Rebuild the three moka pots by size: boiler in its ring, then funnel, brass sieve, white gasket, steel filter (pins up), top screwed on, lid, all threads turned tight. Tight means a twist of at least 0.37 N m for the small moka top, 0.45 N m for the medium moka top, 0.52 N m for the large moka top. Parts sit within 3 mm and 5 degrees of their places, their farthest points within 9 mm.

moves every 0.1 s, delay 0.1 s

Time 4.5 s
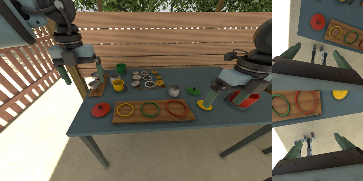C539 R573561307500600499599500514110e626498252 L449549324500600500599501514110e398508268

hold
R500497500 L500497500e499503502
R500490500e499489498 L500490500e499506505
R500482500501500500500e498480496 L500481499501500500500e499503506
R500476500e497474495 L500475499e501497505
R500472499e496472495 L500471500e504492504
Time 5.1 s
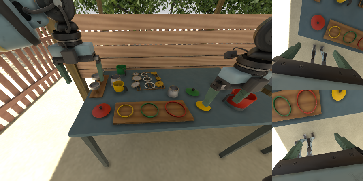C539 R573560308500600500599500514110e626498252 L449547325500600501599500514110e397514271

R500475499e497475496 L500475500e505490503
R500480500e498477498 L500480500e503488501
R500480500e498476498 L500479500e503486500
R500478500e497474497 L500478500501500500500e504485499
R500481500e497475498 L500482500e504487499
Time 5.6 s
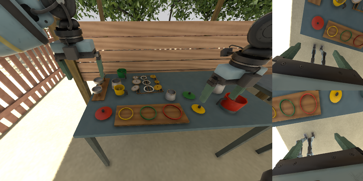C539 R572559313500600500599500514110e623495255 L449547330500600501599500514110e399520277

R500486501e497477500 L499487501e504489499
Re497481502 L500495502499500500500e504494499
R500501501499500500500 L500503502498500500500e503502501
hold
hold
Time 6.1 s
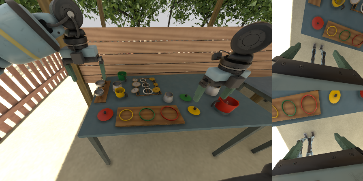C539 R571565318500600499599500514110e621496261 L448553336500600499599500514110e400526281

hold
hold
hold
R500500502501499500500
R501500505503498500500
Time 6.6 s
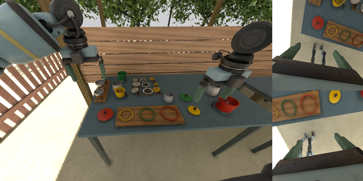C539 R571564318500600500599500515110e621496260 L448552335500600500599500514110e400526282

R502500508505497500500
R502500511506495500500
R502500514508494500500e502501497
R503499518511492500500e503500495
R504497521513490500500e504501494
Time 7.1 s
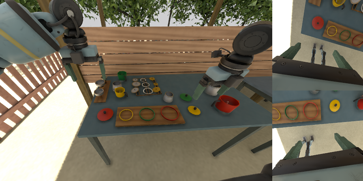C539 R572564325499599513597498525110e622497259 L448552335500600500599500514110e400526281

R504495524515489500500e505502494
R503495526517487498500e505504495
R502491529519485497500e505503494
R502489529520483496500e505504494
R500485529521481495500e507505493
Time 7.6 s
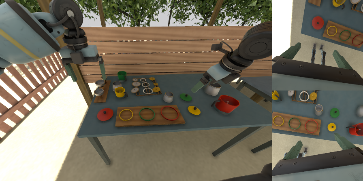C539 R574561339494590543587483547110e625498256 L448552335500600500599500514110e400526281

R498482529523479494500e507505493
R497478528524477493500e507505492
R494475525525476490500e508506491
R491472522527475488500e508508492
R489468517529474486500e508508491
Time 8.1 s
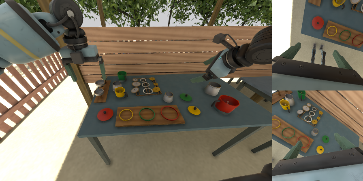C539 R571549354480564574556446563110e629502253 L448552335500600500599500514110e400526281

R487465512530473484500e509509490
R484464506531473482500e509510491
R482465500532473480500e509512492
R480465494533473478500e509512492
R479468487534474477500e509513492
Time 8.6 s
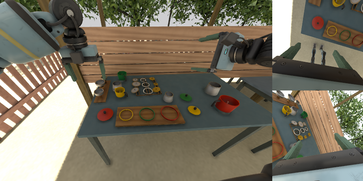C539 R562530356453527584502405531110e633506248 L448552335500600500599500514110e400526281

R478471480536474476500
R478477474537474474500
R478483469537474473500
R478492464538474473500
R479501461538474473500
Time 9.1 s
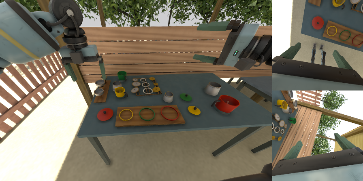C539 R550518341422504562459421454110e638514244 L448552335500600500599500514110e400526281

R482508459538475473500
R486515458537475473500
R491523458537474473500
R496529460536474473500
R501535464534474474500
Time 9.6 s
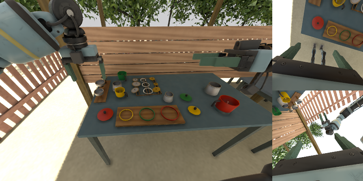C539 R544528318405517525474495404110e641522242 L448552335500600500599500514110e400526281

R506539467533474474500
R511541470531474475500e504515500
R516542474529474475500e503515501
R520542480526475476500e502513502
R524541484524475476500e501513504
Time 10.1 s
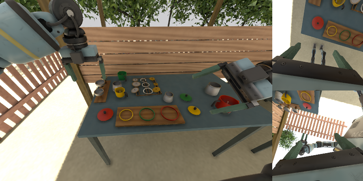C539 R550550303415553500531549419110e643530242 L448552335500600499599500514110e400526282

R528538488522475476500e502513503
R530536491519477477500e501511503
R532532495516478478500e501510503
R533528498514479479500e501511503
R532524500512480480500e501510503
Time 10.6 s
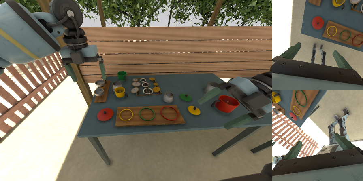C539 R567569300446584493579548463110e644537244 L448552335500600500599500514110e400526282

R531520501511482481500e500508503
R530517501509484482500e500509503
R528513502507485483500e500510504
R526510503505487484500
R524507504504489486500
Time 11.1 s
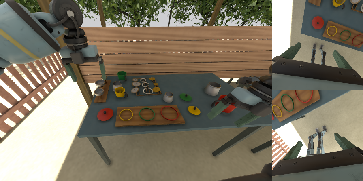C539 R581577301474597496597525494110e644541245 L448552335500600500599500514110e400526282

R521506503503490488500
R519504503503492489500
R516502502502494491500
R512501502501495493500
R509501502501496494500
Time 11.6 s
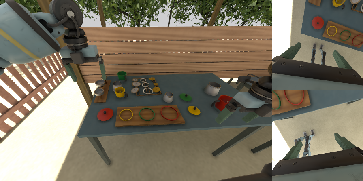C539 R592579303496600499599504512110e643544247 L448552335500600500599500514110e400526282

R507501501501497496500
R504500500
R501500500500500499500
hold
hold
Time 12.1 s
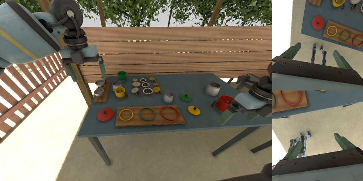C539 R594580303500600500599500514110e643544247 L448552335500600500599500514110e400526282

hold
hold
B502497502
B507493507
B512487512
B516482516
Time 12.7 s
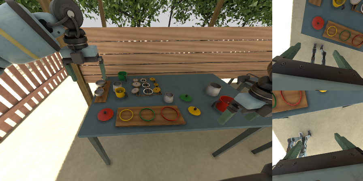C539 R594579303500600500599500514110e644545250 L448552335500600500599500514110e401526283

B520478520
L501500500 B524474524
B527470527
B529468530
B531466532
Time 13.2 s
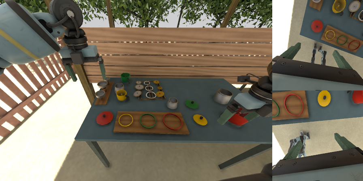C539 R594579303500600500599500514110e645545251 L448552335500600500599500514110e401526282

B532465533
B533465533
B532465532
B531466531
B529468529
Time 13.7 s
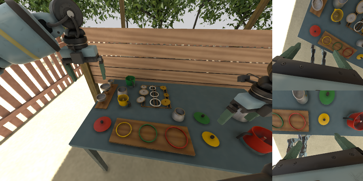C539 R594580303500600500599500514110e644545251 L448552335500600500599500514110e400526282

B527471527
B524475524
B520479521
R499499499 B515483516
B511487511
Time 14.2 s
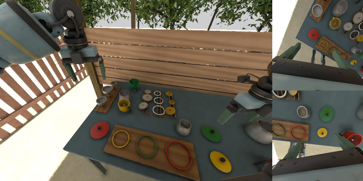C539 R594580303500600500599500514110e644545249 L448552335500600499599500514110e400526281

B506492507
hold
hold
hold
hold
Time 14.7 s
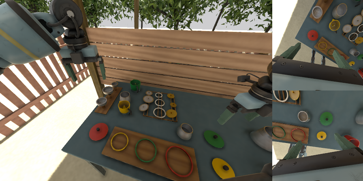C539 R594579303500600500599500514110e643545248 L448552335500600500599500514110e400526282

R500501502
R499502502500500501500
R497503502500501502500
R496504503499501502500e500503504
R495504504499501502500e499507505
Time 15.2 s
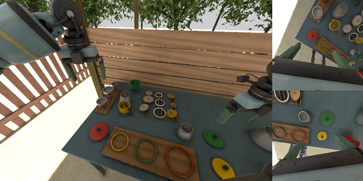C539 R593580304498600499599502513110e643546249 L448552335500600500599500514110e400526282

R493504506500501503500e498506507
R492506506500501503500e497506508
R491506507500500503500e497506509
R489506508499500503500e498506509
R488505509499500503500e497505511
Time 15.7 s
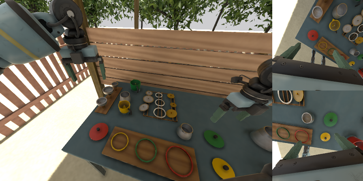C539 R589583307493600499599507512110e642549253 L448552335500600500599500514110e400526282

R487505510500500502500e495504514
R487505510500500501500e495503514
R486504511500499501500e495501514
R486502511e494498515
R487502511e493497516
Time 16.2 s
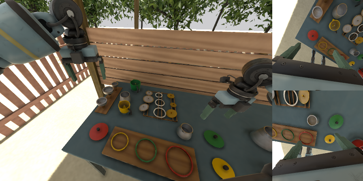C539 R581586313490599498599510513110e638551261 L448552335500600500599500514110e400526282

R488501510500499499500e493495516
R488500510500499498500e493493516
R490499510500499498500e493492515
R492499509501499498500e494490511
R493499508501500497500e494490511
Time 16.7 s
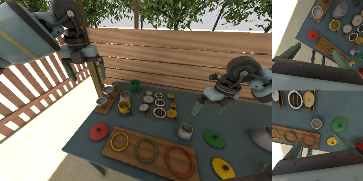C539 R575586318493600497599507514110e635547269 L448552335500600500599500514110e400526281

R494498508501500497500e494490510
R496499507501500497500e495492508
R498497506501500497500e496490506
R499499504e497493505
R499498504501500498500e498496504
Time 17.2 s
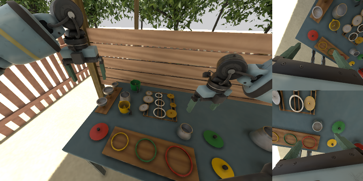C539 R573586322498600499599502514110e632542274 L448553336500600500599500514110e400527282

R499498503e498496503
hold
hold
hold
hold
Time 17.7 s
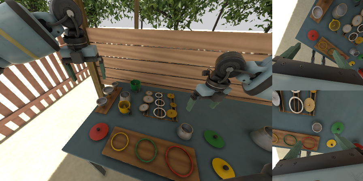C539 R573584323500600500599500514110e631541274 L448552335500600500599500514110e400526282

hold
hold
R500506500 L495502495e492497495
R501512501500500500480 L489505489e483494489
R500520500 L482508482e473491481
R500527500 L476510476e466491474
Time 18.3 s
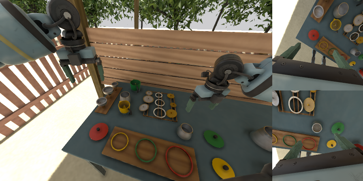C539 R573588323500600500599500514096e632542274 L445554332499600500599501514110e393524277

R500534500 L470513470e462496470
R500537500 L466514466e461504468
R500535500 L464516464e461510465
R500529500 L464515465
R500522500 L465515465
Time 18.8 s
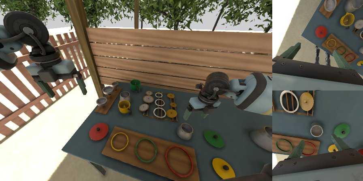C539 R573606323500600500599500514090e632547273 L427561315500600500599500514110e373526259

R500516500 L465516464
R500507500 L464515464500500500500
L464515465
R500500500 L464515465
L465515465
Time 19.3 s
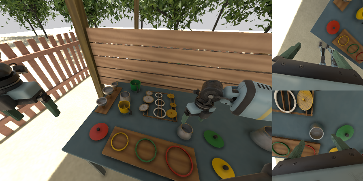C539 R573612323500600500599500514090e632549274 L408570295500600501599500514110e358535235

L465515465
L465515466
L469514469
L474511473
L480508480
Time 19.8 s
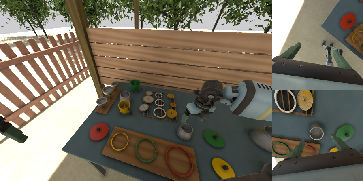C539 R573612323500600500599500514090e632549274 L391577279500600501599500514110e354541213

L486506487
L493503494
hold
hold
hold
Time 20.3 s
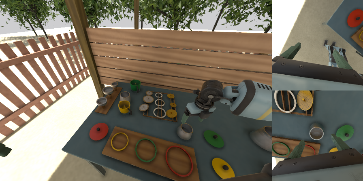C539 R573612323500600500599500514090e632549274 L385580272500600500599500514110e354544203

hold
hold
R500500501
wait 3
R499504499
R499509498
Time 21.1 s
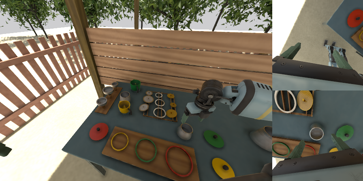C539 R573612323500600500599500514090e632549274 L385580272500600500599500514110e354544203

R498514498
R498516498
R498518498500500499500
R499518498
R499518499
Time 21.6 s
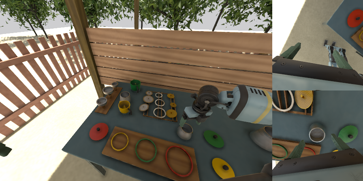C539 R572619322500600500599500514090e631551275 L385580272500600500599500514110e354544203

R499518499
R500516500
R500513500
R500509500
R500506500
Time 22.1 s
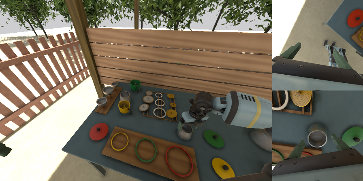C539 R571629322501600500599500514090e630555276 L385580272500600500599500514110e354544203

R500503500
hold
hold
R500500500499500500460
R500500500499500500460
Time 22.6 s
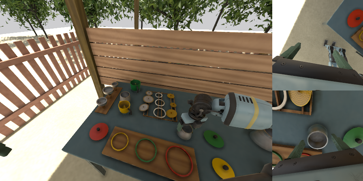C539 R571630322501600499599500514083e630555276 L385580272500600500599500514110e354544203

R500500500500500500460
R500500500501500500460
R500500500500500500490
R500500500500500500490
R500499500500500500490
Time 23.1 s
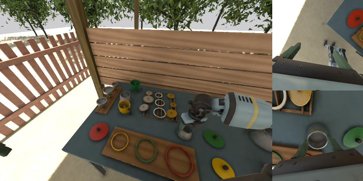C539 R571630322501600499599500514064e630555276 L385580272500600500599500514110e354544203

R498493500
R496484500
R491474499
R485468498e497489506
R473469497e490490515
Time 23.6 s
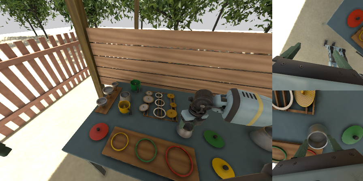C539 R568620321501600499599499514064e629552277 L385580272500600500599500514110e354544203

R461474496e483492523
R453484495e476497529
R449494495e470501532
R447501494e466504532
R447501494e461504531
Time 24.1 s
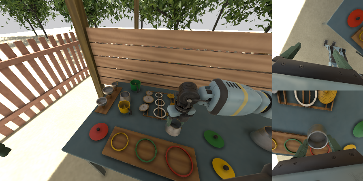C539 R543612318501600499599499514064e615550292 L385579272500600500599500514110e354543203

R447502494e460504528
R447502494e457504526
R448502494e456504523
R448502494e454504520
R447502494e452504517
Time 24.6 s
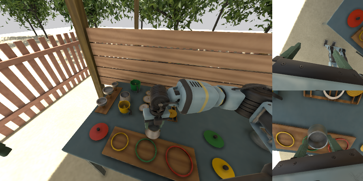C539 R514614314501600499599499514064e590553306 L385580272500600500599500514110e354544203

R447501494e451504514
R448502494e451504511
R449503494e452504507
R454506495e456505503
R462508496
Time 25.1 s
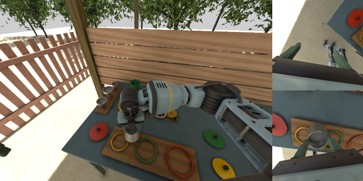C539 R487616311501600499599499514064e563555311 L385579272500600500599500514110e354543203

R473508497
R482506498
R491503499
R497501499
hold
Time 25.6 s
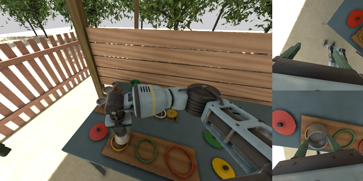C539 R478618310501600499599499514064e554557310 L385580272500600500599500514110e354543203

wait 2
R498500499
R496501497
R494503494
R494504493
R494505494
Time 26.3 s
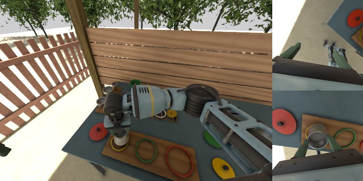C539 R476619308501600499599499514064e552558310 L385580272500600500599500514110e354544203

R495505495
R497506497
R499507498
R500508499
R500508500
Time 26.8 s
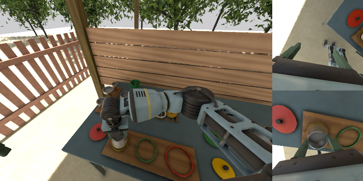C539 R475623306501600499599499514064e551560309 L385580272500600500599500514110e354543203

R500507500
R500504500
R500502500
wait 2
R500500500
R500500500500500500516
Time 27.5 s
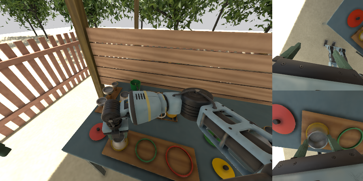C539 R474625306501600499599499514064e551561309 L385580272500600500599500514110e354544203

hold
hold
hold
R500498500
R500492500
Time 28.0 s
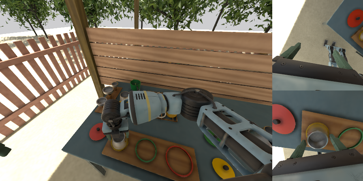C539 R474625306501600499599499514080e551561309 L385580272500600500599500514110e354543203

R500484500500502500500
R503474500500509500500
R508468500500518500530
R521469501501527500500
R534475501500533500500
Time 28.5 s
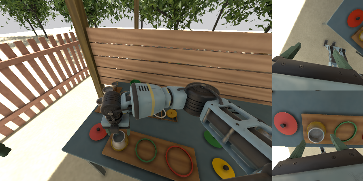C539 R479611306501600500599499489098e556554310 L385580272500600500599500514110e354543203

R543485501500536501500
R548494500500536500500
R549499500500536500500
R548500500500536500500
R548499500500536499500e547498488
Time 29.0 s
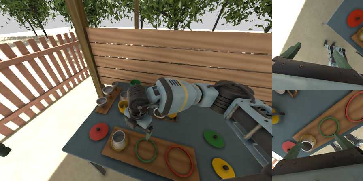C539 R504607307500600500571500429110e581554308 L385580272500600500599500514110e354543203

R549499500499536499500e547496485
R549499501499536500500
R549500501500536500500
R548499501500536500500
R548499500500536499500
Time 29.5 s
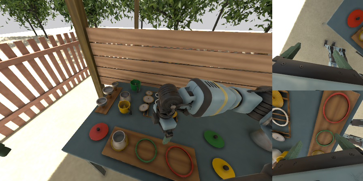C539 R530607307500600499510499400110e607553298 L385579272500600500599500514110e354543203

R549499500500536499500
R549499500500536500500
R549499500500536500500e536492463
R549500500500536500500
R548499501500536500500
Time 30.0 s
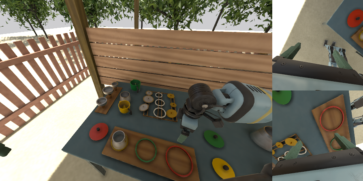C539 R557606308499600500444499417110e628550278 L385580272500600500599500514110e354544203

R548499501499536499500
R548499501500535499500
R549500500500535500500
R549499500500536500500
R549498500500536499500
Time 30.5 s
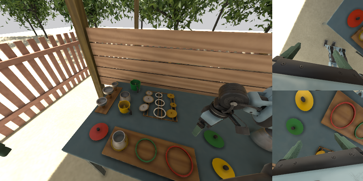C539 R583606309499600499404499471110e640548257 L385580272500600500599500514110e354544203

R548499500500536499500
R548500500500535500500
R549499501500535500500
R548499501500536500500
R548499500500536499500
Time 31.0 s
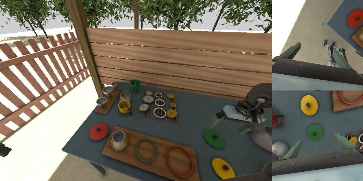C539 R610605309499600499407499538110e645544241 L385580272500600500599500514110e354544203

R549499500500536499500
R548499500500535500500e502500486
R548499500500535500500e501502489
R548499501500536499500
R549499501500536499500
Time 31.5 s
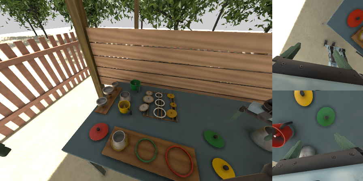C539 R636605310499600499452500588110e645544234 L385579272500600500599500514110e354544203

R549499500500535499500
R548499500500535499500
R548499500500536500500
R548499501500536500500
R548500501500536499500
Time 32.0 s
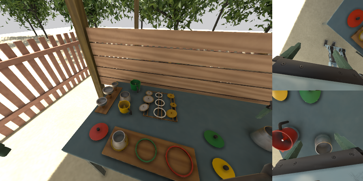C539 R663604310498600500518501598110e645544236 L385579272500600500599500514110e354543203

R546502501500535499500
R540509500500531499500
R531516500500527499500
R520518501500520499500
R510515501500514499500
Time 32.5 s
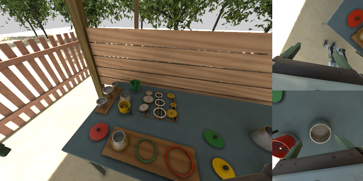C539 R682610311499600500567501574110e644546245 L385579272500600500599500514110e354543203

R504508500
R501502500500502500500
hold
hold
R500506501
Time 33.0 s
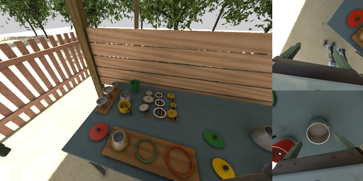C539 R683612311499600500572501570110e644546246 L385579272500600500599500514110e354543203

R501512501
R501515501
R500516501
R500516501
R501514500
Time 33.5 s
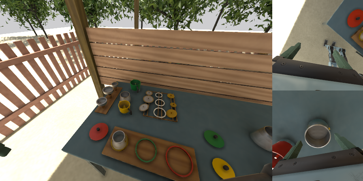C539 R683620311499600500572501570110e643548248 L385579272500600500599500514110e354543203

R500510500
R500506500
hold
hold
hold
R500500500500500499460
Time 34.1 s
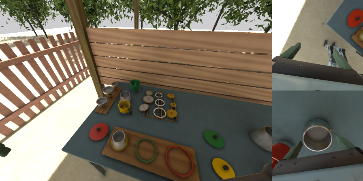C539 R684623311499600500572501570110e643549249 L385579272500600500599500514110e354543203

R500500500500500499460
R500500500500500500460
R500500500500500500490
R499496500500499500490
R497489500500499500490
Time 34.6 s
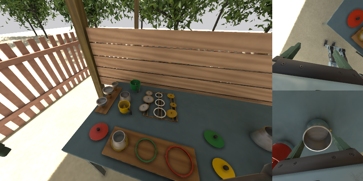C539 R683623311500600500572500570093e643548248 L385579272500600500599500514110e354543203

R493480500500494500500
R490472500501483500500
R483468500500473501500
R473468501500468501500
R463475503500465500500
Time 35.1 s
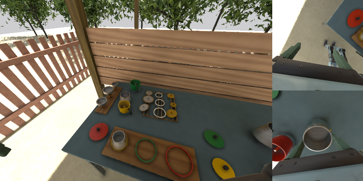C539 R679612311500600500553500585093e644545243 L385579272500600500599500514110e354543203

R457484503500464500500
R454492502500464501500
R454496502500464501500
R454497503500464500500
R454497503500464500500
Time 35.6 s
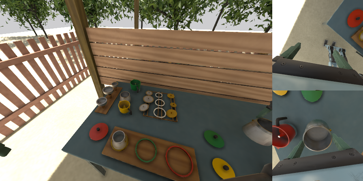C539 R653604312500600500481500598093e645542236 L385579272500600500599500514110e354543203

R454498502500464500500
R453497502499464501500
R453497502499465501500
R453497503500465500500
R454497503500464500500
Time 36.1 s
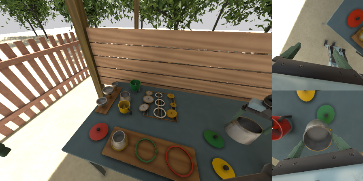C539 R631603313500600499428500569093e645542238 L385579272500600500599500514110e354543203

R454497502500464501500
R453498502500464501500
R453498502500464500500
R454497502499465500500
R454497503499465500500e494506528
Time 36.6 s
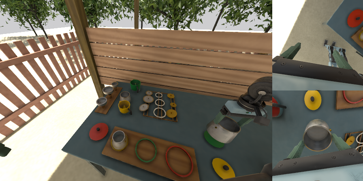C539 R603601314500600500400500500093e643546250 L385579272500600500599500514110e354543203

R454497503500464501500
R454496503500464501500
R453498501500464500500
R453497502500464500500
R453497502500465501500
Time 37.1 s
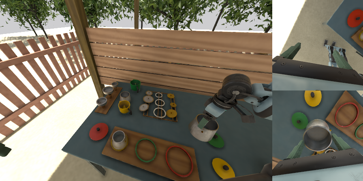C539 R577600315500600500422500437093e635550267 L385580272500600500599500514110e354543203

R453497503500465501500
R454497502500464500500e474503537
R454497502500464500500e472501536
R454497502500464500500
R453497502500465501500
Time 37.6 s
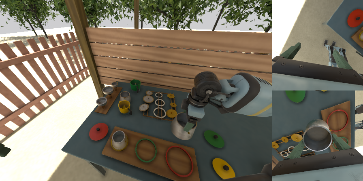C539 R552599315500600499480500402093e621552287 L385579272500600500599500514110e354543203

R454497503499465501500
R454497502500464500500
R453497502500464500500
R453497502500464500500
R454497502500464500500
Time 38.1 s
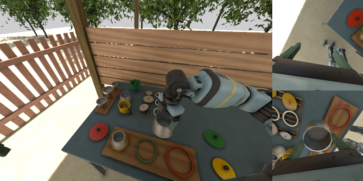C539 R529598316500600499540499408093e604554299 L385579272500600500599500514110e354543203

R454497502500464501500e458495518
R454497502500464501500
R454497502500464500500
R457498502500466500500
R461497502500470501500
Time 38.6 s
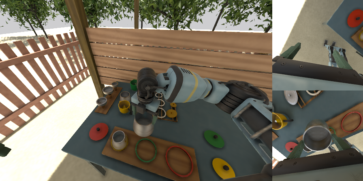C539 R502597317501600499592499460093e575552310 L385579272500600500599500514110e354543203

R469497501500476501500
R478498501501483500500
R487498501501489500500
R495499500
hold
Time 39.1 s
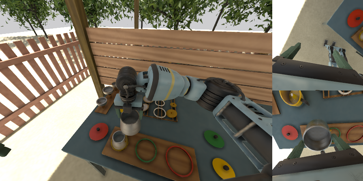C539 R489596318500600500600500494093e565551311 L385579272500600500599500514110e354543203

hold
hold
hold
B500501496
B500503489
B499506479
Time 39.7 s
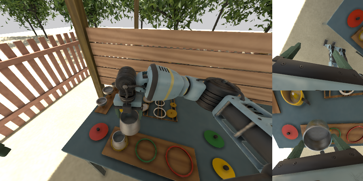C539 R489596317500600499600500494093e565551310 L385579272500600500599500514110e354543204

B499509471
B498511463
B498513455
B498515448
B498518442
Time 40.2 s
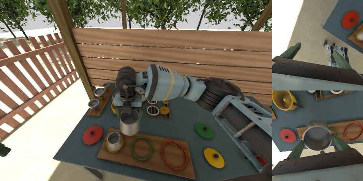C539 R489596317500600499600500494093e566551309 L385579272500600500599500514110e353543206

B497519436
B497521431
B497522427
B498523423
B498524420
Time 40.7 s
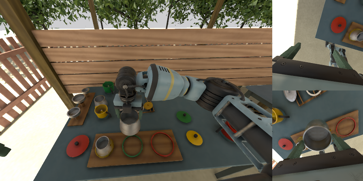C539 R489596317500600499600500494093e567551309 L385579272500600500599500514110e353543207

B497524419
B497524418
B497524418
B497524419
B497524422
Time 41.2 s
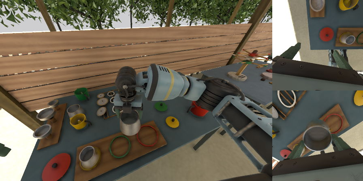C539 R489596317500600499600500494093e567551309 L385579272500600500599500514110e353543207

B498523424
B498522427
B497520432
B497519437
B498517443
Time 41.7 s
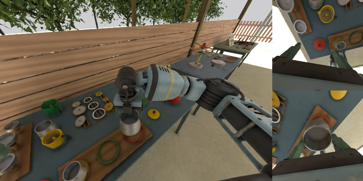C539 R489596317500600499600500494093e567551309 L385579272500600500599500514110e353543206

B498515450
B498513458
B498511465
B499508473
B499505481
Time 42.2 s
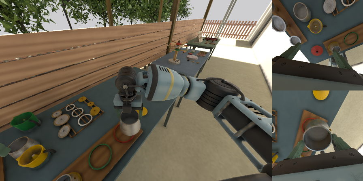C539 R489596317500600499600500494093e566551310 L385579272500600500599500514110e354543204

B499503489
hold
hold
hold
hold
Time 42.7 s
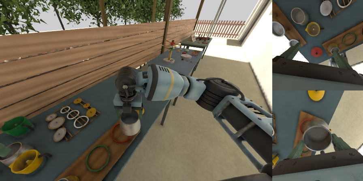C539 R489596317500600499600500494093e565551311 L385579272500600500599500514110e354543203

R495504502
R490509504
R486517507
R483523509
R481527509
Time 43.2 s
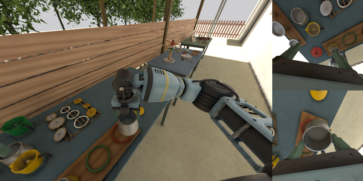C539 R484602320500600499600500494093e560554311 L385579272500600500599500514110e354543203

R482526508
R486520506
R490514505500500500500
R495507503
hold
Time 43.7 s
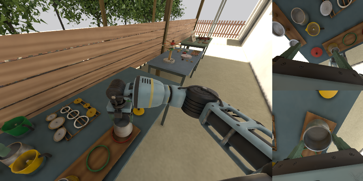C539 R477613323500600499600500494093e552559309 L385579272500600500599500514110e354543203

hold
hold
hold
R500498499
hold
hold
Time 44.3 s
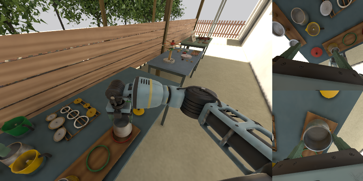C539 R477613323500600499600500494093e552559309 L385579272500600500599500514110e354543203

hold
R500499498
R499499495
R498500493
R497501492
R497501493
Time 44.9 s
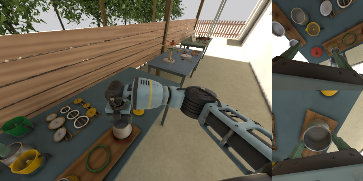C539 R476613320500600499600500494093e552559309 L385579272500600500599500514110e354543203

R498502494
R499503496
R500505498
R500507499
R500508500
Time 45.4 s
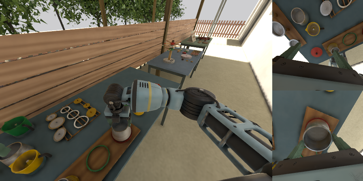C539 R475616319500600499600500494093e552561309 L385579272500600500599500514110e354543203

R500505500
R500503500
hold
hold
R500500500
R500500500500500500514
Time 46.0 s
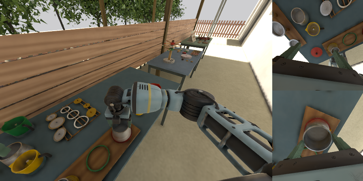C539 R475618319500600499600500494093e552562309 L385579272500600500599500514110e354543203

hold
hold
hold
R500498500 L499501500
R500492500 L495504502
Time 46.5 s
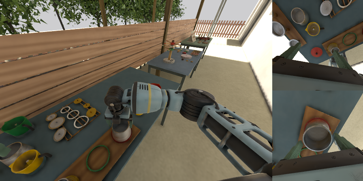C539 R475618319500600499600500494107e552562309 L385580272500600500599500514110e354543203

R501483500 L490508505500499500493
R506473499 L483514508500497500500
R513466498500500500503 L477519510500495500500
R527467496 L471523513500493500500
R541473494 L466527515500492500500
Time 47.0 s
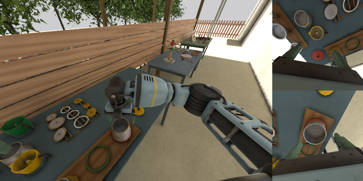C539 R482603318500600499600500494110e559555311 L375588277500600500598500521103e354544202

R550481493 L465529516500492500500
R553487493 L464529517500492501500
R554489493 L464529517501492501500
R554490492 L465529516501492500500
R554490492 L471528513500493500500
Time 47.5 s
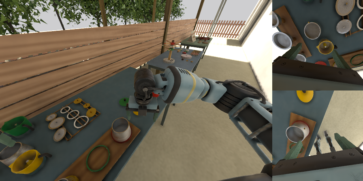C539 R510595314500600500600500494110e586552307 L355604285501600500593500536103e354546207

R554490492 L478526510500494501500
R554490492 L487521507501495501500
R554490492 L493516503501497500500
R554490492 L498508501500498500500
R554490491
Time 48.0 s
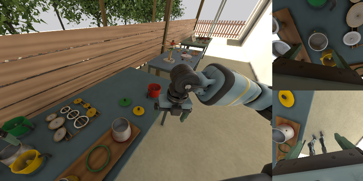C539 R539590310500600499600500494110e613550294 L348614288500600500590500543103e354547211

R553490492 L500500500
R553490492
R553490492e535490455
R553490492
R553489492
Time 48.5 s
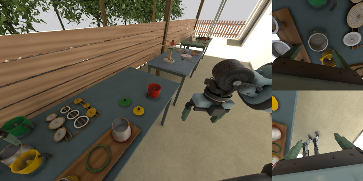C539 R568584306499600499600500494110e634546270 L348614288500600500590500543103e354547211

R553490493
R548491493
R541492494
R531494496
R521496497
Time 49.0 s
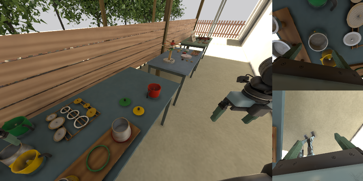C539 R592579303499600499600501494110e643543249 L348614288500600500590500543103e354547211

R510498499
R503499500
hold
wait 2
L500503501
L499508503
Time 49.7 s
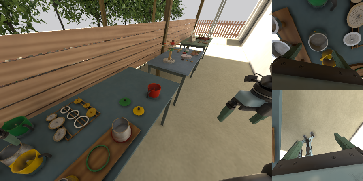C539 R595579303500600499600500494110e643543247 L348614288500600500590500543103e354547211

L499512503
L499513503
L500514502
L500514501
L500513500
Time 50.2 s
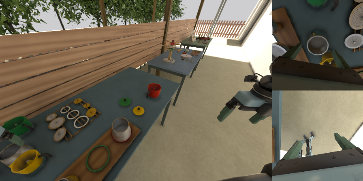C539 R595579303500600499600500494110e643543247 L348620289500600500590500543103e354548214

L500511500
L500509500
L500506500
hold
hold
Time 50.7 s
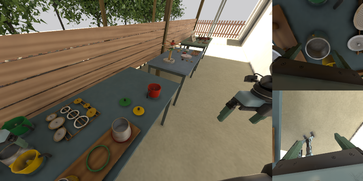C539 R595579303500600499600500494110e643543247 L348626289500600500590500543103e354549215

hold
L500500500500500500460
L500500500500500500460
L500500500500500500460
L500500500500500500460
L500500500500500500490
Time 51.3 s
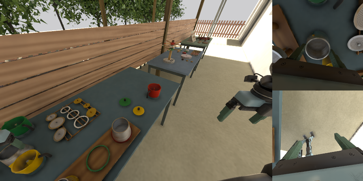C539 R595579303500600499600500494110e643543247 L348626289500600500590500543078e354549215

L500500500500500500490
L500496500500500500490
L500490500
L501480501
L503470501
L505461500
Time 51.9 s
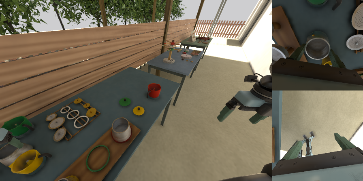C539 R595579303500600499600500494110e644543247 L348620289500600500590500543078e354548213

L507454500
L515455500
L527463499
L538476499
L546490499
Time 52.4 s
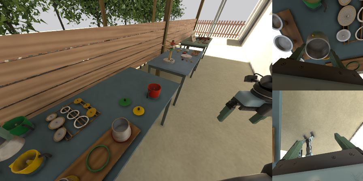C539 R595579303500600499600500494110e644543247 L357599289500600500590500543078e354545212

L550501499e499496509
L551506499
L551506499
L551507499
L550507499
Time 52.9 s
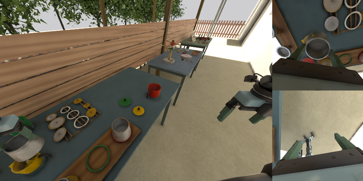C539 R595579303500600499600500494110e643543247 L382599289499600500590501543078e354545216

L550508499
L550509499
L550510499e509501534
L549511499e511501536
L549512500e515503540
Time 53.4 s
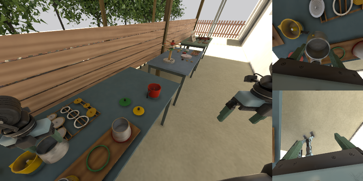C539 R595579303500600499600500494110e643543247 L412605289499600500590501543078e358546236

L548513499e518506541
L548513499e522508542
L544513499e522509538
L538514499e522508533
L529513499
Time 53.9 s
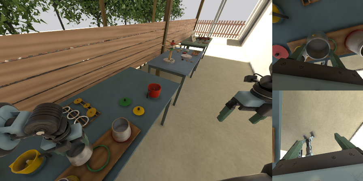C539 R595579303500600499600500494110e643543247 L437613289499600500590501543078e369550257

L520510500
L512506500499500500500
L505502500
hold
hold
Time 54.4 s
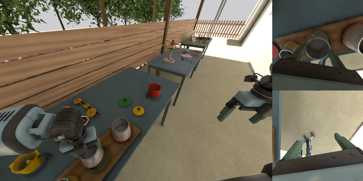C539 R595579303500600499600500494110e643543247 L445617289499600499590501543078e373552262

L503499499
L506499499
L508500498
L510501498
L509502498
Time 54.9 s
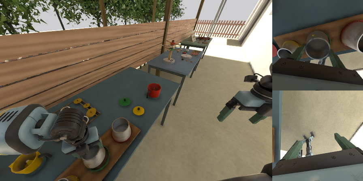C539 R595579303500600499600500494110e643543247 L449617288499600499590501543078e375553265

L507503499
L504504499
L502505499
L501507500
L500508500
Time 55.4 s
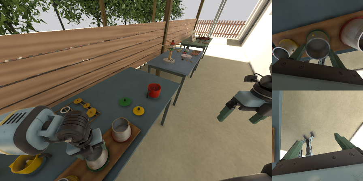C539 R595579303500600499600500494110e643543247 L451620288499600499590501543078e377555266

L500506500
L500503500
hold
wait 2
L501500500500500500515
hold
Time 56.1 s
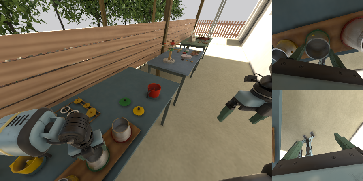C539 R595579303500600499600500494110e643543247 L451621288499600500590501543078e377556266

hold
hold
L499499500
L499493500
L499485500
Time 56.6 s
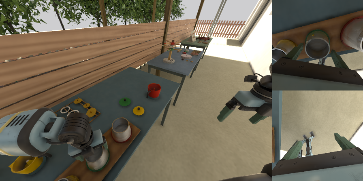C539 R595579303500600499600500494110e643543247 L451620288499600500590501543093e377555266

L497476499
L491470497500500500460
L478472492500500500460
L465478487500500500460e473484466
L457488484500499500460e468489455
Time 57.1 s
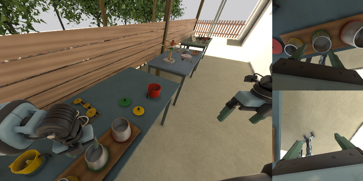C539 R595579303500600499600500494110e643543246 L442607284499600500590501543060e369547257

L453497483500499500472e469497447
L453501482e472500443
L453500482e478499441
L453501482e483498441
L453501482500499501500
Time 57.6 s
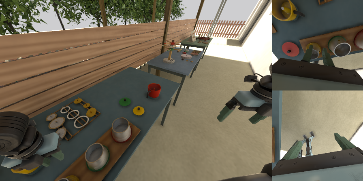C539 R595579303500600499600500494110e643543247 L416606275500600500590500544032e356546226

L454501481
L454500480
L453501480500499500500
L454501480
L454500479
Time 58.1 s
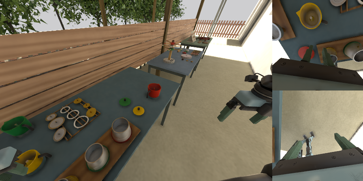C539 R595578303500600499600500494110e644543246 L390606263500600500589500546032e355546194

L454500479499499501500
L454501478
L455501478e512501466
L456501478e512502470
L457503479e511500475
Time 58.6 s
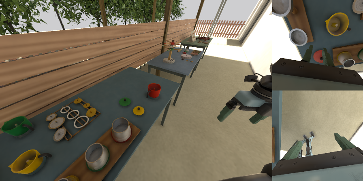C539 R595579303500600499600500494110e643543247 L366607251500600500589500546032e362546174

L463511482500499500500e508499484
L472516486e506500488
L483517491
L492515496
L497508499
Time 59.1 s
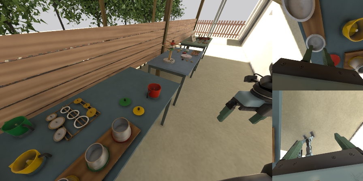C539 R595579303500600499600500494110e643543247 L353614244500600499588500547032e365545169

L499503500
hold
hold
L499504499
L497509498
L497513499
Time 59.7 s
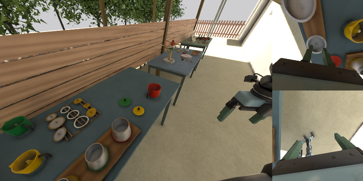C539 R595579303500600499600500494110e643543247 L352616244500600499588500547032e364545169

L498514500
L499514499
L500513500
L500510500
L500506500
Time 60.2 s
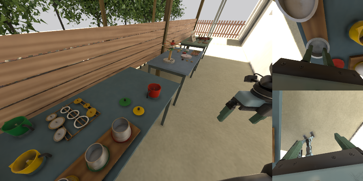C539 R595579303500600499600500494110e643543247 L351623243500600499588500547032e364545171

hold
hold
hold
L500500500500500500515
hold
hold
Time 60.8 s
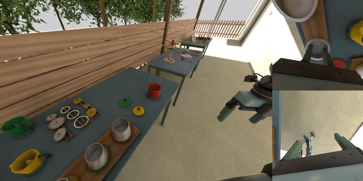C539 R595579303500600499600500494110e643543247 L351624243500600499588500547042e363545171

hold
L500499500
L500498500
L500492500e502503496
L500484500e503503494
L502473501e503501494
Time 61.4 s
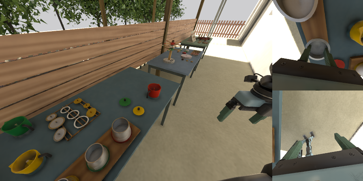C539 R595579303500600499600500494110e643543246 L351622243500600499588500547043e364545169

L506465503e502499496
L517464511500500501500e498498504
L529469519e494500511
L538481524500501500500e490501521
L543492527e487501530
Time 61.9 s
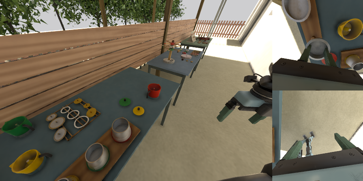C539 R595579303500600499600500494110e643543247 L360605249499600500588501547043e362545173

L545496528e486500537
L547499527e486501540
L547499526500501500500
L547498526
L548499524500501499500
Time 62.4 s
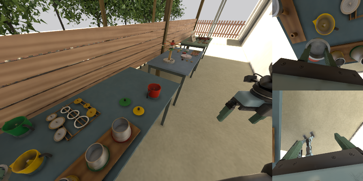C539 R595579303500600499600500494110e643543247 L385604265498600500589502546043e355546196

R500500500 L548498523500501499500
L549498522
L550498520
L550498519500501499500
L550498519e516499561
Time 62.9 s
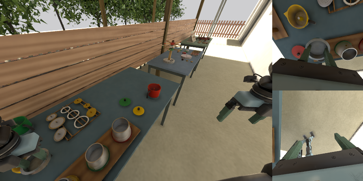C539 R595579303500600499600500494110e643543247 L412603277499600500589501545043e356546228

L550499518e522497561
L550499516500501500500
L545501514
L539504512
L529505509
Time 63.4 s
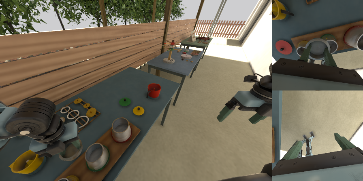C539 R594579303500600499600500494110e643543247 L438603286499600499590502543043e369546257

L519504506
L509502502
hold
L500500500
hold
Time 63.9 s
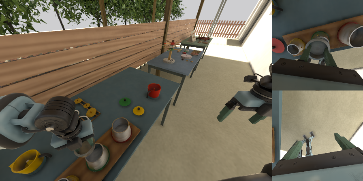C539 R595579303500600499600500494110e643543247 L446604288499600499590501543043e373547262

hold
L503501500
L505503500
L507508500
L509512500e505503507
L508515499
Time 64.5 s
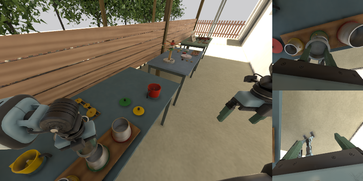C539 R595579303500600499600500494110e643543247 L449607288499600499590501543043e375548265

L506516499
L504518499
L502519500
L501517500
L500515500
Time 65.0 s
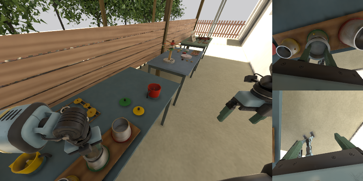C539 R595579303500600499600500494110e643543247 L451617288499600500590501543043e377553266

L500512500
L500510500
L500507500
L500505500
hold
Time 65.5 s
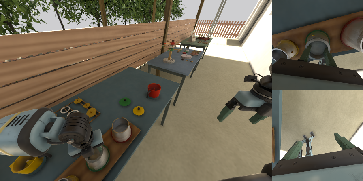C539 R595579303500600499600500494110e643543247 L450622288499600500590501543043e377556266

hold
L500501500500500500490
hold
hold
hold
L500498500
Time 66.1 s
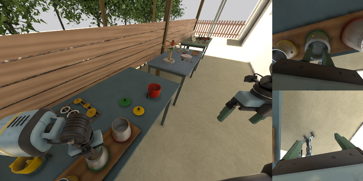C539 R595579303500600499600500494110e643543247 L451622288499600500590501543033e377556266

L500492500
L499485500
L496476499
L491469498500499500514
L478470495500497500500e482480481
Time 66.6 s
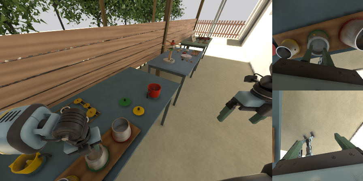C539 R595579303500600499600500494110e643543247 L449612287499600500590501544037e375551264

L464477492500497500500
L455488490500496500500
L451496490500496500500
L450500490500496500500
L450501490500496500500
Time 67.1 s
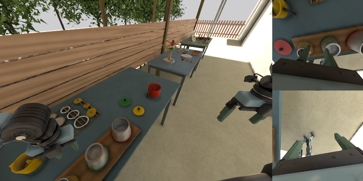C539 R595579303500600499600500494110e644543246 L425606282500600500587500550047e360547240

L450501489499497501500
L450500489499497501500
L450500490500496500500
L450500490500496500500
L450501490500496501500
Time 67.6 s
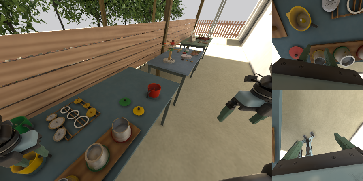C539 R595579303500600499600500494110e643543247 L397606276500600499583500556047e354546212

L450501490500496501500
L450500490500496500500
L450500490500497500500
L450500490500497501500e503501475
L450501490500496501500e503502479
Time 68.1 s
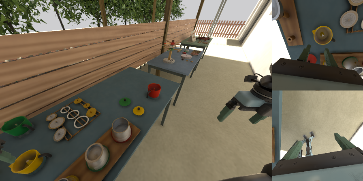C539 R595579303500600499600500494110e643543246 L373606271500600499580500561047e355545197

L450500490500496500500e503502483
L450499490500496500500
L450501489500496501500
L450501490500496501500
L450501490500496501500
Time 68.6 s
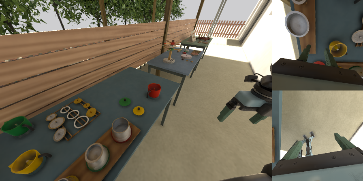C539 R595579303500600499600500494110e643543246 L343606264500600499574500567047e357545188

L452503491500497501500
L459510492500497500500
L469516494500497500500
L481518497500498501500
L490515499
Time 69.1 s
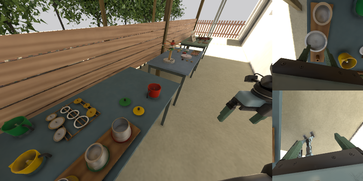C539 R595579303500600499600500494110e644543246 L324611260500600499571500571047e356545190

L496509499
L499503500500499500500
hold
hold
L501504500
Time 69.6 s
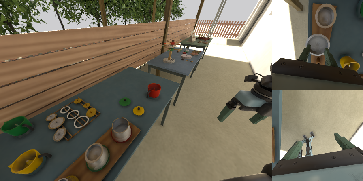C539 R595579303500600499600500494110e643543246 L322614260500600499570501571047e356545191

L501508500
L501512500
L500513500
L500513500
L500512500
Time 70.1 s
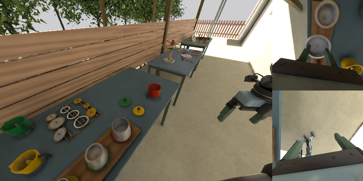C539 R595579303500600499600500494110e643543246 L322620260500600499570501571047e356545192

L500510500
L500506500
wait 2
L500500500
hold
L500500500500500500515
hold
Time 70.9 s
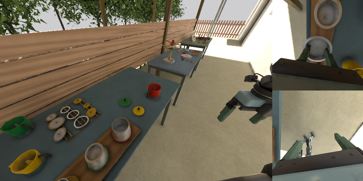C539 R595579303500600499600500494110e643543246 L322623260500600499570501571047e356545193

hold
hold
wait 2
L500498500
L500491500e500502496
L500483500e500503493
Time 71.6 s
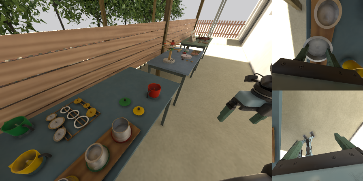C539 R595579303500600499600500494110e643543246 L323623260500600499570501571057e356545193

L501473500
L503464501500501500500
L512459505500502500500
L523459509500503500500
L536472514500504500500
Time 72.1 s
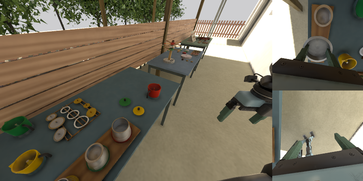C539 R595579303500600499600500494110e644543247 L326605261500600500571500570057e356545189

L545486518500504500500
L550494520499504500500
L550497520499504500500
L550498521500504499500
L551498520500503499500
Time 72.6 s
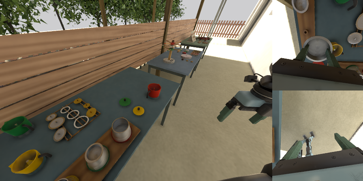C539 R595579303500600499600500494110e643543247 L351598271499600499576501564057e355545195

L551498520500503499500
L550498520500504500500
L550498520500504500500
L550498520500504499500
L550498520500504499500e501496539
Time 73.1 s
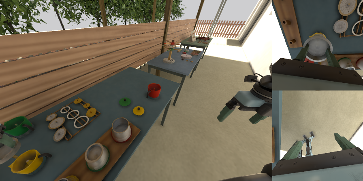C539 R595579303500600499600500494110e643543247 L378597283499600499581501559057e354546212

L549498520500504500500e504495541
L549497521501503500500
L550499520500503499500
L550498521500504499500
L550498520500504500500e518497549
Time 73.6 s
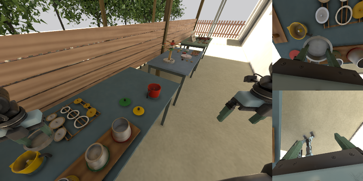C539 R595579303500600499600500494110e643543247 L406597294499600499584501554057e358545237

L550498520500504500500e521496548
L550498520500504499500e526496547
L550498521500504499500
L549498521500503500500
L549499520500503500500
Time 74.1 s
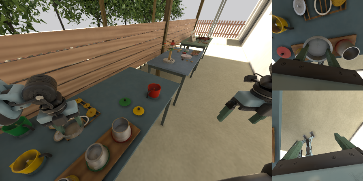C539 R595579303500600499600500494110e643543247 L433596306499600499588501547057e373543262

L550497520501504500500
L550498520501504500500e539496535
L549499520500504499500e540496531
L544501518500503499500
L538503516500503500500
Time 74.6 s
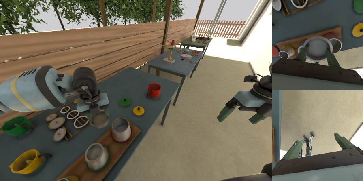C539 R595579303500600499600500494110e643543247 L460595317499600499591501541057e394542281

L528505512
L519504508501502500500
L509502504501501499500
hold
hold
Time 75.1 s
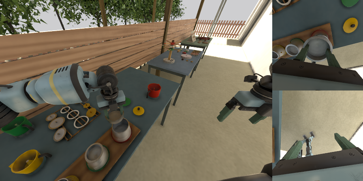C539 R595579303500600499600500494110e643543247 L471597322499600499592501538057e403543285

hold
L502500499
L504501499
L506503498
L507506498
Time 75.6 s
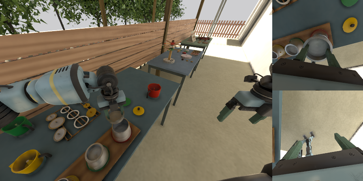C539 R595579303500600499600500494110e643543247 L472597321499600499592501538057e404543286

L507511498
L507517498
L505521498
L504523499
L502523500
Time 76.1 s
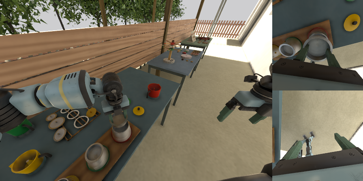C539 R595579303500600499600500494110e643543247 L476605320499600499592501538057e406548287

L501523499
L500520500
L500516500
L500512500
L500510499
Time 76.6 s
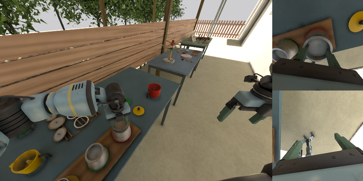C539 R595579303500600499600500494110e643543247 L476616320499600499592501538057e407554287

L500507500
L499504500
L500502500
hold
hold
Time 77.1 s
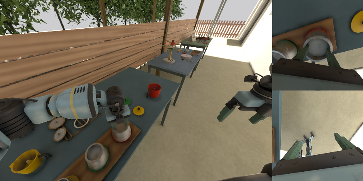C539 R595579303500600499600500494110e643543247 L476619320499600500592501538057e407555287

L500500500499500500490
hold
L500500500500500500500
hold
L500499500
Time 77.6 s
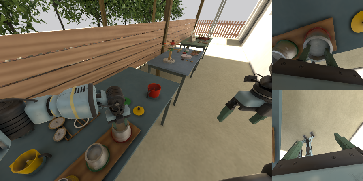C539 R595579303500600499600500494110e643543247 L476619320499600499592501539047e407555287

L500493500
L500484500
L498474502502501499500
L493468505503501499479
L479474512503502498500
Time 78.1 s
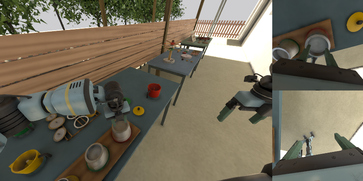C539 R595579303500600499600500494110e643543247 L475608321500600502593499538042e404550286

L466485520503502498500
L458498524503502498500e473496486
L456507525504503498500
L455512525504503498500
L455514525504503499500
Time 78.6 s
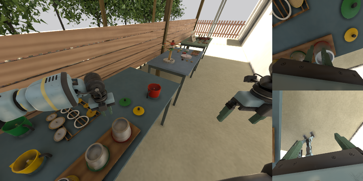C539 R595579303500600499600500494110e643543247 L453608333505600508594493533026e391549279

L455514525504502499500
L456514525504502498500
L456513526504502498500
L456513525504503499500
L456514525504503499500
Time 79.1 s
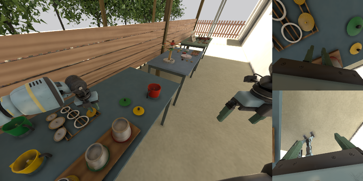C539 R595579303500600499600500494110e643543247 L428615347508599515595488527026e383553273

L458516524504502499500
L466521519504502499500
L477526514504502498500
L488524508504501498500
L496518504504501499500
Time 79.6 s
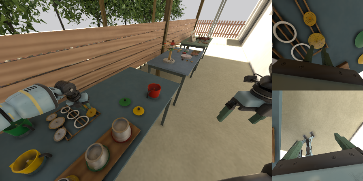C539 R595579303500600499600500494110e643543247 L412627355512597521596483523026e383560271

L499509501
L500503500
hold
hold
L501504501500500499500
L501509502500500498500
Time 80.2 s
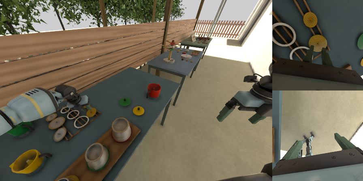C539 R595579303500600499600500494110e643543247 L412630356512597523596482522026e383562270

L502513503
L502513504500500499500
L502513504
L501512503
L501509502
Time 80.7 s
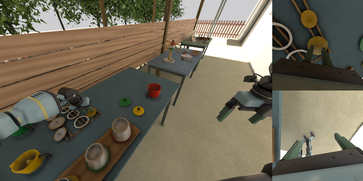C539 R595579303500600499600500494110e643543247 L413636358515596522596480522026e386565272

L500505501
L500503500
hold
hold
hold
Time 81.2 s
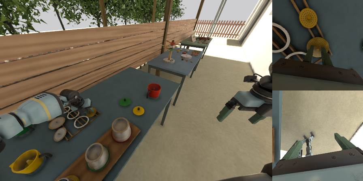C539 R595579303500600499600500494110e643543247 L413638358515596523596480522026e387566272

L500500500500500500474
hold
hold
hold
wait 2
L501496500
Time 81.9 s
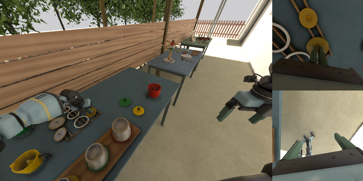C539 R595579303500600499600500494110e643543247 L413638358515596523596480522006e387566272

L501489500
L503479498499500501500
L507471495497500501500
L516468490496500502500
L527470483496500503500e496480502
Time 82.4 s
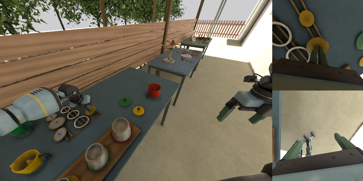C539 R595579303500600499600500494110e644543247 L417627356513597520596483523006e385560272

L536475477496500503500
L541480475496500502500
L543483475496500502500
L543486474495500502500
L543486474495501502500
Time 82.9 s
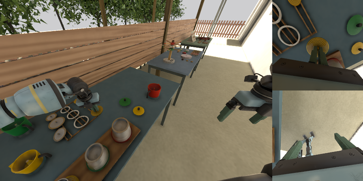C539 R595579303500600499600500494110e643543247 L439615343508599513597489524006e386553275

L543486474496501502500
L543487474496500503500
L543489473496500503500
L541494475496500502500
L536501478496500502500
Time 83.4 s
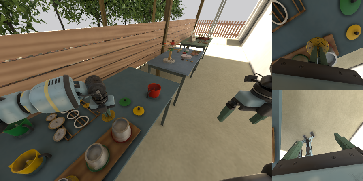C539 R595579303500600499600500494110e643543247 L462609329503600506597496524006e396550282

L528505482496500502500e521499511
L520506487496500502500
L512504493497500502500
hold
L501501499
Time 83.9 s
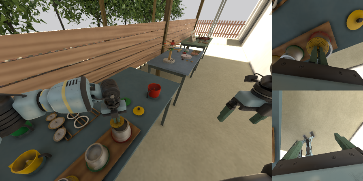C539 R595579303500600499600500494110e643543246 L472611323499600500597501524006e404550286

hold
hold
L502499499
L504499497
L506499496
L507499495
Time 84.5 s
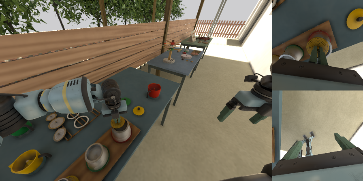C539 R595579303500600499600500494110e643543246 L473611322499600500597501524006e405550286

L507500495
L506502496
L504505498
L502508499
L500511500
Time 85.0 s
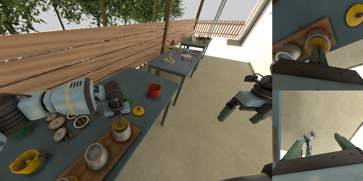C539 R595579303500600499600500494110e643543246 L476613320499600500597501524006e406551287

L500513500
L500512500
L500510500
L500507500
L500504500
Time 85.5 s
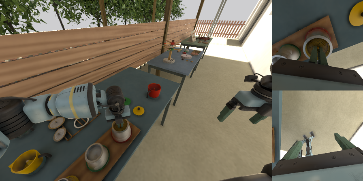C539 R595579303500600499600500494110e643543246 L476619320499600500597501524006e407554286

L500502500
hold
hold
L500501500
L500500500499500500512
hold
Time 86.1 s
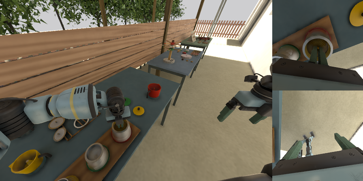C539 R595579303500600499600500494110e643543247 L476619320499600500597501524007e407554287

hold
hold
L500499500
L500493500
L499484500
L496474501
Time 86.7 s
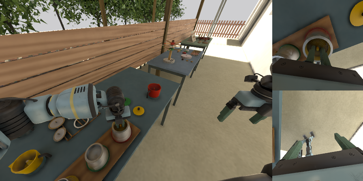C539 R595579303500600499600500494110e643543246 L476617320499600500597501524018e406553286

L491469503500500500540
L476476507500500500540
L461487510500500500540
L453500512500500500540
L451509513499500500540
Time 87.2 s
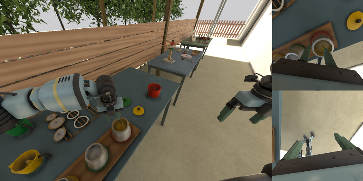C539 R595579303500600499600500494110e643543246 L463606323499600500597500524057e395548282

L451514513499500500540
L452515513500500500528e477503484
L452516513
L452516513
L453517513
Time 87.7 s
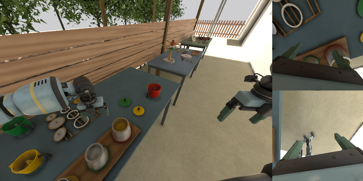C539 R595579303500600499600500494110e643543247 L437613330500600499597500524106e383551273

L453517513
L453518513
L454520512
L463523510
L473525508
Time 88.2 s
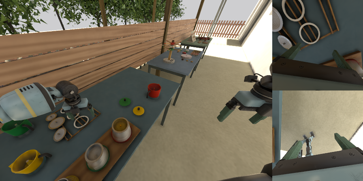C539 R595579303500600499600500494110e644543247 L411624336500600499597500524106e379556268

L483522505
L492517503
L497509501
hold
hold
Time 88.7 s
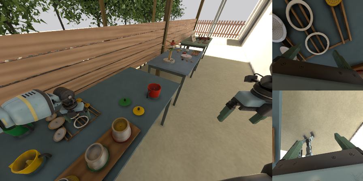C539 R595579303500600499600500494110e643543246 L405633338500600499597500524106e379559268

hold
L500501501501497501500
L500502501502494502500
L500504500503490502500
L500505501503487503500
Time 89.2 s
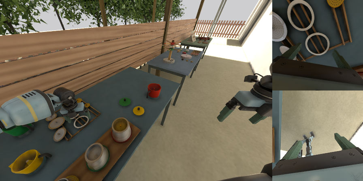C539 R595579303500600499600500494110e643543246 L405633338498600501595502530106e379559267

L500506501503487503500
L500506501503489503500
L499506500502491502500
L499506500502493501500
L499507501501496501500
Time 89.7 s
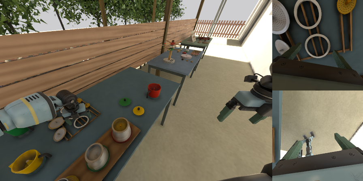C539 R595579303500600499600500494110e643543247 L405636339492600505587504550106e379561267

L499507500e502499502
L500505500
L500504501501500500500
L500505500
L499503500
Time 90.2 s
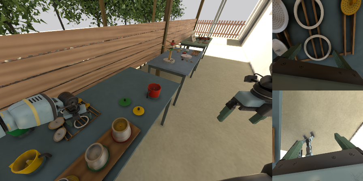C539 R595579303500600499600500494110e643543247 L404640339491599506586504552106e380561268

hold
hold
hold
L500501501
L499502501500500500482
L499502501
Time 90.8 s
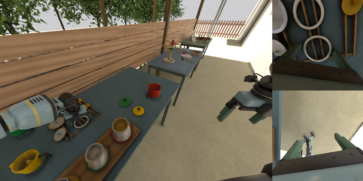C539 R595579303500600499600500494110e643543247 L404640339491599506586504552098e380561268

hold
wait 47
L500499500
L503493499499500500500
L506486498499500499500
L511478497499500499500
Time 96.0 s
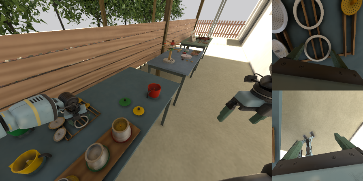C539 R595579303500600499600500494110e643543247 L405638339492600505586504552088e380560268

L517472495499501499500
L529470492499502498500
L538472489498503498500
L544476488498503499500
L546479487498503499500
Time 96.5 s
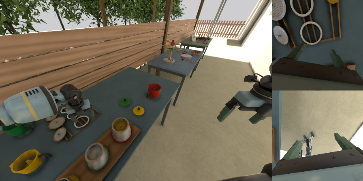C539 R595579303500600499600500494110e643543247 L422623335495600503588503548088e381554270

L547481487499503499500
L547481487499503499500
L547482487498503498500
L547483487498503498500e520492515
L548488487499503499500e523493516
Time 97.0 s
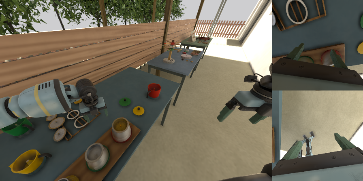C539 R595579303500600499600500494110e643543247 L447613328497600501590502543088e389551278

L548493487499503499500e525497516
L543500488498503498500
L537504490499502498500
L527506492500502499500
L518504495
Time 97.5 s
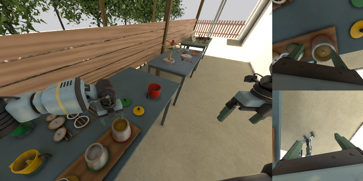C539 R595579303500600499600500494110e643543247 L469612322499600500592501539088e401551285

L509502498
hold
hold
hold
hold
L496494501
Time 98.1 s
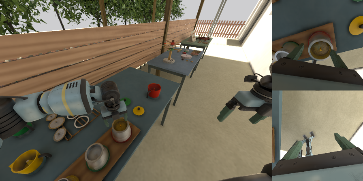C539 R595579303500600499600500494110e643543247 L471613322499600500592501539088e403552285

L491488502499500500517
L481487506
L471491509
L460499511
L454508513
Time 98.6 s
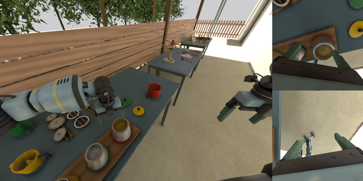C539 R595579303500600499600500494110e643543247 L461608324499600499592501538105e395549281

L452514514
L452516514
L452516514
L452516513
L452516514
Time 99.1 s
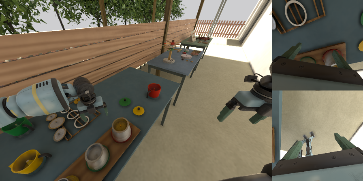C539 R595579303500600499600500494110e643543247 L435616332500600499592501538105e384553273

L452516514e489503490
L454519513e492504492
L456521513e495507494
L465525510
L475527507
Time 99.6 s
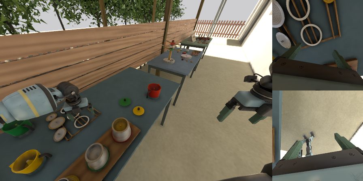C539 R595579303500600499600500494110e643543247 L410626339500600499592501538105e380557269

L485524504
L493518502
L498509501
hold
hold
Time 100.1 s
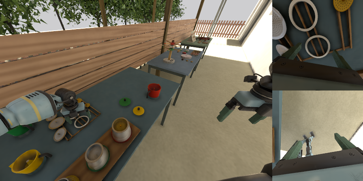C539 R595579303500600499600500494110e643543247 L404636340499600499592501538105e381561269

hold
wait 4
L501502499
L501504498
L501506498
L500506499
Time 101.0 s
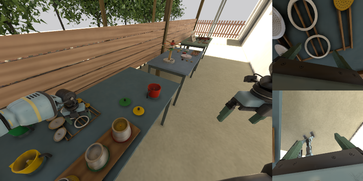C539 R595579303500600499600500494110e643543247 L405637339499600499592501538105e381561269

L500506499
L500506500
L500506500
L500505500
L500503500
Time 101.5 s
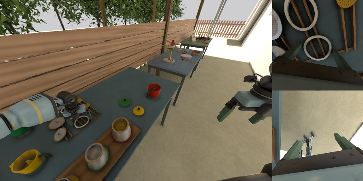C539 R595579303500600499600500494110e643543247 L405640339499600499592501538105e382563269

hold
hold
L500500500500500500475
hold
hold
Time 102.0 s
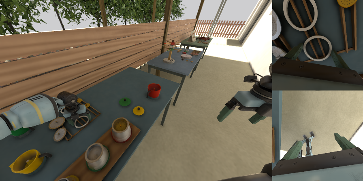C539 R595579303500600499600500494110e643543247 L405641339499600499592501538081e382563269

hold
hold
L500498500
L500496500
L500494500
L500492500
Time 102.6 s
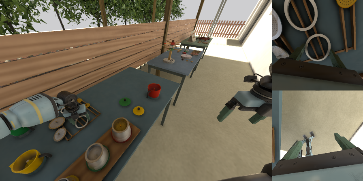C539 R595579303500600499600500494110e643543247 L405640339499600499592501538080e381563269

L500490500
L500490500
L500493500
L500495500
L500497500
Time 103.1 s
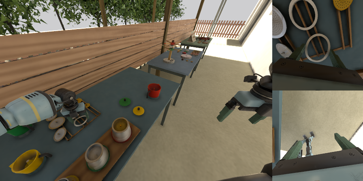C539 R595579303500600499600500494110e643543247 L405635339499600499592501538080e380560269

hold
hold
L500504500
L500508500
L500511500
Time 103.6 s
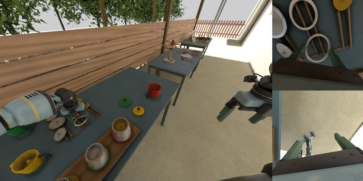C539 R595579303500600499600500494110e643543247 L405636339499600499592501538080e381561269

L500512500
L500511500
L500508500
L500504500
hold
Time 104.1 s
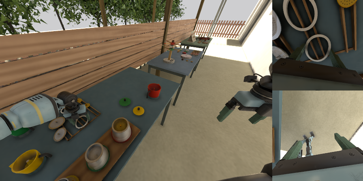C539 R595579303500600499600500494110e643543247 L405641339499600499592501538080e382563269

hold
L500500500500500500490
hold
hold
hold
hold
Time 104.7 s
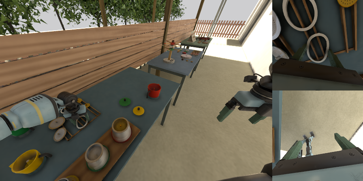C539 R595579303500600499600500494110e643543247 L405641339499600499592501538070e382563269

L500498500
L500497500
L500494500
L500491500
L500488500
L500487500
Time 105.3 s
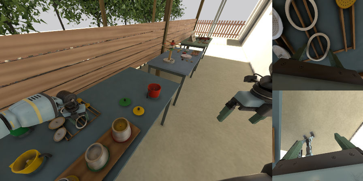C539 R595579303500600499600500494110e643543247 L405638339499600499592501538070e381562269

L500489500
L500492500
L500496500
hold
hold
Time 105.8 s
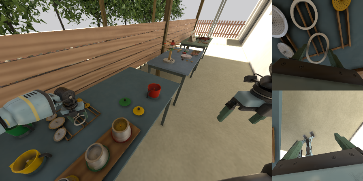C539 R595579303500600499600500494110e643543247 L405633339499600499592501538070e380560268

L503494499
L508487498
L514480496
L520476494
L529473492
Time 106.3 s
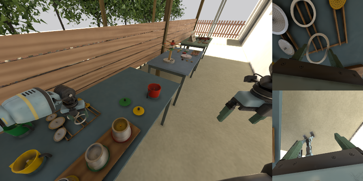C539 R595579303500600499600500494110e643543247 L409627338499600499592501538070e379557268

L538474490e503487505
L544477489e507487508
L545480488
L545480488
L545481487500500499500
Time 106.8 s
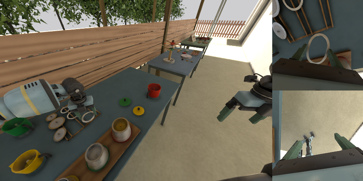C539 R595579303500600499600500494110e643543247 L431614333499600499592501538070e383551273

L546482487
L546484487
L546489487
L546494487
L542500489
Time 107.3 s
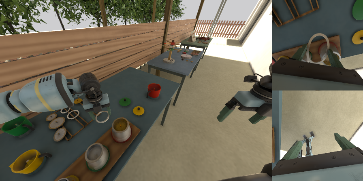C539 R595579303500600499600500494110e643543247 L456606326500600500592500538070e394549281

L535504491
L526506493
L517505495e512499506
L509503497
hold
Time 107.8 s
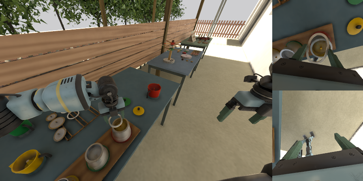C539 R595579303500600499600500494110e643543247 L471608322500600500592501538070e402549285

hold
hold
L502500500
L505500499
L507500497
L508501497
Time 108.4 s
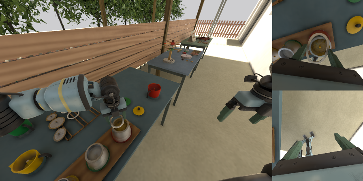C539 R595579303500600499600500494110e643543247 L473608321500600500592500538070e404549286

L508502497
L506503498
L504504498
L502506499
L501508500
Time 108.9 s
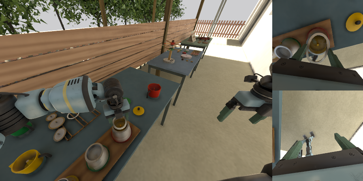C539 R595579303500600499600500494110e643543247 L476609320500600500592500538070e406550287

L500510500
L500510500
L500509500
L500507500
L500504500
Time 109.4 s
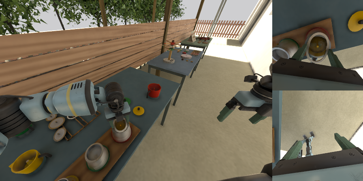C539 R595579303500600499600500494110e643543247 L476614320500600500592500538070e406553286

L500502500
hold
hold
hold
L499500500500500500511
L499500500500500500522
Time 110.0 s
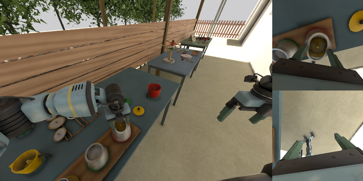C539 R595579303500600499600500494110e643543247 L476615320500600500592500538070e406553286

L499500500
hold
hold
L500500500500500500509
hold
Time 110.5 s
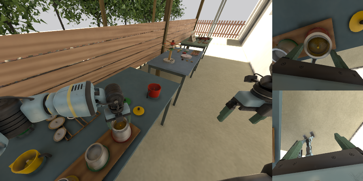C539 R595579303500600499600500494110e643543247 L476615320500600500592500538099e406553286

hold
hold
L500500500500509500506
L500500501500519500500
L500500501500528500500
L500500501500535500500
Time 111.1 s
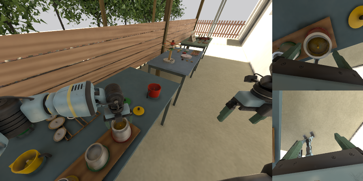C539 R595579303500600499600500494110e643543247 L476615320500600500598500520108e406553286

L499500501500538500500
L499500501500538500500
L500500501500538500500
L500500501500537500500
L500500501500531500500
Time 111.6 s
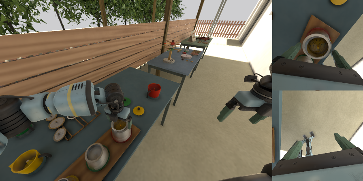C539 R595579303500600499600500494110e643543247 L476615320500600499587500452108e406552287

L500500501500523500492
L500500500500513500500
L501500498500504500485
hold
L502500498500500500510
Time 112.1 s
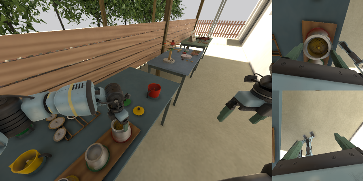C539 R595579303500600499600500494110e643543247 L476615320499600499570500429092e406552287

hold
hold
hold
hold
hold
L497500502
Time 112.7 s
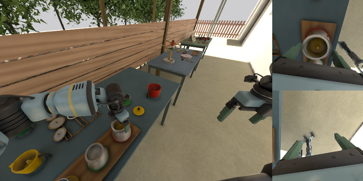C539 R595579303500600499600500494110e643543247 L476615320499600499570500429102e406552287

L495500504500500500482
hold
L499500501
hold
hold
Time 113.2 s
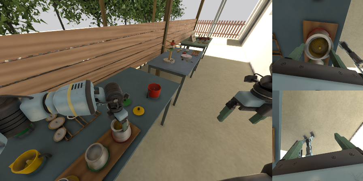C539 R595579303500600499600500494110e643543247 L475615321499600499570500429084e406552286

L501499500
L501498499
L503498497
L503500497500500500504
L503501498
L501503499500500500514
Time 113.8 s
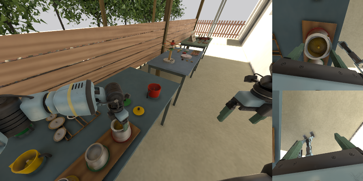C539 R595579303500600499600500494110e643543247 L476615320499600499570500429088e406552287

hold
hold
hold
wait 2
L499500501500500500508
hold
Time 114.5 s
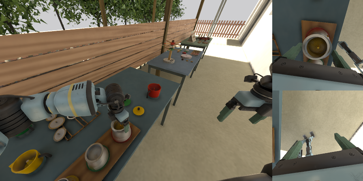C539 R595579303500600499600500494110e643543247 L476615320499600499570500429104e406552287

L499503501
L500506500
L500505500
hold
hold
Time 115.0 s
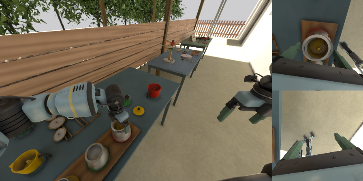C539 R595579303500600499600500494110e643543247 L475617321499600500570500429110e406553287

hold
L501501499500500500493
L502501498
hold
L501498499
L500497499
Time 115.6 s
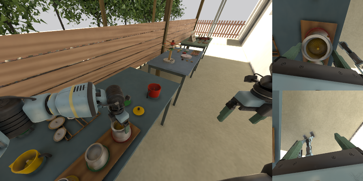C539 R595579303500600499600500494110e643543247 L476617320499600500570500429103e407553287

L501497499
hold
hold
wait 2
L501500499500500500497
L502500498
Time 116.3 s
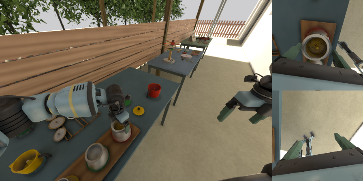C539 R595579303500600499600500494110e643543247 L476616320499600500570500429103e407553287

hold
hold
hold
hold
hold
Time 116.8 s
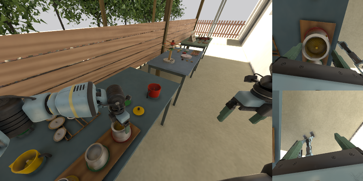C539 R595579303500600499600500494110e643543247 L477616319499600500570500429100e407553287

L500498500
L500496500
L501496499
L502499497
L502500498
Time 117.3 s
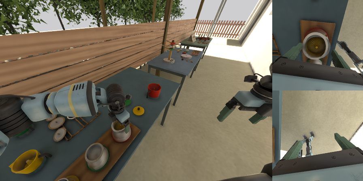C539 R595579303500600499600500494110e643543247 L477615319499600500570500429100e407552287

hold
hold
hold
hold
hold
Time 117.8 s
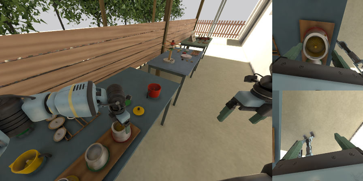C539 R595579303500600499600500494110e643543247 L477615318499600500570500429100e407552287

hold
hold
L500498500
L500496500500500500470
L498495503
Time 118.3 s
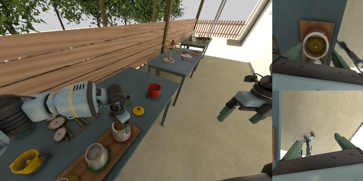C539 R595579303500600499600500494110e643543247 L477614318499600499570500429098e407552287

L496497505500500500460
L497499504500500500464
L499501501
hold
hold
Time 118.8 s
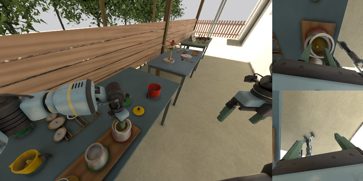C539 R595579303500600499600500494110e643543247 L476613320499600499570500429041e407551287

hold
L503500499500500500534
L507499497500500500540
L508499496503500502540
L507500497505500504540
L504504499503500503529e508495503
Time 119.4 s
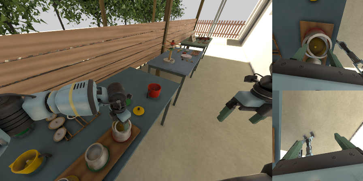C539 R595579303500600499600500494110e643543247 L479613319497600502570504429082e409550288

L502507500501500502500
L500507500
hold
L499502500
hold
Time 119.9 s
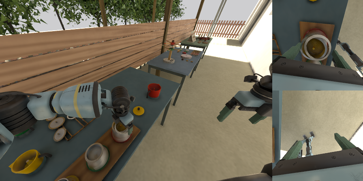C539 R595579303500600499600500494110e643543247 L480616319495600504570507429104e411550288

hold
hold
L500500500500500500492
hold
hold
hold
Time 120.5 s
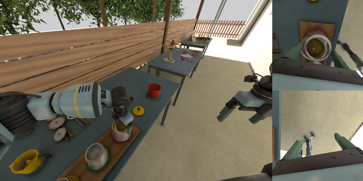C539 R595579303500600499600500494110e643543247 L480616319495600504570507429096e411550288

L500501500500500500484
hold
hold
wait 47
L500499500
L500497500
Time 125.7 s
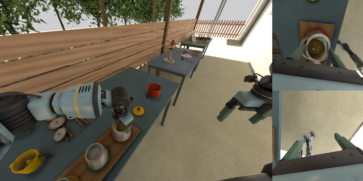C539 R595579303500600499600500494110e643543247 L480616319495600504570507429080e411551288

L500494500
L500492500
L500493500
hold
hold
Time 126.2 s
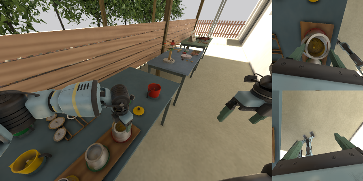C539 R595579303500600499600500494110e643543247 L480613319495600504570507429080e410549288

hold
L501499500499500499500
L500498500497500497500
L499497501496500495500
L496497501497499497500
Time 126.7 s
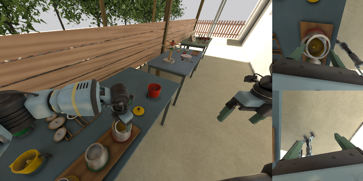C539 R595579303500600499600500494110e643543247 L479613319498600501570503429080e409550288

L494499502
L493500503
L493501503
L495502502
L498503500500501500507
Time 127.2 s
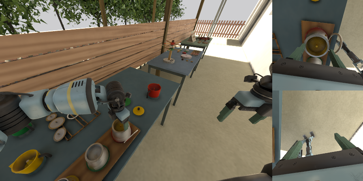C539 R595579303500600499600500494110e643543247 L477612320499600500571500429080e407550287

L500503500
L500503500500500500515
L500502500
L500501500
hold
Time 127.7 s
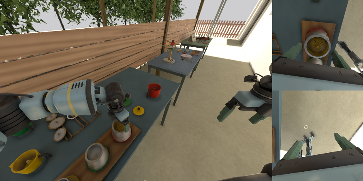C539 R595579303500600499600500494110e643543247 L476614320499600500570500429102e406550287

hold
hold
hold
L500495500500498500500
L500489500500497500500
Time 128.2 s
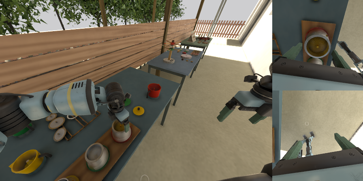C539 R595579303500600499600500494110e643543247 L476614320499600500570500429102e406550287

L500480500500495500500
L499472500500492500460
L495464498500489500460
L488461495500487500460
L476466489500486500460
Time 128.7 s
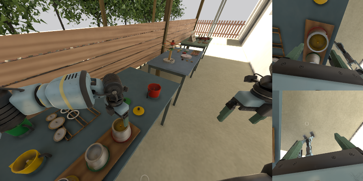C539 R595579303500600499600500494110e643543247 L475599319499600500580500440076e403542286

L465475484500486500471
L458483481499486500500
L455488480499486500500
L455492479500486500500e461494470
L455494479500486501500
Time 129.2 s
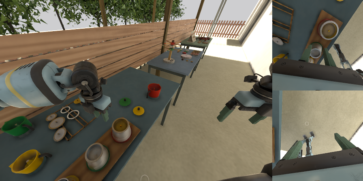C539 R595579303500600499600500494110e643543246 L454588310500600500593500464040e383538272

L454495479499485501500
L454497479499485500500
L455497479500486500500
L455498480500486500500
L456497480500486500500e475500456
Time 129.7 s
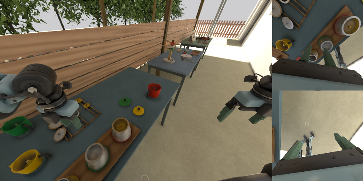C539 R595579303500600499600500494110e644543246 L432586299500600500599500488040e368538255

L458498481499487501500
L464498484499489501500
L471498487500491500500
L480498491500493500500
L487499494500496500500
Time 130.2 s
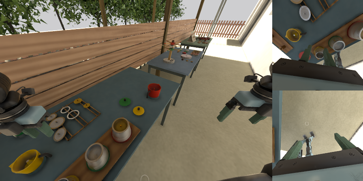C539 R595579303500600499600500494110e644543247 L410584289500600500599500512040e357540232

L494500497
hold
hold
hold
B500499500
B500497500
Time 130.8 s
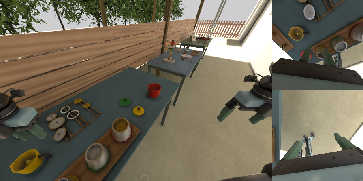C539 R595579303500600499600500494110e644543247 L408584288500600500599500514040e357540230

B499494499
B498491499
B498489498
B498487498
B498485498
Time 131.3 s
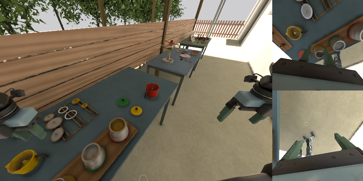C539 R595579303500600499600500494110e643543247 L408584288500600500599500514040e357540230

B498482498
B498480497
B497478496
B496476496
B496474496
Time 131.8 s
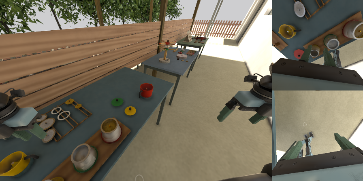C539 R595579303500600499600500494110e642543247 L408584288500600500599500514040e355540230

B496473496
B496471496
B496469496
B495467495
B495466495
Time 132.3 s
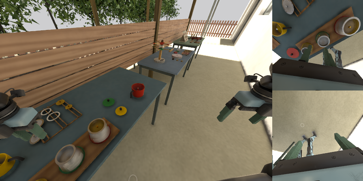C539 R595579303500600499600500494110e642543247 L408584288500600500599500514040e355540230

B495465495
B495464495
B495463494
B495462494
B494461494
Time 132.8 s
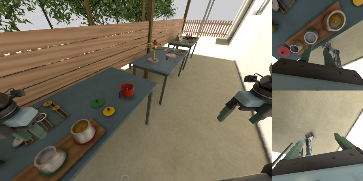C539 R595579303500600499600500494110e644543247 L408584288500600500599500514040e357540230

L500500500 B494461495
L500500500500499500500 B494460495
B494460494
B494460494
B495460494
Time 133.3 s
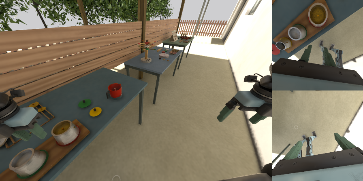C539 R595579303500600499600500494110e643543247 L407584288500600500599500515040e357540230

B495460494
B494460494
B494461494
B494462494
B495463495
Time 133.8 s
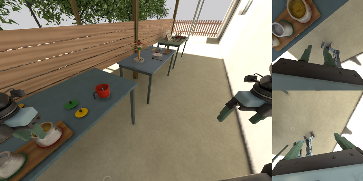C539 R594579303500600499600500494110e643543247 L407584288500600500599500515040e357540230

B495463495
B495464495
B495465495
B495467495
B495468495
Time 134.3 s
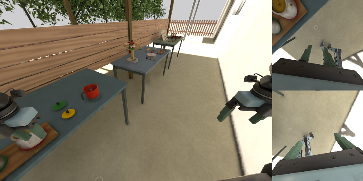C539 R594579303500600499600500494110e643543247 L407584288500600500599500515040e357540230

B496470495
B496472496
B496473496
B496475497
B497477497
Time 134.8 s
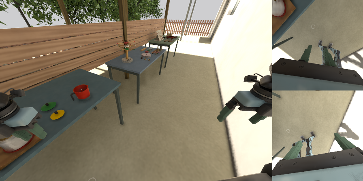C539 R595579303500600499600500494110e642543247 L407584288500600500599500515040e355540230

B497479497
B498481497
B498484497
B498486498
B498488498
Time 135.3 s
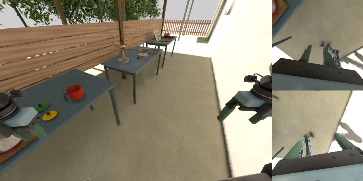C539 R594579303500600499600500494110e643543247 L407584288500600500599500515040e357540230

B498490499
B499493499
B500495499
hold
hold
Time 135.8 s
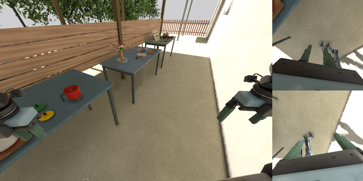C539 R594579303500600499600500494110e643543247 L407584288500600500599500515040e357540230

hold
hold
hold
hold
R500501500 L500501500
R500504500e500504501 L500504500e500507502
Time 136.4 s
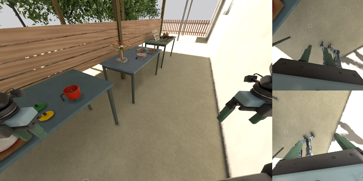C539 R595579303500600499600500494110e643543247 L407584288500600500599500515040e357540230

R500508500e500508501 L500509500e499514503
R500511500499500500500e500511501 L500512500499500500500e499519504
R500513500e500513501 L500513500e499521504
R500517500e500517501 L500517500e499525504
R500520500e500519500 L499519500e498527503
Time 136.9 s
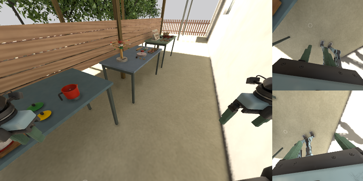C539 R595579299500600498600500494110e644542243 L408584284500600498599500515040e357544228

R500521500e500518499 L499521500e499527503
R500522500e500516498 L500522500e499525502
R500519500e500515499 L500519500e499522502
R500517500e500514499 L500516500e499520502
R500516500e500514500 L500515500e499519502
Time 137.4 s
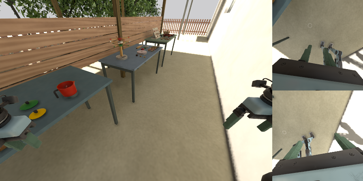C539 R596579295500600498600500494110e645540238 L409584280500600499599500515040e357546225

R500516500e500514499 L500517500e499519502
R500516500e500515499 L500517500e499520502
R500519500e500517499 L500519500e499523502
R500521500e500518499 L500520500e499525503
R500523500e500518498 L500523500e499525502
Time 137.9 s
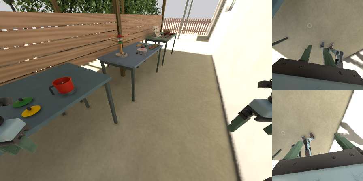C539 R596578291500600498600500494110e645537234 L409583276500600499599500515040e357546223

R500522500e500517498 L500523500e499525502
R500522500e500517499 L500522500e499525502
R500522500e500517499 L500522500e500524502
R500519500e500515499 L500519500e500521502
R500518500e500512498 L500518500e499519502
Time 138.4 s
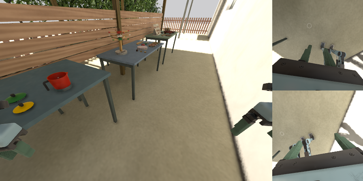C539 R597578288500600498600500494110e646535231 L410583274500600499599500515040e357548220

R500521500e499514498 L500521500e499521502
R500521500e499516499 L500521500e499523502
R500522501e499516499 L500522500e499524503
R500523500e499516499 L500523500e499525502
R500522500e499516498 L500522500e499524503
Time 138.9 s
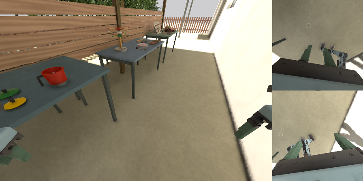C539 R597577285500600498600500494110e646531226 L410583270501600498599500515040e357548218

R500522500e499515498 L500522501e499524503
R500523500e499514498 L500523501e499524502
R500520501e499514499 L500520500e499522502
R500518501e498513499 L500518500e499520503
R500522500e498514498 L500522500e499523503
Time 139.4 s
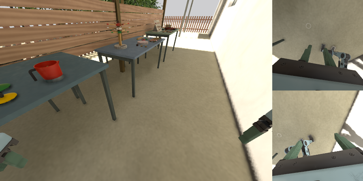C539 R598576281500600498600500494110e646526222 L411582266501600499599500515040e357548215

R500523500e498515498 L500523500e499525503
R500521500e498514497 L500522500e499524503
R500520500e497513497 L500521500500500501500e499523503
R500519500e497513498 L499520500e499522504
R500519500e497513498 L500519501e499522503
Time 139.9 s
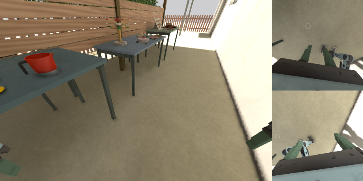C539 R598575277500600498600500494110e645521216 L411580262500600499599500515040e357547212

R500518500e497512498 L500518500e499521503
R500518500e496513498 L500518500e498520502
R500520500e496514497 L500519500e498522503
R500520500e496515497 L500520500e499524503
R500519500e496514497 L500519500e499523503
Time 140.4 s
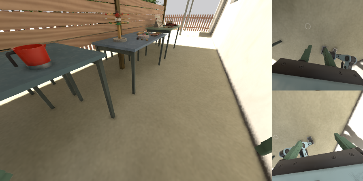C539 R599573272500600498600500494110e644515210 L412578258500600499599500515040e357547209

R500519500e496514497 L500519500e499521503
R500519500e495514496 L500519500e499521502
R500519500e495515496 L500519500e499523503
R500517500501500500500e495516495 L500517500501500500500e499524504
R500515500e496516495 L500515500e499523504
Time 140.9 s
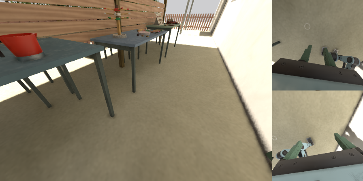C539 R600570268500600499600500494110e642510204 L413575253500600499599500515040e357546206

R500512499e497511497 L500512500500500500500e499517504
R500509499e497506498 L500509500e500510503
R501506499 L500507500
hold
R500501500
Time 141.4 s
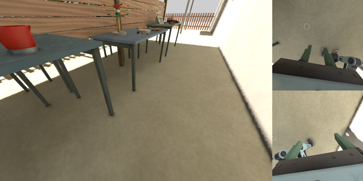C539 R600568266500600499600500494110e641508200 L413574251500600499599500515040e357545206

hold
hold
L501503505500500500490
L501506510e502504509
L502510517e502506513
L503514523e503508517
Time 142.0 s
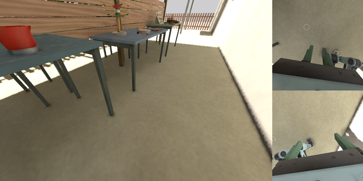C539 R600568266500600499600500494110e641508201 L413576256500600499599500515030e357547209

L504520530e506511523
L504525533e507511523
L504534528500500500500e506511516
L504542521e505512509
L503546512e503516501
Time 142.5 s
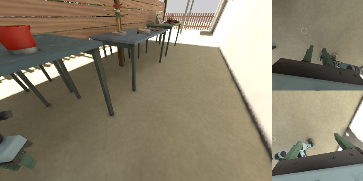C539 R600568266500600499600500494110e641508201 L415592270500600498599501515030e360553219

L502548506e502517495
L501549500
L501549497
L501548494
L500547492
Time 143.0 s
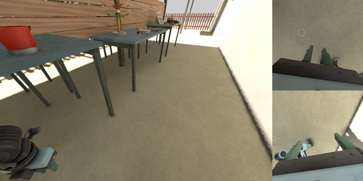C539 R600569266500600499600500494110e641508201 L416619270499600499599501515030e362562216

L500547489
L500546487
L499546485
L499545483
L499544481
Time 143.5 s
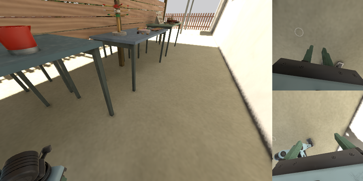C539 R600569266500600499600500494110e641508201 L416645263499600499599501515030e363569210

L498543479
L498543478
L498542476
L497541475
L497541474
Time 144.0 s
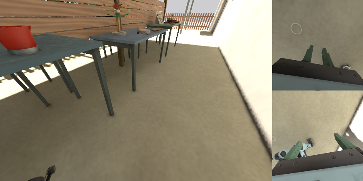C539 R600569266500600499600500494110e641508201 L415668250499600499599501515030e365576204

L498540473
L498540472
L497539472
L497539472
L497538473
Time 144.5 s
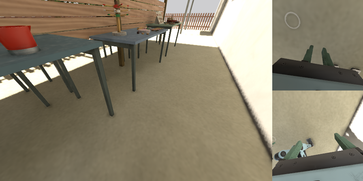C539 R600569266500600499600500494110e641508201 L413690235499600499599501515030e369583198

L497537474
L497531478
L498525483
L499518488
L499511491
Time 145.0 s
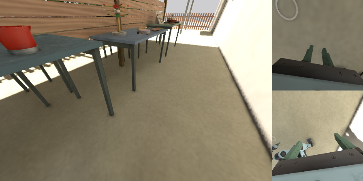C539 R600569266500600499600500494110e641508201 L412706224499600499599501515030e374590195

L500505496
L500502499
hold
hold
R500501500
R500505501e498502500 L500505500e500505500
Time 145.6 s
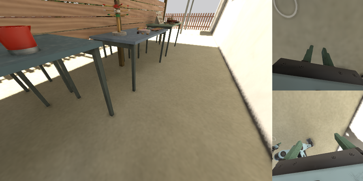C539 R600569266500600499600500494110e641508201 L412707223499600499599501515030e375591194

R500513501e497506500 L500512501e501513497
R500518500e496509499 L500518501e502518495
R500518500e496509498 L499518501e503518496
R500514499e497506499 L500515500e503515496
R500508499e498502499 L500508500e503508496
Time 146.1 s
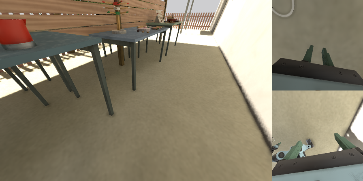C539 R600570264500600499600500494110e639505199 L413709221499600499599501515030e376592191

Re499499499
hold
hold
L496501503500500500494
L492501507500498500500
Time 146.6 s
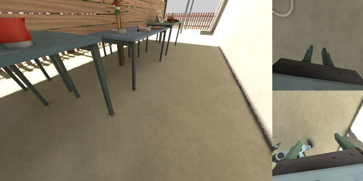C539 R600571264500600499600500494110e639505198 L412709221499600499599501515029e377593191

L486501513500496500500
L480502517500496499500
L472503522500494500500
L467504527500492500500
L465504530500492500500
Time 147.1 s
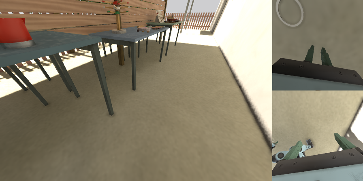C539 R600571264500600499600500494110e639505198 L401710230499600499597501523024e375591194

L464504530500492500500
L464506530500492500500
L466508528500492500500
L474511522501493500500
L483514515501494500500
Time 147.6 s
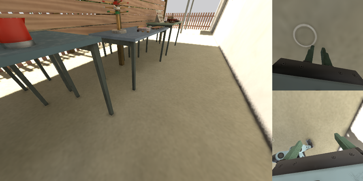C539 R600571264500600499600500494110e639505198 L382715246500600499592500539024e378594205

L492515507500496500500
L497512502500498501500
L499507500500499501500
hold
hold
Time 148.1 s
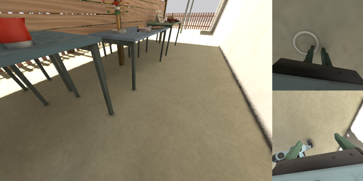C539 R600571264500600499600500494110e639505198 L379720248500600499590500543024e383598209

L501500500
L500501499500500500496
L500506499499500500500
L500511499
L501511500499500501500
L500509500
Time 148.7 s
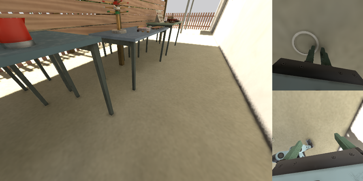C539 R600571264500600499600500494110e639505198 L379722248500600498590501543020e385600210

L499507500
L499505500
L500503500
hold
hold
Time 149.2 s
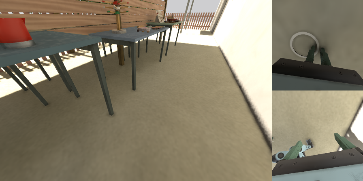C539 R600571264500600499600500494110e639505198 L379725248499600498590502543020e389603212

L501501500500500500488
hold
L500501500
hold
L497501499500500500497
hold
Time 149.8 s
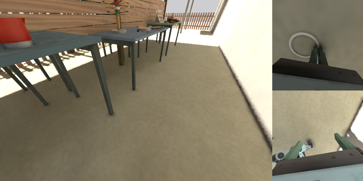C539 R600571264500600499600500494110e639505198 L380725248500600498590501543003e389603212

L499500499499500501505
L499499499
L500496500500500500497
L499490499
L498485498500500500505
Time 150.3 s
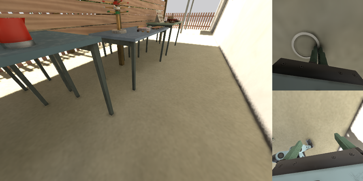C539 R600571264500600499600500494110e639505198 L380724248499600498591502542002e387601211

L496478498
L495471498
L495467497500500500497
L496467498
L498473499
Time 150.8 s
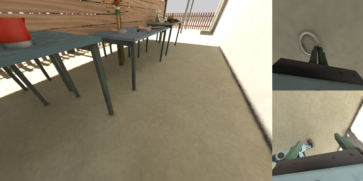C539 R600571264500600499600500494110e639505198 L377710247499600498591502542000e374589204

L500481499500500499507
L501491500
L500497500
hold
hold
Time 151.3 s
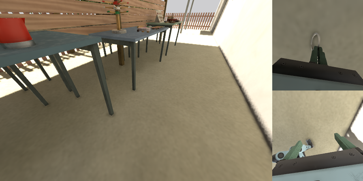C539 R600571264500600499600500494110e639505198 L377703246500600498591501542004e370585202

hold
hold
hold
hold
L500500500500500500495
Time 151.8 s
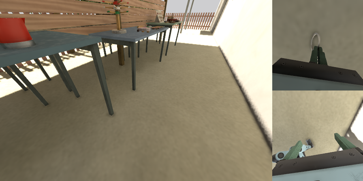C539 R600571264500600499600500494110e639505198 L377703246500600498591501542004e370585202

hold
L500499500
L500495500
L500490500
L500484500
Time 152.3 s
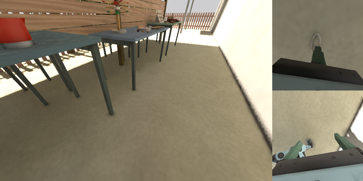C539 R600571264500600499600500494110e639505198 L377702246500600498590501543000e370584202

L500480500
L500482500
L500487500
hold
L500498500
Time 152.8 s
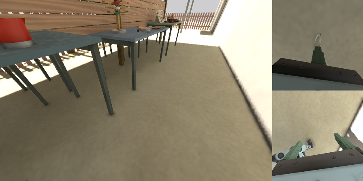C539 R600571264500600499600500494110e639505198 L377693247500600498590501543000e366577200

hold
L500500500499500501500
hold
hold
hold
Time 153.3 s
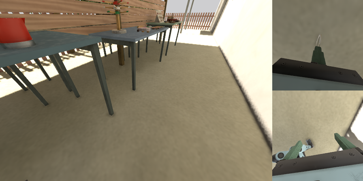C539 R600571264500600499600500494110e639505198 L377693247499600497590502543000e366578200

hold
hold
hold
hold
hold
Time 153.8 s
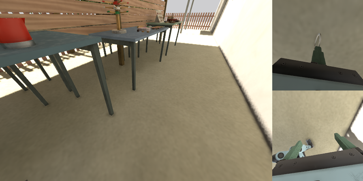C539 R600571264500600499600500494110e639505198 L377693247499600497590502543000e366578200

hold
hold
hold
hold
hold
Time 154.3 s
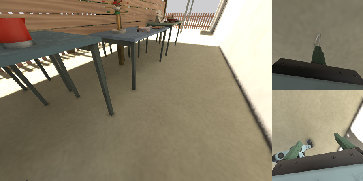C539 R600571264500600499600500494110e639505198 L377693247499600497590502543000e366578200

hold
hold
hold
hold
hold
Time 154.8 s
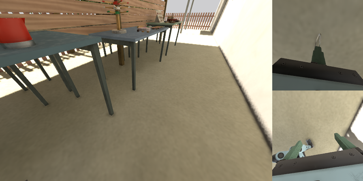C539 R600571264500600499600500494110e639505198 L377693247499600497590502543000e366578200

hold
hold
hold
hold
hold
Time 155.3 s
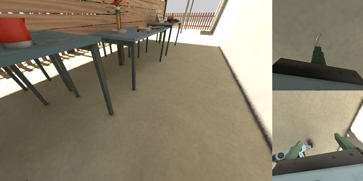C539 R600571264500600499600500494110e639505198 L377693247499600497590502543000e366578200

hold
hold
hold
hold
hold
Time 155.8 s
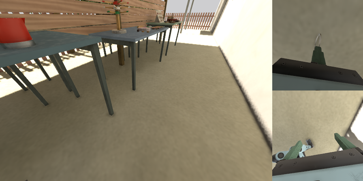C539 R600571264500600499600500494110e639505198 L377693247499600497590502543000e366578200

hold
hold
hold
hold
hold
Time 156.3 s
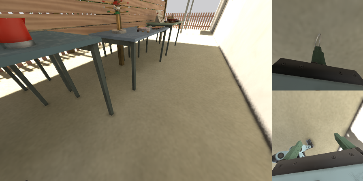C539 R600571264500600499600500494110e639505198 L377693247499600497590502543000e366578200

L502496501500498500500
L505492502500496500500
L508486504500493500500
L511481506500490500500
L514474508500486501500
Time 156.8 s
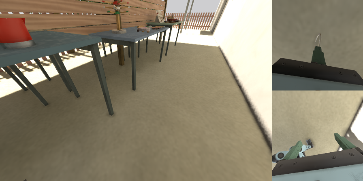C539 R600571264500600499600500494110e639505198 L380687248499600498586502551000e364575199

L518469509500483501500
L521466511500482500500
L521466511500482500500
L521465511500481500500
L521465511500481500500
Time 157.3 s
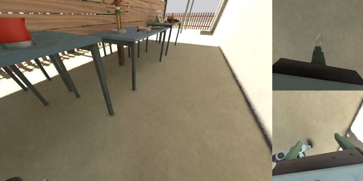C539 R600571264500600499600500494110e639505198 L391669254499600498565502576000e362569199

L521465511500481500500
L519465510500481500500
L518464510500481500500
L518464510500481500500
L517463510500481500500
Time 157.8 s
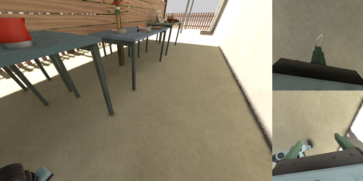C539 R600571264500600499600500494110e639505198 L401649260499600498535502594000e361566201

L516463510501482500500
L514463510500482500500
L513462510500481500500
L512461510500481500500
L511461509500481500500
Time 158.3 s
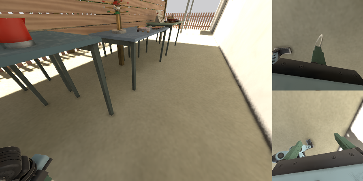C539 R600571264500600499600500494110e639505198 L409628266500600498502502600000e361566206

L509460509500481500500
L507460509500481501500e500496515
L506460508500481501500
L505460508500481500500
L504460508500482500500e500489517
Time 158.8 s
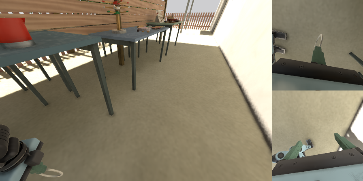C539 R600570264500600499600500494110e639505198 L413606270499600498467501594000e362564214

L504460508500481500500e499480519
L504459507500481500500e499477518
L504459507501481500500e500477517
L503459506501481500500e500475515
L503459505500481500500e499474513
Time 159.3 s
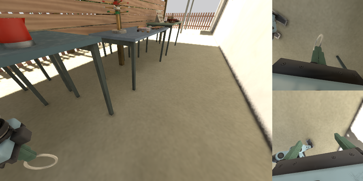C539 R600571264500600499600500494110e639505198 L415583274499600499437500578000e362552224

L502460503500482500500e500472511
L501462502500483500500e501472509
L500467501500485500500e501475506
L500473501500487500500e500480503
L500481500500491500500e501487503
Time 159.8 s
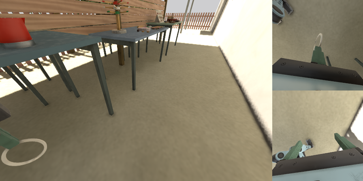C539 R600570264500600499600500494110e639505198 L415564275499600499418500557000e362538228

L500488500500494500500e500492501
L500495500e501495501
Le500496499
L500500500500499500500
hold
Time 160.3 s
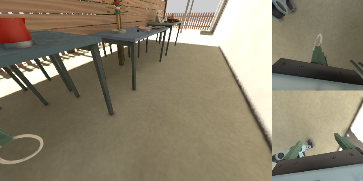C539 R600571264500600499600500494110e639505198 L415561275499600499415500553000e362535228

hold
hold
R500498500 L500498500
R500494500e500496500 L500494500e501502503
R500490500e500492499 L500490500e502501503
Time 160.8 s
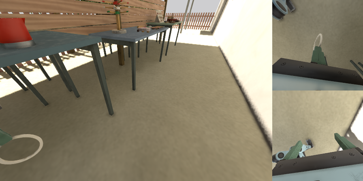C539 R600570264499600499600500494110e639505198 L415560275499600499415500553000e362536229

R500487500e501490500 L500488500e502495502
R500485500e501489500 L500485500e502488500
R501481499e501487499 L500481500e502484499
R501477499e502485499 L500477499e502481499
R500475500e503483500 L500474499e502478498
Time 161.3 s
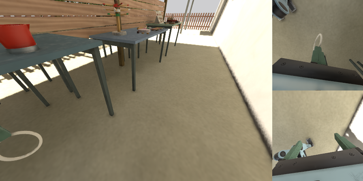C539 R600567266500600499600500494110e639505200 L415557277499600499415500553000e363537231

R500476500e503483501 L500474500501499500500e502477498
R500478500501500500500e503484501 L500478500e502479498
R500480500e504483501 L500480500e502480497
R500479500e504481502 L500479500e502478496
R500479500e504481503 L500478500e502477496
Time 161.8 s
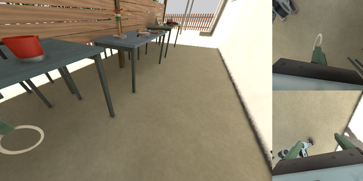C539 R599567270500600500600500494110e641508204 L414557281499600500415499552000e364537234

R500477500e504481502 L500477500e503477497
R500479500e504481502 L500479500e503478497
R500480500e504481502 L500479500e502479496
R500479500e504482502 L500478500e503478497
R500479500e504482502 L500479500e502478496
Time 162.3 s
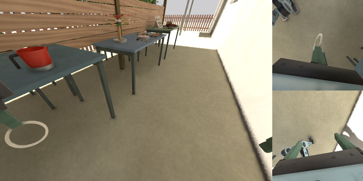C539 R599569275500600500600500494110e642511210 L414559286499600500415499552000e365539237

R500478500e503482502 L500479501e502478496
R500479500e503483502 L500479501e502480497
R500480500e503484502 L500480500e502481497
R500481500e503484502 L500481500e502481496
R499481500e503484502 L500481500e502480496
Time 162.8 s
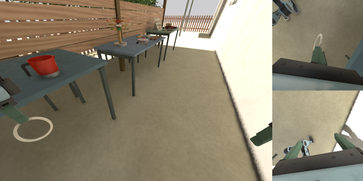C539 R598571279500600500600500494110e643515216 L413561290499600500415499552000e366540240

R500481501e503484502 L500481500e502480497
R500481501e503485502 L500481500e502480497
R500481500e502485502 L500481501e502480497
R500481500e502485501 L500481501e502480497
R500481500e502485502 L500481500e502481497
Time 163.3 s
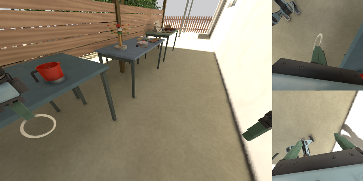C539 R597573283500600500600500494110e644519221 L413562295499600500415499552000e366541243

R500479500e502485502 L500479500e502480497
R500478500e502484502 L500478500e502478498
R500478501e502484502 L500478501e502478498
R500478501e501484502 L500478501e502478498
R500481500e501486502 L500480500e501480498
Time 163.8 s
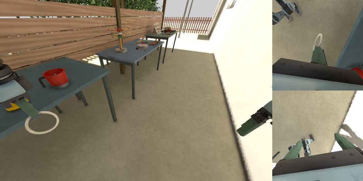C539 R597573287500600500600500494110e644523226 L412563298499600500415499552000e367542245

R500481500e501486502 L500480500e501480498
R500480500e501486502 L500480500e501480498
R500479500e501486502 L500480500e501480498
R500480500e501485502 L500480500e501480498
R500478500e501485502 L500478501e501478498
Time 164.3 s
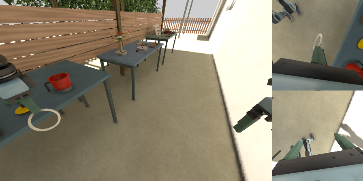C539 R597574290500600500600500494110e644526230 L412563301499600500415499552000e367542247

R500478500e501485502 L500478501e501478498
R500479500e501485502 L500478500e501479498
R500478500e501485502 L500478500e501479498
R500478500e501486503 L500478500e501479498
R500480500e501485503 L500480500e501479498
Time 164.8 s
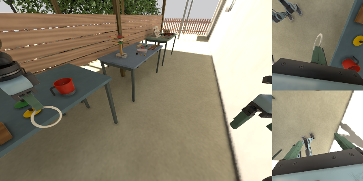C539 R596574293500600500600500494110e645531234 L411563305499600500415499552000e368542250

R500482500e501484502 L500482500e501479496
R500485500e501485502 L500485500e501480496
R500488500e500489502 L499488500e501485498
R500491500e500493502 L499492500e501491499
R500495500499500500500e500497502 L500495500e501495500
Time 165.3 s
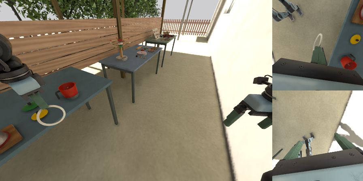C539 R595577297500600500600500494110e644535239 L410567309499600499415499552000e368545253

hold
L500500500
hold
hold
hold
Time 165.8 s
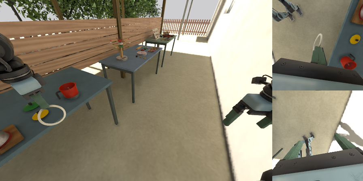C539 R595577297500600499600500494110e644535239 L410567309499600500415499552000e368544253

hold
hold
B500501500
B500503500
B501505501
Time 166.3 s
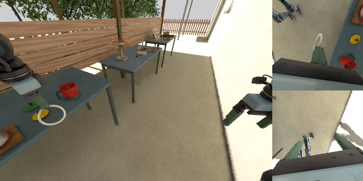C539 R595577297500600499600500494110e644535239 L410567309499600500415499552000e368544253

B501508502
B501510502
B502513502
B502515502
B502517502
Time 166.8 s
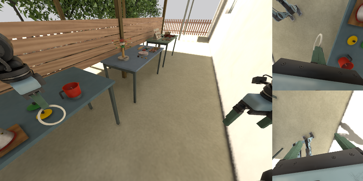C539 R595577297500600499600500494110e644535239 L410567309499600500415499552000e368544253

B503519503
B503522504
B503524504
B503526504
B504527504
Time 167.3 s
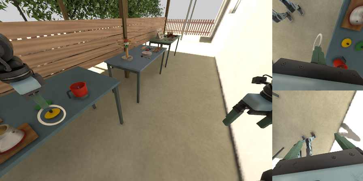C539 R595577297500600499600500494110e644535239 L410567309499600500415499552000e368544253

L500500500 B504529504
B504531505
B504533505
B504534505
B505535505
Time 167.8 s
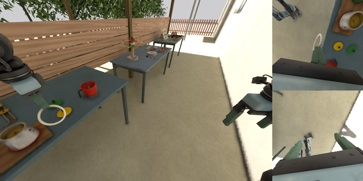C539 R595577297500600499600500494110e644535239 L410567309499600500415499552000e368544253

B505536506
L500500500499499500500 B505537506
B505538506
B505539506
B505540506
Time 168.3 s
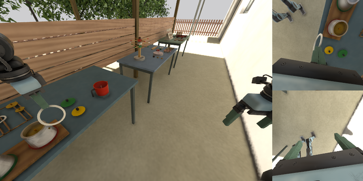C539 R595577297500600499600500494110e644535239 L410567309499600499415500552000e368544253

B505540506
B505540506
B505540506
R500500500 B505540506
B505540506
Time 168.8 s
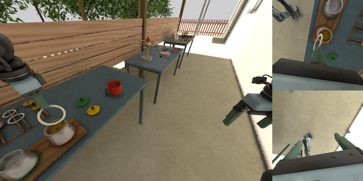C539 R595577297500600499600500494110e644535239 L410567309499600499415500552000e368544253

B505539507
B505539506
B505538506
B505538506
B505537506
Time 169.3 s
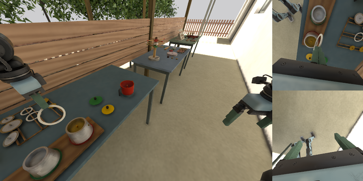C539 R595577297500600499600500494110e644535239 L410567309499600499415500552000e368544253

B505535505
B504534505
B504533505
B504531505
B504529505
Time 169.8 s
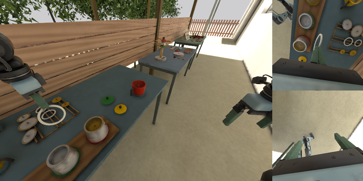C539 R595577297500600499600500494110e644535240 L410567309499600499415500552000e368544253

B504528504
B504526504
B503524504
B502522504
B502520503
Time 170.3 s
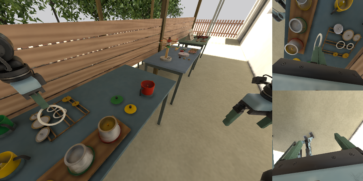C539 R595577297500600499600500494110e644535239 L411567309499600499415500552000e368544253

B503518502
B502515502
B502513502
B501511502
B501508501
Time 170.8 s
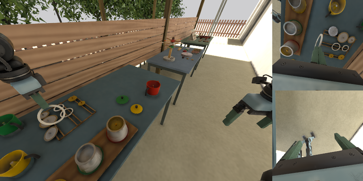C539 R595577297500600499600500494110e644535239 L410567309499600499415500552000e368544253

B501505501
B501503501
hold
hold
hold
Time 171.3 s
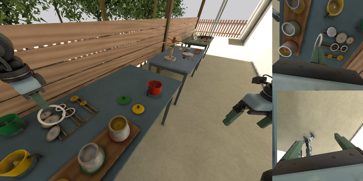C539 R595577297500600499600500494110e644535239 L410567309499600499415500552000e368544253

hold
hold
hold
hold
L498502503
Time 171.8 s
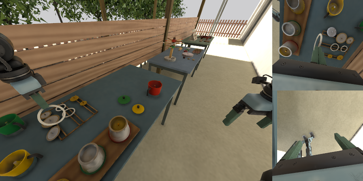C539 R595577297500600499600500494110e644535239 L410567309499600499415500552000e368544253

L496505508e500497500
L494510514e500494500
L491513519e501493501
L488516525e503493504
L485519530500501500500e506492508
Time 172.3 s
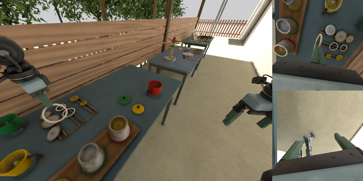C539 R595577298500600499600500494110e644535240 L406573317499600499415500552000e369542254

L484522533e509498512
L483522534e510504513
L483526534e512508515
L484527532501499499500
L486528529
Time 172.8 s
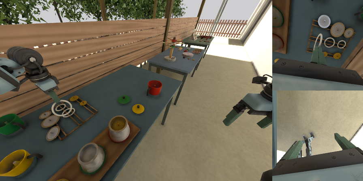C539 R595577297500600499600500494110e644535239 L397585335500600499415500553000e375543262

L488531523
L492530514
L496526506
L498520502
L499513501500500500500
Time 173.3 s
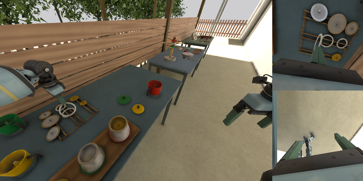C539 R595577297500600499600500494110e644535239 L393600342500600499415500553000e379549266

L500506501
L500502500
hold
hold
hold
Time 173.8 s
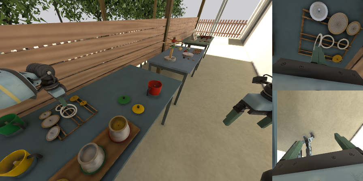C539 R595577297500600499600500494110e644535239 L393601342500600499415500553000e379550266

hold
hold
hold
hold
L497505503500494500500
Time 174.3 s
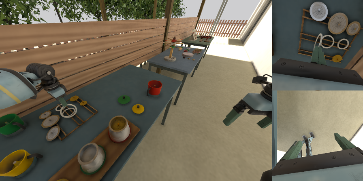C539 R595577297500600499600500494110e644535239 L393601342500600499415500553000e379550266

L495510506500490500500
L496512505500493500500
L499510502
L502507499501499501500
L506504497502499503500
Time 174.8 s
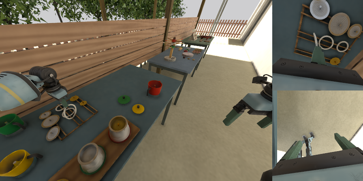C539 R595577297500600499600500494110e644535239 L392606343500600499411500546000e380551267

L511503493503499505500
L516503489505499508500
L520505486506499510500
L523509485507500511500
L523514486508500512500
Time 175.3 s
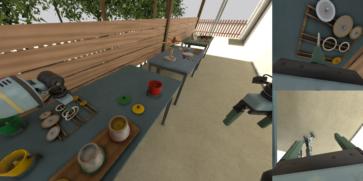C539 R595577297500600499600500494110e644535239 L400609338486599507412484544000e376552263

L521517487508500513500
L517520489508500513500
L514522491508500512500
L510521494507500510500
L507517496505500508520
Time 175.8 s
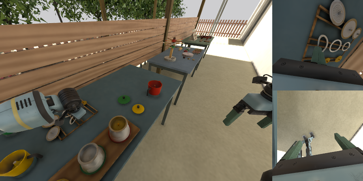C539 R595577297500600499600500494110e644535239 L410620332463590523419457539000e377558263

L504510498503500505500
hold
hold
hold
L501497499
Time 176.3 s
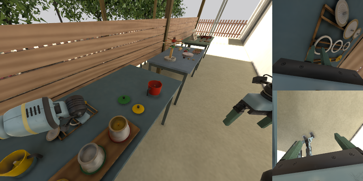C539 R595577297500600499600500494110e644535239 L411622332459588525421452538020e379559264

L502494498499501500500
L502494499499502500500
L501496500499503500540
L500497500497506499540
L500496501496509498540
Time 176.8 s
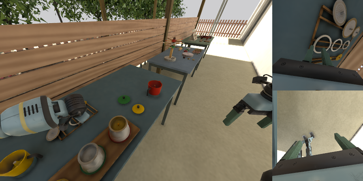C539 R595577297500600499600500494110e644535239 L411620331461589525423454544041e378558264

L500494501495512498540
L500494501494515497540e494490495
L498496502494516497535
L495497504494516497500
L495500504493516497500
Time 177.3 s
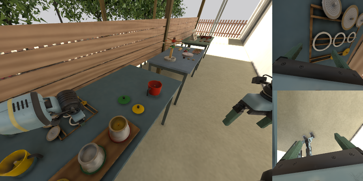C539 R595577298500600499600500494110e644535240 L411618332471592524434462565105e375555262

L494500504493516497500
L494501503493516497500
L494501504494516497500
L495502504494516497500
L495502503493517498500
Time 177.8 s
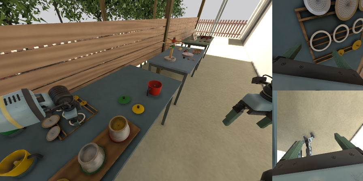C539 R595577298500600499600500494110e644535240 L407619334484597518458477588105e374554260

L495502503493517498500
L495502504493516497500
L494503503493516497500
L494503503494516497500
L495503502494516497500
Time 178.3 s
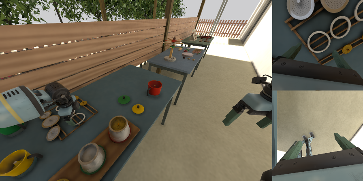C539 R595577298500600499600500494110e644535240 L404620336494599509486490599105e375554261

L495503502494515498500
L497504501494513498500
L499505500495510498500
L499504500497507499500
L500502500499505499500
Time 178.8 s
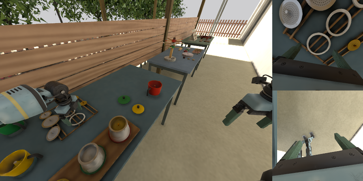C539 R595577297500600499600500494110e644535239 L403622336499600500508500600105e377555264

hold
L500501500
hold
hold
L499503501499500501500
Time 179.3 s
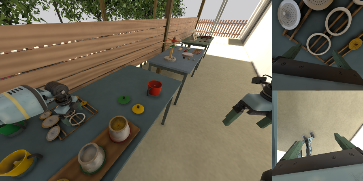C539 R595577298500600499600500494110e644535240 L403622336500600500510500599105e377555264

L499507502
L499510502
L498511502
L499511501
L500511500
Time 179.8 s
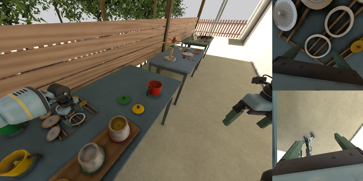C539 R595577298500600499600500494110e644535240 L402627337499600499510501599105e379558265

L500508500
L500505500
hold
L500501500
hold
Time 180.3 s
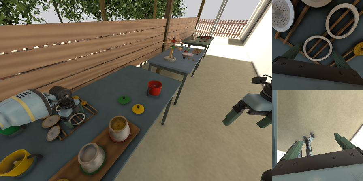C539 R595577298500600499600500494110e644535240 L402630337499600499510501599105e380559265

hold
L500500500500500500467
hold
hold
hold
hold
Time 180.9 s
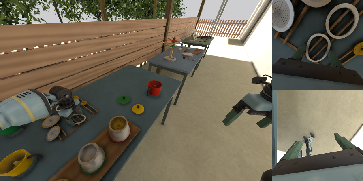C539 R595577298500600499600500494110e644535240 L402630337499600499510501599072e380559265

hold
L500496500
L500490500
L500481500500502500500
L501473500500506500500
L505466499500510500500
L512462497500514500500e497480500
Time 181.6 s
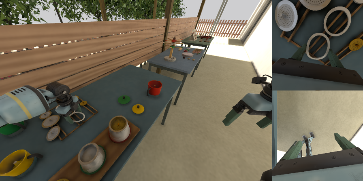C539 R595577298500600499600500494110e644535240 L403621337499600499516501599072e378554265

L521465493500516500500
L530472490500517500500
L536478489499517500500
L540483488499517500500
L541486487500517500500
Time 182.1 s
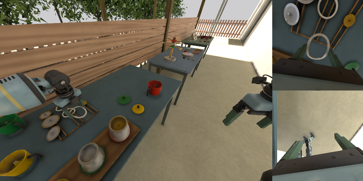C539 R595577297500600499600500494110e644535240 L417604333499600499545501589072e379547267

L542487487500517499500
L542487487499517499500
L542487487499517500500
L541489487500517500500e516492513
L542491487500517500500
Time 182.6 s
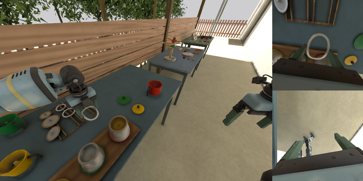C539 R595577297500600499600500494110e644535240 L440597326499600499572501570072e386544273

L542493486499516500500
L542496487500516499500
L539500488500516499500
L535504489500514500500
L527505492500511500500
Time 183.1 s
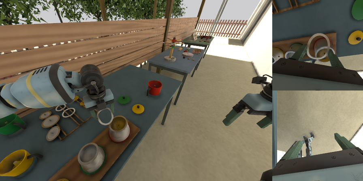C539 R595577297500600499600500494110e644535240 L463595319499600499589501545072e397543280

L519505494500507500500
L511503496500504500500
L505502498
hold
hold
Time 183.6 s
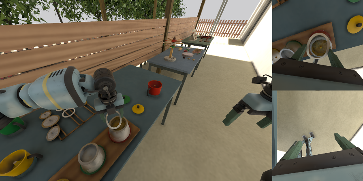C539 R595577297500600499600500494110e644535240 L470597317499600500593501536072e401544282

hold
hold
L502501500
L505501499
L508502498
L509503497
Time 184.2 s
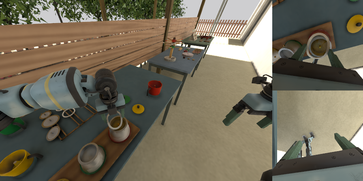C539 R595577297500600499600500494110e644535239 L472597316499600500593501536072e403544283

L508505497
L506506498
L504506499
L502507500500501500504
L501508500
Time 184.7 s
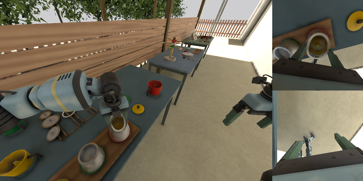C539 R595577297500600499600500494110e644535239 L475600315499600500593501536072e405546284

L500509500500500499504
L500507500
L500504500
L500502500
hold
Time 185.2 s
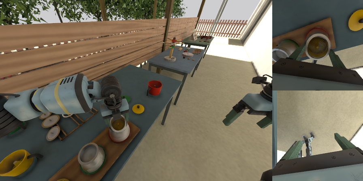C539 R595577297500600499600500494110e644535240 L475604316499600500593501536080e404548284

hold
hold
L500500499500500500509
L500500499500500500521
L499501499
hold
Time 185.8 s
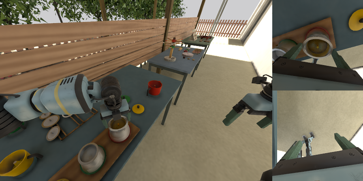C539 R595577297500600499600500494110e644535240 L475604315499600500593501536101e404548283

L500501500
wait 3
L500500501500500500491
hold
L500502501
L500505501
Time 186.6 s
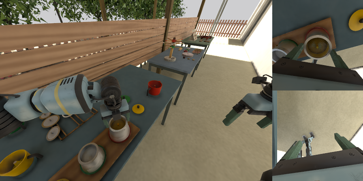C539 R595577297500600499600500494110e644535240 L475604315499600500593501536092e404548283

L500506500
L500507500500500500507
L500507500
hold
L500500500500500500500
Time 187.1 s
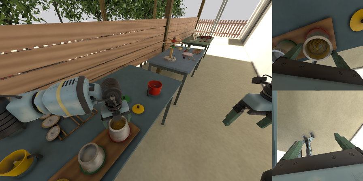C539 R595577297500600499600500494110e644535239 L475606315499600500593501536099e404549283

hold
hold
hold
L500492500
L499484500
L496474501e497483499
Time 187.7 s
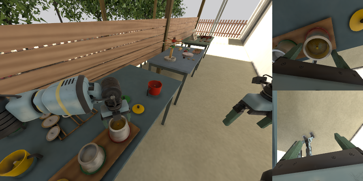C539 R595577297500600499600500494110e644535239 L475604315499600499593501536099e405549283

L489469502500500500460
L474473504500499500460
L459485506499499500460
L451496508500500500460
L449505508500500500460
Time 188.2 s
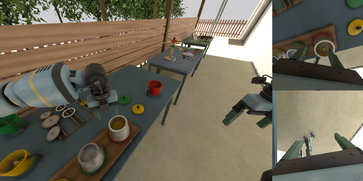C539 R595577298500600499600500494110e644535240 L459592318499600499593501536057e393542277

L449509507500499500469
L449509508
L449509508
L449510508e478501480
L449509508500499500500
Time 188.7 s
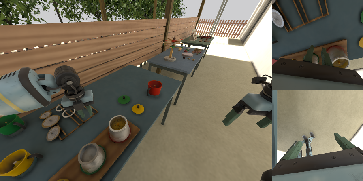C539 R595577297500600499600500494110e644535239 L431597322500600499593501537026e378544265

L449508508
L449509508
L449510508500499501500
L449509509
L449509509500499500500
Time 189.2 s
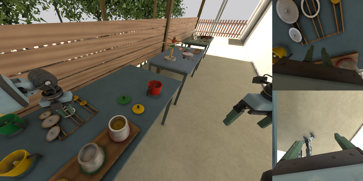C539 R595577297500600499600500494110e644535239 L405602326500600499592501539026e371546257

L449509508
L449510508
L450510508500499501500e498500496
L452512508
L459517507
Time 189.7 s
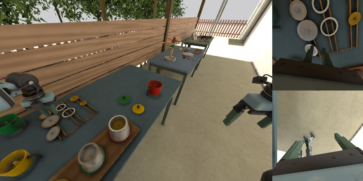C539 R595577297500600499600500494110e644535239 L375608330500600499592501540026e368548253

L469522505
L482521503
L491517502
L497510501
L499503500
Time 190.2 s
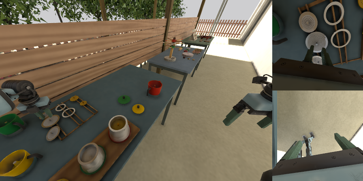C539 R595577297500600499600500494110e644535239 L365617331500600499592501540026e370552255

hold
hold
L499503500
L498508500
L498511500
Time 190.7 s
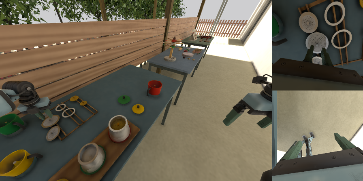C539 R595577297500600499600500494110e644535239 L365619331500600499592501540026e370553255

L498512500501499500500
L499512501
L499511500500500500500
L500508500
L500505500
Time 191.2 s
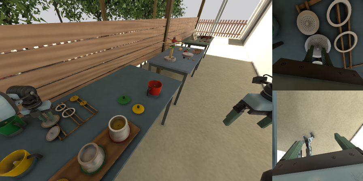C539 R595577297500600499600500494110e644535239 L364625331500600499592501540026e371555256

hold
L500501500
hold
hold
L500500500500500500474
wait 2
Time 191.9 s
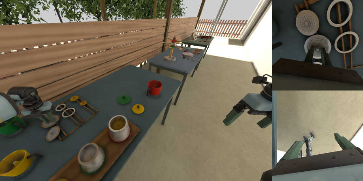C539 R595577297500600499600500494110e644535239 L364625331500600499592501540009e371556256

hold
L500499500
L501492500
L502484500
L506474499
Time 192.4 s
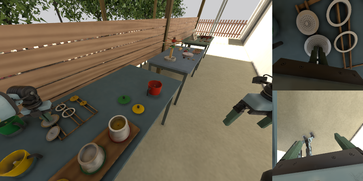C539 R595577297500600499600500494110e644535239 L365622331500600499592501540006e370554255

L513467498
L526467497
L539472495500501500500
L547480494e499490499
L550487493499501499500e502492503
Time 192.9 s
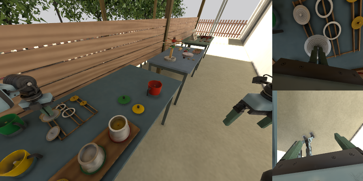C539 R595577297500600499600500494110e644535240 L381607330499600500592501540006e368548253

L553492493
L553493493
L553492493500501500500
L553492493
L553492493
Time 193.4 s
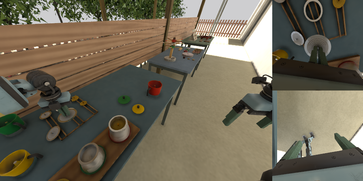C539 R595577297500600499600500494110e644535240 L410603326499600499592501538006e372547259

L552492493
L552493493500501499500e518495520
L552493494e520494521
L552492494500501500500
L553492493
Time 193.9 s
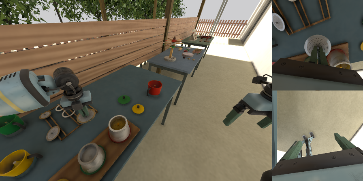C539 R595577297500600499600500494110e644535239 L438598323499600499593501537006e382544269

L553493493
L551496493500501500500
L546500494
L540504495
L530506497
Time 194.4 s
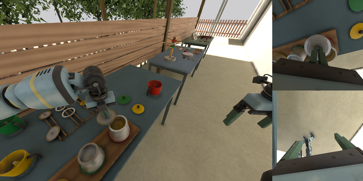C539 R595577297500600499600500494110e644535239 L464597319499600500593501536006e398544280

L520505498
L509503499
hold
hold
hold
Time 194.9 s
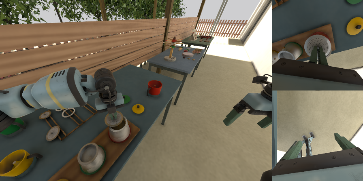C539 R595577297500600499600500494110e644535239 L470598319499600500593501536006e402545282

L503499498
L505499496
L508499494
L509500494
L508500494
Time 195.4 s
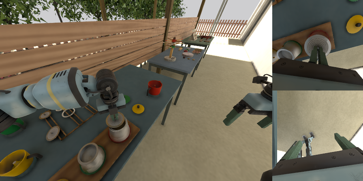C539 R595577297500600499600500494110e644535239 L473598317499600500593501536006e403545283

L506501495
L504502497
L502504499
L501505500e501499500
L500506500
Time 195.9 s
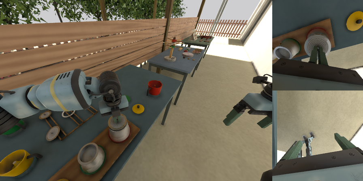C539 R595577297500600499600500494110e644535239 L475600315499600500593501536006e404546284

L500505500
L500505500
hold
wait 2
L500501500
L501502499500501500512
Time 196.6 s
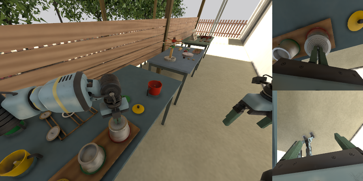C539 R595577297500600499600500494110e644535240 L475602316499600500593501536006e404546284

hold
hold
hold
L499499500
L499492500
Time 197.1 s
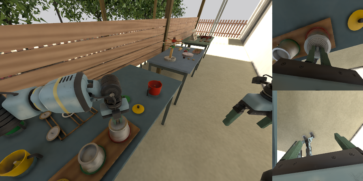C539 R595577297500600499600500494110e644535240 L475602315499600500594501535018e404547284

L499484500500498500500
L496475499500490500500
L489471498500480500500
L477474495500471500500
L466482492500466500500
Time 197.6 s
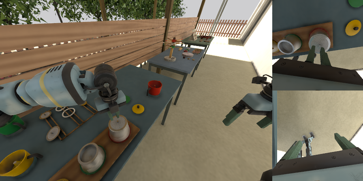C539 R595577297500600499600500494110e644535239 L470590314499600500580501559018e400540281

L458492491500463500500
L456499490500463500500
L456502489500463500500e465498474
L457502489500463500500e465498471
L457502490500463500500e469500471
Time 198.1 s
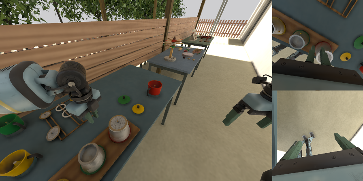C539 R595577297500600499600500494110e644535239 L446588308500600500523500597018e381539268

L456503490499463500500e470502469
L456503490499463500500e473502468
L456503490500463501500e475501467
L456503490500463501500
L457504489500463500500
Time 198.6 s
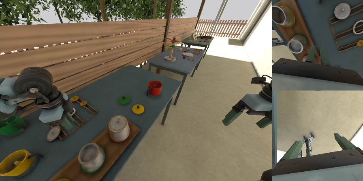C539 R595578298500600499600500494110e644535240 L422590303499600499455500589018e366541250

L457502490500463500500
L456502490500464500500
L456502490500464500500
L456502490500463501500
L457503490500463501500
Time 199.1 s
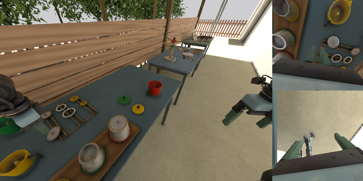C539 R595578298500600499600500494110e644535240 L398591297500600499408500539018e358543231

L457503490500463500500
L456502490500463500500
L456502490500464500500
L456502490500464501500
L456503490500463501500
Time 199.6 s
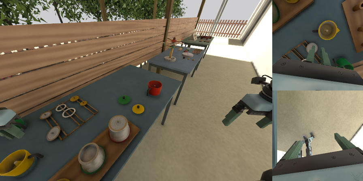C539 R595578298500600499600500494110e644535240 L374593291500600499404500471018e355544216

L457503491500463500500
L456502491500463500500
L456502490500464500500
L456503490500464501500
L456503490500463501500
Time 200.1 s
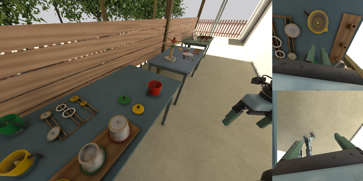C539 R595578298500600499600500494110e644535240 L350594286500600499445500416018e354544208

L456502490500463500500
L456502490500464500500
L457503490500464501500
L457503490500463501500
L456503491500463500500
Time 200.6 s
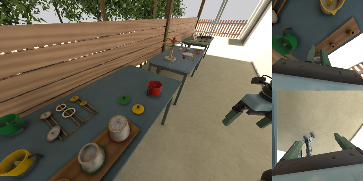C539 R595578298500600499600500494110e644535240 L327596280500600499513499401018e354545207

L456504491500464500500
L458506491500464501500
L464512492500467501500e500500514
L473518494500472501500e500500513
L483518497500479501500
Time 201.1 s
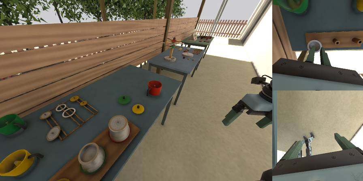C539 R595578298500600499600500494110e644535240 L306601275500600499569499428018e355545214

L491515498500485500500
L497508500500492500500
hold
hold
L500500500
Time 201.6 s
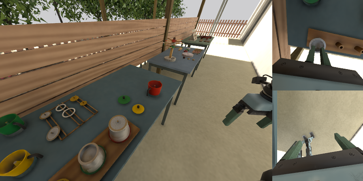C539 R595577298500600499600500494110e644535240 L304605274500600499579499439018e355546216

hold
L499504499
L499508499
L499512500
L500514500
L500513500
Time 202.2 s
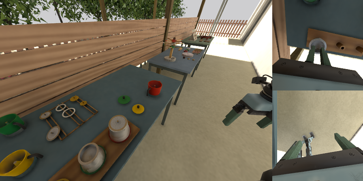C539 R595577298500600499600500494110e644535240 L304609274500600499579499438018e355547217

L500512500
L500509500
L500506500
L500503500
hold
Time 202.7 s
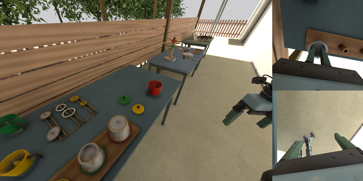C539 R595577297500600499600500494110e644535240 L304614274500600499579499438018e355548217

hold
L500500500500500500514
hold
hold
hold
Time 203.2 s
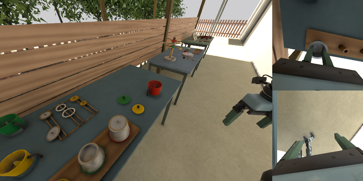C539 R595577298500600499600500494110e644535240 L304614274500600499579499438028e355548217

L500499500
L500498500
L500491500
L500483500500501500500
L504473500500504500500
L509466501500509500500
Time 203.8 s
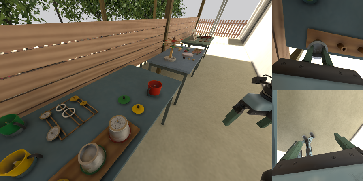C539 R595577297500600499600500494110e644535239 L304607274500600499577499436028e355546216

L522468501500520500500
L535474502500531500500
L543484503500536500500
L547493504500537500500
L549497504499537500500
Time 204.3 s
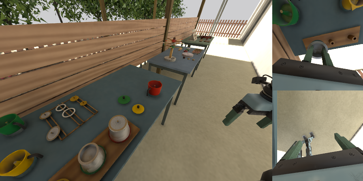C539 R595577298500600499600500494110e644535240 L323595276499600500533500406028e354544205

L549498504499537499500
L549498504499537499500
L549498504500537499500
L549498504500537499500
L549499503500537499500
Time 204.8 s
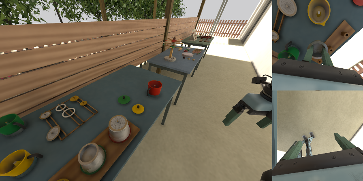C539 R595577298500600499600500494110e644535240 L349593278499600499464499407028e354544201

L549499504499537499500
L549498504499537499500
L549497504500537500500
L548497504500536500500
Re499500500 L548498504500536499500e500497519
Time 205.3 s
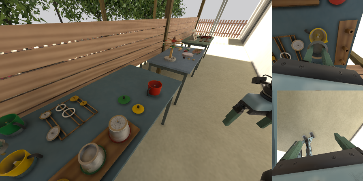C539 R595577298500600499600500494110e644535240 L376592281499600499412499452028e354544207

L548498504499536499500
L548497504500537500500
L548499504500537500500
L547497504500536499500e505496532
L547497504499536499500e506494534
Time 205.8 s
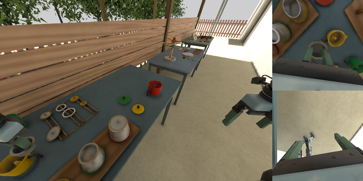C539 R595577298500600499600500494110e644535240 L402591283499600500402499519028e356543222

L548497504499537500500
L548498504500537500500
L548498504500536499500
L548497504500536499500
L548497504499536500500e524494545
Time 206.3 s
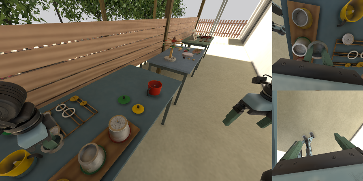C539 R595577297500600499600500494110e644535240 L428589286499600500438499578028e363541244

L548498504499536500500e527495544
L548498505500536499500e530495541
L548498504500537499500
L547497504500537500500
L548497504500536500500
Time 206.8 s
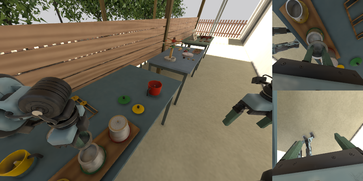C539 R595577298500600499600500494110e644535240 L452589288499600500496500600028e376539263

L548497505500536499500
L548498505500537499500
L548498504500537500500e544497526
L548497504500537500500e544495522
L548497504500537499500
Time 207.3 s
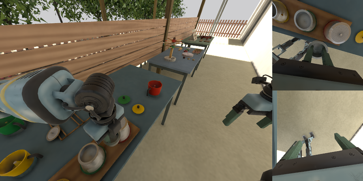C539 R595577297500600499600500494110e644535240 L481587291498600500566501575028e404538283

L547497504500536499500
L543498504500533500500
L537498504500528500500
L528499503500521500500
L519499501500515499500
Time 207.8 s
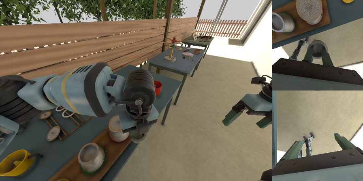C539 R595578298500600499600500494110e644536240 L502586293498600500596502528028e425538289

L509499500500508499500
hold
hold
hold
B500500501
B500499504
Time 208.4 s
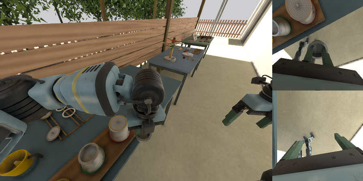C539 R595578298500600499600500494110e644535240 L505586293499600500598501521028e428538290

B500498507
B501497509
B501497511
B501497513
B501496514
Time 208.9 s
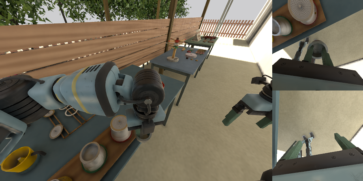C539 R595578298500600499600500494110e644535240 L505586293499600500598501521028e427538290

L500500500 B501496515
B500496516
B500496517
B501495517
B501495516
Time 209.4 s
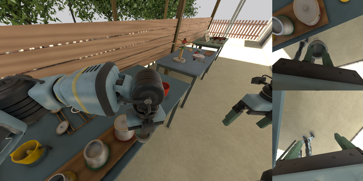C539 R595577298500600499600500494110e644535240 L505586293499600500598501521028e428538290

B501496515
B501497514
B501497512
B500497510
B500498508
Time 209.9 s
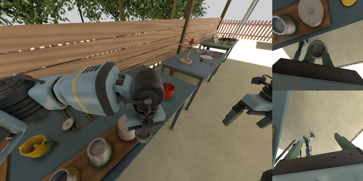C539 R595578298500600499600500494110e644535240 L505586293499600500598501521028e428538290

B500499505
B500499503
hold
B500500501
B500499503
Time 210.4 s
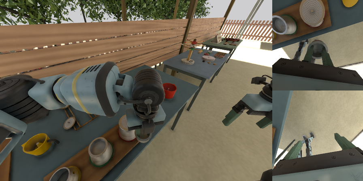C539 R595578298500600499600500494110e644535240 L505586293499600500598501521028e427538290

B501499505
B501498507
B500498508
B500497509
B501497511
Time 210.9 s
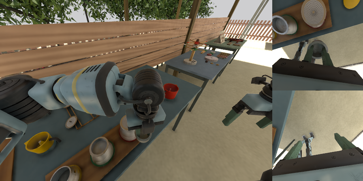C539 R595578298500600499600500494110e644535240 L505586293499600500598501521028e428538290

B501497512
B501497513
B501496514
B500496515
B500496516
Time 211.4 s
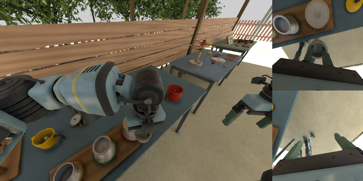C539 R595578298500600499600500494110e644535240 L505586293499600500598501521028e428538290

B501496517
B501495517
B501495517
B501495517
B501495518
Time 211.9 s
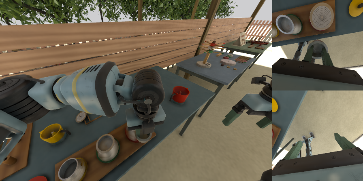C539 R595578298500600499600500494110e644535240 L505586293499600500598501521028e427538290

B501496518
B501496517
B501496516
B501495516
B501496516
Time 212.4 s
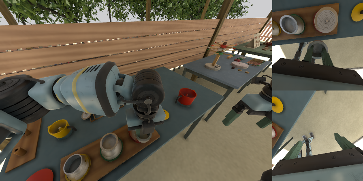C539 R595578298500600499600500494110e644535240 L505586293499600500598501521028e428538290

B500496515
B500496513
B501497512
B501497511
B500497510
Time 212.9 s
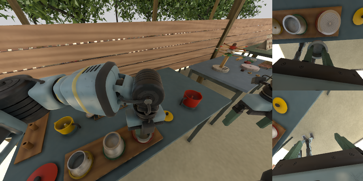C539 R595578298500600499600500494110e644535240 L505586293499600500598501521028e427538290

B500498508
B501498507
B501499505
B500499504
hold
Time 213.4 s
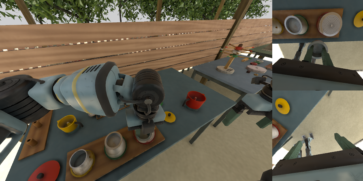C539 R595578298500600499600500494110e644535239 L505586293499600500598501521028e428538289

hold
B500500501
B500499503
B500499505
B501498506
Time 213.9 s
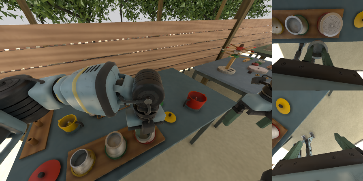C539 R595578298500600499600500494110e644535240 L505586293499600500598501521028e428538290

B501498507
B500498509
B500497511
B501497512
B501497512
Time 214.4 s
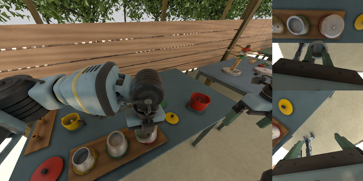C539 R595577298500600499600500494110e644535240 L505586293499600500598501521028e428538290

B501496513
B500496515
B500496516
B501496516
B501495517
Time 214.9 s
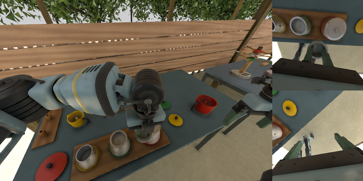C539 R595578298500600499600500494110e644536240 L505586293499600500598501521028e428538290

B501495517
B501495517
B501496517
B501496518
B501495518
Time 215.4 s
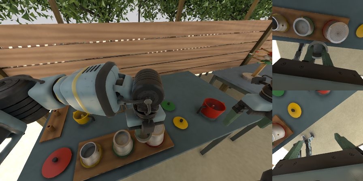C539 R595578298500600499600500494110e644535240 L505586293499600500598501521028e428538290

B501495517
B501496516
B501496516
B501496515
B500496514
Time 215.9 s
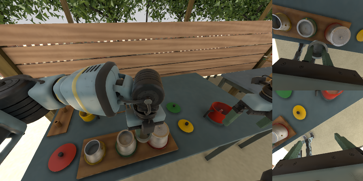C539 R595578298500600499600500494110e644535240 L505586293499600500598501521028e428538290

B500496513
B501497512
B501497511
B500498510
B500498508
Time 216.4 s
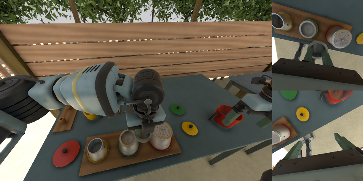C539 R595578298500600499600500494110e644535239 L505586293499600500598501521028e428538290

B500498506
B501498505
B501499503
B500500502
hold
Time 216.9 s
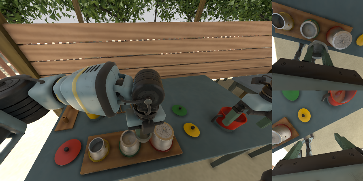C539 R595578298500600499600500494110e644535239 L505586293499600500598501521028e427538289

B500500502
B500499503
B500498505
B500498506
B501498508
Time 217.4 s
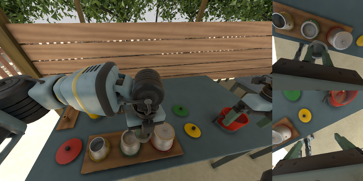C539 R595578298500600499600500494110e644535240 L505586293499600500598501521028e427538290

B501498509
B501497510
B500497512
B500496513
B501496514
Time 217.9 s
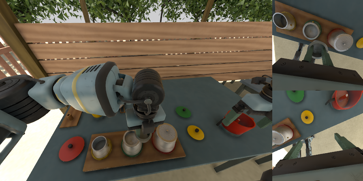C539 R595578298500600499600500494110e644535239 L505586293499600500598501521028e428538290

B501496515
B501496516
B501496517
B501496517
B501495517
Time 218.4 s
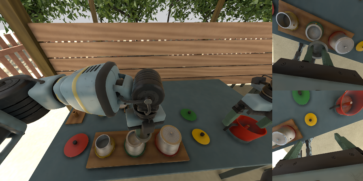C539 R595578298500600499600500494110e644535240 L505586293499600500598501521028e428538290

B501495517
B501495518
B501496518
B500496517
B500496516
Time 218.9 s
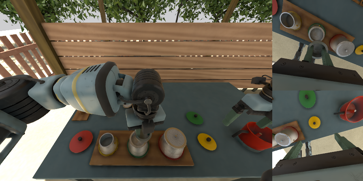C539 R595578298500600499600500494110e644535240 L505586293499600500598501521028e428538290

B501495516
B501495515
B501496514
B501497514
B501497513
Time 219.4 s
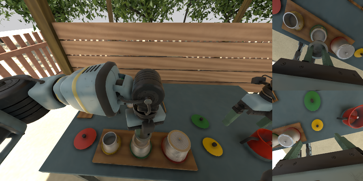C539 R595578298500600499600500494110e644535240 L505586293499600500598501521028e427538290

B500497511
B500497510
B500498508
B501498507
B501499505
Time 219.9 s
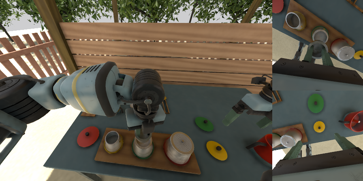C539 R595578298500600499600500494110e644535240 L505586293499600500598501521028e428538290

B500499504
hold
hold
B500500501
B500499503
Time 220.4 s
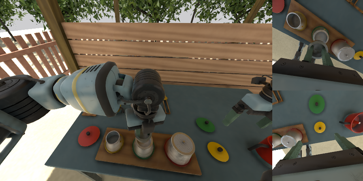C539 R595578298500600499600500494110e644535240 L505586293499600500598501521028e428538290

B501499505
B501498506
B500498508
B500498509
B500497510
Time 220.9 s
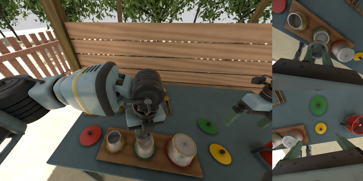C539 R595578298500600499600500494110e644535240 L505586293499600500598501521028e427538290

B501497511
B501496513
B501496514
B501496515
B501496516
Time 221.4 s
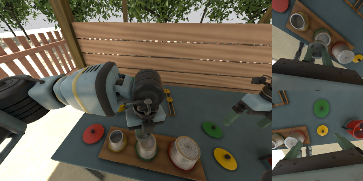C539 R595578298500600499600500494110e644535240 L505586293499600500598501521028e427538290

B500496516
B500496516
B501495517
B501495518
B501495518
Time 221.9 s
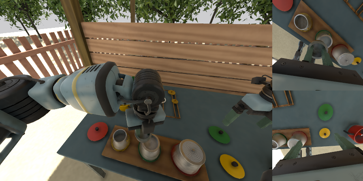C539 R595578298500600499600500494110e644535240 L505586293499600500598501521028e428538290

B501496517
B501496517
B501496517
B501495517
B501495516
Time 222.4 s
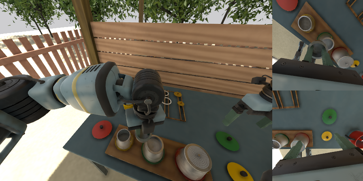C539 R595578298500600499600500494110e644535240 L505586293499600500598501521028e428538290

B501496515
B501497514
B500497513
B500497511
B501497510
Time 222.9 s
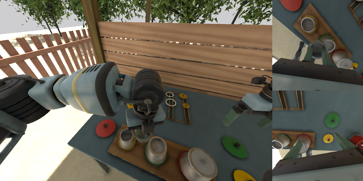C539 R595578298500600499600500494110e644535240 L505586293499600500598501521028e428538290

B501497509
B500498508
B500498506
B500499505
hold
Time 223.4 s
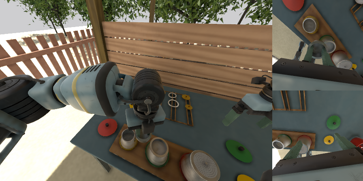C539 R595578298500600499600500494110e644535240 L505586293499600500598501521028e428538290

B500500502
hold
B500499502
B500498504
B501498507
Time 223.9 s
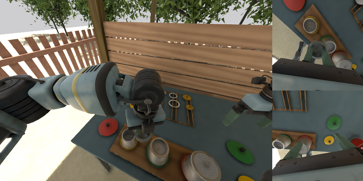C539 R595578298500600499600500494110e644535240 L505586293499600500598501521028e428538290

B501498509
B501497510
B500497512
B500496514
B501496515
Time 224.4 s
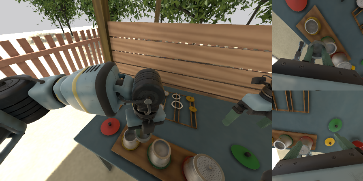C539 R595578298500600499600500494110e644535240 L505586293499600500598501521028e428538290

B501496515
B501496516
B501495517
B501495517
B501496517
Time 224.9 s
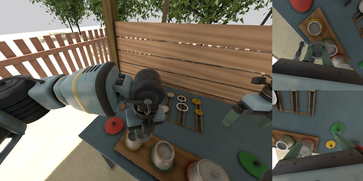C539 R595578298500600499600500494110e644535240 L505586293499600500598501521028e428538290

B501496517
B501496517
B500496515
B500496514
B501496513
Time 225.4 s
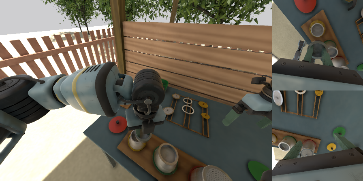C539 R595578298500600499600500494110e644535240 L505586293499600500598501521028e428538290

B501497512
B501497510
B500498508
B500499506
B500499504
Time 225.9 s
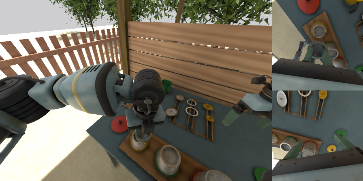C539 R595578298500600499600500494110e644535240 L505586293499600500598501521028e427538290

hold
B500500501
B500500502
B500499504
B500498505
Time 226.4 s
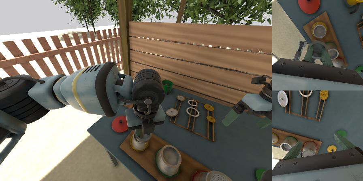C539 R595577298500600499600500494110e644535240 L505586293499600500598501521028e428538290

B501498507
B501498508
B500497510
B500497511
B501497513
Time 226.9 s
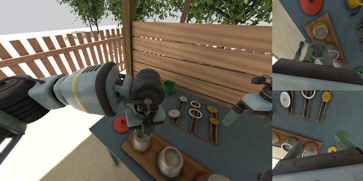C539 R595578298500600499600500494110e644535240 L505586293499600500598501521028e428538290

B501496514
B501496515
B501496515
B501496516
B500495517
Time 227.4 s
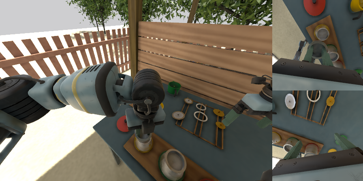C539 R595578298500600499600500494110e644535240 L505586293499600500598501521028e428538290

B501495517
B501495517
B501496517
B501496518
B501495517
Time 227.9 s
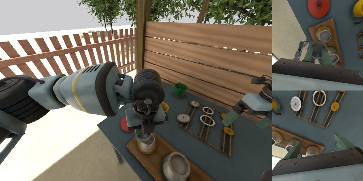C539 R595578298500600499600500494110e644535239 L505586293499600500598501521028e428538290

B501495517
B501496516
B501496516
B500496514
B500496513
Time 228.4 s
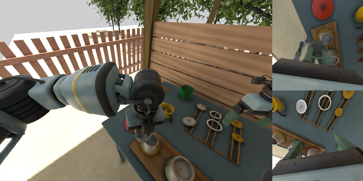C539 R595578298500600499600500494110e644535239 L505586293499600500598501521028e428538290

B501497512
B501497512
B500498510
B500498508
B500498506
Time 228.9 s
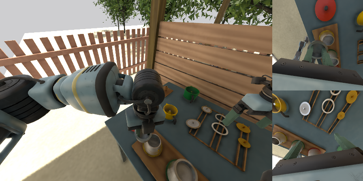C539 R595578298500600499600500494110e644535240 L505586293499600500598501521028e428538290

B500498505
B501499504
hold
hold
hold
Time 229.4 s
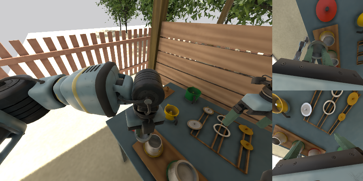C539 R595578298500600499600500494110e644535240 L505586293499600500598501521028e428538290

hold
hold
hold
L504503502
L508507503
L512514505
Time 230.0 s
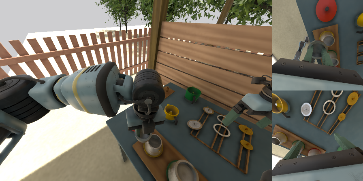C539 R595578298500600499600500494110e644535240 L506587293499600500598501521028e429539290

L515519506
L516521506
L515520506
L512517505
L508512504
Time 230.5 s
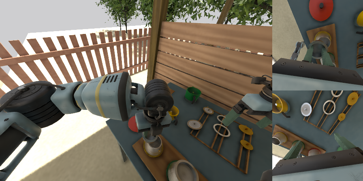C539 R595578298500600499600500494110e644535240 L514597296499600500598501521028e437544291

L503506501
hold
L500500500
hold
hold
L503502500
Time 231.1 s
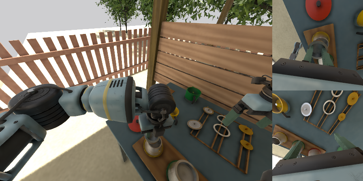C539 R595578298500600499600500494110e644535240 L515599297499600500598501521028e438545291

L505504500
L507507500
L508509501
L508512501
L506513500
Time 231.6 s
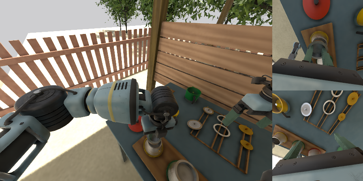C539 R595578298500600499600500494110e644535240 L518603297499600500598501521028e441548291

L504514500
L502514500
L500514500
L500514500
L500513500
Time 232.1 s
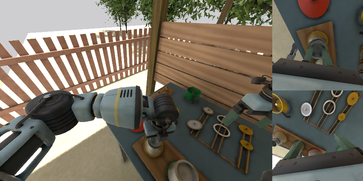C539 R595578298500600499600500494110e644535240 L520611297499600500598501521028e443552290

L500511500
L500507500
L500504500
hold
hold
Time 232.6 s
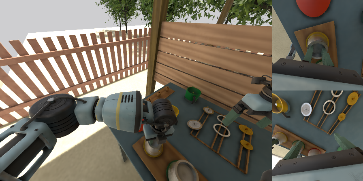C539 R595578298500600499600500494110e644535240 L520615297499600500598501521028e443554290

L500501500500500500490
hold
hold
hold
R501501500 L500498500
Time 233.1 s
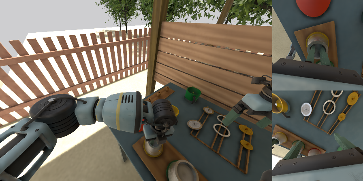C539 R595578298500600499600500494110e644535240 L520615297499600500598501521018e443554290

R506504500 L499492500
R513509501500501500460 L498484500
R521516501500502500460 L494475499
R528523501500503500460 L488469497500500500540
R535528501500504500460 L476467495500500500540
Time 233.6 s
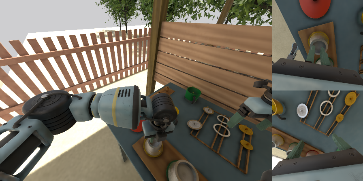C539 R604585298500600499600500491081e644526233 L517605297499600500598501521018e439548291

R539532501500505500460 L464471492500500500540
R541534501501506499460 L455478490500500501540
R541534501501505499471 L451485489499500501540
R541534501500505500500 L449489488499500500540
R540534502500505500500 L449489489500500500534
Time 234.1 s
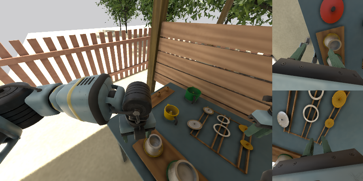C539 R626603299499600499598501481025e643522229 L493593291500600500598500521090e416543288

R534532502500505499500 L449489489
R527530501500504499500 L450489489e451491479
R517524500500503500500 L450489488e452491475
R509518500500502500500 L449489488
R503509500 L449489489
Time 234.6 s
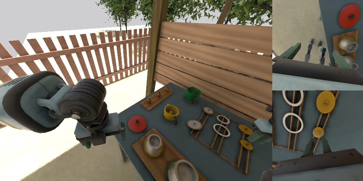C539 R639618300499600499597501475025e644527232 L466587285500600500598500521110e389540275

L450488489
L450488488
L450489488
L450489489
L451489489e469498450
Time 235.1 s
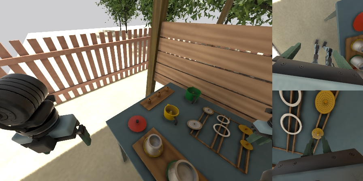C539 R639618300499600499597500474025e644527232 L439581279500600500598500521110e367540251

L450489489e474497448
L450488489e479499448
L451488489e483503449
L451488489e487503450
L450489489e491502452
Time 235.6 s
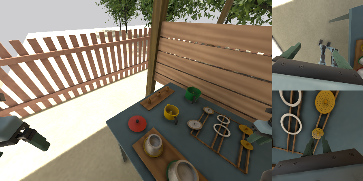C539 R639618300500600499597500474025e644527232 L411574272500600500598500521110e356540222

R500501500 L451489490
L456490491
L463491492
L472494494
L481496496
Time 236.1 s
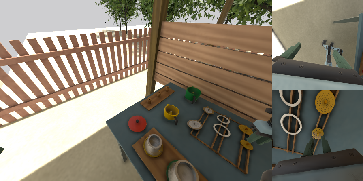C539 R639618300500600499597500474025e644527232 L389569267500600500598500521110e354541203

L491498498
L497499500
L500500500499500501500
hold
hold
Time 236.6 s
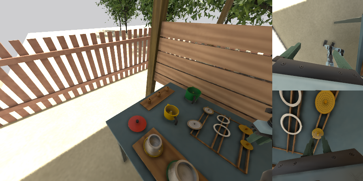C539 R639618300500600499597500474025e644527232 L387568267499600499598501521110e354541202

R501504501
R502509501
R502513501
R501514501
R501514501
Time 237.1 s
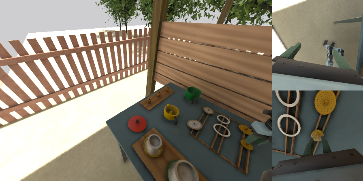C539 R639623300499600499597500474025e644530234 L387568267499600499598501521110e354541202

R500513500
R500509500
R500505500
R500503500
hold
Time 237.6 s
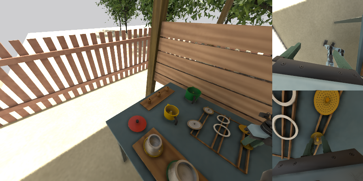C539 R640627300500600499597500474025e644532235 L387568267499600499598501521110e354541202

hold
R500499500501500500500
hold
R500500500
hold
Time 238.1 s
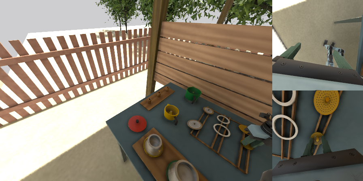C539 R640627300500600500597500474025e644532235 L387568267499600499598501521110e354541202

hold
R500500500500500500475
hold
hold
hold
R498496500
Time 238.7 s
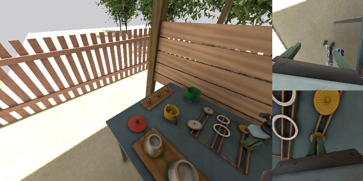C539 R640627300500600500597500474006e644532235 L387568267499600499598501521110e354541202

R496490500
R491482500
R486475500
R475474499499499500500
R464476499499498500500e500497496
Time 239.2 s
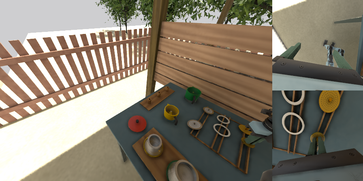C539 R633617300500600500597500475006e644527233 L387568267499600499598501521110e354541202

R455483499500498500500e501503499
R451490500500498500500
R449495499
R449495499500498501500
R449496499500498501500
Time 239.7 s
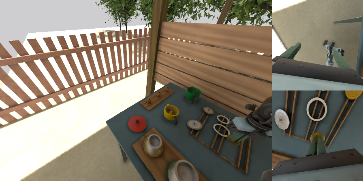C539 R606611299500600499598500478006e644533236 L387569267499600499598501521110e354541202

R449496499500498500500
R449496499500498500500
R450496499
R449496499500499501500
R449496499499498500500e479548541
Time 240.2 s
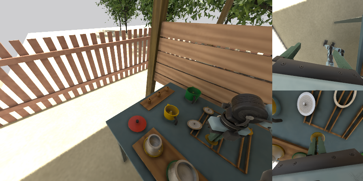C539 R579609298500600500598500481006e641557252 L387569267499600499598501521110e354541202

R449496499499498500500e471544544
R449495499500498500500e467534545
R449496499500498500500e466519546
R449496499500498500500e465505546 L500500500
R449496499500498501500e464496544
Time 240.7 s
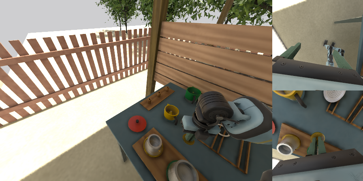C539 R551606297501600499599499485006e623571277 L387568267499600499598501521110e354541202

R449496499500498501500e462489543
R453499498e463487537
R459502499500498501500e467486529
R468504499e475486521 L500500500
R477504500e480490515
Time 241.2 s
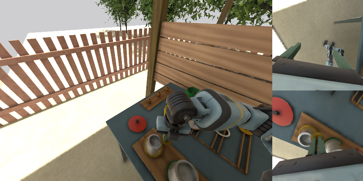C539 R528607296501600499599499488006e604564295 L387569267499600499598501521110e355541202

R486502500
R494501500
R499500500
hold
hold
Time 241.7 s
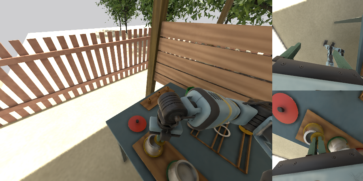C539 R524607296500600499599500488006e601564297 L387568267499600499598501521110e354541202

R497500500
R495499500
R492500501
R491500501
R492501501
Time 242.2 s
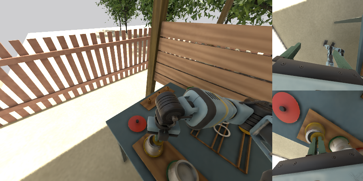C539 R522607296500600499599500488006e599564298 L387568267499600499598501521110e354541202

R493503501
R496506500
R498508500
R500510500
R500513500
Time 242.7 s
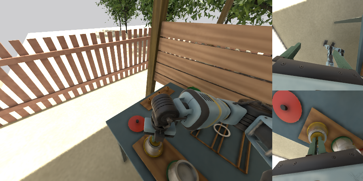C539 R519610296500600499599500488006e596566299 L387568267499600499598501521110e354541202

R500513500
R500511500
R500507500
R500504500
R500502500
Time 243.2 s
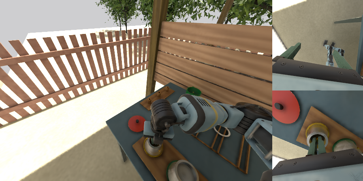C539 R519615297500600499599500488006e596568298 L387568267499600499598501521110e354541202

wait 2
R500501500
R500500500499499499512
hold
R500500500500500500500
hold
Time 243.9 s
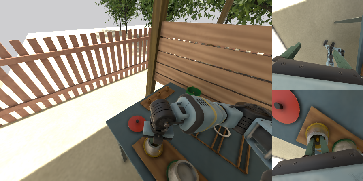C539 R519615296501600499599499489018e596568298 L387568267499600499598501521110e354541202

R500498499
R500492499
R501484500
R504474502500501500500
R509467504500502500540e508475502
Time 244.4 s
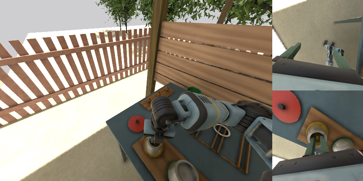C539 R520608297500600499599499488018e596565299 L387568267499600499598501521110e354541202

R523470508500503500540e524474494
R539478513500504500540e537481483
R548491516499504500537e543490475
R551500517500504500500
R551505517500505500500
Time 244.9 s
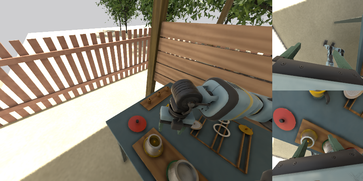C539 R540599304500600499598500482078e615556289 L387568267499600499598501521110e354541202

R551506517500505499500
R551506517500505499500
R551506517500504500500
R551506517500504500500
R551506517500505499500
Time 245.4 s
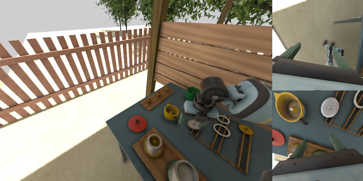C539 R568603314500600499596500473078e632554271 L387568267499600499598501521110e354541202

R551505518500505499500
R551505518501505500500
R551505517501505500500
R551506516500504499500
R551506517500504499500
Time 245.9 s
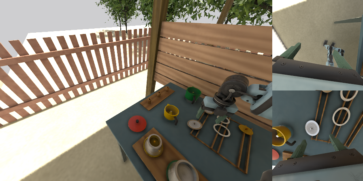C539 R595606323500600499594500465078e638551260 L387568267499600499598501521110e354541202

R551506517500505500500
R551505517501505500500e502496496
R550506517501505499500e501496498
R550508517500505499500
R547513516500504500500
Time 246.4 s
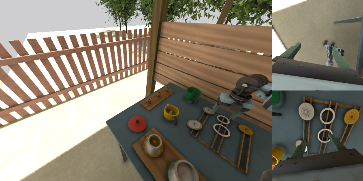C539 R620609332500600499590500457078e639550258 L387569267499600499598501521110e354541202

R538520513500504500500
R528526510500503499500
R516524506501502499500
R507519503501502500500
R503510501
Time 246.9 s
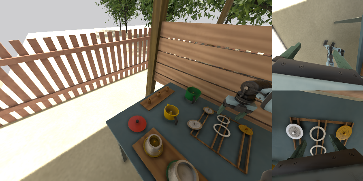C539 R636621338500600500587500451078e637553262 L387568267499600499598501521110e354541202

hold
R499500500
hold
hold
hold
R500504500
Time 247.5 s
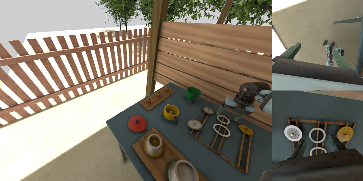C539 R636621338500600500587500451078e637554262 L387568267499600499598501521110e354541202

R500508501
R499511501
R499512501
R500512500
R501511500
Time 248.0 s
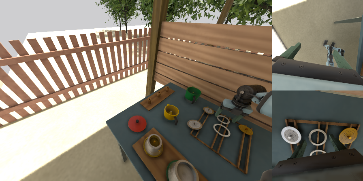C539 R636627338500600500587500451078e636556263 L387568267499600499598501521110e354541202

R500508500
R500505500
R500503500
hold
hold
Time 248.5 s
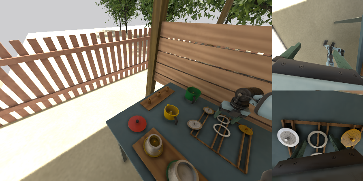C539 R636630338500600500587500451078e636556264 L387568267499600499598501521110e354541202

hold
R500500500500500499474
hold
hold
hold
hold
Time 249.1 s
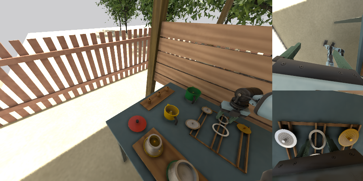C539 R636630338500600500587499451052e636556264 L387568267499600499598501521110e354541202

hold
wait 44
R500495500
R500488500
R498478499500499500500
R494468498500498501500
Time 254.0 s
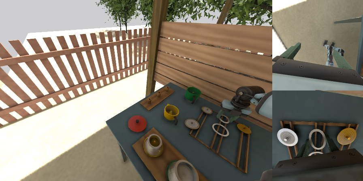C539 R636625338500600500587500452052e636555262 L387568267499600499598501521110e354541202

R485463495500497500500
R471464491499496500500
R460472487499495500500
R453484484500495500500
R450493482500495500500
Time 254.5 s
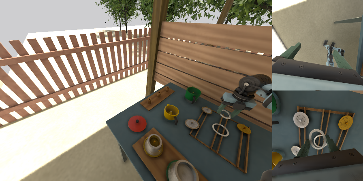C539 R619609333501600500591499458052e639550258 L387569267499600499598501521110e354541202

R448497481499495501500
R447499482499495501500
R447499483500495501500e496500509
R448498483500495500500e494500513
R448497482499496500500
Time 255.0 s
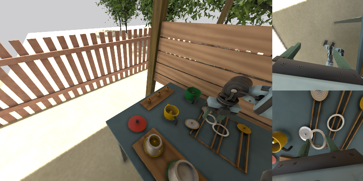C539 R591607322501600500594499467052e638551261 L387568267499600499598501521110e354541202

R448498481499495501500
R448498482500495501500
R448498482500495500500
R448497483500495500500
R448497483499495501500e477506531
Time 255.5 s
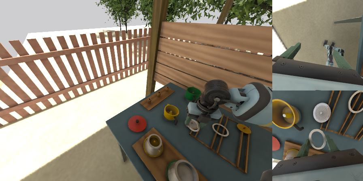C539 R563606312501600499597499476052e630555274 L387569267499600499598501521110e354541202

R448498482499495501500
R448498482500495500500
R448498482500495500500
R451500483500496500500
R456504485500496501500
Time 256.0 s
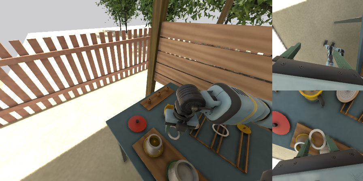C539 R536605302501600499599499485052e611560292 L387569267499600499598501521110e354541202

R466507488500496501500
R476507491
R486504495499499500500
R494502498
hold
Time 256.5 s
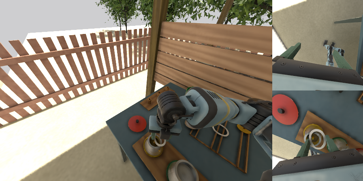C539 R524607297501600499599499489052e600563297 L387569267499600499598501521110e354541202

R500500500
hold
R499500500
R496501500
R493502499
R492502498
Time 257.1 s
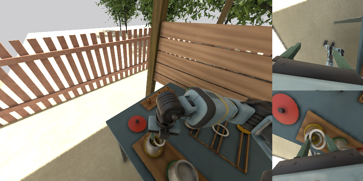C539 R523608297501600498599499489052e598564298 L387569267499600499598501521110e354541202

R492502498
R493503499e494499503
R495504499
R497503500
R499504500500500500503
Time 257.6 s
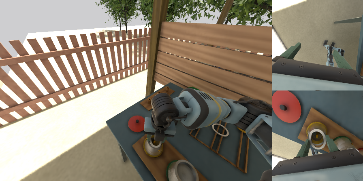C539 R519610296501600498599499489052e595564299 L387569267499600499598501521110e354541202

R500504500
R500503500500500500503
R500503500
hold
hold
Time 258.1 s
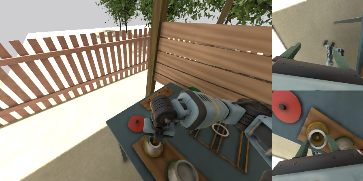C539 R519611297501600498599499489058e595565299 L387569267499600499598501521110e354541202

hold
R500500500500500500509
hold
hold
hold
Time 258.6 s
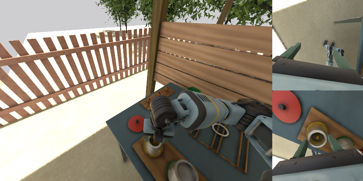C539 R519611297501600498599499489067e595565299 L387569267499600499598501521110e354541202

R500501500
R500503500
R500504500
R500505500
R500504500500500500507
hold
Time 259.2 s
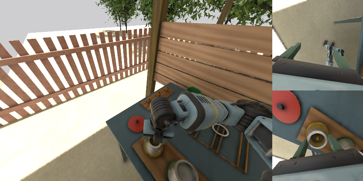C539 R519613297501600498599499489068e595566299 L387569267499600499598501521110e354541202

hold
hold
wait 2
R500492500
R501483500
R504473502
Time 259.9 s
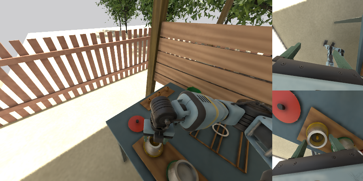C539 R519610297501600499599499489074e595565299 L387569267499600499598501521110e354541202

R511467506500501500460
R526472514500502500460
R539484522500503500460
R546495526500503500467
R548502526500502500500
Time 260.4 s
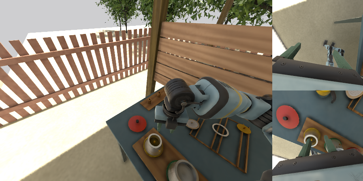C539 R535599306500600499599499485030e609557293 L387569267499600499598501521110e354541202

R548506526500502500500
R548506526500503500500
R548506526
R548506526501502500500
R548506526501503500500e518493480
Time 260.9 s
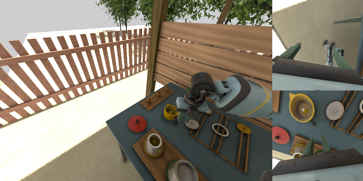C539 R560602320500600499598500481025e625556279 L387569267499600499598501521110e354541202

R548506527e515492483
R548506527500502499500
R548506526500503499500
R547505526501503500500
R547506526501503500500
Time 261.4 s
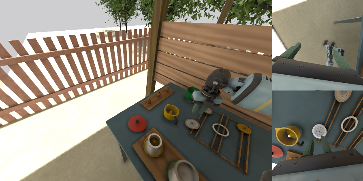C539 R586604335499600499597500476025e631553272 L387568267499600499598501521110e354541202

R548506526
R548506526500502499500
R547507526500503499500
R545509525500503500500
R539514522501502500500
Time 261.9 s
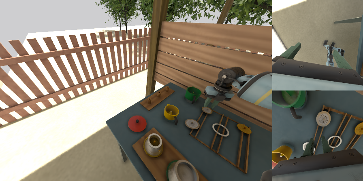C539 R610608348500600499596500472025e630554273 L387568267499600499598501521110e354541202

R530520517501502499500
R518521511
R509518506
R503510503
R500503501500501500500
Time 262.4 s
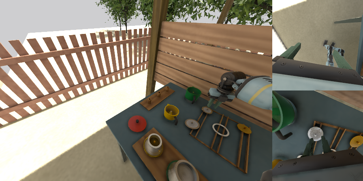C539 R622617355500600499595500470025e626557278 L387568267499600499598501521110e354541202

hold
hold
hold
R499502501
R497505502
R496508502
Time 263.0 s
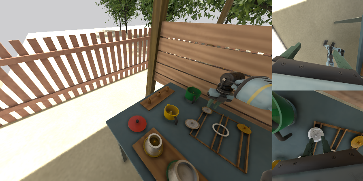C539 R621618355500600499595500469025e625558279 L387568267499600499598501521110e354541202

R497508502
R498509501
R498510501
R499510500
R500508500
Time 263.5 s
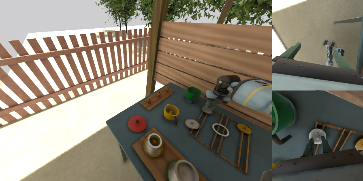C539 R620623356500600499595500469025e624560280 L387568267499600499598501521110e354541202

R500506500
R500505500
hold
hold
R500500500
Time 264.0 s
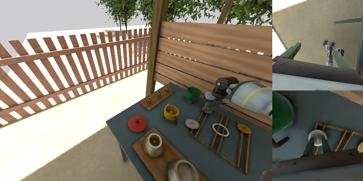C539 R620625356500600499595500469025e624560280 L387568267499600499598501521110e354541202

hold
R500500500500500500474
hold
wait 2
R500499500
R497493498
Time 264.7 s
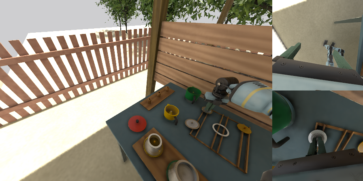C539 R620625356500600499595500469006e624560280 L387568267499600499598501521110e354541202

R494486496
R487478493500499500500
R479473489500498500500
R469475483500497500500e510488490
R461481478
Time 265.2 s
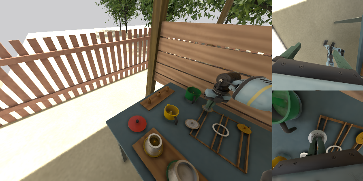C539 R610614351500600500596500472006e628556275 L387568267499600499598501521110e354541202

R456488475500498500500
R454493473500497501500
R453495473499497501500
R453494474499497500500
R453495474499497500500
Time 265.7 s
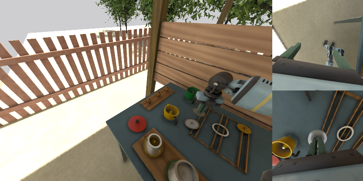C539 R586610336500600500597500476006e630555273 L387569267499600499598501521110e354541202

R454495473500498501500
R453495474500498501500e493500510
R453495474499497500500
R453494474499497500500
R453494473500497501500
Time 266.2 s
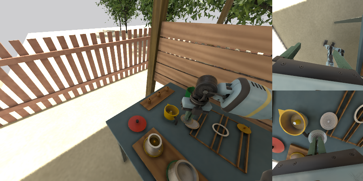C539 R561606321500600499598499481006e625556279 L387568267499600499598501521110e354541202

R454494473500497501500
R454495474500497500500
R453495474499497500500
R454497474499498500500
R459500477500498500500e469504522
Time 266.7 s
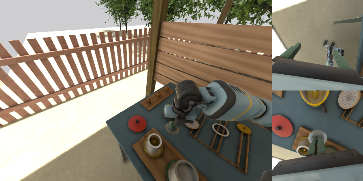C539 R536604306501600499599499486006e611560292 L387568267499600499598501521110e354541202

R465503480500498500500
R474504485
R482504490500499501500
R491502495500499501500
hold
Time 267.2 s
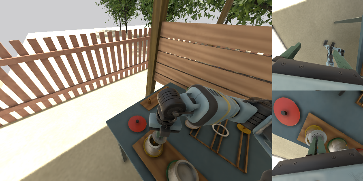C539 R524606299500600500599500489006e600562298 L387569267499600499598501521110e355541202

hold
hold
R498500499
R495500498
R493500497
R492500496
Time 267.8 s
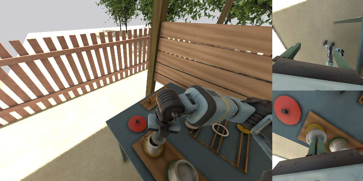C539 R523606298500600499599500489006e599563298 L387569267499600499598501521110e354541202

R493501496
R494502497
R497503498
R499504499
R500506500
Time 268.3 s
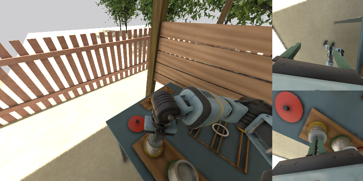C539 R519607296500600499599500489006e596564300 L387569267499600499598501521110e354541202

R500507500
R500505500
R500504500
hold
hold
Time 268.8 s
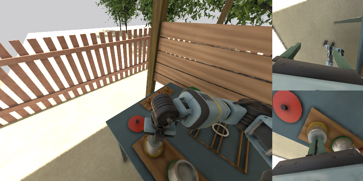C539 R519609296500600499599500489006e596565299 L387569267499600499598501521110e354541202

hold
hold
R500500500
R500500500500500500512
hold
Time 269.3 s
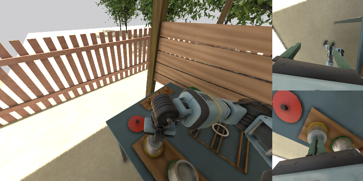C539 R519609297500600499599500489016e596565299 L387569267499600499598501521110e354541202

hold
hold
R500498500
R500492500
R501484500
R506475501500501500500e506474503
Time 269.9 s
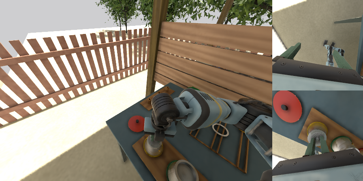C539 R519607296500600499599500489018e596563300 L387569267499600499598501521110e354541202

R514470503500502500508e514467500
R530475505500504500500
R544486507499505500500
R551497509499504500500
R553505509500504500500
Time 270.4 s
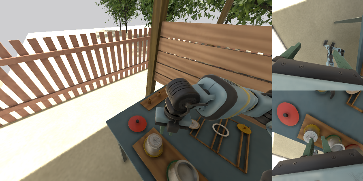C539 R534595299500600499598500483026e613553291 L387568267499600499598501521110e354541202

R553507509500505499500
R553507508500505499500
R553506509500505500500
R553507509500505500500
R552507509500504499500
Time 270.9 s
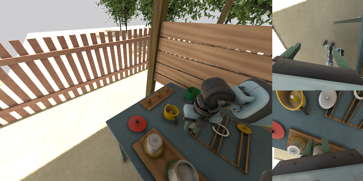C539 R563599304499600499597500474026e634551269 L387568267499600499598501521110e354541202

R552507509500504499500
R552506509500505500500
R553506509500505500500
R553507508500505500500
R552507508501504499500
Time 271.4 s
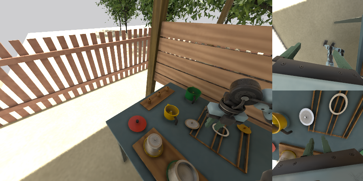C539 R591602310499600499594500466026e642547250 L387568267499600499598501521110e354541202

R552507509501504499500
R552506509500505500500
R552506509500505500500
R553507509500505499500
R553507508500505499500
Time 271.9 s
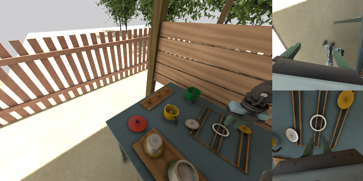C539 R620606315499600499591500458026e644544242 L387568267499600499598501521110e354541202

R552507509500505500500
R552508509500504500500
R550510508500504499500
R542515507501504499500
R532520506501504499500
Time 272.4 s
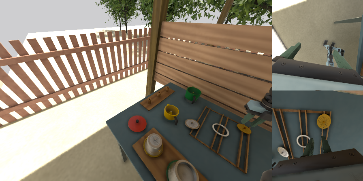C539 R648611320499600499587500450026e644546244 L387568267499600499598501521110e354541202

R520521504500503499500
R510517502
R503510501
hold
hold
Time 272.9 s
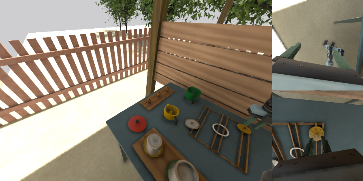C539 R655619321500600499585500447026e643548247 L387568267499600499598501521110e354541202

hold
R500502501
R500505503
R500507503
R501508503
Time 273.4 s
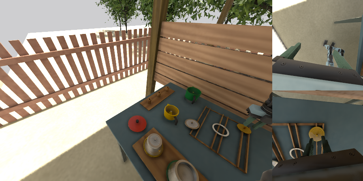C539 R655621322500600500585500447026e643549248 L387568267499600499598501521110e354541202

R501509502
R500509501
R500509501
R500508500
R500507500
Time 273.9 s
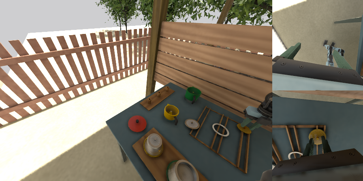C539 R656625323500600500585500447026e642550250 L387568267499600499598501521110e354541202

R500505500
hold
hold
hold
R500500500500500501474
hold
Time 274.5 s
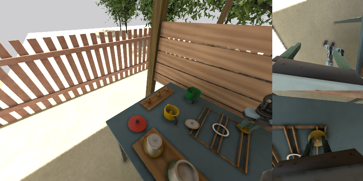C539 R656627323500600499585500447025e642551250 L387568267499600499598501521110e354541202

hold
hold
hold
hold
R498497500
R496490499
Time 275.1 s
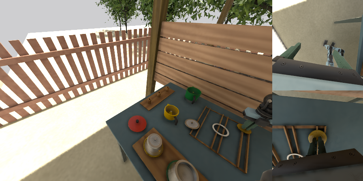C539 R655627323499600499585500447006e642551250 L387568267499600499598501521110e354541202

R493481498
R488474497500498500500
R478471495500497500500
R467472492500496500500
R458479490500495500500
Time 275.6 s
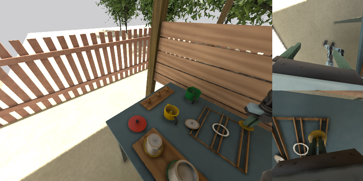C539 R645614321500600500587500451006e644546244 L387568267499600499598501521110e354541202

R453487489500495500500
R450492488499495501500
R450494489499495501500
R450494489500495500500
R450494488500495500500
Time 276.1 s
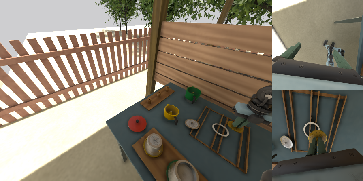C539 R619608314500600500591500459006e644544242 L387568267499600499598501521110e354541202

R450494488500495501500
R450495489499495501500
R450494489499495501500
R451494489500495500500
R451494489500495500500
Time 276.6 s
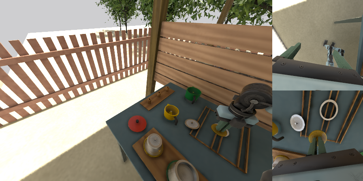C539 R592605307500600499595500468006e643547249 L387568267499600499598501521110e354541202

R450494489500495501500e490510528
R450494488500495501500
R451494488500496500500
R450494488499496500500
R450494489499495500500
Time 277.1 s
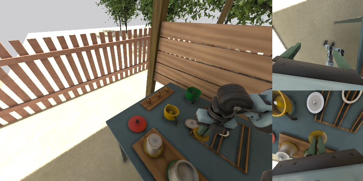C539 R565601300500600499597499476006e634555267 L387568267499600499598501521110e354541202

R454495490500495500500e473511539
R460495491500496501500e474507533
R468495493500497501500e476505527
R477497494500498500500
R486499496500498500500
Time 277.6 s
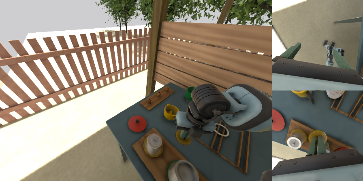C539 R546599295501600499599499483006e620559284 L387568267499600499598501521110e355541202

hold
R499500500
hold
hold
R500497501e499502499 L500497500501500500500e500497499
R500489501e497504497 L500488500e500490498
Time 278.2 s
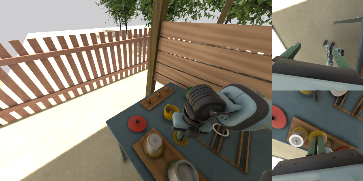C539 R544599295500600499599500484006e619560285 L387568267499600499598501521110e354541202

R500481500501500500500e495500495 L500480499501500501500e501482499
R500479500e495495493 L500479500e501479499
R500484500e496495493 L500484500e501483500
R500494499499500500500e497501494 L500494501499500500500e500497504
R500502499e498506497 L500501501e500506505
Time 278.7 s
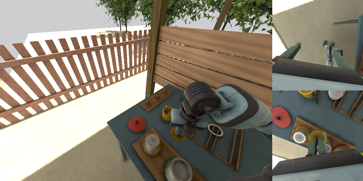C539 R544600300500600500599500484006e616569287 L386569272499600501598501521110e354543207

Re499505499
L499502500
L499499500500500500500
L500500500
B497501494
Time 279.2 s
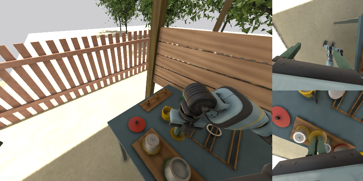C539 R544601300500600500599500484006e615570287 L386570272499600500598501521110e354545209

B489504479
B479507461
B471510448
B469511445
B473510451
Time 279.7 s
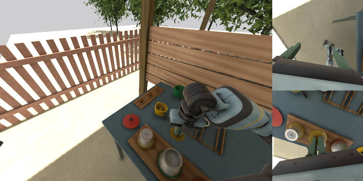C539 R543601300500600500599500484006e617570283 L386570272499600499598501521110e353545210

B482507466
B493503485
hold
R501501502
R501500500499500500500
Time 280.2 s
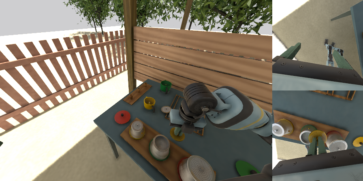C539 R544601300500600500599500484006e615570287 L386570272499600500598501521110e354545208

hold
hold
hold
hold
R496504499
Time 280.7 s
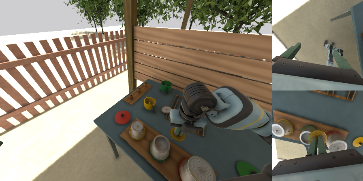C539 R544601300500600499599500484006e616570287 L386570272499600500598501521110e354545208

R492508498e496499504
R489514497e495497505
R486518497e494498506
R485521497e492500507
R486520497e491505506
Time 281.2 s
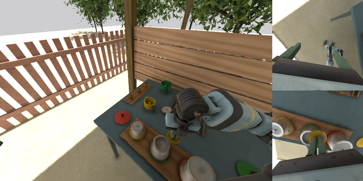C539 R538608299500600499599500484006e612570290 L386570272499600500598501521110e354545209

R489516498e492508503
R492511498
R496506499
R499502499
hold
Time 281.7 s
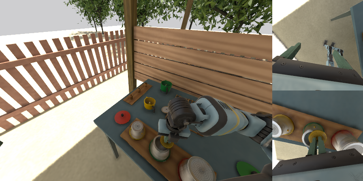C539 R534614298500600499599500484006e610573291 L386570272499600500598501521110e354545209

hold
R497499500
R494499500e495495506
R491499499e493492508
R490500498e492494508
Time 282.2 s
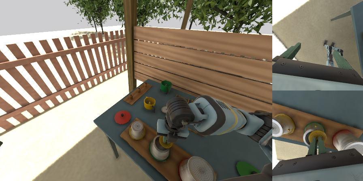C539 R532614297500600499599500484006e608571293 L386570272499600500598501521110e354545208

R491502499
R493503499
R496504499
R499507500
R500511500
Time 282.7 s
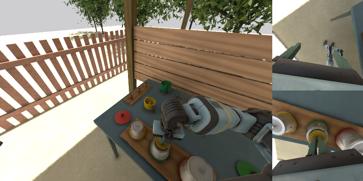C539 R529616297500600499599500484006e605572294 L386570272499600500598501521110e354545209

R500513500
R500513500
R500511500
R500507500
R500504500
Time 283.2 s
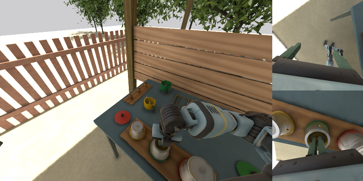C539 R529622297500600499599500484006e605575293 L386570272499600500598501521110e354545208

R500502500
hold
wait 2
R500500500500500499512
hold
hold
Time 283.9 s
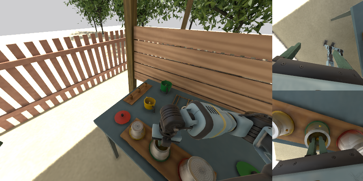C539 R529622297501600499599499484018e605575293 L386570272499600500598501521110e354545208

hold
R500498500
R500493500
R500485500
R502475502
R505469506500500500540
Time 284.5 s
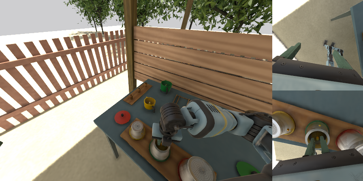C539 R529618297501600499599499484018e605572294 L386570272499600500598501521110e354545208

R515472516500500500540
R526479526500501500540
R533492532500501500540
R536503535500501500536
R536509536
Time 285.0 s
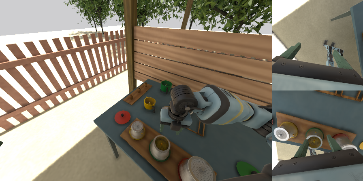C539 R538607307500600499599499484070e612565291 L386570272499600500598501521110e354545208

R536510536
R536510536
R536510536500501500500
R535510535
R535509535501501500500
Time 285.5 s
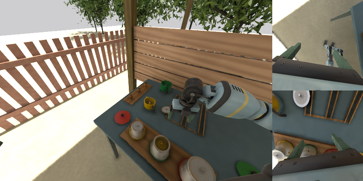C539 R560613329500600498598500482091e621563284 L386570272499600500598501521110e354545208

R535509536
R536510536
R536510536500501500500
R535510535
R534512535501501499500
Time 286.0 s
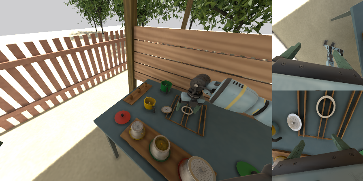C539 R579618349499600498598500481091e620564285 L386570272499600500598501521110e354545208

R532515533
R525520527
R518524520
R511523512
R505518505500501500500
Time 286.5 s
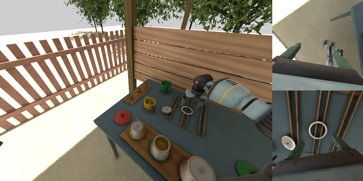C539 R592627363500600499598500480091e614566290 L386570272499600500598501521110e354545208

R501509502
hold
R500500500
hold
hold
hold
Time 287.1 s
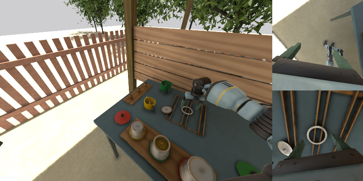C539 R593632364500600499598500479091e612568291 L386570272499600500598501521110e354545208

R499504500
R499508501
R499511501
R499512500501500500500
R499512500
R500511500
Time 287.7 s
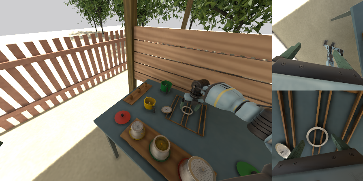C539 R593637365500600500598500479091e611570291 L386570272499600500598501521110e354545208

R500508500
R500506500
hold
hold
hold
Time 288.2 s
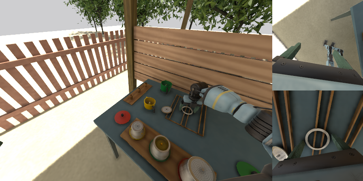C539 R593640365500600500598500479091e610571291 L386570272499600500598501521110e354545208

R500500501500500500471
hold
R500500500
hold
hold
hold
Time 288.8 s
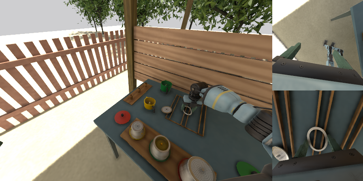C539 R593640365500600500598500479062e610571291 L386570272499600500598501521110e354545209

R499496499
R498490498
R496481496
R493473493
R487469487500499500500
R479469479
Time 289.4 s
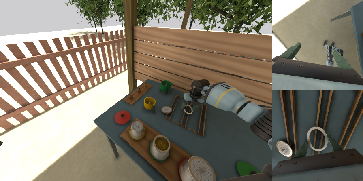C539 R591631362500600500598500479062e615567288 L386570272499600500598501521110e354545208

R473475472
R468482467499499500500e513492490
R466488465
R465490464
R465491464
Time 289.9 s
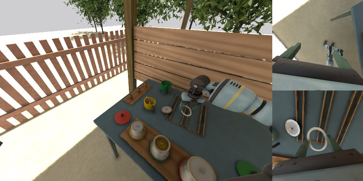C539 R575619345500600500598500481062e622563283 L386570272499600500598501521110e354545208

R464492464500499500500
R465492464
R465491464499499501500
R465491464
R464492464499499500500
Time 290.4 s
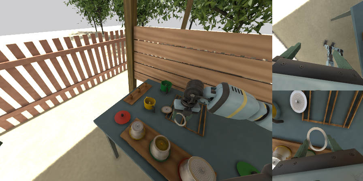C539 R556614325500600500598500482062e621564284 L386570272499600500598501521110e354545209

R464493464
R465495465
R468498467500499501500
R472502471
R478504477
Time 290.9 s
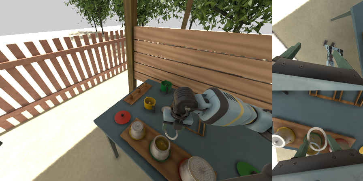C539 R538612306500600500599500484062e612569290 L386570272499600500598501521110e354545209

R484504484
R490503490e492501505
hold
hold
hold
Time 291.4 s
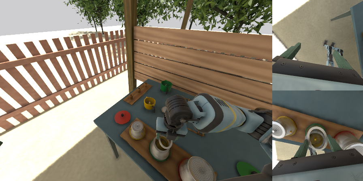C539 R532613300500600500599500484062e608570293 L386570272499600500598501521110e354545209

hold
hold
R500500501
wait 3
R498502498
R496503496
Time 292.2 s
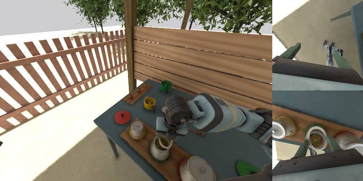C539 R532613300500600500599500484062e608570293 L386570272499600500598501521110e354545208

R494503495
R493503495
R494504495
R496505495
R497505497
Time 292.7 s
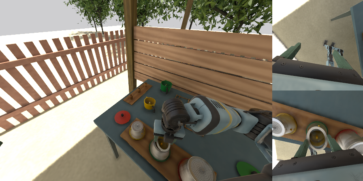C539 R529615297500600500599500484062e605572294 L386570272499600500598501521110e354545208

R498505499500500500504
R499504500
R500504500500500500506
R500503500
R500502500
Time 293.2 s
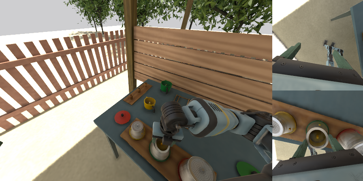C539 R529618297500600500599500484069e605573294 L386570272499600500598501521110e354545208

R500501500
hold
hold
hold
hold
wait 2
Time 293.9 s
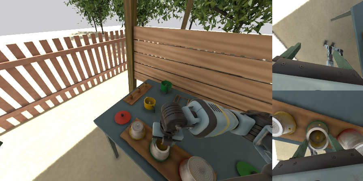C539 R529618297500600500599500484069e605574293 L386570272499600500598501521110e354545209

R501501500500500499511
R501501501
R500502501
R500504501
R500506500
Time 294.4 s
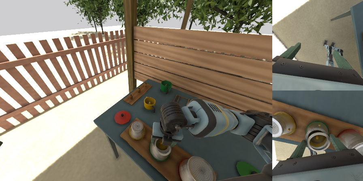C539 R529618297500600500599500484080e605574294 L386570272499600500598501521110e354545209

R500507500499500500507
R500507500
R501507500
hold
hold
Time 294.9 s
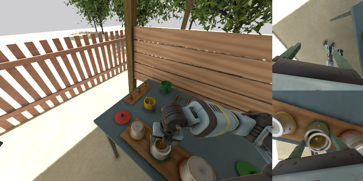C539 R528619297498600500599502484087e606574293 L386570272499600500598501521110e354545209

R502506500
R503505500
R503504499
R503503500
R503503500
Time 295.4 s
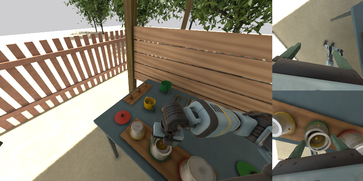C539 R529619297499600499599501484087e606574293 L386570272499600500598501521110e354545209

R502502500
R502501500500500498500
R502500500500500498508
hold
R501499500
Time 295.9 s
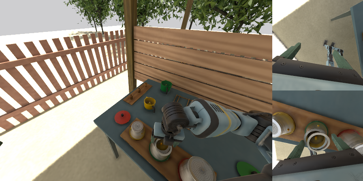C539 R530618297500600500599500484095e606573293 L386570272499600500598501521110e354545208

hold
hold
hold
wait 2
R499496500
R499492500500501500494
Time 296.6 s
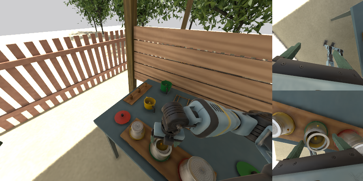C539 R530617297501600499599499484095e606573293 L386570272499600500598501521110e354545208

R500492499500508500500
R500495498500515500485
R499498498500518500500
R498499499500519500484
R499499499500519500500e499498501
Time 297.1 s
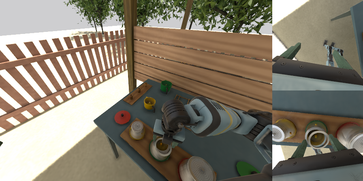C539 R529615296501600499591499460060e605573294 L386570272499600500598501521110e354545208

R499500499500519500485e501491503
R499500498500518500500
R499500498500518500484
R499500498500519500500
R499500499500519500485
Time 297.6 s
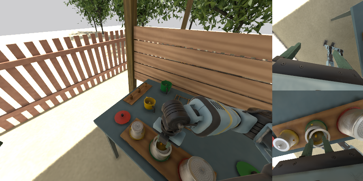C539 R529615295501600499571499430030e605572294 L386570272499600500598501521110e354545208

R499500499500518500500
R499501499500518500500
R499502499500519500500
R499502499500519500500e500501500
R500503500500518500500
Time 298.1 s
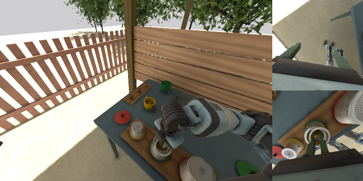C539 R528615295501600499543499410016e604574294 L386570272499600500598501521110e354545208

R500505500500517500500
R500507500500511500500
R500507500
R500507501
R500506501500500500508
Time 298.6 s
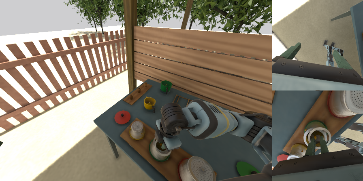C539 R529619295500600499527499404016e605575293 L386570272499600500598501521110e354545208

R500504501
R500501502500500500505
R499500502
R499499502501499500505
hold
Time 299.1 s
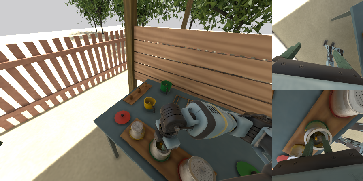C539 R528619296500600499527499404034e604576293 L386570272499600500598501521110e354545208

R500499501500500500500
R500500501
R500500501
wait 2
R500499500
hold
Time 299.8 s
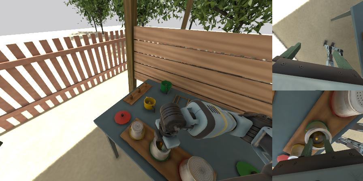C539 R528619296500600499527499404034e604576293 L386570272499600500598501521110e354545209

R500498501
hold
R499499501
R499499502
hold
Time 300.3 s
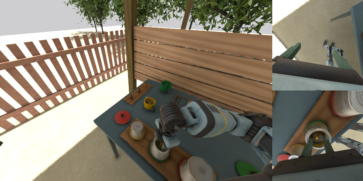C539 R528618297500600499527499404034e604575293 L386570272499600500598501521110e354545209

hold
hold
R500500501
R500499502
R500499502
R500500502
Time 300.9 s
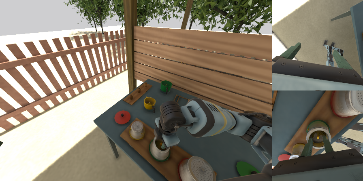C539 R528618298500600499527499404034e604575294 L386570272499600500598501521110e354545208

R500500502
R500500501500500500492
R500499499
R500499498
hold
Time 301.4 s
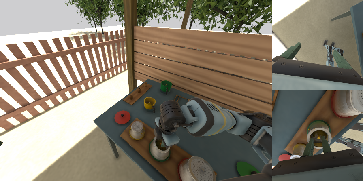C539 R528618298501600499527499404026e604575294 L386570272499600500598501521110e354545208

R500500499
hold
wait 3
R499501503
R499501505
R499500505
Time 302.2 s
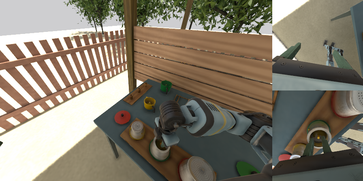C539 R528618299501600499527499404026e604575294 L386570272499600500598501521110e354545208

R499500504
hold
hold
R501499497
R501498495
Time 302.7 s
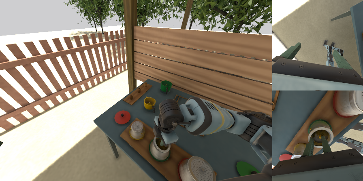C539 R527618299500600499527499404026e603575294 L386570272499600500598501521110e354545208

R501499496
hold
hold
hold
R499501497500500500504
R498503495
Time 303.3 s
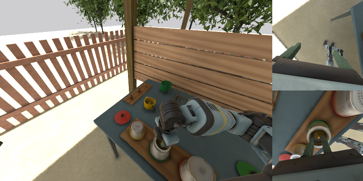C539 R528618298500600499527499404028e604575294 L386570272499600500598501521110e354545208

R497504496
R497503498
R496501499
R496500499
R497499499
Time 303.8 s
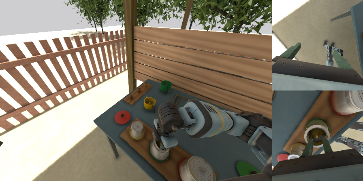C539 R526619296501600499527499404030e602576294 L386570272499600500598501521110e354545208

R497499500
R498499500
hold
hold
R501500500
R502500501500500500495
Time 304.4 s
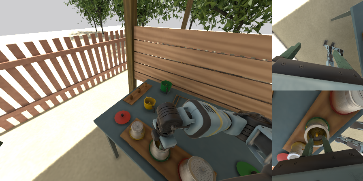C539 R525619296501600499527499404030e601576295 L386570272499600500598501521110e354545208

R504499501500500500496
R505497501
R504494501
R503492501
R502494501
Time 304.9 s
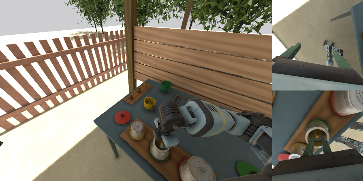C539 R527617297500600499527499404026e603575294 L386570272499600500598501521110e354545208

hold
hold
hold
R500493500499500498500e498489506
R501485501498499497500e496477511
R504477508497497496500e498467512
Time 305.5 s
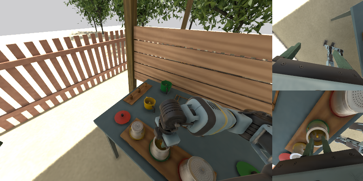C539 R528614297502600498528498404026e602570297 L386570272499600500598501521110e354545208

R508475517497495496500e501462510
R512484531497493497500e504468505
R516497541496491497500e504484501
R519505547496491497500e501495500
R519509547497491497500e498500501
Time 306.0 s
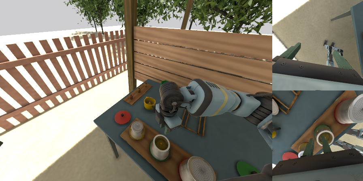C539 R533607312509599493539490408026e603557299 L386570272499600500598501521110e354545209

R519510547497490497500e494499504
R519511547497490496500
R519511548497491497500
R518511547497491497500
R518510547497490497500
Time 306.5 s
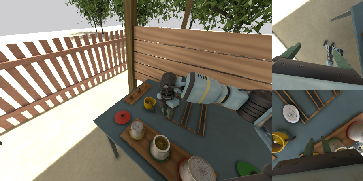C539 R544612338516598488553481417026e598557302 L386570272499600500598501521110e354545208

R518510546496490497500
R517513544496491497500
R515515542497492498500
R512521533497492498500
R509527523497493497500
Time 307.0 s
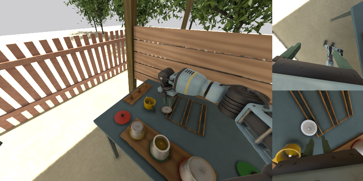C539 R552619362523596484565473429026e581558308 L386570272499600500598501521110e354545208

R505527512497494496500
R503521505497496496500
R501512501
R500504500500499499500
R499501500
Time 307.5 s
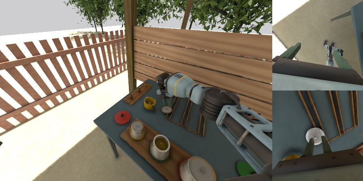C539 R555629367529594481568466435026e572562309 L386570272499600500598501521110e354545208

hold
hold
R499502500501500501500
R498505499502500503500
R497507499502500505500
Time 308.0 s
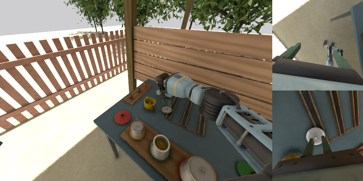C539 R554630367528594482569467435026e573562309 L386570272499600500598501521110e354545208

R497509499502500505500
R498509499502500504500
R499509499
R501508499
R501509499
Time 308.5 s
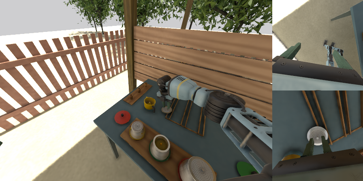C539 R553634366522596485571474434026e576565308 L386570272499600500598501521110e354545208

R501507499
R501505499
hold
R501501500
hold
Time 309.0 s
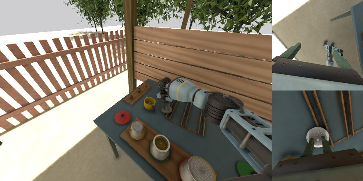C539 R554637365522596485571474434026e576566307 L386570272499600500598501521110e354545208

hold
hold
R501499499500500500474
hold
hold
hold
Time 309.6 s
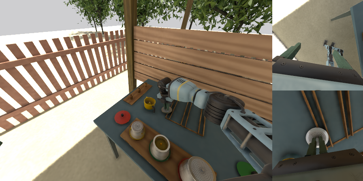C539 R554637365522596485571474434007e577566307 L386570272499600500598501521110e354545208

R499499500
R499494498
R498487495
R496479490501498502500
R494474484501495504500
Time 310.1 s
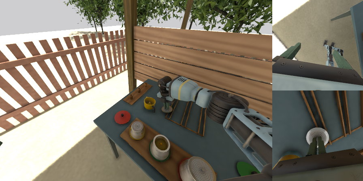C539 R553632363521597486572475435006e582563307 L386570272499600500598501521110e354545208

R490473474500492505500
R486476465500490505500
R483481458500489505500
R482484456500488505500
R482485456500488505500
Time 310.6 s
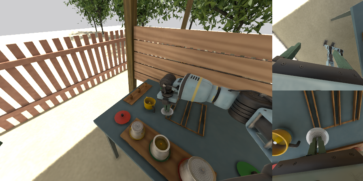C539 R546619344515599491585483450006e598559302 L386570272499600500598501521110e354545208

R482485455500488505500
R482486455500488505500
R482487455500488504500
R482489455500488504500
R482492456500488504500e505497497
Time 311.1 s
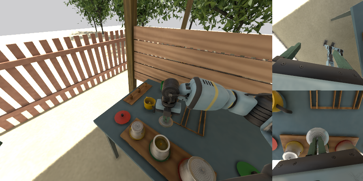C539 R537612319508600495595491470006e606558298 L386570272499600500598501521110e354545208

R484497460501489504500
R486502467502491504500
R489506475501494504500
R492504484501496504500
R496502492501498503500
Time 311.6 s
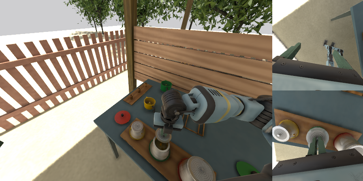C539 R530613303501600498599499485006e607560297 L386570272499600500598501521110e354545209

hold
hold
hold
R499500498
R498500494
R497500491
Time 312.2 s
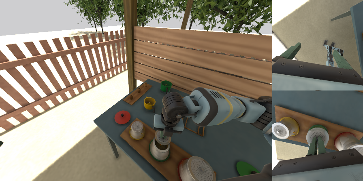C539 R530613302500600499599500485006e607560297 L386570272499600500598501521110e354545208

R496501490
R496501491
R497502493
R498503495
R499504497
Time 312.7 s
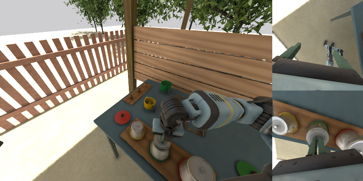C539 R528614297500600499599500485006e605561297 L386570272499600500598501521110e354545209

R500505499
R500506500
R500506501
R500504500
hold
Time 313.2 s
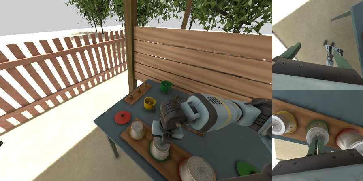C539 R528616297500600499599500485006e605563297 L386570272499600500598501521110e354545209

hold
hold
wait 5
R500500500
R500499500
R500499500
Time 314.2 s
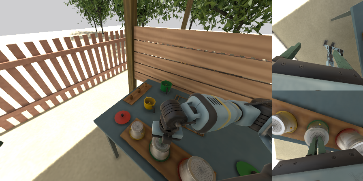C539 R528616297500600499599500485006e605562297 L386570272499600500598501521110e354545209

R500499500
hold
hold
hold
hold
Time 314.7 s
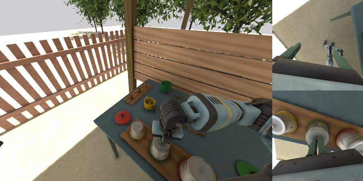C539 R528616297500600499599500485006e605562297 L386570272499600500598501521110e354545209

R500499500
hold
R501499499
R501499498
R502500497
hold
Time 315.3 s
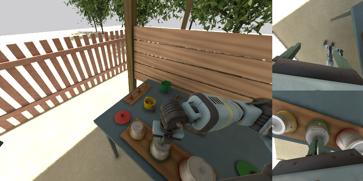C539 R528615296500600499599500485006e606562297 L386570272499600500598501521110e354545209

hold
hold
R499500501
R498499502
R498499502
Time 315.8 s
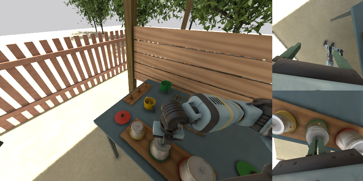C539 R528615297500600499599500485006e605562297 L386570272499600500598501521110e354545209

hold
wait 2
R499501499
R499501498
R499500497
hold
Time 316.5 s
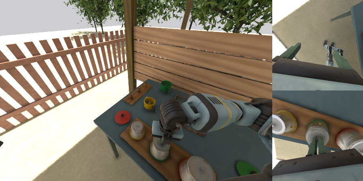C539 R528615296500600499599500485006e605562297 L386570272499600500598501521110e354545209

R500500499
hold
R501500501
R501500503
R501501503
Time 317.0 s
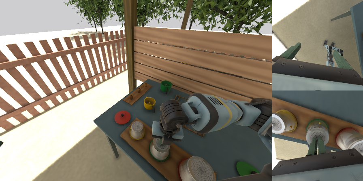C539 R528615296500600499599500485006e605562297 L386570272499600500598501521110e354545209

R501502501
R501502500
R500502500
hold
hold
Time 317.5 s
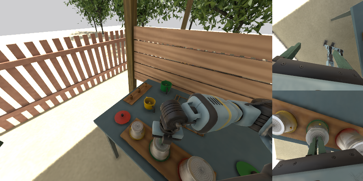C539 R528616297500600499599500485006e605563297 L386570272499600500598501521110e354545209

hold
hold
hold
hold
hold
hold
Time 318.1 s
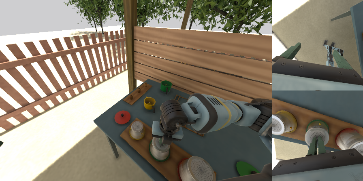C539 R528616297500600499599500485006e605563297 L386570272499600500598501521110e354545209

hold
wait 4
R500499500
R500498500
R500498500
R500498500
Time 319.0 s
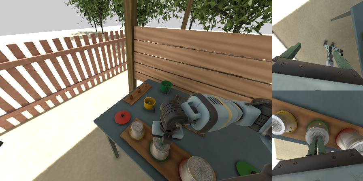C539 R528616297500600499599500485006e605562297 L386570272499600500598501521110e354545209

R501498500
hold
R502500499
hold
R501501499
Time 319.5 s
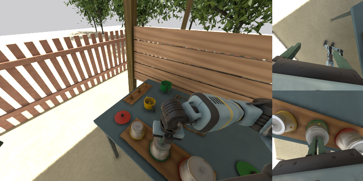C539 R529615297500600499599500485006e606562297 L386570272499600500598501521110e354545209

hold
R499500501
R497500502
hold
hold
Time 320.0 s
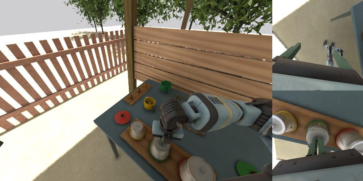C539 R528615297500600499599500485006e605562297 L386570272499600500598501521110e354545208

hold
R500500499
R499500498
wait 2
R501501500
R502502501
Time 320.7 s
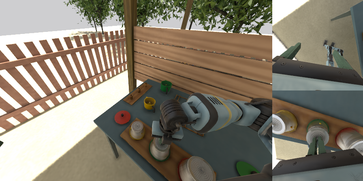C539 R528615296500600499599500485006e605563297 L386570272499600500598501521110e354545209

hold
R500501501500500500512
hold
hold
hold
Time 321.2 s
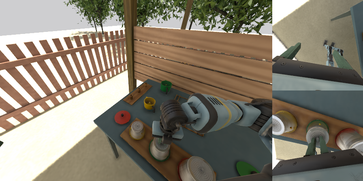C539 R528616297500600499599500485018e605563297 L386570272499600500598501521110e354545209

hold
hold
R500493500
R498487502
R492483507
R485483512500500499508
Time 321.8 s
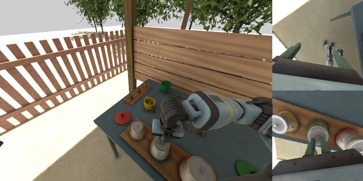C539 R527611298500600499599500485018e604561298 L386570272499600500598501521110e354545209

R475492520
R468503526e468499516
R465508529e466501515
R466509529
R469509525
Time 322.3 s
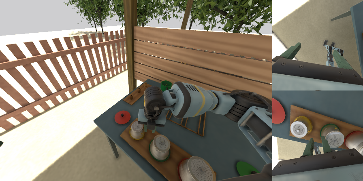C539 R510612311501600498599498485026e587560306 L386570272499600499598501521110e354545209

R474507521
R481505515
R488504510
R494502505
hold
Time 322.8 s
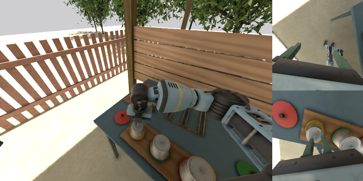C539 R501614319501600499599499485026e577561308 L386570272499600500598501521110e354545209

hold
R500500500
R500500500500500501494
R499501501
R498502502
R496502503
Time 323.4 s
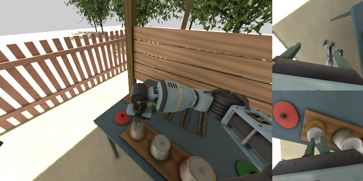C539 R500615319500600499599500485020e577561308 L386570272499600500598501521110e354545209

R496503503
R497504502
R499505501
R500507500
R500508500
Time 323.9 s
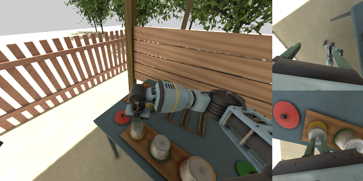C539 R499617320500600499599500485020e575563308 L386570272499600500598501521110e354545209

R500506500
R500504500
R500503500
hold
R500500500
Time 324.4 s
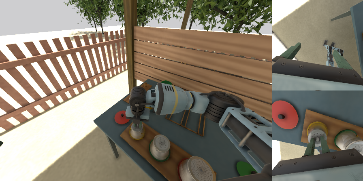C539 R499619320500600499599500485020e575564308 L386570272499600500598501521110e354545209

hold
R500500500500500500480
hold
hold
hold
R500499500
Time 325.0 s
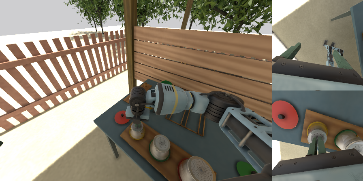C539 R499619320500600499599500485006e575564308 L386570272499600500598501521110e354545209

hold
R500498500
R500498500
R500498500
R501499500
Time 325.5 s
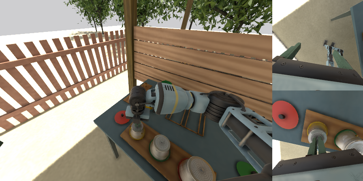C539 R499619320500600499599500485006e575563308 L386570272499600500598501521110e354545209

R501499501
hold
R501500501
hold
hold
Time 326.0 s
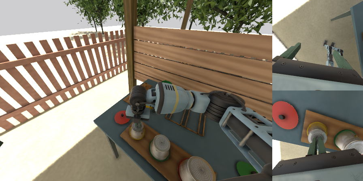C539 R500618320500600499599500485006e576563308 L386570272499600500598501521110e354545209

R499500499
R498501499
R498501499
hold
hold
R501500499
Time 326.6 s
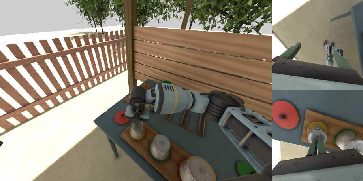C539 R499619320500600499599500485006e575563308 L386570272499600500598501521110e354545209

R501499498
hold
R500500499
R500501501
R499502502
hold
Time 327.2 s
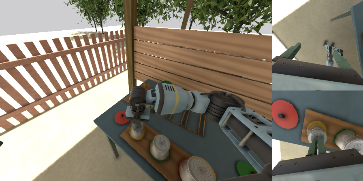C539 R499619320500600499599500485006e575563308 L386570272499600500598501521110e354545209

R500501500500500500512
hold
hold
hold
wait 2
R500493500
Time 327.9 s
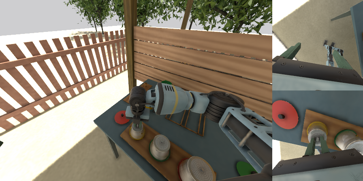C539 R499619320500600499599500485018e575564308 L386570272499600500598501521110e354545209

R500485501
R502476507
R506473515500500500522
R513481528
R518492540
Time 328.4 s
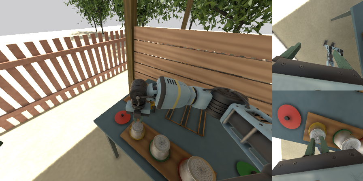C539 R501609324500600499599500485027e577558309 L386570272499600500598501521110e354545209

R521501546
R521504548
R521505547
R521505547
R521505547
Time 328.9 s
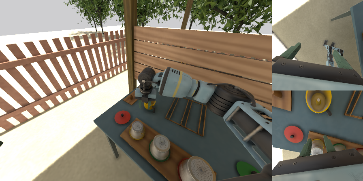C539 R512610350500600498599500485040e576556309 L386570272499600500598501521110e354545209

R520505546
R518509540
R514512532
R509514521
R504514511
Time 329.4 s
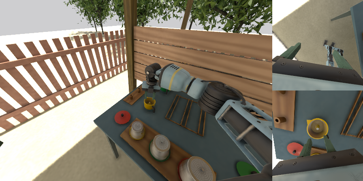C539 R521614371500600498599500485040e567556310 L386570272499600500598501521110e354545208

R501510504
R500503501
hold
hold
R500507500
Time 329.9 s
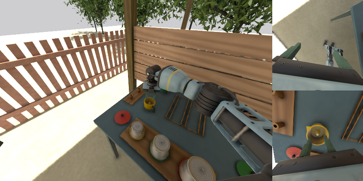C539 R522617373500600499599500485040e566557310 L386570272499600500598501521110e354545209

R500513500
R500518500
R500518500
R500518500
R500514501
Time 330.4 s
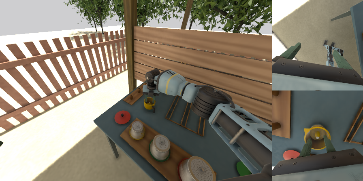C539 R522625373500600499599500485040e565561310 L386570272499600500598501521110e354545208

R500510500
R500506500
R500502500501499500500
hold
R500500500500500500500
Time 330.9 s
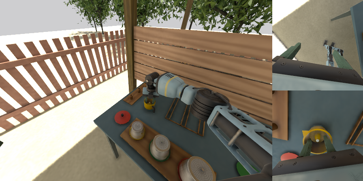C539 R522629373500600500599500486040e564563309 L386570272499600500598501521110e354545209

hold
hold
R500500500500500500528
hold
hold
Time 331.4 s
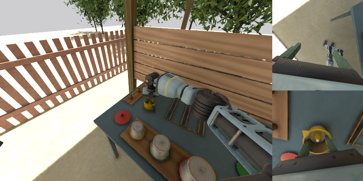C539 R522629373500600500599500486054e564563309 L386570272499600500598501521110e354545209

hold
R500499500
R500498500
R499492498
R497484495500498500500
R494475490500489500500
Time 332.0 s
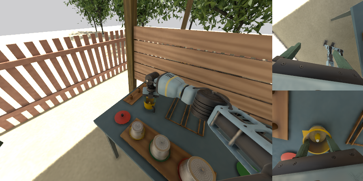C539 R521627372500600500599500486057e565561309 L386570272499600500598501521110e354545208

R492470484500479500500
R486469474500471500500
R482472465499466500500
R479475459499464500500
R477478457500464500500
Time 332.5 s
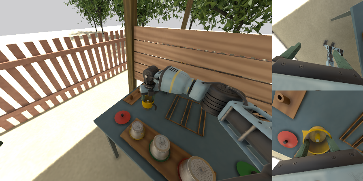C539 R515613361500600500596500527057e573556310 L386570272499600500598501521110e354545208

R476480457500464500500
R477481457499465500500
R479485460499468500500
R482491466499473500500
R486498474499480500500
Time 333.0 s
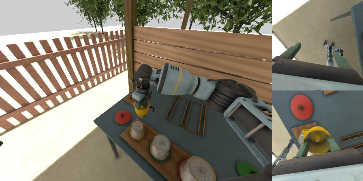C539 R503602336500600500556500583057e575552310 L386570272499600500598501521110e354545209

R490502483499486500500
R495502491500493500500
hold
hold
hold
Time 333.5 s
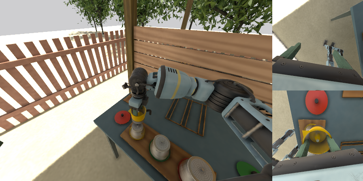C539 R500602330500600500540500591057e574552310 L386570272499600500598501521110e354545209

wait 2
R500500499
R499500495
R499501490
R499502485
R499503483
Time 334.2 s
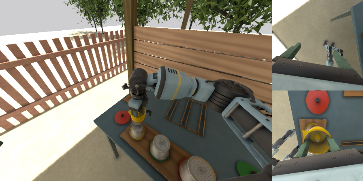C539 R500603327500600500541500591057e575553310 L386570272499600500598501521110e354545208

R499504484
R499506487
R499507492
R499508496
R500509499
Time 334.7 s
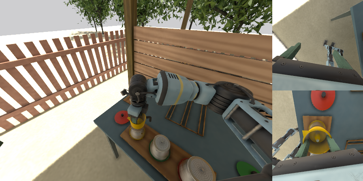C539 R499606320500600500541500591057e575555309 L386570272499600500598501521110e354545209

R500509500
R500507500
R500506500
R500505500
R500504500
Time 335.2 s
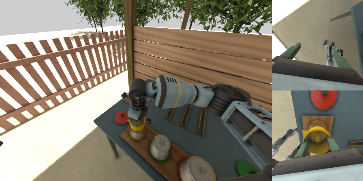C539 R499610320500600500541500591057e576557309 L386570272499600500598501521110e354545209

hold
hold
hold
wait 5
R500504500500508500500
R500504500500518500500
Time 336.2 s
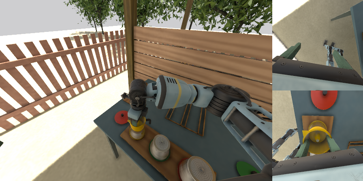C539 R499610320500600500545500590057e575557309 L386570272499600500598501521110e354545209

R500505500500532500500
R500505500500545500500
R500505500500551500500
R500505500500552500500
R500505500500552500500
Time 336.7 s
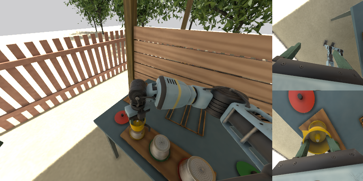C539 R499610320500600499595500531057e575559309 L386570272499600500598501521110e354545209

R500505500500552500500
R501505500500553500500
R501505500500553500500
R501505500500552500500e500504499
R501505500500552500500
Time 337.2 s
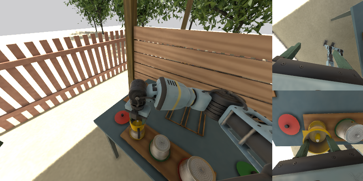C539 R499610320500600499585500447057e575562309 L386570272499600500598501521110e354545209

R501505500500552500500
R501505500500552500500
R501505500500552500500
R501505500500553500500
R501505500500553500500
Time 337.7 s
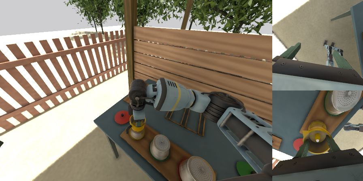C539 R499611320500600499495499400057e575565308 L386570272499600500598501521110e354545209

R501505499500552499500
R501505499500552499500
R501505499500552500500e501502500
R501505499500552500500e501496501
R501505499500552499500
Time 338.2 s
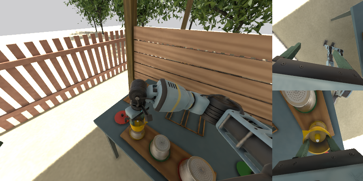C539 R499610320500600500415499448057e575566308 L386570272499600500598501521110e354545209

R501505499500552499500
R501505499500552500500e499506499
R500505499500552500500e501497501
R500505499500552499500e500498501
R500505499500552499500e499505499
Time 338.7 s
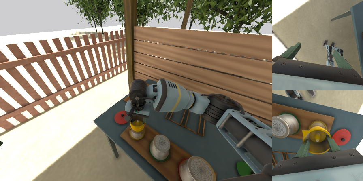C539 R499610320500600500409500541057e574566308 L386570272499600500598501521110e354545209

R500505499500553500500e499509498
R500505499500553500500
R500504499500550499500
R500503499500538500500
R500501499500524500490
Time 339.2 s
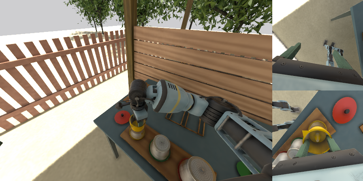C539 R499610320500600500474500597057e574570306 L386570272499600500598501521110e354545209

R500500499499512500490
R500500499499504500490
R500500499500501500500
hold
R500501498499500499494
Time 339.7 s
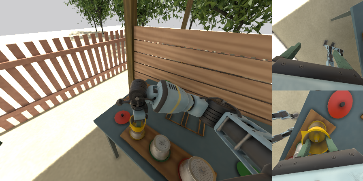C539 R499610320500600500485500599047e574570306 L386570272499600500598501521110e354545208

R500501499499498500500
R500500500499488500500
R500500501499476500500
R500500500500463500500
R500500500500453500500
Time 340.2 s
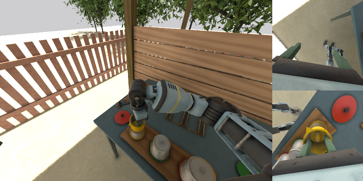C539 R499610320500600499453501588043e574569307 L386570272499600500598501521110e354545208

R500500500500449500500
R500500500500448500500
R500501500500448500500
R500500500500448500500
R500500500500448500500
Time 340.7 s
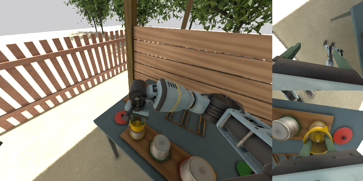C539 R499610320500600500401500511043e575565308 L386570272499600500598501521110e354545208

R500500500500448500500
R500500500499448500500
R500500500499449500500
R500500500500449500500
R500500500500448500500
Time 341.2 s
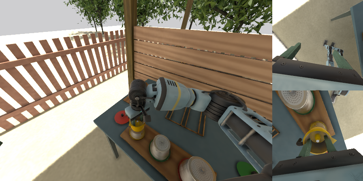C539 R499610320500600499434500424043e575562308 L386570272499600500598501521110e354545208

R500500500500448500500
R500500500500448500500
R500500500500448500500
R500500500499448500500
R500500500499449500500
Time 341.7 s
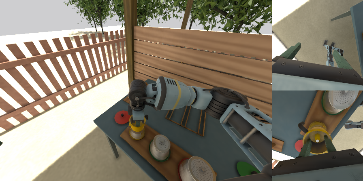C539 R499610319501600500517500401043e575560309 L386570272499600500598501521110e354545208

R500500500500449500500
R500500500500448500500
R500500500500448500500
R500500501499448500500
R500500501499448500500
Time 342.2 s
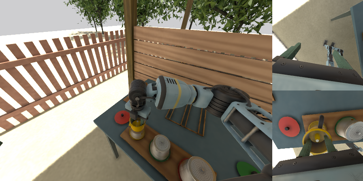C539 R499610319500600500591499458043e575557309 L386570272499600500598501521110e354545208

R500500500500448500500
R500500499500448500500
R500500500500448500500
R500500500500449500500
R500500500500449500500
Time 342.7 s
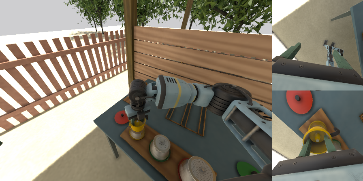C539 R499610320500600500580500559043e576555309 L386570272499600500598501521110e354545208

R500500500499450500500
R500500500499457500500
R500501500500468500526e500495500
R500501500500483500500
hold
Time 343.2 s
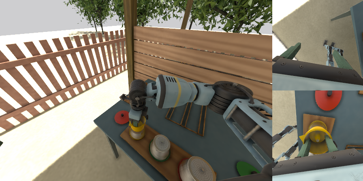C539 R499611320500600499526501597055e576554310 L386570272499600500598501521110e354545209

R500499500
hold
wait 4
R500500500500501500500
R500502500500508500500
R500505500500517500500
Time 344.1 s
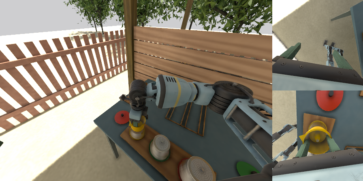C539 R499611320500600499530501595056e576554310 L386570272499600500598501521110e354545209

R500505499500532500500
R500506499500546500500
R500506500500553500500
R500506500500554500500
R500506500500553500500
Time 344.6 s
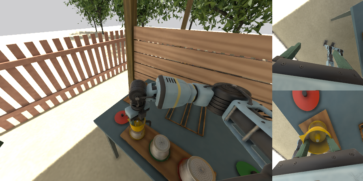C539 R499611320500600499590500544056e575556310 L386570272499600500598501521110e354545209

R501506500500553500500
R501506500500554500500
R501506500500554499500
R501506500500554499500e500504500
R501506500500554500500
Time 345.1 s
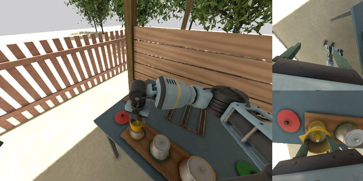C539 R499611320500600499585500448057e575558309 L386570272499600500598501521110e354545209

R501506500500554499500
R501506500500553499500
R502506500500553499500
R502506499500554499500
R502506499500554499500
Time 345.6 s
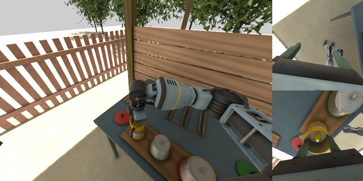C539 R499611320500600500503500400057e575561309 L386570272499600500598501521110e354545209

R502506499500554499500
R501506499499554499500
R501506499499554499500
R501506499500553500500
R501506499500553500500
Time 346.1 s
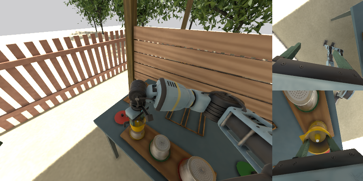C539 R499611320500600500417500444057e575565308 L386570272499600500598501521110e354545209

R501506499499554500500e499506498
R501506499499554500500
R500506498500553500500
R500506498500553500500
R500506499499554500500
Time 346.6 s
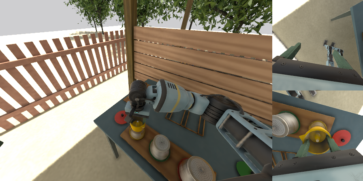C539 R499611320500600500404500530057e574567307 L386570272499600500598501521110e354545209

R500506499499554500500e501501500
R500506498500553500500e502498501
R500506499500551500500e501504499
R500504499500539500500
R500502499500525500490
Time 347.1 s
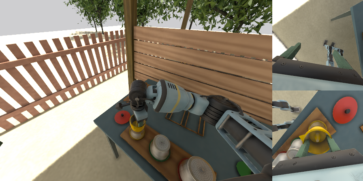C539 R499611320500600499474501597057e574568307 L386570272499600500598501521110e354545209

R500501499500512500490
R500501499500504500490
hold
R500500500500498500500
R500501500500488500500
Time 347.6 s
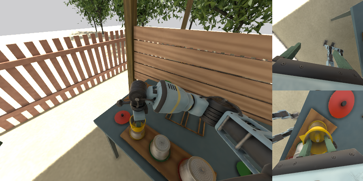C539 R499611320500600499484501599043e574569307 L386570272499600500598501521110e354545209

R500501500500476500500
R500500500500463500500
R500500500500453500503
R500500500499449500500
R500500500499448500500
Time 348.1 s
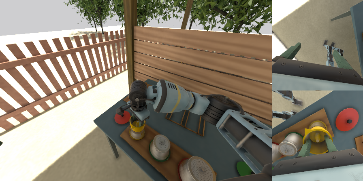C539 R499612320500600499430500571046e575567307 L386570272499600500598501521110e354545209

R500500500500448500500
R500500500500448500500
R500500500500448500500
R500500500500449500500
R500500500500449500500
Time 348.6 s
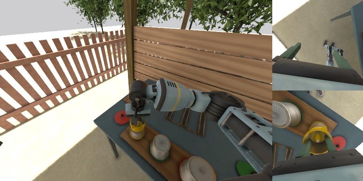C539 R499611320500600499404500473046e575563308 L386570272499600500598501521110e354545208

R500501500500448500500
R500500500500448500500
R500500500499448500500
R500500500499448500500
R500500500500448500500
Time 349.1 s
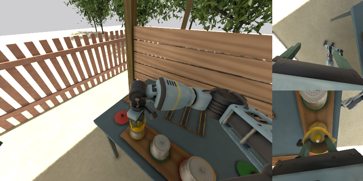C539 R499612320501600499468499405046e575560309 L386570272499600500598501521110e354545208

R500500500500448501500
R500500500500449500500
R500500500500449500500
R499500500499448500500
R500500500499448500500
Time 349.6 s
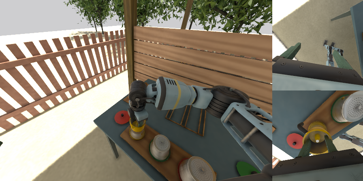C539 R499612320500600499560499420046e575558309 L386570272499600500598501521110e354545208

R500500500500448500500e501492501
R500500500500448500500
R500500500500448500500
R500500500500448500500
R500500500500448500500
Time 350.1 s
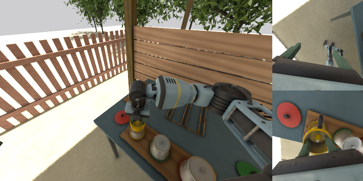C539 R499612320500600500600500506046e576555309 L386570272499600500598501521110e354545208

R500500500500449500500
R500500500500448500500
R500500500500448500500
R500500500500450500500
R500500500500458500500
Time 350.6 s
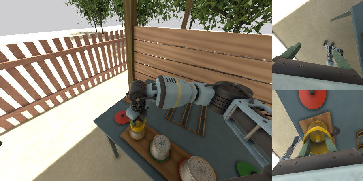C539 R499612320500600500553500585046e576554310 L386570272499600500598501521110e354545208

R500500500500469500523
R500500500500483499500
hold
hold
hold
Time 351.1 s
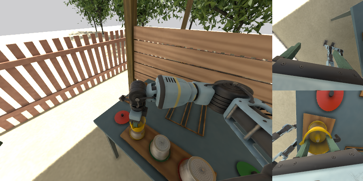C539 R499612320500600500526500597055e575553310 L386570272499600500598501521110e354545208

hold
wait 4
R500505500500508500500
R500510500500518500500
R500511500500533500500
R500512500500546500500
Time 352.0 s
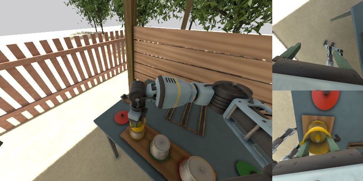C539 R499612320500600500551500586056e575554310 L386570272499600500598501521110e354545209

R501512500500552500500
R501512500500554500500e501507499
R501512500500554500500e501507499
R501512500500554500500e501509499
R501512500500554500500e501510498
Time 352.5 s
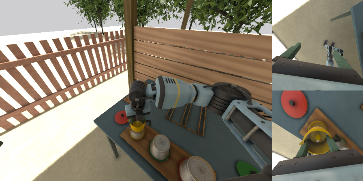C539 R499612320500600499599500515056e575555310 L386570272499600500598501521110e354545209

R501512500500553500500e501510498
R501512500500553500500e501510498
R501512500500554500500e501511499
R501512499500554500500e501511498
R501512499500554500500e501511498
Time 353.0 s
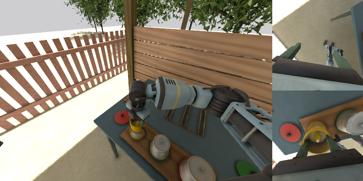C539 R499612320500600499559499419056e575558309 L386570272499600500598501521110e354545209

R501512499500554500500
R501512499500553500500
R501512499500553500500
R501512499500554500500
R500512499500554499500
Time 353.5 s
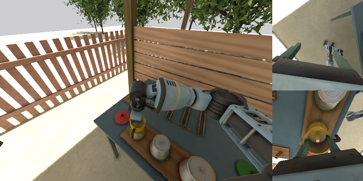C539 R499612320500600499464499407056e575562309 L386570272499600500598501521110e354545209

R500512499500554499500
R501512499500553500500
R501512499500553499500
R500512499500554499500
R500512499500554499500
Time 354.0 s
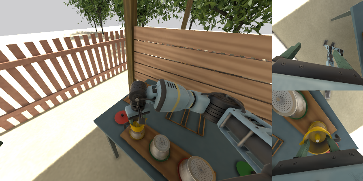C539 R499612320500600499402499480056e575566308 L386570272499600500598501521110e354545209

R500512499500554499500
R500512499500554499500e499510497
R501512500500553499500
R501511500500553499500
R500510500500554499500
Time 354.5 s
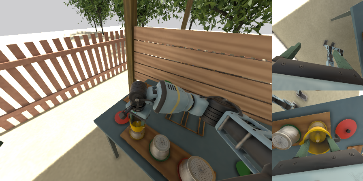C539 R499612320500600500430500571056e574570307 L386570272499600500598501521110e354545209

R500509500499552500500
R501506500499539500500
R500502499500525499490
R501501500499513500500
R501501500
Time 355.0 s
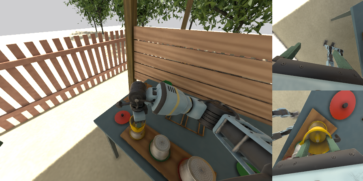C539 R499612319500600499483501599046e573573306 L386570272499600500598501521110e354545209

R500501502500501500500
R500501501501499499500
R500501501501489500500
R500503500500477500500
R500502500499464500500
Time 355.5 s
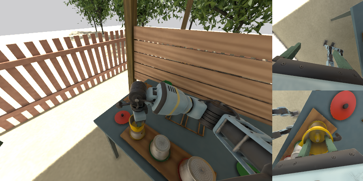C539 R499612320500600500468500595046e574573306 L386570272499600500598501521110e354545208

R500501500499455500500
R500500500500452500500
R500500500500451500500
R500502500500451500500
R501501501500451500500
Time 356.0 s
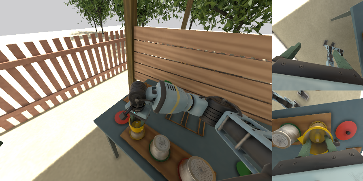C539 R499613320501600499406501535045e574568307 L386570272499600500598501521110e354545209

R500500500500451500500
R499499500500451501500
R499502499499450501500
R500501500500450500500
R500497501500451500500
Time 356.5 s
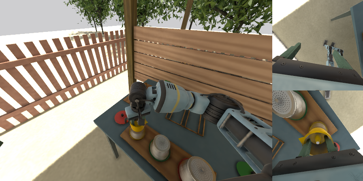C539 R499613320500600499416500446044e575565307 L386570272499600500598501521110e354545208

R500497500500451500500
R500499499499451500500
R500500499499452500500
R500500500499460501500
R500499500500470501524
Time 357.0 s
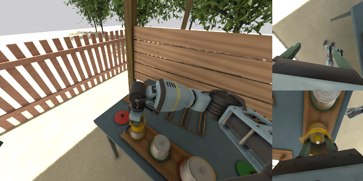C539 R499613320500600499487499401045e575562308 L386570272499600500598501521110e354545208

R500499499500484500500
hold
hold
hold
hold
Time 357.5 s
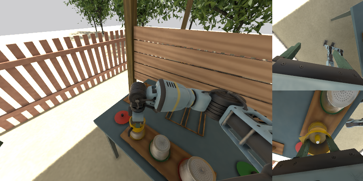C539 R499613320500600499501499400055e575562308 L386570272499600500598501521110e354545208

hold
hold
hold
hold
R500503500500508500500
R500505500500518500500
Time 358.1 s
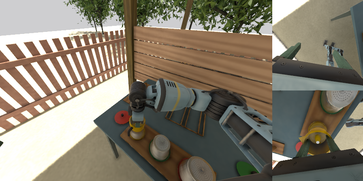C539 R499613320500600500496500400055e575562308 L386570272499600500598501521110e354545208

R500504500500532500500
R500503500500545500500
R500503500500552500500e500505499
R500503500500551500500
R500503500500538500500
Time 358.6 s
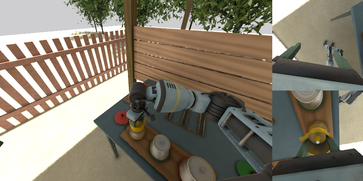C539 R499614320500600499427500432055e575564308 L386570272499600500598501521110e354545209

R501504500500525500500
R501504500500519500500
R500504500500518500500
R500504500500518500500
R500503500500518500500
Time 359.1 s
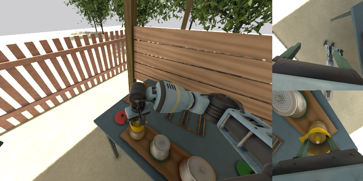C539 R499614320500600500407500464055e575566308 L386570272499600500598501521110e354545209

R501503500500518500500
R501504500500518500500
R500504500500518500500
R500504500500518500500
R500504500500518500500
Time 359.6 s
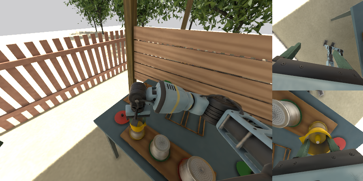C539 R499614320500600500400500496055e575568307 L386570272499600500598501521110e354545209

R501504500500520500500
R501504500500532500500
R501504500500545500500
R501504500500552500500e499507498
R501504501500553500500
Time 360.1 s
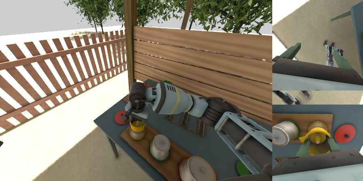C539 R499614320500600499419500558056e574570307 L386570272499600500598501521110e354545209

R501504500500553500500
R502504500500551500500
R501502500500539500500
R502501500500525499490
R502500500500513499500
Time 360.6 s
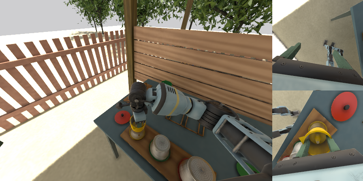C539 R499613320500600499482501598053e573574305 L386570272499600500598501521110e354545208

hold
R501500501500501500500
R500500500500498500500
R500499500500488500500
R500499499500476500500
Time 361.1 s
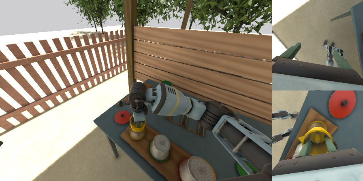C539 R499614320500600499479501598045e573574305 L386570272499600500598501521110e354545208

R500500499500463500500
R500500500500453500500
R500500500500449500500
R500500500500448500500
R500500500500448500500
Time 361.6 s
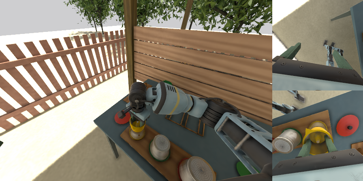C539 R499613320500600500413500549046e574570307 L386570272499600500598501521110e354545208

R500500500499448500500
R500500500499448500500
R500500500500448500500
R500500500500448500500
R500500500500448500500
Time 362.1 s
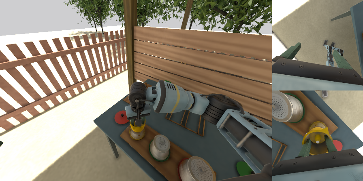C539 R499613320500600499410500456046e575566308 L386570272499600500598501521110e354545209

R500501500500449500500
R500500500500449500500
R500500500500448500500
R500500500499448500500
R500500501499448500500
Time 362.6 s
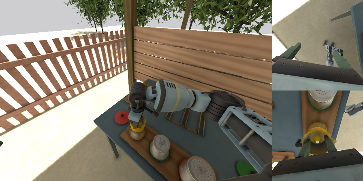C539 R499613320500600499486499401045e575562308 L386570272499600500598501521110e354545209

R500500501500448500500
R500500500500448500500
R500500499500448500500
R500500500500448500500
R500500501500448500500
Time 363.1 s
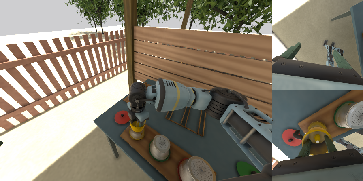C539 R499614320500600500567499426045e575560309 L386570272499600500598501521110e354545209

R500500500499449500500
R500500500499449500500
R500500500500448500500
R500500500500448500500
R500500500500448500500
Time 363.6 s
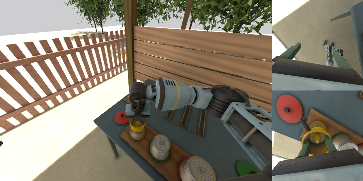C539 R499614320500600499597500523046e575557309 L386570272499600500598501521110e354545209

R500500500500448500500
R500500500500448500500
R500500500500450500500
R500499500500458500497
R500500500499468500523
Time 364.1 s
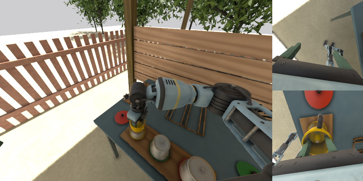C539 R499613320500600500541500591042e576555309 L386570272499600500598501521110e354545209

R500500500499483500500
R500500500500495500500
hold
hold
hold
hold
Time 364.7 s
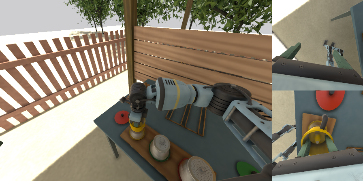C539 R499614320500600499527501596048e576555309 L386570272499600500598501521110e354545208

hold
hold
hold
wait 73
R501500500
R501501500
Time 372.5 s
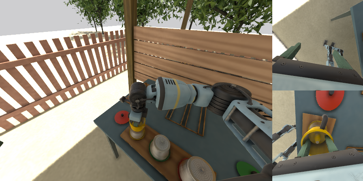C539 R499614320500600499527501596049e576555309 L386570272499600500598501521110e354545208

R500503500
R500503500
R500502500
R500501500
hold
hold
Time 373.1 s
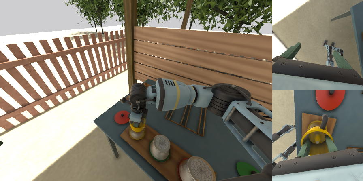C539 R499615320500600499527501596049e576556309 L386570272499600500598501521110e354545209

hold
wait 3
R500500500500500500490
hold
hold
hold
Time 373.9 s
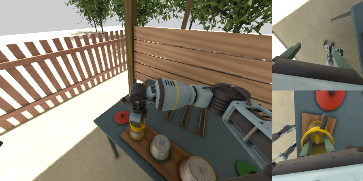C539 R499615320500600499527501596039e576556309 L386570272499600500598501521110e354545209

R500499500
R500495501
R499492501500500500505
R499492500
R499495500500500500530
R500497500
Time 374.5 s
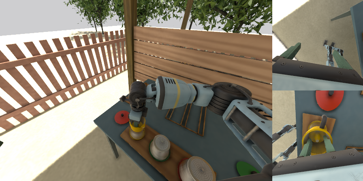C539 R499612320500600499527501596039e575554310 L386570272499600500598501521110e354545209

R500499500
hold
hold
hold
hold
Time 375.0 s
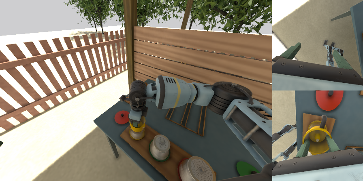C539 R499612320500600499527501596056e575554310 L386570272499600500598501521110e354545209

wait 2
R500505500500501500500
R500510500500502500500
R500515500500503500500
R500519501500504500500
R500520501500507500500
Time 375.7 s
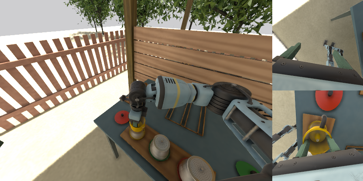C539 R499612321500600500529500596056e575555310 L386570272499600500598501521110e354545209

R501520501499510500500
R500501502500498500500
R500501502500494500500
hold
hold
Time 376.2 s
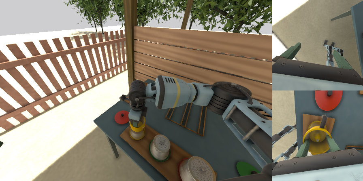C539 R499612320501600499529501596057e575554309 L386570272499600499598501521110e354545208

hold
hold
R499506501 L500501501
R500511501
R500515501
R500518501500501500500
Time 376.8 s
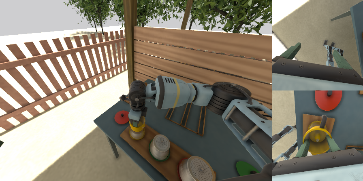C539 R499612321500600500529500596057e575555310 L386570272499600500598501521110e354545209

R499519501500502500500
R500519501500503500500
hold
R500519501500504500500
hold
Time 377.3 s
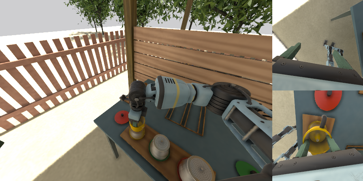C539 R499612321500600500530500595057e575555310 L386571272499600500598501521110e354545209

hold
hold
R500514502500501500500
R500510502
R500506501500500500500
R500502501
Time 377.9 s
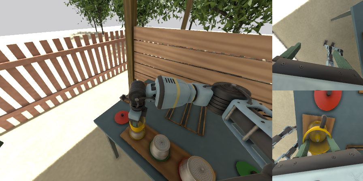C539 R499612320500600499531500595057e575555310 L386570272499600500598501521110e354545209

R500501501
hold
hold
hold
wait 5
R501502500501503500500
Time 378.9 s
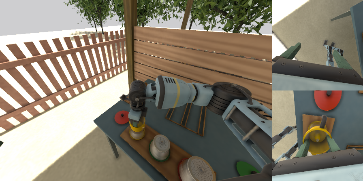C539 R499612320500600499531501595057e575555310 L386570272499600500598501521110e354545209

R501503500501507500500
R501503500500510500500
R500503500500511500500
R500503499500510500500
R500503500500508500500
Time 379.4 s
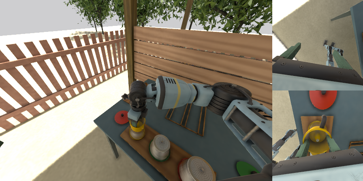C539 R499612320500600500546500589057e576555310 L386570272499600500598501521110e354545209

R500503500500505500500
hold
hold
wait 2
R501503500500504500500
R501503499500507500500
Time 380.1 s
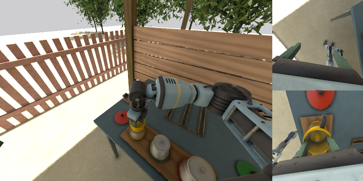C539 R499612320500600500550500587057e576555310 L386570272499600500598501521110e354545209

R501503499500509500500
R501503499500511500500
R500503499500511500500
R500503500500509500500
R500503500
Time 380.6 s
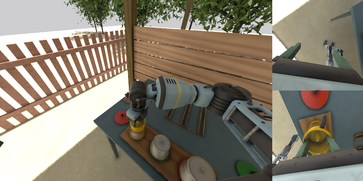C539 R499612320500600500564500577057e576556309 L386570272499600500598501521110e354545209

hold
hold
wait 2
R500503500500501500490
R500503500500500500490
R500503500500500500490
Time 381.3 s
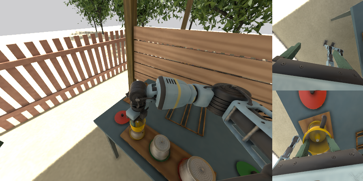C539 R499612320500600500566500575050e576556309 L386570272499600500598501521110e354545209

hold
R500498499
R500492499
R500483500
R501473500500502500497
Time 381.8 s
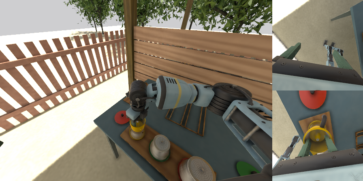C539 R499609320500600500566500575047e576554309 L386570272499600500598501521110e354545209

R506466501500504500508
R519465503500507500500
R532471506500511500500
R543485508500513500500
R550499509499513500500
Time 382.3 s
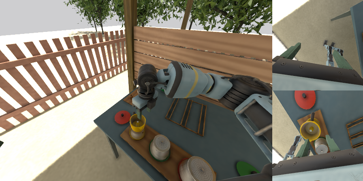C539 R512594322500600500577500564055e587547307 L386570272499600500598501521110e354545209

R552506510499513500500e545501481
R551508510500513500500e542500479
R551508509500513500500
R552509509500512500500
R552507510500512500500
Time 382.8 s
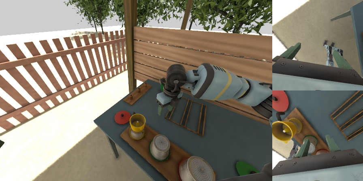C539 R540598328499600500590501543055e610549296 L386571272499600500598501521110e354545209

R551507510500513500500
R551508510500513500500
R551508510500513499500
R551507509500513499500
R551508509500513500500
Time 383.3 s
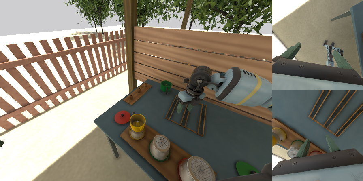C539 R568602334500600500598500520055e625550282 L386571272499600500598501521110e354545209

R552508510500513500500
R552507510500513500500e514496481
R551507509500512500500
R551507510500512500500
R551508510500513499500
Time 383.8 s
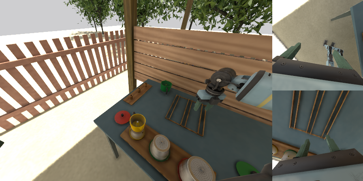C539 R596606339499600499600501496055e633549272 L386571272499600500598501521110e354545209

R551508510500513499500
R551508509500513500500
R551507509501513500500
R551507509501513499500
R549507509500512499500
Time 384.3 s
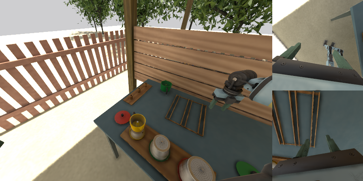C539 R624610345499600500596501472055e635550269 L386571272499600500598501521110e354545209

R544507509500511500500
R537506508500509500500
R528504505500507499500
R518502503500505499500
R509501502
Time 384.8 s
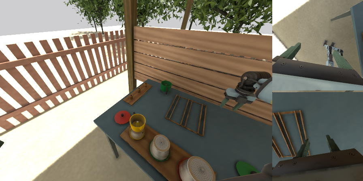C539 R641613349499600500591501458055e633551272 L386571272499600500598501521110e354545209

hold
hold
hold
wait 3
R500500499
hold
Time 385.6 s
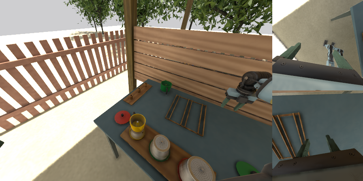C539 R643613349500600500590500457055e632552273 L386571272499600500598501521110e354545209

hold
hold
B503501501
B511505505
B522511510
R498501503500500500500 B533517515
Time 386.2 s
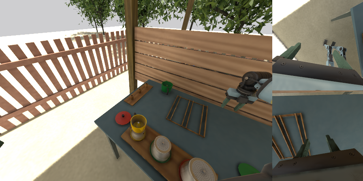C539 R642613349499600500590501457055e631552274 L386570272499600500598501521110e353545210

B542522519
B549525522
B553528525
B556529526
B557530526
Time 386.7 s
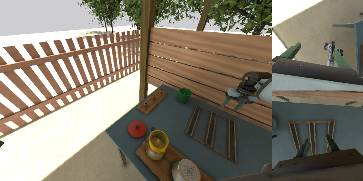C539 R643613349499600500590501457055e632552273 L386571272499600500598501521110e354545209

B555529526
B551527524
B546523521
B538519517
R501500499 B529515513
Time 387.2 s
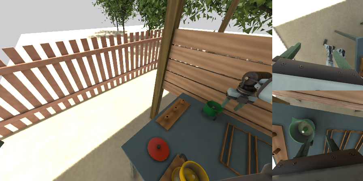C539 R643613349499600500590500456055e633552272 L386571272499600499598501521110e354545208

B519510509
hold
hold
hold
hold
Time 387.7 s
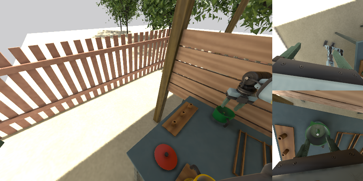C539 R643613349499600500590501456055e632552273 L386571272499600500598501521110e353545209

hold
hold
hold
hold
hold
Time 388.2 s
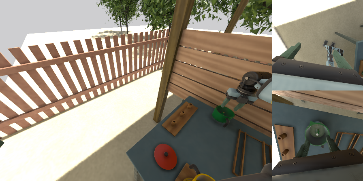C539 R643613349499600500590501457055e632552273 L386571272499600500598501521110e354545209

hold
R499504500
R498509500
R498513500499500500500
R499515500
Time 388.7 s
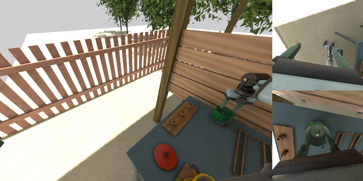C539 R642616349499600500590501456055e632553273 L386571272499600500598501521110e354545209

R500517500
R501516500
R500515500
R500513500
R500509500
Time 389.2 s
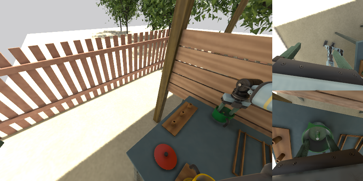C539 R642625349499600499590500456055e631556274 L386571272499600500598501521110e354545209

R500506500
hold
hold
hold
R500500500500500500528
hold
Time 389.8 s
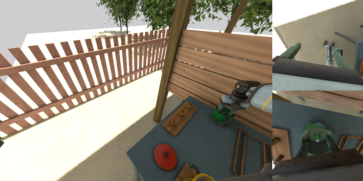C539 R642626349499600499590500456055e630556274 L386571272499600500598501521110e354545209

hold
hold
R500499500
R500497500
R498491500
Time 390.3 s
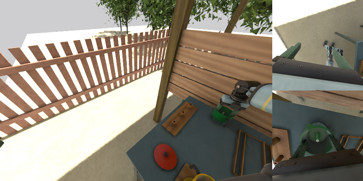C539 R642626349499600499590500456071e631556274 L386571272499600500598501521110e354545209

R496484499500499499500
R493476498500494500500
R488470496500488500500
R480468494500485500500
R471470492500483500500
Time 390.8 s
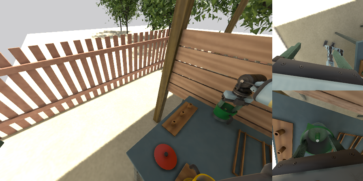C539 R636613347500600500596500471071e634552270 L386571272499600500598501521110e354545209

R464475490500482500500
R460481488500481501500
R458486488499481501500
R458488488499482500500
R456489488500482500500
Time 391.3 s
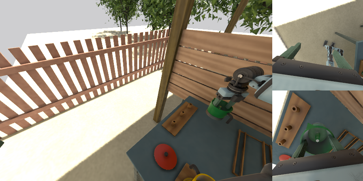C539 R615603341500600499600500505071e636549267 L386571272499600500598501521110e354545209

R456489487500482501500
R457489488499482501500e498495504
R457489488499482500500
R457489488500482500500
R457489488500482501500
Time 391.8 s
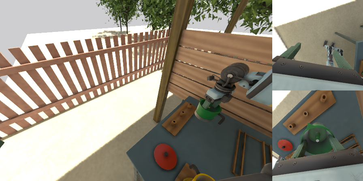C539 R592597333500600499592500539071e634548270 L386571272499600500598501521110e354545209

R457488488500482501500
R457489487499482500500
R457489487499481500500
R457489488500481501500
R457489488500482501500e484495521
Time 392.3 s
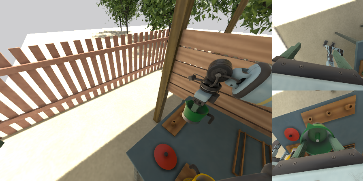C539 R568591326500600499573501568071e628548279 L386571272499600500598501521110e354545209

R457489487500482500500
R457488487500482500500
R457489488499482500500
R461490489499484500500
R467491491500486500500
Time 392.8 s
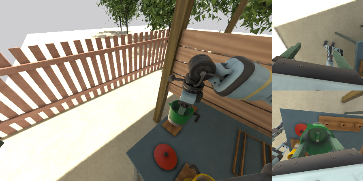C539 R548586320501600499549501587072e618546289 L386571272499600500598501521110e354545209

R476493493500490501500
R484496495500493501500
R492498497
R497499499500499500500
hold
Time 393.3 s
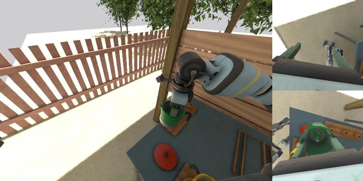C539 R538583316500600499536501593072e610545296 L386571272499600500598501521110e354545209

hold
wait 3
B499500498
B499500495
B498500492
B498501490
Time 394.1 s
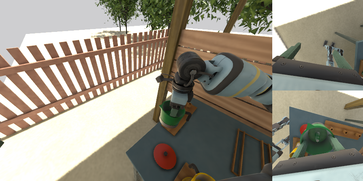C539 R538583317500600499536501593072e610545296 L386571272499600500598501521110e354545209

B497501488
B497501486
B496501485
B496501484
B496501483
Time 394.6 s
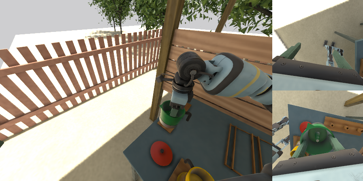C539 R538583317500600499536501593072e610545296 L386571272499600500598501521110e354545209

B496501483
B496501484
B497501485
B497501485
B497501487
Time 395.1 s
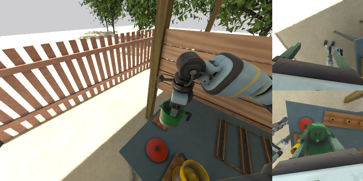C539 R538583317500600499536501593072e610545296 L386571272499600500598501521110e354545209

B497500489
B498500491
B499500493
B499500496
hold
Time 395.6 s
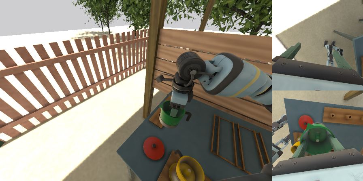C539 R538583317500600499536501593072e610545296 L386571272499600500598501521110e354545208

B500501499
B499501496
B498500493
B498500491
B498501489
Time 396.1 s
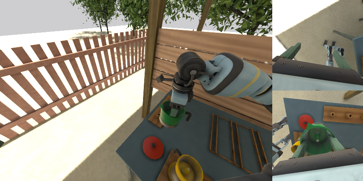C539 R538583317500600499536501593072e610545296 L386571272499600500598501521110e354545209

B497501487
B496501485
B496501484
B496501483
B496501483
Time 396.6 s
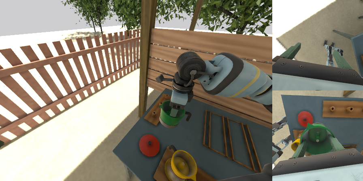C539 R538583317500600499536501593072e610545296 L386571272499600500598501521110e354545209

B496501484
B497501485
B497501485
B497501486
B497500488
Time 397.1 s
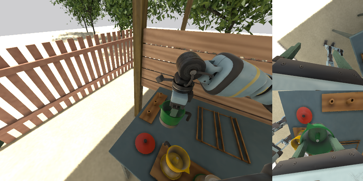C539 R538583317500600499536501593072e610545297 L386571272499600500598501521110e354545208

B498500490
B498500493
B499501495
hold
B500500499
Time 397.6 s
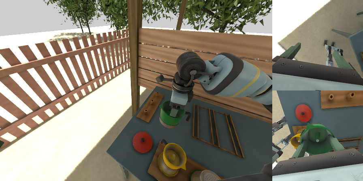C539 R538583317500600499536501593072e610545296 L386571272499600500598501521110e354545209

B499500497
B498500494
B498500492
B498501490
B497501488
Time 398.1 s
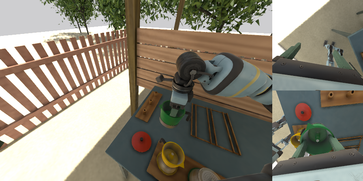C539 R538583317500600499536501593072e610545296 L386571272499600500598501521110e354545209

B497501486
B496501484
B496501483
B496501483
B496501484
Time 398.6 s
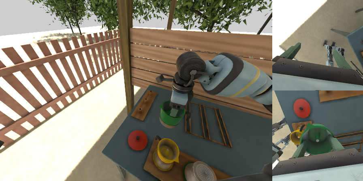C539 R538583317500600499536501593072e610545296 L386571272499600500598501521110e354545209

B496501484
B497501485
B497501486
B497500487
B498500489
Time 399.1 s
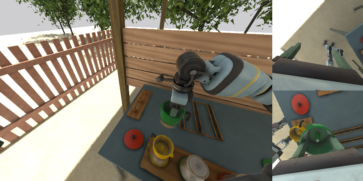C539 R538583317500600499536501593072e610545296 L386571272499600500598501521110e354545209

B498500492
B498501494
hold
B500500498
B500500498
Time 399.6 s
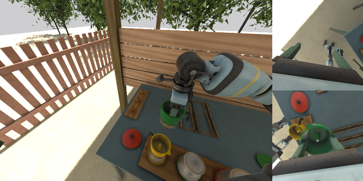C539 R538583317500600499536501593072e610545296 L386571272499600500598501521110e354545209

B499500496
B498500493
B498500490
B497501488
B497501487
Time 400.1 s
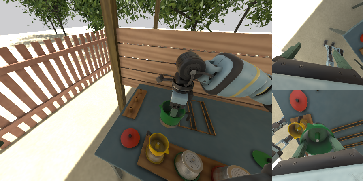C539 R538583317500600499536501593072e610545296 L386571272499600500598501521110e354545209

B497501485
B496501484
B496501484
B496501484
B496501483
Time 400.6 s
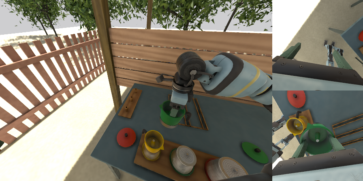C539 R538583317500600499536501593072e610545296 L386571272499600500598501521110e354545209

B496501484
B497501485
B497501487
B498501489
B498500491
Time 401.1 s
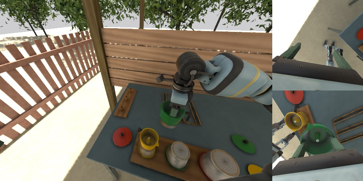C539 R538583317500600499536501593072e610545296 L386571272499600500598501521110e354545209

B498500493
B499500495
hold
B500500498
B499500497
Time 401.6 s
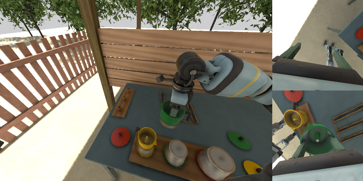C539 R538583317500600499536501593072e610545296 L386571272499600500598501521110e354545209

B498501494
B498501492
B497501489
B497501487
B497501485
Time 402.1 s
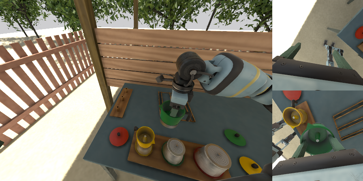C539 R538583317500600499536501593072e610545296 L386571272499600500598501521110e354545209

B497500485
B496500484
B496501483
B496501483
B496501484
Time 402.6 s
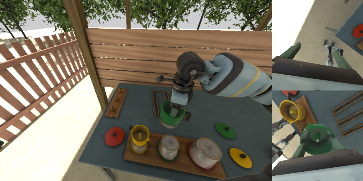C539 R538583317500600499536501593072e610545296 L386571272499600500598501521110e354545209

B496501485
B497501487
B498501488
B498501490
B498500492
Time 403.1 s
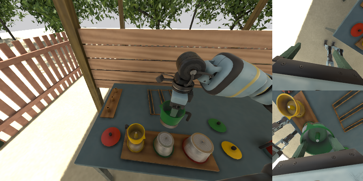C539 R538583317500600499536501593072e610545296 L386571272499600500598501521110e354545209

B499500495
hold
B499500498
B498500494
B498501492
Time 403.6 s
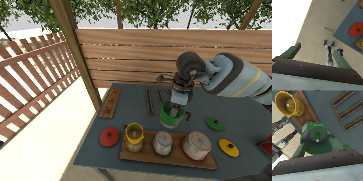C539 R538583316500600499536501593072e610545296 L386571272499600500598501521110e354545208

B499501494
hold
R500500501
hold
hold
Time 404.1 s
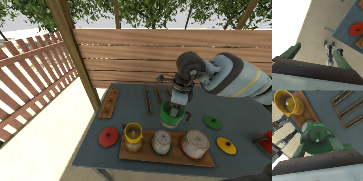C539 R538583317500600499536501593072e610545296 L386571272499600500598501521110e354545208

hold
hold
hold
R500500500
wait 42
R495504500
R489511500
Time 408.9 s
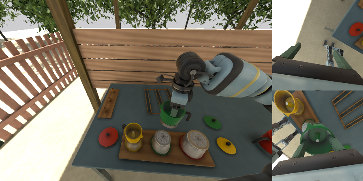C539 R538583317500600499536501593072e610545296 L386571272499600500598501521110e354545209

R486520500
R485525500
R488523499
R492517500
R496509500
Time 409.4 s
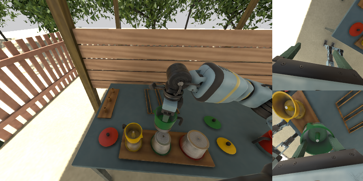C539 R531593316500600499536501593072e605550299 L386571272499600500598501521110e354545209

hold
hold
hold
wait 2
R500500493
R501500486
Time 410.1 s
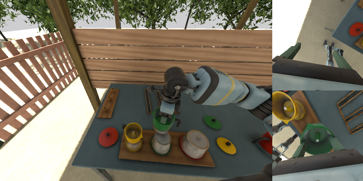C539 R530596315500600499536501593072e605551299 L386571272499600500598501521110e354545209

R501500480
R502501477
R501503479
R501504484
R501506490
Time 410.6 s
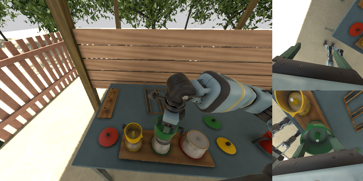C539 R531597305500600499536501593072e607552298 L386571272499600500598501521110e354545209

R500509495
R500510498
R500510499
R500510500
R500509500
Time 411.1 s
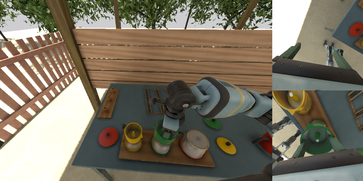C539 R531602303500600499536501593072e608555297 L386571272499600500598501521110e354545209

R500506500
R500504500e501498500
hold
hold
hold
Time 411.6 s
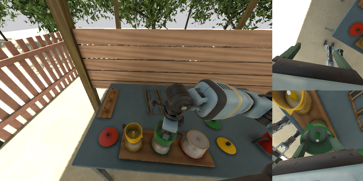C539 R531604303501600499536501593072e608555297 L386571272499600500598501521110e354545209

R500503500500508500500
R500504500500518500500
R501504500500532500500
R501504500500545500500
R501504501500551500500
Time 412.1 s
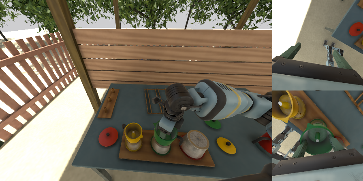C539 R531604303500600499573501568072e608556297 L386571272499600500598501521110e354545209

R501504501500552500500
R501504501501553500500e501502499
R501504501501553499500e501501499
R501504501500552499500e500502499
R501504501501552499500e499503500
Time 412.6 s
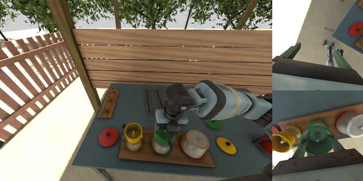C539 R531605304500600498598500478072e608557297 L386571273499600500598501521110e354545209

R502504501501552499500e500504500
R502504501500553499500e500504499
R502504501500553499500e500504499
R502504500500552499500e499504500
R502504500500552498500e499504500
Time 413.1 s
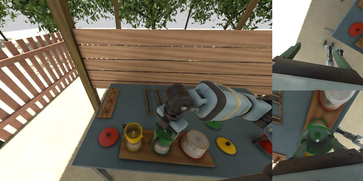C539 R531604303499600499537499407072e608558297 L386571272499600500598501521110e354545209

R502504500500552498500e499504500
R502504500499552499500e500504499
R502504500499552499500e499505500
R502505499499553498500e499504500
R502505499499553499500
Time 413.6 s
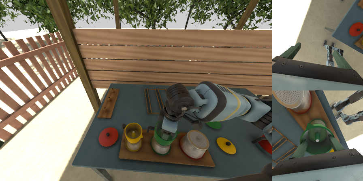C539 R531604304499600500445499417072e608560296 L386571272499600500598501521110e354545209

R502504499499552499500
R502504499499552499500
R502504499499552499500
R502504499499552499500
R502504498499552500500e500503499
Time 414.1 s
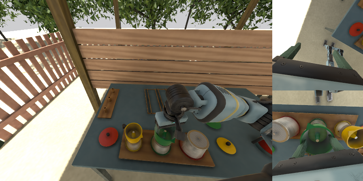C539 R531605304500600500400500499072e607563296 L386571272499600500598501521110e354545209

R501504498499552500500e501502499
R501505499498552500500e500504499
R501505499498552500500e500505499
R501505498499553500500
R501504498499550500500
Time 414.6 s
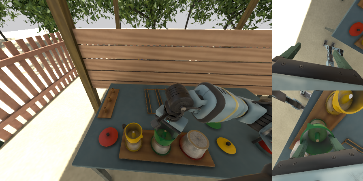C539 R531605304500600500443500582072e607563296 L386571272499600500598501521110e354545209

R500502499499538500500
R500500499499525500490
R500500499499513501490
R500500499499504500490
R500500500500500500497
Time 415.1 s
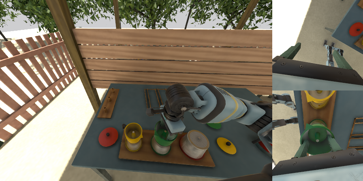C539 R531605303500600499480501598057e606565296 L386570272499600500598501521110e354545209

R500500500500498500500
R500500500500488500500
R500500500500476500500
R500500500500463500500
R500500500500453500500
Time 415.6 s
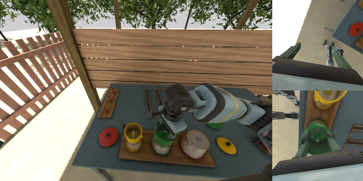C539 R531605303500600499456501590059e606565296 L386570272499600500598501521110e354545209

R500500500499449500500e502494500
R500500500499448500500
R500500500500448501500
R500501500500448501500
R500500500500448500500
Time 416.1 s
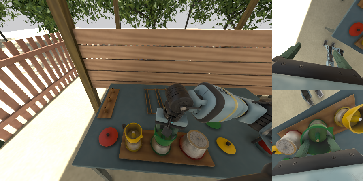C539 R531605304500600499400500506059e607563296 L386571273499600500598501521110e354545209

R500500500500448500500
R500500500500448500500
R500500500500449500500e502494501
R500500500499449500500
R500500500499448500500
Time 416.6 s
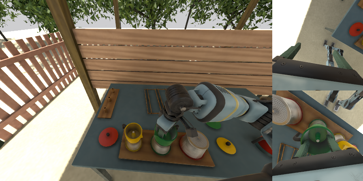C539 R531605304501600499438499421059e607561296 L386571272499600500598501521110e354545209

R500500500500448501500
R500500500500448501500
R501500500500448500500
R500500500500448500500
R500500500500449500500e501495501
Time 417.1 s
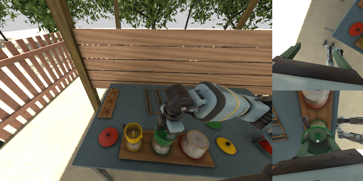C539 R531605303500600499531499405059e607560296 L386571272499600500598501521110e354545209

R500500500500449500500
R500500500500448500500
R500500500499448501500
R500500500499448500500
R500500500500448500500
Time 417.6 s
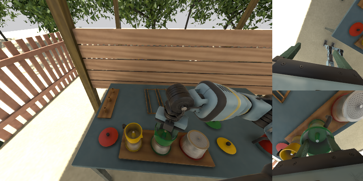C539 R531604303500600499596499472059e608558296 L386570272499600500598501521110e354545209

R500500500500448500500e501495500
R500500500500448500500
R500500500500448500500
R500501500499448500500
R500500500499449500500
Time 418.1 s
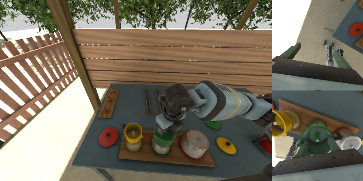C539 R531605303500600499577500564059e608557297 L386571272499600500598501521110e354545209

R500500500500450500500
R500500500500458501500
R500500500500469501524e501496500
R500500500500483500500
hold
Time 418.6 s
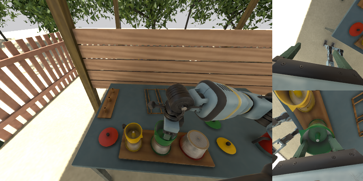C539 R531605303500600499521501598070e608556297 L386571272499600500598501521110e354545209

hold
hold
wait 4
R500502500500508500500
R500505500500518500500
R500505500500533500500
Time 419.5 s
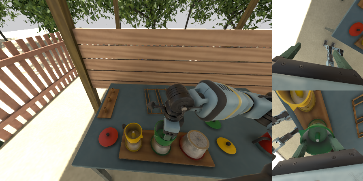C539 R531605303500600499529501596071e608556297 L386571272499600500598501521110e354545209

R500505501500546499500
R499505501499552499500
R500505501499554500500e500504499
R500506501500554500500e500502499
R501505501500554499500
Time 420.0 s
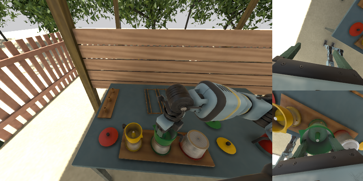C539 R531605303500600499592501539071e608558297 L386571272499600500598501521110e354545209

R501505501499554499500
R502505501499554500500
R502505501500554500500
R502505501499554499500e500503500
R502505501499554499500e500502500
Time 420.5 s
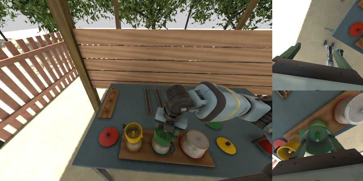C539 R531605304500600500583500444071e608559297 L386571272499600500598501521110e354545209

R502505500500554499500
R502505500500554500500
R503505500499554500500
R502505500499554500500
R502506499499554499500e501504499
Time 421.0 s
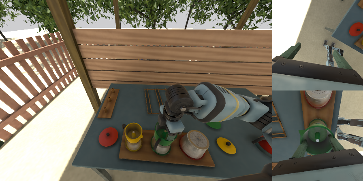C539 R531605304500600499498499400071e607561296 L386571272499600500598501521110e354545209

R502506499499554499500e501503499
R502505499500554500500
R502505498500554500500
R502505498499554500500
R501506498499554500500
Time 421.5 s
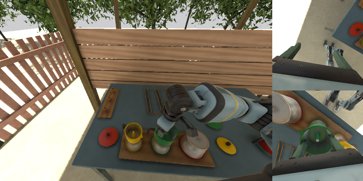C539 R531605304500600500414500448071e607563296 L386571272499600500598501521110e354545209

R501505498499553499500e500504499
R501505498499553500500e500504499
R500505498500554500500e500505498
R500505499500554499500e499506499
R500505499500554500500e499507498
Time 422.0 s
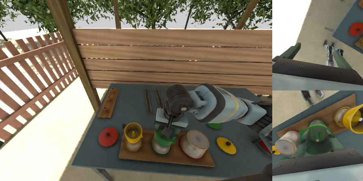C539 R531605304500600499410500544071e607565296 L386571272499600500598501521110e354545209

R500506500500554500500e499507499
R499505500500551499500
R499503500500539499500
R499501500500525500490
R500501500500513500490
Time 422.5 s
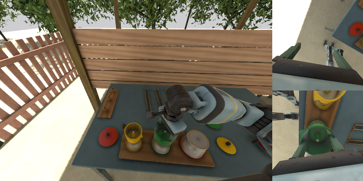C539 R532605303500600499474501596071e606567295 L386570272499600500598501521110e354545209

R500500500500504500493
R500499500500500500497
R500500500500498500500
R500500500500488500500
R500500500500476500500
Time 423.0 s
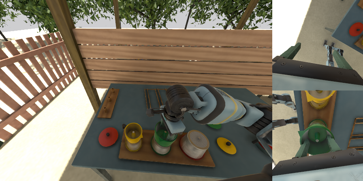C539 R531605303500600499479501598058e606567295 L386570272499600500598501521110e354545209

R500500500500463500500
R500501500500453500500
R500500501500449500500
R500500500500449500500e501493501
R500500500499449500500
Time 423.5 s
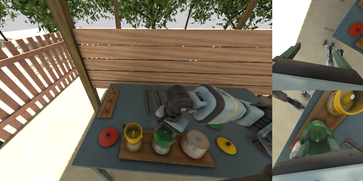C539 R531605303500600499415501553058e607565296 L386570272499600500598501521110e354545209

R500500500500448500500
R500501500500448501500
R500501500500448501500
R500500500500448500500
R500500500500448500500
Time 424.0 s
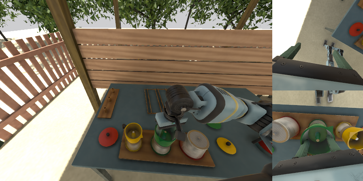C539 R531605303500600499409500459058e607563296 L386571272499600500598501521110e354545209

R500500500500448500500e501494501
R500500500500448500500
R500500500500448500500
R500500500499449500500
R500500500499449500500
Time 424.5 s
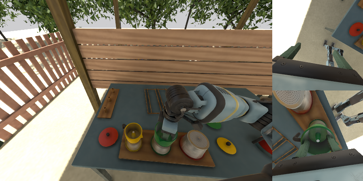C539 R531605303500600499473499404058e607562296 L386570272499600500598501521110e354545209

R500500500500448501500
R500500500500448501500
R501500500500448500500e501494500
R500500500500448500500
R500500500500448500500
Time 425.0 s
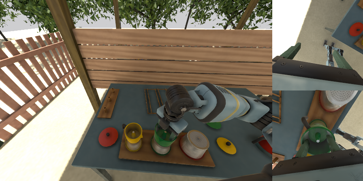C539 R531605303500600499571499430058e608560296 L386571272499600500598501521110e354545209

R500501500500448500500
R500500500500448500500
R500500500499448500500
R500500500499448500500
R500500500500449500500e501495501
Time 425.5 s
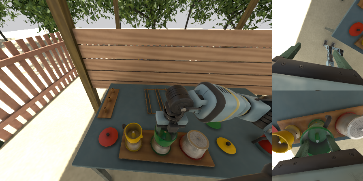C539 R531606303500600499599500510058e608559296 L386571272499600500598501521110e354545209

R500500500500449500500
R500500500500448500500
R500500500500449501500
R500500500500458500500
R500500500500469500524
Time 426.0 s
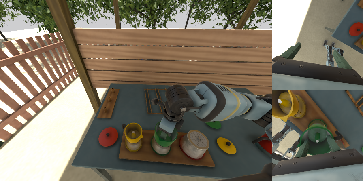C539 R532605303500600499541501591058e608557296 L386571272499600500598501521110e354545209

R499500500500483500500
hold
R500500500
hold
hold
hold
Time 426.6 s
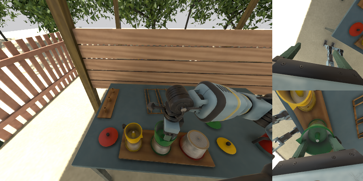C539 R531605303500600499521501598071e608557296 L386571272499600500598501521110e354545209

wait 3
R500505500500508500500
R500509500500518500500
R500510501499533500500e500504499
R500511501499546500500e498503500
R500511501499552500500
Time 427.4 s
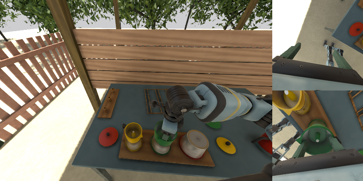C539 R531606304500600500554500584071e608558297 L386571273499600500598501521110e354545209

R500511501499554500500
R500511501499554500500
R500511502499554500500
R500511502499554500500
R500511502499554500500
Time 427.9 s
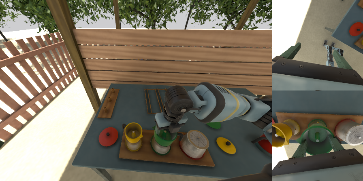C539 R531606303501600500600499501071e607560297 L386571272499600500598501521110e354545209

R501511502500554500500e501505498
R501511502500554500500
R501511502500554500500
R501511502500554500500
R501511502500554500500
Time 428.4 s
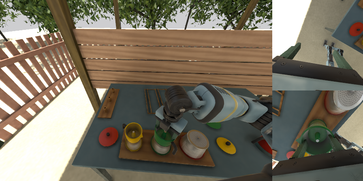C539 R531606304501600499555499416071e607562297 L386571272499600500598501521110e354545209

R501511501500554500500
R501511501500554500500
R501511501500554500500e502507497
R502511501500554500500e502506497
R502511501501554500500e501508497
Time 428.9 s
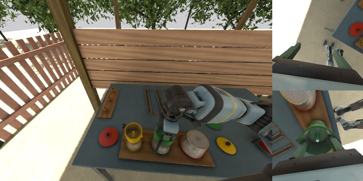C539 R531606304500600499459499409071e607564296 L386571272499600500598501521110e354545209

R501511501501554499500e500509497
R501511501500554499500e500509497
R502511500500554499500e500509497
R501511500500554499500e500509498
R501511500500554499500e501500499
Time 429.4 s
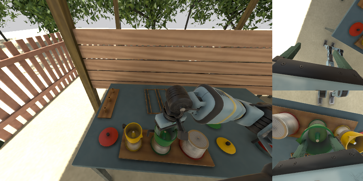C539 R531606304499600499401499485071e607567296 L386571272499600500598501521110e354545209

R501511500500552499500e502497500
R501501501500482500500e500504499
hold
hold
hold
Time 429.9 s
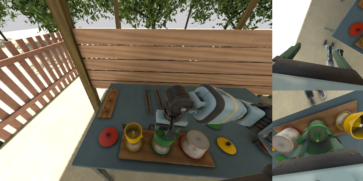C539 R531606303499600499400499500071e607566295 L386570272499600500598501521110e354545208

hold
R500506500500501500500
R500510500
R500515500500503500500
R500519500500504500500
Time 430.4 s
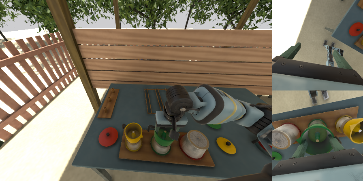C539 R531606304499600499400499499071e607567295 L386571272499600500598501521110e354545209

R500519500500505500500
R500501502500500500500
hold
hold
hold
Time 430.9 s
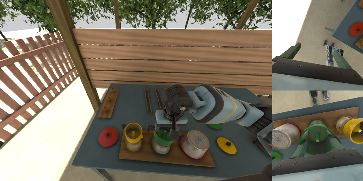C539 R531606304499600498400499499071e607567295 L386570272499600500598501521110e354545208

hold
hold
hold
hold
hold
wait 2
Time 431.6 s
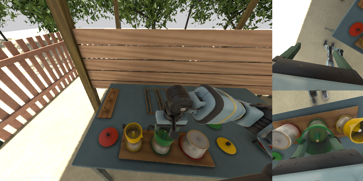C539 R531606304499600499400499500071e607567295 L386570272499600500598501521110e354545209

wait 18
R501501501500500500490
R501501501500500500490
R500501501500500500490
hold
R500499500
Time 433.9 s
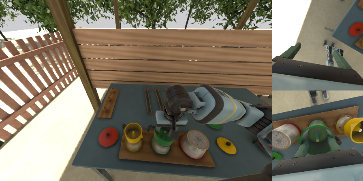C539 R531606304499600499400499499058e607567295 L386570272499600500598501521110e354545209

R500493500e501491502
R500485500e501481504
R501475500e501476505
R504466500500500500510e503469504
R517465500500499500500e516470494
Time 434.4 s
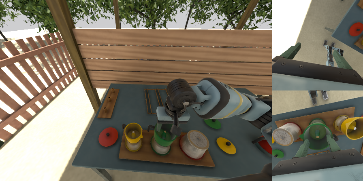C539 R532596304499600499400499499064e608557297 L386571272499600500598501521110e354545209

R533469499500498500500
R545483498500497500500
R552496498500497499500
R554504499500497499500
R554506498500497500500
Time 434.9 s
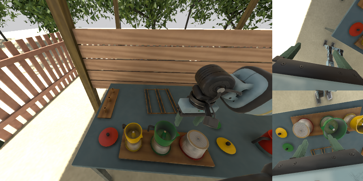C539 R553588304500600499400500495068e623551285 L386571272499600500598501521110e354545209

R554507498500497500500
R554506498500497499500
R554506499500497499500
R554506499500497499500
R554507499500497500500
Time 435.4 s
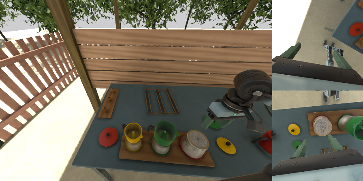C539 R585592303500600499401500489068e642546252 L386571272499600500598501521110e354545209

R554506498500497500500
R554506498500497499500
R554506498500497499500e504494468
R554506499500497500500e502495472
R554506499500497500500e501494476
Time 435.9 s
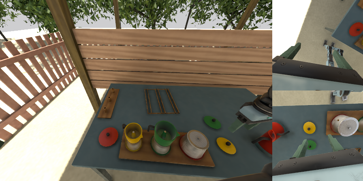C539 R614595303499600499401499484068e645541233 L386571272499600500598501521110e354545209

R554507498500496500500e500494481
R554506498e500497485
R554506498500497499500
R553506499500496499500
R553507499500497499500
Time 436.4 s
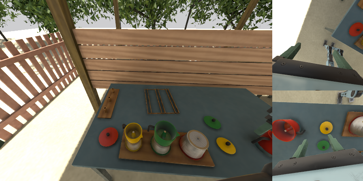C539 R644599303499600499403499477068e645539226 L386571273499600500598501521110e354545209

R554506498501497499500
R554507498500497500500
R553508498500497500500
R545513499500497499500
R536519500500497499500
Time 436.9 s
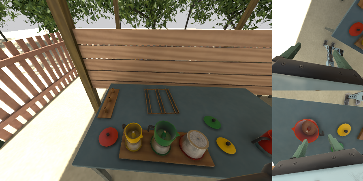C539 R672604302499600500404499472068e645540231 L386571272499600500598501521110e354545209

R523521501
R512519500
R505511500
R502504500
hold
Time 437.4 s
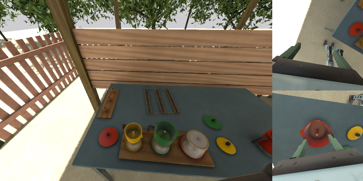C539 R679611302500600500404499471068e645542235 L386571272499600500598501521110e354545209

R499500501
R499500501500499500500
hold
R500501500
R501505500
R501509500
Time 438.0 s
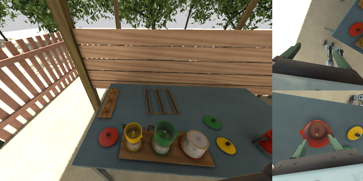C539 R679612302500600500405500470068e645542235 L386571272499600500598501521110e354545209

R501512500
R501514500
R501515500
R500515500
R500514500
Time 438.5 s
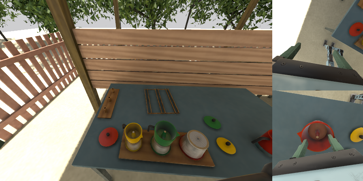C539 R680619303499600500405499470068e645543237 L386571272499600500598501521110e354545209

R500511500
R500507500
R500504500
R500502500
hold
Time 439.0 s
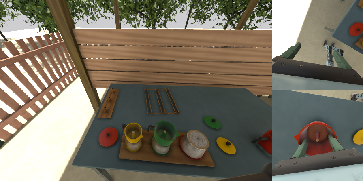C539 R680623303499600500405499470068e645544238 L386571272499600500598501521110e354545209

hold
R500500500500500500528
hold
hold
hold
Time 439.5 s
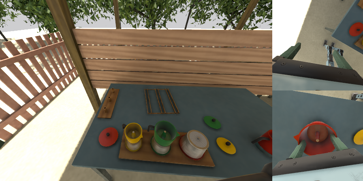C539 R680624302499600500405499470085e645544238 L386571272499600500598501521110e354545209

R500499500
R499498500
R498491500
R495484500500498500500e501499491
R492478501500488500500
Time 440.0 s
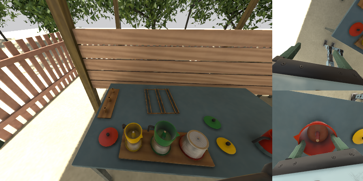C539 R679620302500600500405499469086e645543236 L386571272499600500598501521110e354545209

R489475502501477500500
R484474502500469500500
R477475503500465500500
R471478504500463500500
R468482505500463500500
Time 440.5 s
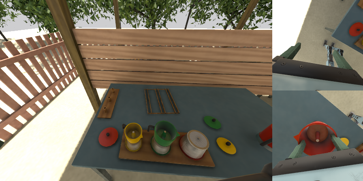C539 R668607304500600500437500422086e645540231 L386571272499600500598501521110e354545209

R466487505500464501500
R465491505500464501500e500501496
R465492505499463500500e500502498
R465492505500463500500e500501500
R464492505500464500500e500501503
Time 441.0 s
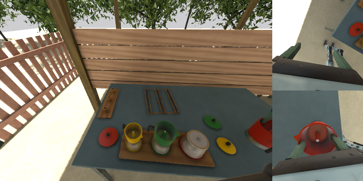C539 R649602306500600500502500400086e645540229 L386571272499600500598501521110e354545209

R464492505500464500500e500502505
R464491506500463500500e500502507
R465492505499463501500e500503509
R465492505499464501500
R465492505500464500500
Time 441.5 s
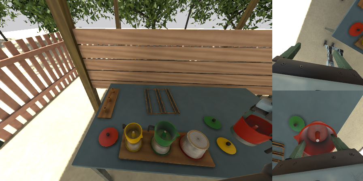C539 R630598308499600500566500425086e645541233 L386571272499600500598501521110e354545209

R464492505500463500500
R464492505500463500500
R464492506500464500500
R465492505500464500500
R465493505500464500500
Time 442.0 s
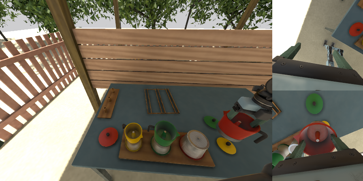C539 R610594311500600500599500485086e644543242 L386571272499600500598501521110e354545209

R464493505499463500500
R464493505499463500500
R465493505500464501500
R468494505500468501500
R472495504500472500500e493502522
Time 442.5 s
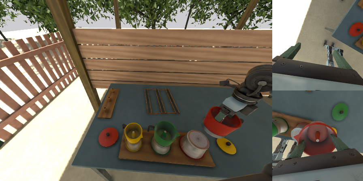C539 R592590313500600499587501550086e641547255 L386571272499600500598501521110e354545209

R481496502500480500500
R489497502500489500500
R492499500500493500500e496511508
R495499500500496500500e497513506
hold
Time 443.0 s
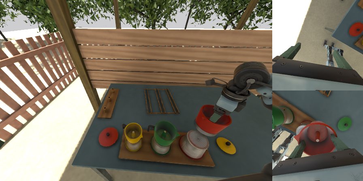C539 R585590314500600499573500569086e639550261 L386571272499600500598501521110e354545209

hold
hold
hold
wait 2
R494499493
R486500486500499500500
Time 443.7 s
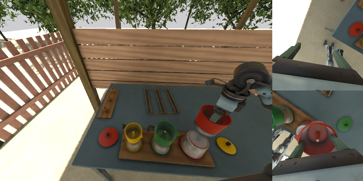C539 R585589314500600499573500568086e639550261 L386571272499600500598501521110e354545209

R480501480
R477501477
R478502478
R483504482
R490507489
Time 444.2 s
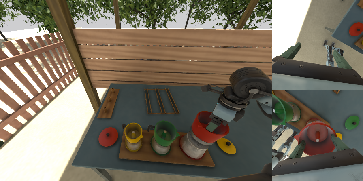C539 R574590303500600500572500569086e638551262 L386571272499600500598501521110e354545209

R495508495
R498509498
R499510500
R500509500
R500508500
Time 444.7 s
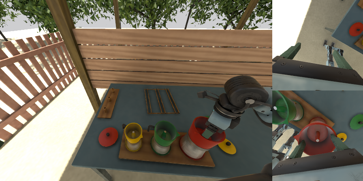C539 R572596300500600499572501569086e638552262 L386571272499600500598501521110e354545209

R501506500
R500504500
hold
hold
hold
R500503500500508500500
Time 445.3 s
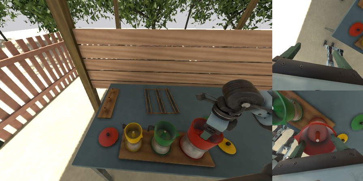C539 R572598300500600500572500569086e638553262 L386571272499600500598501521110e354545209

R500504500500518500500
R500504500500533500500
R500504500500545500500
R500504500500551500500
R500504500500552500500
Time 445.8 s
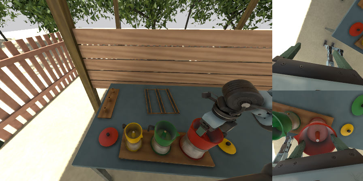C539 R572598301500600500598500521086e638553262 L386571272499600500598501521110e354545209

R501504500500552500500
R501504500500552500500e500498499
R501504500500553500500e501496499
R501504500500553500500
R501504500500552500500
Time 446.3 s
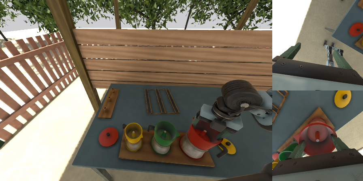C539 R572598301500600499572500431086e638552262 L386571272499600499598501521110e354545209

R501504500500552500500
R501504499500552500500
R501504499500552500500
R501504499500552500500
R501504499500552500500
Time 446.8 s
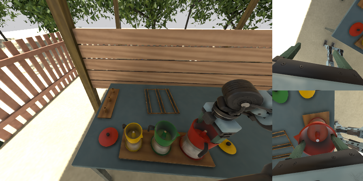C539 R572598301500600499494499400086e638553262 L386571272499600500598501521110e354545209

R501504499500552500500
R501504499500552500500
R501504498500552499500
R500504498500552499500e500498500
R500504498500552500500
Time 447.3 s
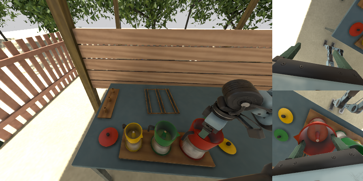C539 R572598301500600499409499458086e638553261 L386571272499600500598501521110e354545209

R500505498500552500500
R500505499500552499500
R500505499500552500500
R500505499500552500500
R500505498500552500500
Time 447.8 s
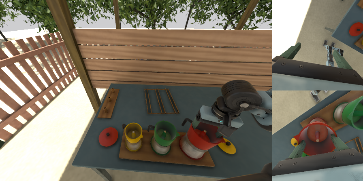C539 R572598301499600500414500551086e638553262 L386571272499600500598501521110e354545209

R499505498500552500500
R499505499500552499500
R499505499500552500500e499499501
R500504499500550500500e501497499
R499502499500538500500
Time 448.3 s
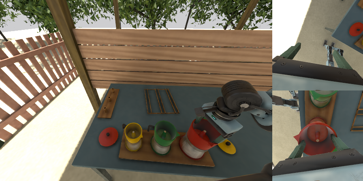C539 R572599301500600500493500600086e638553261 L386571272499600500598501521110e354545209

R499500499500524500490
R499500499500512500490
R500500500500504500490
hold
R500500500500498500500
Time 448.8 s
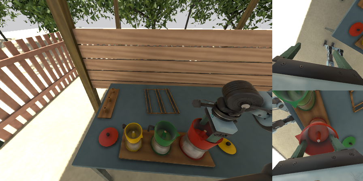C539 R572598300500600500525500597072e638553261 L386571272499600500598501521110e354545209

R500500500500488500500
R500500500500476500500
R500500500499463500500
R500500500499453500500
R500500500500449500500
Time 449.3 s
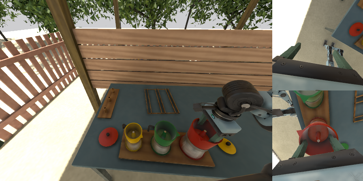C539 R572598300500600499482501598072e638553262 L386571272499600500598501521110e354545209

R500500500500448500500
R500500500500448500500
R500500500500449500500
R500501500500448500500
R500501500500448500500e500497500
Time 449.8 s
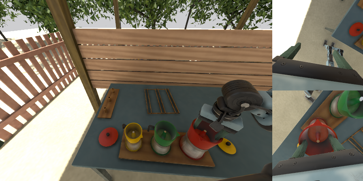C539 R572598300500600499409500541072e638554262 L386571272499600500598501521110e354545209

R500500500500448500500
R500499500500448500500
R500500500500448500500
R500501500500449500500
R500500500500449500500
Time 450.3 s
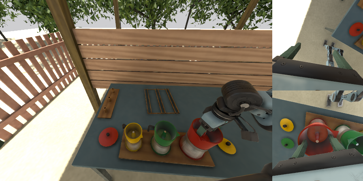C539 R572598300500600499415500447072e638553262 L386571272499600500598501521110e354545209

R500500500500448500500
R500500500499448500500
R500500500499448500500
R500500500500448500500e501497499
R500500500500448500500
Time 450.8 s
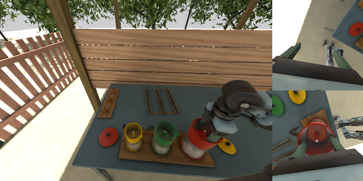C539 R572598300500600499496499400072e638553262 L386571272499600500598501521110e354545209

R500500500500449500500
R500501500499449500500
R500500500499448500500
R500500500500448500500
R500500500500448500500
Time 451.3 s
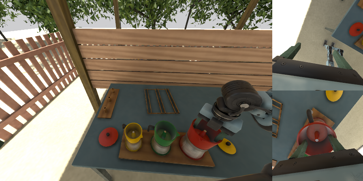C539 R572598300500600499580499441072e638553262 L386571272499600500598501521110e354545209

R500500500500448500500
R500500500500448500500
R500500500499448500500e501497500
R500500500499449500500
R500500501500450500500
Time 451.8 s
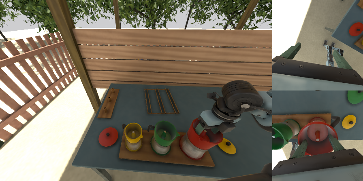C539 R572598300500600499594500533072e638553262 L386571272499600500598501521110e354545209

R500500500500458500500
R500500500500468500525
R500500500500483500500
hold
hold
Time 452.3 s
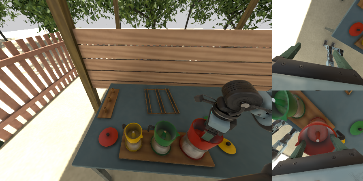C539 R572598300500600499561501579085e638553262 L386571272499600500598501521110e354545209

hold
hold
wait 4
R500502500500508500500
R500504500500518500500
R500505500500533500500
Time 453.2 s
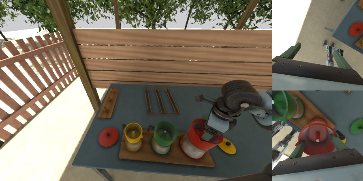C539 R572598301500600499571501571085e638553262 L386571272499600500598501521110e354545209

R500505500500546500500
R500505500500552500500
R500505500500554500500
R500505499501554500500e501498498
R500505499501553500500e501497498
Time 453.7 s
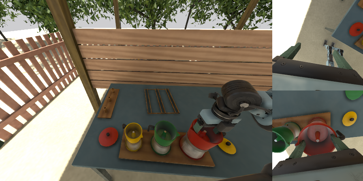C539 R572598301500600499599500485085e638553262 L386571272499600500598501521110e354545209

R500505500500553500500
R500505500500554500500
R500505499501554499500
R500505499500553499500
R501505500500553500500
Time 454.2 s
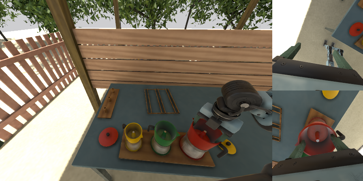C539 R572599301499600499541500409085e638553262 L386571272499600500598501521110e354545209

R500505499500553499500
R500505499500554499500
R501505499500554500500e501498498
R500505499500553499500e501498500
R500505499500553499500
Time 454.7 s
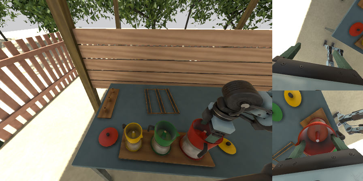C539 R572599301500600500446499416085e638553261 L386571272499600500598501521110e354545209

R500505499500554500500
R500505499500554500500
R500505499500553499500
R500505499500553500500
R500505499500553500500
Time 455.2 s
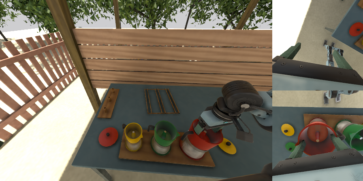C539 R572599301499600500400499500085e638553261 L386570272499600500598501521110e354545209

R500505499499553500500
R500505499500554500500
R499505499500554500500e500499500
R500505499499553500500e500498500
R500505499500553500500
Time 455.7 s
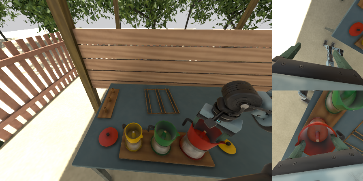C539 R572599301500600500446500584085e638553262 L386571272499600500598501521110e354545209

R500505499500554500500
R500505500500551500500
R500503500500539500500
R500501500500525500490
R500500500500512500490
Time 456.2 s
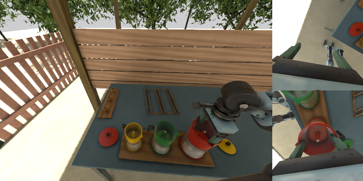C539 R572599301500600499521501598080e638554262 L386571272499600500598501521110e354545209

R500500500500504500490
R500500500500501500497
R499500500500498500500
R499500500500488500500
R500500500500476500500
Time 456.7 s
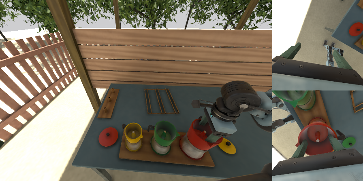C539 R572599301500600499517501598072e638554262 L386571272499600500598501521110e354545209

R500500500500463500500
R500500500500453500500
R500501500500449500500
R500501500500448500500e501497499
R500500500500448500500
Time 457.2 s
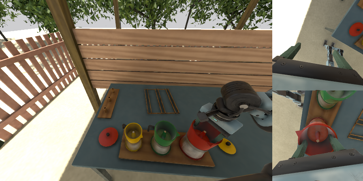C539 R572599301500600500438500578072e638553262 L386571272499600500598501521110e354545209

R500499500500448500500
R500500499499448500500
R500500500500448500500
R500500500500449500500
R500500500500449500500
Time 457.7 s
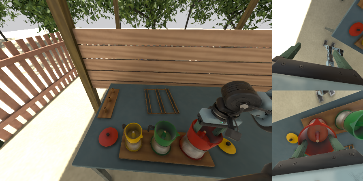C539 R572599300500600499400500493072e638554262 L386571272499600500598501521110e354545209

R500501500500448500500
R500501500500448500500
R500500500500448500500e500497500
R500500500500448500500
R500500500500448500500
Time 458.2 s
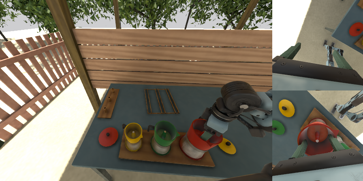C539 R572599301500600500450500413072e638553261 L386571272499600500598501521110e354545209

R500500500499448500500
R500500500499448500500
R500500500500448500500
R500500500500449500500
R500500500500449500500
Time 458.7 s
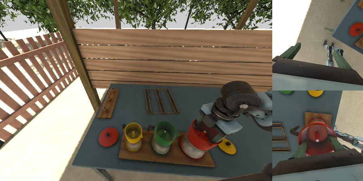C539 R572599300500600499543499410072e638554262 L386571272499600500598501521110e354545209

R500500500500448500500
R500500500500448500500e501497499
R500500500500448500500
R500500500500448500500
R501501500499448500500
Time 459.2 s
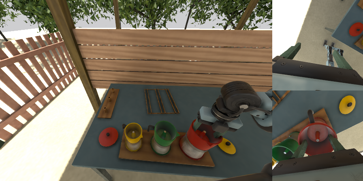C539 R572599301500600500599500485072e638553262 L386571273499600500598501521110e354545209

R501500500499448500500
R500500500500448500500
R499500500500450500500
R500500500500458500500
R500500500500469500524
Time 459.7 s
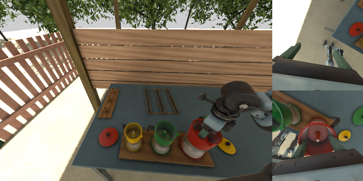C539 R572599301500600499572501569072e638554262 L386571272499600500598501521110e354545209

R500500500500483500500
hold
hold
hold
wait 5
R500505500500508500500
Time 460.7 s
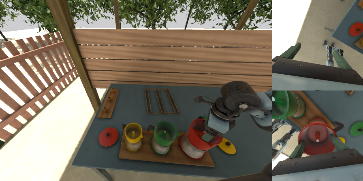C539 R572599301500600499561501579085e638554262 L386571272499600500598501521110e354545209

R500509500500518500500
R500510500500533500500e501499499
R500511500500546500500e501499499
R500511500500553500500e501501498
R501511500500554500500
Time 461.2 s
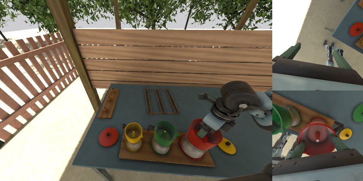C539 R572599301500600499594501535085e638553262 L386571272499600500598501521110e354545209

R501511500500553500500
R501511500500554499500
R501511500500554499500
R501511500500554499500
R501511500500553499500
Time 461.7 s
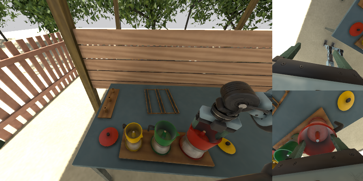C539 R572600301499600499580500440085e638554262 L386571273499600500598501521110e354545209

R501511500500553499500
R501511500500554499500
R501511499500554499500e501499499
R501501501500498500500
hold
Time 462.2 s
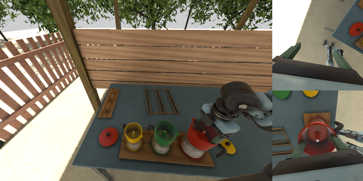C539 R572600301499600500504500400085e638554262 L386571273499600500598501521110e354545209

hold
hold
hold
hold
R500506500
R500510500500501500500
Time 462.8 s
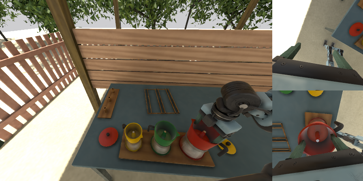C539 R572600301499600500525500403085e638553262 L386571272499600500598501521110e354545209

R500515500500502500500
R500518500500505500500
R500519500500509500500
R501501502500500500500
hold
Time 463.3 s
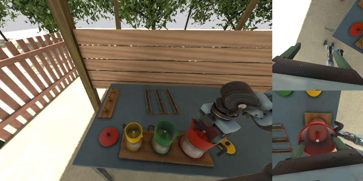C539 R572599301499600499523499403085e638554262 L386571272499600499598501521110e354545209

hold
hold
hold
hold
R501501500500500500500
hold
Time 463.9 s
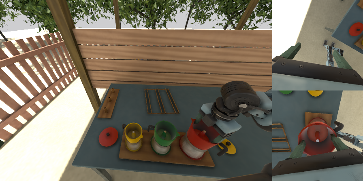C539 R572600301499600499524500403085e638554262 L386571272499600500598501521110e354545209

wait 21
R501501501500500500490
R501501501500500500490
R501501501500500500490
hold
hold
hold
hold
hold
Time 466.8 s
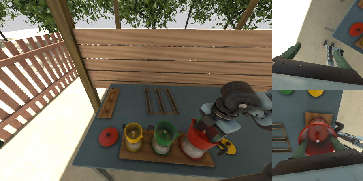C539 R572600301499600499524500403075e638553261 L386571272499600500598501521110e354545209

hold
R499493499
R499485500
R498474500500499500497
R495467501500496500500
R482466503500491500468
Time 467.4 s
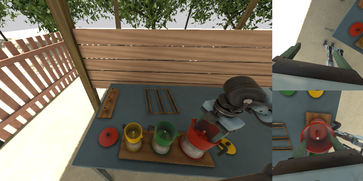C539 R572591301499600500525500403072e637552264 L386571272499600500598501521110e354545209

R467472505499486500500e476500542
R455486506499483500500e471495546
R450499507500483500500e467490544
R448507507500483500500e464491542
R448509507500483500500e461490539
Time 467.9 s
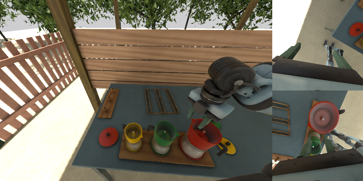C539 R551583304500600499551499414040e621550287 L386571273499600500598501521110e354545209

R448509507500483500500e458494536
R448509507500483500500e455500533
R448510506500483501500e453498529
R448509506500483501500e455492524
R448508507501483501500e453495521
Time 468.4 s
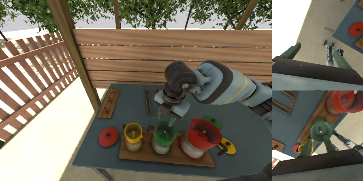C539 R523588307501600498576498435040e596546304 L386571272499600499598501521110e354545209

R448509507501483501500e451501517
R448510507500483500500
R448509507500483500500
R449510506500483501500
R449509507500483501500
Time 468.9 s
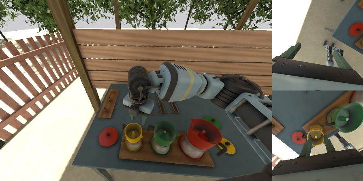C539 R494594311501600499593498462040e568548311 L386571273499600500598501521110e354545209

R448510507500483501500
R449512507501483501500
R452519506501483501500
R457527506500483501500
R467537505500483500500
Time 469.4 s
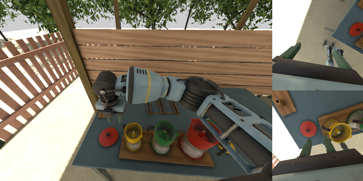C539 R469600314500600499600500491040e546550310 L386571273499600500598501521110e354545209

R477545504500483500500
R486545502500485501500
R493541501500487501500
R497531501501490501500
R498522501500493501500
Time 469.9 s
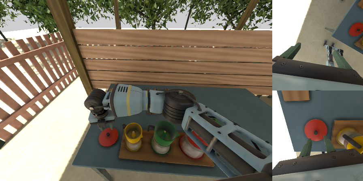C539 R457623315501600499598500522040e533562304 L386571273499600500598501521110e354545209

R499511501500496500500
R500504500
hold
hold
R499503499
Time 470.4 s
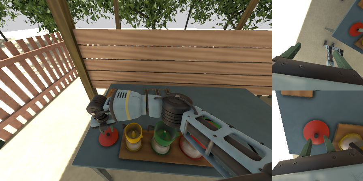C539 R457627315500600499596500527040e532563304 L386571273499600500598501521110e354545209

R497506499
R497509499
R498510499
R499511499
R500511500
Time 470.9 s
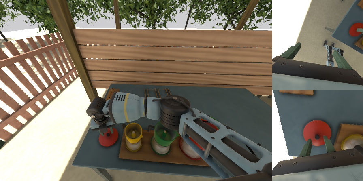C539 R456632315500600499596500527040e531566303 L386571273499600500598501521110e354545209

R500511500
R500510500
R499507500
R500505500
R500503500
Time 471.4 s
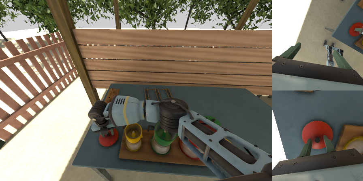C539 R456637315500600499596500527040e530568302 L386571273499600500598501521110e354545209

hold
hold
R500500500500500500460
hold
hold
hold
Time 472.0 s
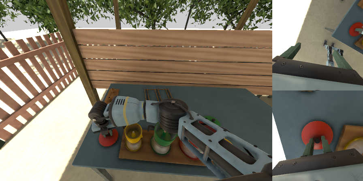C539 R456637315500600499596500527017e530568302 L386571273499600500598501521110e354545209

R500498500
R500492499
R501484500
R502473500
R503463500
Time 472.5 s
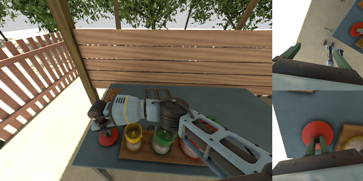C539 R456632315500600499596500527016e532565303 L386571273499600500598501521110e354545209

R505454500
R507449499
R509447498
R513448498
R522454498
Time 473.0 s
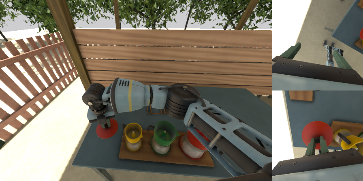C539 R459609314500600499596500527016e536553307 L386571273499600500598501521110e354545209

R533462497
R543474495
R550485494
R553492494
R554495493
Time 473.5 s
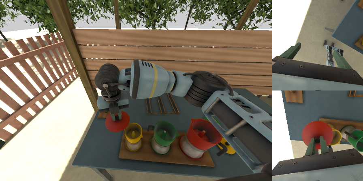C539 R481590312500600499596500527016e561545311 L386571273499600500598501521110e354545209

R554496493
R554496494
R554497494
R554497494
R554496493
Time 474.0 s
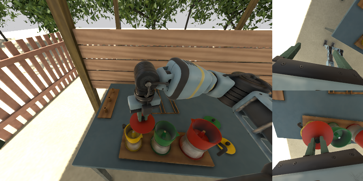C539 R510588309500600499596500527016e589545307 L386571273499600500598501521110e354545209

R554496493
R553496494
R553496494
R553496493
R553497493e545497460
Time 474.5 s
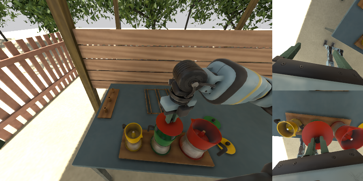C539 R540585306500600499596500527016e617546291 L386571273499600500598501521110e354545209

R548500494e539497460
R540503495
R530503497
R520503498
R510502499
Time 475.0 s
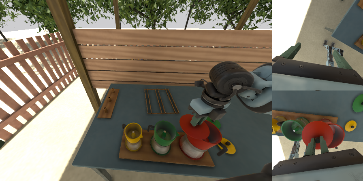C539 R561586303500600499596500527016e632545274 L386571273499600500598501521110e354545209

hold
hold
hold
R505500499
R510499498
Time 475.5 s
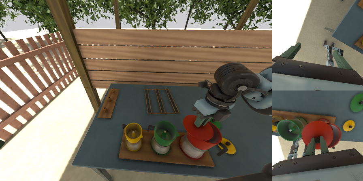C539 R563586303500600499596500527016e633545272 L386571273499600500598501521110e354545209

R515499497
R517500496
R516501497
R512502498
R507503499
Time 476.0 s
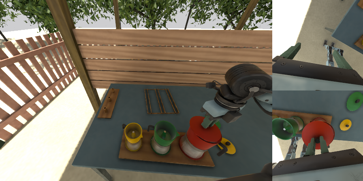C539 R571586302500600499596500527016e637545264 L386571273499600500598501521110e354545209

R504504499
R501506499
R500507500
R500506500
R500504500
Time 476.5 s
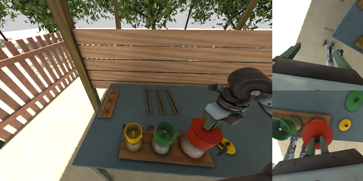C539 R572589301500600499596500527016e638546263 L386571273499600500598501521110e354545209

R500502500
hold
hold
R500501500
R500500500500500500514
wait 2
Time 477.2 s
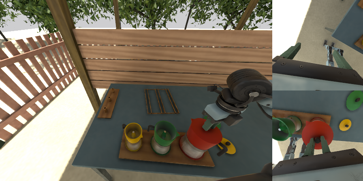C539 R572590301500600499596500527030e638546263 L386571273499600500598501521110e354545209

hold
R500499500
R500492500
R501484500
R506475500500502500500
R514472501500503500510
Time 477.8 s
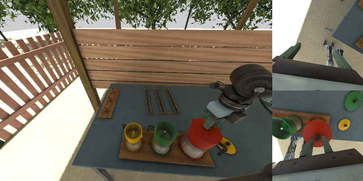C539 R573583301500600499597500526030e638545263 L386571273499600500598501521110e354545209

R530486502500505500500
R544506502500506500500
R548521502500507500500
R546528502500507500500
R541535503500507500500
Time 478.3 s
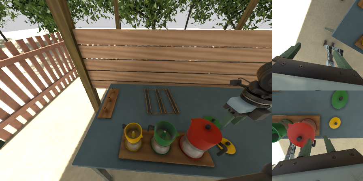C539 R594587303499600499599501515040e644544245 L386571273499600500598501521110e354545209

R536539502500507500500
R533542502501507499500
R532543502501507499500e502502487
R531544501500507500500e501503490
R529543502501507500500e500501496
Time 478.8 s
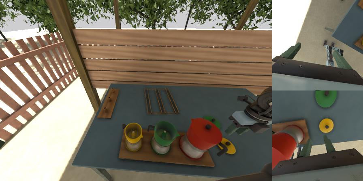C539 R613610304499600499600501501040e645544235 L386571272499600500598501521110e354545209

R525540501501506500500e500502500
R520535501500505500500
R512528501500504500500
R506520500500503499500
R502510500
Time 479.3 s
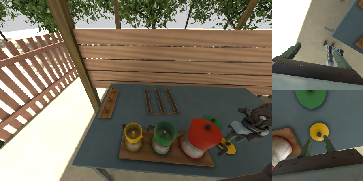C539 R622627305499600499600500492040e645545237 L386571273499600500598501521110e354545209

hold
hold
R501502499
R503505499
R503508499
R502509499
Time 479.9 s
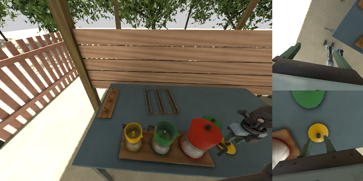C539 R623629304500600499600500492040e645545237 L386571273499600500598501521110e354545209

R501510499
R500511500
R500510500
R500509500
R500507500501500501500
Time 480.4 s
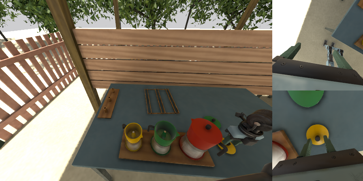C539 R623635304500600499600500492040e645546239 L386571273499600500598501521110e354545209

R500505500
R500502500500500500500
R500501500
hold
hold
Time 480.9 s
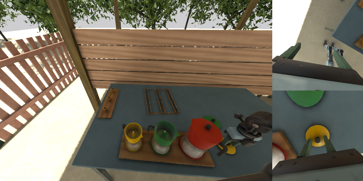C539 R623637304499600500600501492040e645546239 L386571273499600500598501521110e354545209

R500500500500500500460
hold
hold
hold
hold
hold
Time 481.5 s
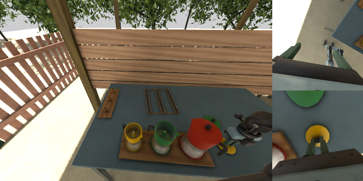C539 R623637304499600500600501492016e645546239 L386571273499600500598501521110e354545209

R499499500
R497493500
R495485500
R491476500
R487467501
R482459501
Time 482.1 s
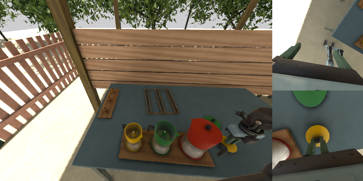C539 R619627304499600500600501492016e645544237 L386571273499600500598501521110e354545209

R479455501
R479453501
R479453501
R479452501
R478453501
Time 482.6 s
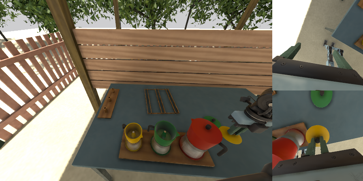C539 R609604305500600500600500492016e645543236 L386571273499600500598501521110e354545209

R476454501
R473456501
R467461501
R460468502
R454479503e489498542
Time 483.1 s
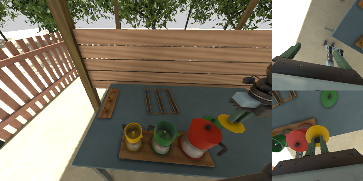C539 R591579305500600500600500492016e642544251 L386571273499600500598501521110e354545209

R450488503e485497544
R448495503e481497545
R448501502e477498545
R448503502
R448506502
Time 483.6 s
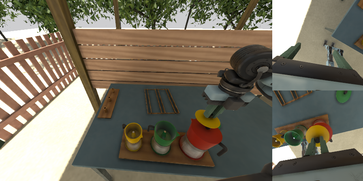C539 R564576306500600499600500492016e631542275 L386571273499600500598501521110e354545209

R448508503
R448510503
R449512502e462501536
R450513502e460501533
R449513503e456503531
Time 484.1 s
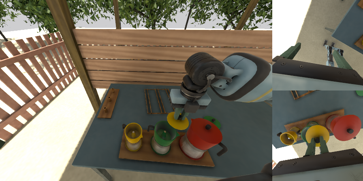C539 R536582307500600499600499492016e610543296 L386571273499600500598501521110e354545209

R449514502e454505528
R450514502e455504523
R452515502
R457516502
R465517502
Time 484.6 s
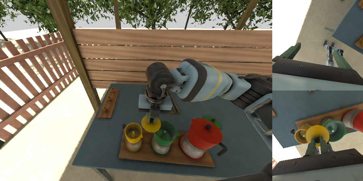C539 R510590307501600499600499492016e586546308 L386571273499600500598501521110e354545209

R475514502
R483510501
R492505500
hold
hold
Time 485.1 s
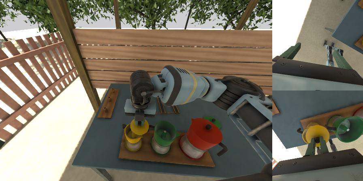C539 R501595308500600499600500492016e578549310 L386571273499600500598501521110e354545209

R500500500
hold
R498501500
R495502499
R491504498
R487505497
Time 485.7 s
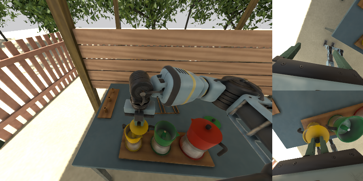C539 R500595307500600499600500492016e577549310 L386571273499600500598501521110e354545209

R487506497
R489507497
R493508498
R496509499
R498509499
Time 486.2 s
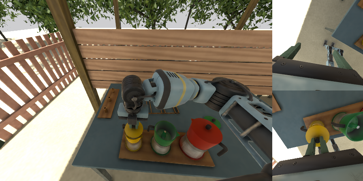C539 R494599306500600499600500492016e571552311 L386571273499600500598501521110e354545209

R499509500
R500507500
R500505500
R500503500
hold
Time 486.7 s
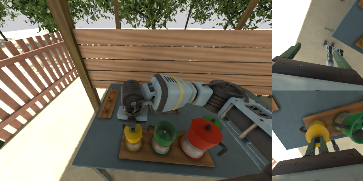C539 R494603306500600499600500492016e571553310 L386571273499600500598501521110e354545209

hold
R500501500
R500500500500500500514
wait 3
R500499500
R500493500
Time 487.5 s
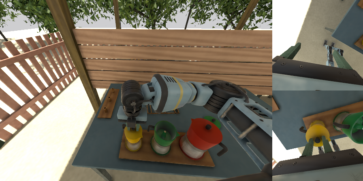C539 R494603306500600499600500492030e571553310 L386571273499600500598501521110e354545209

R501485500
R504474501500501500500
R509467502500501500510
R522469505500501500500
R536476509500502500500
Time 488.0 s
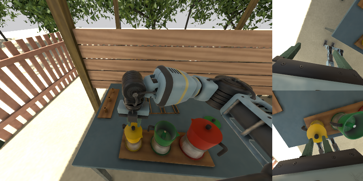C539 R497591307500600500600500491040e575546310 L386571273499600500598501521110e354545209

R546487512
R550497513500502500500
R551502513499502499500e548500482
R551502513499502499500
R551502513500502500500
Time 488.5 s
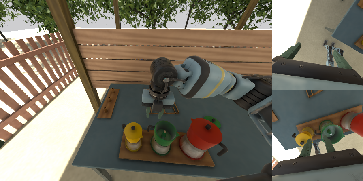C539 R522586314500600499599500488040e600546302 L386571273499600500598501521110e354545209

R551503513500502500500
R551502513500502499500
R550502513500502499500
R550504513500502500500
R550507513500502500500
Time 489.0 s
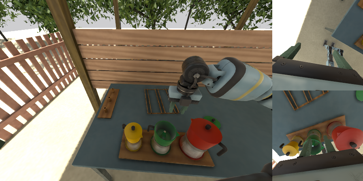C539 R550588321500600499599500484040e620547288 L386571273499600500598501521110e354545209

R549512512500502499500
R548515513500502499500e522500474
R547519512500502500500
R546521512501502500500
R546522512501502500500
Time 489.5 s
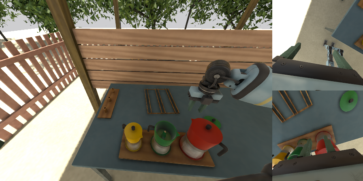C539 R576595328499600499598500480040e632548273 L386571272499600500598501521110e354545209

R546522512500502499500
R546522512500502499500
R546522512500502500500
R546522511500502500500
R545522511500502500500
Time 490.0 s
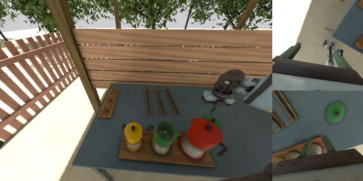C539 R601607335499600499597501477040e636551266 L386571272499600500598501521110e354545209

R544524512501502500500
R542525511501502499500
R535527509500502499500
R525528507e497504504
R514524504501501500500
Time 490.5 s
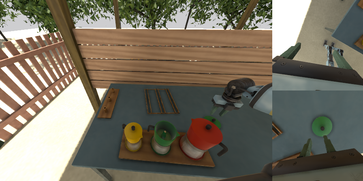C539 R623621341499600499596500473040e635553267 L386571272499600500598501521110e354545209

R507517502501501500500
R503509500
hold
R500500500
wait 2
R502503499
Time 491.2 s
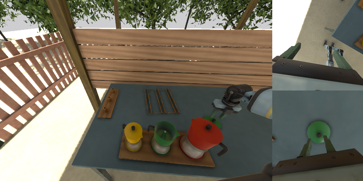C539 R626627342499600500596501473040e635554267 L386571272499600500598501521110e354545209

R503506499
R503508499
R502509499
R501510500
R500511500
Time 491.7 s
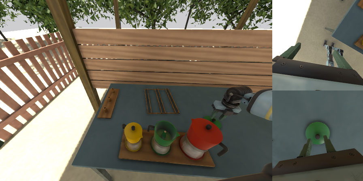C539 R627631341499600500596501472040e635555267 L386571272499600500598501521110e354545209

R500511500
R500509500
R500507500
R500505500
hold
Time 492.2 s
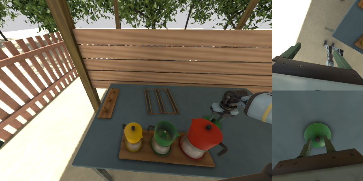C539 R627636341499600500596501472040e634557268 L386571272499600500598501521110e354545209

hold
hold
R500500500500500500460
hold
hold
hold
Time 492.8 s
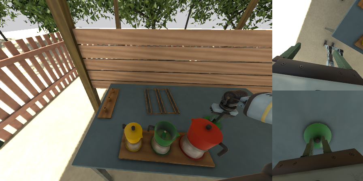C539 R627636341499600500596501472017e634557268 L386571272499600500598501521110e354545209

hold
hold
R499497499
R496491498
R491481497
R486473495
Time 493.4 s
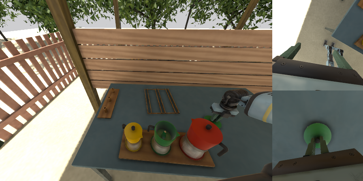C539 R625632340499600500596501472016e635556267 L386571272499600500598501521110e354545209

R481466494500499500500
R476461491
R471459490499499500500
R468460489499499500500
R467461488499499500500
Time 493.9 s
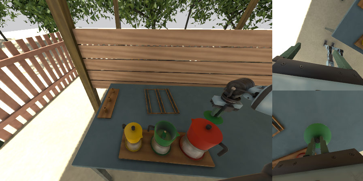C539 R611612335500600500597500474016e638551263 L386571272499600500598501521110e354545209

R467461488500499500500
R467461489500499500500
R467462489499498501500e497490507
R466463488
R464464488500499500500
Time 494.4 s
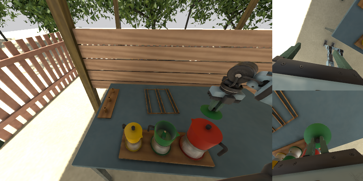C539 R593591329500600500597500477016e637546266 L386571273499600500598501521110e354545209

R461470486500499500500
R457476485
R455484484499499500500
R453492483500498500500
R451497483e483497524
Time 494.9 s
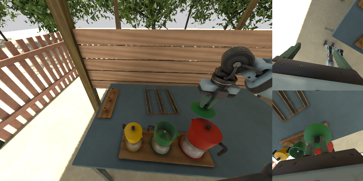C539 R570580320501600500598499479016e630544276 L386571272499600500598501521110e354545209

R450500483500499501500e480496526
R451505483499499501500
R454513484499498500500
R459519486
R467523488
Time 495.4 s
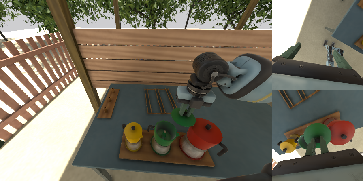C539 R545585311501600499598499481016e617545290 L386571272499600500598501521110e354545209

R477522491500499501500
R485518494
R492511497
R497505499
hold
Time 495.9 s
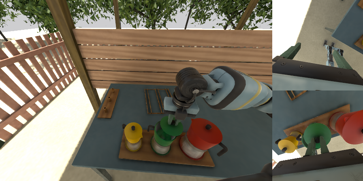C539 R538592308500600499598500482016e613549294 L386571273499600500598501521110e354545209

hold
hold
R497499499
R493499496
R489499494
R488500493e490497507
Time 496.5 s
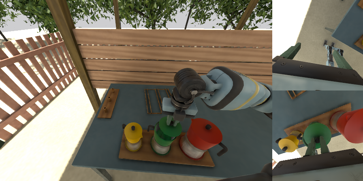C539 R535592306500600499598500482016e610549296 L386571272499600500598501521110e354545209

R489501494
R492502495
R495503496
R497505498
R499507500
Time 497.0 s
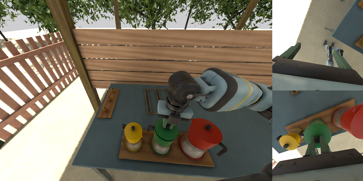C539 R531593304500600499598500482016e607549298 L386571273499600500598501521110e354545209

R500507500
R501506500
R500504500
R500502500
hold
hold
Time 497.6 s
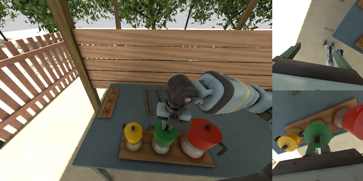C539 R531596304500600499598500482016e608551298 L386571273499600500598501521110e354545209

R500501500
R500500500500500499514
hold
R500500500500500500500
hold
R500499500
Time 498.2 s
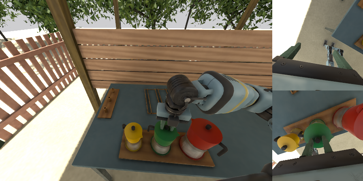C539 R531596304501600499598499482030e607551298 L386571272499600500598501521110e354545209

R500492500
R502484500
R509476501
R519471501500500500540
R533473500500500500540
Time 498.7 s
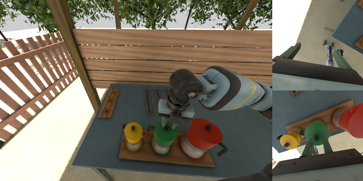C539 R534588304500600499598499482030e611546296 L386571273499600500598501521110e354545209

R545478501500500500540
R550481501500500500540e539491463
R551483501500500500540e535492461
R551484501500500500531e531495460
R550484502e526498462
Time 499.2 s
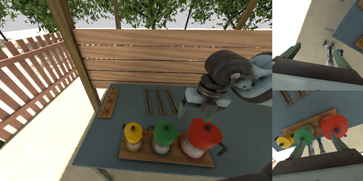C539 R559577305500600500598500482100e630542276 L386571272499600500598501521110e354545209

R545485502e520496466
R539488501e515499472
R529491501e510500480
R519494500e505500488
R510496500500500499500e502497494
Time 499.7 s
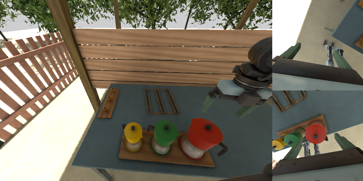C539 R579570306499600500598501482110e638541262 L386571272499600500598501521110e354545209

Re500499499
hold
hold
hold
hold
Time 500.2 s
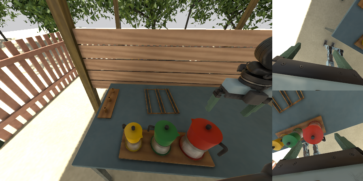C539 R581569306500600500598500482110e638541262 L386571272499600500598501521110e354545209

hold
hold
hold
hold
hold
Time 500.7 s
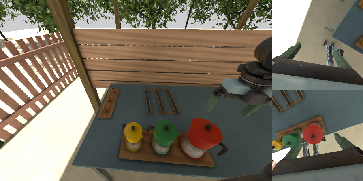C539 R581569306500600500598500482110e638541262 L386571272499600500598501521110e354545209

hold
hold
hold
hold
hold
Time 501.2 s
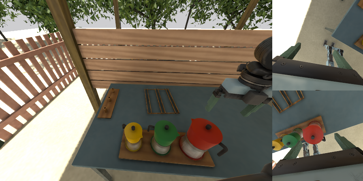C539 R581569306500600500598500482110e638541262 L386571272499600500598501521110e354545209

done
